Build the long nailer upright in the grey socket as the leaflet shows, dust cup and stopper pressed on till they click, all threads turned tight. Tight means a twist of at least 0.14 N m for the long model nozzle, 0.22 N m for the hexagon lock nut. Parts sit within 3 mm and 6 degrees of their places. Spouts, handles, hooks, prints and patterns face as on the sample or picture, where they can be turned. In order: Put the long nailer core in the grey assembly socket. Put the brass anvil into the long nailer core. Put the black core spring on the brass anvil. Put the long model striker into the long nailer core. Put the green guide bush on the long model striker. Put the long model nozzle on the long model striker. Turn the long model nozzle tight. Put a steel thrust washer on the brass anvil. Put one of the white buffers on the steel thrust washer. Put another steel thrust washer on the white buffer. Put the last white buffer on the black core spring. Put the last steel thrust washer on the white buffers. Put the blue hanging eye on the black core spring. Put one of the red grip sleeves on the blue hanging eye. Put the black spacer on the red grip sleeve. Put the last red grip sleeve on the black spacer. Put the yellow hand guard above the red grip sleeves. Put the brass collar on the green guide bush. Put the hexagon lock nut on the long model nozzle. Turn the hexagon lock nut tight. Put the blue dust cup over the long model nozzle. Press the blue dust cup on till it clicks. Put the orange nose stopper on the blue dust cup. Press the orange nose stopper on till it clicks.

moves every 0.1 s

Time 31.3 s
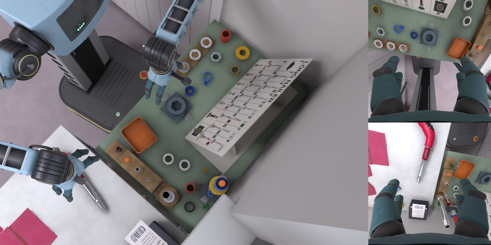C577 R428765269500600500550500587112t519434631i519566631m481566631r481434631e355707293 L486776343500600500450500413112t519566631i519434631m481434631r481566631e509732415

R499499502 L500499501
B497496505
B490487516
B481475532
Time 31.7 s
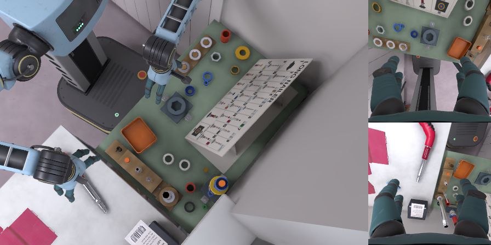C577 R429765269500600500549500587112t519434631i519566631m481566631r481434631e354707291 L486776343499600500452500412112t519566631i519434631m481434631r481566631e506731416

R496500500 L496499501 B473464546
R495500499 L495499500 B468456555
B466452559
B467453558
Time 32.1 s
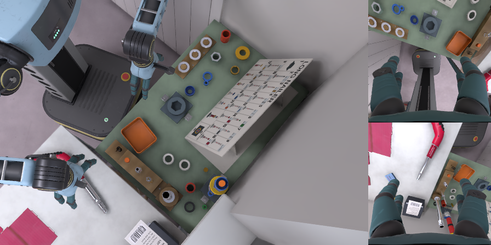C577 R428765265500600500535500594112t519434631i519566631m481566631r481434631e353707276 L473775347500600500465500406112t519566631i519434631m481434631r481566631e484731422

B471459551
B478470539
B487482523
hold
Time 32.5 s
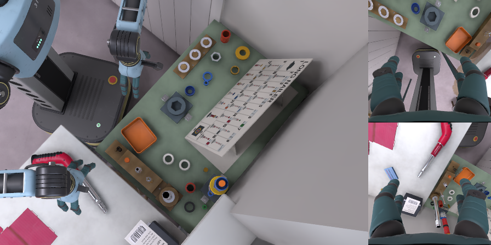C577 R429765261500600501523499597112t519434631i519566631m481566631r481434631e354707264 L464775348500600501477501403112t519566631i519434631m481434631r481566631e466732425

hold
hold
hold
hold
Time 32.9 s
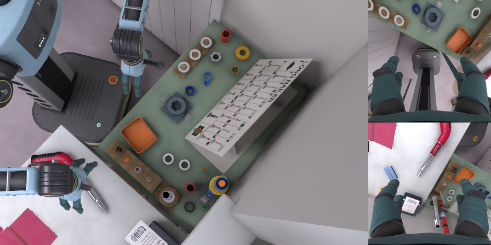C577 R430765262500600500524500597112t519434631i519566631m481566631r481434631e354707264 L465776349500600500477500403112t519566631i519434631m481434631r481566631e466732424

hold
hold
hold
hold
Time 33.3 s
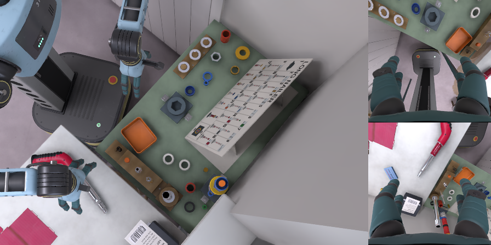C577 R430765261500600500524500597112t519434631i519566631m481566631r481434631e353707264 L465776349500600500477500403112t519566631i519434631m481434631r481566631e466732424

hold
hold
hold
L496500499498498502500
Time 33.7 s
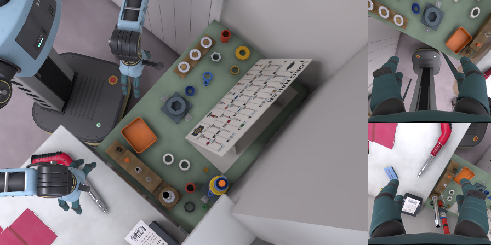C577 R430765261500600500524500597112t519434631i519566631m481566631r481434631e353707264 L465776349500600500477500403112t519566631i519434631m481434631r481566631e466732424

L489502496495494507500e501502504
L480503490491487513500e502505507
L469502484488480521500e502506508
L460497479485473529500e503509513
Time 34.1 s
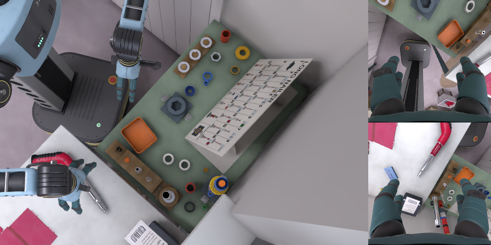C577 R430765261500600500524500597112t519434631i519566631m481566631r481434631e353706264 L459777345487599490490489401112t519566631i519434631m481434631r481566631e467733426

L453489474485465538500e503511517
Re501500500 L451477470486457548500e503512520
L453463468490450559500e504514522
L463448467495444571500e503516527
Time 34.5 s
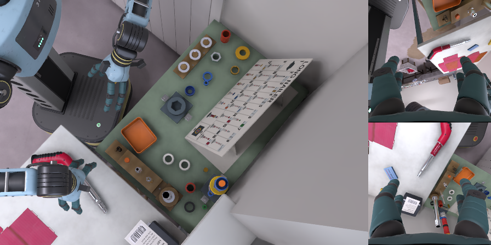C577 R430765261500600500524500597112t519434631i519566631m481566631r481434631e353707264 L442770333453578458546481413112t519566631i519434631m481434631r481566631e468736432

L480436467501441582500e501519528
Re501500499 L505431470507440593500e500520530
L533434476512442602500e498521531
L562448484515444609500
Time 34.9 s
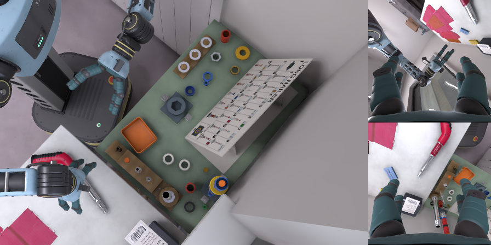C577 R430765261500600501523500597112t519434631i519566631m481566631r481434631e353707264 L443743320451513414567569473112t519566631i519434631m481434631r481566631e467741442

L585462493513447610500
L599477503508449606500
L604487514502451596500
L600495524498452584500e498506511
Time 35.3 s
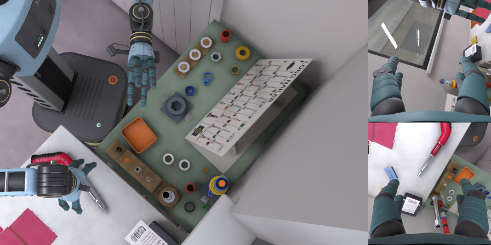C577 R430765261500600500523500597112t519434631i519566631m481566631r481434631e353706263 L474734320505491401472596490112t519566631i519434631m481434631r481566631e466745451

L589504534497453574500e499501507
L574513541497455566500e499500507
L557521546497458559500e499499505
L540527548498462552500e499499504
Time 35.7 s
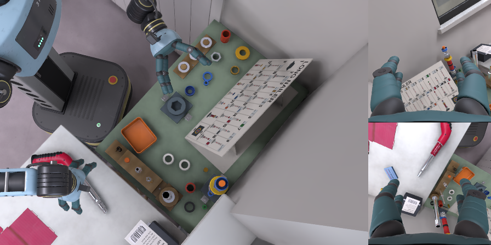C577 R430765261500600500524500597112t519434631i519566631m481566631r481434631e353707264 L504740336559517421422539450112t519566631i519434631m481434631r481566631e465745454

L525529546500466545500e500497502
L514526542501471538500e500497502
L506522536502476530500e500497501
L501517529502481522500e500498501
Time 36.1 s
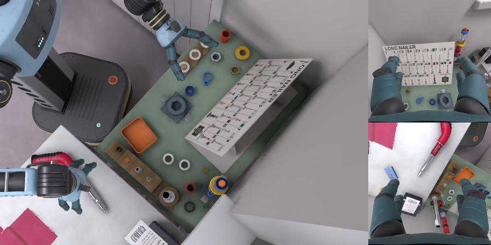C577 R430765261500600500524500597112t519434631i519566631m481566631r481434631e353707264 L509749351568545443434505425112t519566631i519434631m481434631r481566631e465745456

L499512520502487515500e501496498
L498507512502493508500e501497497
hold
L499499502500499501500
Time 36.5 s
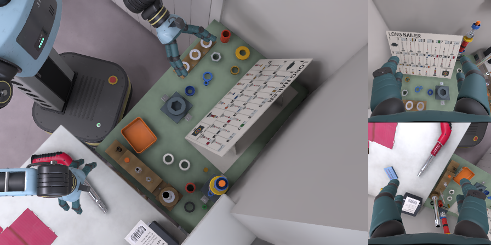C577 R430765261500600500524500597112t519434631i519566631m481566631r481434631e353708264 L509752355568553449440500420112t519566631i519434631m481434631r481566631e465744456

hold
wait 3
L499499502
L499499503
hold
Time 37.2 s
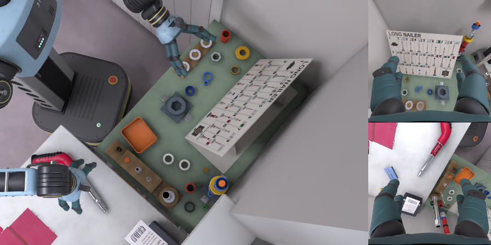C577 R430765261500600500524500597112t519434631i519566631m481566631r481434631e353708264 L509752355568553449440500420112t519566631i519434631m481434631r481566631e465744456

L499499502
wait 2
R500500502
R504501507503501497500
R513502516508502492500e499504497
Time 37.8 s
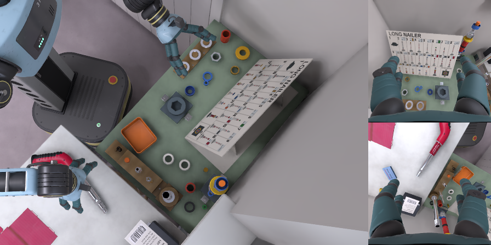C577 R431765263502600502524497597112t519434631i519566631m481566631r481434631e353708263 L509752355568553449440500420112t519566631i519434631m481434631r481566631e465744456

R524502527515504485500e498509495
R535500539522506479500e498515493
R546493551529509473500e498522491
R556481561537512469500e499528489
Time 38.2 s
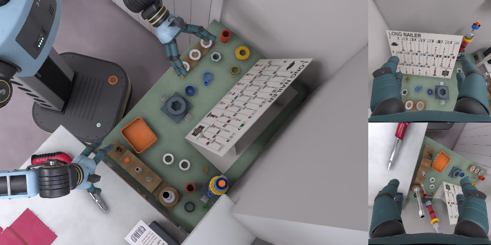C577 R444765278527592529527464590112t519434631i519566631m481566631r481434631e353712261 L509752355568553449440500420112t519566631i519434631m481434631r481566631e465744456

R562465566544516466500
R564446565552520466500
R563429558559524468500
R558417545565527473500
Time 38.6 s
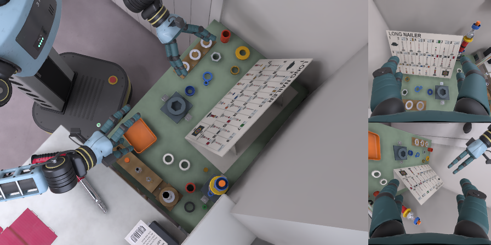C577 R466745301565544562521411542112t519434631i519566631m481566631r481434631e354724257 L509752355568553449441500420112t519566631i519434631m481434631r481566631e465744456

R552415528570529479500
R546422512573529488500
R541439500573528497500
R537462495571526506500
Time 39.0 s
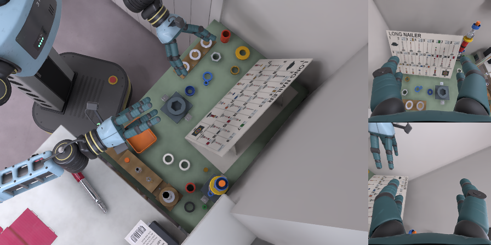C577 R481720305585491551512408464112t519434631i519566631m481566631r481434631e362736254 L509752355568553449441500420112t519566631i519434631m481434631r481566631e465744456

R533487498566524515500
R528512506559521524500e546522499
R520533516551518531500e545515501
R510547526541515535500e545508504
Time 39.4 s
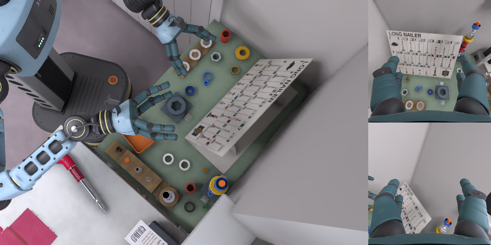C577 R492721305598490518513461409112t519434631i519566631m481566631r481434631e376745254 L509752355568553449441500420112t519566631i519434631m481434631r481566631e465743456

R499554533532512536500e541505505
R489554536522510535500e538502506
R481550534515508533500e534500507
R477543530508506529500e529497507
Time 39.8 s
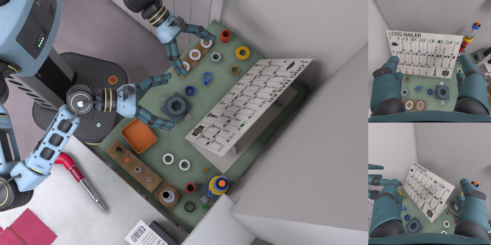C577 R490741316595529507509496400112t519434631i519566631m481566631r481434631e389746257 L509752355568553449441500420112t519566631i519434631m481434631r481566631e465744456

R478534523504504524500e523497506
R481525517501503518500e518496505
R487515510500502512500
R493507505
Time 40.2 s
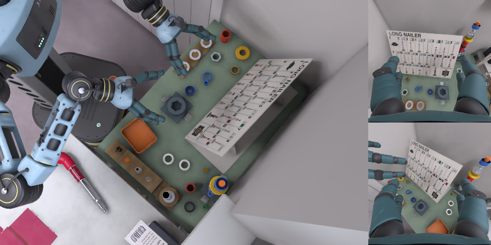C577 R482752323585552504505500400112t519434631i519566631m481566631r481434631e396745259 L509752355568553449440500420112t519566631i519434631m481434631r481566631e465744456

hold
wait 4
R499499501
R498498501
hold
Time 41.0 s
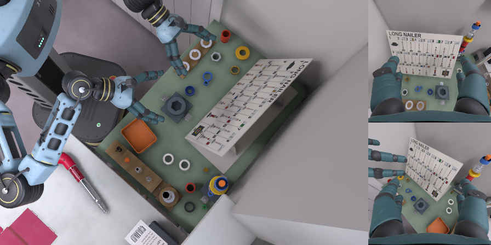C577 R482752323585553504505500400112t519434631i519566631m481566631r481434631e396744259 L509752355568553449440500420112t519566631i519434631m481434631r481566631e465744456

hold
hold
hold
Re504513504
R499500502e509528508
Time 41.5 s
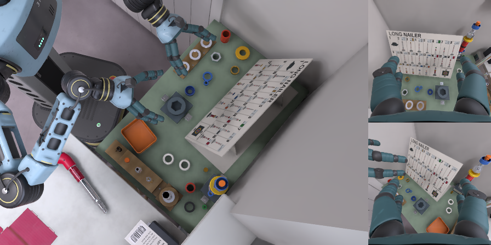C577 R482752323585553504505500400112t519434631i519566631m481566631r481434631e396745259 L509752355568553449440500420112t519566631i519434631m481434631r481566631e465744456

Re512541513
R500500501e513546517
Re514550523
Re515552530
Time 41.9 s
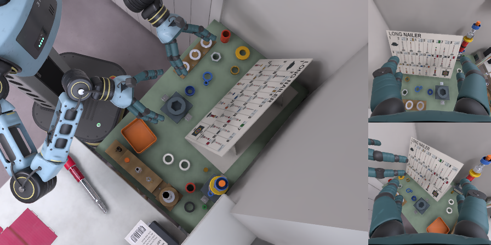C577 R482752323585553504505500400112t519434631i519566631m481566631r481434631e401760264 L509752355568553449440500420112t519566631i519434631m481434631r481566631e465744456

Re515553537
Re515552543
Re515549550
R499500500500501500500e513539546
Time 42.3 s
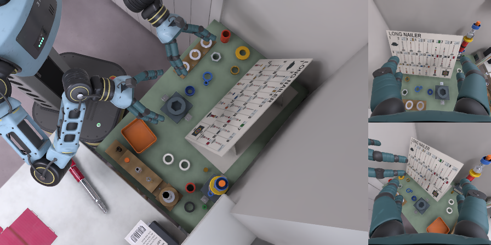C577 R482752323585553505505500400112t519434631i519566631m481566631r481434631e405779278 L509752355568553449440500420112t519566631i519434631m481434631r481566631e465744456

Re508523531
hold
hold
hold
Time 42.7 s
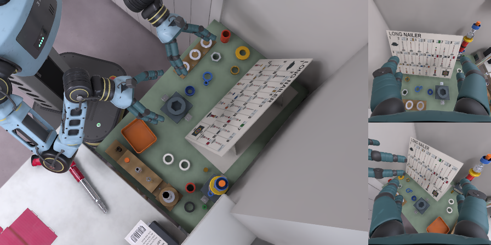C577 R482752323585553504505500400112t519434631i519566631m481566631r481434631e406784286 L509752355568553449440500420112t519566631i519434631m481434631r481566631e465744456

R498497487499496499500t500509500i500491500m500491500r500509500 Lt500490500i500510500m500510500r500490500
R498496471499491499500t500512500i500488500m500488500r500512500 Lt500488500i500512500m500512500r500488500
R496498453500488497500t500511500i500489500m500489500r500511500 Lt500489500i500511500m500511500r500489500
R494500443501487495500t500511499i500489499m500489499r500511499 Lt500489500i500511500m500511500r500489500
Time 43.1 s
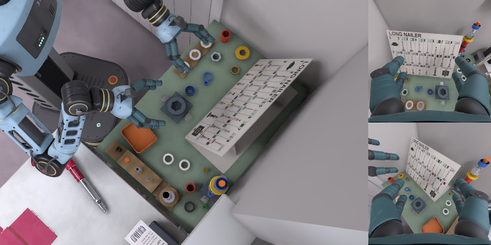C577 R482751315585552511513500401095t519445631i519556631m481556632r481444632e401785282 L509752355568553449440500420094t519555631i519444631m481444631r481556631e465744456

R492504438501487493500t500511500i500489500m500489500r500511500 Lt500489500i500511500m500511500r500489500
R490508437501487491500t500511500i500489500m500489500r500511500 Lt500489500i500511500m500511500r500489500
R490513437502489490500t500512500i500488500m500488500r500512500 Lt500489500i500511500m500511500r500489500
R490517438502490489500t500512500i500489500m500489500r500511500 Lt500489500i500511500m500511500r500489500
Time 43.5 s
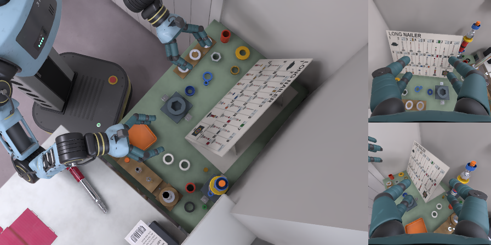C577 R480754293586544526529500404069t519459631i519543631m481543631r481457631e385789279 L509752355568553449440500420069t519542631i519456631m481456631r481544631e465744456

R490522440503490488500t500512500i500489500m500489500r500511500 Lt500491500i500511500m500511500r500489500
R491526442503490487500t500511500i500488500m500488500r500512500e488511513 Lt500495500i500504500m500504500r500496500
R492531445505490487500t500505500i500489500m500489500r500511500 Lt500497500i500505500m500505500r500495500
R494536448505491487500t500504500i500495500m500495500r500505500 Lt500496499i500505499m500505499r500495499
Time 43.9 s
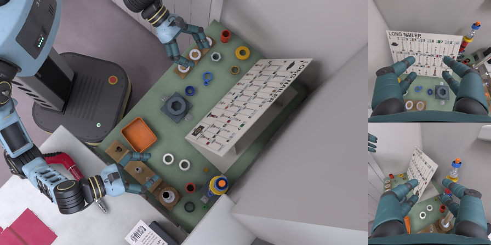C577 R478762272587529539541500409043t519472631i519530631m481530631r481470631e379793283 L509752355568553449440500420052t519533631i519465632m481465632r481535632e465743456

R496541452506491486500m500498499r500502499 Lt500490498i500515497m500515497r500485497
R498544455506491486500t500508499i500491498m500491498r500509498 Lt500500499i500501500m500501500r500499500
R501547463507490487500t500501500i500498500m500499500r500501500 Lt500503500
R503546471506491488500i500499500m500499500r500501500 Lt500505501
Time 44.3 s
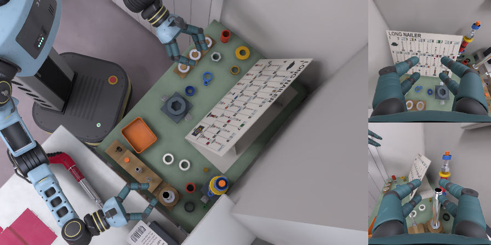C577 R477775256586512550550500413033t519476631i519525631m481525630r481475630e383793283 L509752355568553449440500420040t519528630i519472631m481472631r481528631e465743456

R504539482504493491500 Li500497500m500497500r500503500
R504530491502496495500
R502517498
hold
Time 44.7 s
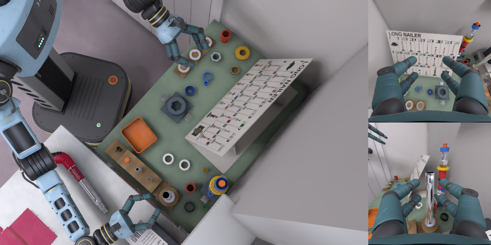C577 R479789250582500557557499418036t519474631i519526631m481526631r481474631e389789281 L509752355568553449440500420048t519532631i519468631m481468631r481532631e465743456

R500501502
R500499502500500500500
R500499501
hold
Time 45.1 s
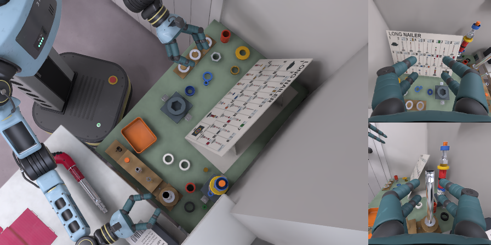C577 R479789250582500557557499418036t519474631i519526631m481526631r481474631e389789281 L509752355568553449440500420048t519532631i519468631m481468631r481532631e465743456

hold
R504500504
R510500508
R515500511
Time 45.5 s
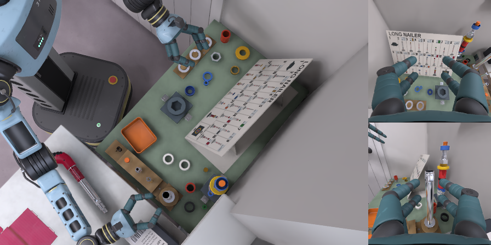C577 R480789250582500557557499418036t519474631i519526631m481526631r481474631e390789281 L509752355568553449440500420048t519532631i519468631m481468631r481532631e465743456

R517500512500500501500
R516499512
R514499511
R510499509
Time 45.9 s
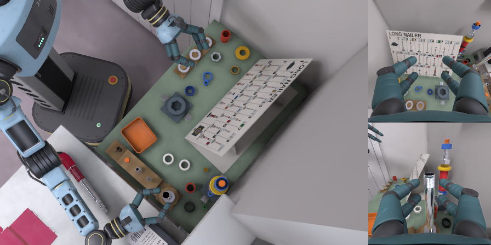C577 R486790254582500557557500418036t519474631i519526631m481526631r481474631e392790283 L509752355568553449441500420048t519532631i519468631m481468631r481532631e465743456

R506499506
hold
hold
hold
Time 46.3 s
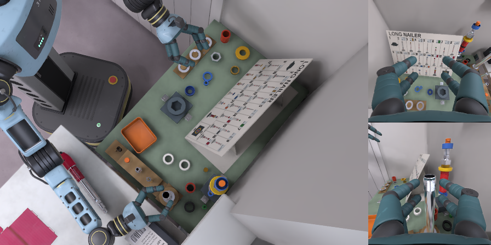C577 R488790256582501557557500418036t519474631i519526631m481526631r481474631e393790283 L509752355568553449440500420048t519532631i519468631m481468631r481532631e465743456

Rt500512500i500488500m500489500r500511500
hold
Rt500504499i500494499m500494499r500506499
Rt500514494i500477490m500477491r500522491
Rt500525487i500464478m500464479r500535480
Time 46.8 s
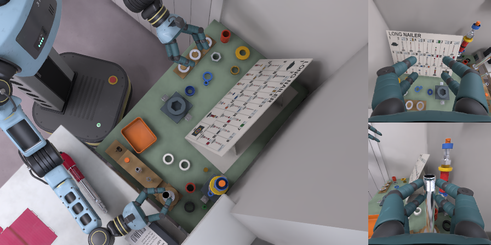C577 R488790256582500557557500418021t519482631i519518631m481518631r481482631e393790283 L509752355568553449440500420048t519532631i519468631m481468631r481532631e465743456

Rt500532481i500456467m500456468r500544468
R500498501t500533479i500454463m500455464r500545464
R499495501i500454462m500454463r500545463
R499491501
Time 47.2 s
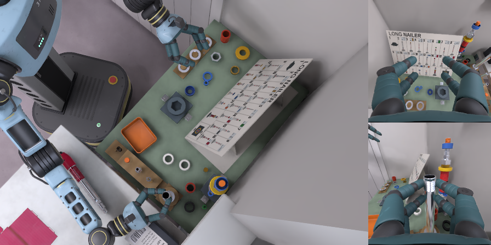C577 R488789256582501557557500418016t519484629i519516630m481516630r481484630e393790283 L509752355568553449440500420048t519532631i519468631m481468631r481532631e465743456

R499485501m500454462
R499480502
R499478502
R499481502
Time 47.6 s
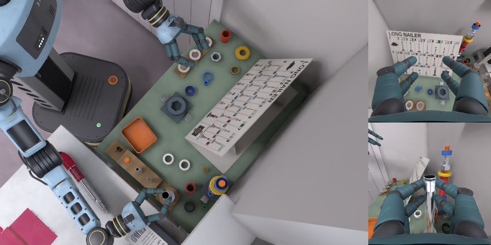C577 R488784256582501557557500418016t519485629i519516630m481516630r481484630e393790283 L509752355568553449440500420048t519532631i519468631m481468631r481532631e465743456

R499488501
R499493501
hold
hold
hold
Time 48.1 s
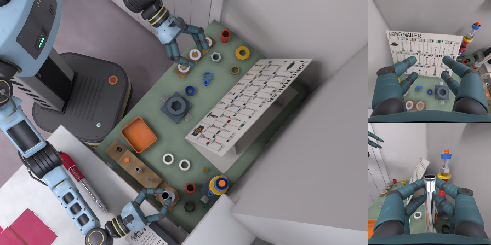C577 R488782256582501557557500418016t519485629i519516630m481516630r481484630e393789283 L509752355568553449440500420048t519532631i519468631m481468631r481532631e465743456

hold
R499498502
R499498503
hold
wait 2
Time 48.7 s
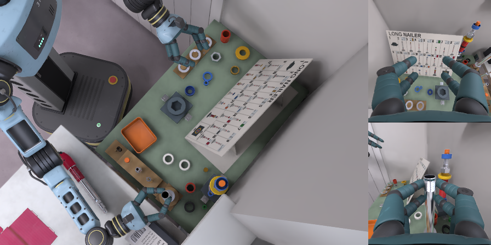C577 R488782256582501557557500418016t519485629i519516630m481516630r481484630e393789283 L509752355568553449440500420048t519532631i519468631m481468631r481532631e465743456

R498497507
R498496514500501499500
R497495526500502499500
R497496536t500531481i500453461m500454461
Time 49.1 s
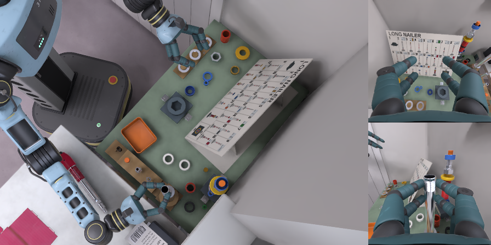C577 R488781260583500556556500417016t519485629i519516630m481517630r481484630e391792286 L509752355568553449440500420048t519532631i519468631m481468631r481532631e465743456

R497497547500503500500
R498499555500503500500
R498500559500503500500
R499500561500502499500
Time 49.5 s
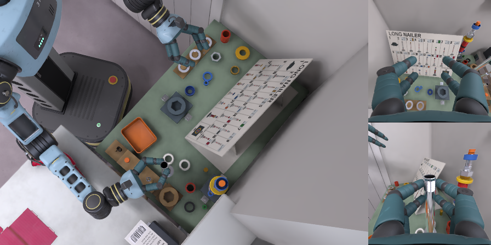C577 R486781280585501552552500415016t518484629i519516630m481516630r481484630e384800298 L509752355568553449440500420048t519532631i519468631m481468631r481532631e465743456

R500500560
R501500560500501499500
R502499560
R502497560
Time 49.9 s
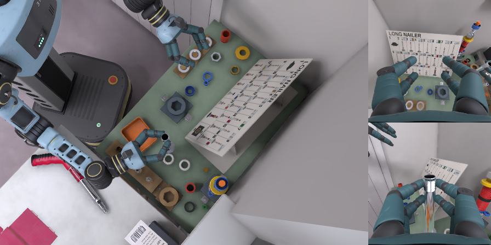C577 R487782301586501550550499414016t518484629i519516630m481516630r481484630e378805310 L509752355568553449440500420048t519532631i519468631m481468631r481532631e465743456

R504496560
R505495559501498500500e497503531
R508496558501497500500
R509497556500496500500
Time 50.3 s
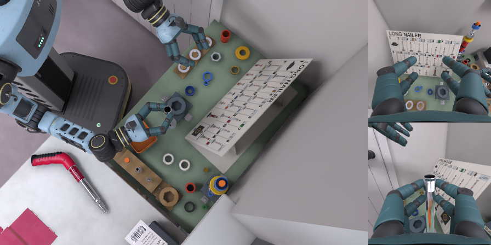C577 R488781322585501552552500414016t518484629i519516630m481516630r481484630e375806321 L509752355568553449441500420048t519532631i519468631m481468631r481532631e465743456

R510498550500495499500
R510500543500495499500
R508501532500496500500
R506502521500497500500
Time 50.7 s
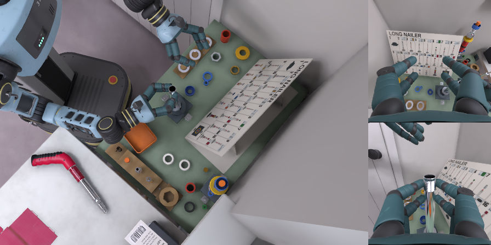C577 R492781336583500556556500417016t518484629i519516630m481516630r481484630e376806327 L509752355568553449441500420048t519532631i519468631m481468631r481532631e465743456

R502500511
hold
hold
R499499500
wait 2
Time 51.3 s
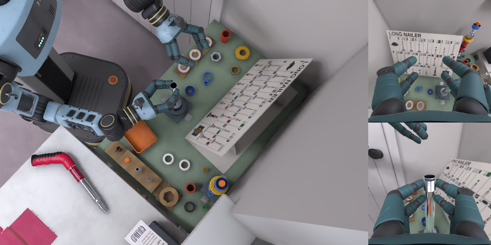C577 R492782338582500557557500418016t518484629i519516630m481516630r481484630e377806328 L509752355568553449440500420048t519532631i519468631m481468631r481532631e465743456

R500501499t500531482m500454460
R500503499
R500505499
R499505500
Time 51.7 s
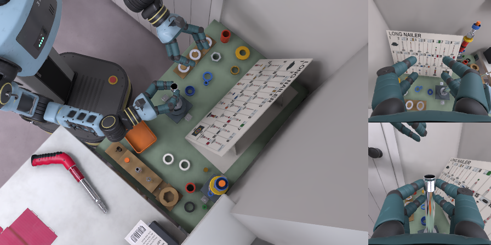C577 R493783338582500557557500418016t518484629i519516630m481516630r481484630e377806328 L509752355568553449440500420048t519532631i519468631m481468631r481532631e465743456

R499505500
R499504500
R499503500
hold
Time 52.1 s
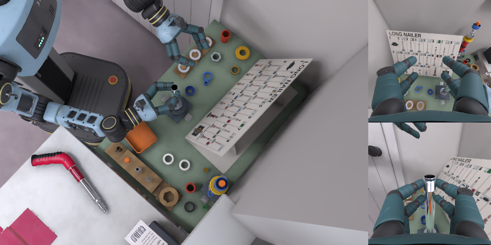C577 R493785338582500557557500418016t518484629i519516630m481516630r481484630e376806328 L509752355568553449440500420048t519532631i519468631m481468631r481532631e465743456

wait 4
R498498500
R498498499
hold
hold
hold
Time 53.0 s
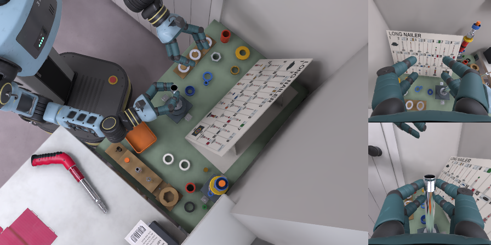C577 R492785337582500557557500418016t518484629i519516630m481516630r481484630e376806327 L509752355568553449440500420048t519532631i519468631m481468631r481532631e465743456

R499502501
R499506501t500530483r500545463
R499508502
R499507501
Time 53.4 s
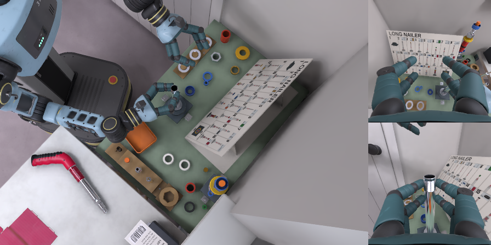C577 R493787338582500557557500418016t518484629i519516630m481516630r481484630e376806328 L509752355568553449440500420048t519532631i519468631m481468631r481532631e465743456

R499505501
R499503500t500524489i500461474m500461473r500537475
Rt500508497i500485494m500485494r500515494
R499500500t500499500i500501500m500501500r500499500
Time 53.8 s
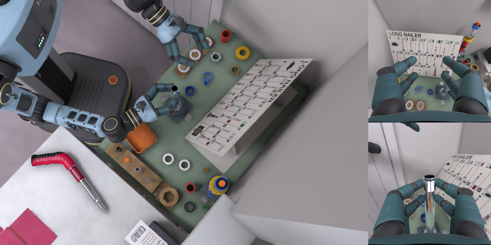C577 R493789338582500557557500418018t518483630i519517631m481517630r481483630e375806328 L509752355568553449440500420048t519532631i519468631m481468631r481532631e465743456

Rt500497500i500503500m500503500r500497500
Rt500496500i500505500m500505500r500496500
Rt500491500i500509500m500508500r500491500
Rm500508500
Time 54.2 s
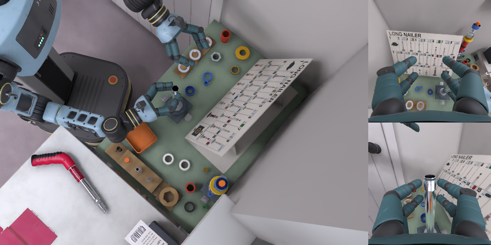C577 R493789338582500557557500418028t518478630i519522631m481522631r481479630e375806328 L509752355568553449440500420048t519532631i519468631m481468631r481532631e465743456

Rt500495500i500505500m500505500
Rt500499500
Rt500500501
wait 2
R486499492 L500485498500503500500
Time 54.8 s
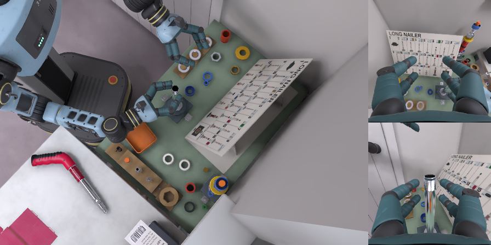C577 R492789338582500557557500418038t518473631i519527631m481527631r481473630e375806328 L509752355568553449440500420048t519532631i519468631m481468631r481532631e465743456

R475499483t500505500i500495500m500496500r500504500e483501498 L501469495500506499500
R473501472498504502500 L503451491500510499500
R480504464497509505500t500505500 L504442487500513499500
R495509460496514508500t500505500i500496500m500496500r500504500 L505437484499516499500
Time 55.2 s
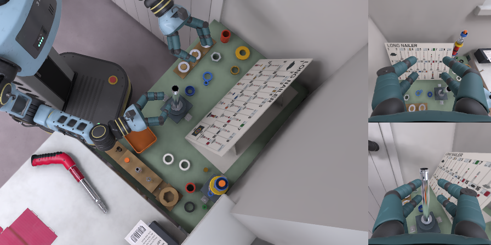C577 R485790327586504551551500414028t518479631i519522631m481523631r481476630e369806326 L510735352562553441431500428048t519532631i519468631m481468631r481532631e466738454

R507513460496517510500i500496500m500496500 L506437483499518499500
R515516461495518510500r500504500 L507444482498519499500
R517518462495519511500i500501500m500500501r500501500 L507454483498519499500
R518520461496520511500t500505499i500494499m500494499r500506499 L505473486498516499500
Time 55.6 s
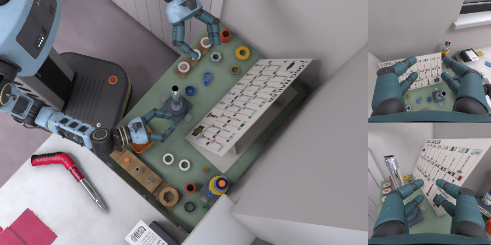C577 R491796313593518532532500405022t518482631i519520631m481520631r481480630e371806326 L513717345547552428416500445048t519532631i519468631m481468631r481532631e467730446

R519522462497520512500t501500500i500499500m500498500r500502501 L503489490498511499500
R520523462498520512500t500504499i500493498m500493498r500506499 L501499494499506499500e500500497
R521525462498520512500t500497501i500501501m500501501r500499501
R521528462499520512500
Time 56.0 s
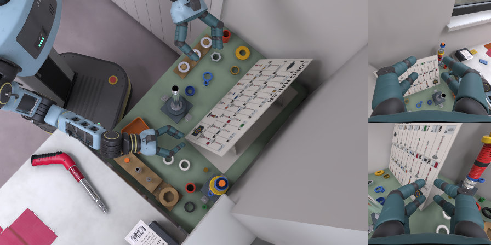C577 R499805299594532509509500400017t519483631i519516630m481517630r481483630e379806328 L514715343542550424412500452048t519532631i519468631m481468631r481532631e467730444

R522530461500519512500i500503501r500498501e531495499 L499500501
R524533461500519512500t500499500e534493495
R527534461500518511500e538490494
R534531469500514508500e542487492
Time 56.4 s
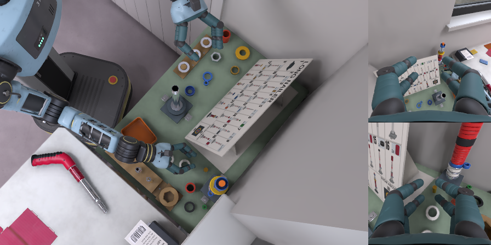C577 R508817285589544489488500401021t519481631i519518631m481518631r481482631e390804327 L514716343542550424412500452048t519532631i519468631m481468631r481532631e467730444

R539525480501508505500
R537518489
R529512494
R517506497
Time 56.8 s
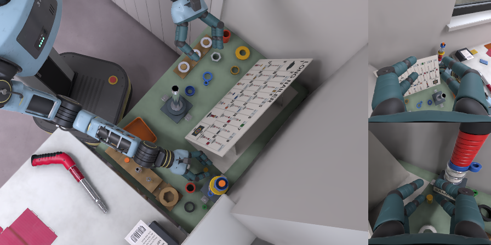C577 R520824281587547485483500401021t519481631i519519631m481518631r481482631e403799323 L514716343542550424412500452048t519532631i519468631m481468631r481532631e467730444

hold
hold
hold
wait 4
L498500499
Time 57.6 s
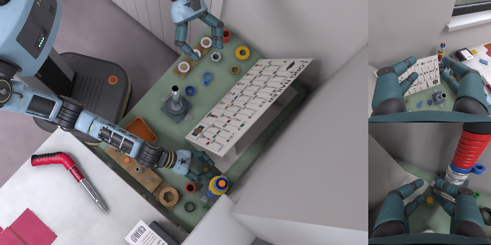C577 R522824281587547485483500401021t519481631i519519631m481518631r481482631e404798322 L514716343542550424412500452048t519532631i519468631m481468631r481532631e467730444

hold
hold
hold
R500504500
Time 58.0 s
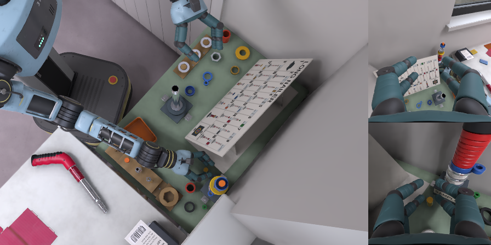C577 R522824281587547485483500401021t519481631i519519631m481518631r481482631e404798322 L514716342542550424412500452048t519532631i519468631m481468631r481532631e467730444

R501509500
R501513500
R500513500
R499510501
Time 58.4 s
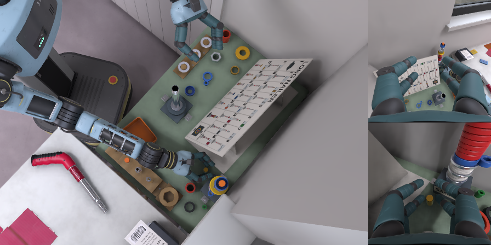C577 R522828281587547485483500401021t519481631i519519631m481518631r481482631e405798321 L514716342542550424412500452048t519532631i519468631m481468631r481532631e467730444

R499506501
hold
R499500500
hold
Rt500506500i500495500m500494500r500505500
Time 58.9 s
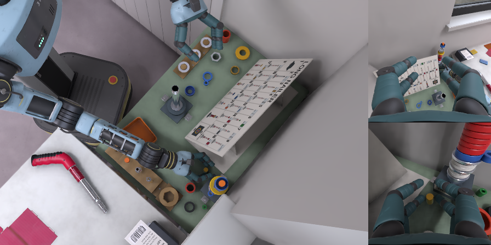C577 R522830281587547485483500401021t519482631i519518631m481518631r481482631e405798321 L514716342542550424412500452048t519532631i519468631m481468631r481532631e467730444

hold
Ri500495500r500505500
Rt500502499i500497499m500496499r500503499
R499497501t500503498i500495498m500493497r500507497
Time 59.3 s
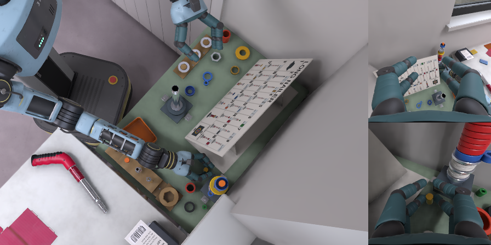C577 R522830281587547485483500401010t519488631i519513631m481514632r481485631e405798321 L514716342542550424412500452048t519532631i519468631m481468631r481532631e467730444

R499494501t500501500i500499500m500497499r500503499
R498486500t500500501r500503500
R495475498t500499501r500504500
R488464498499499500500m500497499
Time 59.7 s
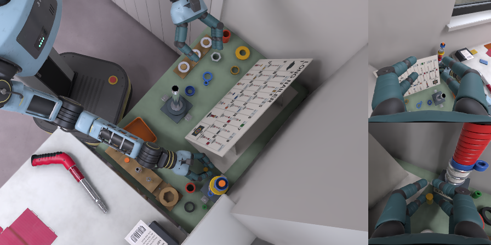C577 R522826280587547485483500401008t519488631i519512631m481514632r481485632e404798322 L514716342542550424412500452048t519532631i519468631m481468631r481532631e467730444

R479455498499497500500m500496499r500505499
R473449501500495500500
R471446505500493500500m500495499r500505498
R472446511500490500500r500505498
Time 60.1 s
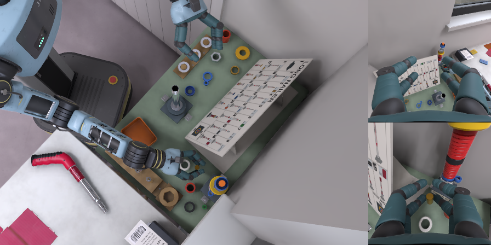C577 R513807281588547490489500401009t519488631i519513631m481515632r481486632e400800323 L514716342542550424412500452048t519532631i519468631m481468631r481532631e467730444

R474447517500488500500m500494498r500506498
R476448523500487500500
R478449528500485500500m500493497r500506498
R479451531500484500500
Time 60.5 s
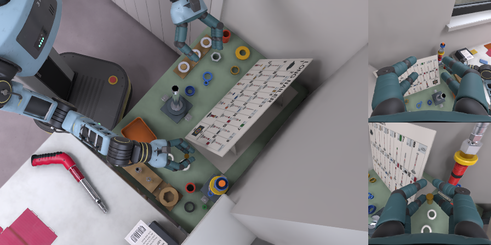C577 R504789289588547504505499400009t519488631i519513631m481514632r481486632e398801322 L514716342542550424412500452048t519532631i519468631m481468631r481532631e467730444

R481453535500482500500m500493497
R484455539501481500500r500507497
R486458542501480500500m500492497
R488461544501479500500
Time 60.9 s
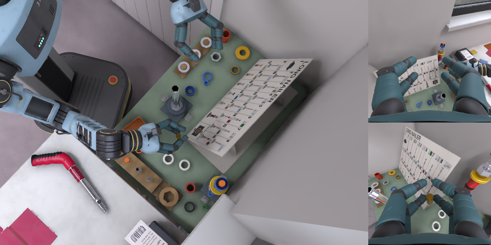C577 R498774302585547523526500404009t519488631i519513631m481514631r481486632e401799319 L514716342542550424412500452048t519532631i519468631m481468631r481532631e467730444

R490466546500478500500r500508497
R492471546500478500500m500491497
R494476547500478500500
R496482546500478500500
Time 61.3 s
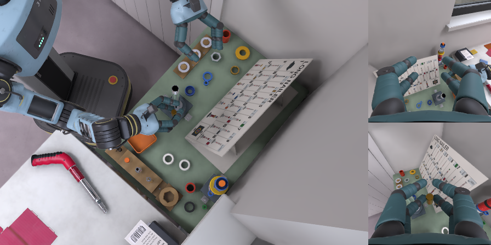C577 R495765317578547541547500412009t519488631i519513631m481514631r481486631e407796318 L514716342542550424412500452048t519532631i519468631m481468631r481532631e467730444

R498489546500477500500m500490497r500509497
R500497544501478500500
R502504542501479500500e506495501
R503511534501483500500m500490496r500510496e500499494
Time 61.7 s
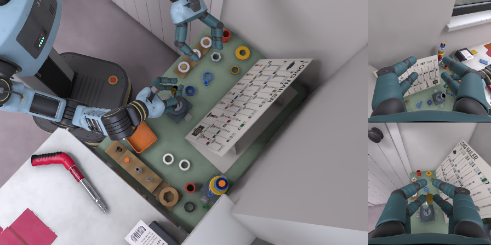C577 R494763335563547562570500429009t519488631i519513631m481514632r481486632e411794320 L514716343542550424412500452048t519532631i519468631m481468631r481532631e467730444

R503516524500487500500e495502491
R502515514e495503493
R500509506500496500500m500489496r500511496
R499503502
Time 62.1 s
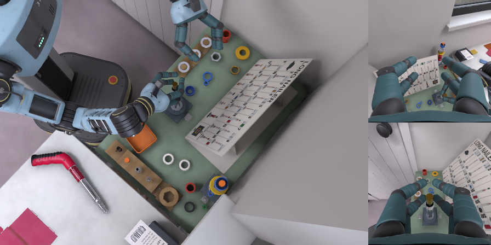C577 R495768340557548567577500436009t519488631i519513631m481513632r481486631e410794317 L514716342542550424412500452048t519532631i519468631m481468631r481532631e467730444

Rm500489495
hold
Rr500512495
Rm500488495
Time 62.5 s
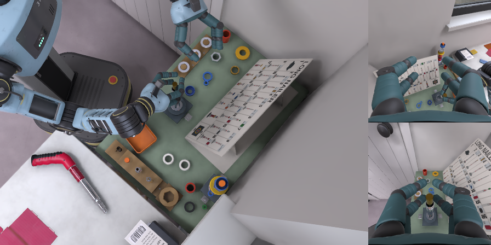C577 R495768340556548568577500436009t519488631i519513631m481513631r481486631e410794317 L514716343542550424412500452048t519532631i519468631m481468631r481532631e467730444

R499501500
R499503500
R499505500r500513495
R499508500
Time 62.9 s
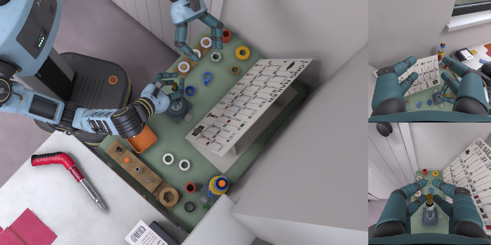C577 R495769339556547567577500436009t519488631i519513631m481513631r481486631e409795317 L514716343542550424412500452048t519532631i519468631m481468631r481532631e467730444

R499510500m500487495
R499511500
R499510500
R499508500r500514495
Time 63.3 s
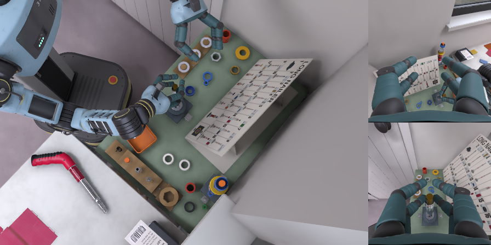C577 R495773339556547568577500436009t519488631i519513631m481513631r481486631e407796317 L514716342542550424412500452048t519532631i519468631m481468631r481532631e467730444

R498505501
Rm500486495
Rr500514494
R499500500m500486494
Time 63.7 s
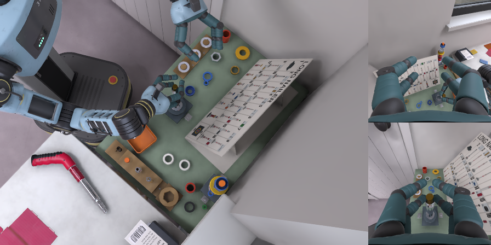C577 R495774340556548567577500436009t519488631i519513631m481514632r481487631e406797318 L514716343542550424412500452048t519532631i519468631m481468631r481532631e467730444

Rm500485494
Rr500514494
R499499500r500515494
hold
R500499502501500499500
R501499503t500494500i500506500m500490494r500509494
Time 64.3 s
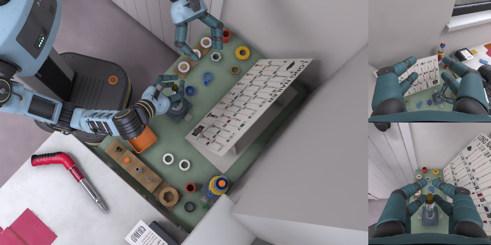C577 R495774340557547568577500436009t519488631i519513631m481514632r481487631e406797318 L514716342542550424412500452048t519532631i519468631m481468631r481532631e467730444

R501499503t500490500i500509500m500496495r500504495
Rm500497495r500502495
Rm500499496r500501497
Rm500500498r500500498
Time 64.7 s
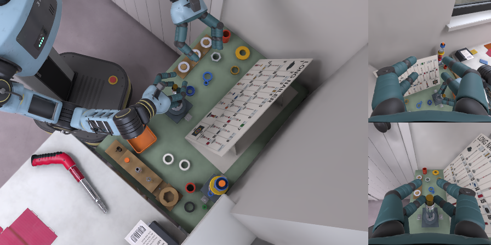C577 R495774340557547568577500436026t519478631i519521631m481514628r481486628e406797318 L514716342542550424412500452048t519532631i519468631m481468631r481532631e467730444

Rm500501499r500499500
Ri500501500m500502501r500497501
Rm500503501r500496501
Rm500505503r500495502
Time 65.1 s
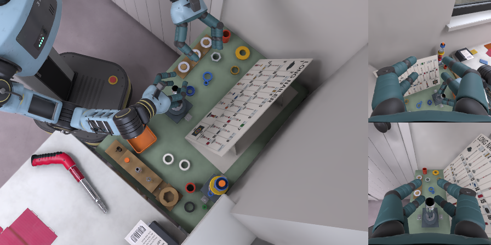C577 R495774340557546568577500436028t519478631i519522631m481517628r481482629e406797318 L514716343542550424412500452048t519532631i519468631m481468631r481532631e467730444

Rm500505503r500495502
Rm500504502r500496502
hold
hold
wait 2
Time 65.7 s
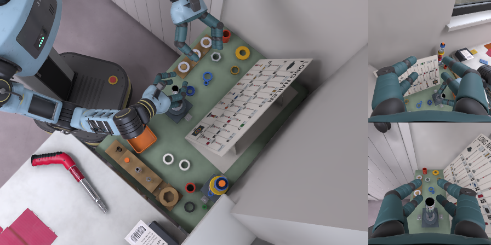C577 R495774340557546568577500436028t519478631i519522631m481521631r481478631e406797318 L514716343542550424412500452048t519532631i519468631m481468631r481532631e467730444

hold
R499487495500503500500 Lt500495500i500505500m500505500r500495500
R500474487499506500500 Lt500496500i500503500m500503500r500497500
R500464472499512501500 L498499500t500489498i500516497m500516497r500484497
R501462458499517501500 L496501499t500496500i500504500m500504500r500496500
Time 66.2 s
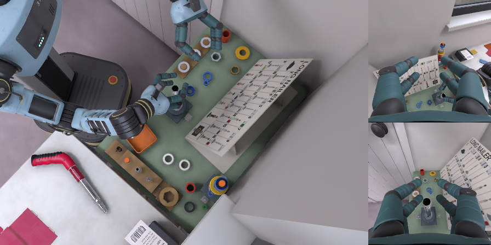C577 R496767336561547564572500431028t519478631i519522631m481521631r481478631e409795316 L514716343542550424412500452038t519527631i519473631m481473631r481527631e467730444

R501464449500521501500 L488507493500501500500t500496500i500504500m500504500r500496500
R501468446500523500500 L478516487t500498501i500501501m500501501r500499501
R501473445499524500500 L467526481501501500500t500485495i500523492m500523492r500477492
R502477445499524501500 L460534477t500498500i500503500m500503500r500497500
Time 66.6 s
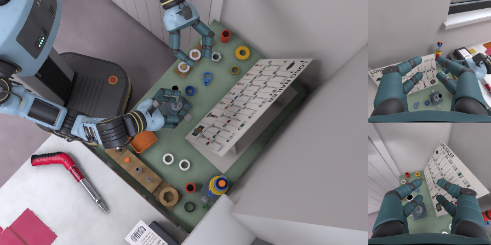C577 R498756317575548546552500415028t519478631i519522631m481521631r481478631e413790310 L508721338541550424412500452022t519519630i519481630m481481630r481519630e467732443

R502482444499524501500 L458540476502501501500t500490497i500515495m500515495r500485495
R502487445499523501500 L458543476t500506502i500491503m500491503r500509503
R502494447499522501500 L459545476501502501500m500492503r500508503e500516488
R502501452499520501500e500497492 L461546477501502501500t500506502e500516488
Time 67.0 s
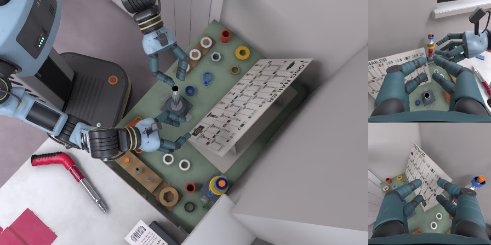C577 R499751300583549526530500404028t519478631i519522631m481521631r481478631e415787304 L496734330541552425412501453013t519516629i519487629m481487629r481513629e468738441

R501510464500516500500e495504498 L461546478
R500515477500511500500 L462547479502501501500i500498501
R500513489 L463548480
R500507496499503500500 L464549480501501501500
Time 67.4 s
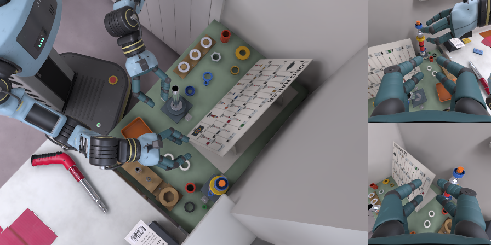C577 R501755287586550511512501401028t519478631i519522631m481521631r481478631e413789303 L481752321539554425411501454024t519520631i519479631m481480631r481520631e467744435

L465550480501501501500
L465551481501502501500e493524480
L466551481e491525479
L467552482501501500500e490524480
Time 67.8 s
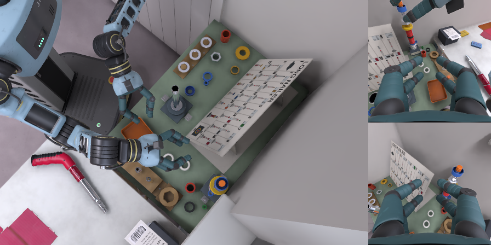C577 R501756286586550509511500401028t519478631i519522631m481521631r481478631e413789303 L469771313537555425410500456025t519520631i519479631m481479631r481520631e465753428

L467552482501501500500
L468552483
R499499501 L469553483501501501500e483528480
L470554484
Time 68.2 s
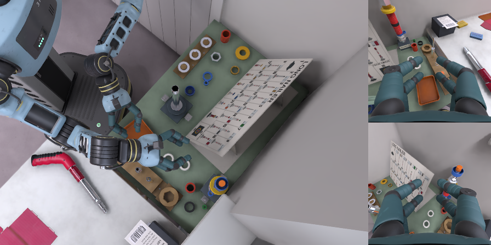C577 R501756286586550509511500401028t519478631i519522631m481521631r481478631e413789303 L458789306536556425410500456025t519520631i519479631m481479631r481521631e460763420

L471554485501501501500e475536483
L472554485e471540486
L475553487e467542489
L478550489501501500500e469534491
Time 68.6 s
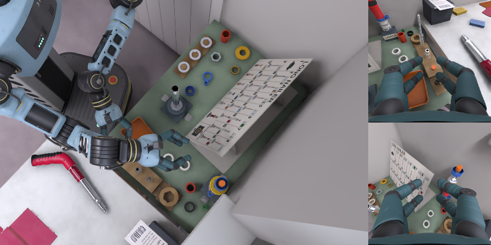C577 R501756286586550509511500401028t519478631i519522631m481521631r481478631e413789303 L449809299535557426410500457025t519520631i519479631m481479631r481521631e451776414

L484541493e476524494
L490531496e484514495
L495518499
hold
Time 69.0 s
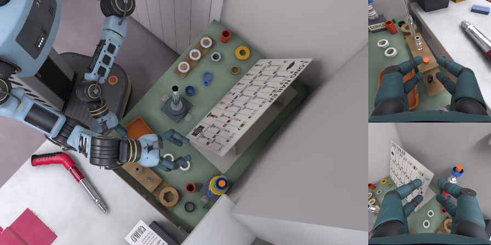C577 R501756286586550509511500401028t519478631i519522631m481521631r481478631e413789303 L444821297535558426409500458025t519520631i519479631m481479631r481521631e444783411

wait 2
L500499501
hold
L501499501
R499499502
hold
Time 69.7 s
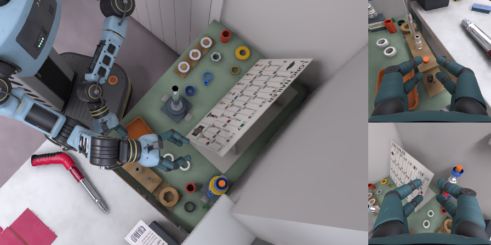C577 R501756286586550509511500401028t519478631i519522631m481521631r481478631e413789303 L445822297535558426409500458025t519520631i519479631m481479631r481521631e444783412

hold
hold
L499504501
L498509500e492507501
L498513500e489511501
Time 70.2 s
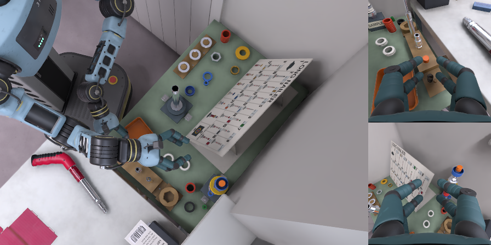C577 R501756286586550509511500401028t519478631i519522631m481521631r481478631e413789303 L445824297535557426409500458025t519520631i519479631m481479631r481521631e443784412

L498513501e489511502
L499510501e492508502
Le496504501
L500502501
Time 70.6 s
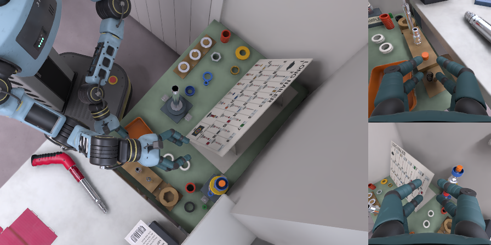C577 R501756286586550509511500401028t519478631i519522631m481521631r481478631e413789303 L444827297535558426409500458025t519520631i519479631m481479631r481521631e440787412

hold
Lt500496500i500505500m500505500r500495500
hold
Lt500496500i500505500m500505500r500495500
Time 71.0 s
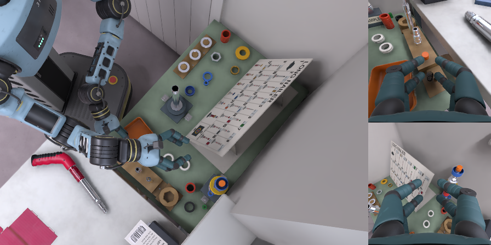C577 R501756286586550509511500401028t519478631i519522631m481521631r481478631e413789303 L445827297535558426409500458018t519517631i519483631m481483631r481517631e440787412

Lt500496500i500505500m500505500r500495500
Lt500496500i500505500m500504500r500496500
Lt500499500i500502499m500503499r500497499
Lt500498499i500505498m500507497r500494497
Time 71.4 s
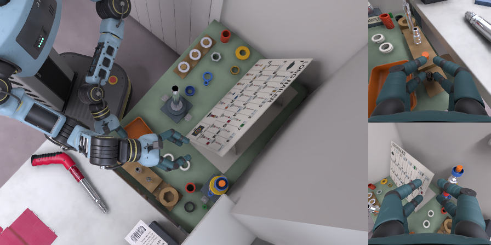C577 R501756286586550509511500401028t519478631i519522631m481521631r481478631e413789303 L445827297535558426409500458010t519514631i519487631m481486631r481514631e440787412

Lr500494497
Lt500496499i500506498m500508497r500492497
Li500504499
Lt500498500r500493498
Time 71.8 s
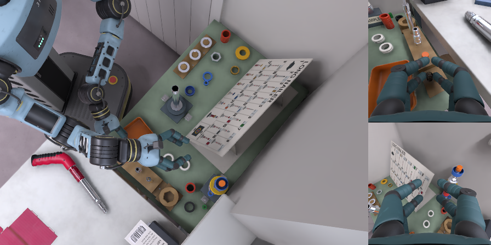C577 R501756286586550509511500401028t519478631i519522631m481521631r481478631e413789303 L445827297535558426409500458001t519510630i519493629m481487631r481513630e440787412

Lr500493498
L499499501
L499496501
L499492501
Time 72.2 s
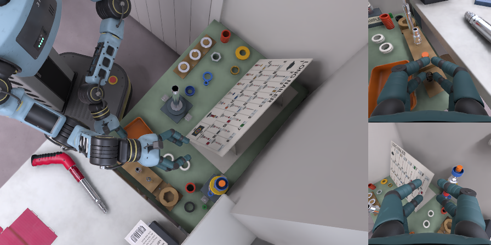C577 R501756286586550509511500401028t519478631i519522631m481521631r481478631e413789303 L444827297535558426409500458000t519510630i519493629m481487631r481513631e440787412

L499486501
L499483501
L500487501
L500493501
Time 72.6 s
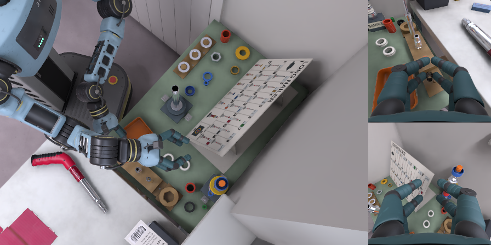C577 R501756286586550509511500401028t519478631i519522631m481521631r481478631e413789303 L444822297535558426409500458000t519510630i519493629m481487631r481513631e441786412

hold
hold
L511494509e510495508
L524488517e519491517
R500499502 L539481526e527487528
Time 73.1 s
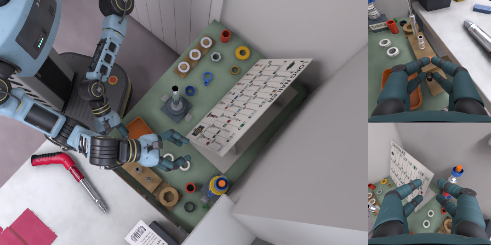C577 R501756286586550509511500401028t519478631i519522631m481521631r481478631e413789303 L448820299535558426409500458000t519510630i519493629m481487631r481513631e444785415

L546477530e529484533
L544467530e529479532
L538457528e527475529
L531449525e525472525
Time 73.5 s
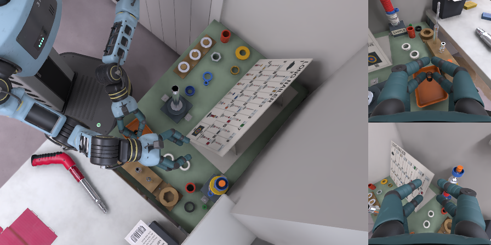C577 R501756286586550509511500401028t519478631i519522631m481521631r481478631e413789304 L463810310535557426409500458000t519510630i519493629m481487631r481513631e454778426

L528445523e523471522
L527443523e521469520
L527442523e518469520
L528443524e516468521
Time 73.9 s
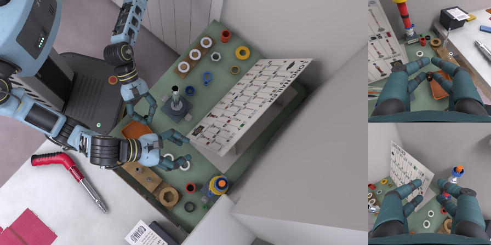C577 R501756286586550509511500401028t519478631i519522631m481521631r481478631e413789303 L473790318535557426409500458000t519510630i519493629m481487631r481513631e461768435

L529445525e513469522
L532447527e511470523
L534451529e508472525
L536459530e505477526
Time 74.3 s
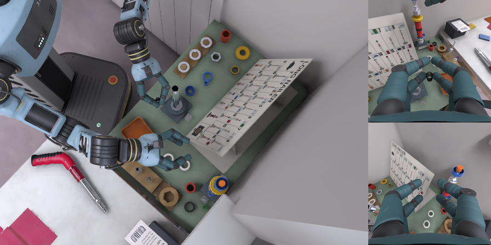C577 R501756286586550509511500401028t519478631i519522631m481521631r481478631e413789304 L483772328535558426409500458000t519510630i519493629m481487631r481513631e465757443

L536470530e502483526
L528489524
L519504517
L509509509
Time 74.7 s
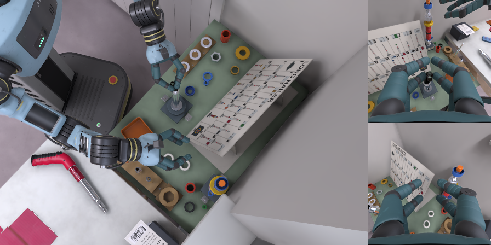C577 R501756287586550509511500401028t519478631i519522631m481521631r481478631e413789303 L493765336534557426409500458000t519510630i519493629m481487631r481513631e465753451

hold
hold
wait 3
L499500500
L498500500
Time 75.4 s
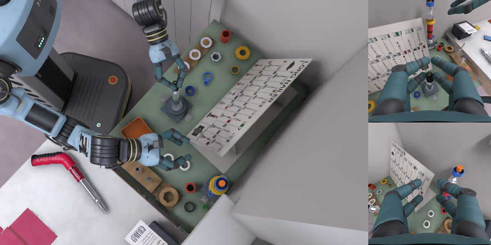C577 R501756287586550509511500401028t519478631i519522631m481521631r481478631e413789303 L495767338535557426409500458000t519510630i519493629m481487631r481513631e464754452

hold
hold
hold
L499502499
L499505498
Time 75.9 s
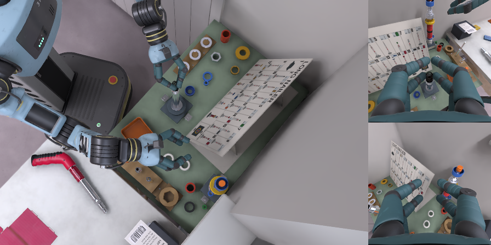C577 R501756287586550509511500401028t519478631i519522631m481521631r481478631e413789303 L495767338535557426409500458000t519510630i519493629m481487631r481513631e464754452

L499508498
L499509499
L499511500
L499513501
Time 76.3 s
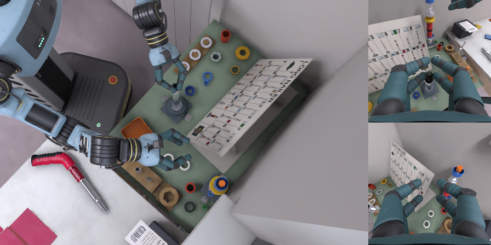C577 R501756287586550509511500401028t519478631i519522631m481521631r481478631e413789303 L495770337535557426409500458000t519510630i519493629m481487631r481513631e464756451

L499512501
L498510501
hold
L499502501
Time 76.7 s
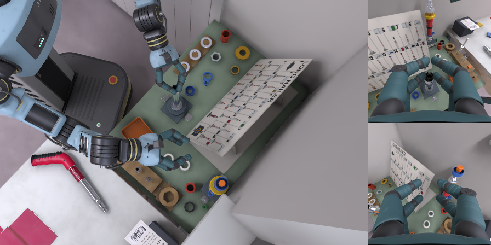C577 R501756287586550509511500401028t519478631i519522631m481521631r481478631e413789303 L495774337535557426409500458000t519510630i519493629m481487631r481513631e463758452

hold
hold
L499500500
hold
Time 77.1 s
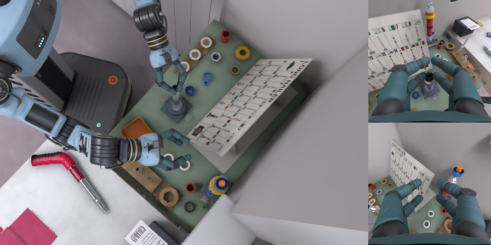C577 R501756287586550509511500401028t519478631i519522631m481521631r481478631e413789303 L495775337535557426409500458000t519510630i519493629m481487631r481513631e463758452

L500500498
L500499497t500501500i500499500m500507498r500494498
Lt500504500i500494501m500502499r500499499
Lt500509501i500488502m500495500r500505500
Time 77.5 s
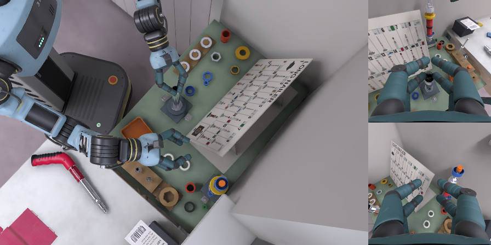C577 R501756287586550509511500401028t519478631i519522631m481521631r481478631e413789303 L495775336535557426409500458003t519511630i519492629m481486631r481513631e463758451

Lt500510501i500486502m500492500r500508500
Lm500492500r500508500
Lm500495500r500505500
Lm500498500
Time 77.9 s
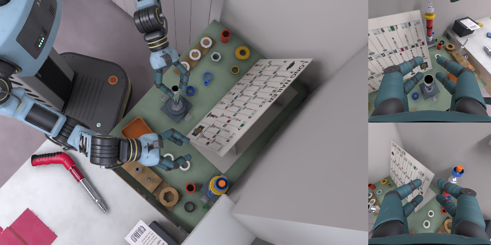C577 R501756287586550509511500401028t519478631i519522631m481521631r481478631e413789303 L495775336535557426409500458025t519521631i519479631m481479631r481521631e463758451

Lt500501500
hold
hold
Re497499494
Re490499481
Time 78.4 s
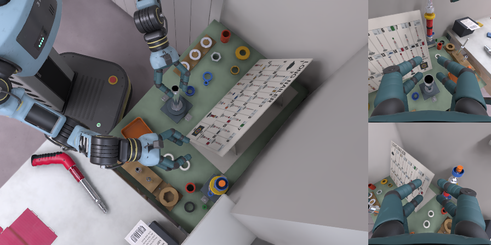C577 R501755287586550509511500401028t519478631i519522631m481521631r481478631e413789303 L495775336535557426409500458027t519522631i519478631m481478631r481522631e463758451

R499499500e483497468
Re479494461
Re477491459
Re479490464
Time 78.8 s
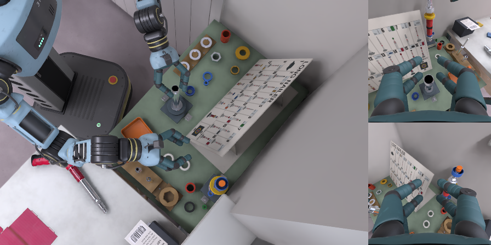C577 R501755286586550509510500401028t519478631i519522631m481521631r481478631e406788291 L495775336535557426409500458027t519522631i519478631m481478631r481522631e463758451

hold
hold
hold
hold
R492504497500497504500t500502499i500497499m500498499r500503499 L504489503500501500500
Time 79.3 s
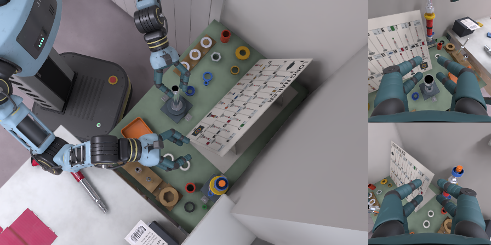C577 R501755286586550509511500401028t519478631i519522631m481521631r481478631e403786285 L495775336535557426409500458027t519522631i519478631m481478631r481522631e463758451

R484509492499494508500t500505499i500493499m500494499r500506499 L510481507499503500500
R476517486499491512500t500502500i500497500m500498500r500502500 L523483515497507499500
R471524483498489514500t500503499i500495499m500495499r500505499 L533496521495509498500e496497521
R469531483497488516500t500498501i500503501m500503501r500498501 L538515525493507497500e493506522
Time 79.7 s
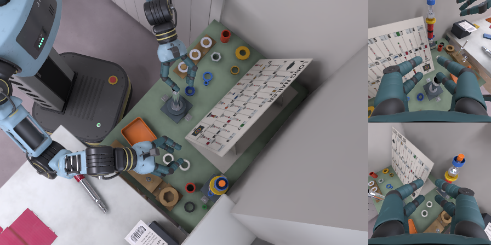C577 R494761282578560516520500402021t519481630i519518630m481518630r481482630e400785281 L501770340530555422407500464027t519522631i519478631m481478631r481522631e463756455

R468536483496487517500 L534531525493502497500e490514520
R468541483496487517500t500498501m500503501 L526542523494496498500e489520515
R469544483495488516500 L520548520496492499500e488521512
R472545485495490514500 L515551518498489499500
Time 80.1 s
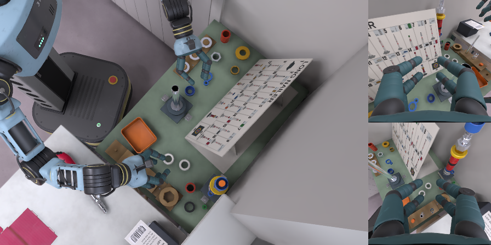C577 R483775276562575523535500406025t519480631i519520631m481520631r481480631e392785277 L512783348533549419407500463027t519522631i519478631m481478631r481522631e459761461

R476544488496491512500 L512551518500488500500
R483538492497494509500 L510549517501487500500
R490529496 L508546515501488500500
R496517499499499502500 L505538510501490500500
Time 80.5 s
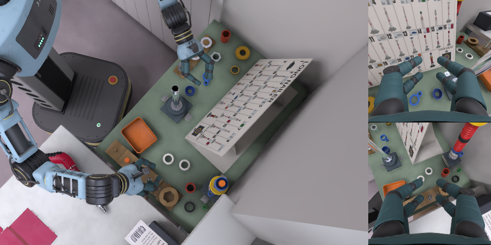C577 R477789272552582524542500409025t519480631i519520631m481520631r481480631e386786276 L516799354543549424413500451027t519522631i519478631m481478631r481522631e454770462

R498507500 L502528507501494501500
L501515504
L500506502501498500500
hold
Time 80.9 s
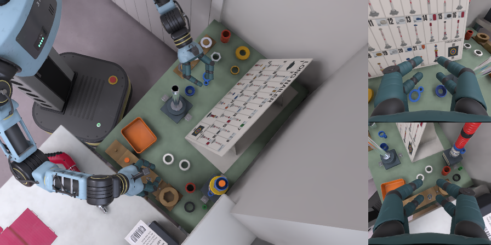C577 R476792272551583524543500410025t519480631i519520631m481520631r481480631e385787276 L517808356548550428417500445027t519522631i519478631m481478631r481522631e452774462

hold
L499499501500500500500
hold
hold
R499511501
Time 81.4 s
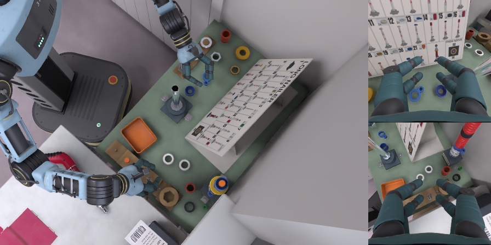C577 R476792272551583524543500410025t519480631i519520631m481520631r481480631e385787276 L517808356548550428417500444027t519522631i519478631m481478631r481522631e452774462

R498523501
R498535501500500501500
R498539500
R498539500
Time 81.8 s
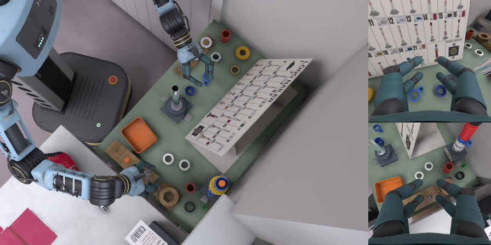C577 R476802272550583524543501410025t519480631i519521631m481520631r481480631e382789279 L517808356548550428417500444027t519522631i519478631m481478631r481522631e452774462

R498535501
R499525501
R499515501
R499506501
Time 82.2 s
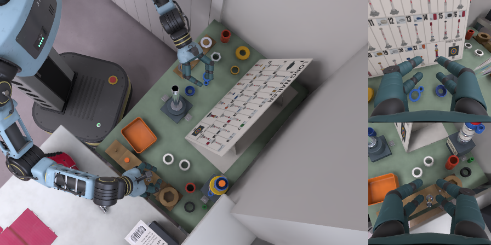C577 R476812271550583524543501410025t519480631i519521631m481520631r481480631e379792281 L517808356548550428417500444027t519522631i519478631m481478631r481522631e452774462

R499502501
hold
Rt500505500i500495500m500495500r500505500
hold
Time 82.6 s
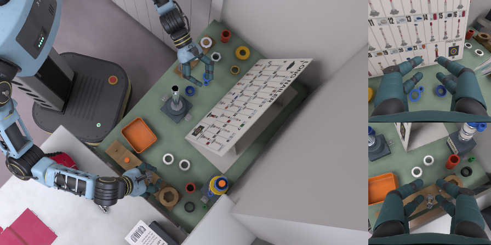C577 R476813272550583524543501410021t519482631i519519631m481518631r481482631e379792281 L517808356548550428417500444027t519522631i519478631m481478631r481522631e452774462

Rt500505500i500495500m500495500r500505500
Rt500505500i500495500m500495500r500505500
Rt500505500i500495500m500495500r500505500
Rt500505500i500495500m500500499r500501500
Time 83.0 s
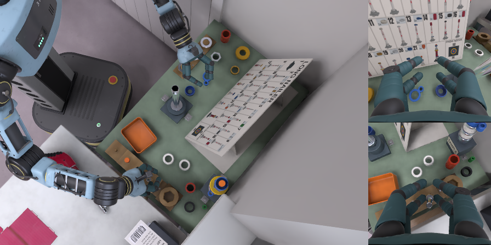C577 R476813271550583524543500409009t519488631i519513631m481515632r481485632e379792281 L517808356548550428417500444027t519522631i519478631m481478631r481522631e452774462

Rt500505500i500495500m500501500
Rt500505500i500495500
Rt500505500i500495500
Rt500504500i500495500m500499500
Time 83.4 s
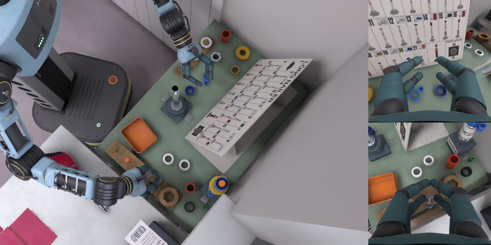C577 R476813271550583524543500409000t519494631i519508631m481516632r481485632e379792281 L517808356548550428417500444027t519522631i519478631m481478631r481522631e452774462

Rt500502498i500496498m500494498r500506498
Rt500504497i500493496m500491497r500509497
Rt500502498i500496497m500494498r500506498
Ri500497498
R499498501
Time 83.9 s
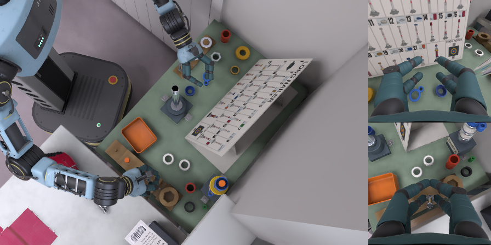C577 R476813271550583524543500409000t519494630i519507630m481515631r481487631e379792281 L517808356548550428417500444027t519522631i519478631m481478631r481522631e452774462

R499496501
R499493501
R499489500
R499486500
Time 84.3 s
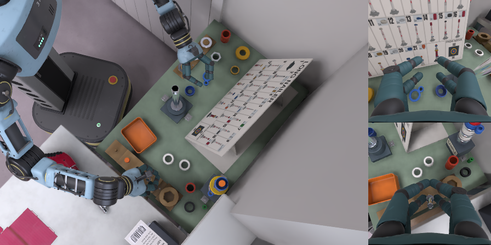C577 R476811271550583524542501409000t519494630i519507630m481515631r481487631e379792281 L517808356548550428417500444027t519522631i519478631m481478631r481522631e452774462

R499483501
R500481501
R500482501
R499486501
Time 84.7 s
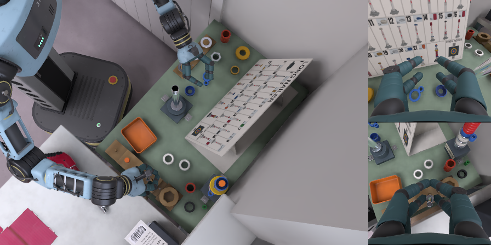C577 R476805271550583524542500409000t519494630i519507630m481515631r481487631e381790279 L517808356548550428417500444027t519522631i519478631m481478631r481522631e452774462

R499491501
hold
hold
hold
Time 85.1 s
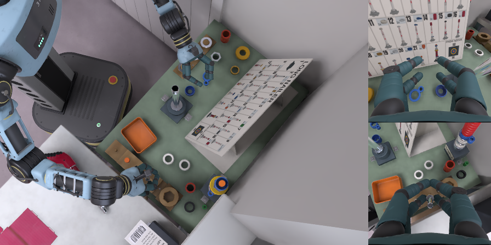C577 R476803271550583524543501410000t519494630i519507630m481515631r481487631e382790279 L517808356548550428417500444027t519522631i519478631m481478631r481522631e452774462

hold
R500494503
R501488507499499500500
R503478513499498500500
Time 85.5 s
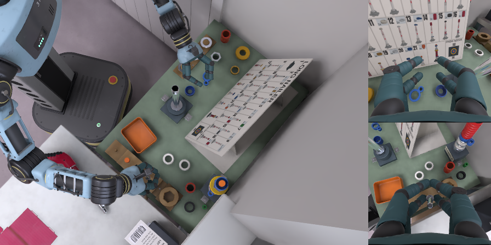C577 R476801273550583524543500410000t519494630i519507630m481515631r481487631e382789279 L517808356548550428417500444027t519522631i519478631m481478631r481522631e452774462

R504470518500496500500
R506461524500495500500
R508455529500494500500
R509453534500494500500e524480488
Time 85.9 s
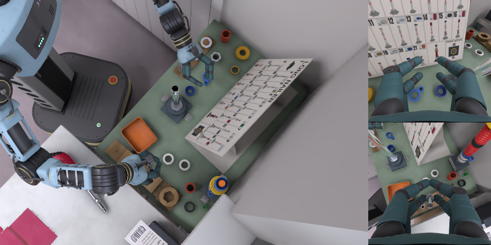C577 R479788281549583527548500412000t519494630i519507630m481515631r481487631e388787277 L517808356548550428417500444027t519522631i519478631m481478631r481522631e452774462

R510453536500493499500e522474483
R510456538501493499500e522470482
R511457539501492500500e524469485
R511459541501492500500e527468489
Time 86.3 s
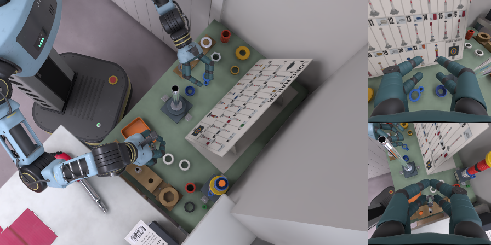C577 R482773295546583531556500417000t519494630i519507630m481515631r481487631e397777272 L517808356548550428417500444027t519522631i519478631m481478631r481522631e452774462

R512460542501492500500e528468493
R512462544501492499500e529468497
R513464545501491499500t500501499e533472505
R513467547501491499500e534473509
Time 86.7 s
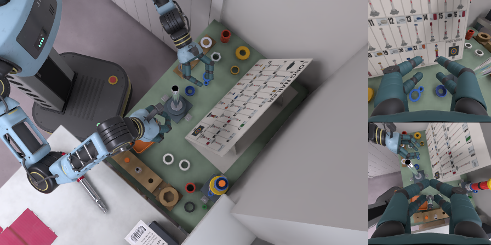C577 R486760310543583535564500423000t519494630i519507630m481515631r481487631e407766271 L517808356548550428417500444027t519522631i519478631m481478631r481522631e452774462

R514470549501490500500e533474512 L499500500
R514477550501490500500t500502500
R514483550500490500500
R513491546500491499500
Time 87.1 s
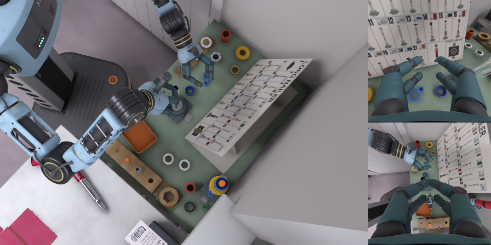C577 R490753325538583540571500430000t519494631i519507630m481515631r481487631e418758277 L517808356548550428417500444027t519522631i519478631m481478631r481522631e452774461

R511497540500493499500t500502499 L499499501
R507501530501495499500
R504503520501496499500
R501502510
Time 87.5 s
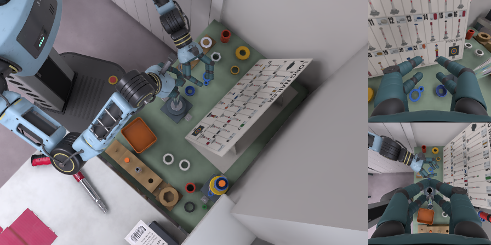C577 R493753338536583543577500436000t519494630i519507630m481515631r481487631e424757283 L517808356548550428417500444027t519522631i519478631m481478631r481522631e452774462

R500501504
R499500501500500500500
hold
hold
R500499502
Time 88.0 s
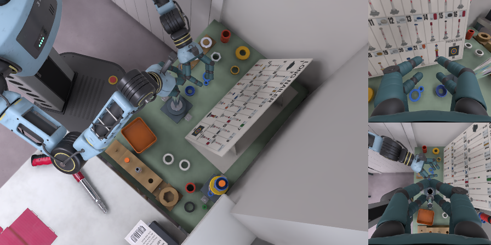C577 R493753339536583543577500436000t519494630i519507630m481515631r481487631e424757284 L517808356548550428417500444027t519522631i519478631m481478631r481522631e452774462

R501500503
R503500505
R504501506
R504500506
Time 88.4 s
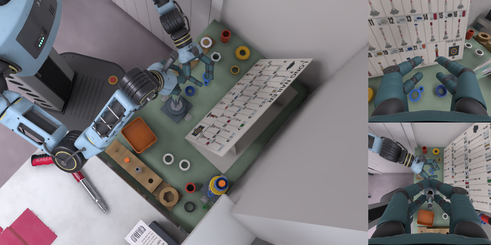C577 R495754340536583543577500436000t519494630i519507630m481515631r481487631e425757285 L517808356548550428417500444027t519522631i519478631m481478631r481522631e452774462

R503500505
R501501503
R500503501
R499504500
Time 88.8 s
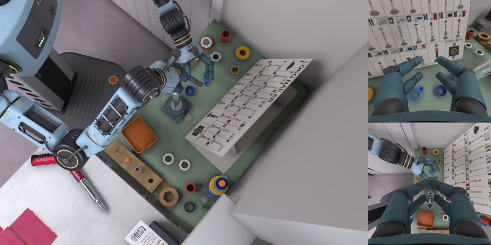C577 R496755341536583543577500436000t519494630i519507630m481515631r481487631e426757286 L517808356548550428417500444027t519522631i519478631m481478631r481522631e452774462

R498504500
R498503500
hold
hold
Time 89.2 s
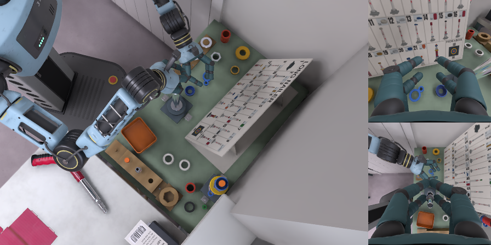C577 R496756341536583543577500436000t519494630i519507630m481515631r481487631e425758286 L517808356548550428417500444027t519522631i519478631m481478631r481522631e452774462

hold
R499505500
R499513500
R499525500
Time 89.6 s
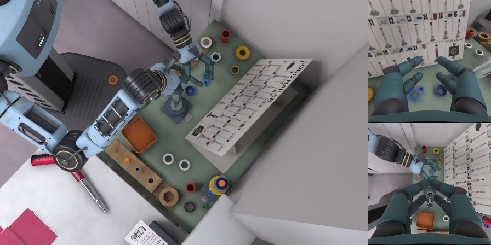C577 R496759341536583543577500436000t519494630i519507630m481515631r481487631e425759285 L517808356548550428417500444027t519522631i519478631m481478631r481522631e452774462

R499533500
R499538500
R498537500
R498528500
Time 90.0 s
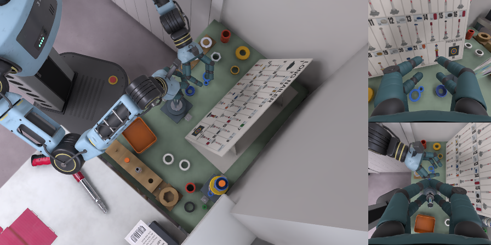C577 R496772341536583543577500436000t519494630i519507630m481515631r481487631e421766284 L517808356548550428417500444027t519522631i519478631m481478631r481522631e452774462

R498518500
R497508502
R497502503
Rt500498500i500501500m500498499r500502499
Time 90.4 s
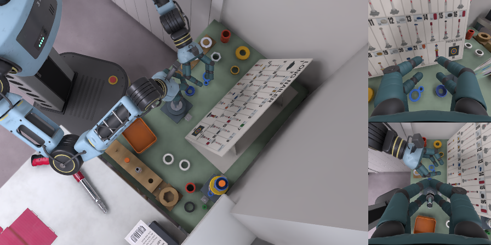C577 R495775342536583543577500436000t519494630i519507630m481515631r481487631e419768284 L517808356548550428417500444027t519522631i519478631m481478631r481522631e452774462

R498499501t500490501i500509501m500503500r500496500
R498499500t500486501i500514501m500506500r500492500
R498499500t500488501m500506500r500492500
Rt500493500i500508500m500504500
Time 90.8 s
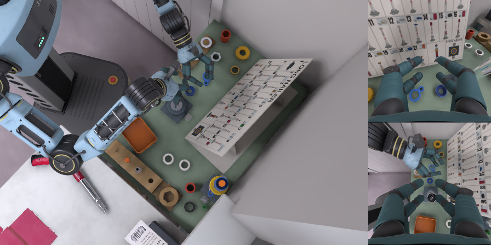C577 R495775342536583543577500436023t519480632i519519631m481521631r481480631e419768284 L517808356548550428417500444027t519522631i519478631m481478631r481522631e452774462

Rr500498500
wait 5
R499500499
hold
hold
hold
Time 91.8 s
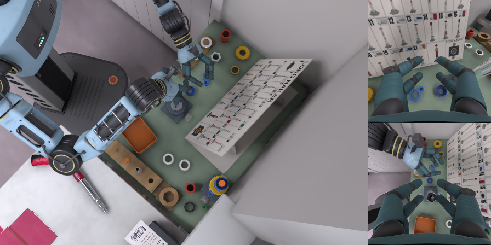C577 R495775342536583543577500436027t519479631i519521631m481522631r481478631e419769284 L517808356548550428417500444027t519522631i519478631m481478631r481522631e452774462

R498486500 L505494520500496500500
R499475497500501500500t500494500i500506500m500505500r500494500 L510490538500493500500e493492526
R499475481502507498500t500491500i500509500m500509500r500491500 L510495542500492500500e491493527
R500487463504513496500 L507504530500494500500e493497517
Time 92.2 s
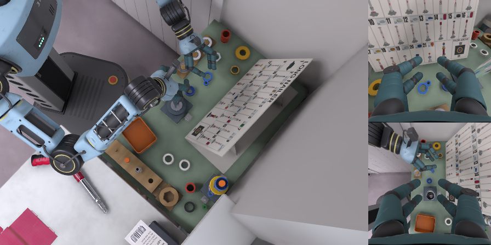C577 R495770341536583543576500435032t519476631i519524631m481524631r481476631e420766283 L519806364552550431420500440027t519522631i519478631m481478631r481522631e450772468

R502502448505518494500 L503507514
R503512444505519494500 L501504504
R504519445505519493500e464512479
R505523447504519493500e463512482
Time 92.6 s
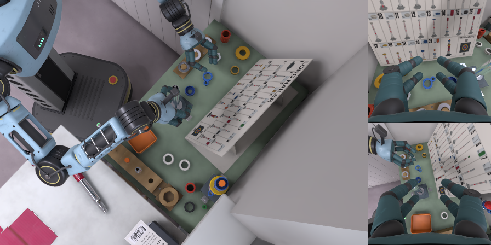C577 R497771324550578539561500421044t519470631i519530631m481530631r481470631e409770275 L521808370554550433422500437027t519522631i519478631m481478631r481522631e448772470

R505527449504520492500e463512485
R505529450503520492500
R505532451503519492500
R506533452502519491500
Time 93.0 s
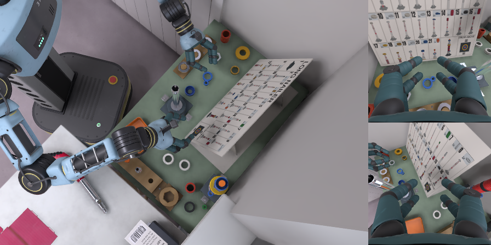C577 R500780305565570530541501409045t519470631i519530631m481530631r481470631e396774270 L521808370554550433422500437027t519522631i519478631m481478631r481522631e448772470

R506536453502519491500
R506538454501520491500
R506539455501520491500
R507540457500519491500
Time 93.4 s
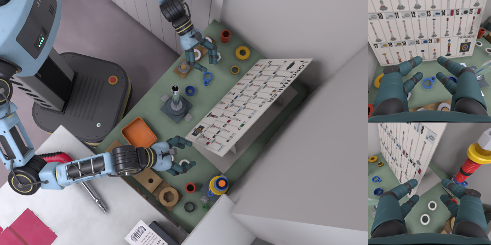C577 R504795286578561513516500401045t519470631i519530631m481530631r481470631e387779270 L521808370554550433422500437027t519522631i519478631m481478631r481522631e448772470

R507542459500519491500
R506544461499518491500
R505544464499518492500
R505542470499516493500
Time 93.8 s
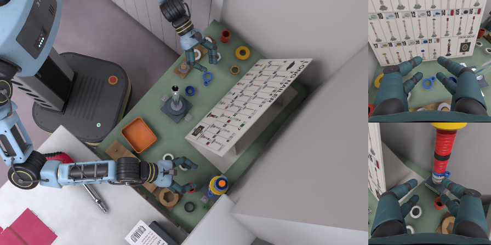C577 R507810271585553496495500400045t519470631i519530631m481530631r481470631e384786275 L521808370554550433422500437027t519522631i519478631m481478631r481522631e448772470

R503536479499512495500
R502529488499507497500
R500517495499504498500
hold
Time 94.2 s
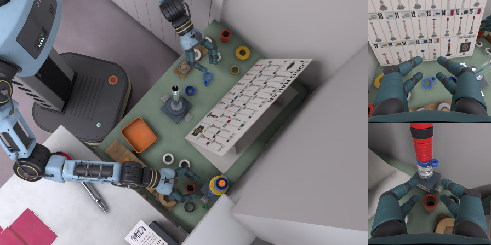C577 R509820265586549486484500401045t519470631i519530631m481530631r481470631e385791281 L521808370554550433422500437027t519522631i519478631m481478631r481522631e448772470

hold
R500500501
hold
hold
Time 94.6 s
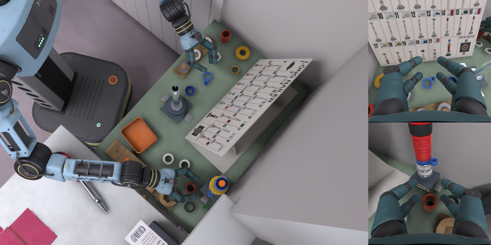C577 R509821265586548485483500401045t519470631i519530631m481530631r481470631e385791281 L521808370554550433422500437027t519522631i519478631m481478631r481522631e448772470

hold
hold
R499504500
R498510500
R498515500
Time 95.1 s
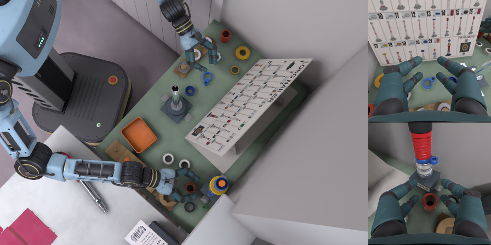C577 R509822265586548485483500401045t519470631i519530631m481530631r481470631e385792282 L521808370554550433422500437027t519522631i519478631m481478631r481522631e448772470

R499515500
R499511500
R499506501
R499502501
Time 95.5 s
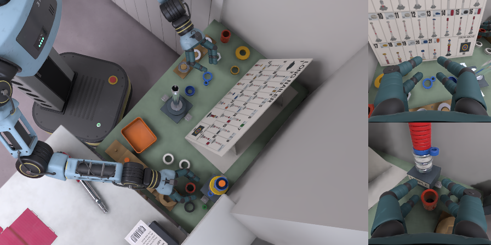C577 R509827265586548485483500401045t519470631i519530631m481530631r481470631e385792283 L521808370554550433422500437027t519522631i519478631m481478631r481522631e448772470

hold
hold
Rt500505500i500495500m500494500r500505500
hold
Rt500505500i500495500r500505500
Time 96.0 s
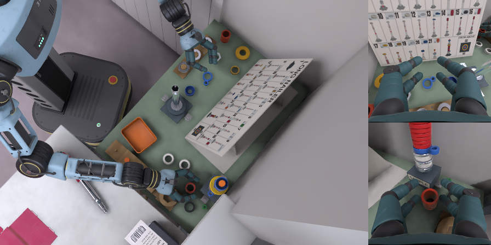C577 R509827265586548485483500401039t519473631i519527631m481527631r481472631e385792283 L521808370554550433422500437027t519522631i519478631m481478631r481522631e448772470

Ri500498500m500498500
Rt500504499i500494499m500494499r500506499
Rt500503500i500497500m500497500r500503500
Rt500503499i500495499m500494499r500505499
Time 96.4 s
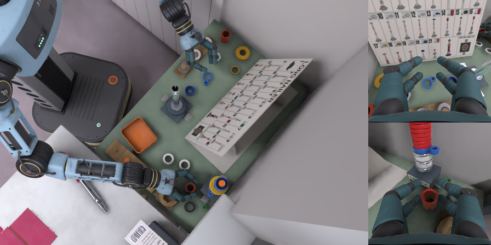C577 R509827265586548485483500401029t519477631i519523631m481524631r481475631e385792283 L521808370554550433422500437027t519522631i519478631m481478631r481522631e448772470

Rt500504499i500493498m500491498r500509498
R499498500t500500501i500500501m500498499r500502499
R499495500t500499501i500502501r500502500
R499489500r500503500
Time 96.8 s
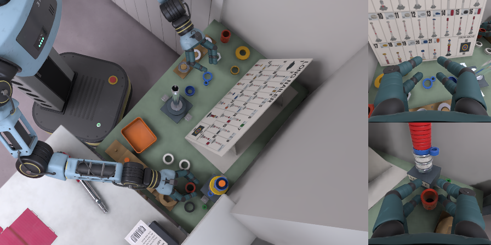C577 R509826265586548485483500401027t519478631i519521631m481524631r481475631e385792283 L521808370554550433422500437027t519522631i519478631m481478631r481522631e448772470

R499483501e500495494
R499483501m500497500r500504499
Rr500504499
Rm500496500
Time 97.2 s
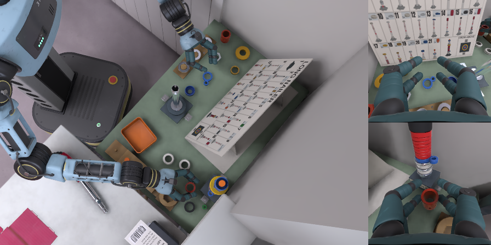C577 R509822265586548485483500401028t519478631i519522631m481524632r481476631e385791281 L521808370554550433422500437027t519522631i519478631m481478631r481522631e448772470

Rr500504499
Rm500495499
Rr500505499
R505498507m500495499
R514496520m500494499
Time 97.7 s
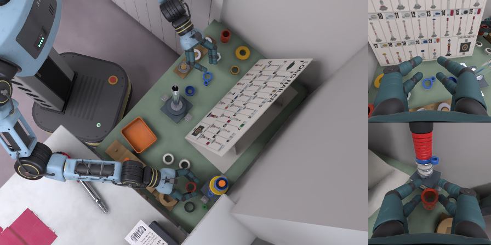C577 R510822266586548485483500401028t519478631i519522631m481524632r481476631e385791281 L521808369554550433422500437027t519522631i519478631m481478631r481522631e448772470

R519498526r500506499
R516505523
R509508514m500494498r500506498
R503506506
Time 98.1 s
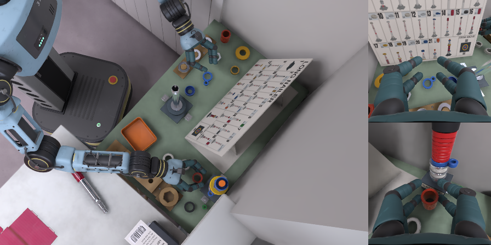C577 R515823273586548485483500401028t519478631i519522631m481524632r481476632e390794287 L521808370554550433422500437027t519522631i519478631m481478631r481522631e448772470

R500502502500500500500m500493498r500507498
hold
Rm500493498
hold
R499501500
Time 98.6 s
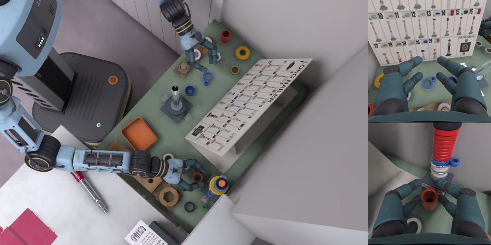C577 R515824273586548485483500401028t519478631i519522631m481523631r481476631e391794288 L521808370554550433422500437027t519522631i519478631m481478631r481522631e448772470

R499505500m500492498r500508498
R499508500
R499508501
R499505501
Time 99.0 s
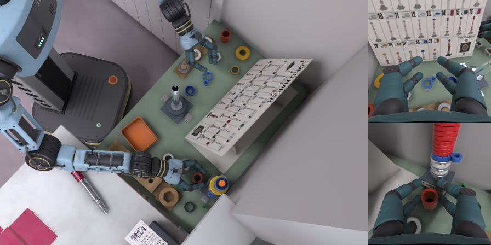C577 R515826273586548485483500401028t519478631i519522631m481523631r481476631e391794288 L521808370554550433422500437027t519522631i519478631m481478631r481522631e448772470

R499503500r500509498
R499501500t500491500i500509500m500501499r500500499
Rm500502499r500498499
Ri500507500m500503499r500497499
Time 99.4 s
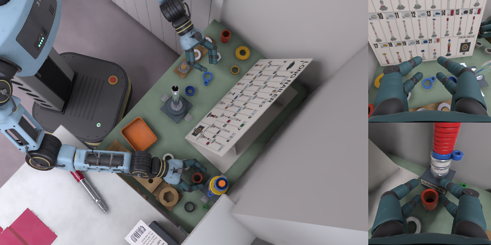C577 R515827273586548485483500401042t519470631i519529631m481525631r481475631e391794289 L521808370554550433422500437027t519522631i519478631m481478631r481522631e448772470

Rm500503499r500497499
Rm500504500r500496500
Rm500504501r500496501
hold
hold
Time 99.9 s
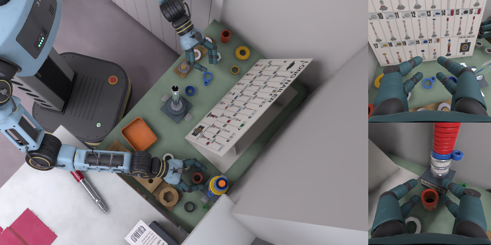C577 R515827273586549485483500401045t519469631i519530631m481530631r481470631e391794289 L521808370554550433422500437027t519522631i519478631m481478631r481522631e448772470

R499485500r500499500
R497472497t500506500i500494500m500494500r500506500
R486468484t500503500i500497500m500498500r500502500e487490479
R473476469500500501500t500505499i500492499m500492499r500508499
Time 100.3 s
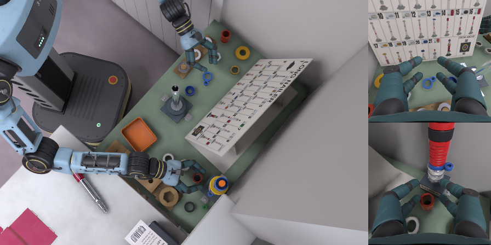C577 R514820272586549485483500401039t519472631i519527631m481527631r481473631e390793286 L521808370554550433422500437027t519522631i519478631m481478631r481522631e448772470

R464488456t500506500i500494500m500495500r500505500
R466497452m500495500r500505500
R487507457501500501500t500505500i500495500m500496500r500504500
R512514465t500501500i500498500m500498500r500501500
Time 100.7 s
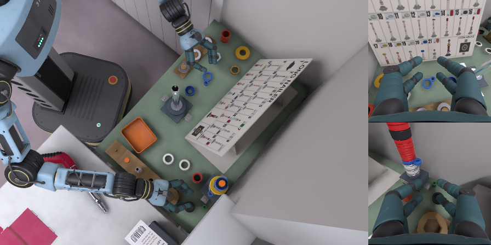C577 R504818256586550485483500401027t519478631i519521631m481522631r481478631e381787275 L520808369554550433422500437027t519522631i519478631m481478631r481522631e448772470

R534519476t500505498i500493498m500493498r500507498
R543519485t500503500i500498500m500497500r500503500
R539515492t500503499i500496499m500496499r500504499
R530510495499500500500t500498501i500501501m500502501r500498501
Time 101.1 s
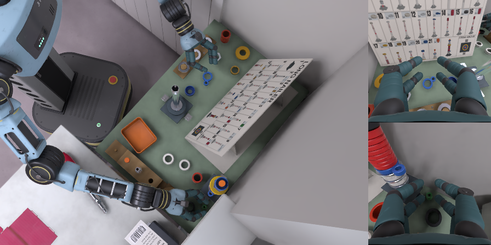C577 R518826248585550485483501401019t519482630i519517630m481517630r481482630e397783278 L521808369554550433422500437027t519522631i519478631m481478631r481522631e448772470

R517505499t500500501m500501501r500499501
hold
hold
hold
hold
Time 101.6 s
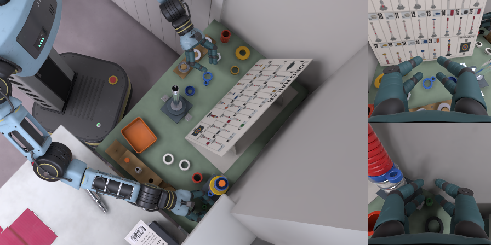C577 R522827248585550485483500401020t519482632i519518631m481519631r481481631e403781280 L521808370554550433422500437027t519522631i519478631m481478631r481522631e448772470

hold
hold
hold
R499499502
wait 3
R499503501
R499508500
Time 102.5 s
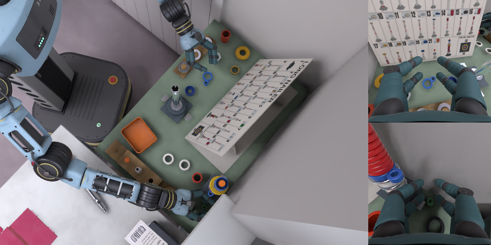C577 R522827248585550485483500401020t519482632i519518631m481519631r481481631e404781280 L521808370554550433422500437027t519522631i519478631m481478631r481522631e448772470

R499512500
R498512500
R498509501
R499505501
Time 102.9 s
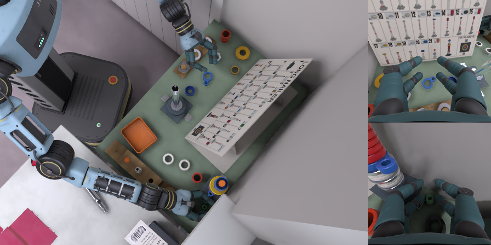C577 R522831248585550485483500401020t519482632i519518631m481519631r481481631e405781282 L521808370554550433422500437027t519522631i519478631m481478631r481522631e448772470

hold
hold
hold
Rt500506500i500495500m500495500r500505500
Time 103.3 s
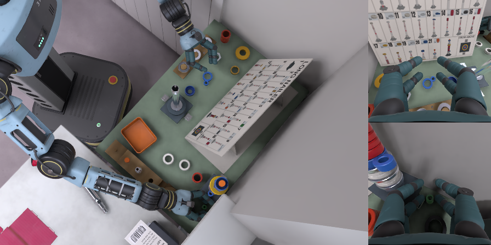C577 R522832248585550485483500401020t519482632i519518631m481519631r481482631e406781282 L521808370554550433422500437027t519522631i519478631m481478631r481522631e448772470

hold
Ri500495500m500494500r500505500
Rt500504499i500495499m500495499r500505499
Rt500500499i500498500m500497500r500503500
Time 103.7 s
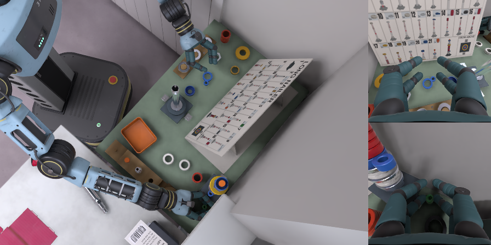C577 R522832248585550485483500401008t519489631i519512631m481514632r481486631e406781282 L521808370554550433422500437027t519522631i519478631m481478631r481522631e448772470

R498495501
R498490501t500499500m500497499
R494480503r500504499
R488471506500499500500m500496499
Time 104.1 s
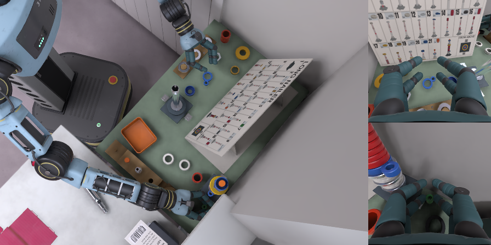C577 R521828249585550485483500401009t519488631i519512631m481514632r481486632e404782281 L521808370554550433422500437027t519522631i519478631m481478631r481522631e448772470

R475464512500497500500m500496499e459503479
R465459520500495500500r500505498
R461457529500495500500m500495498
R463455535500496500500
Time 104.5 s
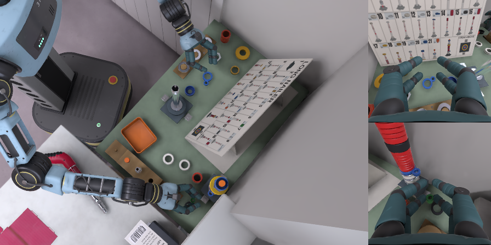C577 R511816254586550488487500401008t519488631i519512631m481514632r481486632e388783273 L520808369554550433422500437027t519522631i519478631m481478631r481522631e448772470

R470454539500497499500r500505498
R475454542500497499500m500494498r500506498
R481454545
R484455548
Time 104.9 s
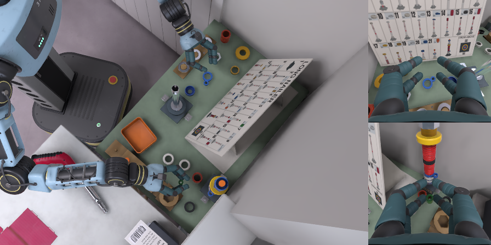C577 R500798269586550491490499401008t519488631i519512631m481514632r481486632e377782270 L521808370554550433422500437027t519522631i519478631m481478631r481522631e448772470

R489456550r500507498e503500501
R492457551m500493497r500507497
R495458553
R497460554r500507497
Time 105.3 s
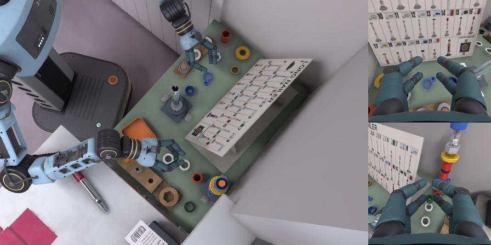C577 R497783287586550491490499401008t519488631i519512631m481514631r481486631e380783271 L521808369554550433422500437027t519522631i519478631m481478631r481522631e448772470

R499461556501499500500
R500464557501498500500m500492497r500508497
R501467559e542502517
R502469559500497500500
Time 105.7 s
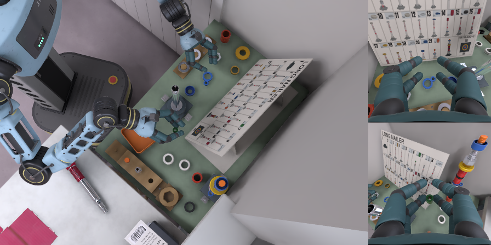C577 R496773304586550492491500400008t519488631i519512631m481514631r481486631e392785277 L521808370554550433422500437027t519522631i519478631m481478631r481522631e448772470

R502473560500497500500
R501477561500496500500r500509497
R500484560500495500500m500491497
R498490556500494500500e528498525
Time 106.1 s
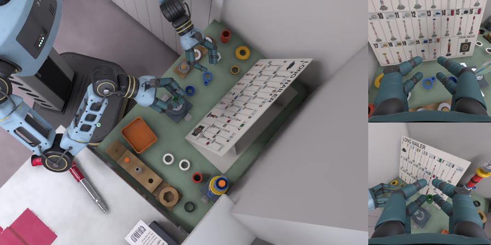C577 R496764328586550496495500400008t519488631i519512631m481514631r481487631e406785287 L521808370554550433422500437027t519522631i519478631m481478631r481522631e448772470

R497499544500495500500e517500518
R496506530500496500500r500510497e507502511
R497507516m500490497
hold
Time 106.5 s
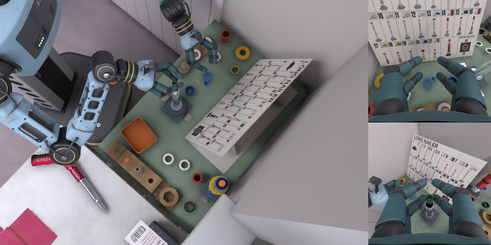C577 R495765339586550499500499400008t519488631i519512631m481514631r481487632e411785292 L521808370554550433422500437027t519522631i519478631m481478631r481522631e448772470

Rr500510496
R499500500
hold
Rm500489496r500511496
hold
R499500499
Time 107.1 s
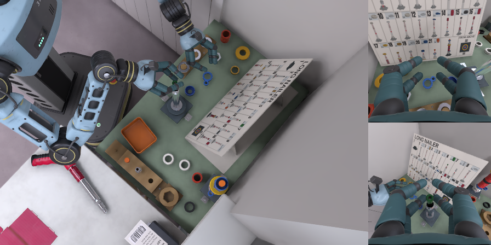C577 R495765339586550500500500400008t519488631i519512631m481514632r481487632e410786292 L521808370554550433422500437027t519522631i519478631m481478631r481522631e448772470

R499500498
Rm500488495r500511495
hold
hold
R499501500m500488495r500512495
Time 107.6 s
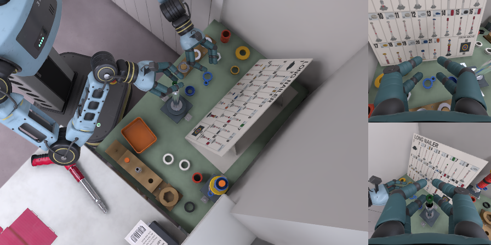C577 R495766339586550500500500400008t519488631i519512631m481513631r481487631e410786292 L521808370554550433422500437027t519522631i519478631m481478631r481522631e448772470

R499503500
R499505500
R499507500m500488495
R499510500m500487495
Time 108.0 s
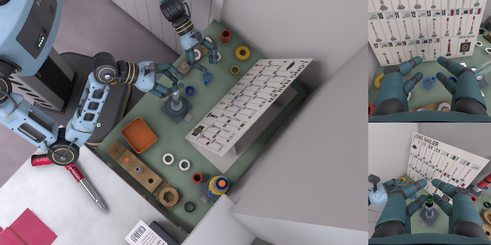C577 R495768339586550500500499400008t519488631i519512631m481513631r481487631e409786292 L521808370554550433422500437027t519522631i519478631m481478631r481522631e448772470

R499512500
R498512500r500513495
R498512500
R498511500
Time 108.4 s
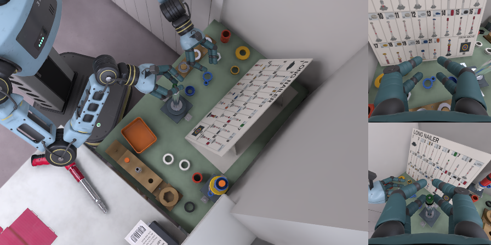C577 R495772339586550500500500400008t519488631i519512631m481513631r481487631e407788292 L521808370554550433422500437027t519522631i519478631m481478631r481522631e448772470

R499509500m500487494
R499506500
R499502500m500486494r500514495
hold
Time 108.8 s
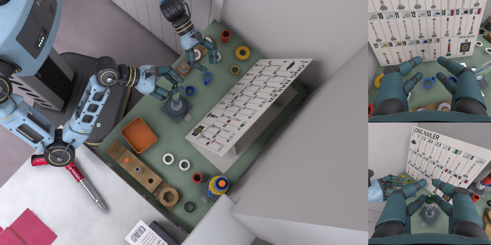C577 R495774339586550500500500400008t519488631i519512631m481513631r481487631e405789292 L521808370554550433422500437027t519522631i519478631m481478631r481522631e448772470

hold
Rt500494500i500506500m500493495r500508495
Rt500490500i500510500m500498496r500503495
Rm500499496r500501496
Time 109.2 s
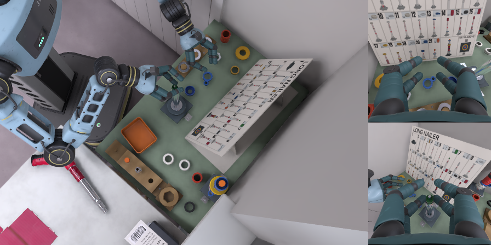C577 R495774339586550500500500400021t519481631i519518631m481514629r481486630e405789292 L521808370554550433422500437027t519522631i519478631m481478631r481522631e448772470

Rm500500497r500500497
Rm500501499r500499499
Rm500503500r500498500
Rm500504501r500497500
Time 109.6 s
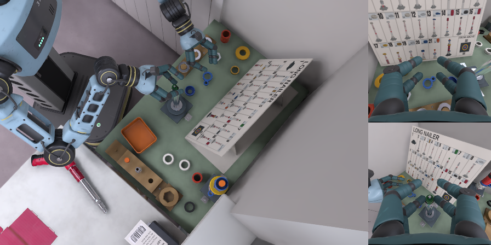C577 R495774339586550500500500400028t519478631i519522631m481516628r481484628e405789292 L521808370554550433422500437027t519522631i519478631m481478631r481522631e448772470

Rm500505502r500495502
Rm500505503r500495503
Rr500496502
Rr500497501
hold
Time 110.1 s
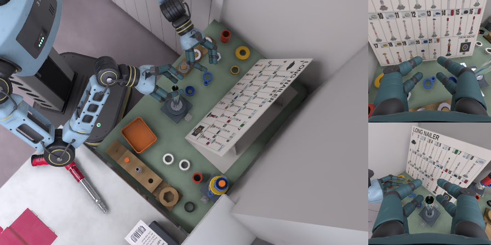C577 R495774339586550500500500400028t519478631i519522631m481521631r481479631e405789292 L521808370554550433422500437027t519522631i519478631m481478631r481522631e448772470

R499497500
R499486499
R497474496501499500500m500501500e512490497
R491470482501496502500e504487485
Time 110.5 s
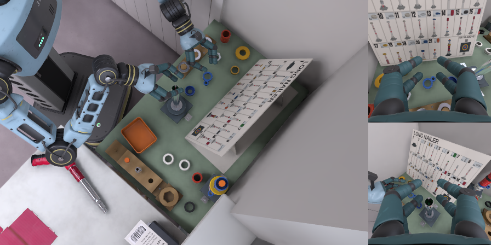C577 R495769338586550501501500400028t519478631i519522631m481522631r481478631e407788292 L521808370554550433422500437027t519522631i519478631m481478631r481522631e448772470

R483476466501492505500e491486473
R478490452500492507500e475490466
R475504447500494508500e464494466
R476517447499498507500e456497470
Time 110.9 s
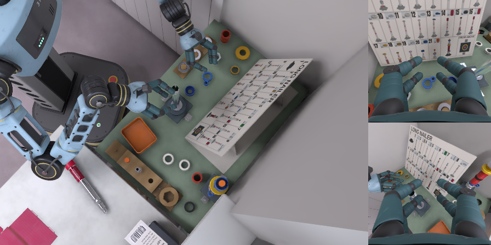C577 R488766322582557508509501400028t519478631i519522631m481523631r481478631e401784281 L521808370554550433422500437027t519522631i519478631m481478631r481522631e448772470

R476525450499500507500e452498475
R477530453499503506500e450498480
R477534456500504506500
R477537458500505505500
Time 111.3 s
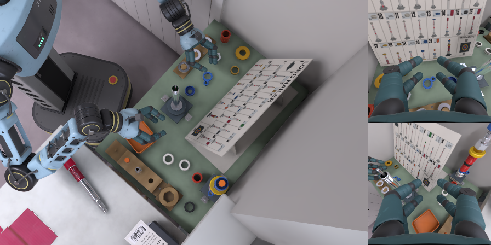C577 R482775307578562506507501400028t519478631i519522631m481523631r481478631e383783272 L521808370554550433422500437027t519522631i519478631m481478631r481522631e448772470

R477539460500505505500
R477541462499506504500
R477542464499506503500
R476544466499507502500
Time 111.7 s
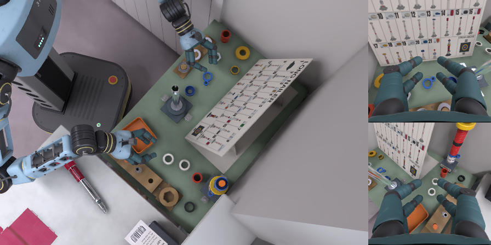C577 R475790292575566501501501400028t519478631i519522631m481523631r481478631e365783271 L521808370554550433422500437027t519522631i519478631m481478631r481522631e448772470

R476545468500506502500
R476545472500506501500
R478543477499505501500
R483536484499504500500e478502512
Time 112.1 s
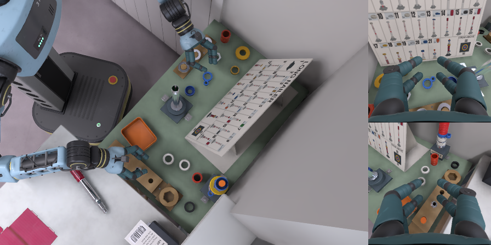C577 R466808281574567496494501400028t519478631i519522631m481523631r481478631e351783275 L520808370554550433422500437027t519522631i519478631m481478631r481522631e449772470

R489528490499503500500e487501508
R494516496e494501505
R497507499
hold
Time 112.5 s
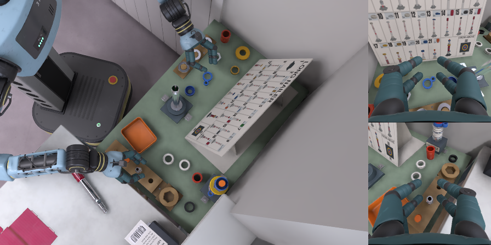C577 R464813279574567494492500400028t519478631i519522631m481523631r481478631e347783277 L521808370554550433422500437027t519522631i519478631m481478631r481522631e449772470

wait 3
R500499501
R500499502
hold
hold
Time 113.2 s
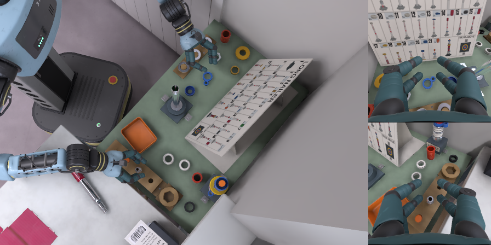C577 R465813279574567494492500400028t519478631i519522631m481523631r481478631e348784277 L521808370554550433422500437027t519522631i519478631m481478631r481522631e449772470

hold
R499505500
R499511499
R499516499
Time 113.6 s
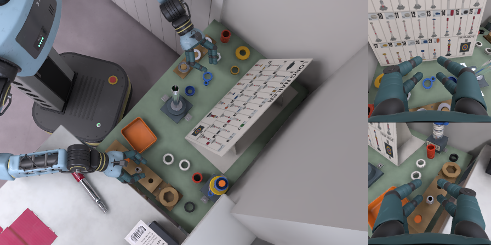C577 R465816279574567494492500400028t519478631i519522631m481523631r481478631e347784277 L521808370554550433422500437027t519522631i519478631m481478631r481522631e449772470

R499519500
R499519501
R499517501
R499511500
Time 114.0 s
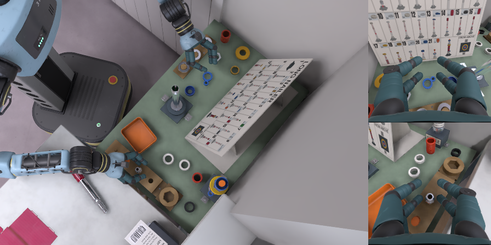C577 R465822279574567494492500400028t519478631i519522631m481523631r481478631e347786280 L521808370554550433422500437027t519522631i519478631m481478631r481522631e449772470

R499507501
hold
hold
R500499500
Rt500505500i500494500m500495500r500504500
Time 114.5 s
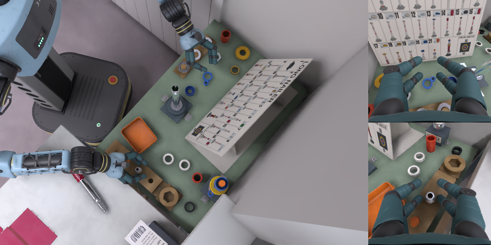C577 R465824279574567494492500400028t519478631i519522631m481523631r481478631e347786280 L521808370554550433422500437027t519522631i519478631m481478631r481522631e449772470

hold
Rm500495500r500504500
Rt500505500i500495500m500495500r500504500
Rm500495500r500504500
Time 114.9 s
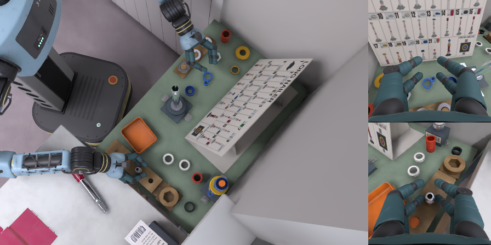C577 R465823279574567494492500400017t519483631i519516631m481517631r481482631e347786280 L521808370554550433422500437027t519522631i519478631m481478631r481522631e449772470

Rt500501500i500498499m500498499r500501500
Rt500502499i500494498m500494498r500505499
Rt500503498i500492497m500492497r500507497
R499498501t500505498i500492497m500491497r500508497
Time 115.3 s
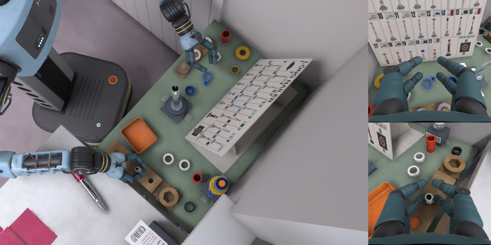C577 R465823279574567494492500400008t519487630i519510630m481515631r481484631e347786280 L521808370554550433422500437027t519522631i519478631m481478631r481522631e449772470

R499494501t500503499i500495498
R499488500
R499481500i500499500
R499482500e502494492
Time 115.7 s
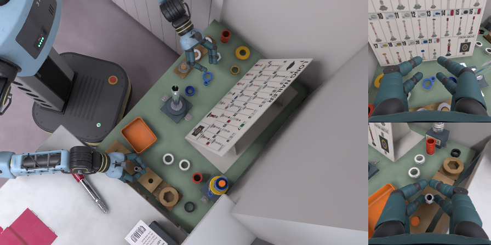C577 R465820279574567494491500400000t519490629i519506628m481515631r481484630e347786279 L521808370554550433422500437027t519522631i519478631m481478631r481522631e449772470

R499488501
hold
hold
hold
R502486505500497500500
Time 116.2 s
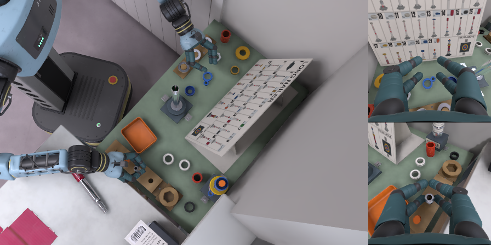C577 R465817279574567494492500400000t519490629i519506628m481515631r481484630e347784278 L521808370554550433422500437027t519522631i519478631m481478631r481522631e449772470

R506473511500494500500
R510459519500490500500
R513453525500486500500
R516449529500483500500
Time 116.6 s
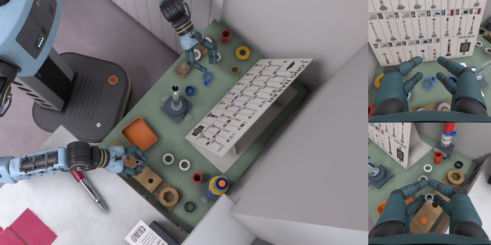C577 R468806284574567501502500400000t519490629i519506628m481515631r481484630e352781273 L521808369554550433422500437027t519522631i519478631m481478631r481522631e449772470

R517449532500481500500e532479473
R518450534500480500500
R519452535500479500500
R520454536501478500500
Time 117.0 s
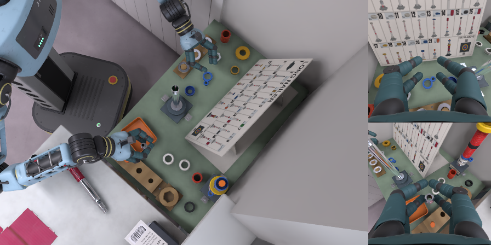C577 R474789297572567518525500403000t519490629i519506628m481515631r481484630e364775265 L521808369554550433422500437027t519522631i519478631m481478631r481522631e449772470

R520455537501477499500
R520458537501477499500
R520460538500478499500
R520464537500478499500
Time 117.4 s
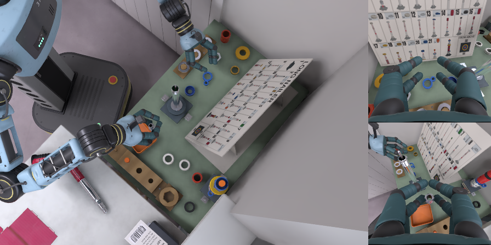C577 R480774310564567537549500413000t519490629i519506628m481515631r481484630e382773264 L521808369554550433422500437027t519522631i519478631m481478631r481522631e448772470

R520466538501478499500
R520470538501477500500
R520473538500478500500
R520478537500478499500
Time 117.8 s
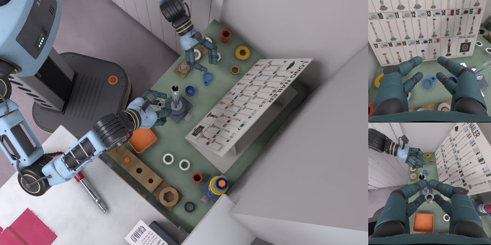C577 R487763324552567553571501430000t519490629i519506628m481515631r481484630e401771270 L521808370554550433422500437027t519522631i519478631m481478631r481522631e448772470

R519482537500479499500
R518489535500480499500
R516496532500481499500
R512505525500486500500
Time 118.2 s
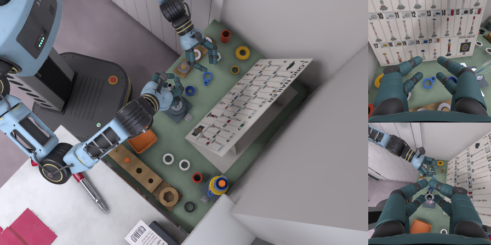C577 R492759335539567563585500447000t519490629i519506628m481515631r481484630e415767278 L521808370554550433422500437027t519522631i519478631m481478631r481522631e448772470

R508510517501490500500
R504510509
hold
hold
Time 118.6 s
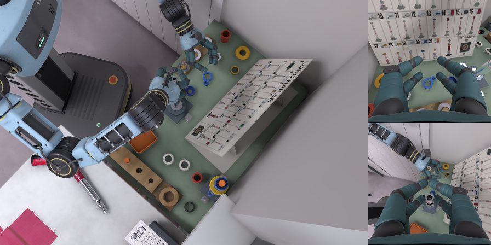C577 R495762341531567568591501458000t519490629i519506628m481515631r481484630e418767282 L521808370554550433422500437027t519522631i519478631m481478631r481522631e448772470

hold
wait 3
R498499499
hold
hold
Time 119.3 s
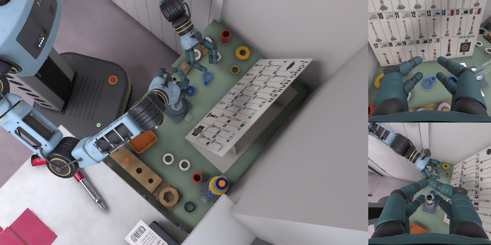C577 R495762341531567568591500458000t519490629i519506628m481515631r481484630e418768282 L521808370554550433422500437027t519522631i519478631m481478631r481522631e448772470

hold
R499501500
R500503499
R500506499
R499507500
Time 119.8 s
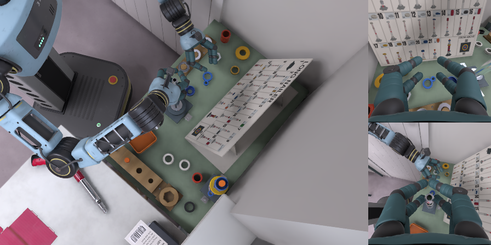C577 R495763341531567568591500458000t519490629i519506628m481515631r481484630e418768282 L521808370554550433422500437027t519522631i519478631m481478631r481522631e448772470

R498509500
R498511500
R498512500
R498512501
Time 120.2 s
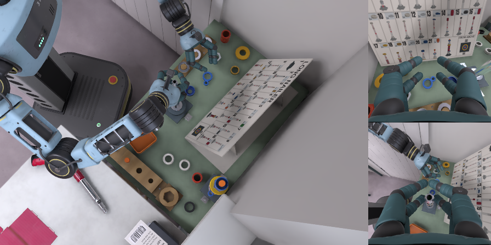C577 R495767341531567568591501458000t519490629i519506628m481515631r481484630e416770281 L521808370554550433422500437027t519522631i519478631m481478631r481522631e448772470

R499510501
R499508501
hold
hold
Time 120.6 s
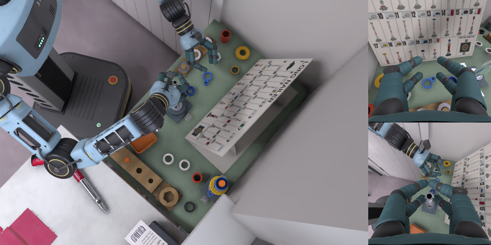C577 R495770341531567568591500458000t519490629i519506628m481515631r481484630e415771281 L521808370554550433422500437027t519522631i519478631m481478631r481522631e448772470

Rr500507498
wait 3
R499500500
hold
R499501500t500497501i500504501m500496498r500504499
Rt500491502i500512503m500503500r500497500
Rt500488502i500517503m500508500r500493501
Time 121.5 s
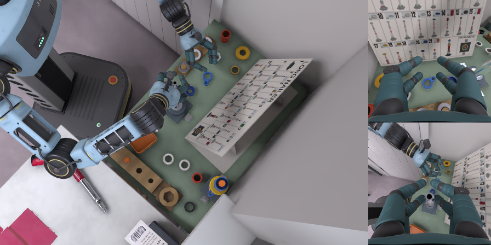C577 R495771341531567568591500458012t519484630i519512630m481517631r481483631e415771281 L521808370554550433422500437027t519522631i519478631m481478631r481522631e448772470

Rt500490501m500508500r500492500
Rr500494500
Ri500504500r500497500
hold
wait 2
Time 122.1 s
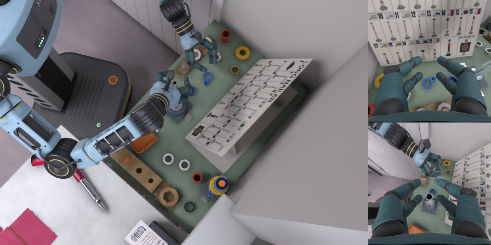C577 R495771341531567568591500458031t519476631i519523631m481524631r481476631e415772281 L521808370554550433422500437027t519522631i519478631m481478631r481522631e448772470

R498499499494500502500t500502499i500496499m500497499r500503499
R497499498488500505500t500505499i500491498m500492498r500508498
R496500496482500509500t500501500i500497500m500498500r500503500
R497500495478498511500t500499501i500503501m500501501r500499501
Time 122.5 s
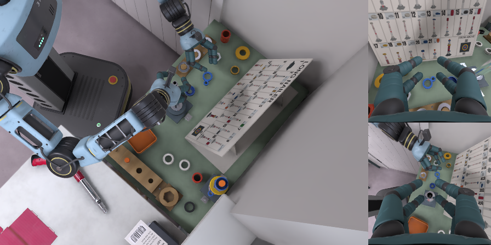C577 R495771340526578557591500458023t519479630i519518630m481520630r481481630e418768282 L521808370554550433422500437027t519522631i519478631m481478631r481522631e448772470

R497500495476492511500i500505501
R497501495476484510500
R498501495477473507500e526462516
R500501495478465505500r500499500e522456514
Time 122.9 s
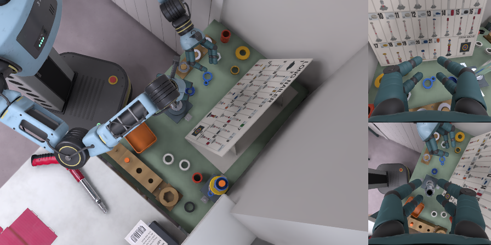C577 R494772338508593535598500479029t519478631i519522631m481522631r481478631e427757287 L521808370554550433422500437027t519522631i519478631m481478631r481522631e448772470

R502501494478460502500e521450514
R503501494478459500500e517459517
R505501494478458497500e512465516
R505502496480456495500e510474515
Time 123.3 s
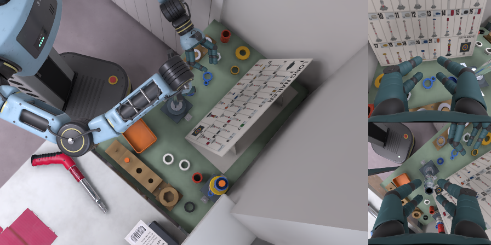C577 R495773335498599510595499530029t519478631i519523631m481522631r481478631e433742292 L521808370554550433422500437027t519522631i519478631m481478631r481522631e448772470

R506501499486449494500e506481512
R507500503493441496500e505490512
R507499506498435498500e504493511
R505500509500433499500
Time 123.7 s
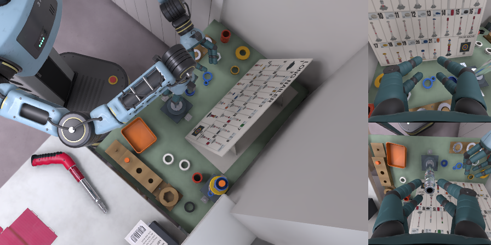C577 R498774336500600500552500585029t519478631i519523631m481522631r481478631e435736296 L521809370554550433422500437027t519522631i519478631m481478631r481522631e448773470

R503499510500432499500
R500499511500432500500
R498499511500431500500
R496500511500431500500e502497505
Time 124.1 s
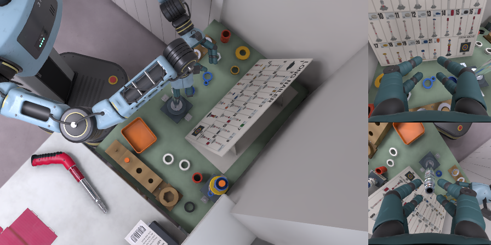C577 R499774340500600500472500596029t519478631i519523631m481522631r481478631e436736299 L521808370554550433422500437027t519522631i519478631m481478631r481522631e449773470

R494500510500431500500
R492500508500432500500
R490500506500432500500
R489500504500432500500
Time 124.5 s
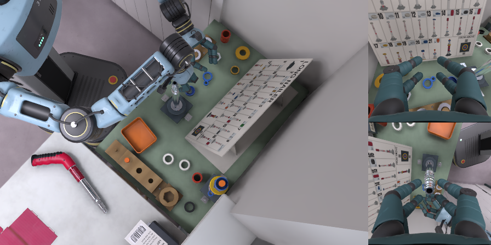C577 R497774343500600500415500553029t519478631i519523631m481522631r481478631e436735299 L521808370554550433422500437027t519522631i519478631m481478631r481522631e448772470

R489499503500435500500
R489499501500440500500e496500493
R491499500501452500500e497498494 Le501501499
R493500498500464500500
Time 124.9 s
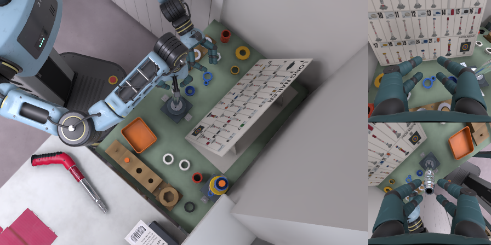C577 R493774343500600500402500482029t519478631i519523631m481522631r481478631e435736296 L521809370554550433422500437027t519522631i519478631m481478631r481522631e448773470

R496499499500479500500
R497500499
hold
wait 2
R499499500t500505500i500495500m500495500r500505500
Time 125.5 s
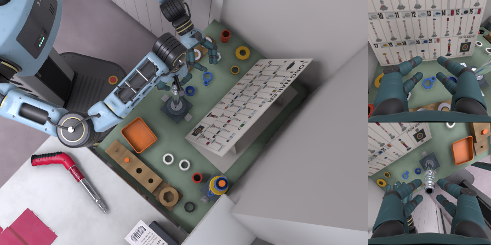C577 R492774343500600500407500464029t519478631i519523631m481522631r481478631e434735295 L521808370554550433422500437027t519522631i519478631m481478631r481522631e448772470

hold
Rt500506500i500495500m500495500r500505500
Rt500505500i500495500m500495500r500505500
Rt500501500i500499500m500499500r500501500
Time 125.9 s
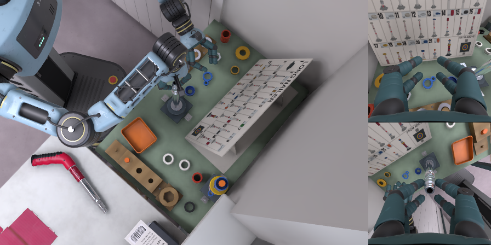C577 R493774343500600500407500464018t519484631i519517631m481517631r481483631e434735296 L521808370554550433422500437027t519522631i519478631m481478631r481522631e448772470

Rt500504498i500494498m500494498r500506498
R499500500500504500500t500506498i500492497m500492497r500508497
R502500500500523500500
R506499500500545500500i500492497
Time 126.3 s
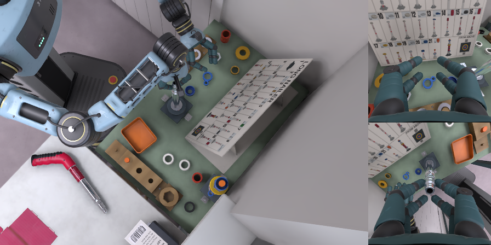C577 R493774343500600500404500472015t518485631i519516631m481510629r481490629e435736296 L521808370554550433422500437027t519522631i519478631m481478631r481522631e448772470

R509499500500561500500
R509500498500567500500e504498509
R508500495500568500500
R507499493500568499500
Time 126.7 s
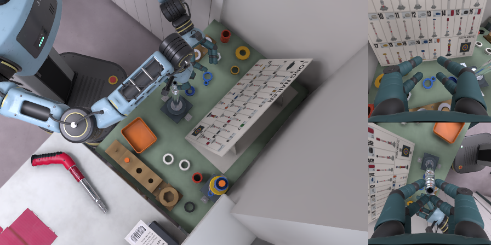C577 R496774343500600500412500547014t518485631i519516631m481508628r481492628e436735299 L521808370554550433422500437027t519522631i519478631m481478631r481522631e448772470

R506499492500568499500
R505499491500568500500
R502499490500568500500e500499500
R500500489500568500500e498499496
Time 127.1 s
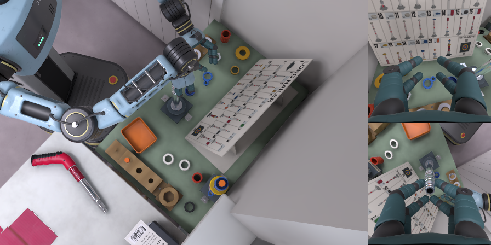C577 R499774340500600500474500597014t518485631i519516631m481508628r481492628e436736299 L521808370554550433422500437027t519522631i519478631m481478631r481522631e448772470

R498499488500568500500
R496499489500568500500
R493500490500569500500
R491500491500569500500
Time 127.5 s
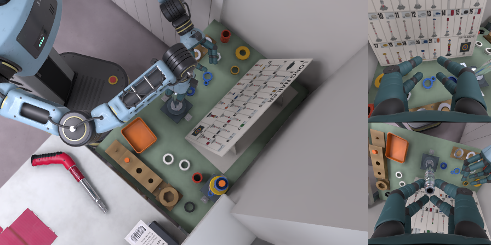C577 R498774336500600500554500584014t518485631i519516630m481508628r481492628e435737296 L521808370554550433422500437027t519522631i519478631m481478631r481522631e448772470

R490499493500568500500e497504491
R489500495500568500500e496502491
R488499497500568500500e495498490
R488499499500569500500e495495491 Le501499498
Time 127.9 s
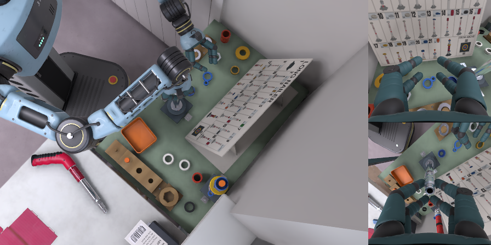C577 R495774334500600500599500516014t518485631i519516630m481508628r481492628e433738292 L521808370554550433422500437027t519522631i519478631m481478631r481522631e448772470

R488499502500569500500e496496493
R489500504500569500500e498499496
R489500506500568500500e499502498
R491499507500568500500e499502499
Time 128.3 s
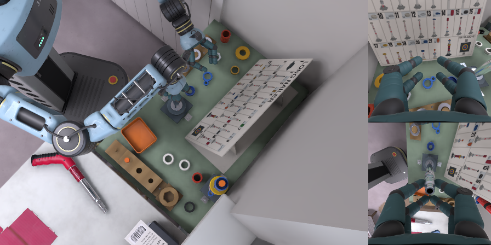C577 R491774335500600500578500438014t518485631i519516630m481508628r481492628e432737290 L521808370554550433422500437027t519522631i519478631m481478631r481522631e448772470

R493499509500568500500e500495501
R495499510500569500500e500493502
R497499511500569500500e503494505
R499500510500565500500e504497507
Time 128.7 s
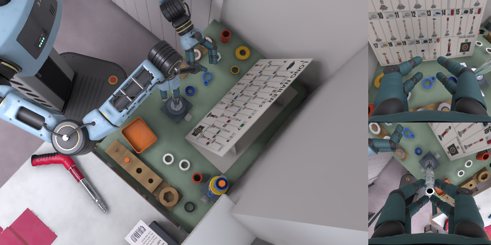C577 R489774338500600500507500400014t518485631i519516630m481508628r481492628e432735290 L521809370554550433422500437027t519522631i519478631m481478631r481522631e448773470

R500499507500545500500e502500505
R499500503500523499500t500504498i500494498e502500503
Rt500501500i500498500
Rt500499500i500501500m500501500r500499500
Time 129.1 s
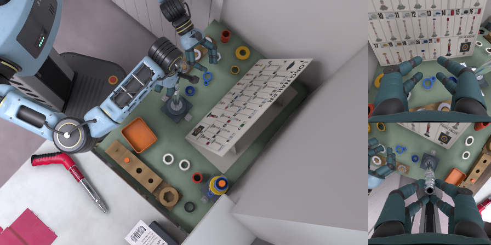C577 R490774340500600500467500406015t518485631i519516631m481508628r481492628e433735292 L521808370554550433422500437027t519522631i519478631m481478631r481522631e448772470

Rt500497500i500503500m500503500r500497500
Rt500495500i500505500m500506501r500494501
Rt500493500i500507500m500510502r500490502
Rt500495500i500504500m500510502r500490502
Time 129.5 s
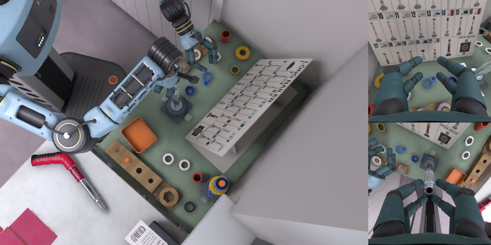C577 R490774340500600500467500406025t518480631i519520631m481513629r481487629e432735291 L521808370554550433422500437027t519522631i519478631m481478631r481522631e448772470

Rm500509502r500492502
Rr500495501
Rr500497501
hold
hold
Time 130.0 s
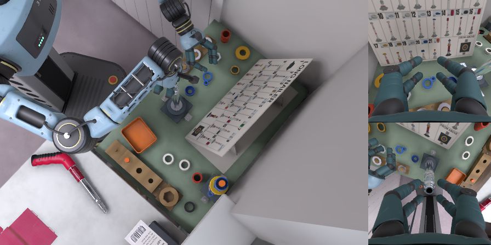C577 R490774340500600500467500405029t518477631i519522631m481522631r481479631e432735291 L521808370554550433422500437027t519522631i519478631m481478631r481522631e448772470

R498500496500477500500m500501500r500499500
R498499492500454500500
R498499489500437500500
R500499489501433500500
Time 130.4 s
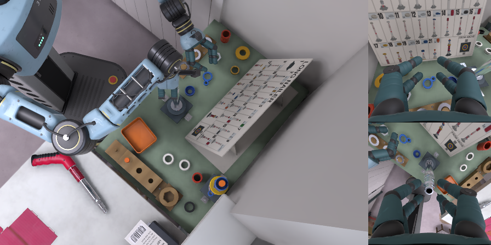C577 R489774338500600500510500400029t518477631i519522631m481522631r481478631e432735290 L521808370554550433422500437027t519522631i519478631m481478631r481522631e448772470

R502500490500432500500
R505500490500432500500e501496501
R507500492500431500500
R508499493500431500500
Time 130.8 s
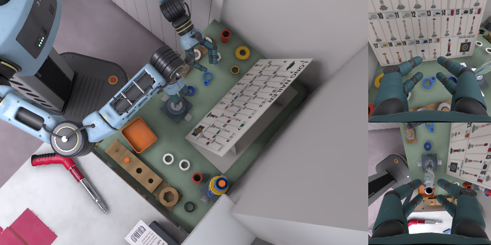C577 R491774335500600500580500440029t518477631i519522631m481522631r481478631e431735289 L521808370554550433422500437027t519522631i519478631m481478631r481522631e448772470

R509499496500431500500
R509499498500432500500
R510499500500432500500
R509499503500432500500e506496512
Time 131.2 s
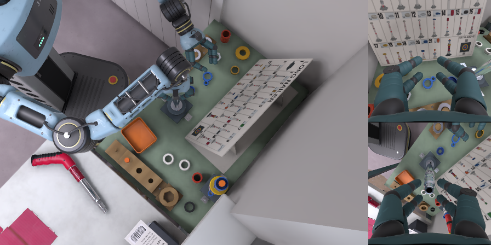C577 R495774334499600500598500519029t518477631i519522631m481522631r481478631e433735292 L521808370554550433422500437027t519522631i519478631m481478631r481522631e448772470

R509499505500432499500e506496512
R507500507500432499500e505496511
R506500508500432499500e506498512
R504499509500431500500e504497511
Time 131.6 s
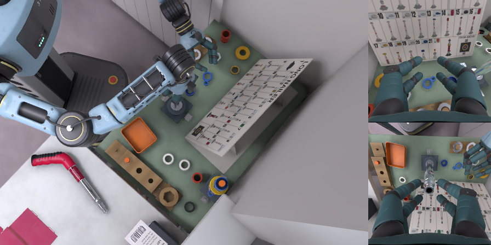C577 R498774336500600500552500585029t518477631i519522631m481522631r481478631e434733296 L521808370554550433422500437027t519522631i519478631m481478631r481522631e448772470

R502499510500431500500
R499499511500432500500
R497500511500432500500
R495500510500432500500
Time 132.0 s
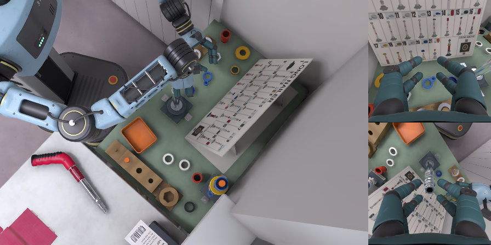C577 R499774340500600500482500598029t518477631i519522631m481522631r481478631e436733299 L521808370554550433422500437027t519522631i519478631m481478631r481522631e448772470

R493500509500432500500e501499502
R491499507501432500500e500498499
R489499506501432500500e497499495
R488499504501432500500e497501494
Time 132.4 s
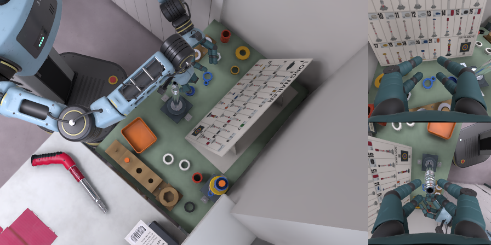C577 R496774343500600500410500544029t518477631i519522631m481522631r481478631e435733298 L521808370554550433422500437027t519522631i519478631m481478631r481522631e448772470

R488499502500432499500e497502493
R489499499500435500500e498501494
R492500499500455500500
R495500499500477500500
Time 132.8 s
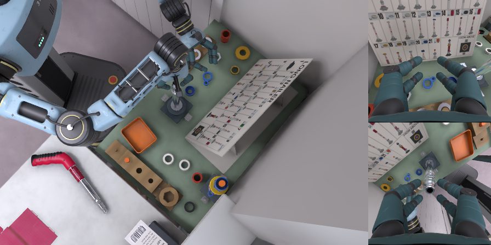C577 R493774343500600500403500475029t518477631i519522631m481522631r481478631e434733296 L521808370554550433422500437027t519522631i519478631m481478631r481522631e448772470

hold
hold
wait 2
Rt500505500i500496500m500495500r500505500
hold
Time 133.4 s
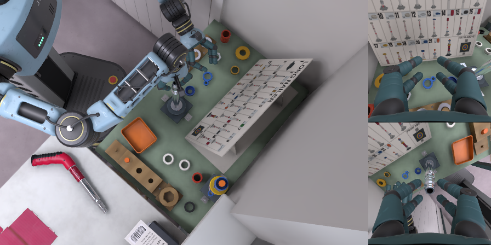C577 R493774343500600500407500464028t518478631i519522631m481522631r481478631e434734295 L521808370554550433422500437027t519522631i519478631m481478631r481522631e448772470

Rt500505500i500496500r500505500
Rt500505500i500496500m500496500r500505500
Rt500505500i500496500m500496500r500505500
Ri500496500m500496500
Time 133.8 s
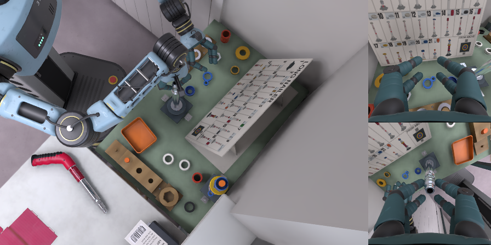C577 R493774343500600500407500464017t518484631i519517631m481516631r481485631e434733295 L521808370554550433422500437027t519522631i519478631m481478631r481522631e448772470

Rt500502499i500497499m500497499r500503499
Rt500505497i500492497m500494497r500507497
R499499500500504500500r500506497
R502499500500523500500t500506498i500492497m500494498r500506498
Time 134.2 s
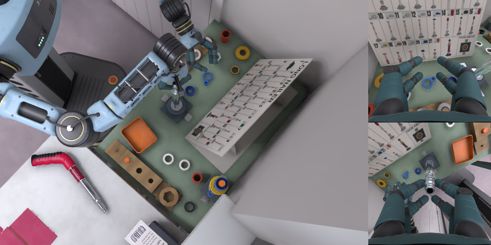C577 R493774343500600500406500465015t518485630i519516631m481511629r481490629e434734295 L521808370554550433422500437027t519522631i519478631m481478631r481522631e448772470

R506499500500545500500
R508499499500561500500m500498500
R509499498500567500500e503497509
R509499496500568500500
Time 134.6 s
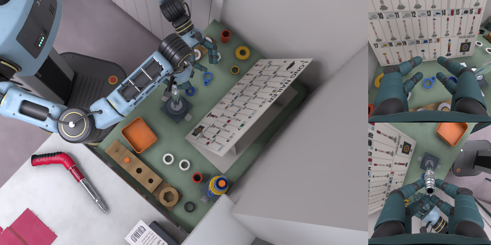C577 R496774343500600500407499537014t518486631i519516631m481508628r481493628e435734298 L521809370554550433422500437027t519522631i519478631m481478631r481522631e448772470

R508499493500568500500
R506499492499568500500
R504499491499568500500
R502499490499568500500e498500498
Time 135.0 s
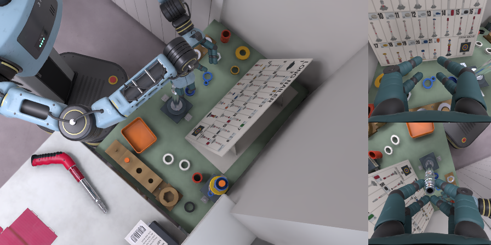C577 R499774340499600500465500594014t518486631i519516631m481508628r481493628e436734299 L521808370554550433422500437027t519522631i519478631m481478631r481522631e449773470

R500499489500568499500e499497495
R498499488500569499500
R495499489500569500500
R493499490500569500500
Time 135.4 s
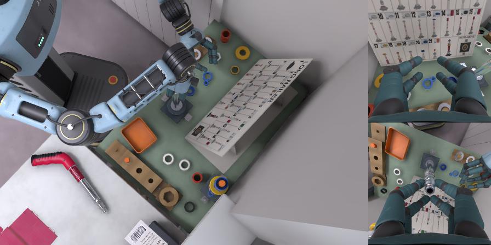C577 R498774336500600500546500589014t518486631i519516631m481508628r481493628e435733296 L521808370554550433422500437027t519522631i519478631m481478631r481522631e448772470

R492499492500568500500
R490499493500568500500e496502491
R489499495500568500500e494500490
R488499496500568500500e494500490
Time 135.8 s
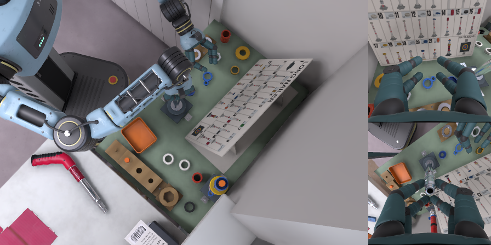C577 R496774334500600500593500536014t518486631i519516631m481508628r481493628e433734292 L521809370554550433422500437027t519522631i519478631m481478631r481522631e448772470

R488499499500568500500e495501492
R488499502500569501500
R488499504500569501500
R489499506500569500500
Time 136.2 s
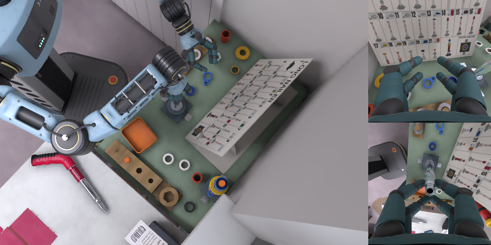C577 R492774335500600500584500446014t518486631i519516631m481508628r481493628e432735290 L521808370554550433422500437027t519522631i519478631m481478631r481522631e449773470

R491499507500568500500
R493499509500568500500e500501501
R495499510500568500500e501500503
R497500511500569499500e502498504
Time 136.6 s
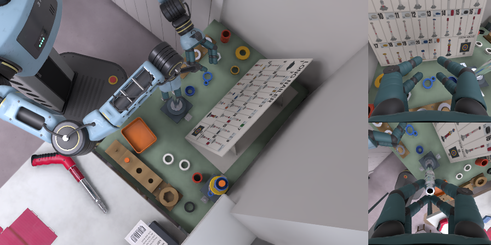C577 R490774338500600500517500402014t518486631i519516631m481508628r481493628e432736290 L521808370554550433422500437027t519522631i519478631m481478631r481522631e448773470

R499500511500565499500
R500499507500545500500
R499499503500523500500t500504499i500494498
R499499500t500501500i500498500
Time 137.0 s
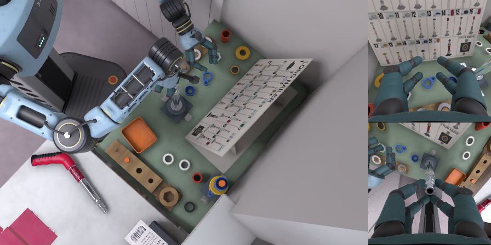C577 R490774340500600500468500405015t518485631i519516631m481508628r481493628e433735292 L521808370554550433422500437027t519522631i519478631m481478631r481522631e448773470

Rt500499500i500501500m500501500r500499500
Rt500497500i500503500m500504500r500496500
Rt500495499i500505499m500506500r500494500
Rt500493500i500507500m500510502r500489502
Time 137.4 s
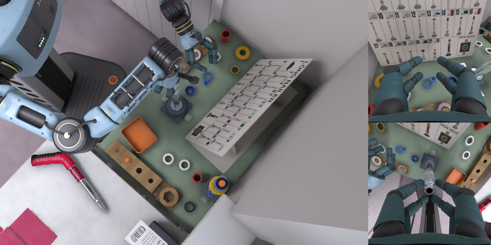C577 R490774340500600500467500406022t518481631i519519630m481512629r481489629e433735292 L521808370554550433422500437027t519522631i519478631m481478631r481522631e448773470

Rt500495500i500504500m500510502r500489502
Rm500508502r500491502
Rm500505501r500494501
hold
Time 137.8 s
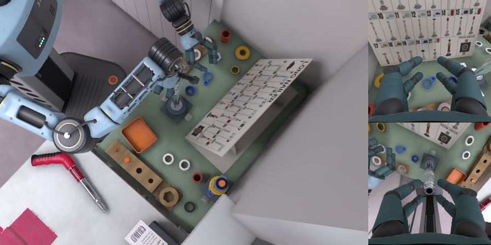C577 R490774340500600500467500406029t518477631i519522631m481521631r481479631e433735292 L521808370554550433422500437027t519522631i519478631m481478631r481522631e448773470

hold
R498499496500477500500
R498499493500454500500m500501500
R498499490500437500500
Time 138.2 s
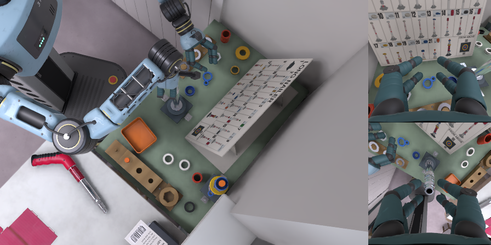C577 R490774339500600500500500400029t518477631i519522631m481522631r481478631e432736291 L521808370554550433422500437027t519522631i519478631m481478631r481522631e448773470

R500499489500433500500e499498497
R502500489500432500500e498497497
R505500490500431500500e499497499
R506500492501431500500e500499501
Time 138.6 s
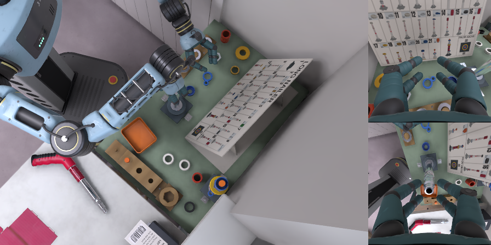C577 R491774335500600500574500432029t518477631i519522631m481522631r481478631e431735289 L521808370554550433422500437027t519522631i519478631m481478631r481522631e448773470

R508499494500432500500e503499505
R508499496500432500500e503498506
R509499498500432500500e505498509
R509500500500432500500e507498511
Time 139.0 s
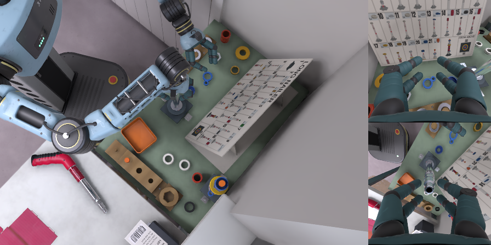C577 R495774334500600500600500509029t518477631i519522631m481522631r481478631e432734291 L521808370554550433422500437027t519522631i519478631m481478631r481522631e448772470

R509500503500432500500e505498511
R509500505500431500500
R507499507500431500500
R506499508500432500500
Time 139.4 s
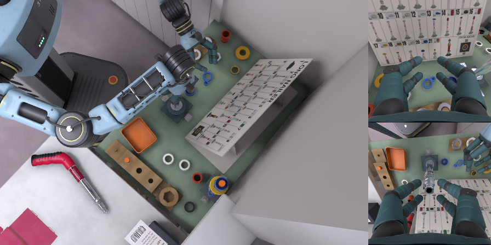C577 R498774336499600500560500580029t518477631i519522631m481522631r481478631e434734295 L521808370554550433422500437027t519522631i519478631m481478631r481522631e448772470

R504499509500432499500
R502499510501432499500e503497508
R499499510501432500500
R497499510500432500500
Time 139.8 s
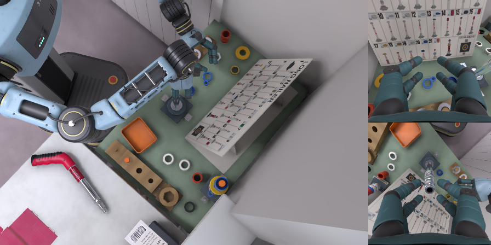C577 R499774339500600500493500600029t518477631i519522631m481522631r481478631e435733298 L521808370554550433422500437027t519522631i519478631m481478631r481522631e448772470

R495500510500432500500
R493500510500431499500
R491500508500431500500e498499498
R490499506500432500500
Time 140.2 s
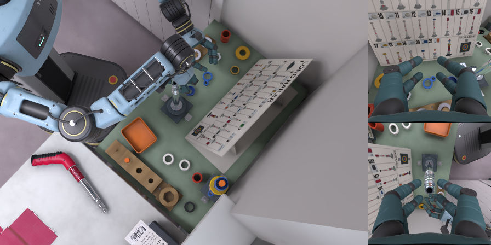C577 R497774343500600500421500561029t518477631i519522631m481522631r481478631e435734299 L521808370554550433422500437027t519522631i519478631m481478631r481522631e448772470

R488499504500432500500
R488499502501432500500
R488499499501436500500
R492500498500455500500
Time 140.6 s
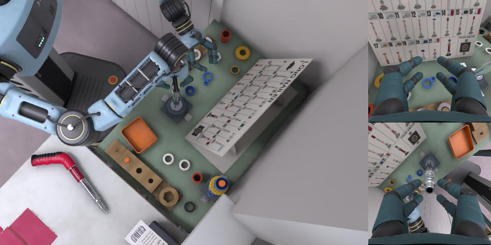C577 R493774343500600500403500476029t518477631i519522631m481522631r481478631e435734296 L521808370554550433422500437027t519522631i519478631m481478631r481522631e448772470

R495500499500477500500
hold
hold
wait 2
Rt500504500i500496500m500496500r500504500
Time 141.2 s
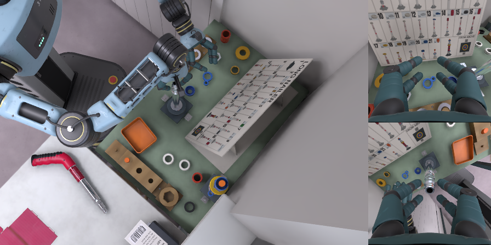C577 R492774343500600500407500464029t518477631i519522631m481522631r481478631e434734295 L521808370554550433422500437027t519522631i519478631m481478631r481522631e448772470

hold
Rt500504500m500496500
Rt500504500i500496500m500496500r500504500
Rt500504500i500496500m500496500r500504500
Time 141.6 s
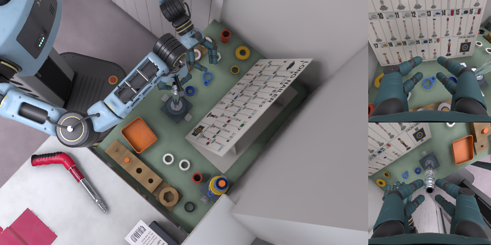C577 R492774343500600500407500464020t518482631i519518631m481518631r481482631e434734295 L521808370554550433422500437027t519522631i519478631m481478631r481522631e448772470

Rt500504500m500496500r500504500
Rt501500500i500499500m500499500r500501500
Rt500503498i500495498m500496498r500504498
R499500499500504500500t500504498i500493497m500494497r500506497
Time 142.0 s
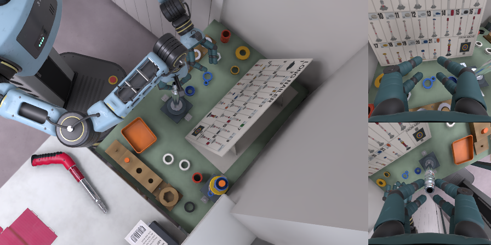C577 R492774343500600500407500464017t519484631i519517631m481515630r481486630e434734295 L521808370554550433422500437027t519522631i519478631m481478631r481522631e448772470

R502500500500523500500t500505499i500492498m500494498r500506498e503496505
R506499500500545500500t500505499i500493498
R509499500500561500500
R510500497500567500500
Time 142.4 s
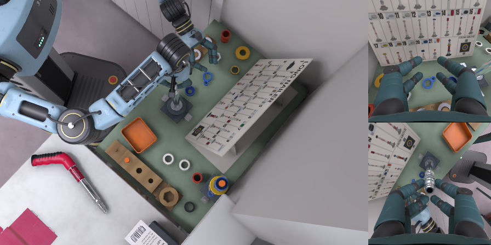C577 R495774343500600500401499517015t518485631i519516631m481509628r481491628e435734297 L521808370554550433422500437027t519522631i519478631m481478631r481522631e448772470

R509500495499568500500e503497508
R507500493499568500500
R506499492499568499500
R504499491500568499500
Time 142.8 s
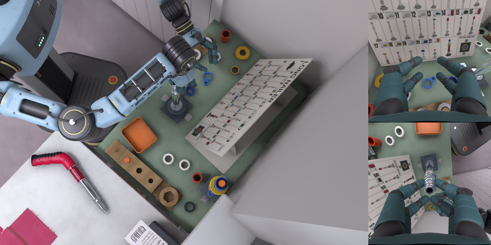C577 R498774342499600500438500578015t518485631i519516631m481509628r481491628e436733299 L521808370554550433422500437027t519522631i519478631m481478631r481522631e448772470

R502499489500568499500
R500500488500568500500e498500496
R498500488500569500500
R496500489500569500500
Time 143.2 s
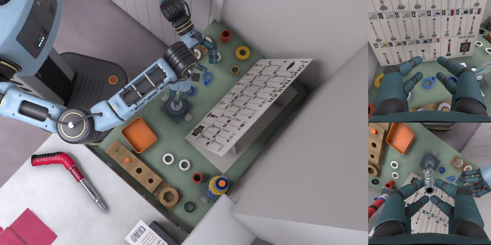C577 R499774337500600500526500596015t518485631i519516631m481509628r481492628e435733297 L521808370554550433422500437027t519522631i519478631m481478631r481522631e448772470

R493500490500568500500
R491500491500568500500e495501490
R490499493500568500500
R489499495500569500500
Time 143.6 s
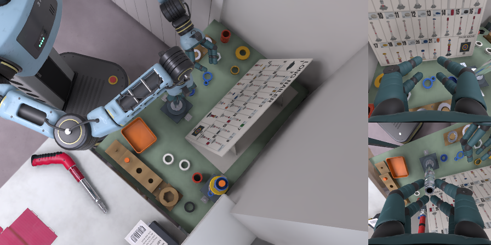C577 R496774334500600500589500546015t518485631i519516631m481509628r481492628e433734293 L521809370554550433422500437027t519522631i519478631m481478631r481522631e448773470

R488499497500569500500
R488500499500568500500
R488500502500568500500e498501495
R489500504500568500500e498500496
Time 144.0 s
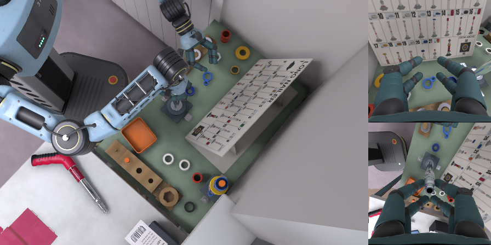C577 R493774334500600500597500475015t518485631i519516631m481509628r481492628e432735290 L521808370554550433422500437027t519522631i519478631m481478631r481522631e448773470

R489500506500569500500e498500497
R491500507500569500500e499501499
R493499509500568500500
R495499510500568500500
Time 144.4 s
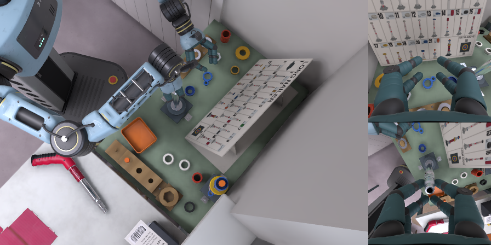C577 R490774336500600500546500411015t518485631i519516631m481509628r481492628e431735289 L521808370554550433422500437027t519522631i519478631m481478631r481522631e449773470

R497500511500568500500
R499500510500565500500
R500500507500546500500
Rt500503499i500495498
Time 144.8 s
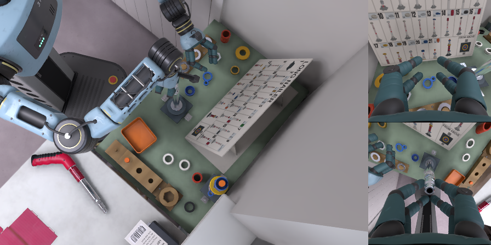C577 R490775340500600500473500404015t518485631i519516631m481509628r481492628e433736292 L521808370554550433422500437027t519522631i519478631m481478631r481522631e449773470

Rt500501500i500498500
Rt500499500i500501500m500501500r500499500
Rt500497500i500503500m500503500r500497500
Rt500495500i500505500m500506501r500494501
Rt500493500i500507500m500510502r500490502
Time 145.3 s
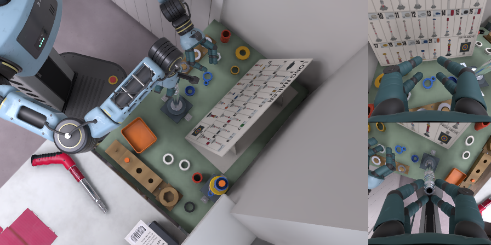C577 R490775340500600500467500405021t518482631i519519631m481511629r481489628e433736292 L521808370554550433422500437027t519522631i519478631m481478631r481522631e449773470

Rt500496500i500504500m500510502r500490502
Rr500492502
Rm500505501r500495501
hold
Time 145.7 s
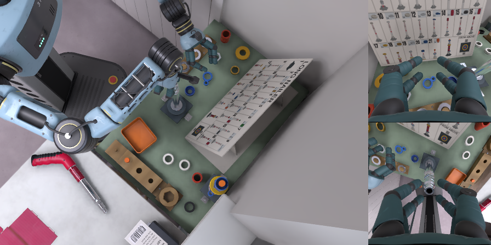C577 R490775340500600500467500405029t518478631i519522631m481520630r481480631e433736292 L521808370554550433422500437027t519522631i519478631m481478631r481522631e449773470

Rr500498500
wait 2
R498499496500477500500e499497498
R498499493500454500500e498497496
R498499490501437500500e496497494
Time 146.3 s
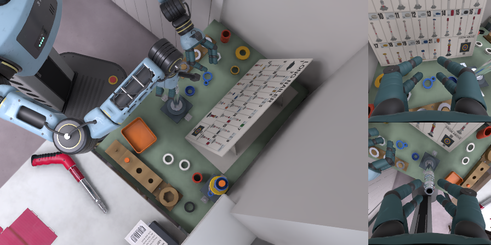C577 R490775340500600500481500402029t518478631i519522631m481522631r481478631e432736291 L521808370554550433422500437027t519522631i519478631m481478631r481522631e448772470

R500500489501433500500e497499495
R502499489500432500500
R505498490500432500500
R506500492500432500500
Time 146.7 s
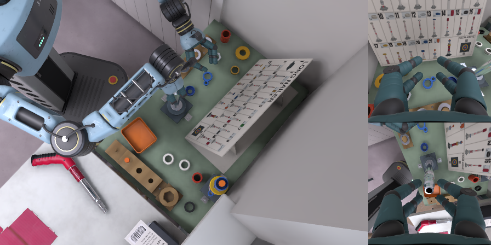C577 R491774336500600500566500425029t518478631i519522631m481522631r481478631e431735289 L521808370554550433422500437027t519522631i519478631m481478631r481522631e448772470

R508500494500432500500
R509500496500432500500e504497507
R510499498500432500500e503497508
R510499500500431500500e505495510
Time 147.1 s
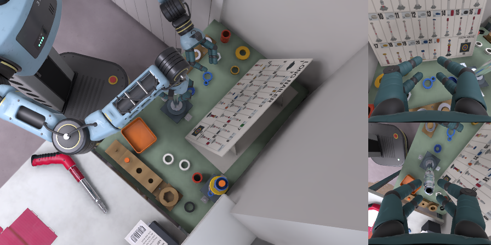C577 R494774334500600500600500498029t518478631i519522631m481522631r481478631e432735291 L521808370554550433422500437027t519522631i519478631m481478631r481522631e448772470

R509499503500431500500e506498512
R508499505501431500500e505497511
R507500507501432500500e504498511
R506499508500432499500
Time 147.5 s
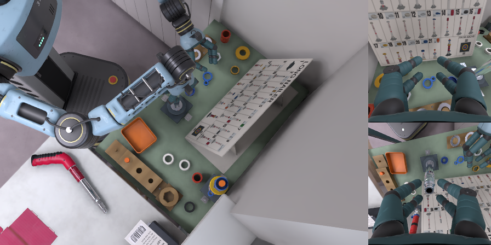C577 R498775335499600500569500573029t518478631i519522631m481522631r481478631e434734295 L521808370554550433422500437027t519522631i519478631m481478631r481522631e448772470

R504499509500432499500
R502500510500432499500
R499500511500432500500
R497500511500432500500e504498508
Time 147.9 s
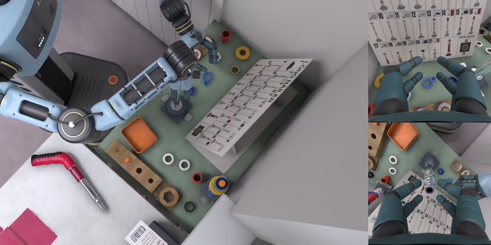C577 R499775339500600500503500600029t518478631i519522631m481522631r481478631e435734298 L521808370554550433422500437027t519522631i519478631m481478631r481522631e448772470

R495499510500432500500e500498503
R493499509500431500500e501498502
R491499508500431500500e499500499
R490499506500432500500e499500498
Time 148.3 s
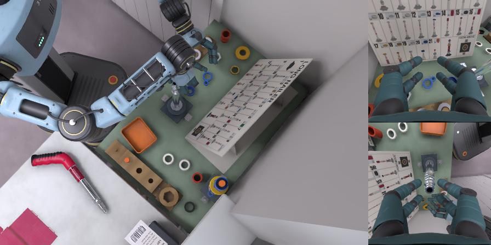C577 R497774343500600500421500561029t518478631i519522631m481522631r481478631e436733299 L521808370554550433422500437027t519522631i519478631m481478631r481522631e448772470

R488500504501432500500e497502494
R488499501501432500500e496501492
R488499499501436500500
R492499499500455500500
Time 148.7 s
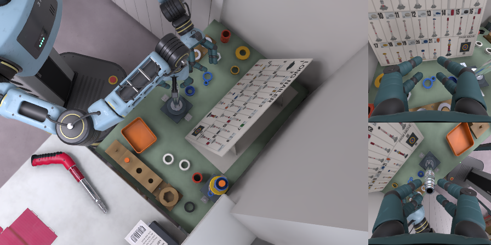C577 R493775343500600500401500484029t518478631i519522631m481522631r481478631e434733296 L521808370554550433422500437027t519522631i519478631m481478631r481522631e449773470

R495499499500477500500
hold
hold
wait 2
R499500500t500505500i500496500m500496500r500504500
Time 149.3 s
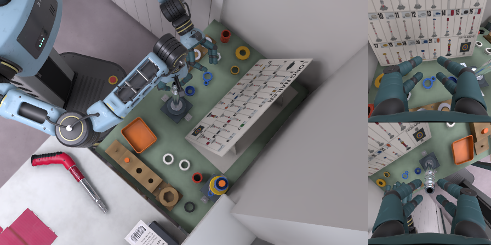C577 R492774343500600500407500464029t518478631i519522631m481522631r481478631e434734295 L521808370554550433422500437027t519522631i519478631m481478631r481522631e449773470

hold
Ri500496500m500496500r500504500
Rt500505500i500496500m500496500r500504500
Ri500496500m500496500r500504500
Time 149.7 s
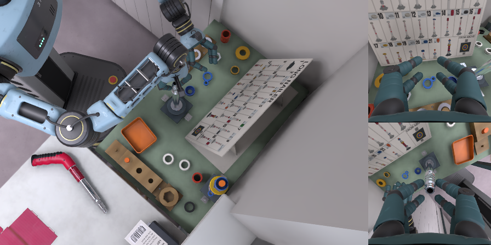C577 R493775343500600500406500465019t518483631i519518631m481518631r481482631e434734295 L521808370554550433422500437027t519522631i519478631m481478631r481522631e449773470

Ri500496500m500496500r500504500
Ri500497499m500498499r500502499
Rt500505498i500493497m500494498r500505498
R499500500500504500500i500492497r500505498
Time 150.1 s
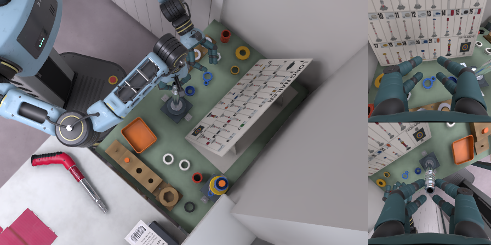C577 R493775343500600500406500465016t518485631i519517631m481512630r481487630e434734295 L521808370554550433422500437027t519522631i519478631m481478631r481522631e449773470

R502500500500523500500t500506498i500491497m500494498r500506498
R506499500500545500500
R508499499500561500500
R509500498500567500500r500501500e503498508
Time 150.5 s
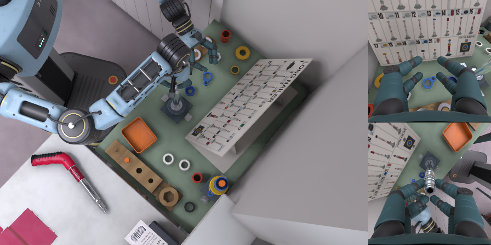C577 R495775343500600500401500517015t518485631i519516631m481508628r481491628e435734297 L521808370554550433422500437027t519522631i519478631m481478631r481522631e449773470

R509500496499568500500e503496508
R508499493499568500500
R506500492499568500500
R504500490500568499500
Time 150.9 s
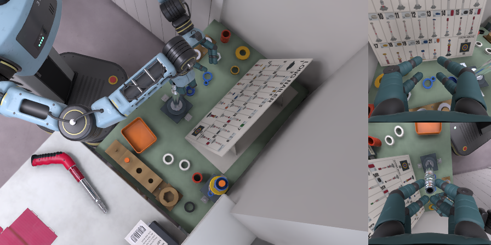C577 R498775341499600500446500584015t518485631i519516631m481508628r481491628e436733299 L521808370554550433422500437027t519522631i519478631m481478631r481522631e448772470

R502499489500569499500
R500499489500569499500e499500496
R497500489500568500500e497498494
R495500489500568500500
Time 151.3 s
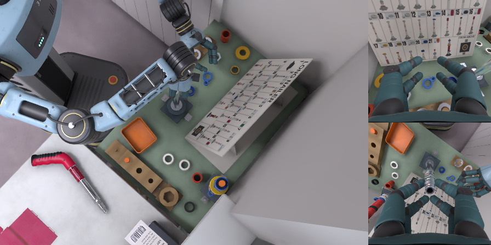C577 R499775338500600500516500599015t518485631i519516631m481508628r481491628e435734297 L521808370554550433422500437027t519522631i519478631m481478631r481522631e448772470

R493500490500568500500
R492499492500568500500
R490500493500568500500
R489500495500568500500e496501491
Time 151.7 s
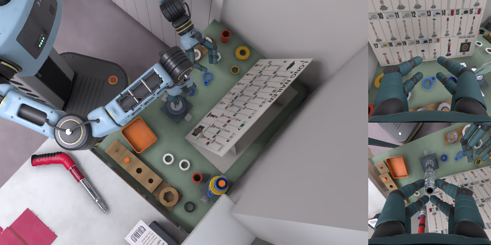C577 R496775335500600500589500546015t518485631i519516631m481508628r481491628e433735294 L521808370554550433422500437027t519522631i519478631m481478631r481522631e448772470

R488499497500569500500
R488499499500569500500
R488500502500569500500
R489500504500568500500e499502497
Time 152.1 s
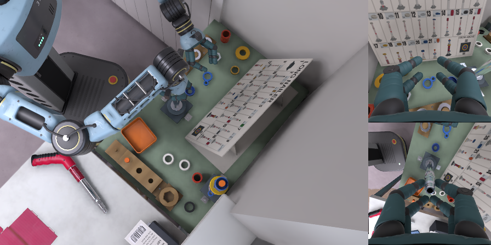C577 R492775334500600500594500465015t518485631i519516631m481508628r481491628e432735290 L521808370554550433422500437027t519522631i519478631m481478631r481522631e448772470

R490500506500568500500e500500499
R491499507500568500500e500501500
R493500509500569500500e502501503
R495499510500569500500e502501504
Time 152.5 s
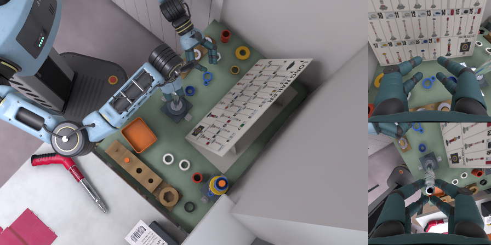C577 R490775337500600500537500407015t518485631i519516631m481508628r481491628e431736289 L521809370554550433422500437027t519522631i519478631m481478631r481522631e448772470

R497499511500569500500e502500505
R499500510500565500500e505501508
R500500507500545500500e503502506
R500499504500523500500t500504499i500494498e502500504
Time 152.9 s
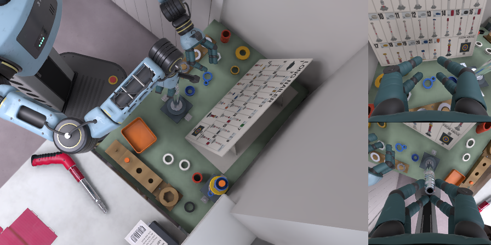C577 R490775340500600500473500404015t518485631i519516631m481508628r481491628e433736292 L521808370554550433422500437027t519522631i519478631m481478631r481522631e448772470

Rt500501499i500498499
Rt500499500i500501500m500501500r500499500
Rt500497500i500503500m500503500r500496500
Rt500495500i500505500m500506500r500494500
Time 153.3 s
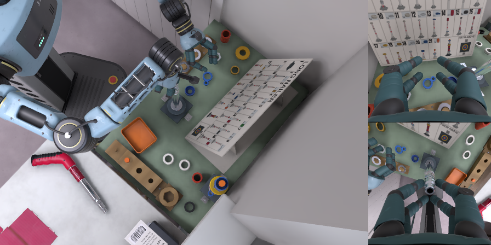C577 R490775340500600500467500406019t518483631i519518631m481509628r481490628e433736292 L521808370554550433422500437027t519522631i519478631m481478631r481522631e448772470

Rt500493500i500507500m500510502r500490502
Rt500495500i500503500m500510502r500491502
Rm500509502r500492502
hold
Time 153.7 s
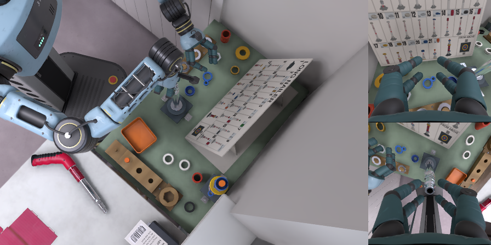C577 R490775340500600500467500406030t518477631i519523631m481520630r481480630e433736292 L521808370554550433422500437027t519522631i519478631m481478631r481522631e448772470

Rr500497501
Rm500502501
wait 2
R497500496500477500500i500501500m500501500r500498500
R497500492500455500500m500501500
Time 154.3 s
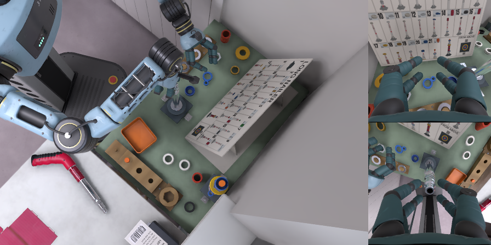C577 R490775340500600500472500404030t518477631i519523631m481522631r481478631e433736292 L521808370554550433422500437027t519522631i519478631m481478631r481522631e448772470

R498501489500438500500
R500501489501434500500e498499496
R503502490501433500500e499498498
R505501490500433499500e500497499
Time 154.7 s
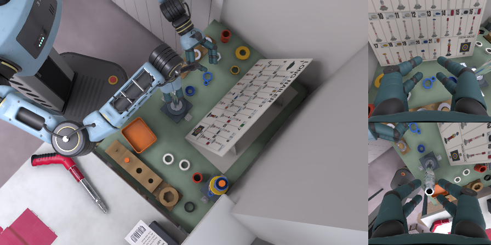C577 R490775337500600500538500408031t518477631i519524631m481523631r481476631e431736289 L521808370554550433422500437027t519522631i519478631m481478631r481522631e448772470

R506502492500433499500
R507501493500433500500
R508502495500433500500
R509501498500433500500
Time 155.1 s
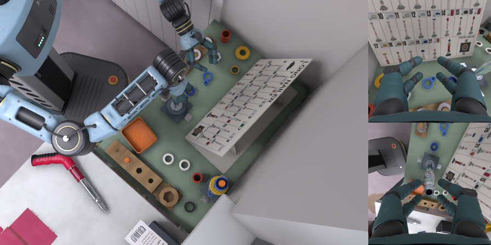C577 R493776334500600500597500474031t518477631i519524631m481523631r481476631e432736290 L521808370554550433422500437027t519522631i519478631m481478631r481522631e448772470

R509501500500433500500
R509501502500433500500e507496512
R509502504500433500500e506496512
R508501506500433499500e504496510
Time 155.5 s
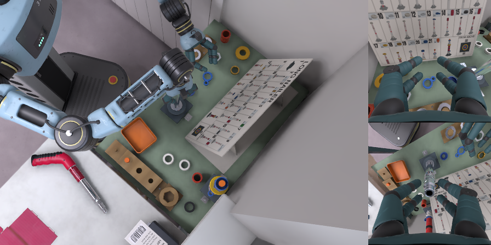C577 R497777335499600500585501553031t518477631i519524631m481523631r481476631e433735293 L521808370554550433422500437027t519522631i519478631m481478631r481522631e448772470

R506501508500433499500
R504501509500433499500
R502501510500433500500
R500502510500433500500
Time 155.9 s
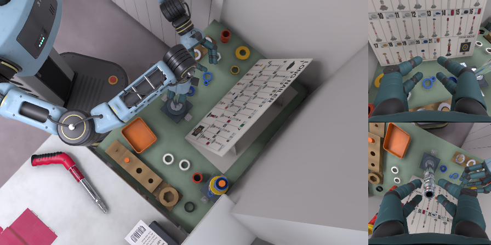C577 R499777338500600500520500598031t518477631i519524631m481523631r481476631e435735297 L521808370554550433422500437027t519522631i519478631m481478631r481522631e448772470

R498502511500433500500e504499508
R496501510500437500500e501498504
R496500506500456500500
R497500503500477500500
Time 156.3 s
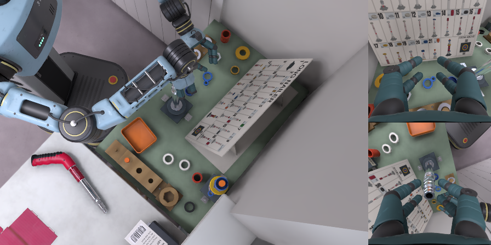C577 R498778341500600500448500586031t518477631i519524631m481523631r481476631e435735298 L521808370554550433422500437027t519522631i519478631m481478631r481522631e448772470

hold
hold
hold
R499499500500499499500
R498499500500498499500t501506500i500494500m500494500r500506500
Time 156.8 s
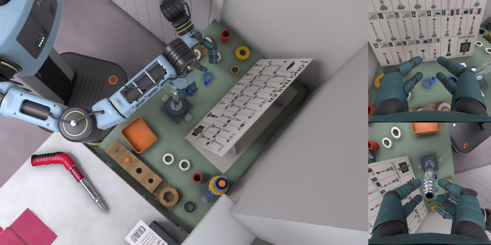C577 R498778342500600500442500582031t518477631i519524631m481523631r481476631e435735298 L521808370554550433422500437027t519522631i519478631m481478631r481522631e448772470

Rt501503499i500495499m500495499r500505499
Rt500513496i500481493m500480493r500520493
R499499499t500505500i500496500m500495500r500505500
Rt500500501i500501501m500498501r500502501
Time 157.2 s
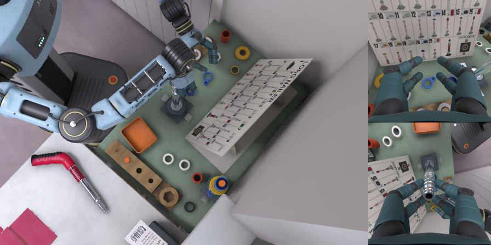C577 R498778342500600500441500581016t519484630i519516629m481511628r481489628e435735298 L521808370554550433422500437027t519522631i519478631m481478631r481522631e448772470

R499499499t500500501i500499500m500502501r500498501
Rt500512495i500479491m500483492r500517492
Rt500523487i500464478m500468479r500533479
R499500499500504500500t500527484i500461473m500466475r500535475
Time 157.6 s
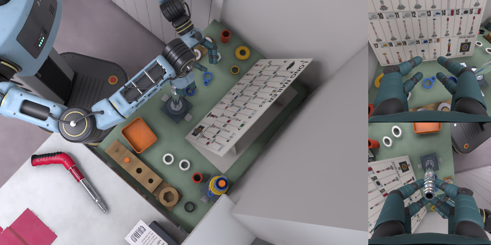C577 R498778342500600500441500581014t519485630i519515630m481505627r481495627e435735298 L521808370554550433422500437027t519522631i519478631m481478631r481522631e448772470

R500499496500522500500m500471478r500529478
R501499493500542500500t500526486i500460472m500470478r500530478
R501499491500557500500
R500499490500563500500e498499497
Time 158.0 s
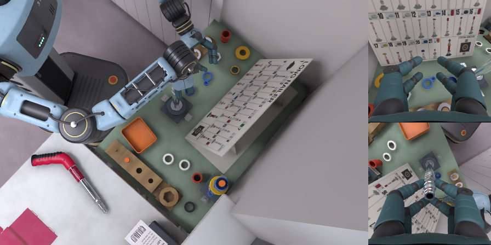C577 R499778340500600500478500598013t519486629i519515630m481505627r481495627e435735298 L521808370554550433422500437027t519522631i519478631m481478631r481522631e448772470

R498499489500564500500
R496499489500564500500
R494499491500564500500
R492499492500564500500
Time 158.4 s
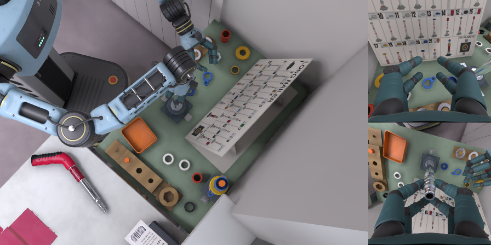C577 R498778336500600500553500585013t519486629i519515630m481505627r481495627e434736295 L521808370554550433422500437027t519522631i519478631m481478631r481522631e448772470

R490499493500565500500e496501491
R489499495500565500500e494501490
R488499496500565500500e494500490
R488499499500564500500e495502492
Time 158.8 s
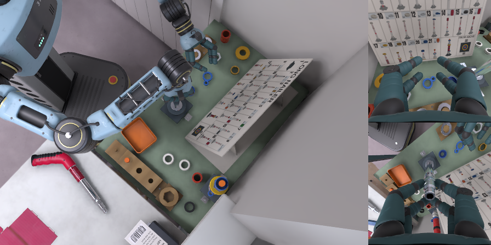C577 R495778334501600500598499522013t519486629i519515630m481505627r481495627e432736291 L521809370554550433422500437027t519522631i519478631m481478631r481522631e448773470

R489499500500564500500e498502495
R489499503500564500500e498503496
R490500504501564500500e499503497
R491500506501561500500e500503499
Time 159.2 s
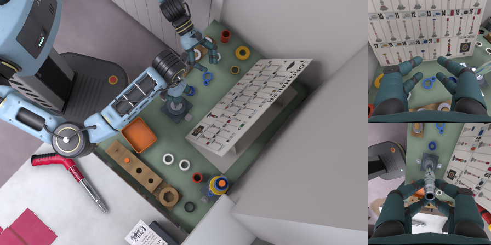C577 R492778335501600500585499447013t519486629i519515630m481505627r481495627e431737289 L521808370554550433422500437027t519522631i519478631m481478631r481522631e448772470

R494499505501543500500e500501501
hold
R498499501500507500500
hold
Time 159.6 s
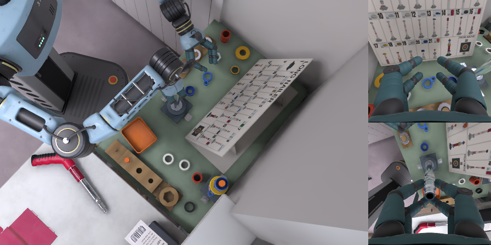C577 R490778336500600500559500419013t519486629i519515630m481505627r481495627e431737289 L521808370554550433422500437027t519522631i519478631m481478631r481522631e448772470

R499499500500500500500
hold
hold
Re500491500 Le500500499
Re498480499
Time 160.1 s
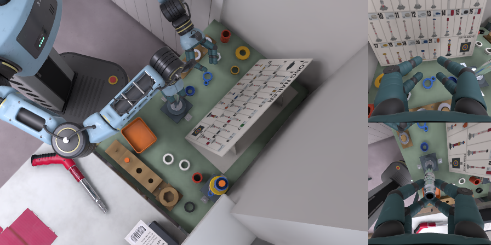C577 R490778336500600500559500419013t519486629i519515630m481505627r481495627e431737289 L521808370554550433422500437027t519522631i519478631m481478631r481522631e448772470

Re497473499
R498499499500502500500e498477500
R498499500500508500500e499485501
R497499501500513500500
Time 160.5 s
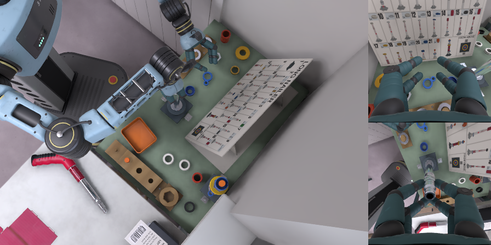C577 R490778336500600500557500418013t519486629i519515630m481505627r481495627e430729288 L521808370554550433422500437027t519522631i519478631m481478631r481522631e448772470

R497499502500516500500
R498499502501517500500
R498499502501517500500
R498499502500516500500
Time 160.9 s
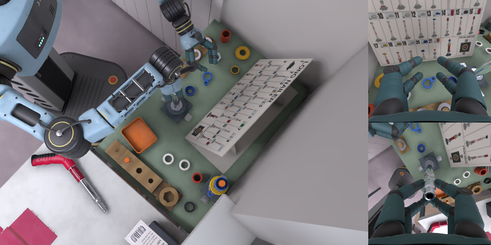C577 R490778337500600500539500408013t518486629i519515630m481505627r481495627e430728288 L521808370554550433422500437027t519522631i519478631m481478631r481522631e448772470

R498499502500515500500
R498499502500514500500
R498499502500514500500
R498499502500516500500
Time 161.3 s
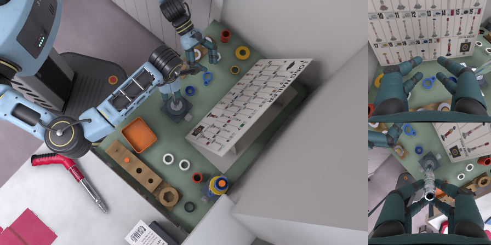C577 R490778338500600500523500403013t518486629i519515630m481505627r481495627e430728289 L521808370554550433422500437027t519522631i519478631m481478631r481522631e448772470

R498499503500517500500
R499499503500517499500
R499499503500517499500e500496502
R499499502500516500500
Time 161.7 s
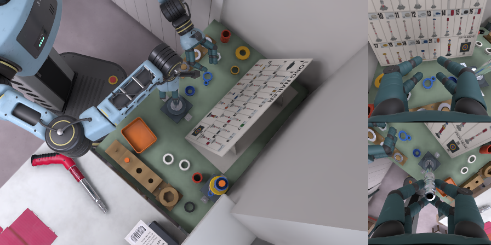C577 R489778339500600500503500400013t518486629i519515630m481505627r481495627e431728289 L521808370554550433422500437027t519522631i519478631m481478631r481522631e448772470

R499499501500513500500
R499499501501509500500
R499499501501507500500
R499499501500507500500
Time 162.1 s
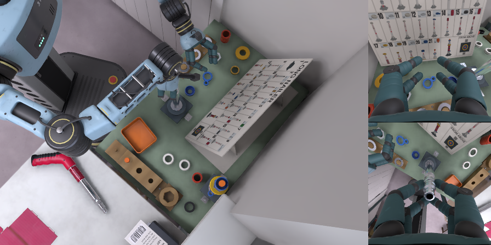C577 R489778339500600500490500400013t518486629i519515630m481505627r481495627e431727290 L521808370554550433422500437027t519522631i519478631m481478631r481522631e448773470

R499499501500507500500
R499499500500506499500
R499499500500506499500t501525487r500529478
R499499500500506500500
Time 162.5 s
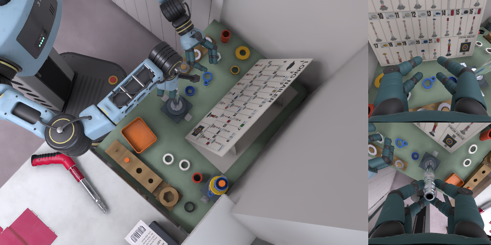C577 R490778339500600500484500401013t517486629i519515630m481505627r481495627e431727290 L521808370554550433422500437027t519522631i519478631m481478631r481522631e448773470

R499499500500500500500
hold
hold
hold
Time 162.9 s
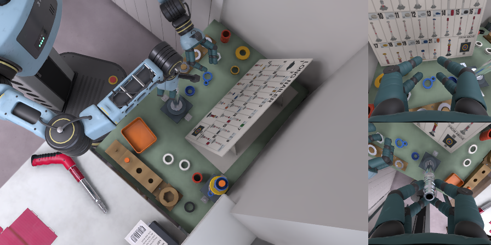C577 R490778339500600500484500401013t517485630i519515630m481505627r481495627e431727290 L521808370554550433422500437027t519522631i519478631m481478631r481522631e448773470

hold
Rt501523488i499463475m500473480r500527480
Rt501511496i499481492m500487493r500513493
Rt500499500i500501500m500501500r500499500
Rt500497500i500503500m500502500r500497500
Rt500496500i500504500m500504500r500496500
Rt501493500i500507500m500511501r500489501
Rt501493501i500507501m500513503r500488503
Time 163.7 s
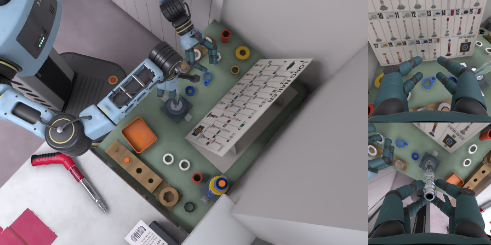C577 R490778340500600500484500401023t517480630i519520630m481510628r481490628e431727290 L521808370554550433422500437027t519522631i519478631m481478631r481522631e448773470

Rt501497501i500504501m500512503r500488503
Rt501499501m500508502
Rm500505501r500495501
hold
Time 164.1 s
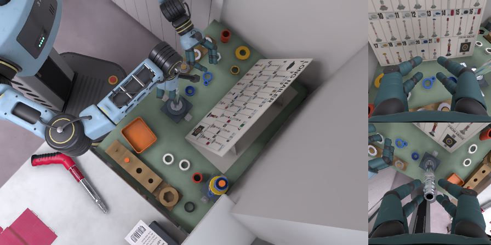C577 R490778340500600500484500401031t518477631i519524631m481522630r481478630e431727290 L521808370554550433422500437027t519522631i519478631m481478631r481522631e448773470

hold
R498487499
R498474499500499500500
R497462499500498498500
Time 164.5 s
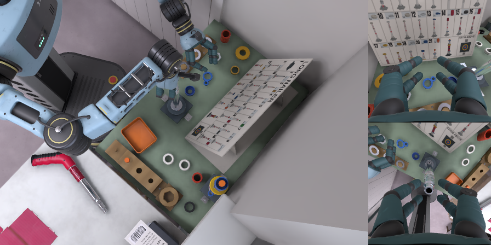C577 R490775339500600500484500401031t518476631i519524631m481523631r481477631e431726290 L521808370554550433422500437027t519522631i519478631m481478631r481522631e448773470

R496460500499495494500
R495468498498490488500
R493480497498484481500
R492489496499481477500e476497469
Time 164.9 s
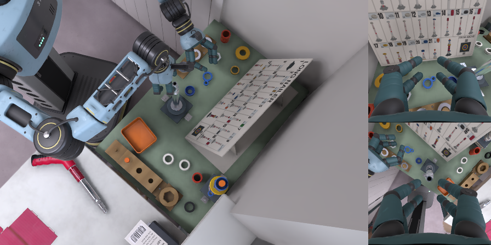C577 R489763339513599499495500400031t518476631i519524631m481523631r481477631e427721286 L521808370554550433422500437027t519522631i519478631m481478631r481522631e448773470

R492493495500479476500e472501466
R492494494502479476500
R492494493503479476500
R492494492505479476500
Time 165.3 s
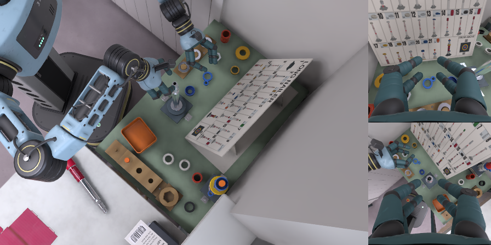C577 R487761337544589511523500403031t518477631i519524631m481523631r481477631e417723273 L521808370554550433422500437027t519522631i519478631m481478631r481522631e448773470

R492494491506480476500
R493495491507481478500
R494495491508482480500
R496496493507485484500
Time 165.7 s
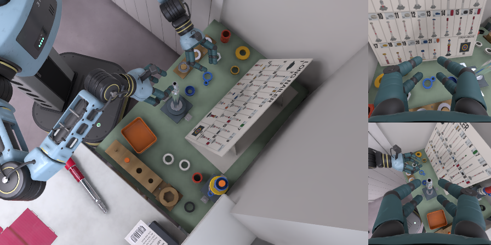C577 R485758334561573531545500411031t518477631i519524631m481523631r481477631e403730262 L521808370554550433422500437027t519522631i519478631m481478631r481522631e448773470

R498497494506489488500
hold
R499499499502497497500
hold
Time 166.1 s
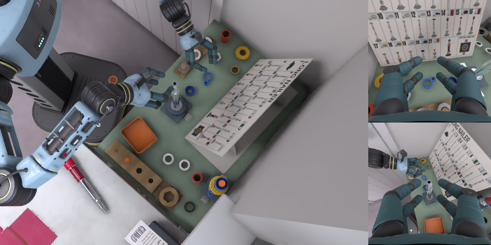C577 R485758333564566539552500415031t518477631i519524631m481523631r481477631e396733259 L521808370554550433422500437027t519522631i519478631m481478631r481522631e448773470

hold
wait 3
R499501501
hold
hold
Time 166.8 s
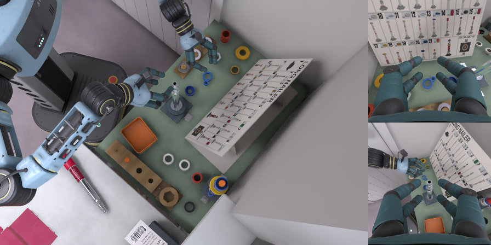C577 R485758333564566539552500415031t518477631i519524631m481523631r481477631e396733259 L521808370554550433422500437027t519522631i519478631m481478631r481522631e448773470

R499499501
R499499501
hold
R500500498 L498500501500499500500t500506500i500494500m500494500r500506500
R505502488501504499500 L493501502500496500500t500512500i500488500m500488500r500512500
R511504475502507496500 L487503505500492500500
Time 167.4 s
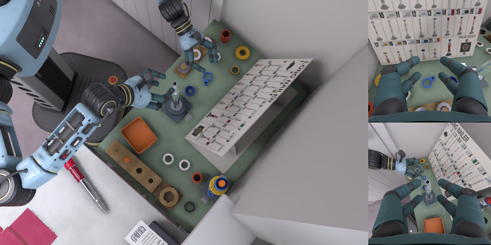C577 R486759331565566538550500414031t518477631i519524631m481523631r481477631e396734258 L520809370556550434424500435042t519530631i519471631m481471631r481529631e448773470

R518508461503511494500 L481505507500487500500
R523511451503514492500e484507495 L477507508499483499500
R525517447503516491500 L476510509499481499500
R525521447503516491500 L476512510499480499500
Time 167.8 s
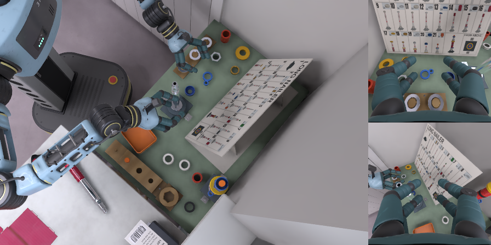C577 R494762317575559531538500407031t518477631i519524631m481523631r481477631e391736256 L513811372566550444436500424050t519533631i519467631m481467631r481533631e440782470

R523526452502514491500 L476514510500480499500
R520529459502512492500 L475517509500480499500
R514529471501509494500 L476521509500481499500e473524488
R508525483500506496500 L478525508499483499500
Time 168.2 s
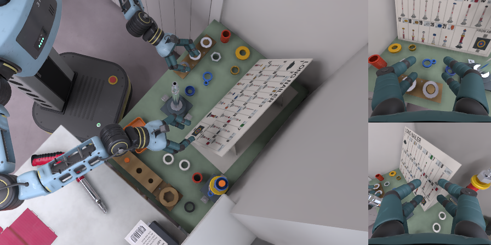C577 R503772302583551521524501403031t518477631i519524631m481523631r481477631e388741256 L505817376578549461455500411051t519534631i519467631m481467631r481533631e430792467

R503516493 L484526506500488499500
L490523504500493499500
L495515502e488508493
L497507501500499500500
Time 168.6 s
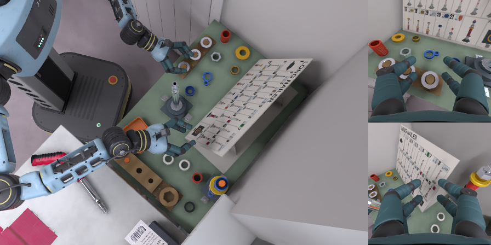C577 R504776300585550518521500402031t518477631i519524631m481523631r481477631e388742256 L501825377582548470466500406051t519534631i519467631m481467631r481533631e424797463

hold
L499500501
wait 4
R500498501
hold
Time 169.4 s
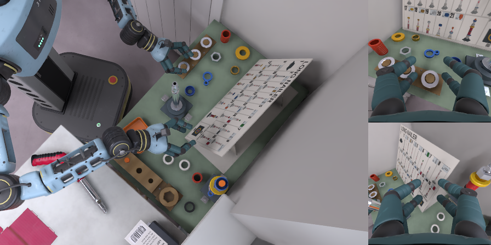C577 R504776300585550518521500402031t518477631i519524631m481523631r481477631e388742256 L501826377582549470466500406051t519534631i519467631m481467631r481533631e423797463

hold
R499499501
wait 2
L500504500
L500509499e493505494
L500513499e490507492
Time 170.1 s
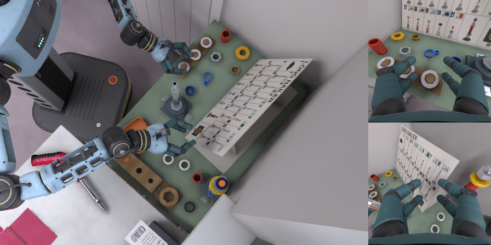C577 R504775300585550518521500402031t518477631i519524631m481523631r481477631e388742256 L501826377582549470466500406051t519534631i519467631m481467631r481533631e422798462

L499513500e489507493
L499509501
L499506501
hold
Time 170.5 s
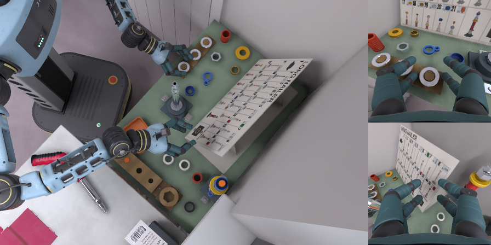C577 R504776300585550518521500402031t518477631i519524631m481523631r481477631e388742256 L501831377582549470466500406051t519534631i519467631m481467631r481533631e419799461

hold
hold
Lt500495500i500505500m500505500r500495500
hold
Lt500495500i500505500m500505500
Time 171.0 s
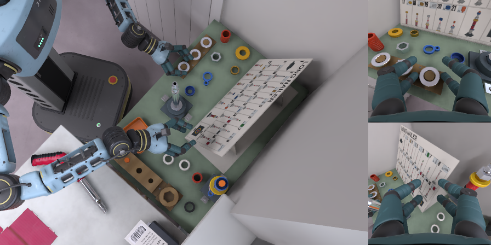C577 R504776300585550518521500402031t518477631i519524631m481523631r481477631e389742256 L501831377582549470466500406045t519530631i519469631m481469631r481531631e419799460

Lt500499500i500501500m500501500r500499500
Lt500496499i500506499m500506499r500494499
Lt500498500i500503500m500503500r500497500
Lt500497499i500505499m500505499r500496499
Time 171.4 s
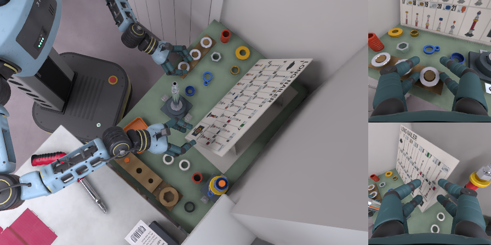C577 R504776300585550518521500402031t518477631i519524631m481523631r481477631e388742256 L501831377582549470466500406036t519526631i519474631m481472631r481528631e419799460

Lt500496500i500506499m500508499r500492499
L499498501
L499495501t500496499i500506499m500509498r500491498
L499486500t500503501i500496501m500501500r500498500
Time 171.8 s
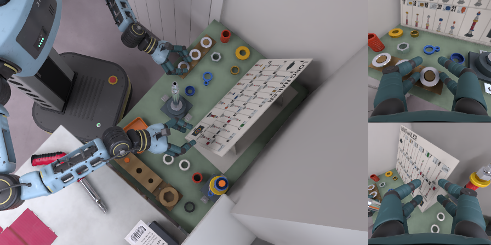C577 R504776300585550518521500402031t518477631i519524631m481523631r481477631e388742256 L501830377582549470466500406026t519522630i519480630m481473631r481528631e419799461

L499474499500501500500
L498461496500503500500
L497450491500507500500m500503500r500497500e518491505
L495444486500510500500e524488504
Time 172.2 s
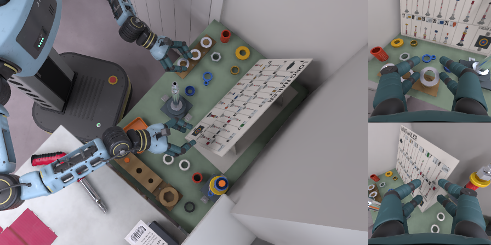C577 R504775300585550518521500402031t518477631i519524631m481523631r481477631e388742256 L500816375580549466461500408035t519526631i519475631m481472631r481528631e422798462

L495440484500512500500e528486502
L495440482499514500500m500504499r500496500e529486499
L495441481499515500500e530485496
L494442479500516500500e531483492
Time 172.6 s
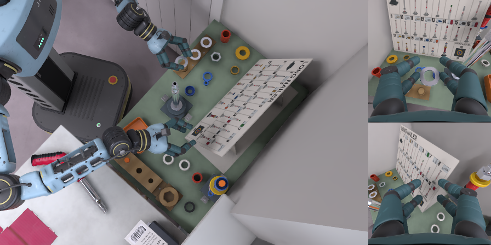C577 R504776300585550518521500402031t518477631i519524631m481523631r481477631e388743256 L499796368574549453446500416036t519526631i519474631m481472631r481528632e432793462

L494442477500516500500m500504499r500495499e532481488
L494443475500517500500e533480484
L494444473499517500500m500505499e533479480
L494446470499517500500r500494499
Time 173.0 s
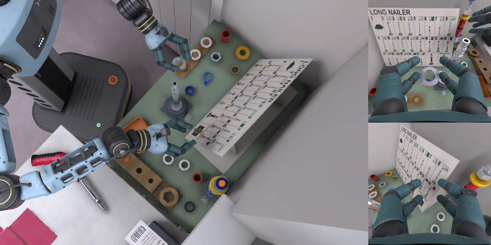C577 R504776300585550518521500402031t518477631i519524631m481523631r481477631e388742256 L497776358563549440431500428036t519526631i519474631m481472631r481528632e444786457

L494449466499517500500
L493456462500515499500
L493466458500512499500m500506499
L493481462499508500500r500494498
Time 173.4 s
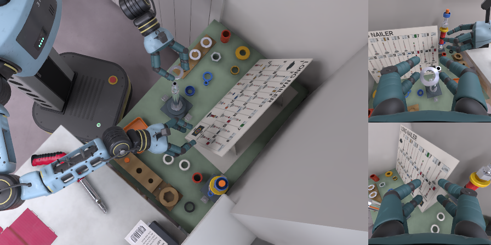C577 R504776300585550518521500402031t518477631i519524631m481523631r481477631e388742256 L495761344552549430419501441036t519526631i519474631m481472631r481528632e453779445

L495498472
L497507484m500507499r500493498
hold
hold
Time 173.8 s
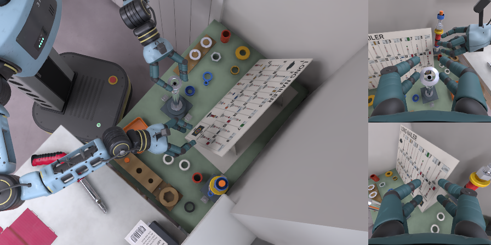C577 R504776300585550518521500402031t518477631i519524631m481523631r481477631e388742256 L495763338550549428418500443036t519526631i519474631m481472631r481527631e454779439

hold
Lm500508499
Lr500493499
hold
Lm500508498r500492498
L500499502m500508498
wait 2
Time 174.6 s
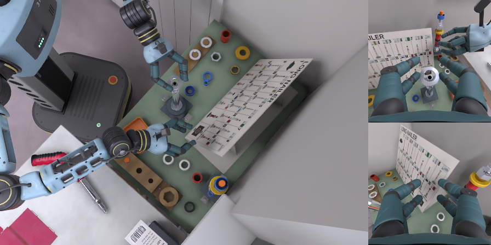C577 R504776300585550518521500402031t518477631i519524631m481523631r481477631e388742256 L495763338550549428418500443036t519526631i519474631m481473631r481527631e454779439

Lm500509498r500491499
hold
hold
L498503502
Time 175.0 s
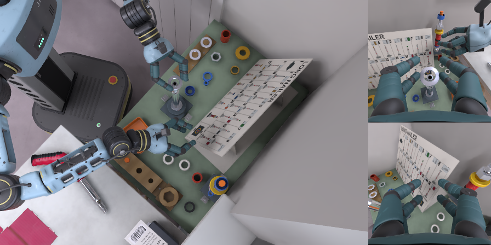C577 R504776300585550518521500402031t518477631i519524631m481523631r481477631e388742256 L495763338550549428418500443036t519526631i519474631m481473631r481527632e454779439

L498507502r500490498
L498513501e497503506
L498518501
L499522501m500510497r500490497
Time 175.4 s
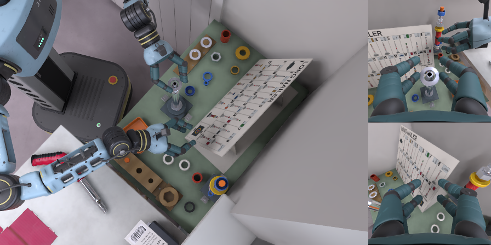C577 R504775300585550518521500402031t518477631i519524631m481523631r481477631e388742256 L494768338550549428418500443036t519526631i519474631m481473631r481527632e453780441

L499522502
L499520501
L499517501
L499516501r500489497
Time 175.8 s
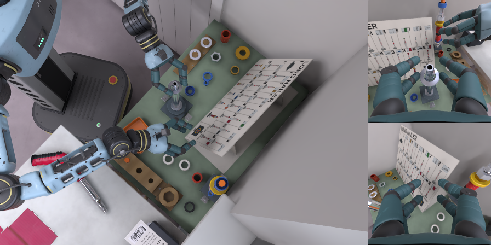C577 R504776300585550518521500402031t518477631i519524631m481523631r481477631e388742256 L494774338550548428418500443036t519526631i519474631m481473631r481527631e450783443

L499516501
L499521501
L499528502
L499538502m500511498e489511509
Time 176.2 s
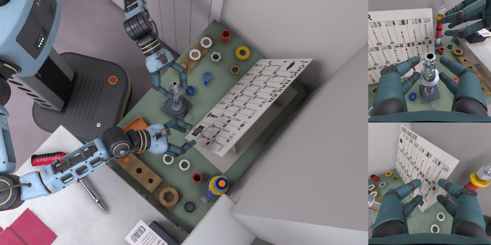C577 R504776300585550518521500402031t518477631i519524631m481523631r481477631e388742256 L494783338550549428418500443036t519526631i519474631m481473631r481527631e447786445

L499547502e486512509
L499552501e485513508
L499553501r500489498e483513506
L499553501e484513504
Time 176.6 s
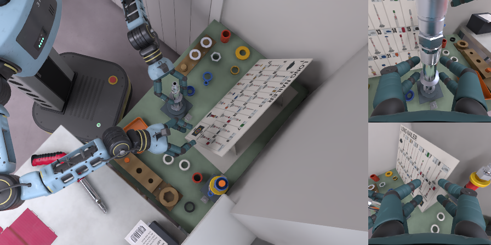C577 R504776300585550518521500402031t518477631i519524631m481523631r481477631e388742256 L495801338550548428418500443036t519526631i519474631m481473631r481527631e442791448

L499553502m500512498e484512502
L499550502e486511500
L499546501r500488497e487509498
L499537501m500512497e490507497
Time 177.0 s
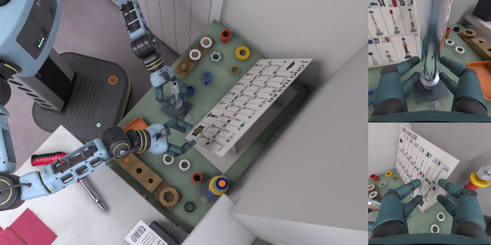C577 R504776300585550518521500402031t518477631i519524631m481523631r481477631e388742256 L495817338550548428418500443036t519526631i519474631m481473631r481527631e437795448

L499528501e493505497
L499516502e496502498
L499508501t500506500i500494500m500506498r500493498e498501498
L499502501t500508499i500491500m500502498r500497498e500500499
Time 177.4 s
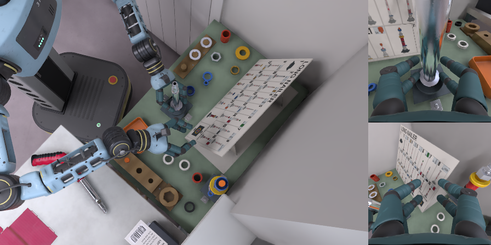C577 R504775300585550518521500402031t518477631i519524631m481523631r481477631e388742256 L494825338550548428418500443041t519529631i519472631m481473631r481527631e434796447

Lm500501498r500499498
Lt500504500m500500499r500500499
Lm500499499r500501499
Lm500498500r500502500
Lm500498500r500502500
Lm500496501r500504501
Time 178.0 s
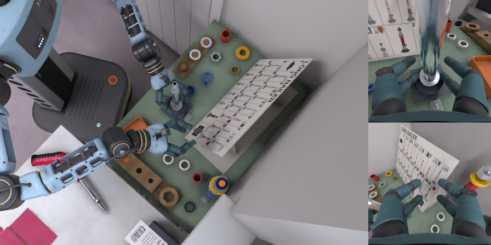C577 R504776300585550518521500402031t518477631i519524631m481523631r481477631e388742256 L494825338550549428418500443053t519535631i519466631m481470630r481530630e434796447

Lm500495501r500505501
hold
hold
hold
R497507499500496502500t500491500i500509500m500510500r500490500 L492496512
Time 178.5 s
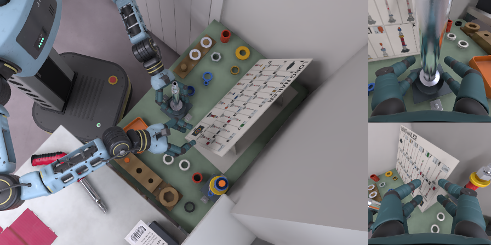C577 R504776300585550518521500402031t518477631i519524631m481523631r481477631e388742256 L494825338550549428418500443053t519535631i519466631m481466631r481534631e434796447

R494515497499492504500 L486491524i500501500m500501500r500499500
R490526495499487506500 L484483536t500496500i500506500m500506500r500494500
R488534495498483506500 L489476541t500497500i500502500m500502500r500498500
R486542492498482505500 L502468542501499500500t500496500i500505500m500505500r500495500
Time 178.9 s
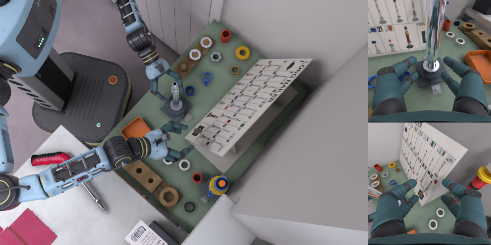C577 R501784298578555529534500406048t518468631i519532631m481532631r481468631e387742256 L490820348550549428418500443048t519533631i519469631m481469631r481531631e431795458

R485548491498481504500 L515463539t500499500i500499500m500499500r500501500e514476535
R484551490498482503500 L526462538501498500500e519471531
R483553491499482502500 L531465537t500501500e519468530
R483553492499483501500 L533475538500498500500
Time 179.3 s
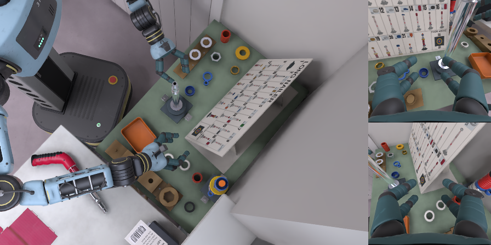C577 R497799295569559542551500414049t518468631i519532631m481533631r481468631e386747256 L495809360551549430419500441047t519531631i519469631m481469631r481531631e436786470

R482553493500484500500 L531487536
R483551494501486499500 L524502527500499500500
R485547495501489498500 L515511517501499500500
R489539497501492498500 L506511508
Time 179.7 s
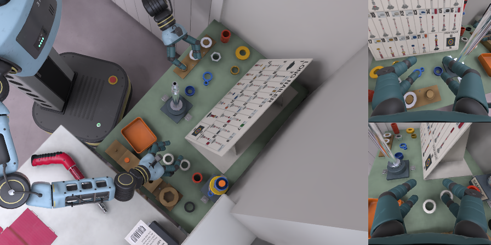C577 R490820292560558555568501426049t518468631i519532631m481533631r481468631e387758258 L505807372552550431420500440048t519532631i519468631m481468631r481532631e437780476

R493529498
R496516500
hold
hold
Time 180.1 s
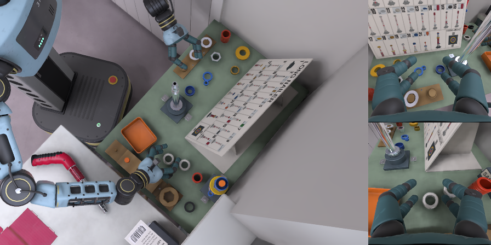C577 R489828291558557558570500429049t518468631i519532631m481533631r481468631e388762260 L506808373552550431420501440048t519532631i519468631m481468631r481532631e437780476

hold
L500500500
hold
hold
hold
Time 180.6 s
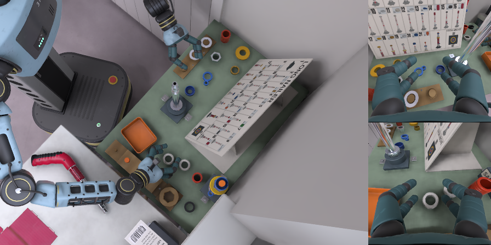C577 R489828291558557558570500429049t518468631i519532631m481533631r481468631e388762260 L506808373552550431420501440048t519532631i519468631m481468631r481532631e437780476

L499499501
hold
L499499500
hold
L499499500
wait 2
R500504500
R501509500500499500500
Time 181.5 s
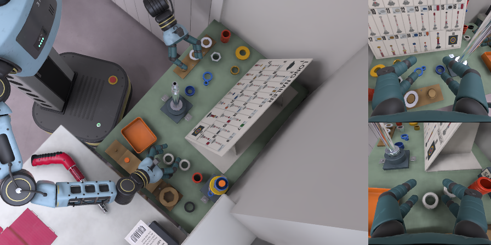C577 R489828291558557558570500429049t518468631i519532631m481533631r481468631e388762260 L506808373552550431420501440048t519532631i519468631m481468631r481532631e437780476

R501513500e508507505
R500513500e507505504
R499510500
R499506501
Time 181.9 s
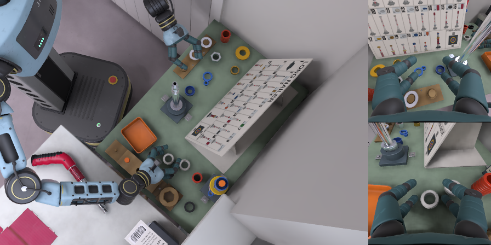C577 R489833291558557558571500430049t518468631i519532631m481533631r481468631e390764262 L506808373552550431420501440048t519532631i519468631m481468631r481532631e437780476

hold
hold
hold
Rt500505500i500495500m500495501r500505501
hold
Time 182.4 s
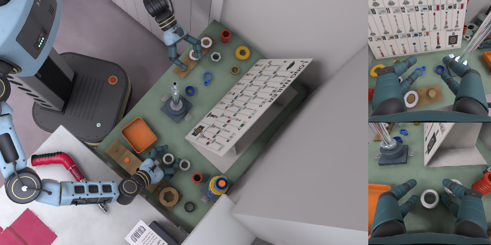C577 R489833291558557558571500429047t518469631i519532631m481532631r481468631e390765262 L506808373552550431420501440048t519532631i519468631m481468631r481532631e437780476

Rt500505500i500495500m500495500
Rt500505500i500495500m500495500r500505500
Rm500494500
Rt500503499i500495499m500495499r500506499
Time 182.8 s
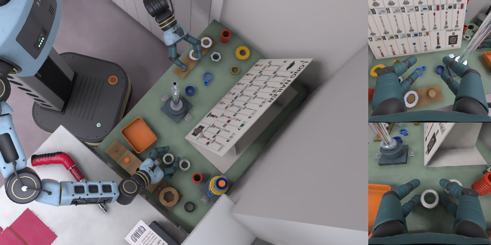C577 R489833291558557558571500429035t518475631i519526631m481528631r481474631e390765262 L506808373552550431420501440048t519532631i519468631m481468631r481532631e437780476

Rt500506499i500491498m500490498r500510498
Rt501500500i500499500m500496500r500501500
R499498500t500499501i500502501r500501500
R499495500t500497501m500496500
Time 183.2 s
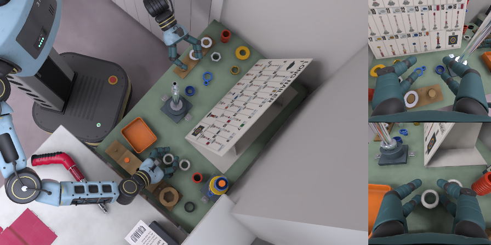C577 R489833291558557558571500429029t519477631i519522631m481527632r481475631e390764262 L506808373552550431420501440048t519532631i519468631m481468631r481532631e437780476

R500486501m500495499
R500474503i500501500
R500462508500499500500m500495499
R501452514500497500500r500503499
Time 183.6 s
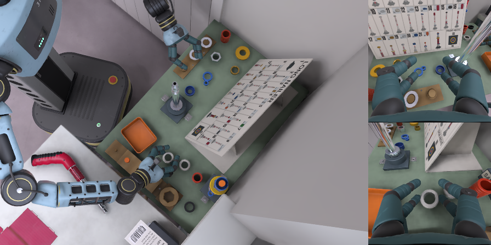C577 R489826292557558558571500429032t519476631i519524631m481526631r481474632e388761260 L506808373552550431420501440048t519532631i519468631m481468631r481532631e437780476

R503446519500496499500m500495499r500504499
R504444523500495499500
R504445525500495500500m500495499r500505499e502478495
R504445526500494500500
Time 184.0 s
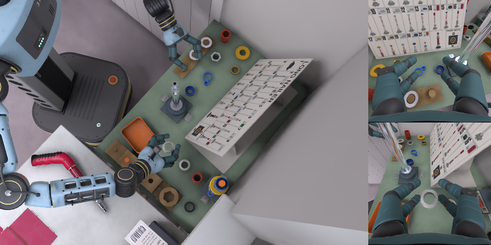C577 R490807300555558561574500433033t519476631i519524631m481525631r481474631e387753257 L506808373552550431420501440048t519532631i519468631m481468631r481532631e437780476

R504445527501494500500r500506499
R504446528501494500500
R504447530501494500500m500494499
R504448531500493500500r500507499
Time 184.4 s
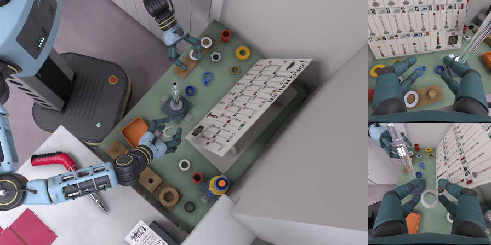C577 R491788309550557565579500438033t519476631i519524631m481525631r481474631e389747257 L506808373552550431420501440048t519532631i519468631m481468631r481532631e437780476

R505448533500493500500
R505449534500493500500r500507498e521486505
R505451537500492500500r500507498e525484507
R506454539500492499500m500493498e527485509
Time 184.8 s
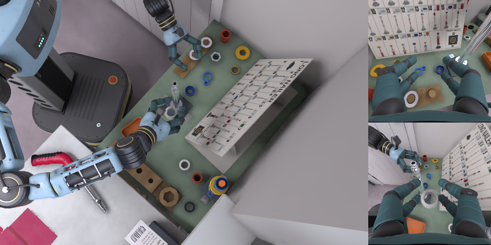C577 R493770321544558568584500446033t519476631i519524631m481526631r481475631e396742258 L506808373552550431420501440048t519532631i519468631m481468631r481532631e437780476

R506460541501491499500r500507498e529488511
R506468543501491499500r500508498e531489513
R505482539501492500500e527494513
R504498529500494500500m500492498
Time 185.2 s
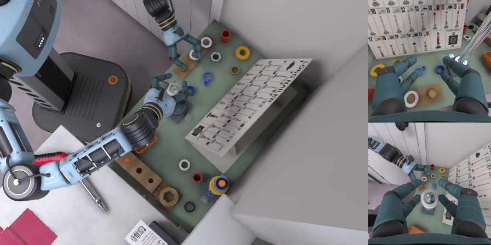C577 R494759336537557573589500455033t519476631i519524631m481525631r481475631e405738263 L506808373552550431420500440048t519532631i519468631m481468631r481532631e437780476

R502507517
R500507507
Rr500509498
hold
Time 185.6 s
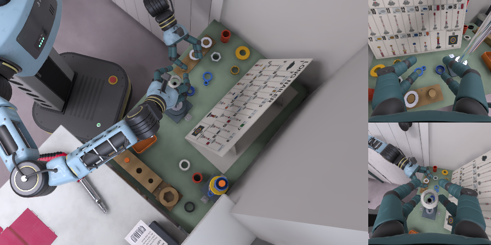C577 R495761340535558574591500457033t519476631i519524631m481525631r481475631e408739264 L506808373552550431420500440048t519532631i519468631m481468631r481532631e437780476

hold
Rm500491498
R499501501
R499504501r500510498
R499510501
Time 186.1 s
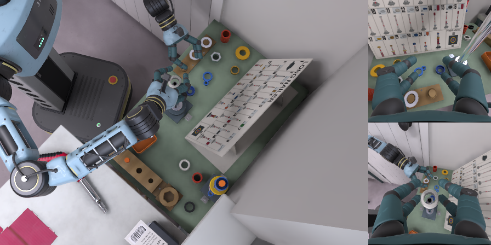C577 R495762340535557574590500457033t519476631i519524631m481525631r481475631e408739264 L506808373552550431420500440048t519532631i519468631m481468631r481532631e437780476

R499516501
R498521500m500490498
R498522500r500510498
R499521500
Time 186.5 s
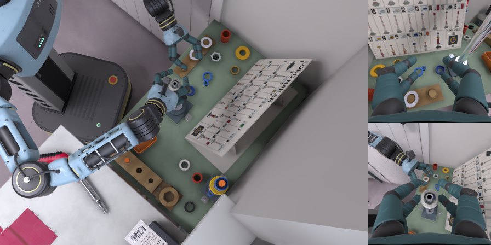C577 R495769340535557574590500457033t519476631i519524631m481525631r481475631e408742264 L506808373552550431420500440048t519532631i519468631m481468631r481532631e437780476

R499519501500499500500
R499516501r500511498
R499515501m500489497r500511497
R499518500
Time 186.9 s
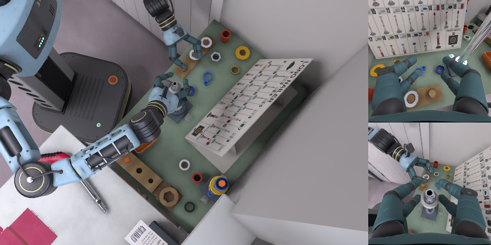C577 R495774340534557574591500458033t519476631i519524631m481525631r481475632e408745265 L506808373552550431420500440048t519532631i519468631m481468631r481532631e437780476

R499525500r500511497
R499533500
R499542500e500516503
R498548500e501517504
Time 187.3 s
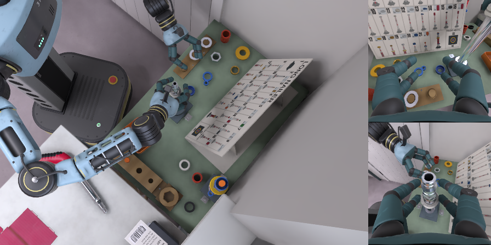C577 R495785340534557575591500458033t519476631i519524631m481525631r481475631e407749265 L506808373552550431420500440048t519532631i519468631m481468631r481532631e437780476

R499551500r500512497e502519506
R499552501m500488497e501522507
R499552501e502524509
R498551501r500512496e503524510
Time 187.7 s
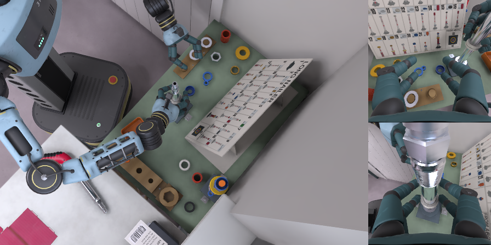C577 R495806340534557575591500458033t519476631i519524631m481525631r481475631e408757267 L506808373552550431420500440048t519532631i519468631m481468631r481532631e437780476

R499548501e503523511
R499541500e504520511
R499532500
R499521500m500487497
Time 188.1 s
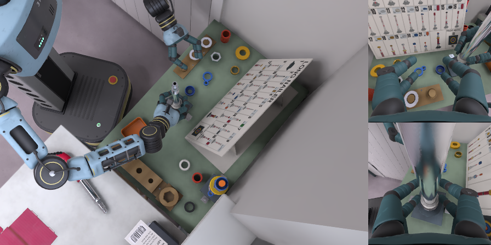C577 R495820340534557575591500458033t519476631i519524631m481525631r481475631e409764271 L506808373552550431420500440048t519532631i519468631m481468631r481532631e437780476

R499512501
Rt500491500i500509500m500497498r500502498
Rm500499498r500501498
Ri500508500m500500498r500500499
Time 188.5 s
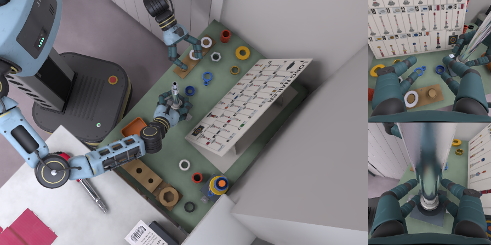C577 R495822340534557574591500458047t519468631i519531631m481526630r481474630e409766272 L506808373552550431420500440048t519532631i519468631m481468631r481532631e437780476

R499499500m500501499r500499500
Rm500502500r500498500
Rm500503500r500496500
Rm500505501r500495501
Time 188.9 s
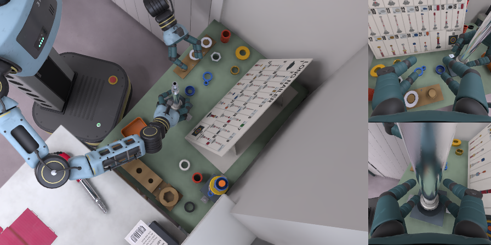C577 R495822340534557574591500458050t519467631i519533631m481528630r481471630e409766272 L506808373552550431420500440048t519532631i519468631m481468631r481532631e437780476

Rm500505501r500495501
Rm500504501r500496501
hold
Rm500502500
hold
Rm500501500
hold
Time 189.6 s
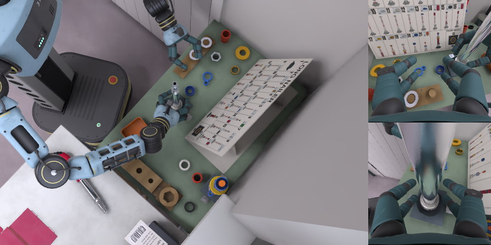C577 R495822340534557574591500458050t519467631i519533631m481533631r481467631e409766272 L506808373552550431420500440048t519532631i519468631m481468631r481532631e437780476

R495498494 L499500502500497500500t500502500i500498500m500498500r500502500
R489494482 L500500505500493501500
R485485470500502500500t500501500i500499500m500499500r500501500 L501502508500487501500t500501500
R484474463500504499500 L502503510501482501500
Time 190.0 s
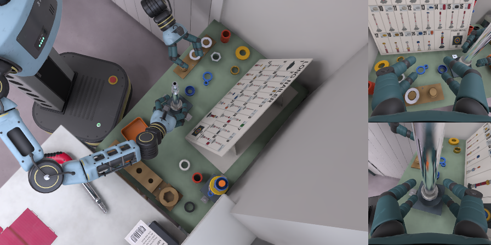C577 R492819333535558574590500457050t519467631i519533631m481533631r481467631e405764269 L506809375558551437426500432051t519534631i519467631m481467631r481533631e435782476

R489461465501507499500 L503505512501479501500
R496450472501511499500m500499500 L504506513502478501500e486521484
R502442478502514500500 L505507514501477501500e487520482
R505438481501515499500 L505508514501477501500e488519480
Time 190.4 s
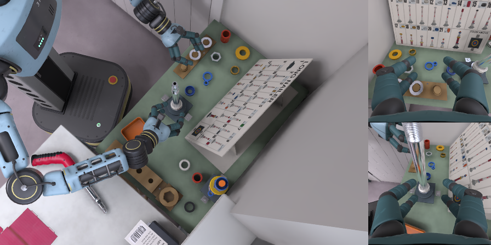C577 R491805324544556570585500447049t519468631i519533631m481533631r481467631e396756261 L508811379570553452444500417051t519533631i519466631m481466631r481533631e430789471

R507438482502516499500 L504509514501477502500e488519478
R508438482502517499500 L504510513501477502500e489518476
R508439481502519499500 L504511513501477502500e491516475
R509439481501520498500 L504514513501477502500
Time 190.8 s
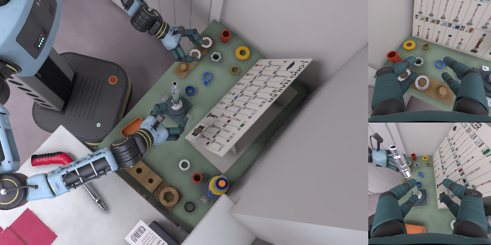C577 R495780316560555558569500428049t519468631i519533631m481532631r481467631e391746257 L510815385580555476471500404051t519533631i519466631m481466631r481533631e426795463

R509441480501521498500e492474496 L504516513501478502500
R510444480501522498500 L504519513501479502500
R510449479502522498500 L503521511501482501500
R511455480502523498500 L501522508500487501500
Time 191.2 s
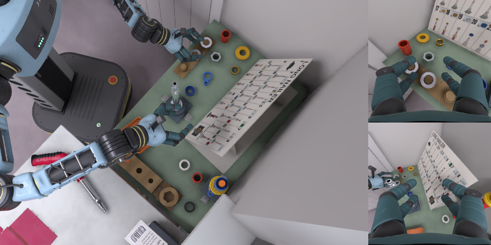C577 R499761308575552541548500412049t519468631i519533631m481532631r481467631e388738256 L512822390582557496495500400051t519533631i519466631m481466631r481534631e424800455

R510464480501522498500 L500518505500492501500
R510475482500521498500 L500511502
R508488485500517498500
R506502489500513498500
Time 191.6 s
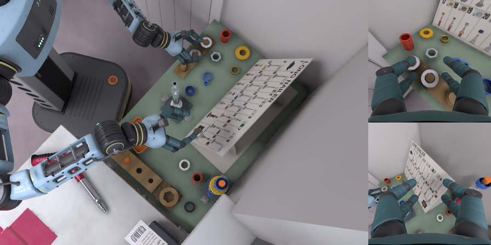C577 R503753301583551523527500404049t519468631i519533631m481532631r481467631e389735256 L512826390582558500500500400051t519533631i519466631m481466631r481534631e422801452

R503507493501508499500 L499499501
R501507497
R499503500500502500500
R499500501
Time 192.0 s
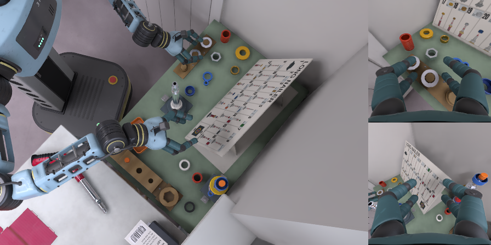C577 R504755300584550519521501402049t519468631i519533631m481532631r481467631e389736256 L512826390582558500500500400051t519533631i519466631m481466631r481534631e422801452

hold
hold
L500504500
L500509500
L500513500
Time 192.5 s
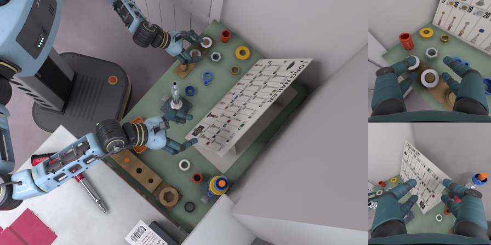C577 R504755300585550518521500402049t519468631i519533631m481532631r481467631e389736256 L512826390582558500500500400051t519533631i519466631m481466631r481534631e422801452

L500513500e501500500
L499510500
L499506501
hold
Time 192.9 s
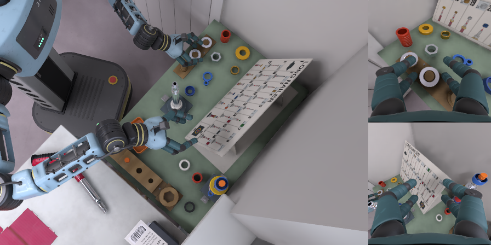C577 R504755300585550518521500402049t519468631i519533631m481532631r481467631e389736256 L512831390582558500500500400051t519533631i519466631m481466631r481534631e422801452

L500501501
hold
Lt500495500i500505500m500505500r500495500
hold
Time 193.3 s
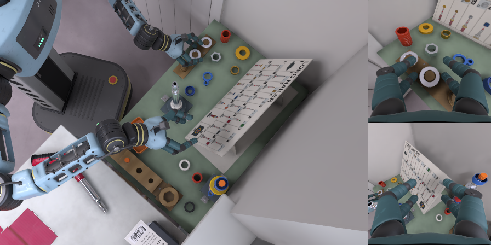C577 R504755300585550518521500402049t519468631i519533631m481532631r481467631e389736256 L512831390582558500500500400049t519533631i519467631m481467631r481533631e422801452

Lt500495500i500505500m500505500r500495500
L499499501t500496500i500505500m500505500r500496500
Lt500496499i500505499m500505499r500495499
Lt500494498i500508498m500508498r500492498
L499498501t500496499
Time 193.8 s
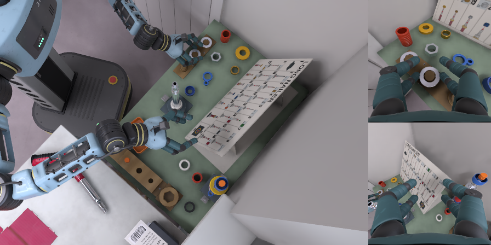C577 R504755300585550518521500402049t519468631i519533631m481532631r481467631e389736256 L512831390582558500500500400034t519525630i519475630m481472631r481528631e422801452

L499495501t500501501i500499501m500501501r500498501
L499486500m500501501
L498475499500501499500t500503501
L496462495500503499500m500503500r500497500
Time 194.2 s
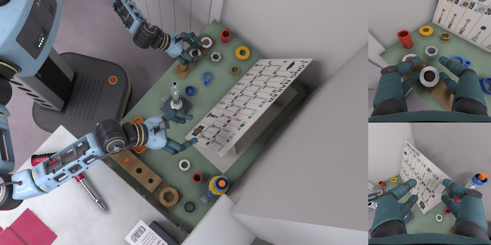C577 R504755300585550518521500402049t519468631i519533631m481532631r481467631e389736256 L512827390582557500500500400034t519526631i519475631m481471632r481528632e422801452

L492452489500507500500e511495501
L490446484500510500500m500504499e516493499
L488444480500511500500r500496499e518493497
L487444478500512500500m500505499e519493491
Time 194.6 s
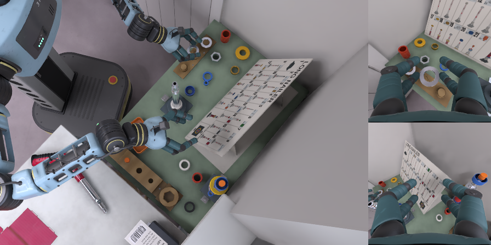C577 R504755300585550518521500402049t519468631i519533631m481532631r481467631e389736256 L509810385581557492490500401036t519526631i519474631m481472632r481528632e427799452

L486444476500513500500e520493487
L486445474500513500500m500505499r500496499e521492483
L487446473500513500500r500495499e523490479
L487448471500514500500e524488476
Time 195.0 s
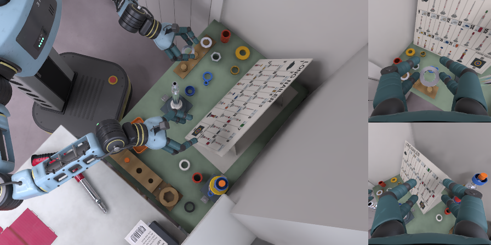C577 R504755300585550518521500402049t519468631i519533631m481532631r481467631e389736256 L505790375579558479474500403036t519526631i519474631m481472632r481528632e434796447

L487449469499514500500m500506499e524486473
L486451467499514500500m500506498r500495498e524484470
L486452465499515500500r500494498
L486456461500515500500m500506498
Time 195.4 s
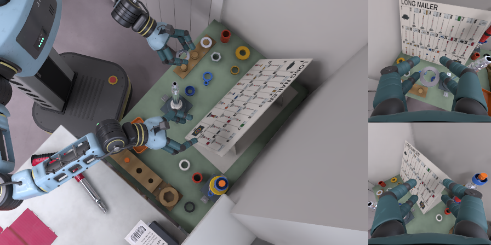C577 R504756300585550518521500402049t519468631i519533631m481532631r481467631e389736256 L501773363574558466458500409036t519526631i519474631m481473631r481528631e443791437

L486459458500516499500
L486468455500515499500
L487478454499515500500m500507499r500493499
L490491459499512500500e505488478
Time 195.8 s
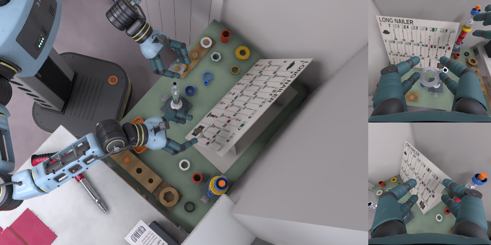C577 R504755300585550518521500402049t519468631i519533631m481532631r481467631e389736256 L496761346567558453442501418036t519526631i519474631m481473631r481528631e448784424

L494504470499509500500
L497510484
Lm500508499
L499503500r500492499
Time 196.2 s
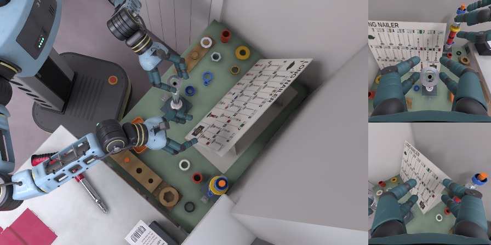C577 R504755300585550518521500402049t519468631i519533631m481532631r481467631e389736256 L495763338563558448436500423036t519526631i519474631m481473631r481527631e449783421

hold
L499500501
hold
Lm500509498
Lr500491498
hold
L500502501
L500506501
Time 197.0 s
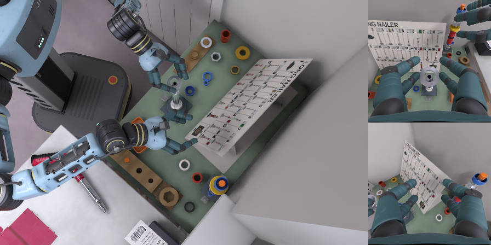C577 R504755300585550518521500402049t519468631i519533631m481532631r481467631e389736256 L495763338563557448436500423036t519526631i519474631m481473631r481527631e448783421

L500513501
L499518502m500510498
L499521502r500490498
L499521502
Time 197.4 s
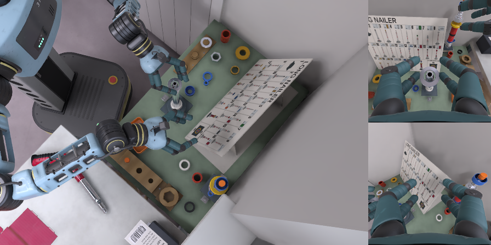C577 R504755300585550518521500402049t519468631i519533631m481532631r481467631e389736256 L495768338563557448436500423036t519526631i519474631m481473631r481527631e446786424

L499520501
L499518501500501500500
L499516501
L499516501m500511498
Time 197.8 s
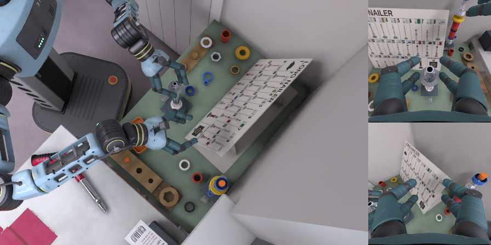C577 R504755300585550518521500402049t519468631i519533631m481532631r481467631e389736256 L495776338563557447436500423036t519526631i519474631m481473631r481527631e444789426

L499523501r500489498
L500532501m500511497e491509513
L500544502r500489497e488512516
L499553502e485513518
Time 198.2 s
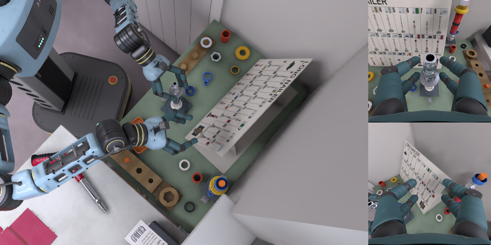C577 R504755300585550518521500402049t519468631i519533631m481532631r481467631e389736256 L495786338563557447436500424036t519526631i519474631m481473631r481527631e440792430

L499558502e483514516
L499560501e482513514
L499557501r500489497e484511511
L499553501m500511497r500488497e486509508
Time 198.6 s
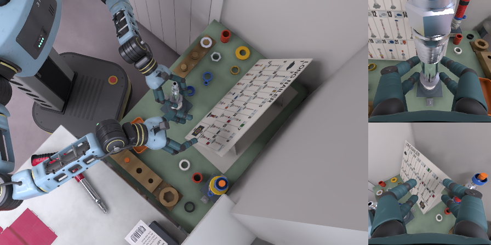C577 R504755300585550518521500402049t519468631i519533631m481532631r481467631e389736256 L495807337563557447436500424036t519526631i519474631m481473631r481527631e434797435

L499542502e489506505
L499532502m500512497e492504503
L499518502
L499509501t500506500i500494500m500506498r500494498
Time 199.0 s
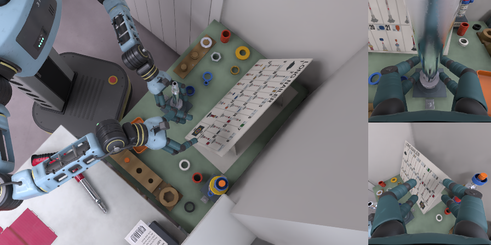C577 R504755300585550518521500402049t519468631i519533631m481532631r481467631e389736256 L495820338563557447436500424036t519526631i519474631m481473631r481527631e430799436

Lt500508500i500491500m500502499r500498499
L500500501m500501499r500499499
Lm500500499r500500499
Lm500499499r500501499
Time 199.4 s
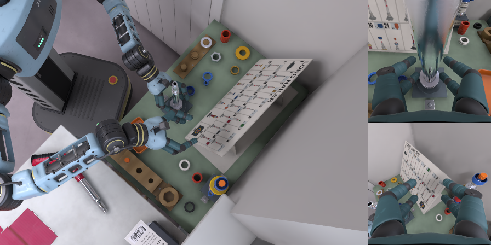C577 R504755300585550518521500402049t519468631i519533631m481532631r481467631e389736256 L495821338563557447435500424050t519534631i519467631m481472631r481528631e430799436

L499499501m500498500r500502500
Lm500497500r500503500
Lm500495501r500504501
Lr500504501
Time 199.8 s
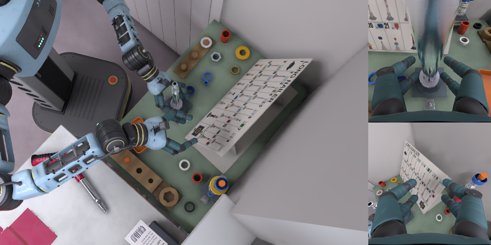C577 R504755300585550518521500402049t519468631i519533631m481532631r481467631e389736256 L495821338563557447435500424052t519534631i519466631m481469630r481531630e430799436

hold
Lr500502500
Lm500499500
R498501501500499500500 L498499503r500501500
R494512501500496500500 L490496510
R488526501499491501500 L481492519t500499500i500501500m500501500r500499500
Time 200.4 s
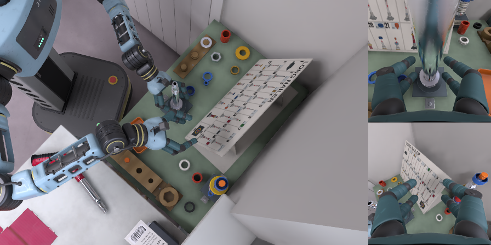C577 R503757300584550520522500403049t519468631i519533631m481532631r481467631e388736256 L494821339563557447435500424052t519534631i519466631m481466631r481534631e430799437

R483541502499487502500 L474486529t500496499i500507499m500507499r500493499
R480551503499485503500 L474480537499502499500t500499500i500501500m500501500r500499500e491501540
R481558503499485503500 L485474543498506498500t500496499i500506499m500506499r500494499e500492549
R482560502499486502500 L498470546498509498500t500500501i500499500m500499500r500501500e509483556
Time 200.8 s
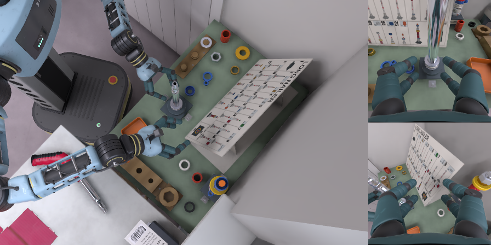C577 R497773300579553532538500408049t519468631i519533631m481532631r481467631e383740255 L486814350562556445434500425046t519532631i519469631m481469631r481531631e426800450

R484560502499487502500 L508470549497512498500e513473561
R484561501499487502500 L512473551497513497500e513465564
R485561501499488502500 L513482550497514497500t500501500
R486561501499488502500 L513493547497513497500
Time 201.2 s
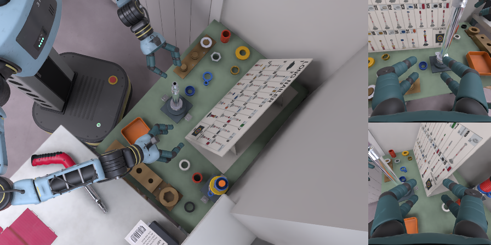C577 R492795300571555544552500415049t519468631i519533631m481532631r481467631e381745255 L488805367555553435423500436047t519532632i519468631m481469631r481531631e429789472

R488561499499489502500 L511504535497509498500
R491559497498489502500 L507512522498505499500
R504552488498492501500 L503511510
R517543478499495500500e525529513
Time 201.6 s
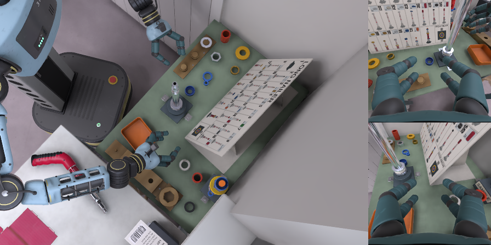C577 R489814300564557551562500421049t519468631i519533631m481532631r481467631e385755257 L491807376550550429418500443048t519532631i519468631m481469631r481531631e428781483

R529532471e532526516
R533523469e535522518
R529516474499500500500 L499500501
R522510480
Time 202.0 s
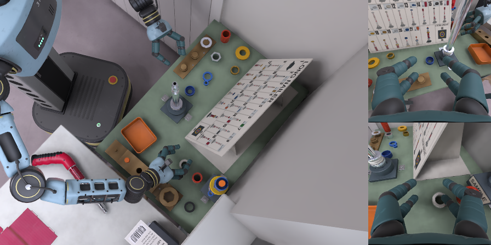C577 R499826290563557553564501423049t519468631i519533631m481532631r481467631e395763263 L491808376550550429418500443048t519532631i519468631m481469631r481531631e428780483

R513505488
hold
hold
hold
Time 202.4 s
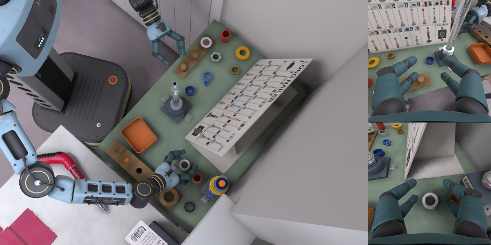C577 R504828286563557553564500423049t519468631i519533631m481532631r481467631e399765266 L491808376550550429418500443048t519532631i519468631m481469631r481531631e428780483

hold
R499504500
R500509500
R500512500
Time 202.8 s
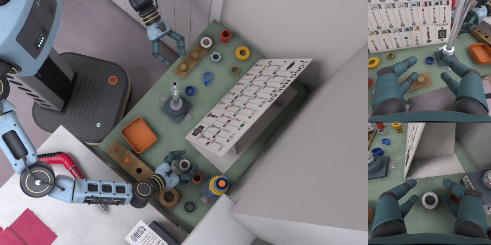C577 R504829286563557553564500423049t519468631i519533631m481532631r481467631e400766267 L491808376550550429418500443048t519532631i519468631m481469631r481531631e428780483

R500512500
R499509500
R499506501
hold
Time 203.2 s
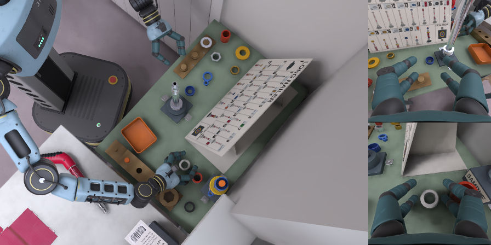C577 R504833286563557553564500423049t519468631i519533631m481532631r481467631e401768268 L491808376550550429418500443048t519532631i519468631m481469631r481531631e428780483

hold
hold
Rt500505500i500495500m500495500r500505500
hold
Rt500505500i500495500m500495500r500505500
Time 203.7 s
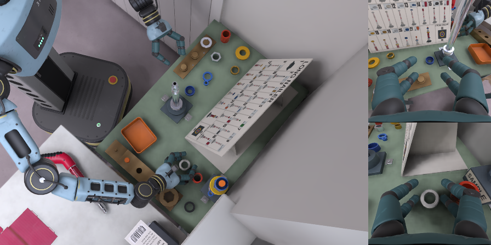C577 R504833286563557553564500423041t519472631i519529631m481529631r481470631e401768268 L491808376550550429418500443048t519532631i519468631m481469631r481531631e428780483

Rt500504500i500495500m500495500r500505500
Rt500502499i500497499m500497499r500503499
Rt500506498i500492498m500492498r500509498
Rt500506498i500491498m500491498r500510498
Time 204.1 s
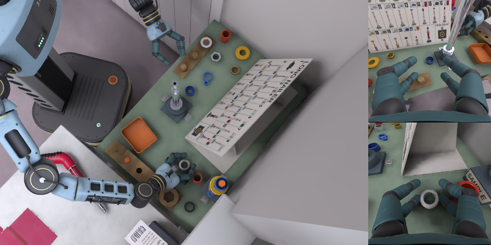C577 R504833286563557553564500423033t519476631i519525631m481526630r481473631e401768268 L491808376550550429418500443048t519532631i519468631m481469631r481531631e428780483

Rt500505499
R499497500
R499494500t500496502i500505502m500499501r500502501
R499486501i500506502
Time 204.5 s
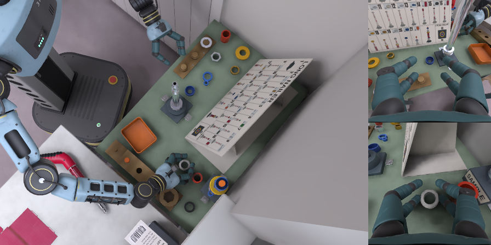C577 R504833286563557553564500423023t519479630i519519630m481526631r481474631e401768268 L491808376550550429418500443048t519532631i519468631m481469631r481531631e428780483

R499474503500499500500t500496501
R498462509500498500500m500497500r500503499
R498451516500496500500e491473485
R496446522500495500500m500496500r500504499
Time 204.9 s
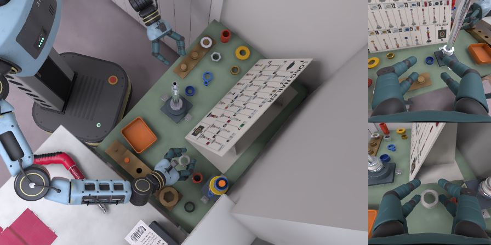C577 R503821288562558554566500425032t519476631i519524631m481526632r481474632e398762264 L491808376550550429418500443048t519532631i519468631m481469631r481531631e428780483

R496443526500494500500
R495443528500493500500m500495499r500504499
R496443530500492500500
R496444531501492500500r500505499
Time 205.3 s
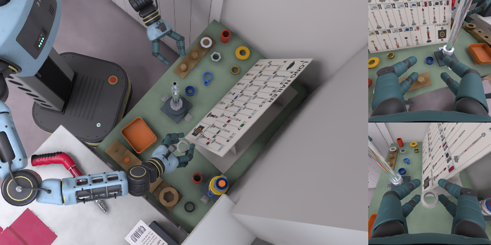C577 R502799299557558558572499430032t519476631i519524631m481526632r481474631e395752260 L491808376550550429418500443048t519532631i519468631m481469631r481531631e428781483

R496445533501492500500m500495499e502478497
R495446533501492500500
R495447534500492500500m500494498r500506499
R495449536500491500500
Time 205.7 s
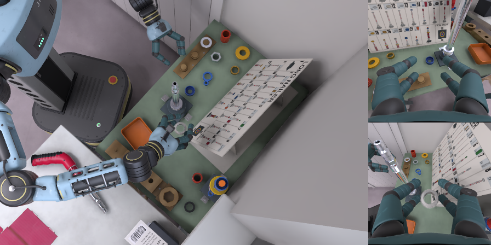C577 R500783309552558563577500436032t519476631i519524631m481525632r481474631e396745259 L491808376550550429418500443048t519532631i519468631m481469631r481531631e428781483

R495450539500491500500r500507498
R495452541500490500500
R494455544501490500500
R494461545501489499500m500493498r500507498
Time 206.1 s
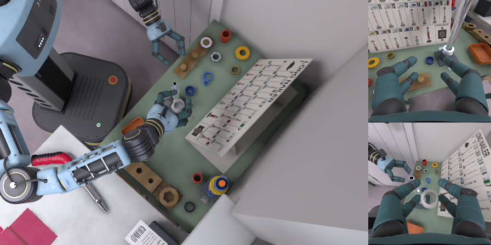C577 R497764325543558569585500447032t519476631i519524631m481526631r481475631e401740260 L491808376550550429418500443048t519532631i519468631m481469631r481531631e428781483

R493470547501489499500e522489510
R494484542500490500500
R495499531500493500500r500508498
R497508518500495500500 L499500500
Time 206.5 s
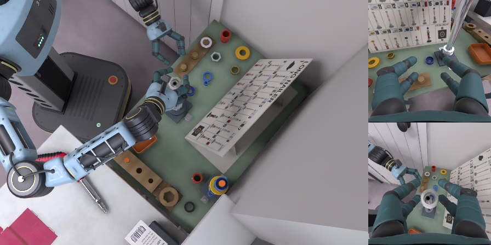C577 R495759339536558573590500457032t519476631i519524631m481525631r481475631e407737264 L491808377550550429418500443048t519532631i519468631m481469631r481531631e427780483

R498507508m500492499
hold
Rr500509499
hold
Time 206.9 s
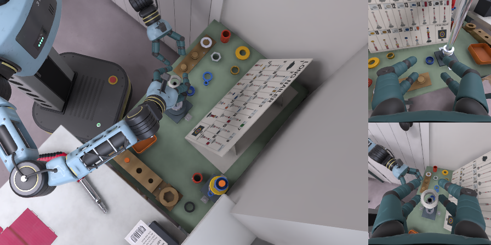C577 R495761340534558574591500458032t519476631i519524631m481526631r481475631e408738264 L491808376550550429418500443048t519532631i519468631m481469631r481531631e427780483

Rm500491498
Rr500509498
R499500500
R499500499
Rm500490497
Rr500510497
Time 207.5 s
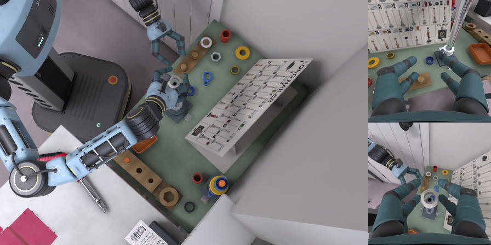C577 R495761340534558574591500458032t519476631i519524631m481525631r481475632e408738264 L491808376550550429418500443048t519532631i519468631m481469631r481531631e427780483

hold
hold
R499502501
R499506502m500490498
R498513502m500489497
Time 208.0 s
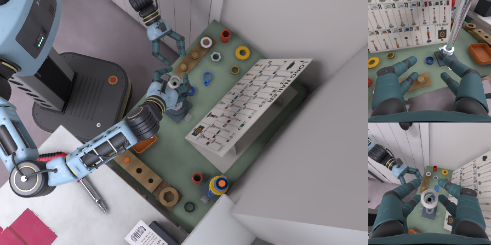C577 R495762340534558574591500458032t519476631i519524631m481525631r481475631e408739264 L491808376550550429418500443048t519532631i519468631m481469631r481531631e427780483

R498519501r500511497
R498522500
R499522500
R499520500
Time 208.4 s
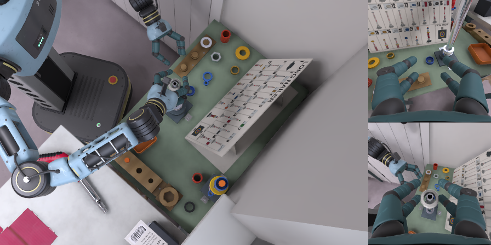C577 R495768340534557574591500458032t519476631i519524631m481525631r481475631e407742264 L491808376550550429418500443048t519532631i519468631m481469631r481531631e427780483

R499517500
R499515500m500488497
R499516501
R499523501r500512496e501506501
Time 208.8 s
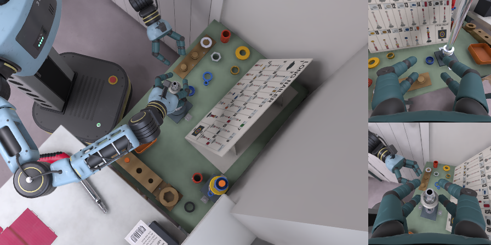C577 R495775340534558574591500458032t519476631i519524631m481525631r481475631e407744264 L491808376550550429418500443048t519532631i519468631m481469631r481531631e427780483

R499532500
R499543500
R499551500
R498557500m500487497
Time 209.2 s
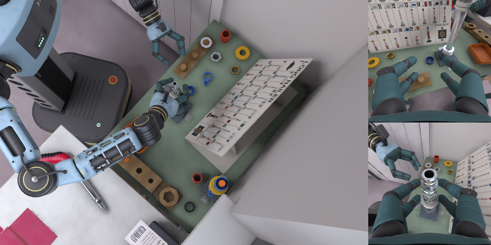C577 R495789340534557574591500458032t519476631i519524631m481525631r481475631e408750265 L491808376550550429418500443048t519532631i519468631m481469631r481531631e428781483

R499558500
R498556500e503524509
R498552500e504522510
R499542500r500513497
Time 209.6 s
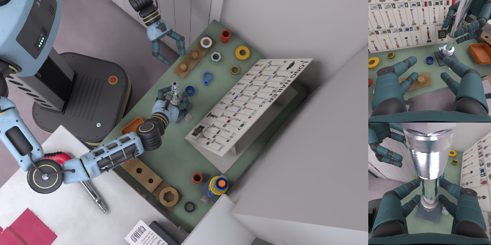C577 R495809340534557574591500458032t519476631i519524631m481525631r481475631e408758268 L491808376550550429418500443048t519532631i519468631m481469631r481531631e428781483

R499531500500501500500m500487497
R499518500
R499509500t500494500i500507500m500493498r500507498
Rt500491500i500510500m500498498r500502498
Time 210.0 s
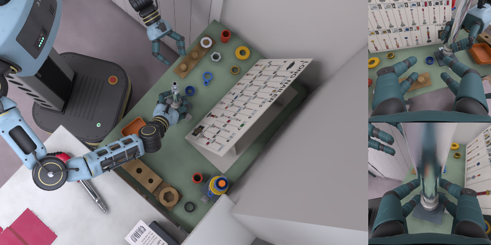C577 R495817340535557574591500458033t519475631i519524631m481525631r481475631e408763270 L491808376550550429418500443048t519532631i519468631m481469631r481531631e428781483

Rm500499499r500501499
Rm500500499r500500499
Rm500501500r500499500
Rm500502500r500497500
Rm500503500r500496500
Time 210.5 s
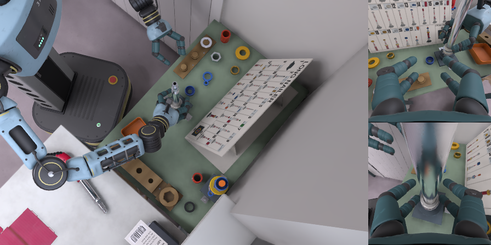C577 R495818340535557574591500458050t519467631i519533631m481527630r481473630e408763270 L491808376550550429418500443048t519532631i519468631m481469631r481531631e428781483

Rm500505500r500495500
Rm500505501r500495501
Rm500504501
hold
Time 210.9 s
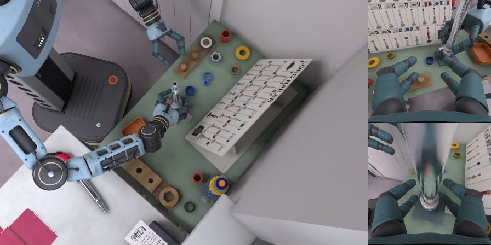C577 R495818340535557574591500458051t519467631i519533631m481532631r481467631e408763270 L491808376550550429418500443048t519532631i519468631m481469631r481531631e428781483

hold
R493496488m500501500 L511501509501497500500t500501500i500498501m500498501r500502501
R487492476t500501500i500498500m500498500r500502500 L523503519501493501500
R483482465500502500500t500505500i500493499m500493499r500507499 L537506529502488502500
R484473462501504500500t500501500i500499500m500499500r500501500 L544510535503485502500m500499500r500501500
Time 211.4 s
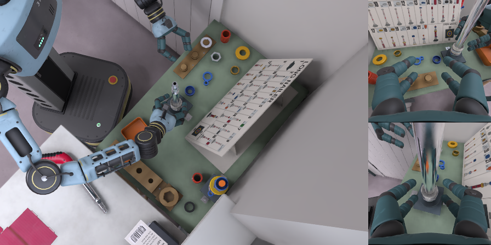C577 R492816335535558574590500457050t519467631i519533631m481532631r481467631e404761266 L496809380553551432421500439050t519533631i519467631m481467631r481533631e428779484

R490461465501509500500m500501500 L548515538503484502500
R496452469501512499500e476473482 L548520538503484502500e505502495
R502446473501515499500 L545525534503485502500e506504492
R503445475501517499500 L538529530503486502500
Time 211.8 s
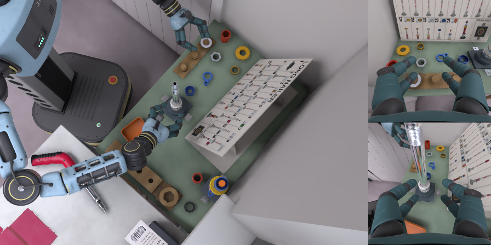C577 R490800321545557569584500445048t519468631i519532631m481531631r481468631e394752259 L515816396563555446435500424051t519533631i519466632m481466631r481534631e429780483

R504445475502518499500 L527529521502490502500
R504445475502519499500 L516525513501494501500
R505446474502519499500 L506516506
R506447473501520498500
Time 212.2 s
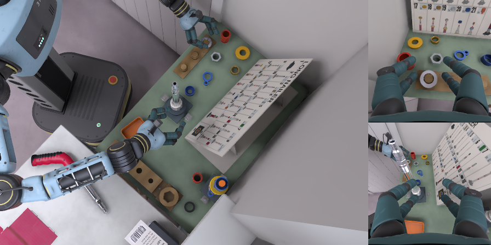C577 R493781312560555558569500428048t519468631i519532631m481532631r481468631e387744256 L522825402567557452442500419051t519533631i519466632m481466631r481534631e430782480

R506450473501520498500
R506453473501521498500
R506457473501521498500
R506461473501521498500
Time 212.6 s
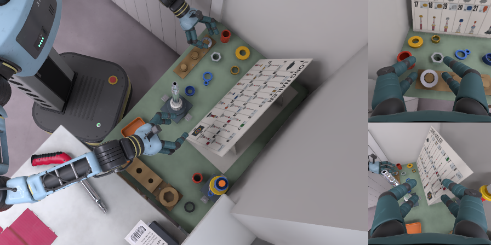C577 R496764302574553542549500413048t519468631i519532631m481532631r481468631e382739255 L522826402567557453442500418051t519533631i519466632m481466631r481534631e430783480

R506466473501521498500
R506471473501521498500
R506480475500520498500
R505490477500519498500
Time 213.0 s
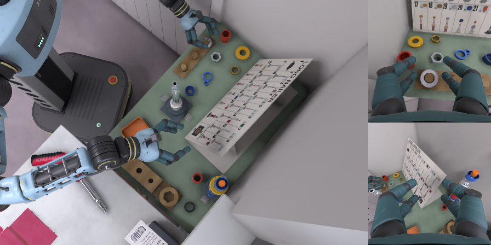C577 R499754292583551522526500403048t519468631i519532631m481532631r481468631e381736254 L522826402567557453442500418051t519533631i519466632m481466631r481534631e430783480

R504501483500515498500
R502508488500510499500e501498501
R501509494
R500504498500502500500
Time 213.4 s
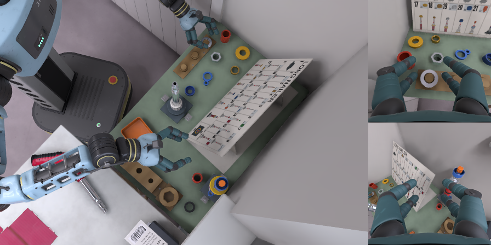C577 R500755287586550510512500401048t519468631i519532631m481532631r481468631e381736254 L522826402567557453442500418051t519533631i519466632m481466631r481534631e430782479

R499501500500501500500
hold
hold
L500504501
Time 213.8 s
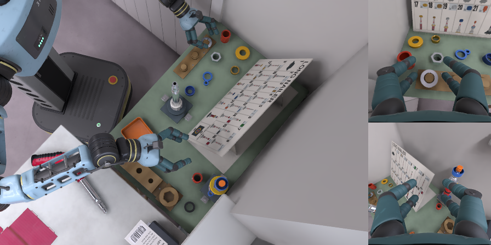C577 R501755286586550510511500401048t519468631i519532631m481532631r481468631e381736254 L522826402567557453442500418051t519533631i519466632m481466631r481534631e430782479

L500509501500499500500
L500513500
L499513500
L499510500
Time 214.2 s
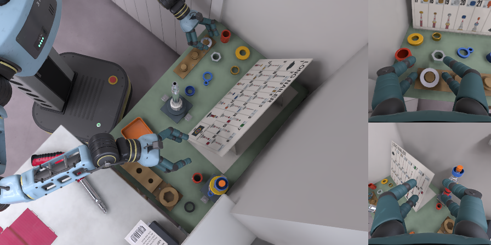C577 R501756286586550510511500401048t519468631i519532631m481532631r481468631e381736254 L522830402567557453443500418051t519533631i519466632m481466631r481534631e429784478

L499506501
hold
hold
Lt500495500i500505500m500505500r500495500
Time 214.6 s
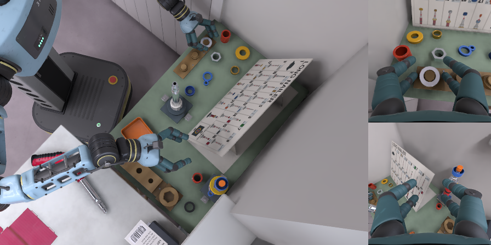C577 R500756286586550510511500401048t519468631i519532631m481532631r481468631e381736254 L522831402567557453443500418050t519533631i519466632m481466631r481534631e429785478

hold
Lt500495500i500505500m500505500r500495500
Lt500498499i500503499m500502499r500498499
Lt500495499i500508498m500507499r500493499
Lt500494499i500509498m500509498r500491498
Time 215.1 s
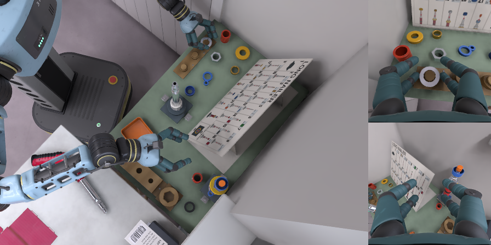C577 R501756286586550510511500401048t519468631i519532631m481532631r481468631e381736254 L522831402567557453443500418040t519528631i519472631m481471631r481529631e429785478

Li500508498
Lt500502501i500498501m500502500r500498500
hold
L499496500
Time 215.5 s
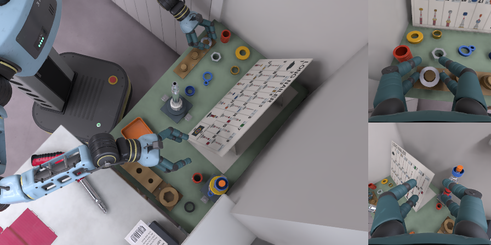C577 R501756286586550510511500401048t519468631i519532631m481532631r481468631e381736254 L522831402567557453443500418033t519525631i519476631m481472631r481528631e429785478

L499491500t500501500m500503500r500497500
L498481499
L497470496m500504500r500496500
L492458489500501500500
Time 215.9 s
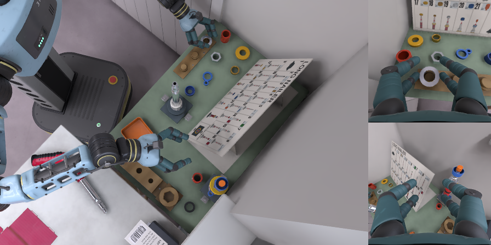C577 R501756286586550510511500401048t519468631i519532631m481532631r481468631e381736254 L522827402567557453443500418035t519526631i519474631m481472631r481528631e429783479

L488451481m500505500r500495500e509492502
L485448476m500505499e511494498
L484448472r500495499e514497492
L484449471m500506499
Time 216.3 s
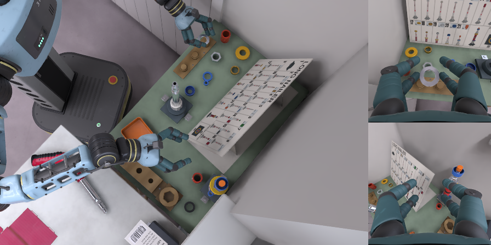C577 R500756286586550510511500401048t519468631i519532631m481532631r481468631e381736254 L518808394567558453443500418036t519526631i519474631m481472632r481528632e432781479

L483450469500501500500
L483451468m500506499r500494499
L482451467m500506498r500494498
L482452466499501500500m500507498
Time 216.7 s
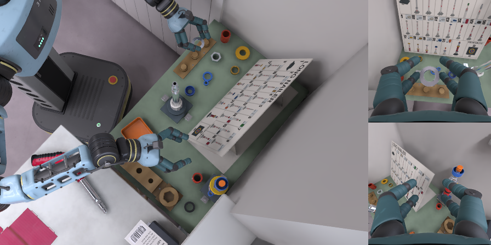C577 R501755286586550510511500401048t519468631i519532631m481532631r481468631e382736254 L512791382567558453442500419036t519526631i519474631m481472632r481528632e439782471

L482453465e525496466
L482455463500502500500r500493499
L482457461r500493499
L481459459500502500500
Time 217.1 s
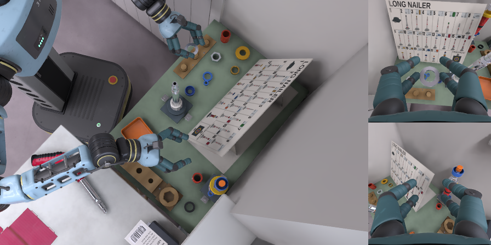C577 R501756286586550510511500401048t519468631i519532631m481532631r481468631e381736254 L507775369566558452441500419036t519526631i519474631m481473631r481528631e449780458

L480461457m500508498r500492498
L479465455499502499500
L479470453499503499500e515484452
L479480453500503500500e511485456
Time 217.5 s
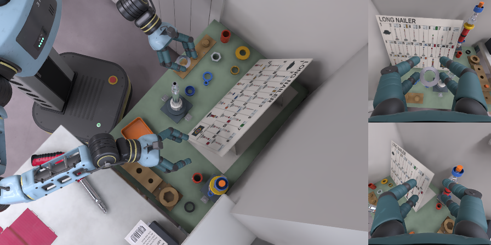C577 R501756286586550510511500401048t519468631i519532631m481532631r481468631e381736254 L501764355565558451440500420036t519526631i519474631m481473631r481528631e456776441

L480489456500504500500r500491499
L484501466
L490509479m500509498
L495509491499501500500r500491498
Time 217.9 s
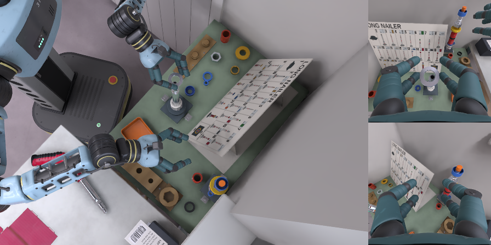C577 R500756286586550510511500401048t519468631i519532631m481532631r481468631e381736254 L496762339563558448437500423036t519526631i519474631m481473631r481527632e457773430

hold
L499501501r500490498
Lm500510498
L499500501
hold
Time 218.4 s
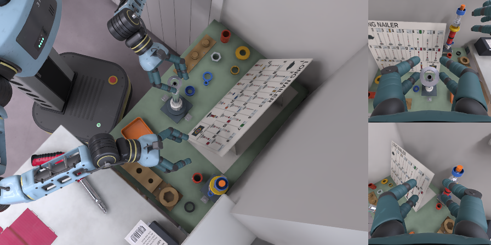C577 R500756286586550510511500401048t519468631i519532631m481532631r481468631e381736254 L495763338563557448436500423036t519526631i519474631m481473631r481527631e457774430

Lr500490497
L499501502m500511498
L499504502
L499510502
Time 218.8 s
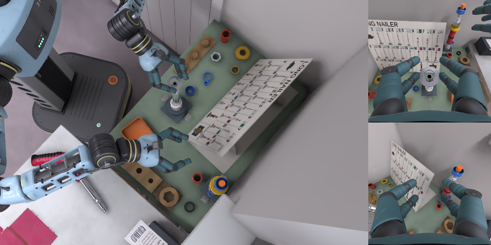C577 R500756286586550510511500401048t519468631i519532631m481532631r481468631e381736254 L495764338563557448436500423036t519526631i519474631m481472631r481527631e457775430

L499516501r500490498
L499520501m500512498r500489498
L499522501
L499520501
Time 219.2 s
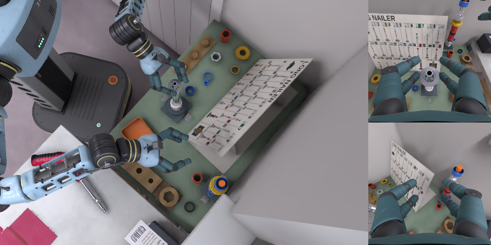C577 R500756286586550510511500401048t519468631i519532631m481532631r481468631e381736254 L495771338563557448436500423036t519526631i519474631m481473632r481527631e455778432

L499518502m500512497e497506508
L499516502
L499516502
L500518501m500512497r500488497
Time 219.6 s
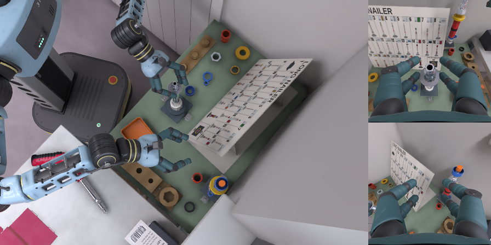C577 R500756286586550510511500401048t519468631i519532631m481532631r481468631e381736254 L495777338563557448436500423036t519526631i519474631m481473631r481527631e453780434

L500525501
L500535501
L499544501m500513497r500487497e488514512
L499550501e487514512
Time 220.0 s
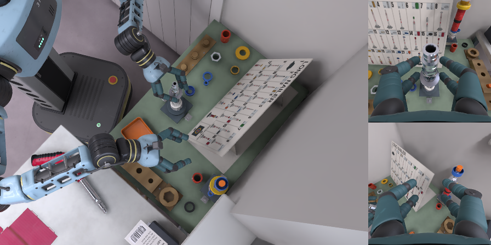C577 R500756286586550510511500401048t519468631i519532631m481532631r481468631e381736254 L495790338563557448436500423036t519526631i519474631m481473631r481527631e450785437

L499553501m500513496e486514511
L499553502e485514509
L499550502
L499543501
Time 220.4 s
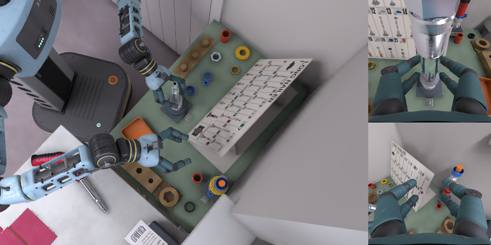C577 R500756286586550510511500401048t519468631i519532631m481532631r481468631e381736254 L495809338563557448436500423036t519526631i519474631m481473631r481527631e444789440

L499533501r500486497
L499522501
L499511501
L499505501t500508500i500491500m500504498r500495498
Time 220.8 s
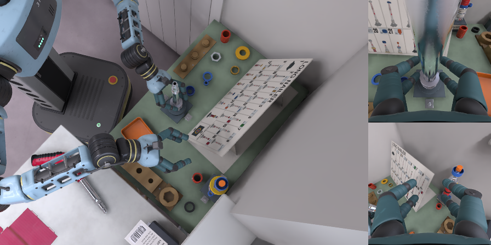C577 R500756286586550510511500401048t519468631i519532631m481532631r481468631e381736254 L495816338563557448436500423036t519526631i519474631m481473631r481527631e441792440

Lm500503498r500496498
Lt500507500m500502498r500498498
Lm500501499r500499499
Lm500500499r500500499
Lm500499500r500501500
Lr500502501
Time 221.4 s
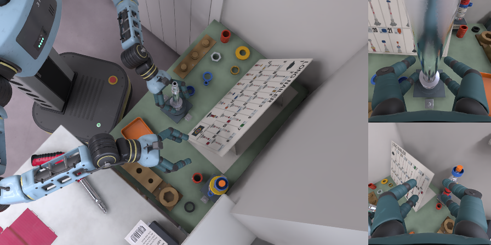C577 R500756286586550510511500401048t519468631i519532631m481532631r481468631e382736255 L495817338563557448436500423052t519534631i519466631m481470630r481529630e441792440

Lm500498501r500503501
Lm500496501r500504501
Lm500496501r500504501
hold
Lm500498500
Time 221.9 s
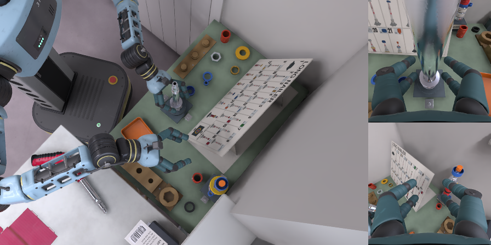C577 R500756286586550510511500401048t519468631i519532631m481532631r481468631e382736255 L495817338563557448436500423052t519534631i519466631m481467631r481533631e441792440

Le496503499
Lm500499500r500501500e484512494
L499499501e472519489
Le464522485
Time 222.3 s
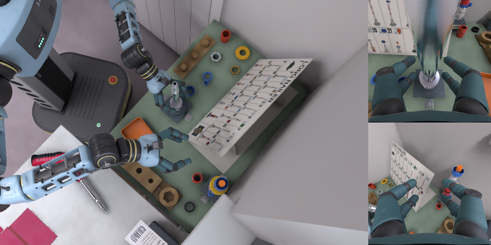C577 R500756286586550510511500401048t519468631i519532631m481532631r481468631e381736254 L495816337563557447436500423053t519534631i519466631m481466631r481534631e437795438

Le463520483
L500500502e473513487
Le486506492
hold
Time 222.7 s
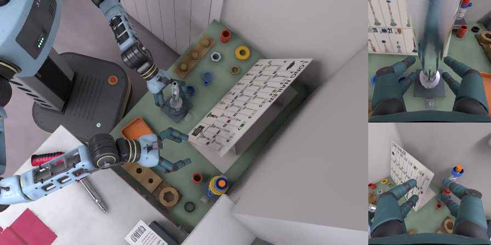C577 R500755286586550510511500401048t519468631i519532631m481532631r481468631e382736255 L495817338563557447436500423053t519534631i519466631m481466631r481534631e427801434

hold
hold
L489496510
L480492520500501500500i500501500m500501500r500499500
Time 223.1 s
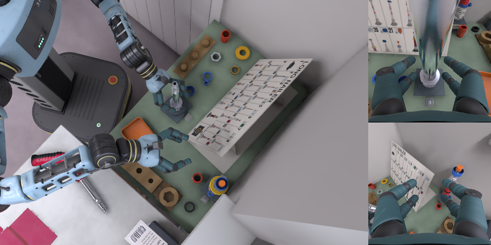C577 R501756286586550510511500401048t519468631i519532631m481532631r481468631e382736255 L494816339563557448436500423053t519534631i519466631m481466631r481534631e426801434

L476489534500503500500t500496499i500506499m500506499r500494499
L482488542501506500500t500497500i500503500m500503500r500497500
L503493546500511500500t500496500i500505500m500505500r500495499
L524500544499517499500t500499500i500499500m500499501r500501500e524478557
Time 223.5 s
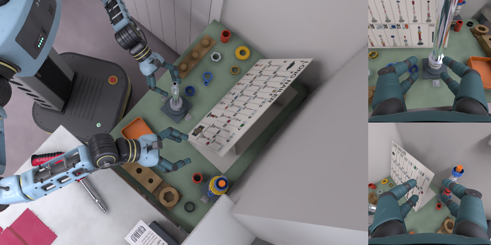C577 R500755286586550510511500401048t519468631i519532631m481532631r481468631e382736255 L489813353558557442429500429045t519531631i519470631m481470631r481530631e423801448

L543507539497520498500i500499500r500501500e534469554
L551512533496520497500t500501500e538463544
L555516527495519497500m500499500
L556519523494517497500
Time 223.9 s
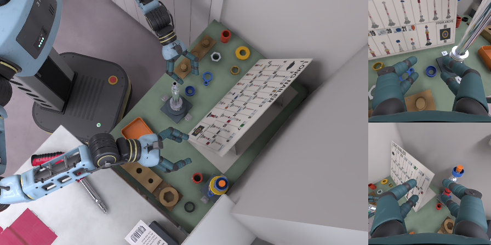C577 R501755286586550510511500401048t519468631i519532631m481532631r481468631e382736255 L505818363543553427414500449046t519531631i519469631m481468631r481531631e435790464

L555521520494514497500
L551522516495510497500
L538521511496507498500
L523520505
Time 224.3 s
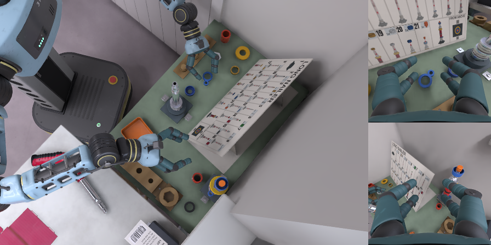C577 R501756286586550510511500401048t519468631i519532631m481532631r481468631e381736254 L521826368535547419408500460047t519532631i519469631m481468631r481531631e444784462

L510513502499502499500
hold
L500501501
hold
L499500501
L499500501
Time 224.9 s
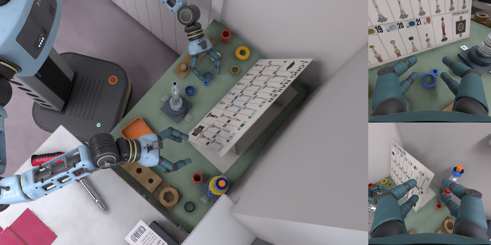C577 R500756286586550510511500401048t519468631i519532631m481532631r481468631e381736254 L523828369534547419408500461047t519532631i519469631m481468631r481531631e444785458

L499505501
L500510501
L500514501
L499514501
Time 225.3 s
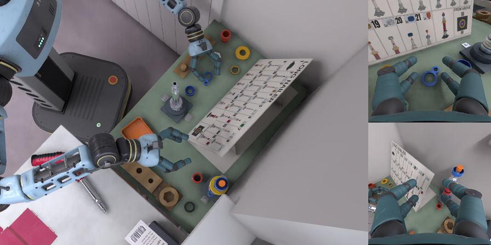C577 R500756286586550510511500401048t519468631i519532631m481532631r481468631e381736254 L523832369534547419408500461047t519532631i519469631m481468631r481531631e444786457

L499510501
L499506501
hold
hold
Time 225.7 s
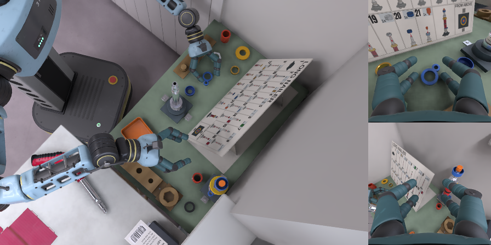C577 R500755286586550510511500401048t519468631i519532631m481532631r481468631e381736254 L523834369534547419408500461047t519532631i519469631m481468631r481531631e443787455

hold
Lt500495500i500505500m500505500r500495500
hold
Lt500495500
Lt500495500i500505500m500505500
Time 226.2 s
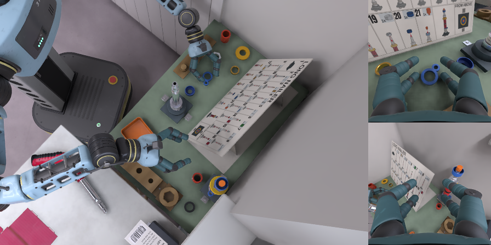C577 R500755286586550510511500401048t519468631i519532631m481532631r481468631e382736254 L523834369534547419408500461038t519527631i519473631m481471631r481531631e443787455

Lm500505500r500495500
Lt500498500m500505500
Lt500498499i500503499m500505499r500495499
Lt500496499i500506499m500507498r500492499
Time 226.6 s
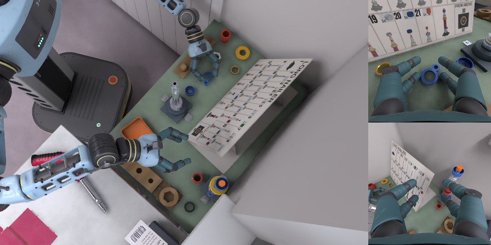C577 R500755286586550510511500401048t519468631i519532631m481532631r481468631e382736255 L523834369534547419408500461031t519523631i519476631m481473631r481530631e443787455

hold
L500498501m500505499
L500494501t500503501i500497501m500499501r500494500
L500487501r500493500
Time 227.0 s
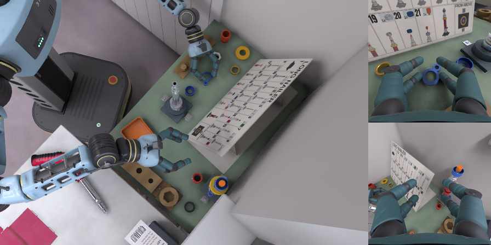C577 R501756286586550510511500401048t519468631i519532631m481532631r481468631e382736255 L523833369534547419408500461023t519520630i519481630m481476631r481527631e443787456

L499481500r500494500
L498484500r500494499
Lm500503500r500495499
L499498501i500499500
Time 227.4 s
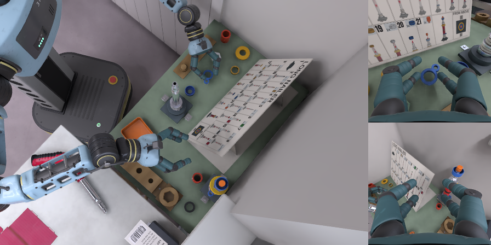C577 R500755286586550510511500401048t519468631i519532631m481532631r481468631e381736254 L523829369534547419408500461030t519523631i519477631m481474632r481524631e444785458

L500499501
Lm500505499r500496499
hold
L498497500m500506499r500495499
L497485499
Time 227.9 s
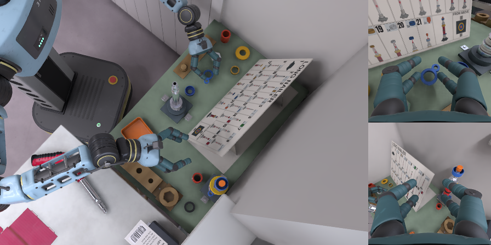C577 R500756286586550510511500401048t519468631i519532631m481532631r481468631e381736254 L523828369534547419408500461031t519523631i519477631m481474632r481524631e444785458

L495470498m500507498
L492454495m500507498e509482518
L488444492499502500500m500508498e511478518
L485439490499503500500
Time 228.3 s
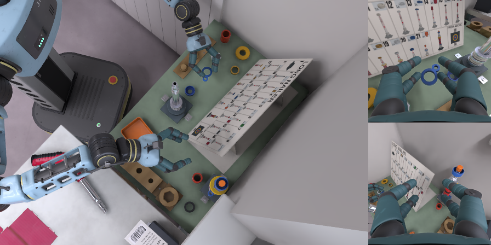C577 R500756286586550510511500401048t519468631i519532631m481532631r481468631e381736254 L521815367534547419408500461031t519523631i519476631m481475632r481524631e446780464

L483437488500505500500
L482438486500506500500m500508498
L481438485500507500500
L480440484500507500500m500509498r500494499
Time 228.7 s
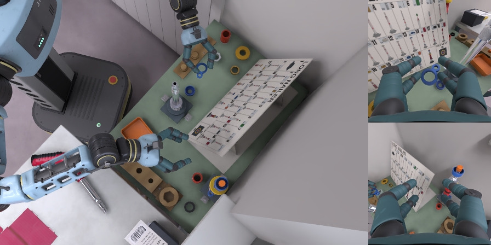C577 R500756286586550510511500401048t519468631i519532631m481532631r481468631e381736254 L516796363530547417406501466031t519523631i519476631m481475631r481524631e450773467

L479440482500508500500
L477442479499510500500r500493498
L476443477499512500500
L473447474499514501500
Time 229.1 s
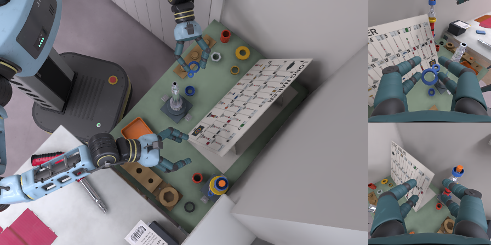C577 R500756286586550510511500401048t519468631i519532631m481532631r481468631e381736254 L508773354520547414403501478031t519523631i519476631m481476631r481525631e455767463

L471452471500516500500m500509497
L470463468500517500500r500492498e516484469
L470477467500517500500
L476495474500514500500
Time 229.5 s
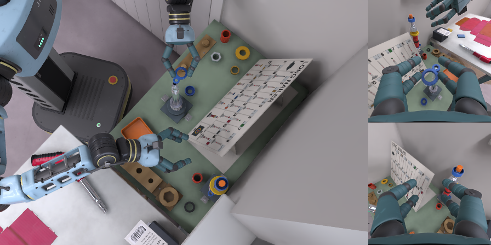C577 R500756286586550510511500401048t519468631i519532631m481532631r481468631e381736254 L499760344505547412400500494031t519523631i519476631m481476631r481525631e461762453

L484507483499510500500m500509498r500491498
L492509492
L497506498
L498501501500500500500r500490498
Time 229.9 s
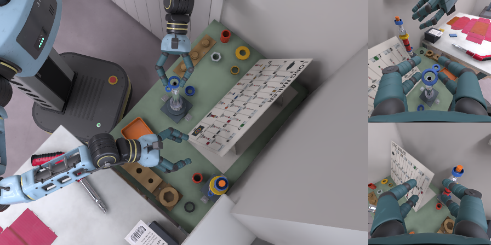C577 R501756286586550510511500401048t519468631i519532631m481532631r481468631e381736254 L494761338495547412400500506031t519523631i519476631m481476631r481525631e462763449

L499500501m500510498r500490497
hold
hold
L500503501
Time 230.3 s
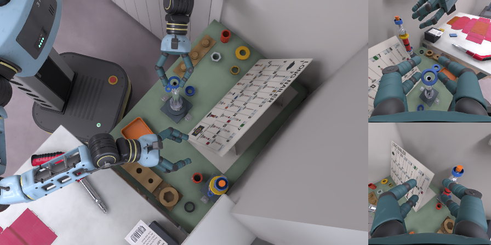C577 R500756286586550510511500401048t519468631i519532631m481532631r481468631e381736254 L494761338495547412400500506031t519523631i519476631m481475631r481524631e462763449

L501507501r500490498
L500514501m500511497
L500519501
L499522501
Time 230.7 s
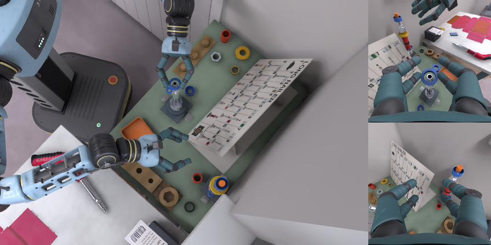C577 R500756286586550510511500401048t519468631i519532631m481532631r481468631e381736254 L494765338495547412400500506031t519523631i519476631m481475631r481524631e461765449

L499522502m500512497
L499520502
L499517501
L499515501r500489497
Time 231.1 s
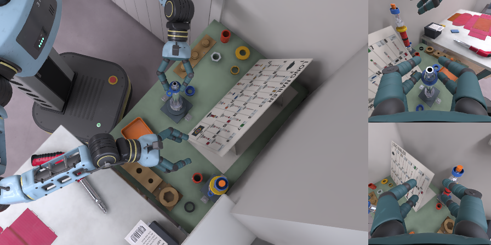C577 R500756286586550510511500401048t519468631i519532631m481532631r481468631e381736254 L494773338495547412400500506031t519523631i519476631m481476631r481524631e459768450

L499516501
L500521501m500512497
L500529501
L499538501
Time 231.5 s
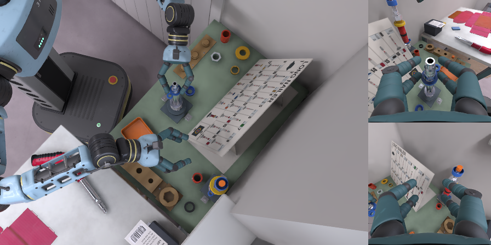C577 R500756286586550510511500401048t519468631i519532631m481532631r481468631e381736254 L494780338495547412400500506031t519523631i519476631m481476631r481524631e458772450

L499546501
L499551501m500513496r500488497
L499552501e490516496
L499550501
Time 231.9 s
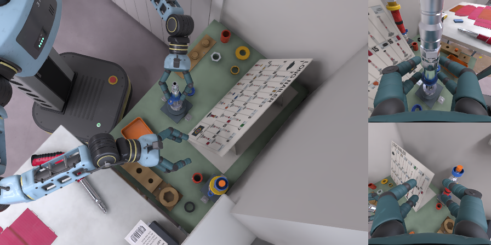C577 R500756286586550510511500401048t519468631i519532631m481532631r481468631e381736254 L494798338495547412400500506031t519523631i519476631m481476631r481524631e453778449

L500546501
L499537501
L499527501
L499516501r500487497
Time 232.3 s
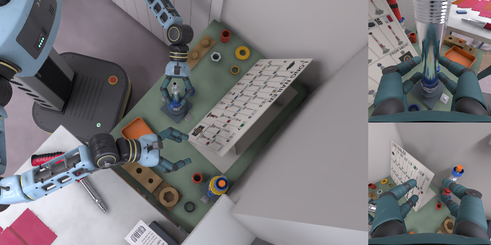C577 R500756286586550510511500401048t519468631i519532631m481532631r481468631e381736254 L494812338495547412400500506031t519523631i519476631m481476631r481524631e450783447

L499509501t500506500i500494500m500507497r500493497
Lt500509500i500491500m500502498r500498498
Lm500501498r500499498
Lm500500499r500500499
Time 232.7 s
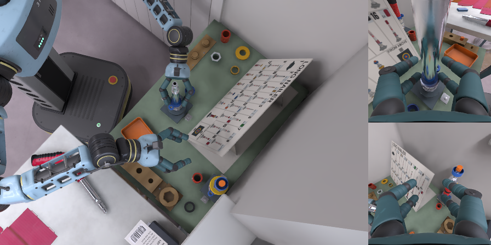C577 R500756286586550510511500401048t519468631i519532631m481532631r481468631e381736254 L494814338495547412400500506045t519531631i519470631m481475630r481525630e450783447

Lm500499499r500501499
Lm500498500r500502500
Lm500497500r500503500
Lm500495501r500505501
Lm500495501r500505501
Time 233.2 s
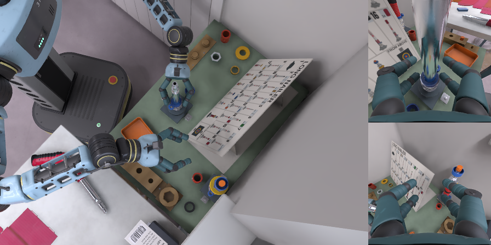C577 R500756286586550510511500401048t519468631i519532631m481532631r481468631e381736254 L494814338495547412400500506048t519532631i519468631m481471630r481529630e450783447

Lm500496501
hold
hold
L501495515
L503491529t500499500i500501500m500501500r500499500
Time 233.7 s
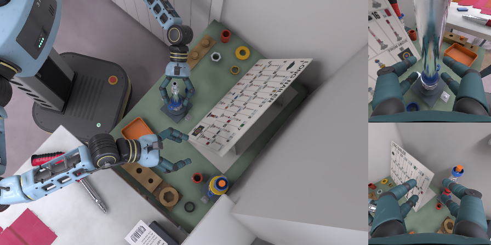C577 R500756286586550510511500401048t519468631i519532631m481532631r481468631e381736254 L494813340495547412400500505048t519532631i519468631m481468631r481532631e450783447

L505489539500495500500t500496499i500506499m500506499r500494499
L507490540500490500500t500499500i500501500m500500501r500500501
L510493533500484500500t500496500i500506500m500505500r500495500
L511495526500480500500t500501501i500499501m500498501r500501501
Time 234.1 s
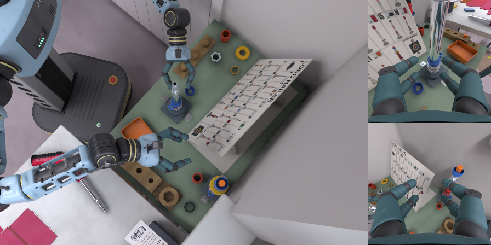C577 R500755286586550510511500401048t519468631i519532631m481532631r481468631e381736254 L497810353507547412400500492041t519529631i519472631m481471631r481529631e446782460

L512497520500478500500t500501500i500499500m500499500r500501500
L512498517500477500500
L511498516499478500500i500498500
L511498515499478500500
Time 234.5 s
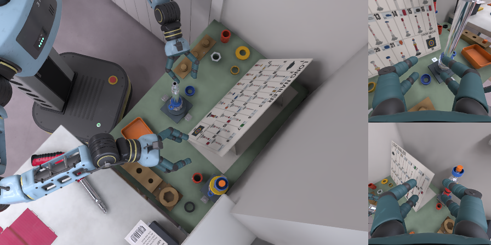C577 R500756286586550510511500401048t519468631i519532631m481532631r481468631e381736254 L501810358528548417405500468044t519531631i519470631m481470631r481530631e443781468

L511498515499477500500
L512498515500477500500
L512499516500476500500
L512499516500476500500
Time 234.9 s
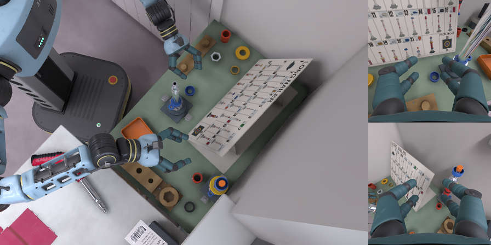C577 R500756286586550510511500401048t519468631i519532631m481532631r481468631e381736254 L506809365552547429419500441045t519531631i519469631m481470631r481530631e436787468

L513500516500476500500e478523485
L513500515500476500500e480521481
L513501515500476500500
L512501515501476500500
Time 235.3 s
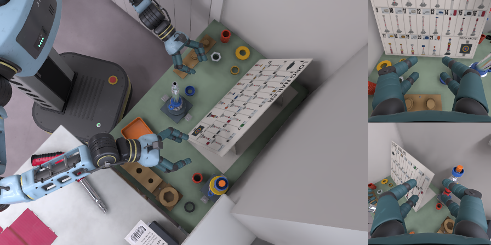C577 R501756286586550510511500401048t519468631i519532631m481532631r481468631e382736255 L511809370569547446439499421045t519531631i519469631m481470631r481530631e429794462

L512501515501476500500
L512501515501476500500
L512502515500476500500
L512502515500476500500e492510471
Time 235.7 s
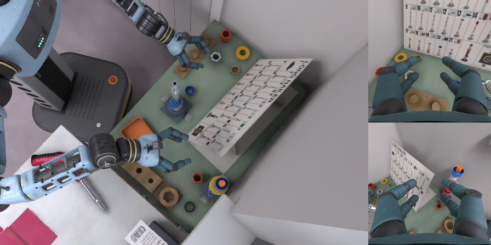C577 R500756286586550510511500401048t519468631i519532631m481532631r481468631e382736255 L516810376582547468463500407045t519531631i519469631m481470631r481530631e423800452

L512502515500477500500
L512502515500477501500
L512502515501477501500
L512503515501476501500
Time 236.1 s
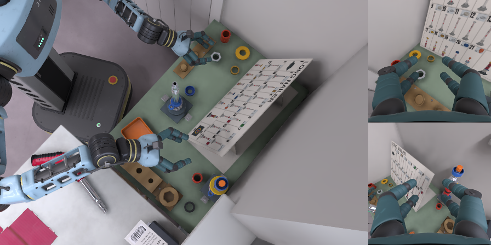C577 R500756286586550510511500401048t519468631i519532631m481532631r481468631e382736255 L520810381587548488487499401045t519531631i519469631m481470631r481530631e422803443

L513503515501476500500
L513504515500476500500
L514504515500477500500e511494472
L515506517500478501500e514492476
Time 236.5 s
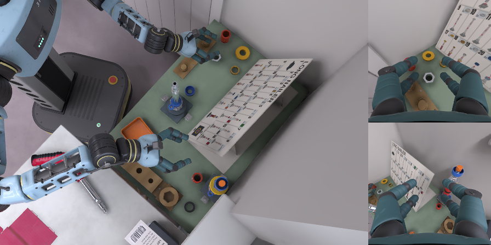C577 R500756286586550510511500401048t519468631i519532631m481532631r481468631e382736254 L526812388586548516519500402045t519531631i519469631m481470631r481530631e424802433

L520509525500482501500
L525514533500486501500
L529518539
L529518541
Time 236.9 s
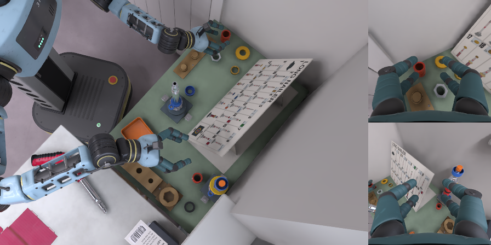C577 R500756286586550510511500401048t519468631i519532631m481532631r481468631e382736255 L534817400582549530534500406045t519531631i519469631m481470631r481530631e429800430

L525516536500499500500
L518512527
L510507516
hold
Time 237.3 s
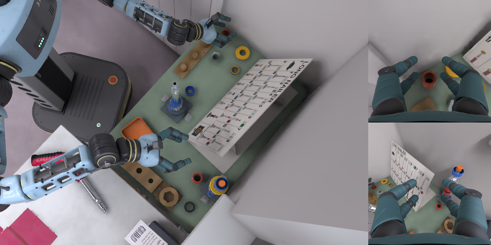C577 R500756286586550510511500401048t519468631i519532631m481532631r481468631e381736254 L540821409582549530535500406045t519531631i519469631m481470631r481530631e431799434

hold
hold
L499505500
L500511500e502499502
L500515500
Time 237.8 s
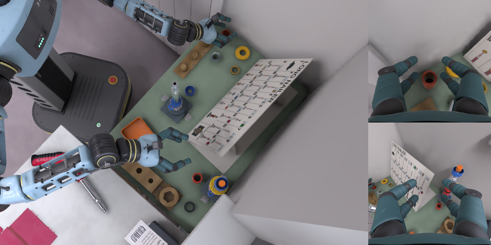C577 R500756286586550510511500401048t519468631i519532631m481532631r481468631e381736254 L540823409582549530534500406045t519531631i519469631m481470631r481530631e431799434

L500515501
L499512501
L499507501
L499503501
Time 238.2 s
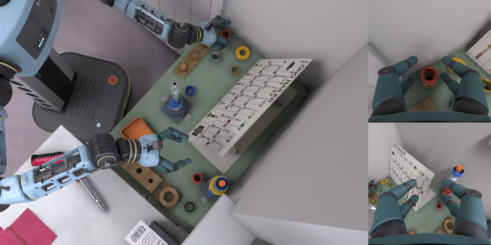C577 R500756286586550510511500401048t519468631i519532631m481532631r481468631e381736254 L540827409582549530534500406045t519531631i519469631m481470631r481530631e431799434

hold
hold
Lt500495500i500505500m500505500r500495500
hold
Lt500495500i500505500m500505500r500495500
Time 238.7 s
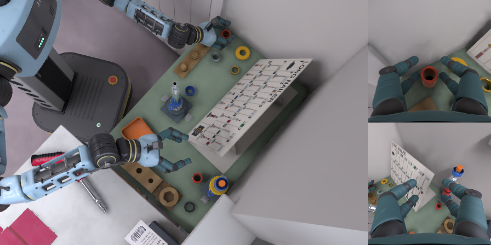C577 R500756286586550510511500401048t519468631i519532631m481532631r481468631e381736254 L541828409582549530534500406039t519527631i519472631m481472631r481528631e431799434

Lt500495500i500505500m500505500r500495500
Lt500498500i500504499m500503499r500497499
Lt500495499i500509498m500508498r500492498
Lm500509498r500492498
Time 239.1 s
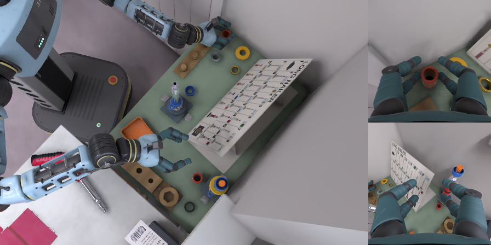C577 R500756286586550510511500401048t519468631i519532631m481532631r481468631e381736254 L541828409582549530534500406029t519523631i519478631m481476631r481524631e431799434

Lt500495499i500507498m500509498r500491498
L499499501i500504499
L499496501t500502501i500495501m500501500r500498500
L499491501i500494502
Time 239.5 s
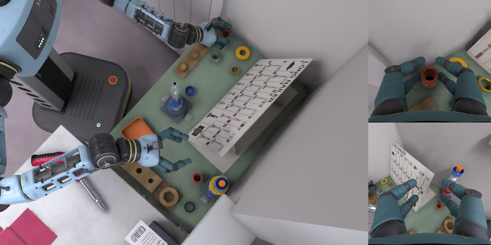C577 R500756286586550510511500401048t519468631i519532631m481532631r481468631e381736254 L540827409582549530534500406020t519519630i519483629m481476631r481524631e431799434

L497480499500502500500m500502500
L495468495500503500500m500503500r500497500
L489456487500508499500
L484449480500512499500m500504500r500496500e498501507
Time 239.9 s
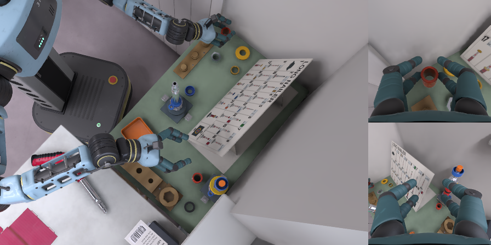C577 R501756286586550510511500401048t519468631i519532631m481532631r481468631e381736254 L539818407583549527530500405027t519522631i519478631m481476631r481524631e430799435

L480447474500515500500e499500508
L478447471500517500500m500505499e502499506
L477448469500518500500m500505499r500495499e504498503
L476449468500519500500e506497501
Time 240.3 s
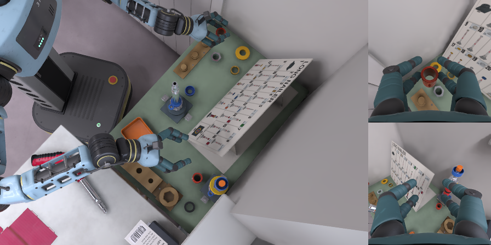C577 R500756286586550510511500401048t519468631i519532631m481532631r481468631e381736254 L532799396587549510511500401028t519522631i519478631m481476632r481524632e430799438

L475449466500519500500m500505499e509495498
L475450465500520500500m500506499
L474452465500520500500r500494499
L474453464499521500500m500506498
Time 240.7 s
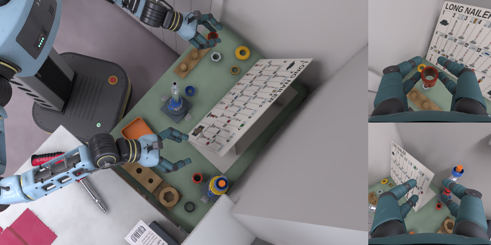C577 R500756286586550510511500401048t519468631i519532631m481532631r481468631e381736254 L524782383587549490488500401028t519522631i519478631m481476632r481524632e433797436

L472455463499522500500
L472456461499523499500m500507498r500493498e518487487
L471458461500523499500
L471460461500523500500
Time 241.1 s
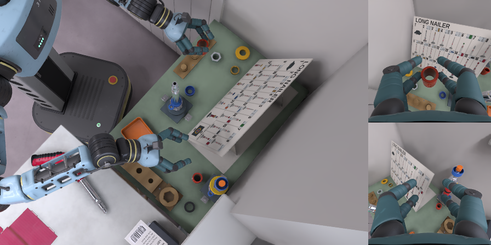C577 R500756286586550510511500401048t519468631i519532631m481532631r481468631e381736254 L516769371582548470466500406028t519522631i519478631m481476631r481524632e439794432

L471464461500523500500m500507498r500493498
L471468460499523500500
L471473460499523500500m500508498r500492498
L471478460499523500500e510486483
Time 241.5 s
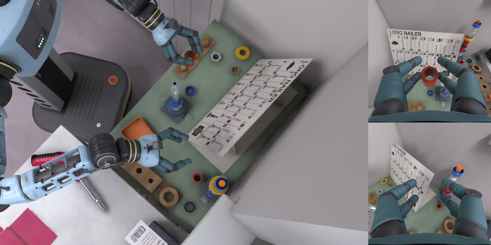C577 R500756286586550510511500401048t519468631i519532631m481532631r481468631e381736254 L505756354569548447439500421028t519522631i519478631m481476631r481524631e444789425

L472486462500523500500
L475494466500521500500
L480503473499516500500m500509497r500491497
L486510482499511501500
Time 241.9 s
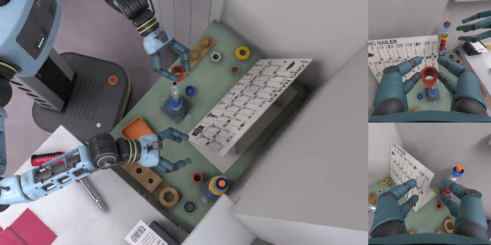C577 R500756286586550510511500401048t519468631i519532631m481532631r481468631e382736255 L496753341554548431421501438028t519522631i519478631m481476631r481523631e445786421

L492509491
L496505497500503500500
hold
Lm500510498
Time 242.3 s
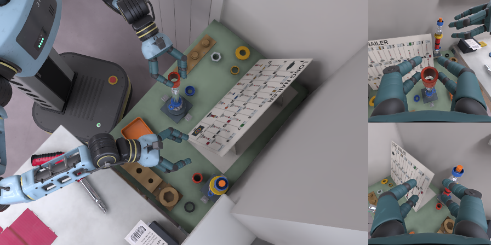C577 R500756286586550510511500401048t519468631i519532631m481532631r481468631e382736255 L494755338550549429418500442028t519522631i519478631m481476631r481523631e444787421

Lr500491498
Lr500490498
L500502501m500511497
L500506501
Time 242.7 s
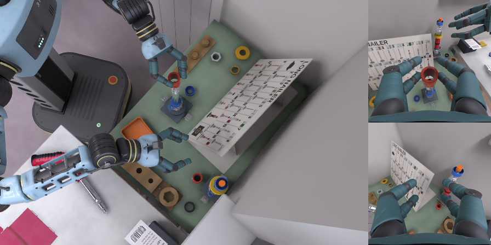C577 R500756286586550510511500401048t519468631i519532631m481532631r481468631e381736254 L494755338550549428418500443028t519522631i519478631m481477631r481523631e444787421

L500513501r500490497
L500518501
L500521502m500511497r500489497
L500521502
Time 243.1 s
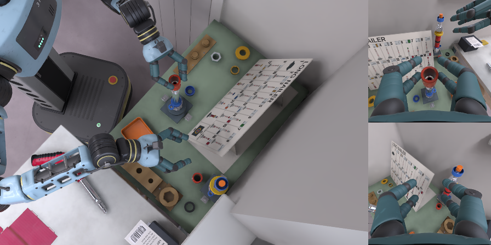C577 R500756286586550510511500401048t519468631i519532631m481532631r481468631e381736254 L495760338550548428418500443028t519522631i519478631m481477631r481523631e441790423

L499520502m500512497
L499518501
L499516501r500489497
L499517501
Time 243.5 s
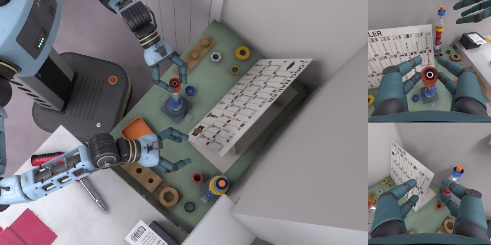C577 R500756286586550510511500401048t519468631i519532631m481532631r481468631e381736254 L495768338550548428418500443028t519522631i519478631m481477631r481523631e438793425

L499523501
L499533502m500513497r500488497
L500546502e482514518
L500556501e479514520
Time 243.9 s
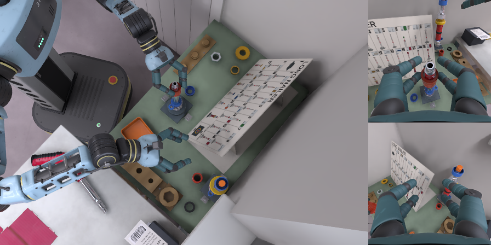C577 R500756286586550510511500401048t519468631i519532631m481532631r481468631e382736255 L495779338550548428418500443028t519522631i519478631m481477631r481523631e433797429

L499562501m500513496e478514520
L499562501r500487496e479512517
L499551501
L499537501
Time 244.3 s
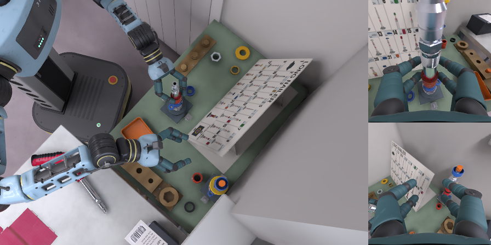C577 R500756286586550510511500401048t519468631i519532631m481532631r481468631e382736255 L495798338550548428418500443028t519522631i519478631m481477631r481523631e426801435

L499520501
L499509501t500506500i500494500m500507497r500493497
Lt500510500i500490500m500502497r500497497
Lm500501497r500499498
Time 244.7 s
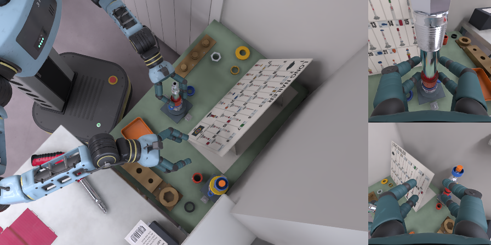C577 R500756286586550510511500401048t519468631i519532631m481532631r481468631e382736255 L495806338550548428418500443037t519527631i519474631m481476631r481524631e424802436

Li500495500m500500498r500500498
Lm500499499r500501499
Lm500498500r500502500
Lm500497501r500503501
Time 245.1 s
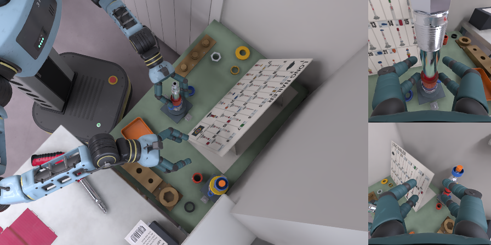C577 R500756286586550510511500401048t519468631i519532631m481532631r481468631e382736255 L495806338550549428418500443046t519532631i519469631m481475629r481525629e424802436

Lm500495501r500505501
Lm500495501r500505501
Lm500496501r500504501
hold
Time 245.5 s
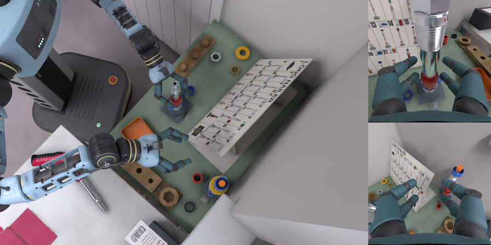C577 R500756286586550510511500401048t519468631i519532631m481532631r481468631e382736255 L495805338550549428418500443046t519532631i519469631m481470630r481530630e424802436

hold
R501509492500503500500 L492496513
R502519482500507501500 L486492525
R503532473500510502500 L487489540
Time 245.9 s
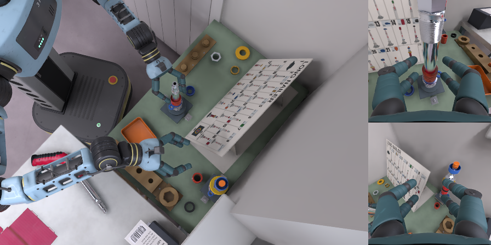C577 R501759283586550507508500400048t519468631i519532631m481532631r481468631e381737254 L493804341550548428418500443046t519532631i519469631m481469631r481531631e422803439

R504539470499511502500 L496489547
R505545469499511502500 L516493547499499500500
R506548469500511502500 L535497543
R505550470500511502500 L549501536500498500500e524485521
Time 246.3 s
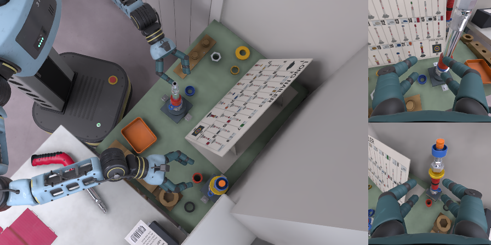C577 R504776271585553494493500400048t519468631i519532631m481532631r481468631e383740255 L498802358551548428419500442046t519532631i519469631m481469631r481531631e421802451

R505550471500511502500 L555503530500497500500
R504550473500511502500 L554506525501496501500
R504551473500510502500e514514504 L549509521501496501500
R504552475500510502500e516515505 L536513515501496501500
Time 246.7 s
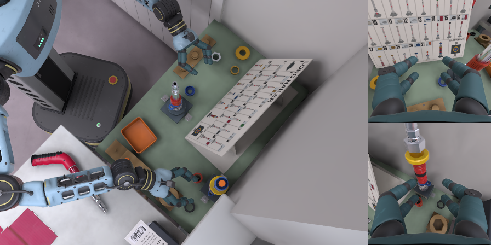C577 R506794260582555484481500402048t519468631i519532631m481532631r481468631e387745256 L516804367553549431421499439046t519532631i519469631m481469631r481531631e430797454

R504552476500509501500e519519507 L523516510501497500500
R503552478500509501500e519525509 L510512505
R503552479500508501500e516530511
R502551481500507501500e514537514
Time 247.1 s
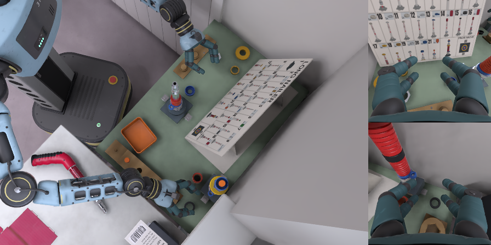C577 R508813252579557476471501404048t519468631i519532631m481532631r481468631e392753259 L520808369554550432422500437046t519532631i519469631m481469631r481531631e432796454

R502548484500506501500e512538516
R500540489500505501500e509532515
R500530493e507525513
R499517497
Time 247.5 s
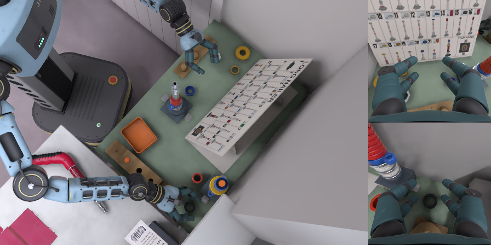C577 R509827248577558473466500406048t519468631i519532631m481532631r481468631e395764264 L520808369554550432422500437046t519532631i519469631m481469631r481531631e432796454

hold
hold
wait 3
R500498502
hold
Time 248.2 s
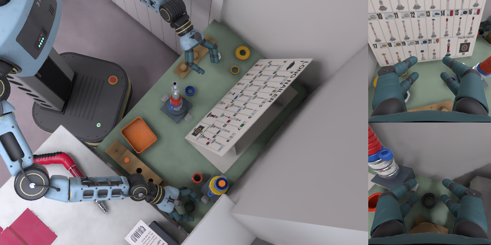C577 R509828248577557472466500406048t519468631i519532631m481532631r481468631e396766265 L520808369554550432422500437046t519532631i519469631m481469631r481531631e432796454

hold
hold
R499503501
R499508501
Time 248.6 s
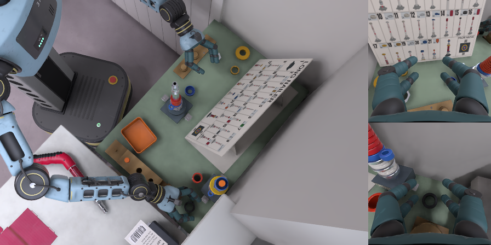C577 R509829248577557472466500406048t519468631i519532631m481532631r481468631e396766265 L520808369554550432422500437046t519532631i519469631m481469631r481531631e432796454

R499513501
R500513502e503514508
R500509501e502513507
R499506501
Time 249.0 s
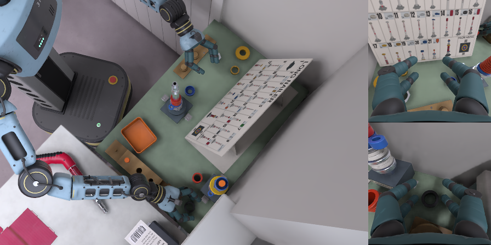C577 R509833248577557472466500406048t519468631i519532631m481532631r481468631e396770267 L520808369554550432422500437046t519532631i519469631m481469631r481531631e432796454

L500499501
hold
hold
Rt500505500i500495500m500495500r500505500
hold
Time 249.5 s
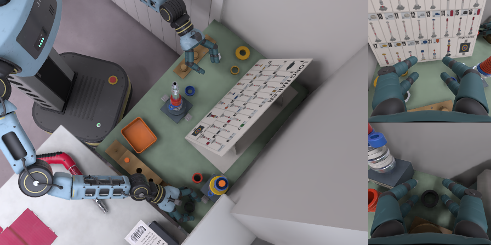C577 R509833248577557472466500406046t519469631i519531631m481531631r481469631e396771267 L520808369554550432422500437046t519532631i519469631m481469631r481531631e432796454

Rt500505500i500495500m500495500r500505500
Rt500505500i500495500m500495500r500505500
Rt500501500i500499500m500498500r500501500
Rt500504499i500493498m500493498r500507498
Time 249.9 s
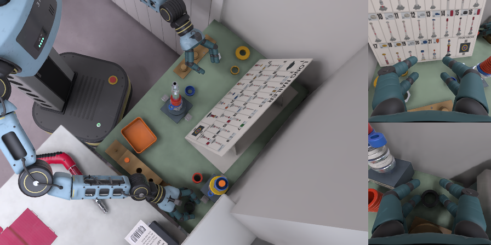C577 R509833248577557472466500406035t519475631i519526631m481527631r481473631e396771267 L520808369554550432422500437046t519532631i519469631m481469631r481531631e432796454

Rt500505499i500491498m500490498r500510498
Ri500491498
Rt500504499m500491498
Rt500498501i500504501m500498500r500502500
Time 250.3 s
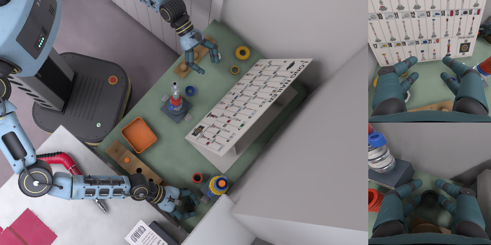C577 R509833248577557472466500406022t519480630i519518629m481525631r481475631e396771267 L520808369554550432422500437046t519532631i519469631m481469631r481531631e432796454

Ri500506502
R499496501r500502500
R499491501m500497500r500503500
R499479504
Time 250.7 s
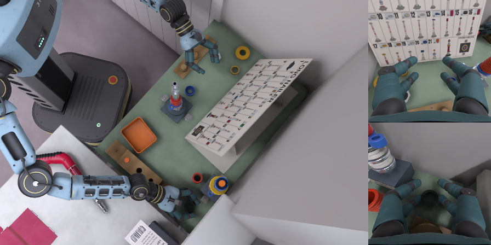C577 R509832248577558472466500406030t519477631i519523631m481525631r481475631e396770267 L521808369554550432422500437046t519532631i519469631m481469631r481531631e432796454

R499467508500499500500m500496500r500504500
R498456519499497500500
R496451529500494500500r500505500
R495448537500493500500m500495499r500505499
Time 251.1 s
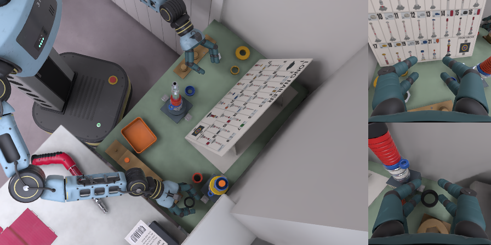C577 R508819253578557474469500405030t519477631i519523631m481525632r481475632e392765263 L520808369554550432422500437046t519532631i519469631m481469631r481531631e432796454

R495448540500492500500
R495449542500492500500r500505498e493479491
R496450544500491500500m500494499r500506498
R495451545500491500500
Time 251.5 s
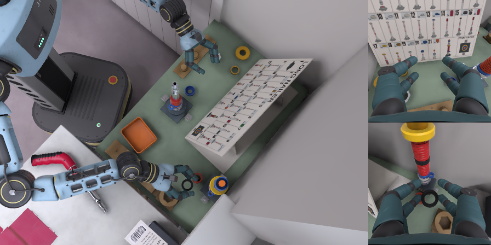C577 R506801267580557482478500402030t519477631i519523631m481525632r481475631e388758259 L521808369554550432422500437046t519532631i519469631m481469631r481531631e432796454

R495452546500491500500
R495453547500491500500m500493498
R495454548500490500500r500506498
R494456550501490500500r500507498
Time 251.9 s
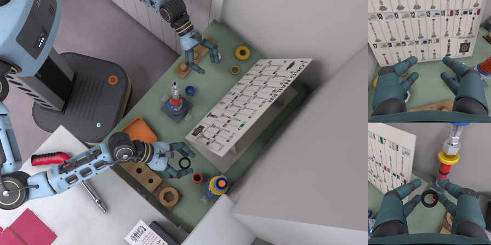C577 R504785284581557490488499401030t519477631i519523631m481525631r481475631e389754258 L520808369554550432422500437046t519532631i519469631m481469631r481531631e432796454

R494457551501490500500m500493498
R494459552500490500500e517491503
R494461554500489500500m500492498e521491505
R494464555500489500500r500508498e523491506
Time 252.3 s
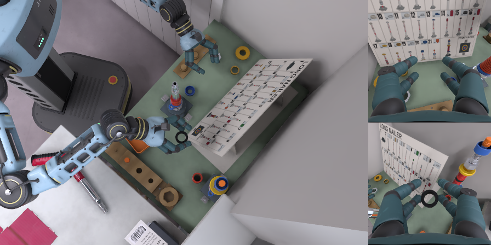C577 R501771302582557500500500400030t519477631i519523631m481524631r481475631e394751259 L520808369554550432422500437046t519532631i519469631m481469631r481531631e432796454

R494466557500489500500
R493470558500488500500r500509498
R493474559500488500500
R493483558501488500500m500491498
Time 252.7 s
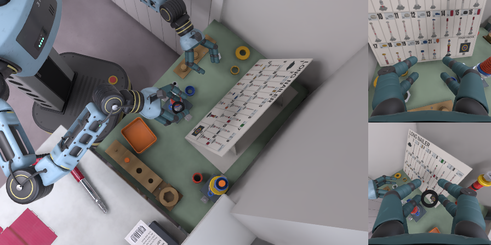C577 R498760322581558511514499401030t519477631i519523631m481524631r481475631e403749262 L521808369554550432422500437046t519532631i519469631m481469631r481531631e432796454

R493492554501489500500
R495502542500492499500r500510498
R496509529500494499500
R497509515e504503503
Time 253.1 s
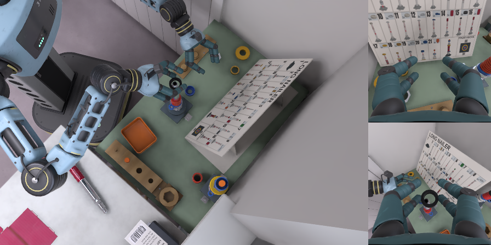C577 R496759337580557519524499403030t519477631i519523631m481524631r481475631e410751267 L521808369554550432422500437046t519532631i519469631m481469631r481531631e432796454

R498505506
Rm500490498r500510498
R499500500m500490497r500511497
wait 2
Rm500490497
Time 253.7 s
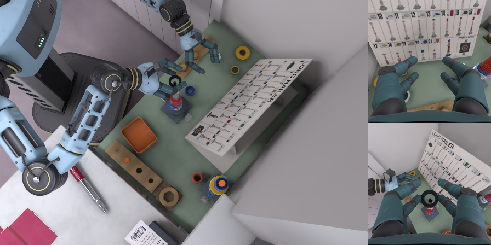C577 R496761339579557521526500403030t519477631i519523631m481524631r481476631e410751267 L521808369554550432422500437046t519532631i519469631m481469631r481531631e432796454

R499500500m500489497
Rr500512497
R498500500
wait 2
R499500500
Rm500488497
R499501500r500513496
R499503500
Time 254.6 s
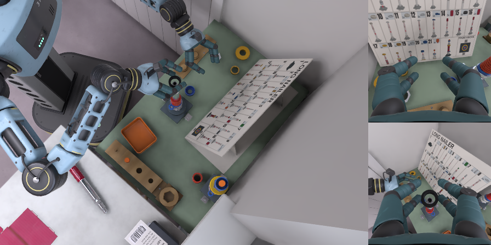C577 R496761339579557521526500403030t519477631i519523631m481524631r481476631e410751267 L521808369554550432422500437046t519532631i519469631m481469631r481531631e432796454

R499509500
R499515500
R499520500r500513496
R498522500m500487497
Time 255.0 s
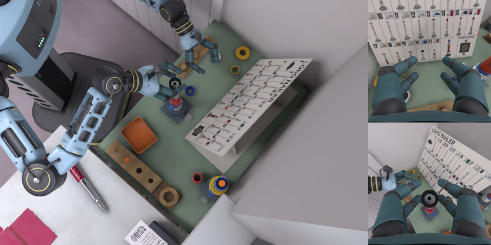C577 R496766339579557521526500403030t519477631i519523631m481524631r481476631e409753267 L521808369554550432422500437046t519532631i519469631m481469631r481531631e432796454

R498521500
R498518501
R499516501r500514496
R499515501m500486497
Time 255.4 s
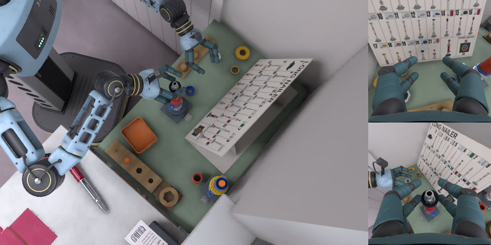C577 R495772339579557521526500403030t519477631i519523631m481524631r481476631e407756267 L521808369554550432422500437046t519532631i519469631m481469631r481531631e432796454

R499520500e497505500
R499529500m500486496
R499541500
R499552500
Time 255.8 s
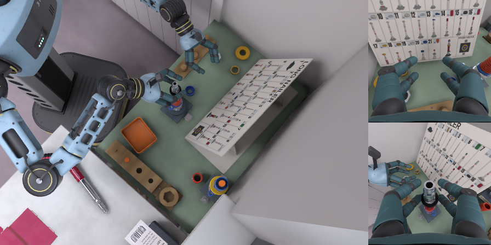C577 R496780339579557521526500403030t519477631i519523631m481524632r481476631e406760267 L520808369554550432422500437046t519532631i519469631m481469631r481531631e432796454

R499553500m500485496
R498544501e494516504
R498528501
R499515501m500485495r500515496
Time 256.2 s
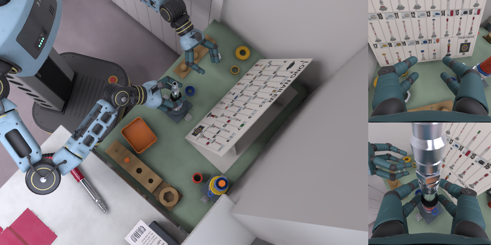C577 R496797339579557521526500403030t519477631i519523631m481524632r481476631e403766268 L521808369554550432422500437046t519532631i519469631m481469631r481531631e432796454

Rt500490500i500509500m500495497r500505498
R499501500m500497497r500503498
Ri500508500m500498498r500502498
Rm500499498r500501498
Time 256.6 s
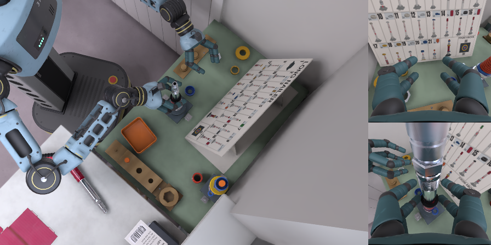C577 R496800339579557521526500403045t519469631i519530631m481525630r481475631e403767268 L521808369554550432422500437046t519532631i519469631m481469631r481531631e432796454

Rm500500499r500500499
Rm500502500r500499499
Rm500503500r500498500
Rm500504501r500497500
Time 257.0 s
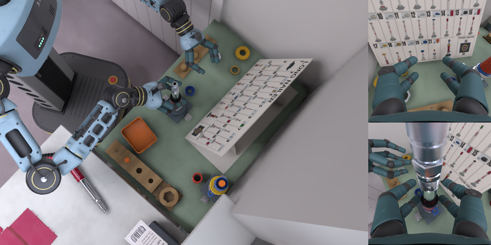C577 R496800339579557521526500403049t519467631i519532631m481527629r481473630e403766268 L521808369554550432422500437046t519532631i519469631m481469631r481531631e432796454

Rm500505501r500495501
Rm500505501r500495501
Rr500496501
Rm500502501
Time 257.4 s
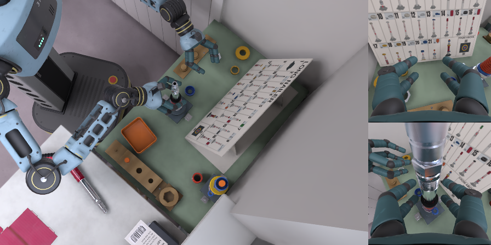C577 R495800339579557521526500403049t519467631i519532631m481532630r481469631e403766268 L521808369554550432422500437046t519532631i519469631m481469631r481531631e432796454

R492497499
R478494496
R466493487500500499500t500502500i500496500m500496500r500504500
R461496476501500497500t500506499i500491498m500491498r500509499
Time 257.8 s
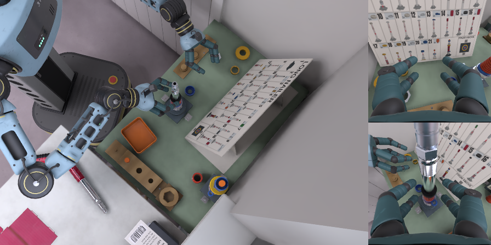C577 R488798336580557521526500403047t519468631i519531631m481531631r481469631e398765265 L521808369554550432422500437046t519532631i519469631m481469631r481531631e432796454

R469502462501502495500t500502500i500497500m500497500r500503500
R483511450501504495500i500501500m500501500r500499500
R499516443501506496500e466485488
R511519441500508498500e481488493
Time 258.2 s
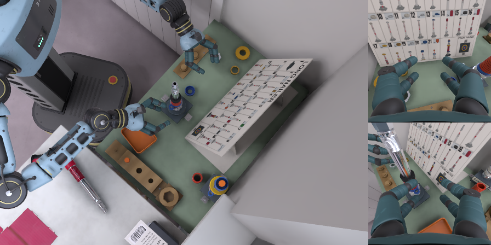C577 R484802318584552518521500402043t519470631i519529631m481530631r481471631e383761259 L520808369554550432422500437046t519532631i519469631m481469631r481531631e432796454

R519518442500510499500
R523518444500512501500i500501500
R527516445499513502500
R530516447499515503500
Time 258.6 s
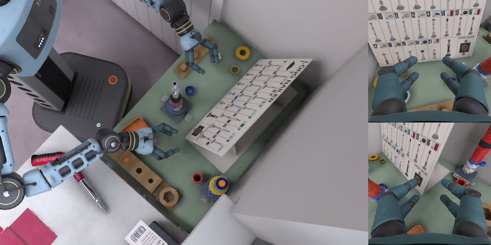C577 R493809298585553506507500400044t519470631i519530631m481530631r481470631e382759258 L520808369554550432422500437046t519532631i519469631m481469631r481531631e432796454

R534515449499516503500
R536515451500517504500e529510510
R537516454500517503500e533511513
R537516458500517503500e536512516
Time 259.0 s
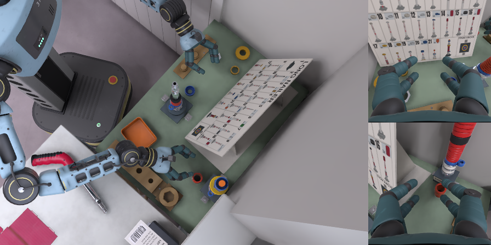C577 R507815281582556490488500401045t519470631i519530631m481530631r481470631e390763261 L521808369554550432422500437046t519532631i519469631m481469631r481531631e432796454

R531517467500515502500e533514517
R523518478500512501500e526513516
R513514489500508500500
hold
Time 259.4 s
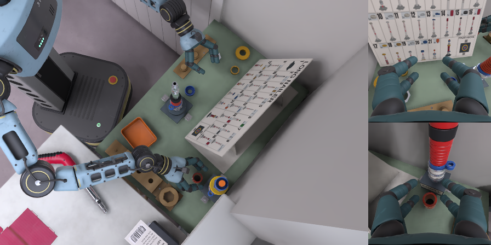C577 R515820273579557480475501403045t519470631i519530631m481530631r481470631e399767267 L521809369554550432422500437046t519532631i519469631m481469631r481531631e432796454

R501503500
hold
hold
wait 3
R500498502
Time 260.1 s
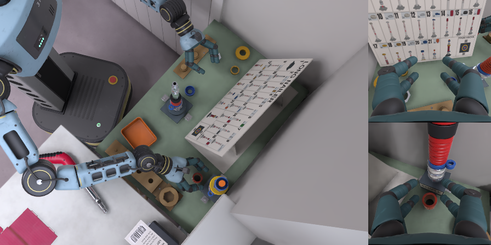C577 R515821273579557479474500403045t519470631i519530631m481530631r481470631e400768267 L521808369554550432422500437046t519532631i519469631m481469631r481531631e432796454

hold
hold
hold
hold
R499504500
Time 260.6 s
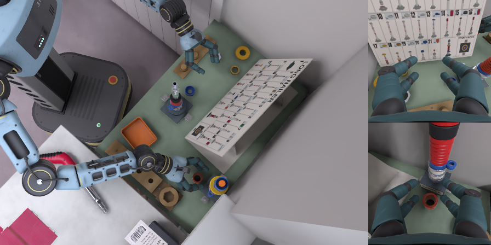C577 R515821273579557479474500403045t519470631i519530631m481530631r481470631e400768267 L521808369554550432422500437046t519532631i519469631m481469631r481531631e432796454

R498510500
R499515500e501512507
R499515501e500514508
R499512501499500500500e500513508
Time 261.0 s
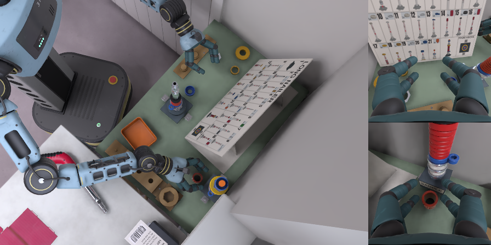C577 R515825273579557479474500403045t519470631i519530631m481530631r481470631e400771269 L520808369554550432422500437046t519532631i519469631m481469631r481531631e432796454

R499506501e500509506
R499502500
hold
hold
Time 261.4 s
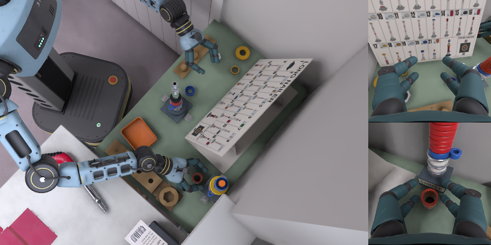C577 R515827273579557479474500403045t519470631i519530631m481530631r481470631e400773270 L520808369554550432422500437046t519532631i519469631m481469631r481531631e432796454

Rt500505500i500495500m500495500r500504500
hold
Rt500505500r500504500
Rt500505500i500495500m500495500r500504500
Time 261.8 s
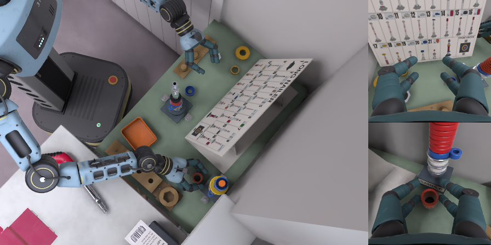C577 R515827273579557479474500403035t519475631i519526631m481526631r481474631e400773270 L520808369554550432422500437046t519532631i519469631m481469631r481531631e432796454

Rr500504500
Rt500503499i500495499m500496499r500504499
Rt500504498i500493498m500492498r500508498
R499496501
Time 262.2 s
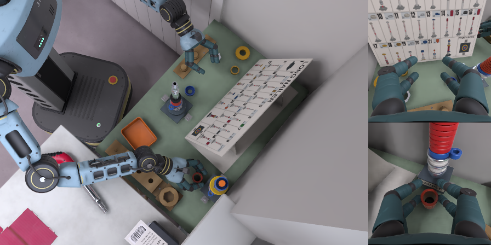C577 R515827273579557479474500403024t519480630i519520630m481523631r481476631e400773270 L521808369554550432422500437046t519532631i519469631m481469631r481531631e432796454

R499491501t500504499i500494498m500491498r500509498
R498480502500499500500i500496499
R496469505500498500500
R492457512500495500500t500495502i500506503m500499501r500502501
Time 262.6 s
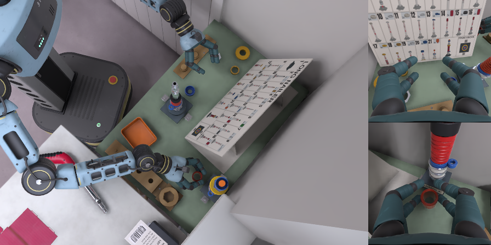C577 R515820274580557480476500403017t519483629i519515629m481523631r481476631e399771268 L521808369554550432422500437046t519532631i519469631m481469631r481531631e432796454

R487450519500492500500t500495502
R485446525500490500500i500506502r500503501e486474482
R485446529500488500500r500504500
R485448531500487500500m500497499
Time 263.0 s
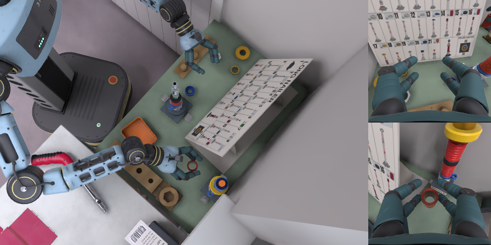C577 R510802282581557489487500401028t519478631i519522631m481525632r481476632e394763262 L520808369554550432422500437046t519532631i519469631m481469631r481531631e432796454

R486449533500486500500m500496499r500504499
R486449535501486500500r500504499
R487450536501485501500m500495499r500505499
R488451538500485501500r500505498
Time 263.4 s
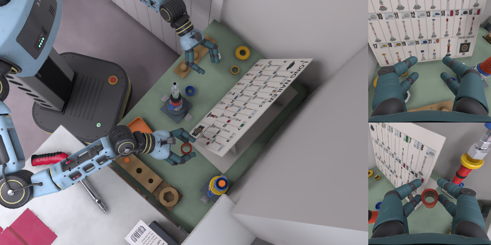C577 R504784294582557503504500400028t519478631i519522631m481524632r481476632e391756259 L520808369554550432422500437046t519532631i519469631m481469631r481531631e432796454

R488452539500484500500m500495498e503482497
R489454541500484500500m500494498r500505498
R489455543500483500500
R490457546500482500500r500506498
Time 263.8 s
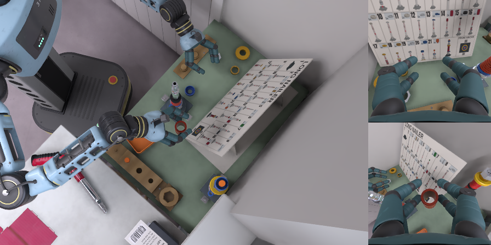C577 R501770307580558516520499402028t519478631i519522631m481524631r481476631e392750258 L520808369554550432422500437046t519532631i519469631m481469631r481531631e432796454

R491459547501482500500
R492462549501482500500m500494498r500507498
R493466551501482500500
R494473552500482500500m500493499
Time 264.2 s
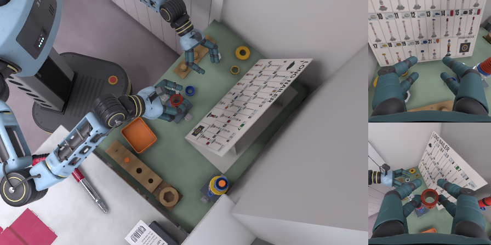C577 R497757324575558533541500409028t519478631i519522631m481524631r481476631e399748260 L520808369554550432422500437046t519532631i519469631m481469631r481531631e432796454

R495482550500483500500m500493499e527496512
R497496540500486500500r500507499e519499509
R498505527500491500500m500492498r500508498
R498507514501495499500
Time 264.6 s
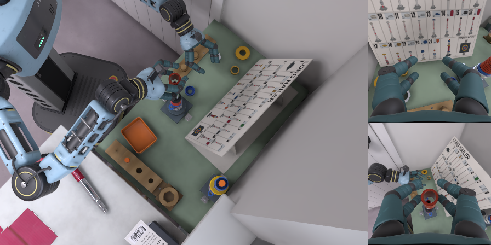C577 R496754339568558545556500417028t519478631i519522631m481524631r481476631e406747264 L521808369554550432422500437046t519532631i519469631m481469631r481531631e432796454

hold
Rm500492498r500509498
R499500500500500500500
Rm500491498
Rr500509498
R499502500
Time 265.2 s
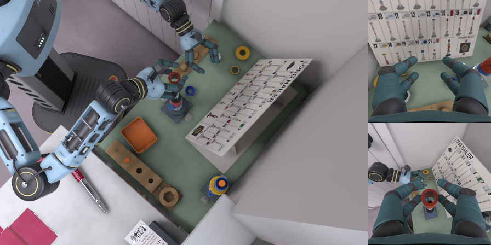C577 R495755340567557547557500418028t519478631i519522631m481523631r481476631e406748264 L521808369554550432422500437046t519532631i519469631m481469631r481531631e432796454

R499506500r500510498
R499513500m500490498
R499519500
R499522500
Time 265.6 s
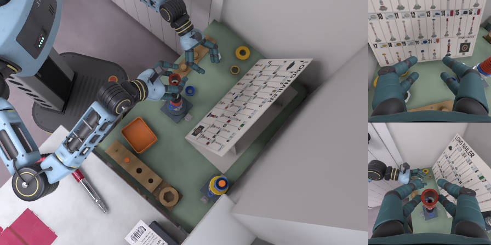C577 R495759340567557547557500418028t519478631i519522631m481523631r481476631e405749264 L521808369554550432422500437046t519532631i519469631m481469631r481531631e432796454

R499522500m500490497r500511497
R499519500
R499517501
R499515501m500490497
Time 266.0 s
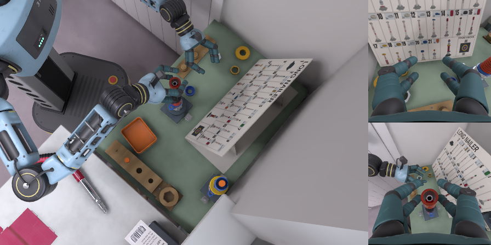C577 R495766340567557547557500418028t519478631i519522631m481523631r481476632e403752263 L521808369554550432422500437046t519532631i519469631m481469631r481531631e432796454

R499516501
R499522500m500489497r500512497
R499530500
R499541500
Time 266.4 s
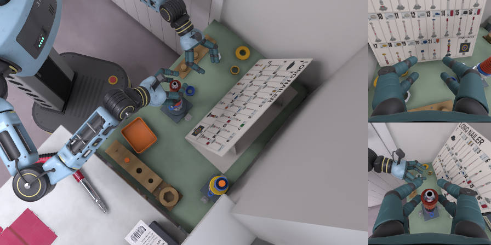C577 R496774340567557547557500418028t519478631i519522631m481523631r481476632e402755264 L520808369554550432422500437046t519532631i519469631m481469631r481531631e432796454

R498548500e494515502
R498543501r500513496
R498532501
R499518501m500489496
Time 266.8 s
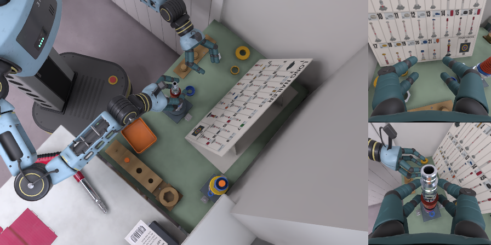C577 R495788340567557547557500418028t519478631i519522631m481523631r481477631e400760264 L521808369554550432422500437046t519532631i519469631m481469631r481531631e432796454

R499509500t500494500i500506500m500494497r500507497
Rt500491500i500510500m500499498r500502498
Rt500492500m500500498r500500498
Ri500505500m500501499r500499498
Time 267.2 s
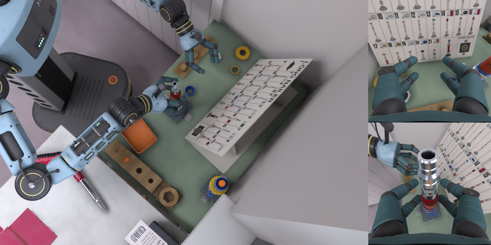C577 R495791339567557547557500418043t519470631i519529631m481525630r481476630e400761264 L520808369554550432422500437046t519532631i519469631m481469631r481531631e432796454

R499499501m500502499r500498499
Rm500503500r500498500
Rm500505501r500496501
Rm500505502r500495502
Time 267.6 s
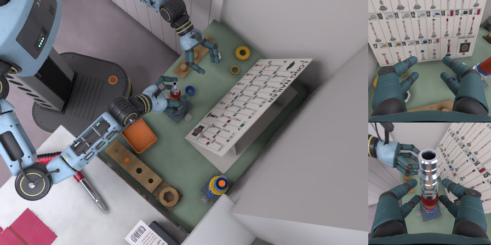C577 R495791340567557547557500418046t519469631i519531631m481528630r481473630e400761264 L520808369554550432422500437046t519532631i519469631m481469631r481531631e432796454

Rr500495501
hold
Rm500501500
hold
R497499499 L499500501500499500500t500506500i500493500m500494500r500507500
R488496494 L502500502500495500500m500493500
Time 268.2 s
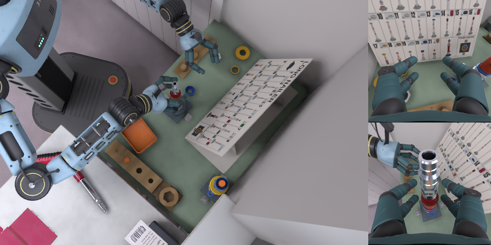C577 R495791340567557547557500418046t519469631i519531631m481531631r481469631e400761264 L521808369554550432422500437047t519532631i519469631m481469631r481531631e432796454

R478493486 L506501503500490500500
R470492475500502500500 L509502503500485500500
R469494465500506499500 L511503504500481500500
R479502457501511498500 L512504505500479499500
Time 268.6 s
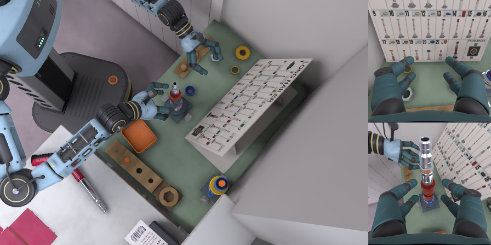C577 R487789332569557545555500416046t519469631i519531631m481531631r481469631e389757259 L524809370564550441433499426059t519538631i519463631m481462631r481538631e430798449

R492511453502516497500 L513505506500478499500
R503521451502519496500 L513506505500478499500
R507527452501519496500 L514507505500478500500
R506532458501518496500 L514507505500478500500
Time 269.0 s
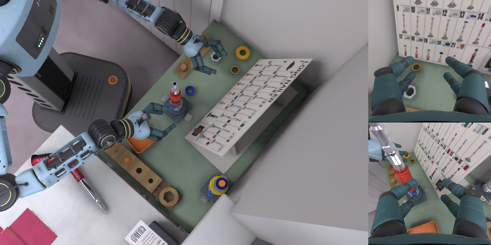C577 R487795314579553531537500407046t519469631i519531631m481531631r481469631e379756257 L529812373577549460454500411059t519538631i519462631m481462631r481538631e425802438

R505534465501515497500 L514507506500478500500e493500466
R503532477500511498500 L513508506500478499500
R502527487e500512504 L513508507500478499500
R500516495499503499500e502507503 L514509506500478499500
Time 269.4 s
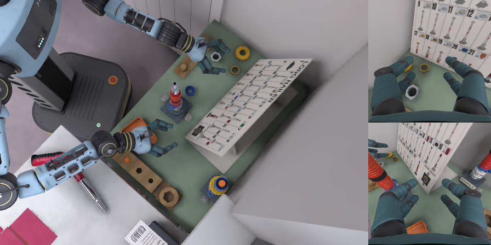C577 R489805304584551521524500403046t519469631i519531631m481531631r481469631e377761258 L534814375584549478475500403059t519538631i519462631m481462631r481538631e423801426

L514510506500478500500e508490472
R499501501 L515511507500478500500e515487479
L517512510500479499500e520485482
L525515518500484499500e523485489
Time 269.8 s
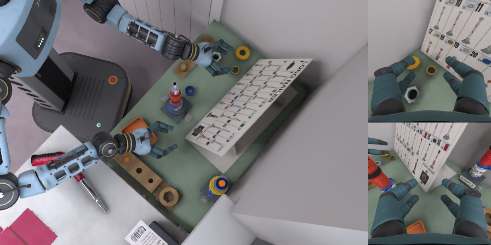C577 R489808303584550519522500402046t519469631i519531631m481531631r481469631e377761258 L540819378587549503504500400059t519538631i519462631m481462631r481538631e427797418

L532518526500489499500
L536519531
L536518532500498500500
L530515528
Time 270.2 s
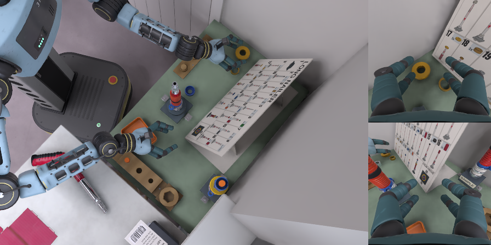C577 R489808303584550519522500402046t519469631i519531631m481531631r481469631e377762258 L552825388587548512514500401059t519538631i519462631m481462631r481538631e436792418

L522511522
L512506513
hold
hold
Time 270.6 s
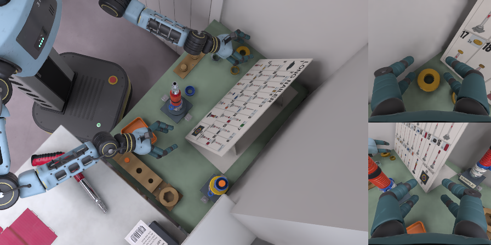C577 R489808303584550519522500402046t519469631i519531631m481531631r481469631e377761258 L557829394587548512514500401059t519538631i519462631m481462631r481538631e441789419

hold
L499504502
L499509502
L499512502
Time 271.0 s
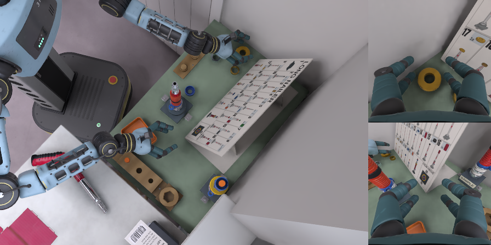C577 R489808303584550519522500402046t519469631i519531631m481531631r481469631e377761258 L557831394587548512514500401059t519538631i519462631m481462631r481538631e441789419

L499512501
L499509501
L499506501
hold
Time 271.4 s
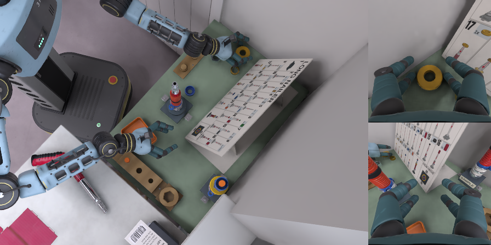C577 R489808303584550519522500402046t519469631i519531631m481531631r481469631e377761258 L557834394587548512514500401059t519538631i519462631m481462631r481538631e442788419

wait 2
Lt500495500i500505500m500505500r500495500
hold
Lt500495500i500505500r500495500
Lt500498500
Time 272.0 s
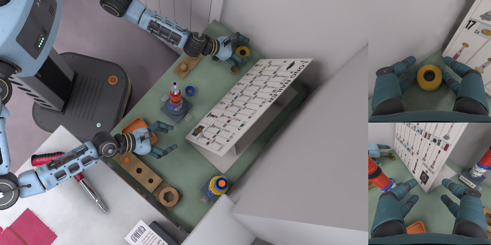C577 R489808303584550519522500402046t519469631i519531631m481531631r481469631e377761258 L557834394587548512514500401051t519534631i519466631m481464631r481535631e442788419

Lt500496499i500507499m500508499r500492499
Lt500496499i500507499m500509499r500491499
L499498501t500495499i500508499m500511499r500490499
L499495501t500502501i500497501m500503501r500498501
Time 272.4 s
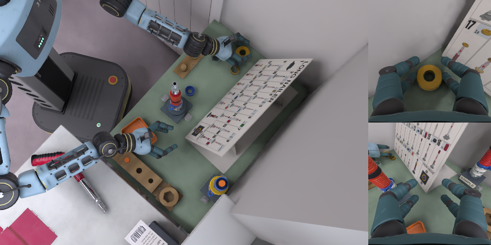C577 R489808303584550519522500402046t519469631i519531631m481531631r481469631e377761258 L557834394587549512514500401038t519528630i519474630m481466631r481533631e442788419

L498485500500501500500i500495501m500503500r500498500
L496473499500502500500m500504500r500497500
L490461494500505500500
L482451488500510500500m500505500r500495500
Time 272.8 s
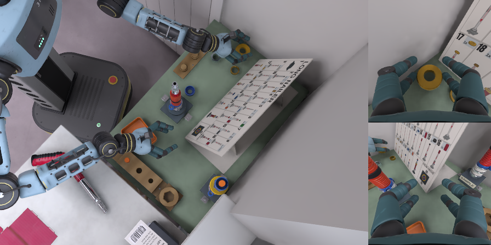C577 R489808303584550519522500403046t519469631i519531631m481531631r481469631e377761258 L555824392587549509510500401047t519532631i519469631m481466631r481534631e439791420

L475446482500515500500
L471444479500518499500m500505499r500494499
L469446477500519499500m500506499
L468447476500520500500r500494499e495506513
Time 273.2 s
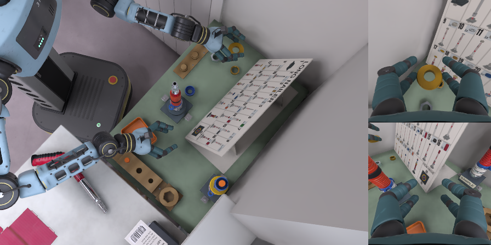C577 R489808303584550519522500403046t519469631i519531631m481531631r481469631e377761258 L547807385587549493492500400047t519532631i519468631m481466631r481534631e432796423

L467448474500520500500m500507499r500493499e500503513
L466449473500521500500
L465451472500522500500m500507499
L464452472499522500500r500492499
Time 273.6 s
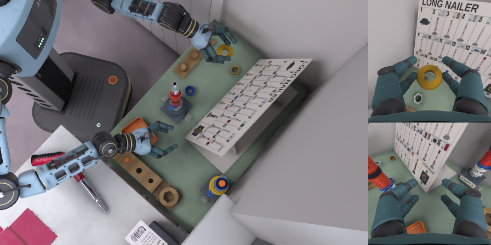C577 R489808303584550519522500403046t519469631i519531631m481531631r481469631e377762258 L534788373582549469465500406047t519532631i519468631m481467631r481534631e432797427

L464453472499523500500m500508499
L463455471499523500500r500491498
L463458471500524500500
L462460470500524500500m500509499r500491498e516489497
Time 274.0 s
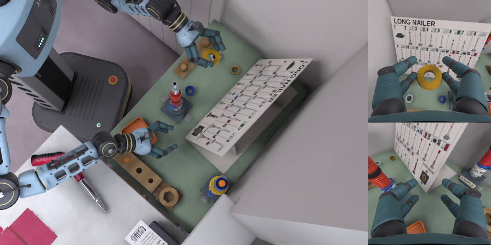C577 R489808303584550519522500402046t519469631i519531631m481531631r481469631e377762258 L521772362570549448441500420047t519532631i519468631m481466631r481534631e436795426

L462464470500524500500
L462467471500523500500r500490499
L463472471500523500500m500510499
L463476470499524500500
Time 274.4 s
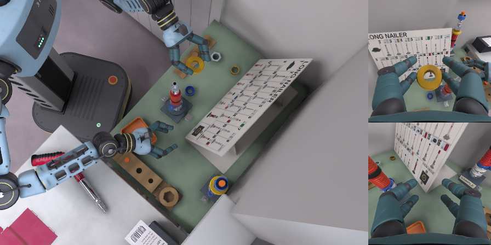C577 R489808303584550519522500402046t519469631i519531631m481531631r481469631e377762258 L508761350554549431421501439047t519532631i519468631m481467631r481534631e440791424

L463483471499523501500r500489499
L465490473499522501500m500511498r500489498
L471499477500518500500
L478507483500514500500r500488498
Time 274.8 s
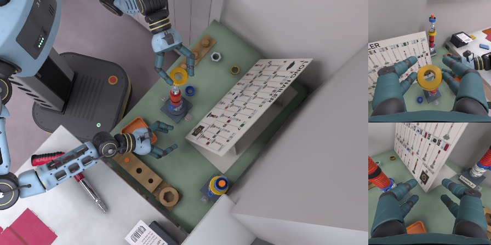C577 R489808303584550519522500402046t519469631i519531631m481531631r481469631e377762258 L497759340535548420408500460047t519532631i519468631m481467631r481533631e442789421

L486510490500509500500m500511498
L493507496
Lm500512498r500487498
hold
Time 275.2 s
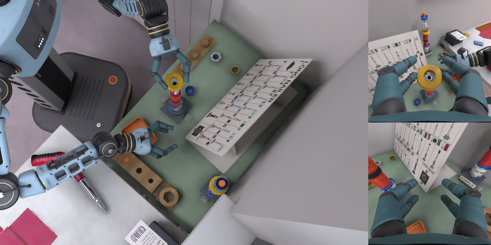C577 R489808303584550519522500402046t519469631i519531631m481531631r481469631e377762258 L494761338530548418406500466047t519532631i519468631m481467631r481533631e441790421

hold
Lr500486498
Lm500513498
L499501501
L500504501
L500510500r500485498
L500516501m500514498
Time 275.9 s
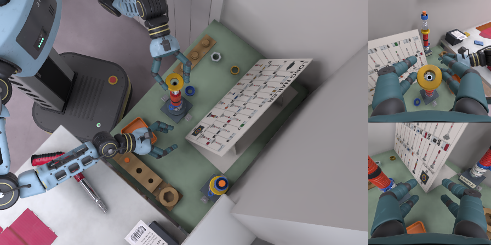C577 R489808303584550519522500402046t519469631i519531631m481531631r481469631e377762258 L494762338530548418406500466047t519532631i519468631m481467631r481533631e440791421

L500521501r500485497
L499522502m500514497
L499521501m500515497
L499518501r500484497
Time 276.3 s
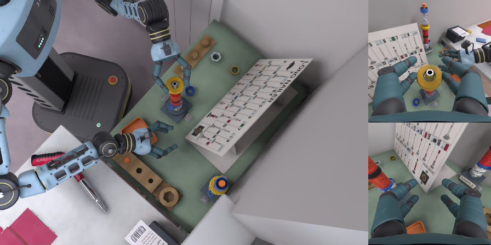C577 R489808303584550519522500402046t519469631i519531631m481531631r481469631e377762258 L494770338530548418406500466047t519532631i519468631m481467631r481533631e437794423

L499516501
L499515501
L499522501m500516497
L499534502
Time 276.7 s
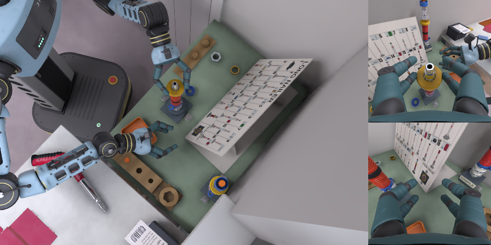C577 R489808303584550519522500402046t519469631i519531631m481531631r481469631e377762258 L494775338530548418406500466047t519532631i519468631m481467631r481533631e434796425

L499536502
L499525502r500483496
Lt500510500i500490500m500506499r500494499
Lm500505499r500495499
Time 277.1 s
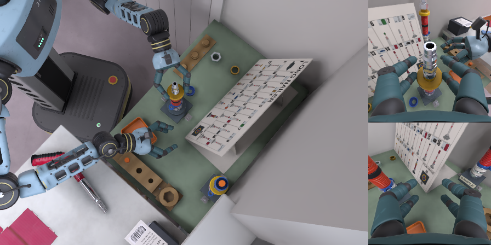C577 R489808303584550519522500402046t519469631i519531631m481531631r481469631e377762258 L494786338530548418406500466051t519534631i519467631m481467631r481533631e429799427

L500500501m500503499r500497499
Lm500502499r500498499
Lm500501499r500499499
L499499501m500499500r500500499
Lm500498500r500501500
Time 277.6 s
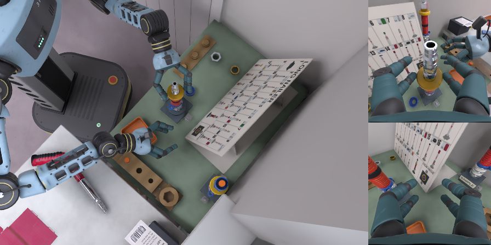C577 R489808303584550519522500402046t519469631i519531631m481531631r481469631e377762258 L494786338530548418406500466066t519542631i519459631m481465631r481535630e429799427

Lm500497500r500502500
Lm500496500r500504500
Lm500495501r500505501
Lr500505501
Lm500497500
Lr500502500
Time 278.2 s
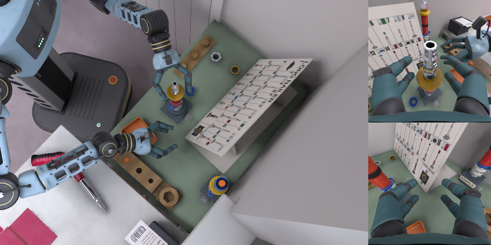C577 R489808303584550519522500402046t519469631i519531631m481531631r481469631e377762258 L494786338530548418406500466067t519542631i519459631m481459631r481541631e429799427

hold
hold
L495496513
L493493526t500494500i500506500m500506500r500494500
L496492540499499500500t500499500i500501500m500502500r500499500
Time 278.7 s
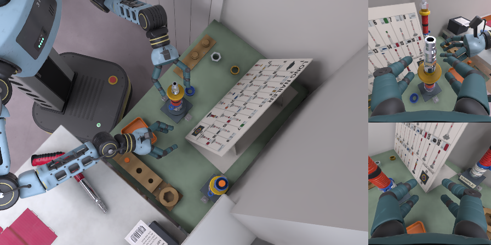C577 R489808303584550519522500403046t519469631i519531631m481531631r481469631e377762258 L493785343530548418406500466062t519539631i519461631m481461631r481539631e428800430

L505494545499497500500t500496500i500507500m500508500r500493500
L521503543499495500500t500496500i500504500m500505500r500496500
L535512536500494500500t500495500i500505500m500505500r500495500
L544520529501493500500t500495500i500505500m500505500r500495500
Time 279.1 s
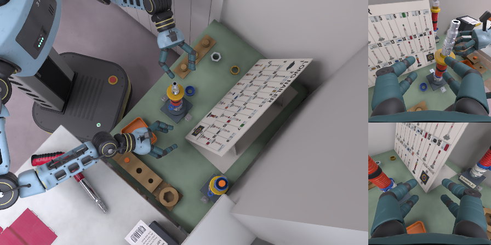C577 R489808303584550519522500403046t519469631i519531631m481531631r481469631e377762258 L498786356534548419408500461054t519535631i519465631m481466631r481535631e427801437

L547525525502492500500t500495500i500505500r500495500
L547528522502492501500t500498500i500502500m500502500r500498500
L547530520503492501500t500495499i500508499m500508499r500492499
L546531518503492501500t500498499i500504499m500503499r500496499
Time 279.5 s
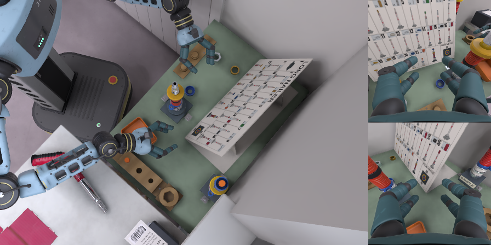C577 R489808303584550519522500402046t519469631i519531631m481531631r481469631e377762258 L517797365541550424412499453043t519530631i519471631m481472631r481529631e431799439

L545534517504492501500t500494499i500509498m500508499r500491498
L545535515503491501500t500500501i500498500m500498500r500501500
L544536514503491501500t500501501m500497501r500503501
L543537512503491502500i500496501r500504501
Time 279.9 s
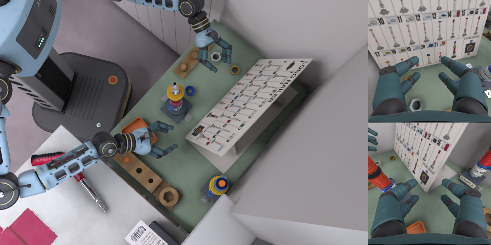C577 R489808303584550519522500402046t519469631i519531631m481531631r481469631e377762258 L533809371547554430417499444041t519529631i519472631m481472631r481528631e437795438

L541538511504492502500
L538538509503492501500
L534537508503493501500
L524533506
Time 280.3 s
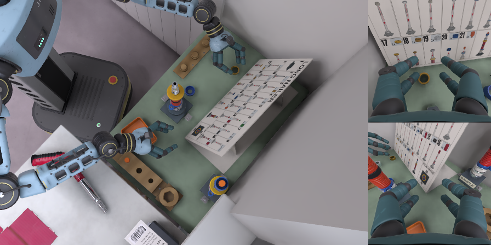C577 R489808303584550519522500402046t519469631i519531631m481531631r481469631e377762258 L547823374551557435422499438042t519529631i519471631m481471631r481529631e444790433

L514526504501496500500
L506516502
hold
hold
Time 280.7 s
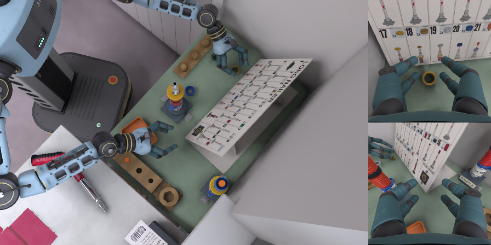C577 R489808303584550519522500402046t519469631i519531631m481531631r481469631e377761258 L549828375553557437423499436042t519529631i519471631m481471631r481529631e447787431

L499499500501500500500
hold
hold
L499504501
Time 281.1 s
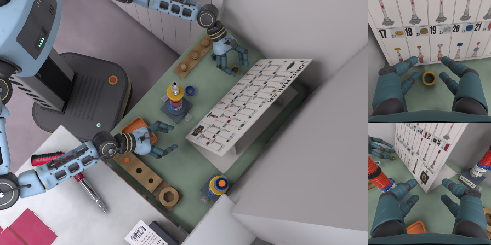C577 R489808303584550519522500402046t519469631i519531631m481531631r481469631e377761258 L549828375553558437423500436042t519529631i519471631m481471631r481529631e447787431

L499509501
L499512501
L499512501
L500509501
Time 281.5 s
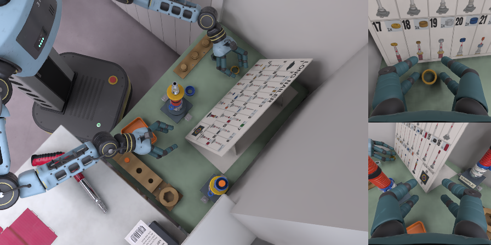C577 R489808303584550519522500402046t519469631i519531631m481531631r481469631e377761258 L549833375553558437423500436042t519529631i519471631m481471631r481529631e448786430

L499506501
hold
hold
hold
Lt500495500i500505500m500505500r500495500
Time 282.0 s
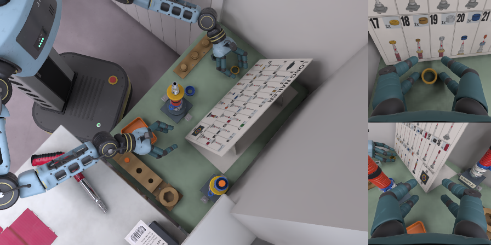C577 R489808303584550519522500402046t519469631i519531631m481531631r481469631e377761258 L549834375553557437423500436042t519529631i519471631m481471631r481529631e448785429

hold
Lt500494500i500505500r500495500
Lt500495500i500505500m500505500r500495500
L499500501t500499500i500501500m500502500r500499500
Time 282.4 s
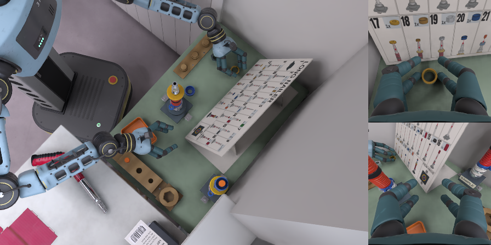C577 R489808303584550519522500402046t519469631i519531631m481531631r481469631e377761258 L549834375553558437423500436029t519522631i519477631m481474631r481524631e448785429

Lt500496499i500506499m500508499r500493499
Lt500494498i500509497m500510497r500491497
Li500509498r500491498
L499498501t500502501i500498501m500503500r500499501
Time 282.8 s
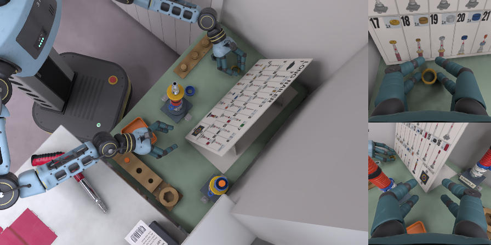C577 R489808303584550519522500402046t519469631i519531631m481531631r481469631e377762258 L549834375553558437423500436016t519517630i519484629m481476631r481521631e448785429

L499495501r500500501
L498486500m500503500
L497474499m500504500r500498500
L491462496r500497499
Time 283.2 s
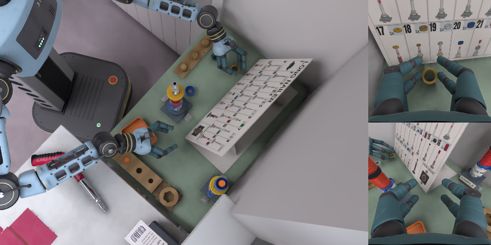C577 R489808303584550519522500402046t519469631i519531631m481531631r481469631e377761258 L549828375553558438424500436026t519521631i519479631m481477632r481524632e447787430

L485453492m500504500
L478449488499501500500m500504499r500496499
L475447485499502500500m500505499r500496499
L473447484
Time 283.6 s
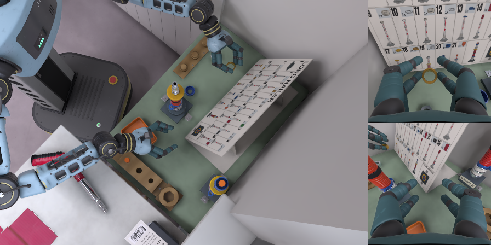C577 R489808303584550519522500403046t519469631i519531631m481531631r481469631e377761258 L542811370552558437423500436026t519521631i519479631m481477632r481523632e443791432

L472447483500502500500r500495499
L471448482m500505498r500495498
L470449482500502500500
L469450481m500506498r500494498e503497494
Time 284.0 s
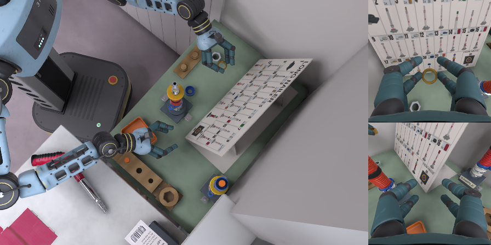C577 R489808303584550519522500402046t519469631i519531631m481531631r481469631e377761258 L532793363551558437422500437026t519521631i519479631m481478631r481523631e442792431

L468451480499502500500
L467452480499502500500
L466453479r500493498
L464454478500502500500
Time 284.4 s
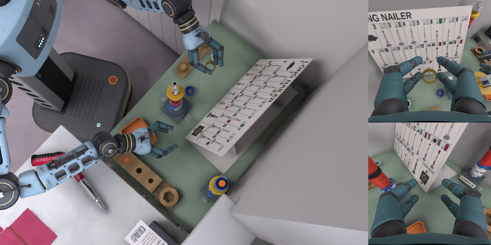C577 R489808303584550519522500402046t519469631i519531631m481531631r481469631e377762258 L521776355550557435421500439026t519521631i519479631m481478631r481523631e443790428

L463456477500503500500
L460458476m500507498r500493499
L459462475500503500500r500492499
L457469474
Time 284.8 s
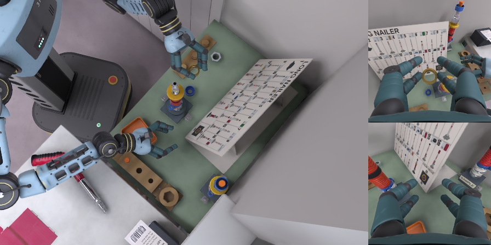C577 R489808303584550519522500402046t519469631i519531631m481531631r481469631e377762258 L508762346549557434420500441026t519521631i519479631m481478631r481523632e444787421

L457479474499502500500r500492498
L463491478499502501500
L473503484m500508498r500491498
L484508491
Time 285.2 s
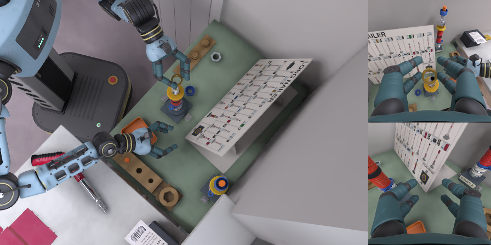C577 R489808303584550519522500402046t519469631i519531631m481531631r481469631e377762258 L497759338547557433419500442026t519521631i519479631m481478631r481522632e442787415

L492507497500501500500
Lr500491497
hold
Lm500509498
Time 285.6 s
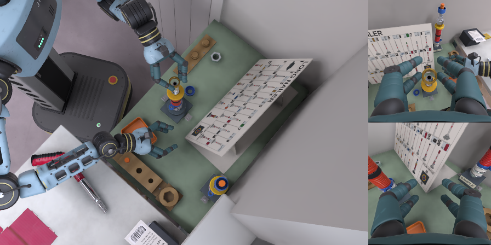C577 R489808303584550519522500402046t519469631i519531631m481531631r481469631e377762258 L495761337547557433418500443026t519521631i519479631m481477631r481522631e441788415

Lr500491497
L500501501m500509497
L500503501m500510497r500490497
L500509501
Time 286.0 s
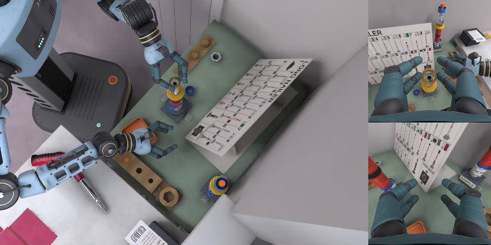C577 R489808303584550519522500402046t519469631i519531631m481531631r481469631e377762258 L495762337547557433418500443026t519521631i519479631m481477631r481522631e441788415

L499515502
L499521502
L499522502m500511497
L499521501
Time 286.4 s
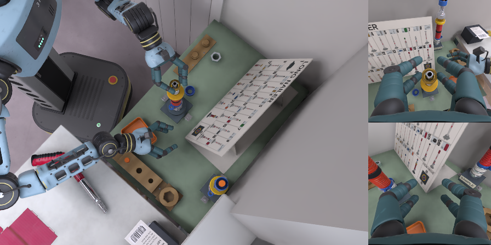C577 R489808303584550519522500402046t519469631i519531631m481531631r481469631e377762258 L495769337547557433418500443026t519521631i519479631m481478631r481522631e438791418

L499518501
L499517501
L499515502m500512497
L499518502r500489497e495506510
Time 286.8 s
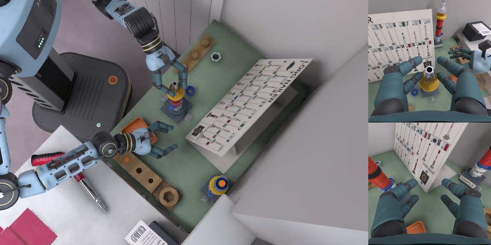C577 R489808303584550519522500402046t519469631i519531631m481531631r481469631e377762258 L495775337547557433418500443026t519521631i519479631m481478631r481522631e435794420

L500525501
L500525501m500512496
L500518502
Lt500509500i500491500m500502498r500499498
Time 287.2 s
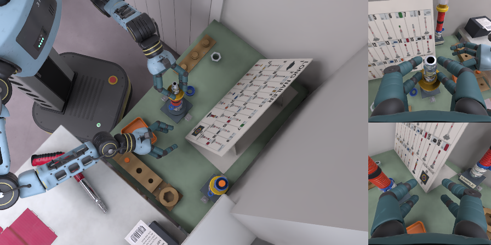C577 R489808303584550519522500402046t519469631i519531631m481531631r481469631e377762258 L495783337547557433418500443027t519522631i519479631m481478631r481522631e432797423

Lm500500498r500501498
Lm500499498r500502498
L499499501m500498499r500502499
Lm500497500r500503500
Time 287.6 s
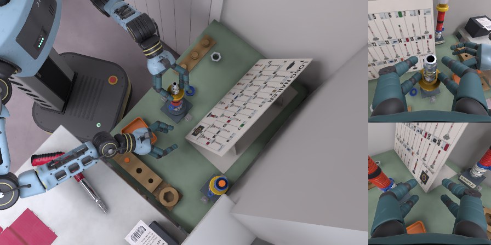C577 R489808303584550519522500402046t519469631i519531631m481531631r481469631e377762258 L495783337547557433418500443044t519530631i519470631m481476629r481525630e432797424

Lm500495501r500504501
Lm500494502r500505502
Lm500495501r500504501
hold
hold
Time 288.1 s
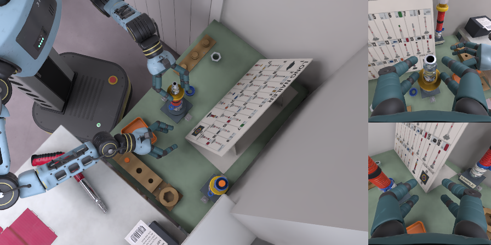C577 R489808303584550519522500402046t519469631i519531631m481531631r481469631e377762258 L495783337547557433418500443044t519530631i519470631m481470631r481530631e432797424

L491496513
L484493527500499499500t500501500i500499500r500501500
L485493542500496499500
L493496550500491500500
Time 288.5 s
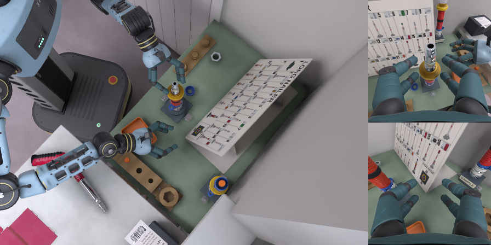C577 R489808303584550519522500403046t519469631i519531631m481531631r481469631e377762258 L492782342548557433418500442045t519531631i519470631m481469631r481531631e429799428

L510507551500485500500
L526519547500481501500
L537529542501480501500
L541534538501480501500e491504514
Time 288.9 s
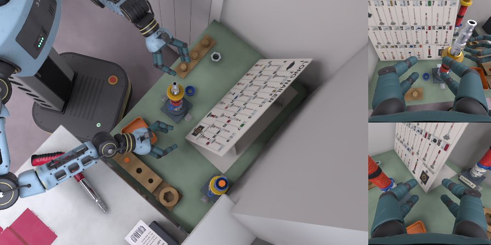C577 R489808303584550519522500403046t519469631i519531631m481531631r481469631e377762258 L495785359558557442430500429046t519531631i519469631m481469631r481531631e423802436

L542538535501480501500e493503511
L543540533501480501500
L542541531501481501500
L541543530502482501500
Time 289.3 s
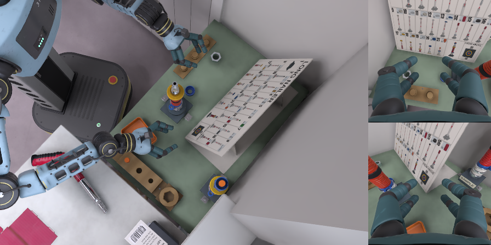C577 R489808303584550519522500402046t519469631i519531631m481531631r481469631e377762258 L510798372569559458448499415046t519531631i519469631m481469631r481531631e421803438

L540544528501482501500
L539545527501483501500
L535545525501484501500
L530544523501487501500e506497494
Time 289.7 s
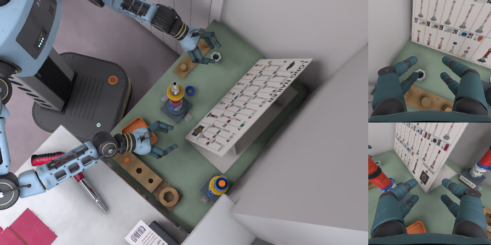C577 R489808303584550519522500402046t519469631i519531631m481531631r481469631e377762258 L526816383575561475469500405046t519531631i519469631m481469631r481531631e422803436

L521538517500490501500e505498495
L513530512500493500500e504498497
L506518506
hold
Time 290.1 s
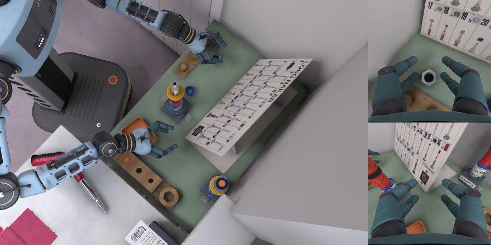C577 R489808303584550519522500402046t519469631i519531631m481531631r481469631e377761258 L532827388577561482478500402046t519531631i519469631m481469631r481531631e423802435

hold
hold
L500505501
L500509501
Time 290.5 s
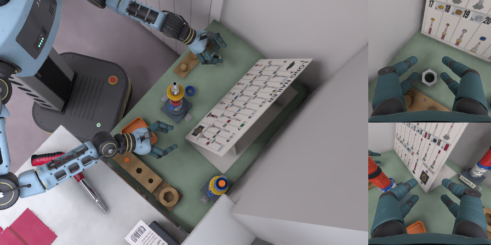C577 R489808303584550519522500402046t519469631i519531631m481531631r481469631e377761258 L532828388577561483478500402046t519531631i519469631m481469631r481531631e423802435

L500513501
L499513501
L499510501500501500500
L499506501
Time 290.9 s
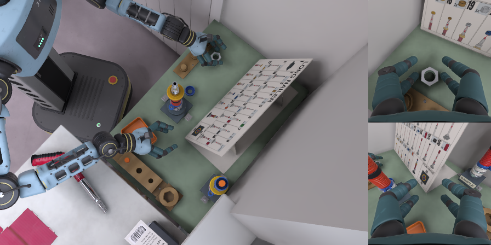C577 R489808303584550519522500402046t519469631i519531631m481531631r481469631e377761258 L532832388577561483478500402046t519531631i519469631m481469631r481531631e422803434

hold
hold
hold
Lt500495500i500505500m500505500r500495500
hold
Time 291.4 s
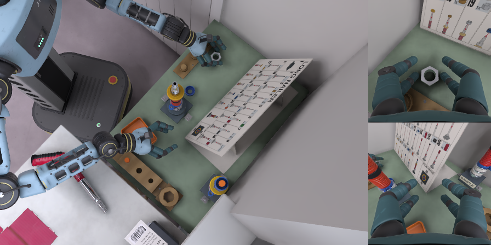C577 R489808303584550519522500402046t519469631i519531631m481531631r481469631e377761258 L532834388577561482477500403044t519530631i519470631m481470631r481530631e422803435

Lt500494500i500505500r500495500
Lt500494500i500505500m500505500r500495500
Li500505500m500505500r500495500
Lt500497499i500505499m500504499r500496499
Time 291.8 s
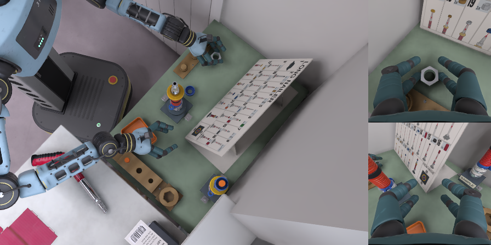C577 R489808303584550519522500402046t519469631i519531631m481531631r481469631e377761258 L532834388577561482477500403030t519523631i519476631m481475631r481525631e422802435

Lt500495498i500509498m500509498r500491498
Lt500499500i500501500m500503500r500497500
L499498501t500501500r500497500
L499494501t500502501m500503500r500496500
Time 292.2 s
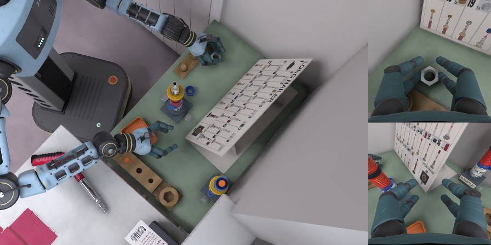C577 R489808303584550519522500402046t519469631i519531631m481531631r481469631e377761258 L532833388577561482477500403024t519521631i519480631m481476631r481525631e422803435

L499485500m500504500
L498473498500502500500
L494460493500506500500m500505499r500495499
L488450486500512500500m500506499e510497510
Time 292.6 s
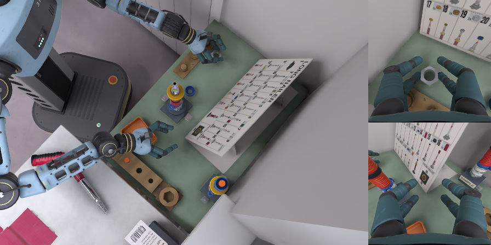C577 R489808303584550519522500402046t519469631i519531631m481531631r481469631e377761258 L531826387576562480475500403027t519522631i519479631m481476632r481524632e423802435

L483444480500517500500r500494499
L480442477500521500500m500507498
L480442475500522500500r500493498
L479444474500523500500m500507498
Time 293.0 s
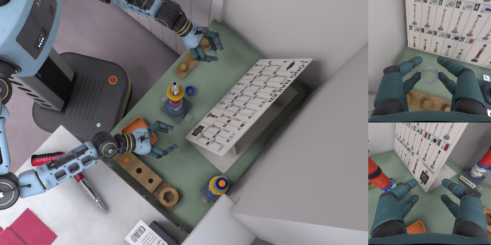C577 R489808303584550519522500403046t519469631i519531631m481531631r481469631e377762258 L525806379570562464454500411027t519522631i519479631m481476632r481524632e428800439

L478445473499523500500m500507498r500492498
L478447473499524500500m500508498e527484499
L478450474500524500500r500492498
L478453474500524500500
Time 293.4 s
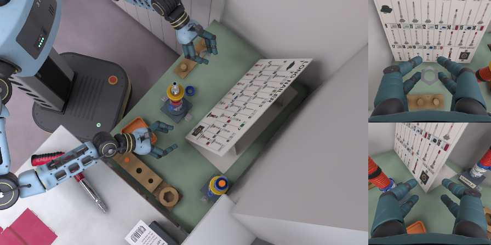C577 R489808303584550519522500402046t519469631i519531631m481531631r481469631e377761258 L518788369558562446432500427027t519522631i519479631m481476632r481524632e436796439

L478456474500524500500m500509498r500491498
L478458473499524500500m500509497
L478460473499524500500r500490497
L478463473499524501500m500510497
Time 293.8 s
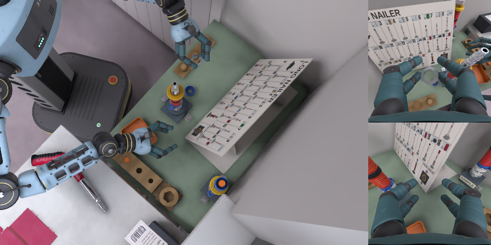C577 R489808303584550519522500402046t519469631i519531631m481531631r481469631e377761258 L511773359540562432414501449027t519522631i519479631m481477631r481524632e445789435

L478466474500523501500
L478470474500523500500r500490497
L478474474500523500500m500511497r500489497
L478478474499523500500
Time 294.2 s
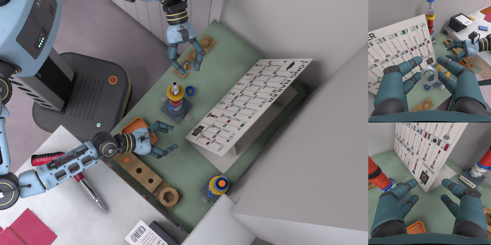C577 R489808303584550519522500402046t519469631i519531631m481531631r481469631e377761258 L503762348520562424403500475027t519522631i519479631m481476631r481523631e452781428

L478484475499523500500
L479490477499522500500r500488497
L482498481500518500500m500512497
L487506486500513500500
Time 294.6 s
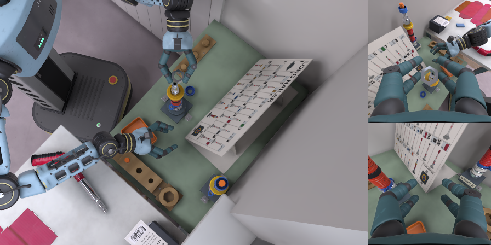C577 R489808303584550519522500402046t519469631i519531631m481531631r481469631e377761258 L496758340501562421400500499027t519522631i519479631m481476631r481523631e455775422

L492510492500508500500
Lm500513496r500487496
L498502500
hold
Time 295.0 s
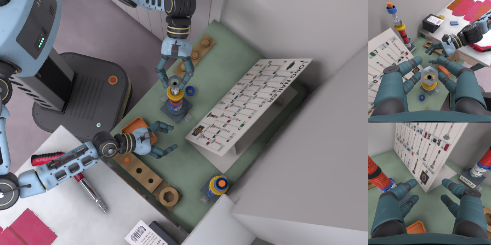C577 R489808303584550519522500402046t519469631i519531631m481531631r481469631e377761258 L494761337493562422400500509027t519522631i519479631m481477631r481523631e454775421

Lm500514496
Lr500486496
L499501502
L500504502
L500509502m500515496r500485496
L500515502
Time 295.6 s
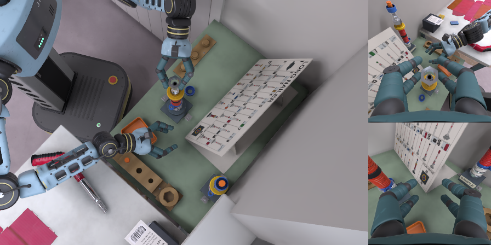C577 R489808303584550519522500402046t519469631i519531631m481531631r481469631e377761258 L494762337493562422400500508027t519522631i519479631m481477631r481523631e454776421

L499520502r500485495
L499522502
L499520501m500516495r500484495
L499516501
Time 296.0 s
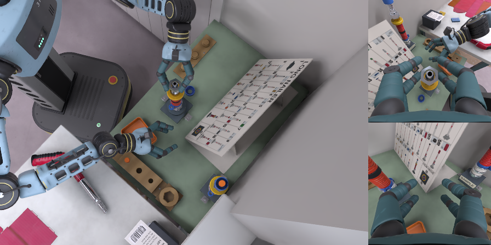C577 R489808303584550519522500402046t519469631i519531631m481531631r481469631e377761258 L494769337493562422400500508027t519522631i519479631m481477631r481523631e451780422

L499512501
L499510501m500517495
L499509502r500484495
L499509502
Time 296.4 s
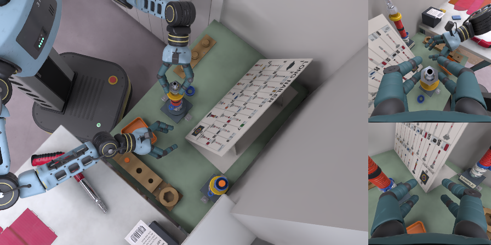C577 R489808303584550519522500402046t519469631i519531631m481531631r481469631e377761258 L494774337493562422400500508027t519522631i519479631m481477631r481523631e450782423

L499509502r500483495
L499508501m500518495
L499507501m500518494r500483494
L499505501
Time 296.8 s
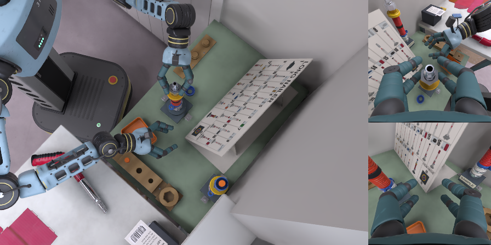C577 R489808303584550519522500402046t519469631i519531631m481531631r481469631e377761258 L494777337493562422400500508027t519522631i519479631m481477631r481523631e449783424

L499503501t500510500i500489500m500507496r500493496
Lm500506497r500495497
L500500502i500491500m500504497r500496497
Lm500503498r500498498
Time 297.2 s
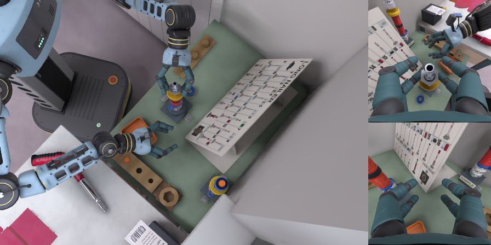C577 R489808303584550519522500402046t519469631i519531631m481531631r481469631e377761258 L494778337493562422400500508043t519530631i519470631m481476630r481524630e449784424

Lm500501499r500499499
Lt500501500m500500499r500500499
Lm500499500r500501500
L499499501m500497500r500502500
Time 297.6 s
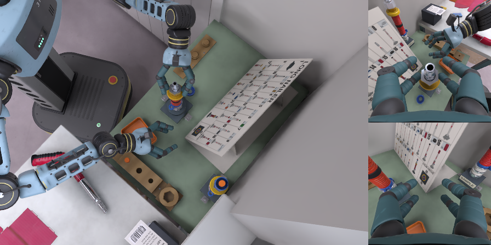C577 R489808303584550519522500402046t519469631i519531631m481531631r481469631e377761258 L494779337493562422400500508047t519532631i519468631m481475630r481526629e449784424

Lm500496501r500503501
Lm500494501r500505501
Lm500495501r500505501
Lm500496501r500504501
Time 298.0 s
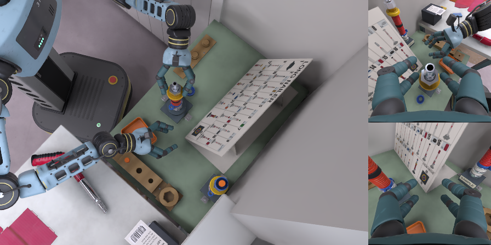C577 R489808303584550519522500402046t519469631i519531631m481531631r481469631e377761258 L494779337493562422400500508048t519532631i519468631m481469631r481531630e449784424

hold
hold
L499499501506500499500
L499500501512501498500
L499500500520501497500
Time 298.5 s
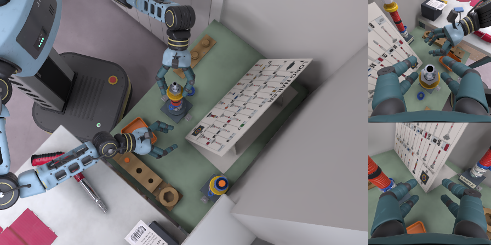C577 R489808303584550519522500402046t519469631i519531631m481531631r481469631e377761258 L494779337493568427400500509048t519532631i519468631m481468631r481532631e450782423

L499500500524500497500
L499500501527499496500
L499501501528500496500
L499501501528500496500
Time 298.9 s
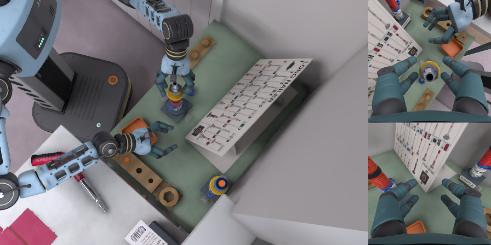C577 R489808303584550519522500402046t519469631i519531631m481531631r481469631e377761258 L494780337496588453400500509048t519532631i519468631m481468631r481532631e456771417

L499501501528500497500
L499502502528500496500e506458475
L499502502527498497500e504455476
L499502503524489498500e502457479
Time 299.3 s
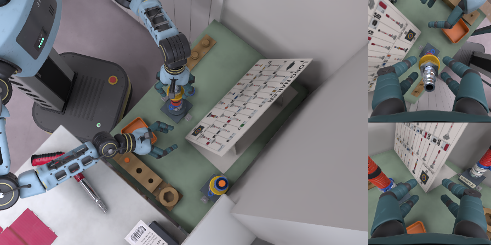C577 R489808303584550519522500402046t519469631i519531631m481531631r481469631e377762258 L494781338498599486400499508048t519532631i519468631m481468631r481532631e459757409

L499501503520476499500e499460481
L500500503512458500500e501468490
L500499502505444500500e502479496
L500499502501435500500
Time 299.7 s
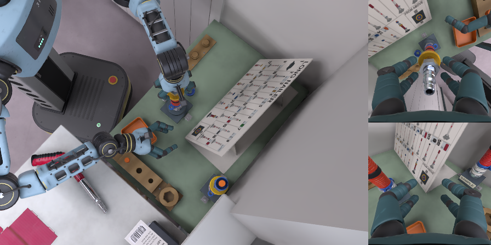C577 R489808303584550519522500402046t519469631i519531631m481531631r481469631e377762258 L494782339500600500410500457048t519532631i519468631m481468631r481532631e459745405

L499500502499432500500t500495500i500505500m500505500r500495500e501498498
L498500501499434500500
L499500501499439500500t500495500i500505500m500505500r500495500
L499499501499451500500t500498500r500498500
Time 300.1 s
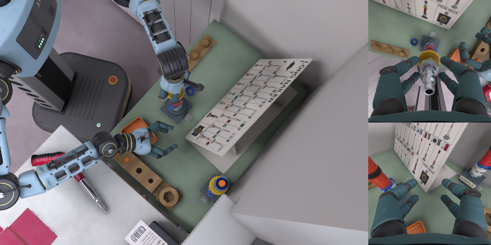C577 R489808303584550519522500402046t519469631i519531631m481531631r481469631e377762258 L494782339500600500466500406038t519527631i519473631m481473631r481527631e459745405

L499499502500464500500t500495499i500508499m500508499r500493499
L499499502500479500500t500497499i500503499m500503499r500497499
Lt500494498i500508498m500508498r500492498
Lt500501500i500498500m500498500r500501500
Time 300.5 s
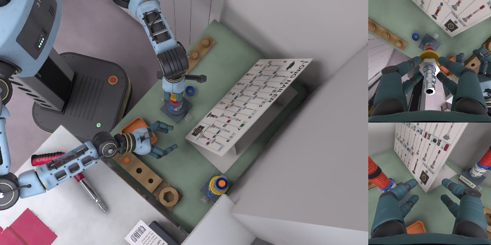C577 R489808303584550519522500402046t519469631i519531631m481531631r481469631e377762258 L494782339500600500491500400027t519522630i519479630m481479630r481522630e459746404

Lt500502501r500502501
L498500501500500500500i500496501m500496501
hold
hold
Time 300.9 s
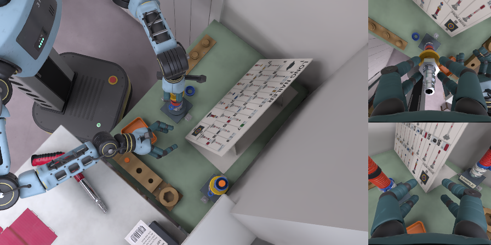C577 R489808303584550519522500402046t519469631i519531631m481531631r481469631e377762258 L494782339500600500491500400034t519525631i519475631m481475631r481524631e459746404

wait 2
L500499502
Lt500494500i500505500m500505500r500494500
Lt500488500i500511500m500512500r500489500
Lt500491500i500509500m500509500r500492500
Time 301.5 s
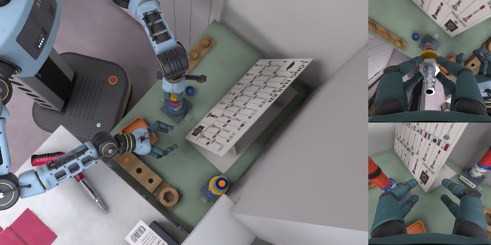C577 R489808303584550519522500402046t519469631i519531631m481531631r481469631e377762258 L494782339500600500491500400020t519518631i519481631m481481631r481518631e459746404

Lt500495498i500507498m500507498r500493498
Lt500491496i500514495m500515494r500485494
Lt500486493i500522490m500523489r500477489
L499499502500504500500t500486494i500522490r500477489
L499499502500522500500m500522490
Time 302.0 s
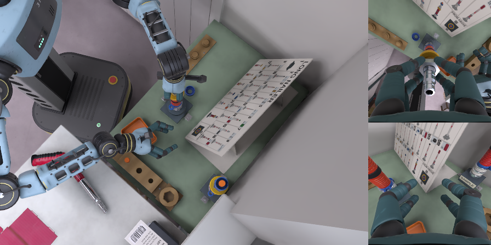C577 R489808303584550519522500402046t519469631i519531631m481531631r481469631e377762258 L494782339500600500491500400015t519515630i519484630m481484630r481516630e459746404

L499499501500543500500
L499499501500559500500e501492502
L499499502500564500500
L499499502499566500500
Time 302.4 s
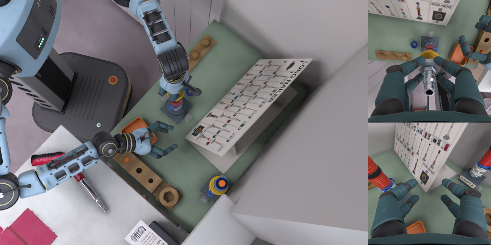C577 R489808303584550519522500402046t519469631i519531631m481531631r481469631e377761258 L494782339500600500435500424015t519515630i519484630m481484630r481516630e459745405

L499499502499566500500
L499499501500566500500
L499499502500566500500
L499499501500565500500
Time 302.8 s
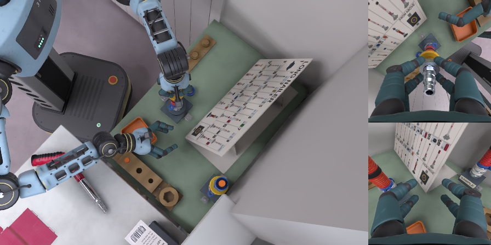C577 R489808303584550519522500402046t519469631i519531631m481531631r481469631e377761258 L494782339500600500400500494015t519515630i519484630m481484630r481516630e460744405

L499499502500566500500
L499499502500566500500e501493501
L499499502500566500500
L500499501500565500500
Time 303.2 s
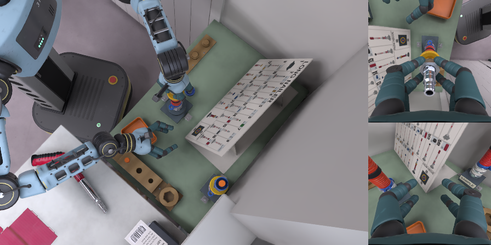C577 R489808303584550519522500402046t519469631i519531631m481531631r481469631e377761258 L494782339500600500426500567015t519515630i519484630m481484630r481516630e460742406

L499499501500565500500
L499499501500566500500
L499499502500566500500
L499499502500566500500
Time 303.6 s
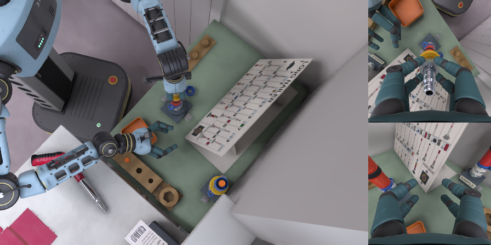C577 R489808303584550519522500402046t519469631i519531631m481531631r481469631e377761258 L494782339500600500497500600015t519515630i519484630m481484630r481516630e460741406

L499499501500566500500
L499499501500566500500e500493499
L499499501500566500500
L499499502500565500500
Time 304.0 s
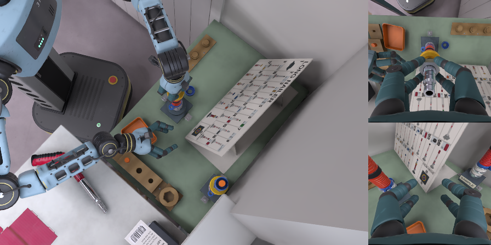C577 R489808303584550519522500402046t519469631i519531631m481531631r481469631e377762258 L494782339500600500562500578015t519515630i519484630m481484630r481516630e461740407

L499499502500565500500
L499499501500566499500
L499499501500566499500
L499499501500566500500
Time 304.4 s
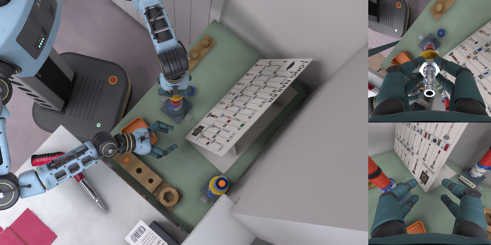C577 R489808303584550519522500402046t519469631i519531631m481531631r481469631e377762258 L494782339500600500600500500015t519515630i519484630m481484630r481516630e461739407

L499499501500562500500
L499499501500543500500
L499499502499522500500t500491497i500516493m500517493r500483493
Lt500497499i500506498m500506498r500494498
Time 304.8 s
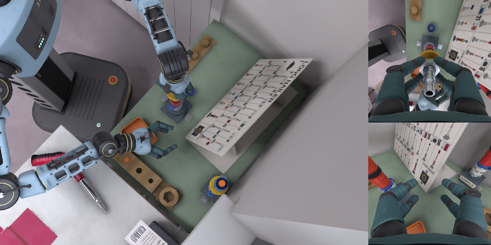C577 R489808303584550519522500402046t519469631i519531631m481531631r481469631e377762258 L494782339500600500584500446015t519515630i519484630m481484630r481516630e461739407

Lt500501500i500499500m500499500r500501500
L499499501t500503500i500497500m500497500r500503500
L499499501t500505500i500495500m500495500r500505500
Lt500508500i500493500m500493500r500507500
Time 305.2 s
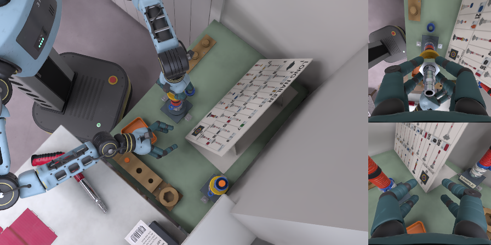C577 R489808303584550519522500402046t519469631i519531631m481531631r481469631e377762258 L494782339500600500583500445021t519518630i519481631m481481631r481519631e461739407

Li500493500
Lt499504501i500496500
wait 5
L499500502
hold
hold
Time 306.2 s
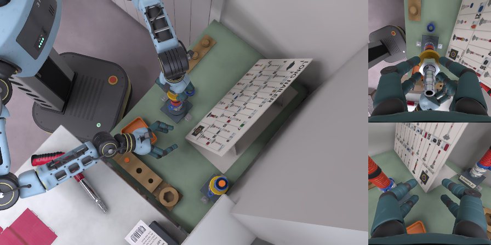C577 R489808303584550519522500402046t519469631i519531631m481531631r481469631e377762258 L494782339500600500584500445034t518525631i519475631m481475631r481525631e461739407

L499499502
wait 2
L499499502500478500500e500497499
L499500502500456500500
L499500502500439500500
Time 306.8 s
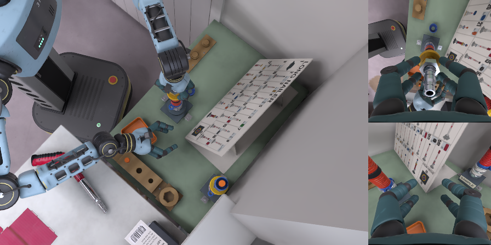C577 R489808303584550519522500402046t519469631i519531631m481531631r481469631e377761258 L494782339500600500594500465034t518525631i519475631m481475631r481525631e461739407

L499500501500435500500
L499499501500434500500
L499499501500434500500
L499499501500434500500e498501498
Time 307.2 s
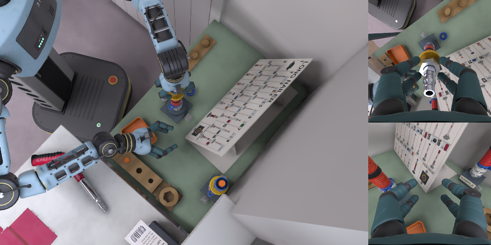C577 R489808303584550519522500402046t519469631i519531631m481531631r481469631e377761258 L494782339500600500591500542034t518525631i519475631m481475631r481525631e461740407

L498500502500434500500
L499500502500434500500
L499500501500434500500
L499499501500434500500e498501497
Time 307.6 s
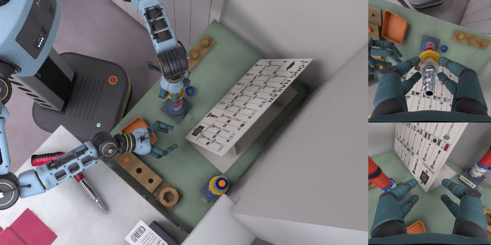C577 R489808303584550519522500402046t519469631i519531631m481531631r481469631e377761258 L494782339500600500532500595034t518525631i519475631m481475631r481525631e460741407

L499499501500434500500
L499499502499434500500
L499499501499434500500
L499500502499434500500e500502498
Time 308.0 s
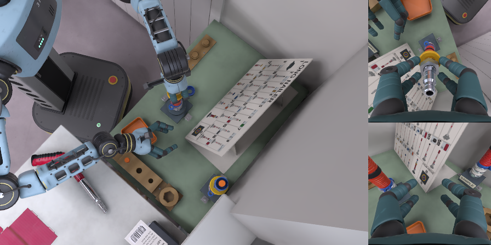C577 R489808303584550519522500402046t519469631i519531631m481531631r481469631e377761258 L494782339500600500454500589034t518525631i519475631m481475631r481525631e460742406

L499499501500434500500
L499499502500434500500
L499499501500434500500
L499500502500434500500
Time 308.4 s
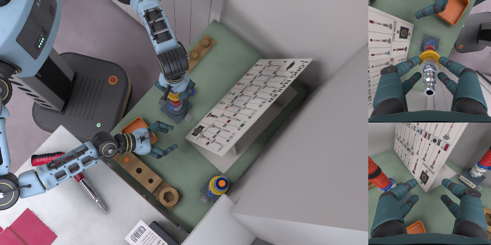C577 R489808303584550519522500402046t519469631i519531631m481531631r481469631e377761258 L494782339500600500407500538034t518525631i519475631m481475631r481525631e460743405

L499500501499434500500
L499500502500434500500e499501499
L499499502500434499500
L499499502500434500500
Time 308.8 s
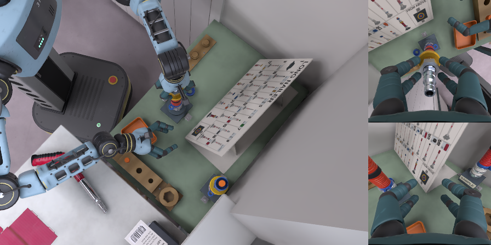C577 R489808303584550519522500402046t519469631i519531631m481531631r481469631e377761258 L494782339500600500413500450034t518525631i519475631m481475631r481525631e460744405

L499499501500434500500
L499500501500434500500
L499500501500438499500
L499499502500456499500
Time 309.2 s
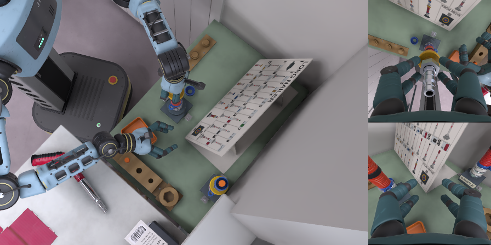C577 R489808303584550519522500402046t519469631i519531631m481531631r481469631e377761258 L494782339500600500466500406034t518525631i519475631m481475631r481525631e459746404

hold
hold
hold
hold
L499499501500499500500
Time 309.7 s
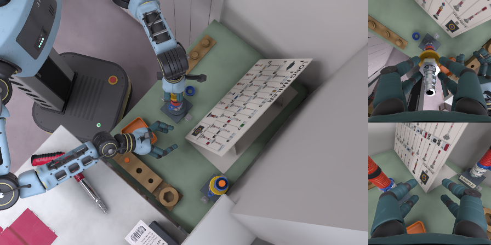C577 R489808303584550519522500402046t519469631i519531631m481531631r481469631e377761258 L494782339500600500494500400034t518525631i519475631m481475631r481525631e459747404

Lt500494500i500505500m500505500r500495500
Lt500488500i500511500m500511500r500489500
Lm500511500r500489500
Lt500498499i500503499m500503499r500496499
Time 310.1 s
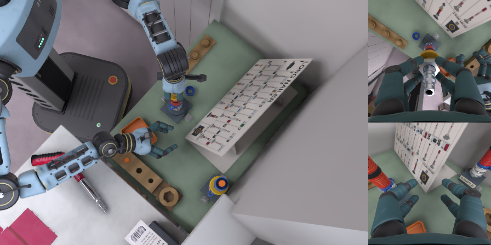C577 R489808303584550519522500402046t519469631i519531631m481531631r481469631e377761258 L494782339500600500495500400019t518517632i519482631m481482631r481517631e459747404

Lt500494497i500509497m500509497r500491497
Lt500488494i500518492m500518492r500483492
L499500502500503500500t500490496i500515494m500515494r500486494
L499499502500522500500
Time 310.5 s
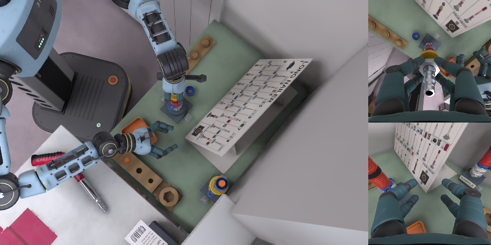C577 R489808303584550519522500402046t519469631i519531631m481531631r481469631e377762258 L494782339500600500492500400016t518516630i519483630m481484630r481516630e459747404

L499499502500543500500
L499499501499559500500e503492502
L499499501499565500500t500490496i500516493m500516493r500485493
L500499502500566500500t500488495i500518492m500518492r500482492
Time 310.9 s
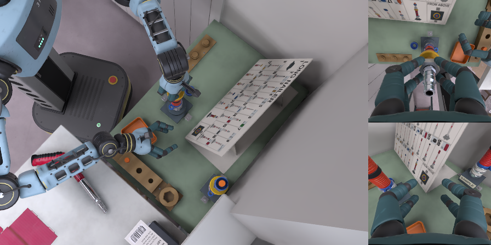C577 R489808303584550519522500402046t519469631i519531631m481531631r481469631e377761258 L494782339500600500438500421016t518516630i519484630m481484630r481516630e459745405

L499499502500566500500t500487495i500520491m500520491r500480491
L499499502500566500500
L499499501500567500500
L500499501500567500500
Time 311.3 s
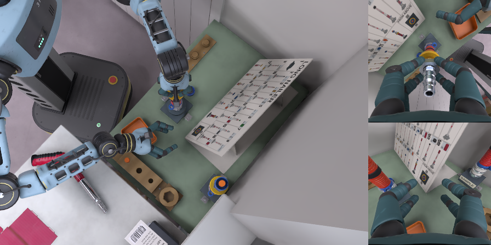C577 R489808303584550519522500402046t519469631i519531631m481531631r481469631e377761258 L494782339500600500400500500015t519515630i519484630m481484630r481516630e460744405

L499499501500566500500
L499499501500566500500e501492501
L499499502500566500500
L499499502500566500500
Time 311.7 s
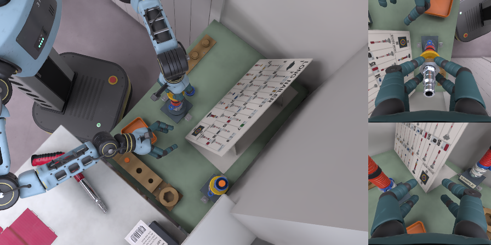C577 R489808303584550519522500402046t519469631i519531631m481531631r481469631e377761258 L494782339500600500431500572015t519515630i519484630m481484630r481516630e460742406

L499499502500566500500
L499499501500566500500
L499499501500566500500
L499499501500567500500
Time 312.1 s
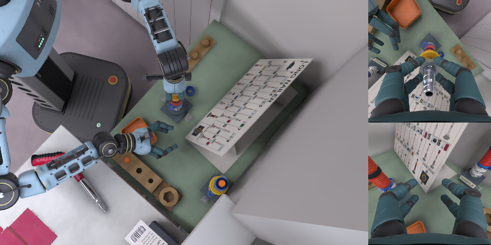C577 R489808303584550519522500402046t519469631i519531631m481531631r481469631e377761258 L494782339500600500504500600015t519515630i519484630m481484630r481516630e460741407

L499499502500567500500
L499499502500567500500
L499499502500566500500e500495499
L499499501500566499500
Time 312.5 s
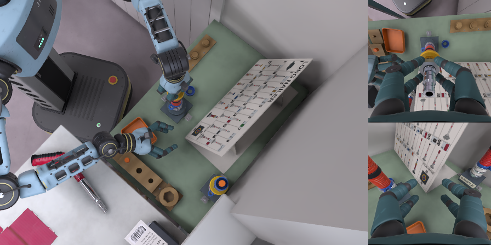C577 R489808303584550519522500402046t519469631i519531631m481531631r481469631e377761258 L494783339500600500576501566015t519515630i519484630m481484630r481516630e461741407

L499499501500566499500
L499499501500566499500
L499499501500566500500
L499499501500566500500
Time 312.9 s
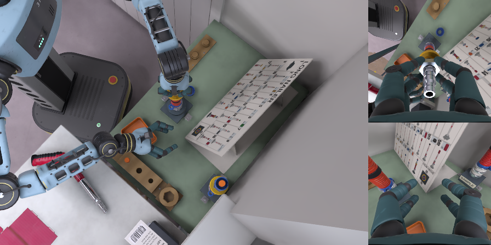C577 R489808303584550519522500402046t519469631i519531631m481531631r481469631e377761258 L494783339500600500600500491015t519515630i519484630m481484630r481516630e461740407

L499499501500563500500e500494499
L499499502500544500500
L499499502500523500500t500491497i501516494m501515494r501485494
Lt500497499i500505498m500505498r500495498
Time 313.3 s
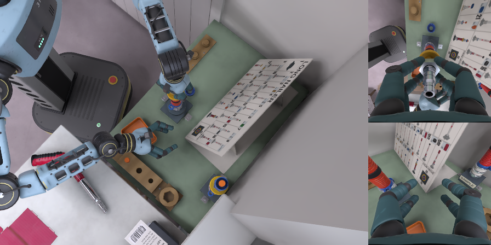C577 R489808303584550519522500402046t519469631i519531631m481531631r481469631e377762258 L494783339500600500583500445016t519516630i519484630m481484630r481516630e461738407

Lt500501500i500499500m500499500r500501500
Lt500503500i500497500m500497500r500503500
Lt500505500i500495500m500495500r500505500
Lt500507500i500493500m500493500r500507500
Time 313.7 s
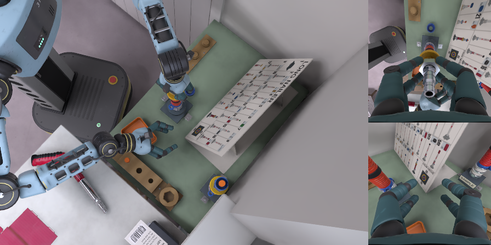C577 R489808303584550519522500402046t519469631i519531631m481531631r481469631e377762258 L494782339500600500583500445024t519520630i519479630m481480630r481520630e461738407

Lt500506501m500494501r500506501
Li500497501
hold
hold
L499499502500477499500
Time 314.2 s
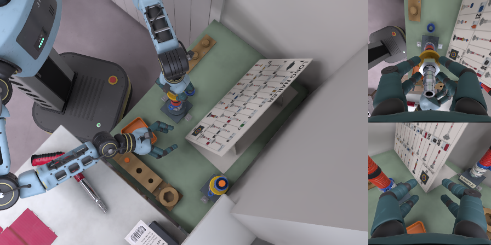C577 R489808303584550519522500402046t519469631i519531631m481531631r481469631e377762258 L494782339500600500583500445033t519525631i519475631m481475631r481525631e461738407

L499500502500455499500
L499500501500439500500
L499500501499435500500
L499499501499434500500
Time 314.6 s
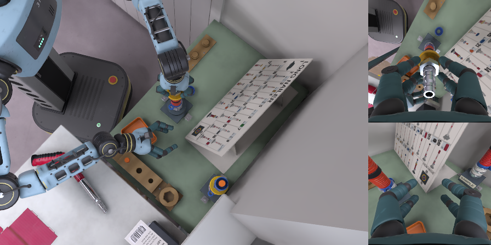C577 R489808303584550519522500402046t519469631i519531631m481531631r481469631e377762258 L494783339500600500600500503033t519525631i519475631m481475631r481525631e461739407

L499499502500434500500
L499499502500434500500e499499498
L499500501500434500500
L499499501500434500500
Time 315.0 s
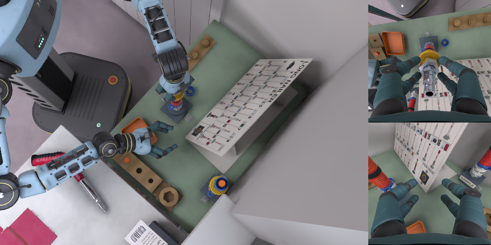C577 R489808303584550519522500402046t519469631i519531631m481531631r481469631e377761258 L494783339500600500567500575033t519525631i519475631m481475631r481525631e461740407

L499500501499434500500
L499499502499434500500
L499499502499434500500
L499499502500434500500
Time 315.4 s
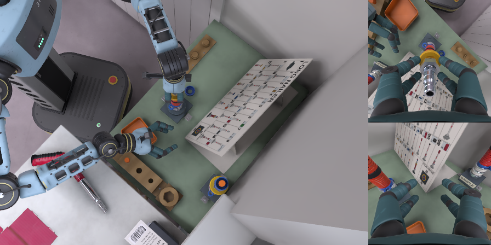C577 R489808303584550519522500402046t519469631i519531631m481531631r481469631e377761258 L494782339500600500492500600033t519525631i519475631m481475631r481525631e460742407

L499500501500434500500e498501496
L499500501500434500500
L499499502499434500500
L499499502499434500500
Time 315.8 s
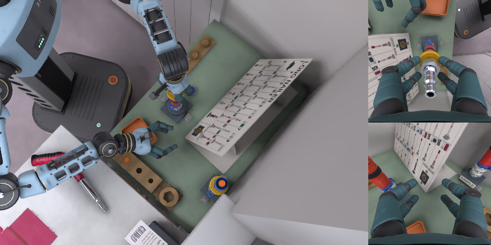C577 R489808303584550519522500402046t519469631i519531631m481531631r481469631e377762258 L494783339500600500423500564033t519525631i519475631m481475631r481525631e460742406

L499499502500434500500
L499500502500434500500e499500497
L499500501500434500500
L499499501499434500500
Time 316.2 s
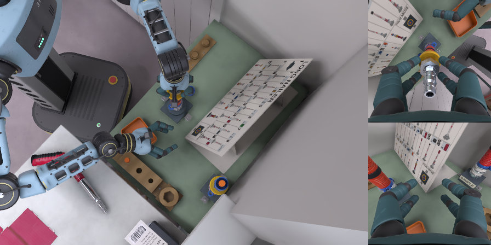C577 R489808303584550519522500402046t519469631i519531631m481531631r481469631e377761258 L494783339500600500401500488033t519525631i519475631m481475631r481525631e460743405

L499499502499434500500
L499499502500434500500
L499500502500434500500
L499500501500434500500
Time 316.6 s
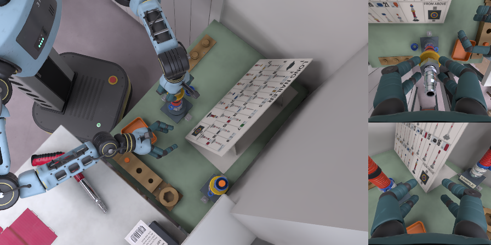C577 R489808303584550519522500402046t519469631i519531631m481531631r481469631e377761258 L494783339500600500440500420033t519525631i519475631m481475631r481525631e459745405

L499500501500438499500
L499499501500456500500
hold
hold
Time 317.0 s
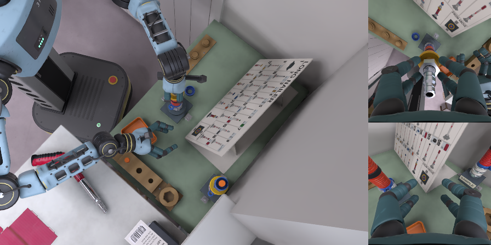C577 R489808303584550519522500402046t519469631i519531631m481531631r481469631e377761258 L494783339500600500494500400033t519525631i519475631m481475631r481525631e458747404

hold
hold
L499499502500499500500e501496500
L499499502500497500500t500494500i500506500m500506500r500494500
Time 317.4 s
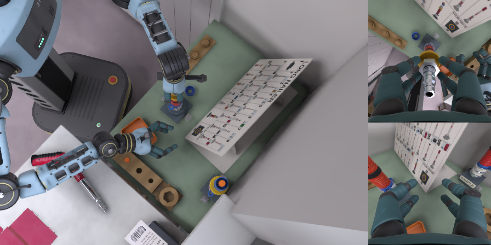C577 R489808303584550519522500402046t519469631i519531631m481531631r481469631e377761258 L494782339500600500495500400033t519524631i519475631m481475631r481525631e459747404

L499499502t500497500i500503500m500502500r500498500
Lt500493498i500511497m500510497r500489497
Lt500495500i500505500m500505500r500495500
Li500504500
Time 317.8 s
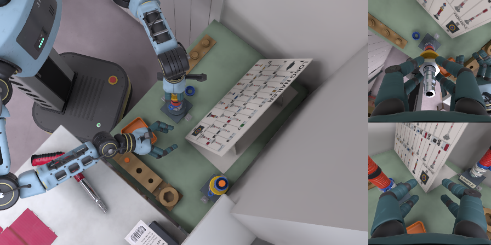C577 R489808303584550519522500402046t519469631i519531631m481531631r481469631e377762258 L494782339500600500497500400019t519518631i519482631m481482630r481518630e459746404

Lt500497501i500498501m500497501r500502501
Lt500497499i500507498m500507498r500493498
Lt500492496i500516494m500516494r500484494
L499500502500504499500t500491496i500517493m500517494r500484494
L499500502500523499500m500514494
L499499501500544500500
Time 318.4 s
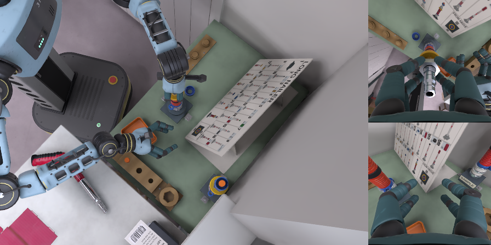C577 R489808303584550519522500402046t519469631i519531631m481531631r481469631e377762258 L494783339500600500489500401015t519516630i519484630m481484630r481516630e459746405

L499499501500559500500r500485494
L499499501500565500500t499490496i500517493m500516494r500483493
L499499502500566500500t499489495i500520491m500518492r500481491
L499499502500567500500t499488494i500522489m500520491r500479490e502492502
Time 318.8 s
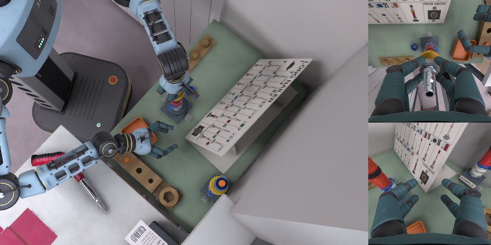C577 R489808303584550519522500402046t519469631i519531631m481531631r481469631e377762258 L494783339500600500424500435015t519515630i519484630m481484630r481516630e459745405

L499499502500566500500
L499499502500566500500t500488495i500521490
L499499502500566500500
L499499501500567500500
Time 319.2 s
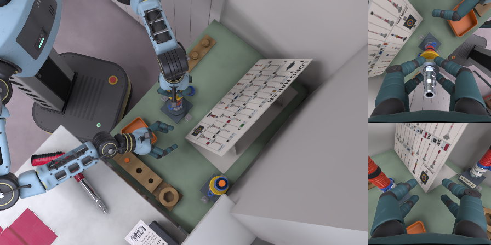C577 R489808303584550519522500402046t519469631i519531631m481531631r481469631e377762258 L494783339500600500400500509014t519515629i519485630m481484630r481516630e460743406

L499499501500567500500
L499499502500567500500
L499499502500566500500
L500499502500566500500e501494500
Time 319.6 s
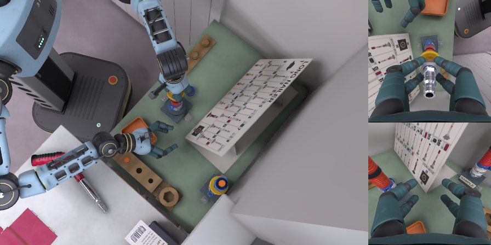C577 R489808303584550519522500402046t519469631i519531631m481531631r481469631e377762258 L494783339501600500431500572014t519515629i519485630m481484630r481516630e460743406

L499499502500566501500
L499499502500566500500
L499499501500567500500
L499499501500567500500
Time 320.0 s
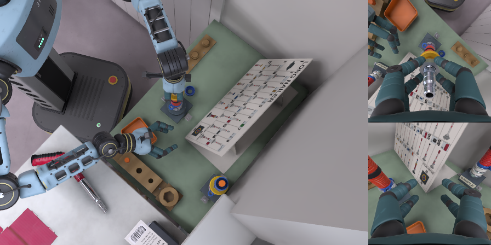C577 R489808303584550519522500402046t519469631i519531631m481531631r481469631e377761258 L494783339500600500504500600014t519515629i519485630m481484630r481516630e461741407

L499499501501566500500
L499499502501566500500
L499499502500566500500e501493499
L499499502500567500500
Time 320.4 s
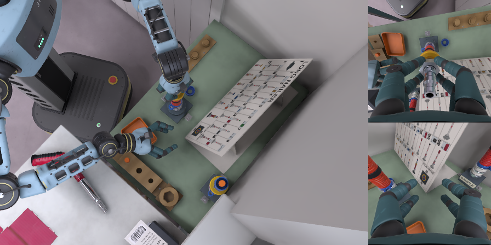C577 R489808303584550519522500402046t519469631i519531631m481531631r481469631e377761258 L494783339500600500581500558014t519515629i519485630m481484630r481516630e461740407

L499499501500567500500
L499499501500567500500
L499499501500566500500
L499499502500562499500
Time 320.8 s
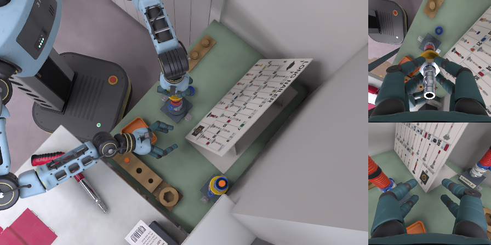C577 R489808303584550519522500402046t519469631i519531631m481531631r481469631e377762258 L494783339500600500598500481014t519515629i519485630m481484630r481516630e461739407

L499499502500544499500
Lt499491497i500517493m500515495r500484494
Lt500497499i500506498m500505498r500495498
L499499501500501500500t500501500i500499500m500499500r500501500
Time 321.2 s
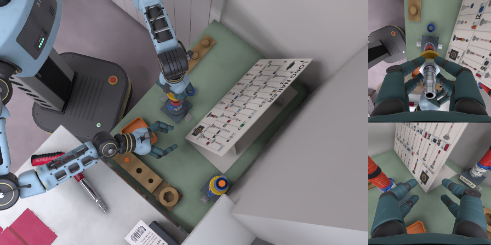C577 R489808303584550519522500402046t519469631i519531631m481531631r481469631e377762258 L494783339500600500584500445015t519516630i519485630m481484630r481516630e461739407

Lt500503500i500497500m500497500r500503500
Lt500505500i500495500m500495500r500505500
Lt500507500i500493500m500493500r500507500
Lt500506501i500493500
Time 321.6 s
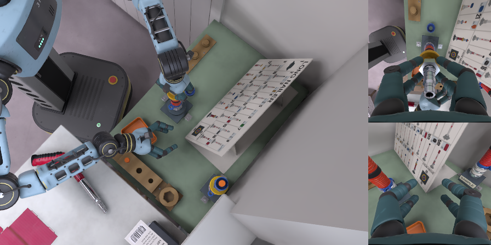C577 R489808303584550519522500402046t519469631i519531631m481531631r481469631e377762258 L494783339500600500584500445026t519521630i519479630m481479630r481521631e461739407

Li500496500
Li500498501m500498501
hold
hold
L499500502500478500500
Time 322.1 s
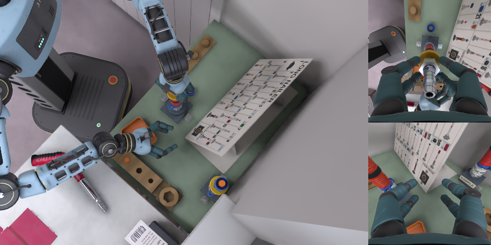C577 R489808303584550519522500402046t519469631i519531631m481531631r481469631e377762258 L494783339500600500584500445034t519525631i519475631m481475631r481525631e461739407

L500500501500455500500e498500498
L499500501500439500500
L499499501500435500500
L499500502500434500500
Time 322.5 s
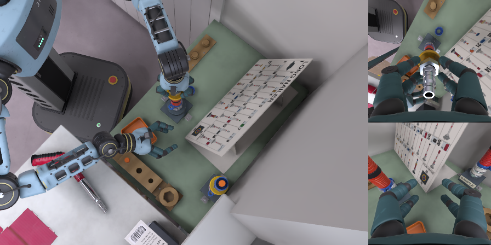C577 R489808303584550519522500402046t519469631i519531631m481531631r481469631e377761258 L494783339500600500600500504034t519525631i519475631m481475631r481525631e461740407

L499500502500434500500e499501500
L499500502499434500500
L499499501500434500500
L499499501500434500500
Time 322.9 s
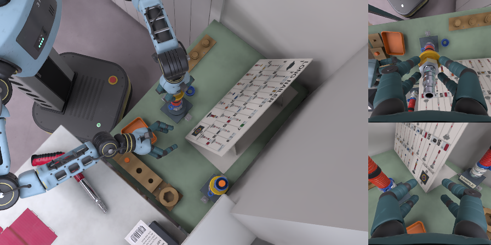C577 R489808303584550519522500402046t519469631i519531631m481531631r481469631e377761258 L494783339500600500567500575034t519525631i519475631m481475631r481525631e461740407

L499499501500434500500
L499499502500434500500
L499499502499434500500e500502500
L499500502500434500500
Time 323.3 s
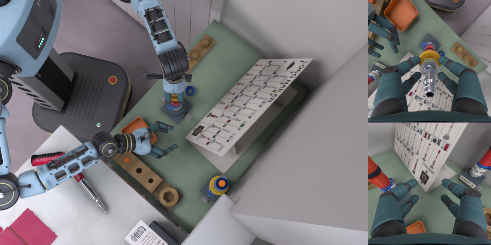C577 R489808303584550519522500402046t519469631i519531631m481531631r481469631e377761258 L494783339500600500492500600034t519525631i519475631m481475631r481525631e460742406

L499500502500434500500
L499500502500434500500
L499499502499434499500
L499499502500434499500e499501499
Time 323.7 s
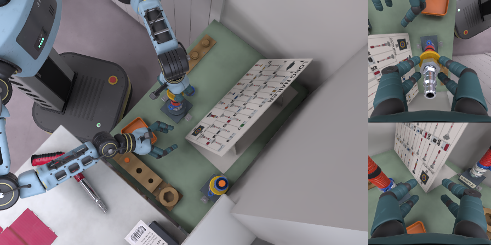C577 R489808303584550519522500402046t519469631i519531631m481531631r481469631e377761258 L494783339500600500429500571034t519525631i519475631m481475631r481525631e460743406

L499499502500434500500
L499499501500434500500
L499500501499434500500
L499500501499434499500
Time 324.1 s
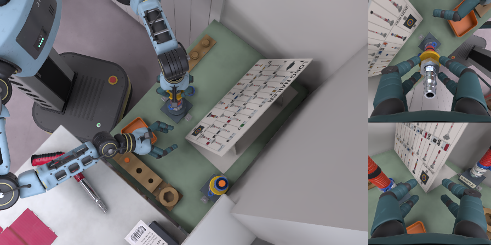C577 R489808303584550519522500402046t519469631i519531631m481531631r481469631e377761258 L494783339500600500400500498034t519525631i519475631m481475631r481525631e460744405

L499500502499434500500
L499499502500434500500e498502498
L499499502500434500500
L499499501500434500500
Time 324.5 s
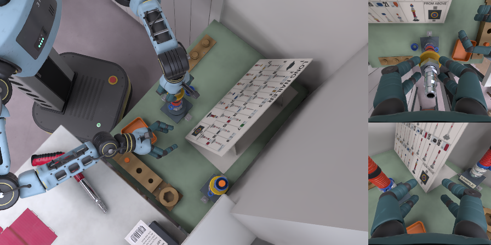C577 R489808303584550519522500402046t519469631i519531631m481531631r481469631e377761258 L494783339500600500440500420034t519525631i519475631m481475631r481525631e459745405

L499499501500438500500
L499499501500456500500
hold
hold
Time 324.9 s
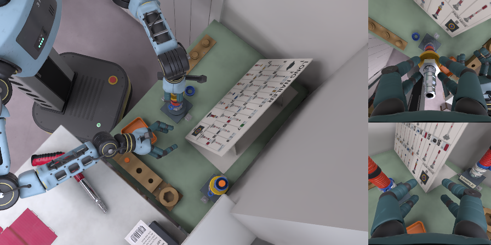C577 R489808303584550519522500402046t519469631i519531631m481531631r481469631e377761258 L494783339500600500494500400034t519525631i519475631m481475631r481525631e459747404

hold
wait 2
Lt499495501i500507500m500507500r500495501
Lt499489501i500512500m500512500r500489501
Lt500489500r500489500
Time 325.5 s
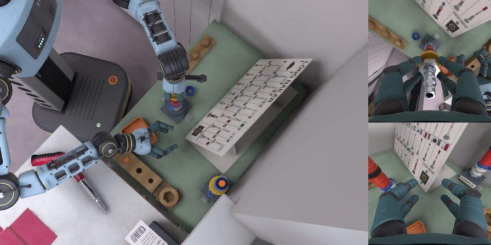C577 R489808303584550519522500402046t519469631i519531631m481531631r481469631e377761258 L494783339500600500494500400028t519522631i519478631m481477631r481523631e459747404

Lt500495498i500508498m500508498r500493498
Lt500491496i500515494m500515494r500486495
Lt500486493i500523488m500524488r500478489
L499499502500503499500t500485493i500524488m500524488r500476489
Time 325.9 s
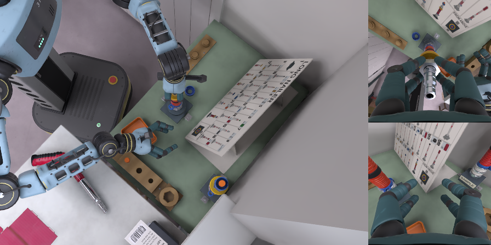C577 R489808303584550519522500402046t519469631i519531631m481531631r481469631e377761258 L494783339500600500494500400014t519516630i519485631m481484631r481517631e459747404

L499499501500522499500i500523489r500477489
L499499501500543500500t500486494m500523489e501493501
L499498501500559500500
L499499502500565500500
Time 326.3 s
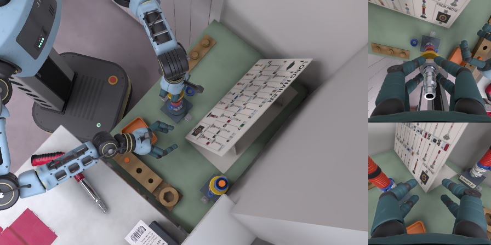C577 R489808303584550519522500402046t519469631i519531631m481531631r481469631e377761258 L494783339500600500446500416014t519515630i519485631m481484631r481516631e459745405

L499499502500566500500
L499499502500566500500
L499499502500566500500
L499498502500566500500
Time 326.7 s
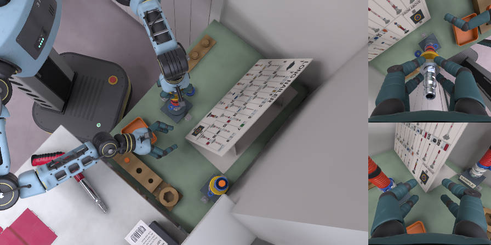C577 R489808303584550519522500402046t519469631i519531631m481531631r481469631e377761258 L494783339500600500404501471014t519515630i519485631m481484631r481516631e460744405

L499499502500566500500e502492501
L499499502500566500500
L499498502500566500500
L500499502500566500500
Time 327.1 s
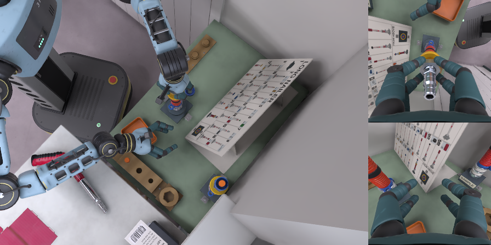C577 R489808303584550519522500402046t519469631i519531631m481531631r481469631e377761258 L494783339501600500413500549014t519515630i519485631m481484631r481516631e460743406

L500499502500566500500
L499499502500566500500
L499499502500566500500
L499499501501566500500
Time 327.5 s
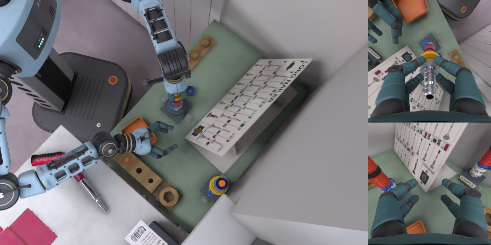C577 R489808303584550519522500402046t519469631i519531631m481531631r481469631e377761258 L494783339500600500485501599014t519515630i519485631m481484631r481516631e461742407

L499499501501567500500t499487495i501523489m501523489r501477489
L499499501501567500500e499492498
L499499502500566500500
L500499502500566500500
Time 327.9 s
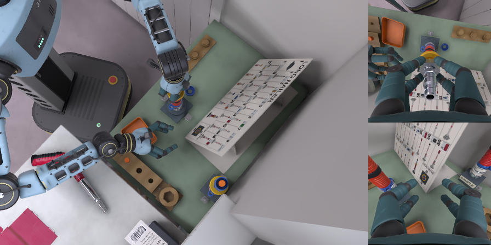C577 R489808303584550519522500402046t519469631i519531631m481531631r481469631e377761258 L494783339500600500553500585014t519515630i519485631m481484631r481516631e461740407

L500499502500566500500
L499499501500566500500
L499499501500566500500
L499499501500566499500
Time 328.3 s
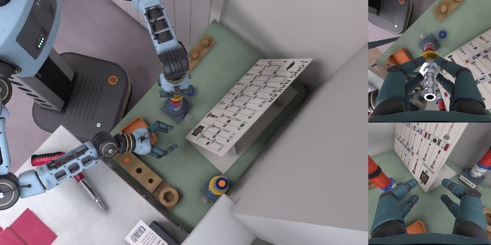C577 R489808303584550519522500402046t519469631i519531631m481531631r481469631e377761258 L494783339500600500598500521014t519515630i519485631m481484631r481516631e461740407

L499499502500566499500
L499499502500563499500
L499499502500544500500
L499499501500523500500t499490496i501517492m501518492r501482492
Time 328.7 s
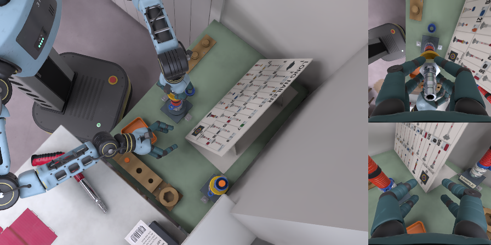C577 R489808303584550519522500402046t519469631i519531631m481531631r481469631e377761258 L494783339500600500587500450014t519515630i519485631m481484631r481516631e461740407

Lt500497499i500506498m500506498r500494498
Lt500501500i500499500m500499500r500501500
Lt500503500i500497500m500497500r500503500
Lt500505500i500495500m500495500r500505500
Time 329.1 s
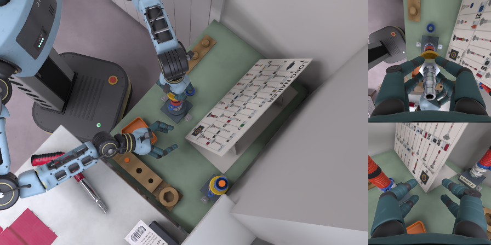C577 R489808303584550519522500402046t519469631i519531631m481531631r481469631e377761258 L494783339500600500583500445020t519518630i519482631m481482631r481519631e461740407

Lt500508500i500492500m500492500r500508500
Li500491500m500493500r500506500
L499499502t500504501i500495500m500496500r500503500
hold
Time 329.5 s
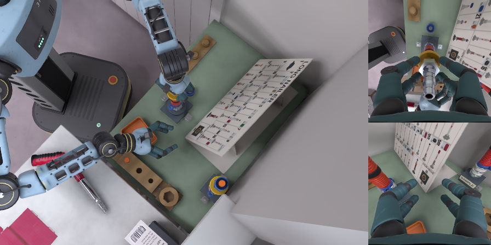C577 R489808303584550519522500402046t519469631i519531631m481531631r481469631e377761258 L494783339500600500583500445035t519525631i519474631m481475631r481525631e461740407

Li500501500
hold
hold
L499500501500477500500e499497499
L499500501500455500500
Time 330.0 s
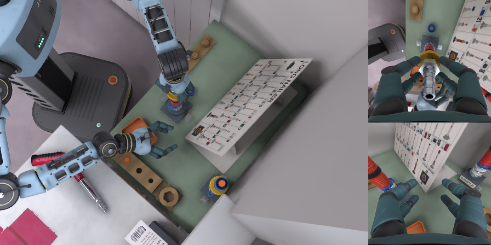C577 R489808303584550519522500402046t519469631i519531631m481531631r481469631e377761258 L494783339500600500586500450034t519525631i519475631m481475631r481525631e461739407

L499500502500439500500
L499499502500435500500
L499499502500434500500
L499499501500434500500
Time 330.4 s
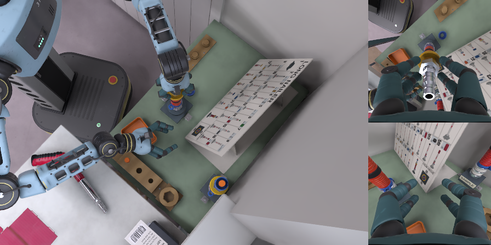C577 R489808303584550519522500402046t519469631i519531631m481531631r481469631e377761258 L494783339500600500594500533034t519525631i519475631m481475631r481525631e461740407

L499500501499434500500e500500500
L499499501499434500500
L499499502500434500500
L499499502500434500500
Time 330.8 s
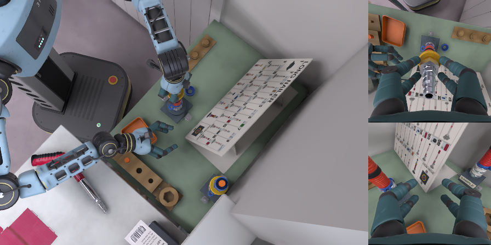C577 R489808303584550519522500402046t519469631i519531631m481531631r481469631e377761258 L494783339500600500541500591034t519525631i519475631m481475631r481525631e461740407

L499499501500434500500
L499499501500434500500
L499499502500434500500
L499500502500434500500
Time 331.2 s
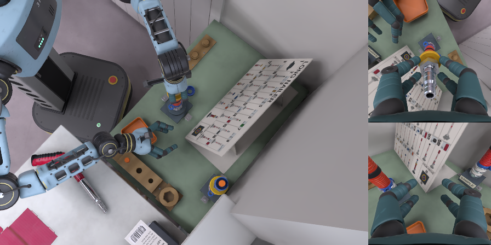C577 R489808303584550519522500402046t519469631i519531631m481531631r481469631e377761258 L494783339500600500463500593034t519525631i519475631m481475631r481525631e460742406

L499500502499434499500e501501498
L499499502499434499500
L499499502499434500500
L499499501499434500500
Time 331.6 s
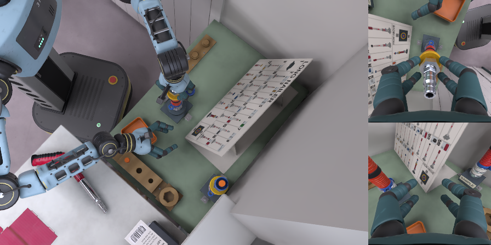C577 R489808303584550519522500402046t519469631i519531631m481531631r481469631e377761258 L494783339500600500407500538034t519525631i519475631m481475631r481525631e460743406

L499500501500434500500
L499500501500434500500
L499499502500434500500e499500497
L499499502500434500500
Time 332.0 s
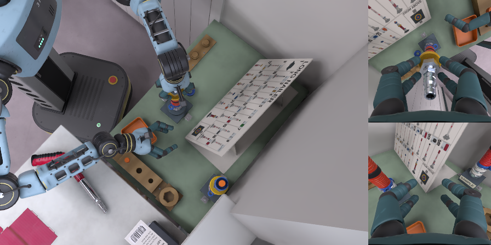C577 R489808303584550519522500402046t519469631i519531631m481531631r481469631e377761258 L494783339500600500409500459034t519525631i519475631m481475631r481525631e460744405

L499499502500434500500
L499499501499434500500
L499499501500434499500
L499499501500438499500
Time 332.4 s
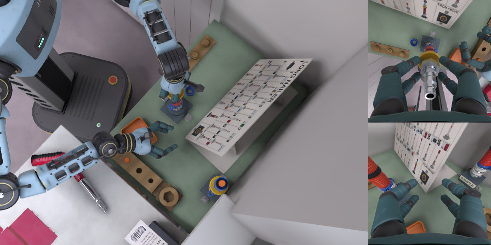C577 R489808303584550519522500402046t519469631i519531631m481531631r481469631e377761258 L494783339500600500466500406034t519525631i519475631m481475631r481525631e459746405

L499499501500456500500
hold
L499500502
hold
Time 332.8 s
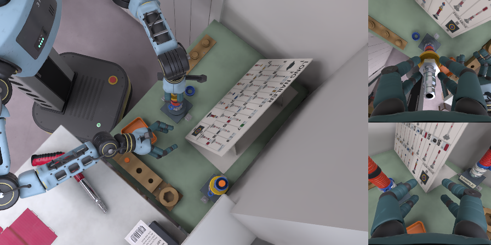C577 R489808303584550519522500402046t519469631i519531631m481531631r481469631e377761258 L494783339500600500494500400034t519525631i519475631m481475631r481525631e459747404

hold
L499499502500500499500
Lt500493500i500506500m500506500r500494500
L499500502500499500500t500494500i500504500m500505500r500496500
Lt500490497i500515496m500515496r500485496
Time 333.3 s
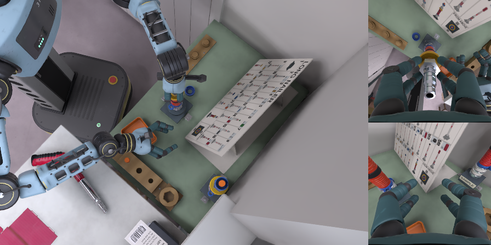C577 R489808303584550519522500402046t519469631i519531631m481531631r481469631e377761258 L494783339501600500495500400026t519521631i519479631m481478631r481522631e459747404

Lt500495500i500504500m500504500r500496500
L499499501t500496500i500504500m500504500r500499500
Lt500493498i500511497m500512496r500487496
Lt500480490i500531483m500532483r500468483
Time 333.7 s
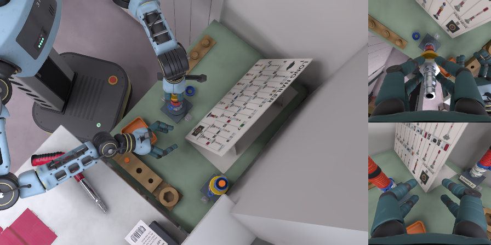C577 R489808303584550519522500402046t519469631i519531631m481531631r481469631e377761258 L494783339500600500495500400015t519516631i519484630m481483631r481517630e459747404

Lt500476487i500535478m500536478r500464478
L499499502500504500500t499478488i500533479m500534479r500466479
L499499502500524500500t499480489i500532480r500467480
L499499502500546499500
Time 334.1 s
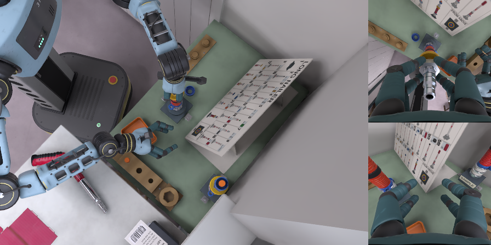C577 R489808303584550519522500402046t519469631i519531631m481531631r481469631e377761258 L494783339500600500480500402013t519515629i519485630m481485630r481516630e459747404

L499499502500563499500e503493502
L499499502500569500500t499477487i500536475m500537475r500463475
L500498501500570500500t499474485i500539471m500540471r500459471
L500499501500570500500t499471482i500542466m500543465r500457466
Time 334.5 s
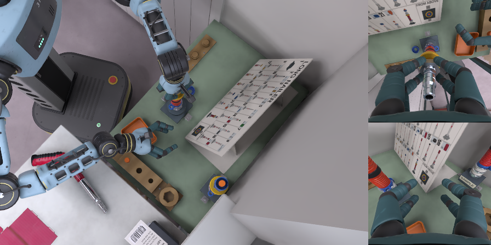C577 R489808303584550519522500402046t519469631i519531631m481531631r481469631e377761258 L494783339500600501414501448012t519514629i519486630m481485630r481516630e459745405

L499498501499570500500
L499498502500570500500m500543466
L499498502500570500500r500457466
L499498502500570500500e501493502
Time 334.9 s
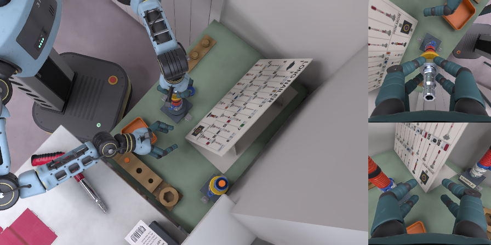C577 R489808303584550519522500402046t519469631i519531631m481531631r481469631e377761258 L494783339501600500405500531012t519514629i519486630m481485630r481516630e460744406

L499498502500570500500
L499498502500570500500
L499498502500570500500
L499498502500570500500
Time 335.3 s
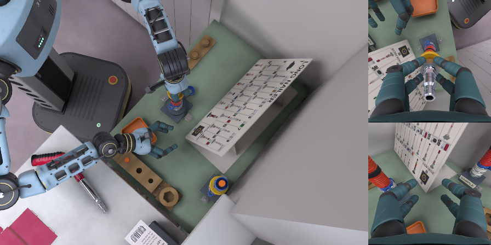C577 R489808303584550519522500402046t519469631i519531631m481531631r481469631e377761258 L494783339501600500460501592012t519514629i519486630m481485630r481516630e461742407

L499498501501570500500
L499498501501570500500
L499498501501570500500e499492497
L499499502500570500500
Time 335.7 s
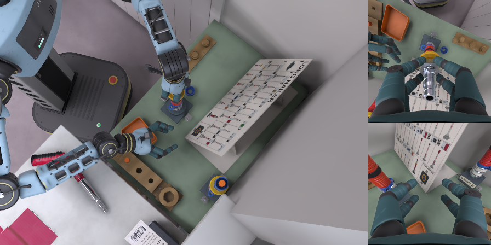C577 R489808303584550519522500402046t519469631i519531631m481531631r481469631e377761258 L494783339500600500543500590012t519514629i519486630m481485630r481516630e461741407

L499498502500570500500
L499498502500570500500
L499498502501570499500
L499498502500566499500
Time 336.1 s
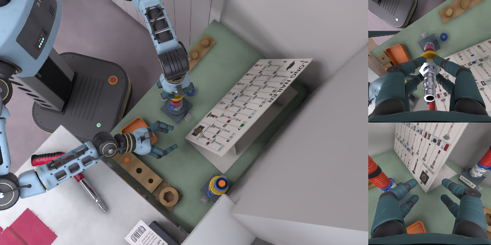C577 R489808303584550519522500402046t519469631i519531631m481531631r481469631e377761258 L494784339500600500596500527012t519514629i519486630m481485630r481516630e461740407

L499498502500547499500t499472483
hold
Lt499477487i500537474m500538473r500461473
Lt499478489i500536476m500537475r500463475
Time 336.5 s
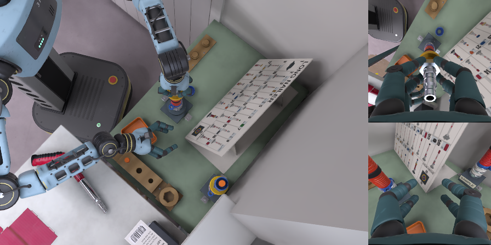C577 R489808303584550519522500402046t519469631i519531631m481531631r481469631e377761258 L494784339500600500600500497012t519514629i519486630m481485630r481516630e461740407

Lt499475486i500539471m500540470r500459470
Lt499472483i500542466m500543465r500456465
hold
L499498501500504500500
L499498501500509500500
L499498501500513499500
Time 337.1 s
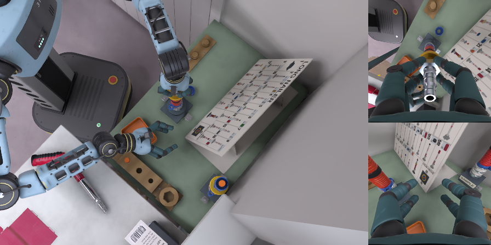C577 R489808303584550519522500402046t519469631i519531631m481531631r481469631e377761258 L494784339500600500600500491012t519514629i519486630m481485630r481516630e461740407

L499498501500515499500
L499498501500516499500
L499498502500516500500
L499498502500517500500e500495499
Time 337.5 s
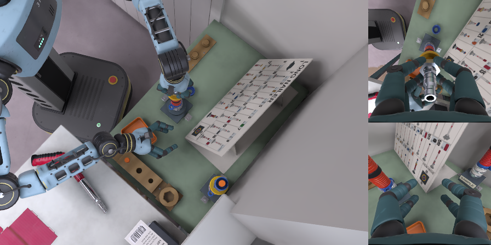C577 R489808303584550519522500402046t519469631i519531631m481531631r481469631e377761258 L494784339500600500596500473012t519514629i519486630m481485630r481516630e461740407

L499498502500517500500
L499498501500516499500
L499498501500516499500
L499498501500516499500
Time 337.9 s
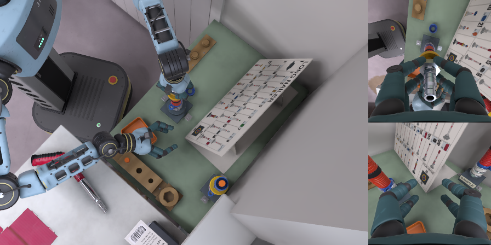C577 R489808303584550519522500402046t519469631i519531631m481531631r481469631e377761258 L494784339500600500589500455012t519514629i519486630m481485630r481516630e461739407

L499498501500517500500
L499498501500515500500
L499498501500511500500
L499498501500508499500
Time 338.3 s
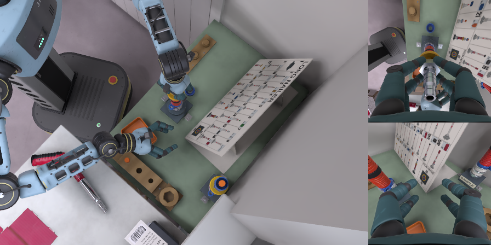C577 R489808303584550519522500402046t519469631i519531631m481531631r481469631e377761258 L494784339500600500582500443012t520514629i519486630m481485630r481516630e461739407

L499499502500499500500
Lt499473485m501542466r501456465
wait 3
L499499501t499478488i501536475m501537475r501462474
Lt499491496i500516493m500516493r500484493
Lt500501500i500499500m500499500r500501500
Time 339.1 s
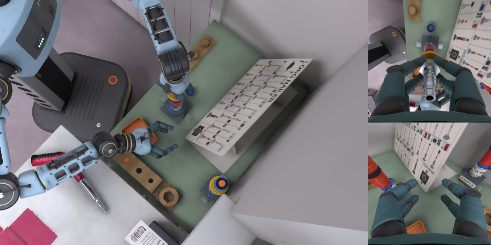C577 R489808303584550519522500402046t519469631i519531631m481531631r481469631e377761258 L494784339499600500583501444012t520514629i519486630m481485630r481516630e461739407

Lt500503500i500497500m500497500r500503500
Lt500504500i500496500m500496500r500504500
Lt499507501i500493500m500493500r500506500
Lt499507502i500492501m500492501r500506501
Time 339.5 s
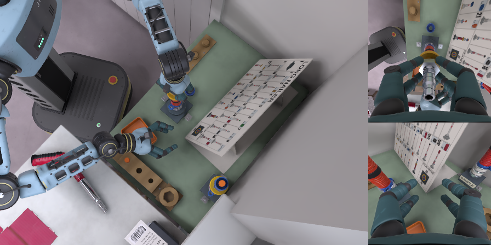C577 R489808303584550519522500402046t519469631i519531631m481531631r481469631e377761258 L494784339499600500582500443021t520518629i519481630m481481630r481520630e461739407

Lm500495501
Li500497501
hold
hold
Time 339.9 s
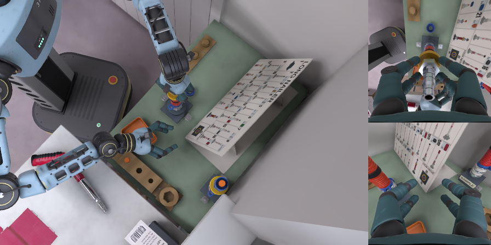C577 R489808303584550519522500402046t519469631i519531631m481531631r481469631e377761258 L494784339500600500582500443033t519524631i519475631m481475631r481525631e461739407

L499496502500486499500
L499492502500469499500
L499488501500452499500
L499486501499442500500
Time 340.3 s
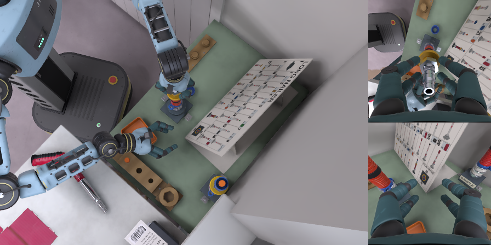C577 R489808303584550519522500402046t519469631i519531631m481531631r481469631e377761258 L494781339500600500598500479033t519524631i519475631m481475631r481525631e461739407

L499485501499436500500
L499485502499434500500e499492496
L499485502500433500500
L499485502500433500500
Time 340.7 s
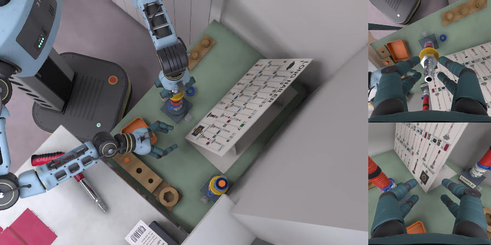C577 R489808303584550519522500402046t519469631i519531631m481531631r481469631e377761258 L494776339501600500583500556033t519524631i519475631m481475631r481525631e460736406

L499484501500433500500
L499484502499433500500
L499484502499433500500
L499485502499433500500
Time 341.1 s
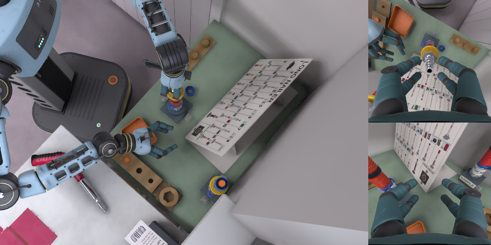C577 R489808303584550519522500402046t519469631i519531631m481531631r481469631e377761258 L494770339501600500516500599033t519524631i519475631m481475631r481525631e460735405

L499485502500433501500e496489493
L499485501499435501500
L500486502498440505500
L500488504494447508500
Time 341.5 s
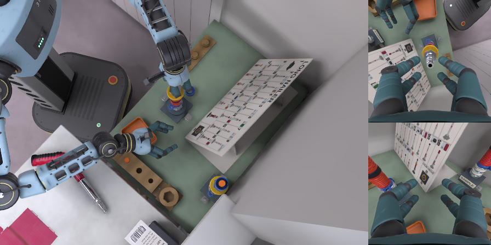C577 R489808303584550519522500402046t519469631i519531631m481531631r481469631e377761258 L494765339498600498443500582033t519524631i519475631m481475631r481525631e459732404

L501491506489456512500
L502492507485462514500
L502493508482465514500
L501493509480466512500
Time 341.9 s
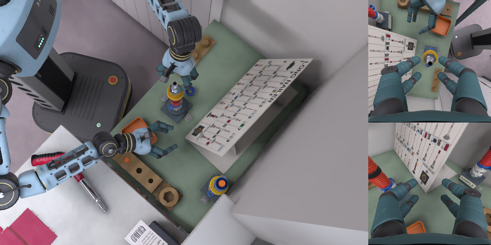C577 R489808303584550519522500403046t519469631i519531631m481531631r481469631e377761258 L495763340488596476411501546033t519524631i519475631m481475631r481525631e463737412

L499494510478466510500e515534547
L497494510477466508500
L495494510476467506500
L494494509477467503500
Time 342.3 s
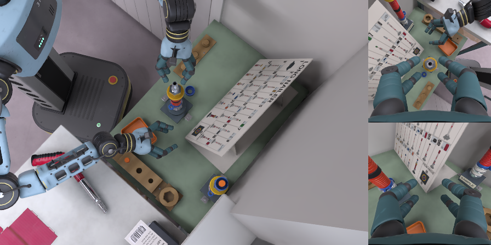C577 R489808303584550519522500403046t519469631i519531631m481531631r481469631e377761258 L495760342498585447400501506033t519524631i519475631m481475631r481525631e466750429

L493495509478469501500
L492496507479471499500
L493496506483477498500
L494497504487483498500
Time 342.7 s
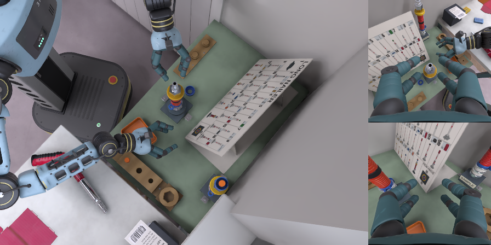C577 R489808303584550519522500403046t519469631i519531631m481531631r481469631e377761258 L493758344520570432404501472033t519524631i519475631m481475631r481525631e464761442

L496498502493490499500
hold
L499499501499499500500
hold
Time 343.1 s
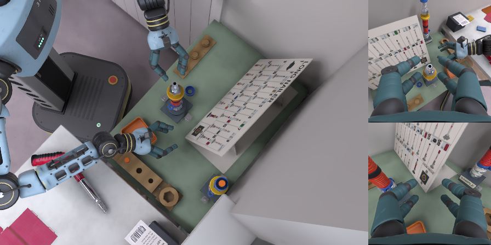C577 R489808303584550519522500402046t519469631i519531631m481531631r481469631e377761258 L492758344525567430406500466033t519524631i519475631m481475631r481525631e462764444

hold
L502510510499503500500t500506500i500495500m500495500r500506500
L506522518498507499500t500507500i500494500m500494500r500507500
L510536525498511499500m500494500
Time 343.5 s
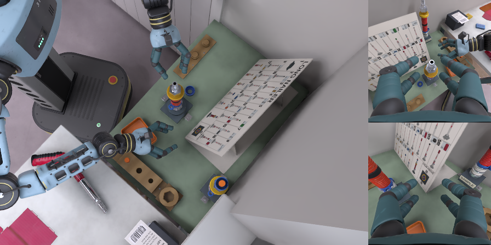C577 R489808303584550519522500403046t519469631i519531631m481531631r481469631e377761258 L494763347522566428404500471043t519530631i519471631m481471631r481529631e461766448

L511546527497514499500
L511553525498516500500
L511556521498517500500
L511558515498517500500
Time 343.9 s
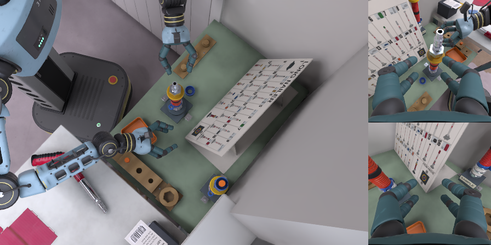C577 R489808304584550519522500403046t519469631i519531631m481531631r481469631e377761258 L497781356508564423401500490046t519531631i519469631m481469631r481531631e454774457

L511559511498516500500
L511559506498515500500
L510559502498515499500
L511559498497515499500
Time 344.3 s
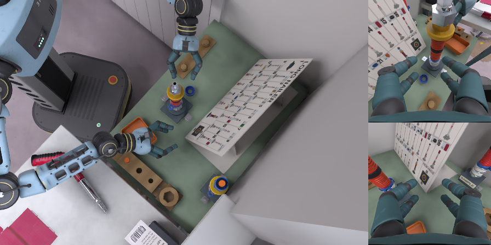C577 R489808303584550519522500402046t519469631i519531631m481531631r481469631e377761258 L501802358493561421400500509046t519531631i519469631m481469631r481531631e451779455

L511559494497514500500
L511555491497512500500
L510550489498510500500
L507541491498507500500
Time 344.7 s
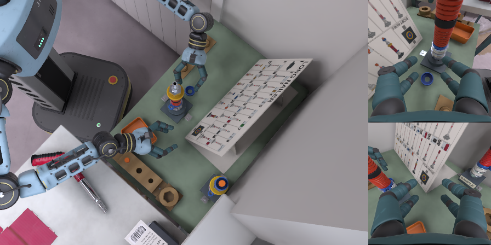C577 R489808303584550519522500402046t519469631i519531631m481531631r481469631e377761258 L505822354480558421403500524046t519531631i519469631m481469631r481531631e452781442

L503530493
L501517497500501499500
hold
L500501501
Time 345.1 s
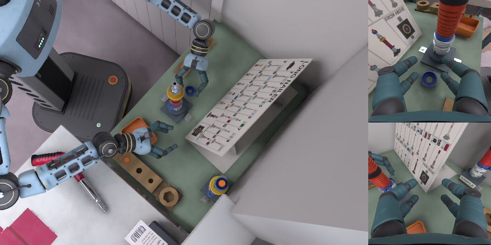C577 R489808303584550519522500402046t519469631i519531631m481531631r481469631e377761258 L506828353479557421403500526046t519531631i519469631m481469631r481531631e453781435

hold
L499499501500500500500
L499500501
L500504502
L500508502
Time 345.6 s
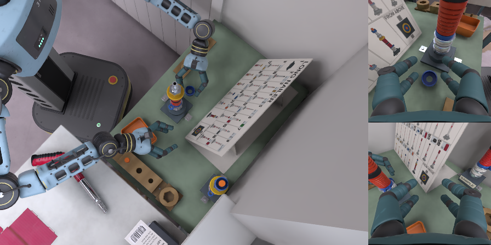C577 R489808303584550519522500402046t519469631i519531631m481531631r481469631e377761258 L506829353479557421403500526046t519531631i519469631m481469631r481531631e453781435

L500512502
L499512501
L499509501
L499505501
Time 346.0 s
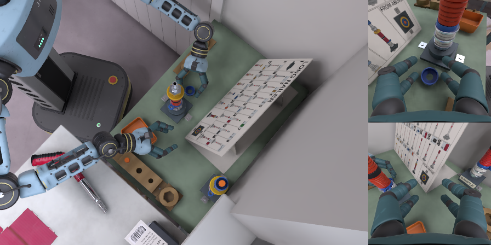C577 R489808303584550519522500402046t519469631i519531631m481531631r481469631e377761258 L506833353479557421403500526046t519531631i519469631m481469631r481531631e453781433

L499502501
hold
hold
Lt500495500i500505500m500505500r500495500
hold
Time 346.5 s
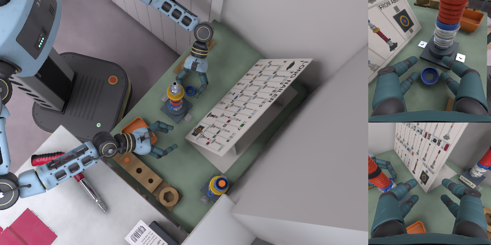C577 R489808303584550519522500402046t519469631i519531631m481531631r481469631e377761258 L506833353479557421403500526044t519530631i519470631m481469631r481531631e453781432

Lt500495500i500505500m500505500r500495500
Lt500495500i500505500m500505500r500495500
Lt500497499i500505499m500504499r500496499
Lt500494498i500509498m500508498r500491498
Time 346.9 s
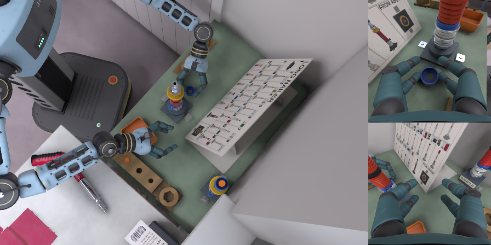C577 R489808303584550519522500402046t519469631i519531631m481531631r481469631e377761258 L506833353479557421403500526032t519524631i519476631m481474631r481526631e453781432

Lm500508498
L499496501t500496499i500507498m500509498r500491498
L499491501
L500480501500501500500t500504502i500494502m500502501r500498501
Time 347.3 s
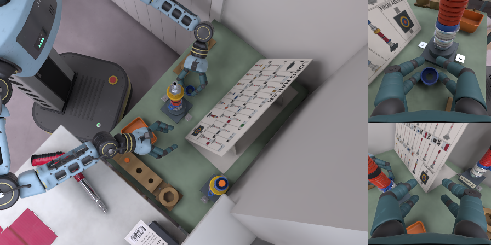C577 R489808303584550519522500402046t519469631i519531631m481531631r481469631e377761258 L506833353479557421403500526020t519519629i519483629m481475631r481525631e453781433

L501469502500502500500i500493502
L503455503500503500500e510488511
L505447504500505500500m500503500e514482508
L506441503500507500500m500504499r500496499
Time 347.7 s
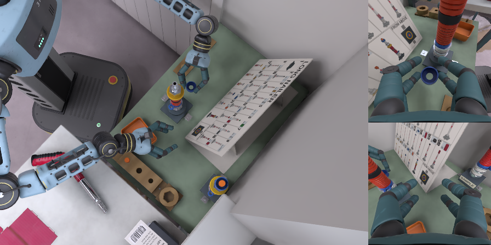C577 R489808303584550519522500402046t519469631i519531631m481531631r481469631e377761258 L507819354476558422404500529030t519523631i519477631m481475632r481525632e455778437

L505440501500507500500
L504439498499506500500m500504499
L502440496499505500500m500504499r500495498
L499440494500505500500m500505499
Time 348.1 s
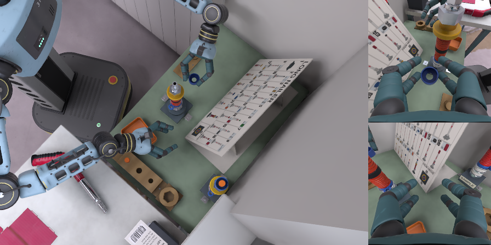C577 R489808303584550519522500402046t519469631i519531631m481531631r481469631e377761258 L509798353471557424407500536030t519524631i519477631m481475632r481525632e460770436

L497440492500504500500
L494441489m500505498r500495498
L490442486m500506498
L484445482500498500500r500494499e506482496
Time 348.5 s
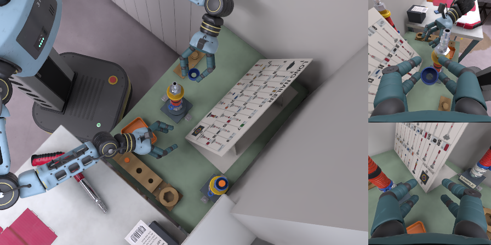C577 R489808303584550519522500402046t519469631i519531631m481531631r481469631e377761258 L508780350468558425408500539030t519524631i519477631m481475631r481525631e463762434

L479449480500496500500e504486499
L472458478499493500500r500493499e502495503
L468468478499491501500m500506499
L470484482499491501500r500492499
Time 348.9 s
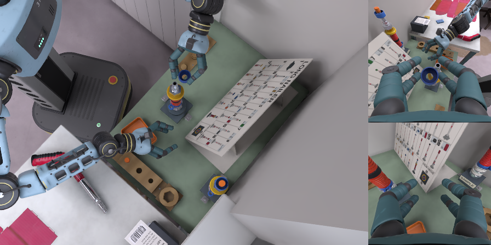C577 R489808303584550519522500402046t519469631i519531631m481531631r481469631e377761258 L499762341474558423405500532030t519524631i519477631m481475631r481525631e464759434

L477497487499493501500m500507499
L487503494499496500500
Lm500508498r500492498
hold
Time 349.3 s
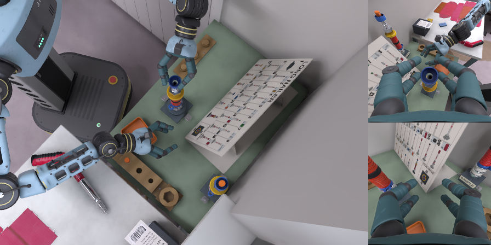C577 R489808303584550519522500402046t519469631i519531631m481531631r481469631e377761258 L494761337479558421403500526030t519524631i519477631m481475631r481524632e463762436

hold
Lm500508498
Lr500491498
L498501501m500509498
L498503501r500491497
L498505501
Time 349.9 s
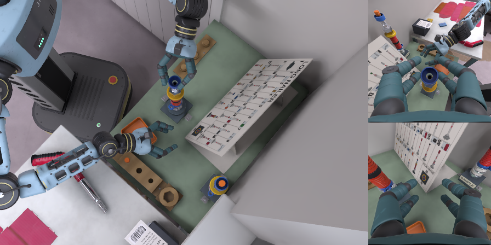C577 R489808303584550519522500402046t519469631i519531631m481531631r481469631e377761258 L494762337479557421403500526030t519524631i519477631m481475631r481524632e463762436

L499506502
L499507502r500490497
L499508501m500510497
L499507501
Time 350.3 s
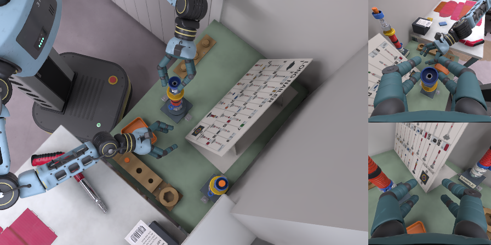C577 R489808303584550519522500402046t519469631i519531631m481531631r481469631e377761258 L494764337479557421403500526030t519524631i519477631m481475631r481524631e463764437

L499506501
L499504501
L499503501m500511497
L499502501r500489497
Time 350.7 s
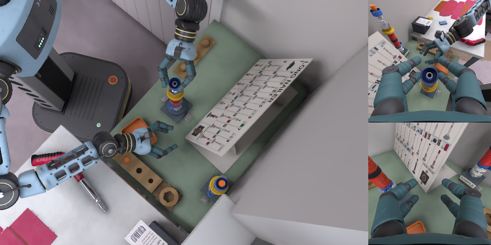C577 R489808303584550519522500402046t519469631i519531631m481531631r481469631e377761258 L494766337479557421403500526030t519524631i519477631m481476631r481524631e462765437

hold
hold
Lt500506500i500494500m500505498r500495498
Lt500509500i500491501m500500499r500500499
Li500492500m500499499r500501499
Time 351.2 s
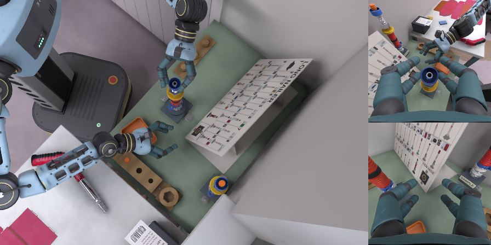C577 R489808303584550519522500402046t519469631i519531631m481531631r481469631e377761258 L494766337479557421403500526039t519528631i519473631m481475631r481525631e462765437

Lm500498499r500502499
L499500502m500497500r500503500
Lm500496500r500504500
Li500499500m500495501r500505501
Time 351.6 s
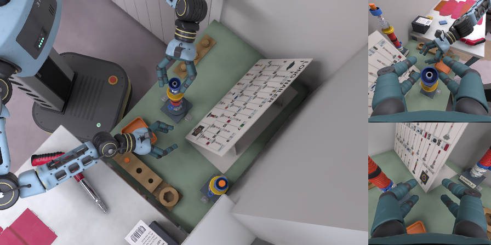C577 R489808303584550519522500402046t519469631i519531631m481531631r481469631e377761258 L494767337479557421403500526048t519532631i519468631m481472630r481528630e462765437

hold
Lm500497501r500503501
hold
hold
L499499500506500498500t500505500i500495500m500495500r500505500
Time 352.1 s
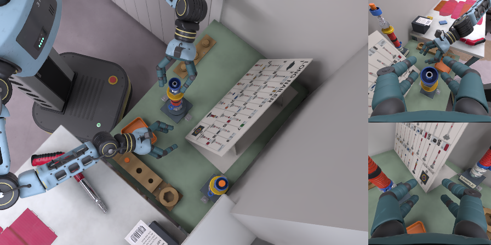C577 R489808303584550519522500402046t519469631i519531631m481531631r481469631e377761258 L494767337479558421403500526049t519532631i519468631m481468631r481532631e462765437

L499499500512500496500
L499500500519500494500
L499501500523499493500
L499502500525499492500
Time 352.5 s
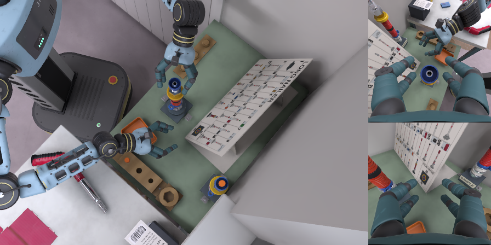C577 R489808303584550519522500402046t519469631i519531631m481531631r481469631e377761258 L494768337483575436403500526057t519537631i519463631m481464631r481536631e465758433

L499503500526500492500m500499500r500501500
L499505501526500492500
L499507501526500492500
L499511501526500491500
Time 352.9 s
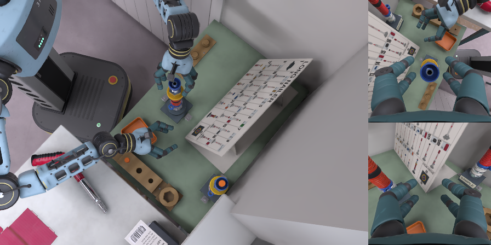C577 R489808303584550519522500402046t519469631i519531631m481531631r481469631e377761258 L494770338490593464403499526058t519537631i519463631m481463631r481537631e466747423

L499514501526500491500
L499518501526500491500
L499521502525500492500
L499527502518500494500
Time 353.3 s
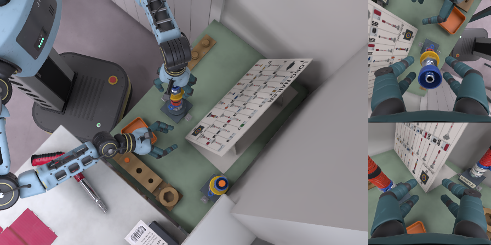C577 R489808303584550519522500402046t519469631i519531631m481531631r481469631e377761258 L494777338498600494403499526058t519537631i519463631m481463631r481537631e462740410

L499532502510500496500
L499530502
L499524502
L499514502
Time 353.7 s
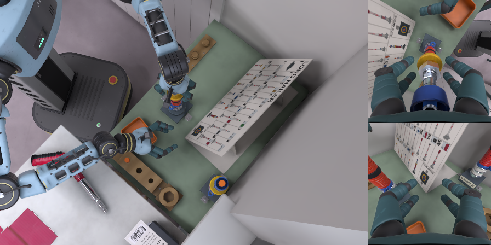C577 R489808304584550519522500402046t519469631i519531631m481531631r481469631e377761258 L494787339500600500403500526058t519537631i519463631m481463631r481537631e460743407

hold
hold
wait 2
L499500501
L499503501
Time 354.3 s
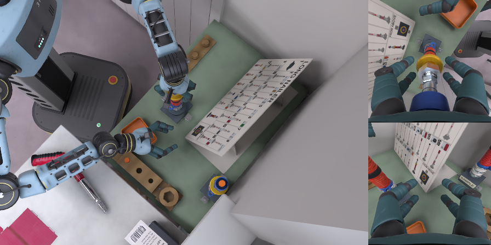C577 R489808303584550519522500402046t519469631i519531631m481531631r481469631e377761258 L494789339500600500403500526058t519537631i519463631m481463631r481537631e460744407

L499505501
L499506502e500500501
L499506502
L499508502
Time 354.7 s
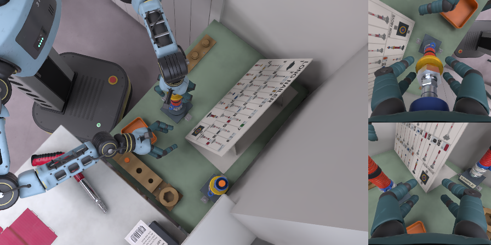C577 R489808303584550519522500402046t519469631i519531631m481531631r481469631e377761258 L494790339500600500403500526058t519537631i519463631m481463631r481537631e461744407

L500509502
L500511501
L500512501
L500514501
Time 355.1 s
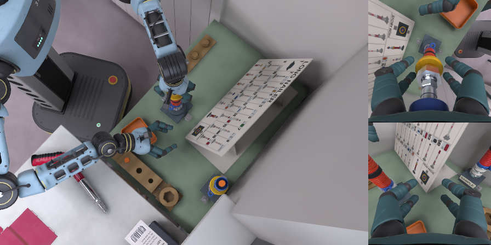C577 R489808304584550519522500403046t519469631i519531631m481531631r481469631e377761258 L494790339500600500404500526058t519537631i519463631m481463631r481537631e460744407

hold
hold
L501514502
L501516502
L501519502
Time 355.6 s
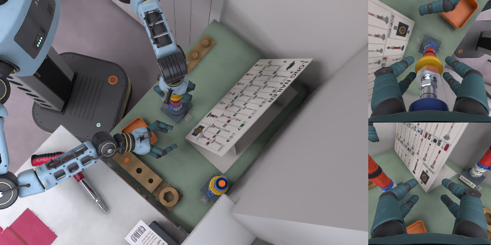C577 R489808304584550519522500403046t519469631i519531631m481531631r481469631e377761258 L494790339500600499404500526058t519537631i519463631m481463631r481537631e460745407

L501521502
L501523502
L502501500
L503502500
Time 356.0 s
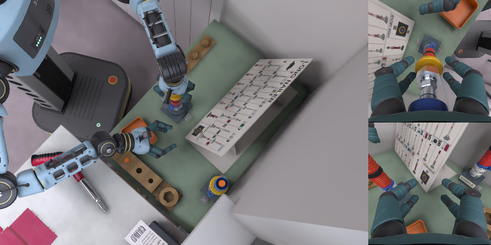C577 R488808304585550519522499402046t519469631i519531631m481531631r481469631e377761258 L493790339500600500404500526058t519537631i519463631m481463631r481537631e460745407

hold
R500499501
hold
hold
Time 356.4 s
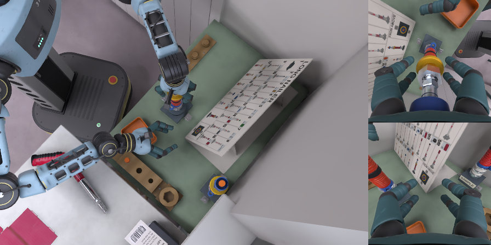C577 R489808303584550519522500402046t519469631i519531631m481531631r481469631e377761258 L494790338500600500403500526058t519537631i519463631m481463631r481537631e460744407

hold
L499491502
L498477502
L498460502
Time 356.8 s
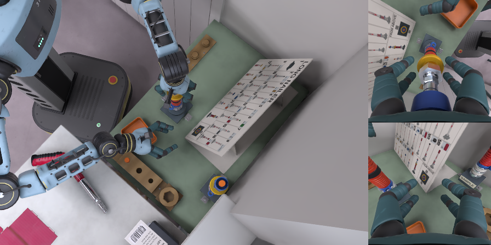C577 R489808303584550519522500402046t519469631i519531631m481531631r481469631e377761258 L494789339500600500403500526058t519537631i519463631m481463631r481537631e460743407

L498449502
L498446502499499501500
L498450503496497502500
L500465505489492503500
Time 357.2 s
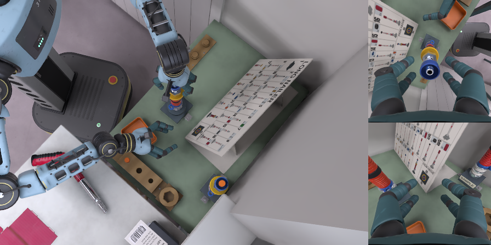C577 R489808303584550519522500402046t519469631i519531631m481531631r481469631e377761258 L494769339499600498403500525058t519537631i519463631m481463631r481537631e460735405

L501479507482487504500e516507534
L501490509477483504500
L499492510476482504500
L498493509475482503500
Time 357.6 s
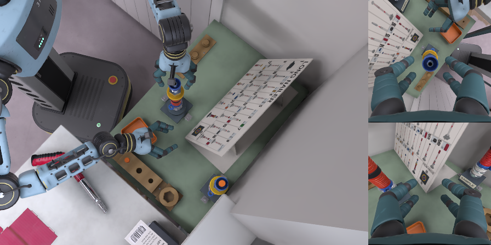C577 R489808303584550519522500403046t519469631i519531631m481531631r481469631e377761258 L494764340498597477401501510058t519537631i519463631m481463631r481537631e465739419

L497494509475482502500
L497495509474482500500
L496495509475482498500
L495495509476482497500
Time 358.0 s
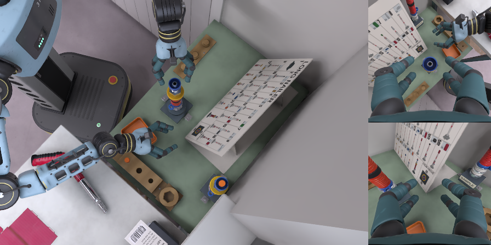C577 R489808303584550519522500403046t519469631i519531631m481531631r481469631e377761258 L494761342509584446401501484058t519537631i519463631m481463631r481537631e466751436

L494495508478484497500
L494496506482487497500
L495497505487491497500
L497498503493495498500
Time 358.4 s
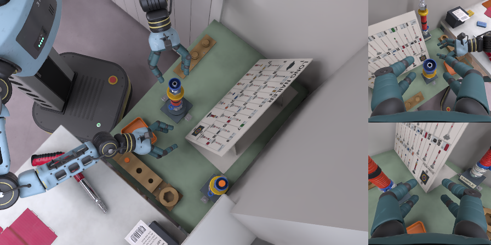C577 R489808303584550519522500403046t519469631i519531631m481531631r481469631e377761258 L492759344522570432405500469058t519537631i519463631m481463631r481537631e464760446

L499500502497498499500
hold
hold
hold
hold
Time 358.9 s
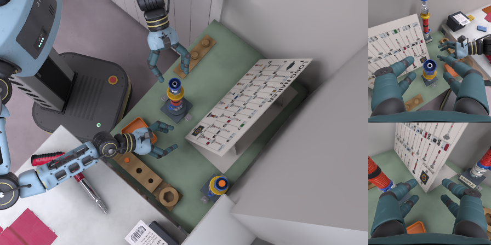C577 R489808303584550519522500402046t519469631i519531631m481531631r481469631e377761258 L492759344525567430406500466058t519537631i519463631m481463631r481537631e463761447

hold
R501489492500502500500 L490496490498502499500t500488500i500512500m500512500r500488500
R503479483500504500500 L481493479496504498500
R506468471500506500500 L471495465494506498500t500488500i500512500m500512500r500488500
R507463464500507500500 L465502457494506498500t500497499i500504499m500505499r500495499e499504472
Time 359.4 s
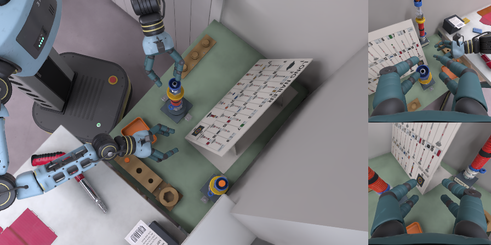C577 R491802298585550516518500402046t519469631i519531631m481531631r481469631e376758257 L487758338524564427405500469036t519526631i519473631m481473631r481526631e463761443

R509462458500509500500 L464512452494506499500t500493498i500509498m500510498r500490498
R510466455500509500500 L464521452495506499500t500498499i500502499m500502499r500498499
R511476453500510499500 L466529455496506499500t500495499i500506499m500506499r500494499
R510487456500509499500 L468534458497506499500t500501500i500500501m500501500r500499500
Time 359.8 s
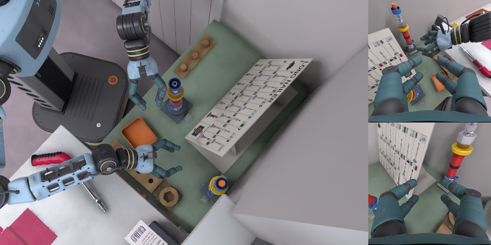C577 R495791283586550507508500400046t519469631i519531631m481531631r481469631e375752255 L476764320519560422403500476026t519521630i519478630m481479630r481521630e462765431

R507501467499507500500 L471540461498505500500t500497500i500505499m500506499r500494499
R504510480499505500500 L472544463t500502501i500498501m500498501r500502501
R501511491 L473547465499503500500t500501501i500498501m500497501r500503501e484517476
L474549467e483516477
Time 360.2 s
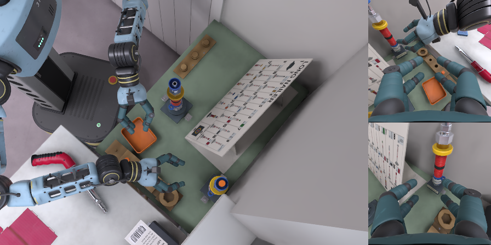C577 R497793273586550501501500400046t519469631i519531631m481531631r481469631e376752255 L466779305515559420402500481026t519521631i519479630m481480630r481520630e457771422

L476551470
L477553472499501500500
L478555474
L479556476
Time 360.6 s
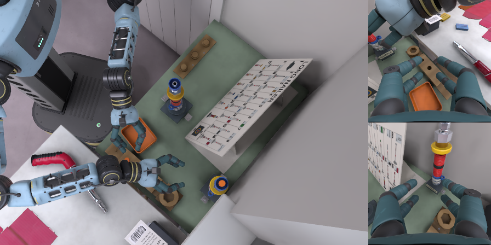C577 R497793273587550500501499400046t519469631i519531631m481531631r481469631e376753255 L459797294514558420401500483027t519522631i519478631m481478631r481521631e450778414

L481555480e476515482
L483552484e478512484
L487543489
L492532494
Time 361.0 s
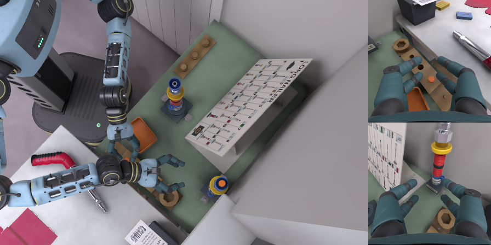C577 R497793273587550500501499400046t519469631i519531631m481531631r481469631e376753256 L453815287514558419401500483027t519522631i519478631m481478631r481522631e442782408

L496519498
hold
L499502502
hold
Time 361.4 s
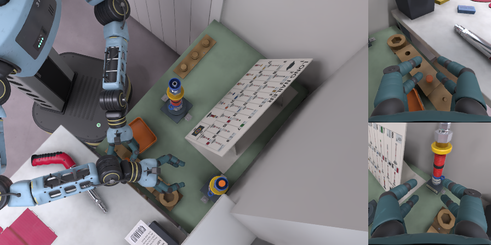C577 R497793273587550500501499400046t519469631i519531631m481531631r481469631e376753256 L452820286514558419401500483027t519522631i519478631m481478631r481522631e440784407

hold
L500504501499500500500
L500509501
L499512501
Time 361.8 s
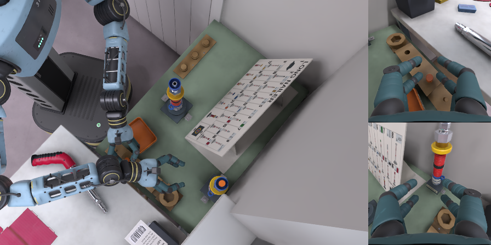C577 R497793273587550500501499400046t519469631i519531631m481531631r481469631e376753256 L452822286514557419401500483027t519522631i519478631m481478631r481522631e440784407

L499512501
L499509501
L500506501
hold
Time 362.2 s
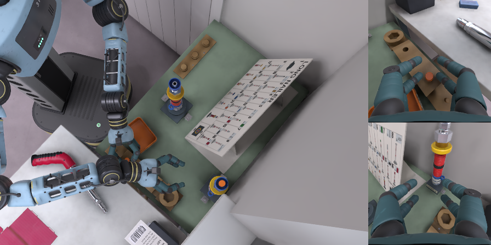C577 R497793273587550500501499400046t519469631i519531631m481531631r481469631e376753256 L452826286514557419401500483027t519522631i519478631m481478631r481522631e438785407

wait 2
Lt500495500i500505500m500505500r500495500
hold
Lt500495500i500505500
Lt500495500i500505500m500505500r500495500
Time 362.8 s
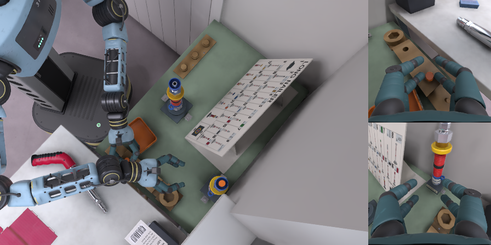C577 R497793273587550500501499400046t519469631i519531631m481531631r481469631e376753256 L452826286514557419401500483018t519517631i519482631m481482631r481517631e438785407

Lt500499499i500503499m500502499r500498499
Lt500496499i500507498m500506498r500494498
Lt500497499m500506498r500494498
Lm500506498r500494498
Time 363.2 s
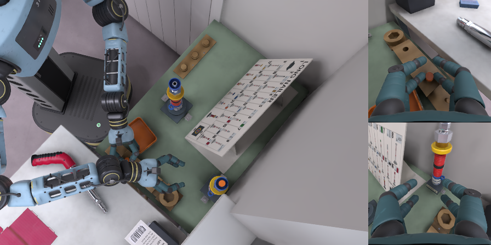C577 R497793273587550500501499400046t519469631i519531631m481531631r481469631e376753256 L452826286514557419401500483010t519514630i519487630m481484630r481515630e438785407

hold
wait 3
L499497501
L499494501
L499489502
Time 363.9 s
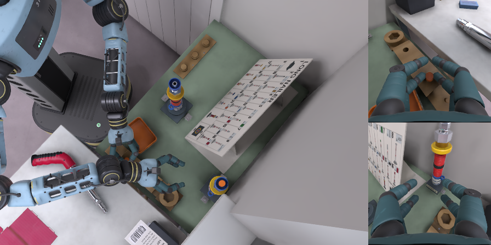C577 R497793273587550500501499400046t519469631i519531631m481531631r481469631e376753256 L452825286514557419401500483006t519512630i519490629m481485630r481515630e438785407

L499484502
L499484501
L499489501
hold
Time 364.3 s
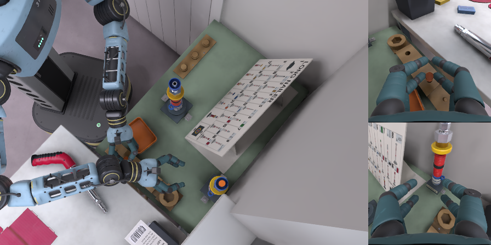C577 R497793273587550500501499400046t519469631i519531631m481531631r481469631e376753256 L452820286514557419401500483006t519512630i519490629m481485630r481515630e439784407

hold
hold
L502486504e508495502
L506472508e514492506
L512458515e521488512
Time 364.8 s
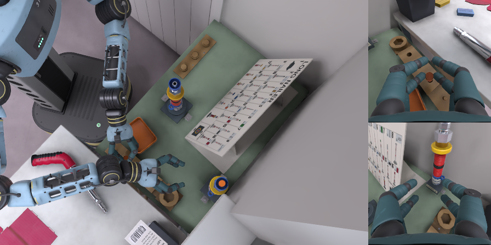C577 R497793273587550500501500400046t519469631i519531631m481531631r481469631e376753256 L452818287514557419401500483006t519512630i519490629m481485630r481515630e442783408

L517451521e523486516
L520447524e525484519
L522446526e525483519
L523448528e524482520
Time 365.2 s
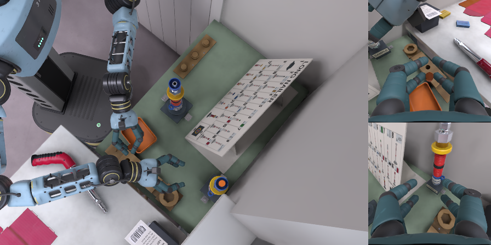C577 R497793273587550500501500400046t519469631i519531631m481531631r481469631e376753256 L459799295514557419401500483006t519512630i519490629m481485630r481515630e450778415

L525449529e522481520
L526450530e521479521
L527451531
L528452533
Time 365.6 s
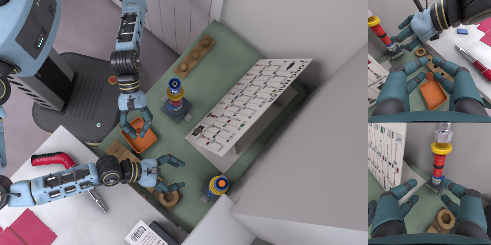C577 R497793273587550500501500400046t519469631i519531631m481531631r481469631e376753256 L468781305514557419401500483006t519512630i519490629m481485630r481515630e457772423

L529454534
L530456535
L531458536
L533462538
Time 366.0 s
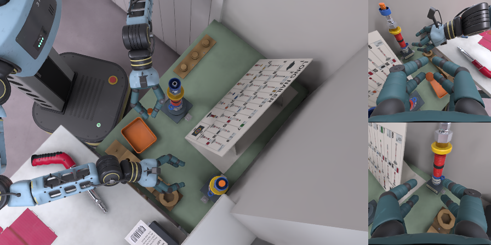C577 R497793273587550500501500400046t519469631i519531631m481531631r481469631e376753256 L478766318514557419401500483006t519512630i519490629m481485630r481515630e462765432

L535466540
L535475541
L534485539
L526499531e500497523
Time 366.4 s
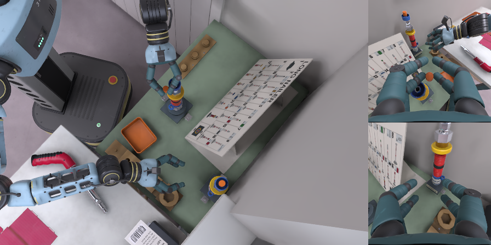C577 R497793273587550500501499400046t519469631i519531631m481531631r481469631e376753255 L490757332514557419401500483006t519512630i519490629m481485630r481515630e463761441

L517508520
L508509511
hold
hold
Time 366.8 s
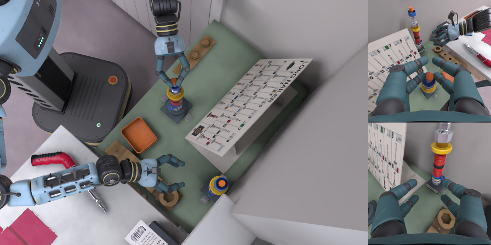C577 R497793273587550500501499400046t519469631i519531631m481531631r481469631e376752256 L494759337514557419401500483006t519512630i519490629m481485630r481515630e463762446

hold
L500501500
L500503500
L500504500
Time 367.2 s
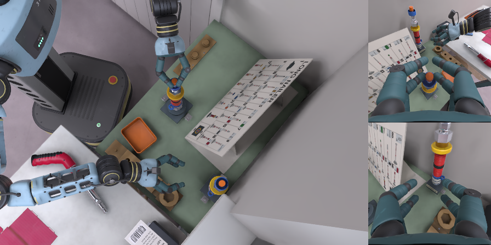C577 R497793273587550500501499400046t519469631i519531631m481531631r481469631e376752256 L494760337514557419401500483006t519512630i519490629m481485630r481515630e463762446

L499505501
L499505501
L499504502
hold
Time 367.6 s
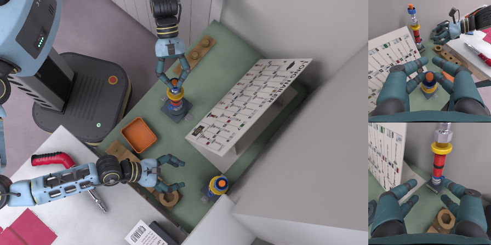C577 R497793273587550500501499400046t519469631i519531631m481531631r481469631e376752256 L494762337514557419401500483006t519512630i519490629m481485630r481515630e462763446

L499501501
L499500501
hold
hold
L499500501
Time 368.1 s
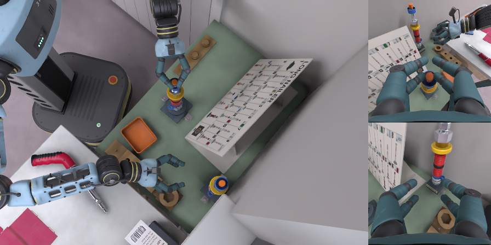C577 R497793273587550500501499400046t519469631i519531631m481531631r481469631e376752256 L494762337514557419401500483006t519512630i519490629m481485630r481515630e462763446

L499502502
hold
hold
L499501501
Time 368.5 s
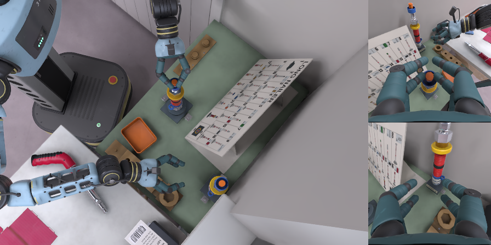C577 R497793273587550500501499400046t519469631i519531631m481531631r481469631e376752256 L494762337514557419401500483006t519512630i519490629m481485630r481515630e462763446

hold
Lt500502500i500497500m500502499r500498499
Lt500507501i500491501m500497500r500504500
Lt500510501i500488502m500493501r500508501
Lt500509501i500489502m500492501r500508501
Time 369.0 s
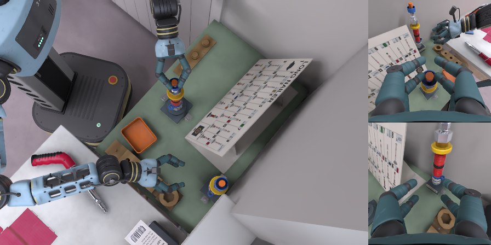C577 R497793273587550500501499400046t519469631i519531631m481531631r481469631e376752256 L494763337514557419401500483018t519518631i519484630m481482631r481518630e462764446

Lm500494501
Li500497500m500497500r500502500
hold
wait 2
L499499502506499500500t500512500i500488500m500488500r500512500
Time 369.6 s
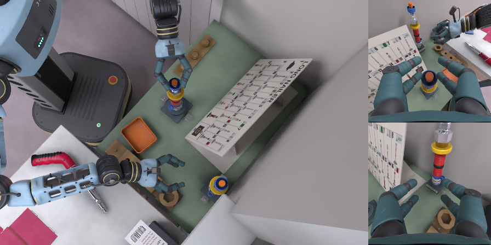C577 R497793273587550500501499400046t519469631i519531631m481531631r481469631e376752256 L494763337514557419401500483030t519523631i519477631m481476631r481523631e462764446

L499499503513499501500t500514500i500486500m500486500r500514500
L499499502520500502500
L499501501524500503500r500507500
L499502500526500504500i500497500
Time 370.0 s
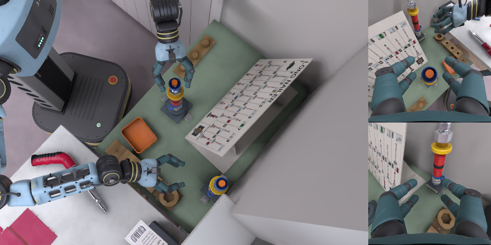C577 R497793273587550500501499400046t519469631i519531631m481531631r481469631e376752256 L494764337512575435402500483056t519537631i519464631m481464631r481536631e465756440

L499504500527500504500
L499505501527500504500
L499508501527500503500
L499511501527500503500
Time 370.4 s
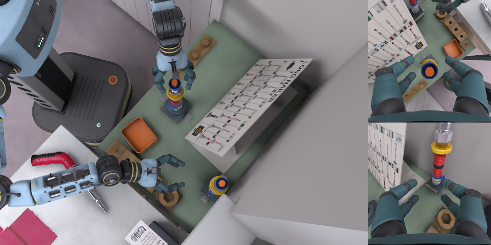C577 R497793273587550500501499400046t519469631i519531631m481531631r481469631e376752256 L494767338506593463401500483057t519537631i519463631m481463631r481537631e466745427

L499514501527500503500
L499518502527499503500
L499522502526499503500
L499528502519500502500
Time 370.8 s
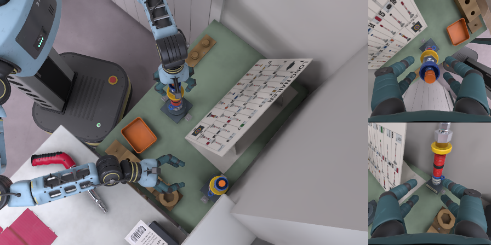C577 R497793273587550500501499400046t519469631i519531631m481531631r481469631e376752256 L494773338501600490402500482057t519537631i519463631m481463631r481537631e463738411

L499532502
L499530502504500500500
L499524502
L499514502
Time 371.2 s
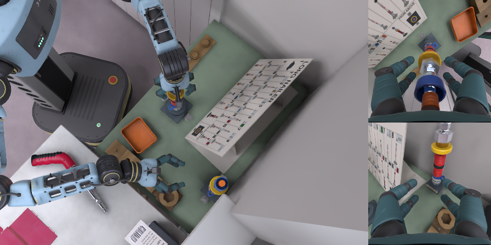C577 R497793273587550500501499400046t519469631i519531631m481531631r481469631e376752256 L494784339500600500402500482057t519537631i519463631m481463631r481537631e460741406

R499499501
L499501501499500499500
hold
hold
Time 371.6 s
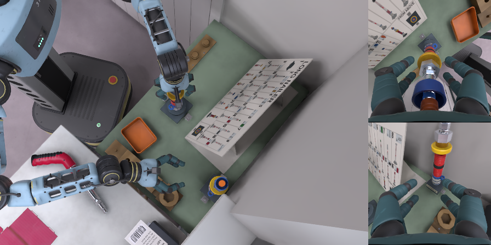C577 R497793273587550500501499400046t519469631i519531631m481531631r481469631e376752256 L494785339500600500402500482057t519537631i519463631m481463631r481537631e461742407

hold
hold
L499502502
L499504502
L499506502
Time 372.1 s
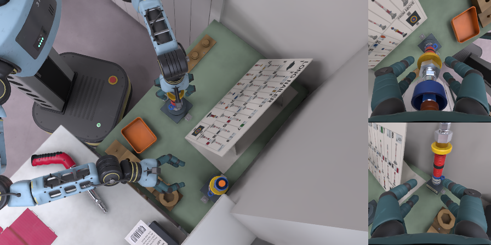C577 R497793273587550500501499400046t519469631i519531631m481531631r481469631e376752256 L494786339500600500402500482057t519537631i519463631m481463631r481537631e461742407

L499506501
L499507501
L499508501
L499510502
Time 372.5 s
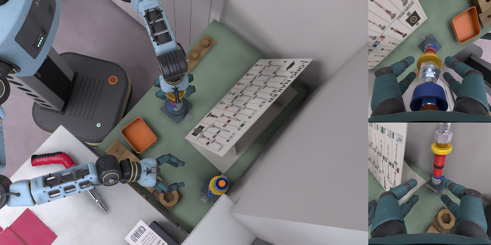C577 R497793273587550500501499400046t519469631i519531631m481531631r481469631e376752256 L494786339501600499402501482057t519537631i519463631m481463631r481537631e461743407

L499512502
L500513502
L500513501
L500514501
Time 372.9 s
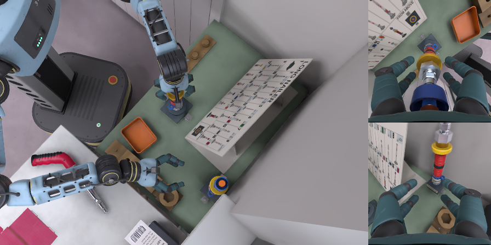C577 R497793273587550500501499400046t519469631i519531631m481531631r481469631e376753256 L494787339501600499402500483057t519537631i519463631m481463631r481537631e461743407

L500515501
hold
hold
L501502501501500501500
L501489501502500501500
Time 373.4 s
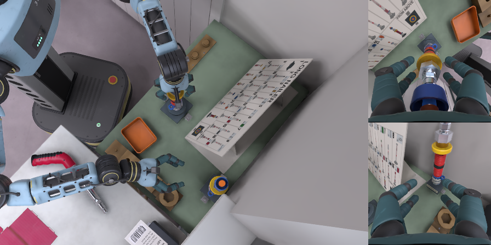C577 R497793273587550500501499400046t519469631i519531631m481531631r481469631e376753256 L494786339500600500402500483057t519537631i519463631m481463631r481537631e460743407

L501471500e498479493
L500453501
L498443503
L497445504497500499500
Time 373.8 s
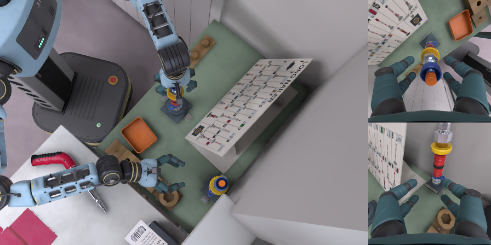C577 R497793273587550500501499400046t519469631i519531631m481531631r481469631e376753255 L494771339500600501402500483057t519537631i519463631m481463631r481537631e460735405

L497460510490498498500
L497475518483496497500
L496486526477495497500
L494489529475495496500
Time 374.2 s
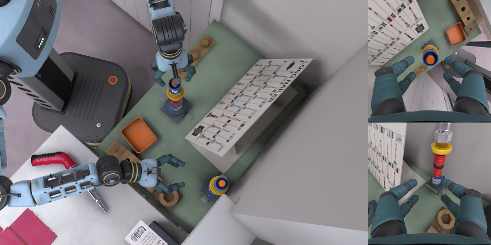C577 R498793273587550501501500400046t519469631i519531631m481531631r481469631e376753255 L494762344505598480402500478057t519537631i519463631m481463631r481537631e465736418

L492489529474494496500
L490489527475494495500
L490490526475494495500
L490491526475495495500e493528560
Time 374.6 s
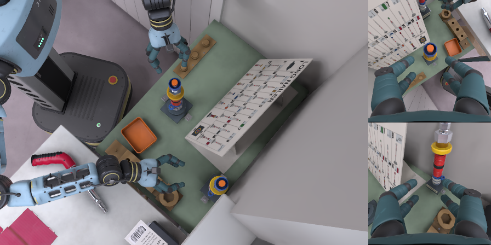C577 R497793273587550501501500400046t519469631i519531631m481531631r481469631e376753255 L490758352515587453404501471057t519537631i519463631m481463631r481537631e467746440

L490492526476495494500
L489493524478496494500
L490495519482497495500
L492496514487498497500
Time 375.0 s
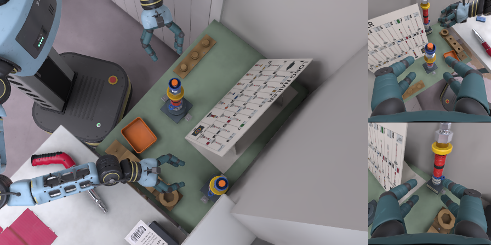C577 R497793273587550500501499400046t519469631i519531631m481531631r481469631e376752256 L487755359524571433406501466057t519537631i519463631m481463631r481537631e462755459

L496498508493498499500
L498499504497499500500
hold
hold
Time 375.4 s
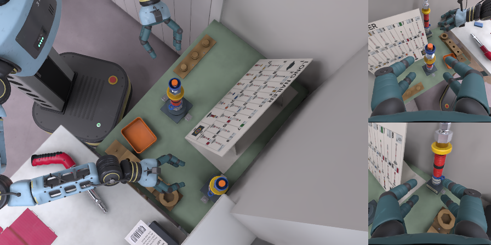C577 R497793273587550500501499400046t519469631i519531631m481531631r481469631e376753256 L486754360525568431406500465057t519537631i519463631m481463631r481537631e460757463

hold
hold
hold
hold
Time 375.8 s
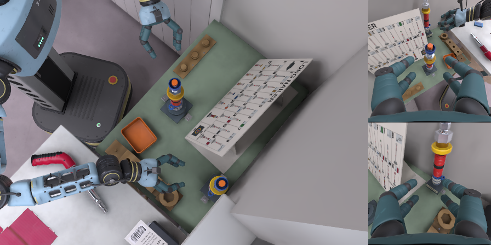C577 R497793273587550500501499400046t519469631i519531631m481531631r481469631e376752256 L486754360525568431406500465057t519537631i519463631m481463631r481537631e460757463

hold
hold
hold
hold
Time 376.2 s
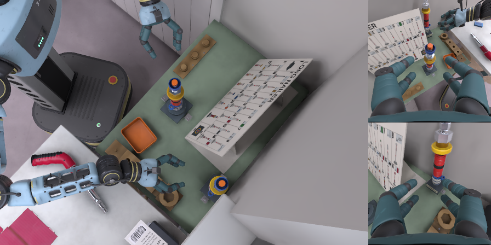C577 R497793273587550500501499400046t519469631i519531631m481531631r481469631e376752256 L486754360525568431406500465057t519537631i519463631m481463631r481537631e460757463

done
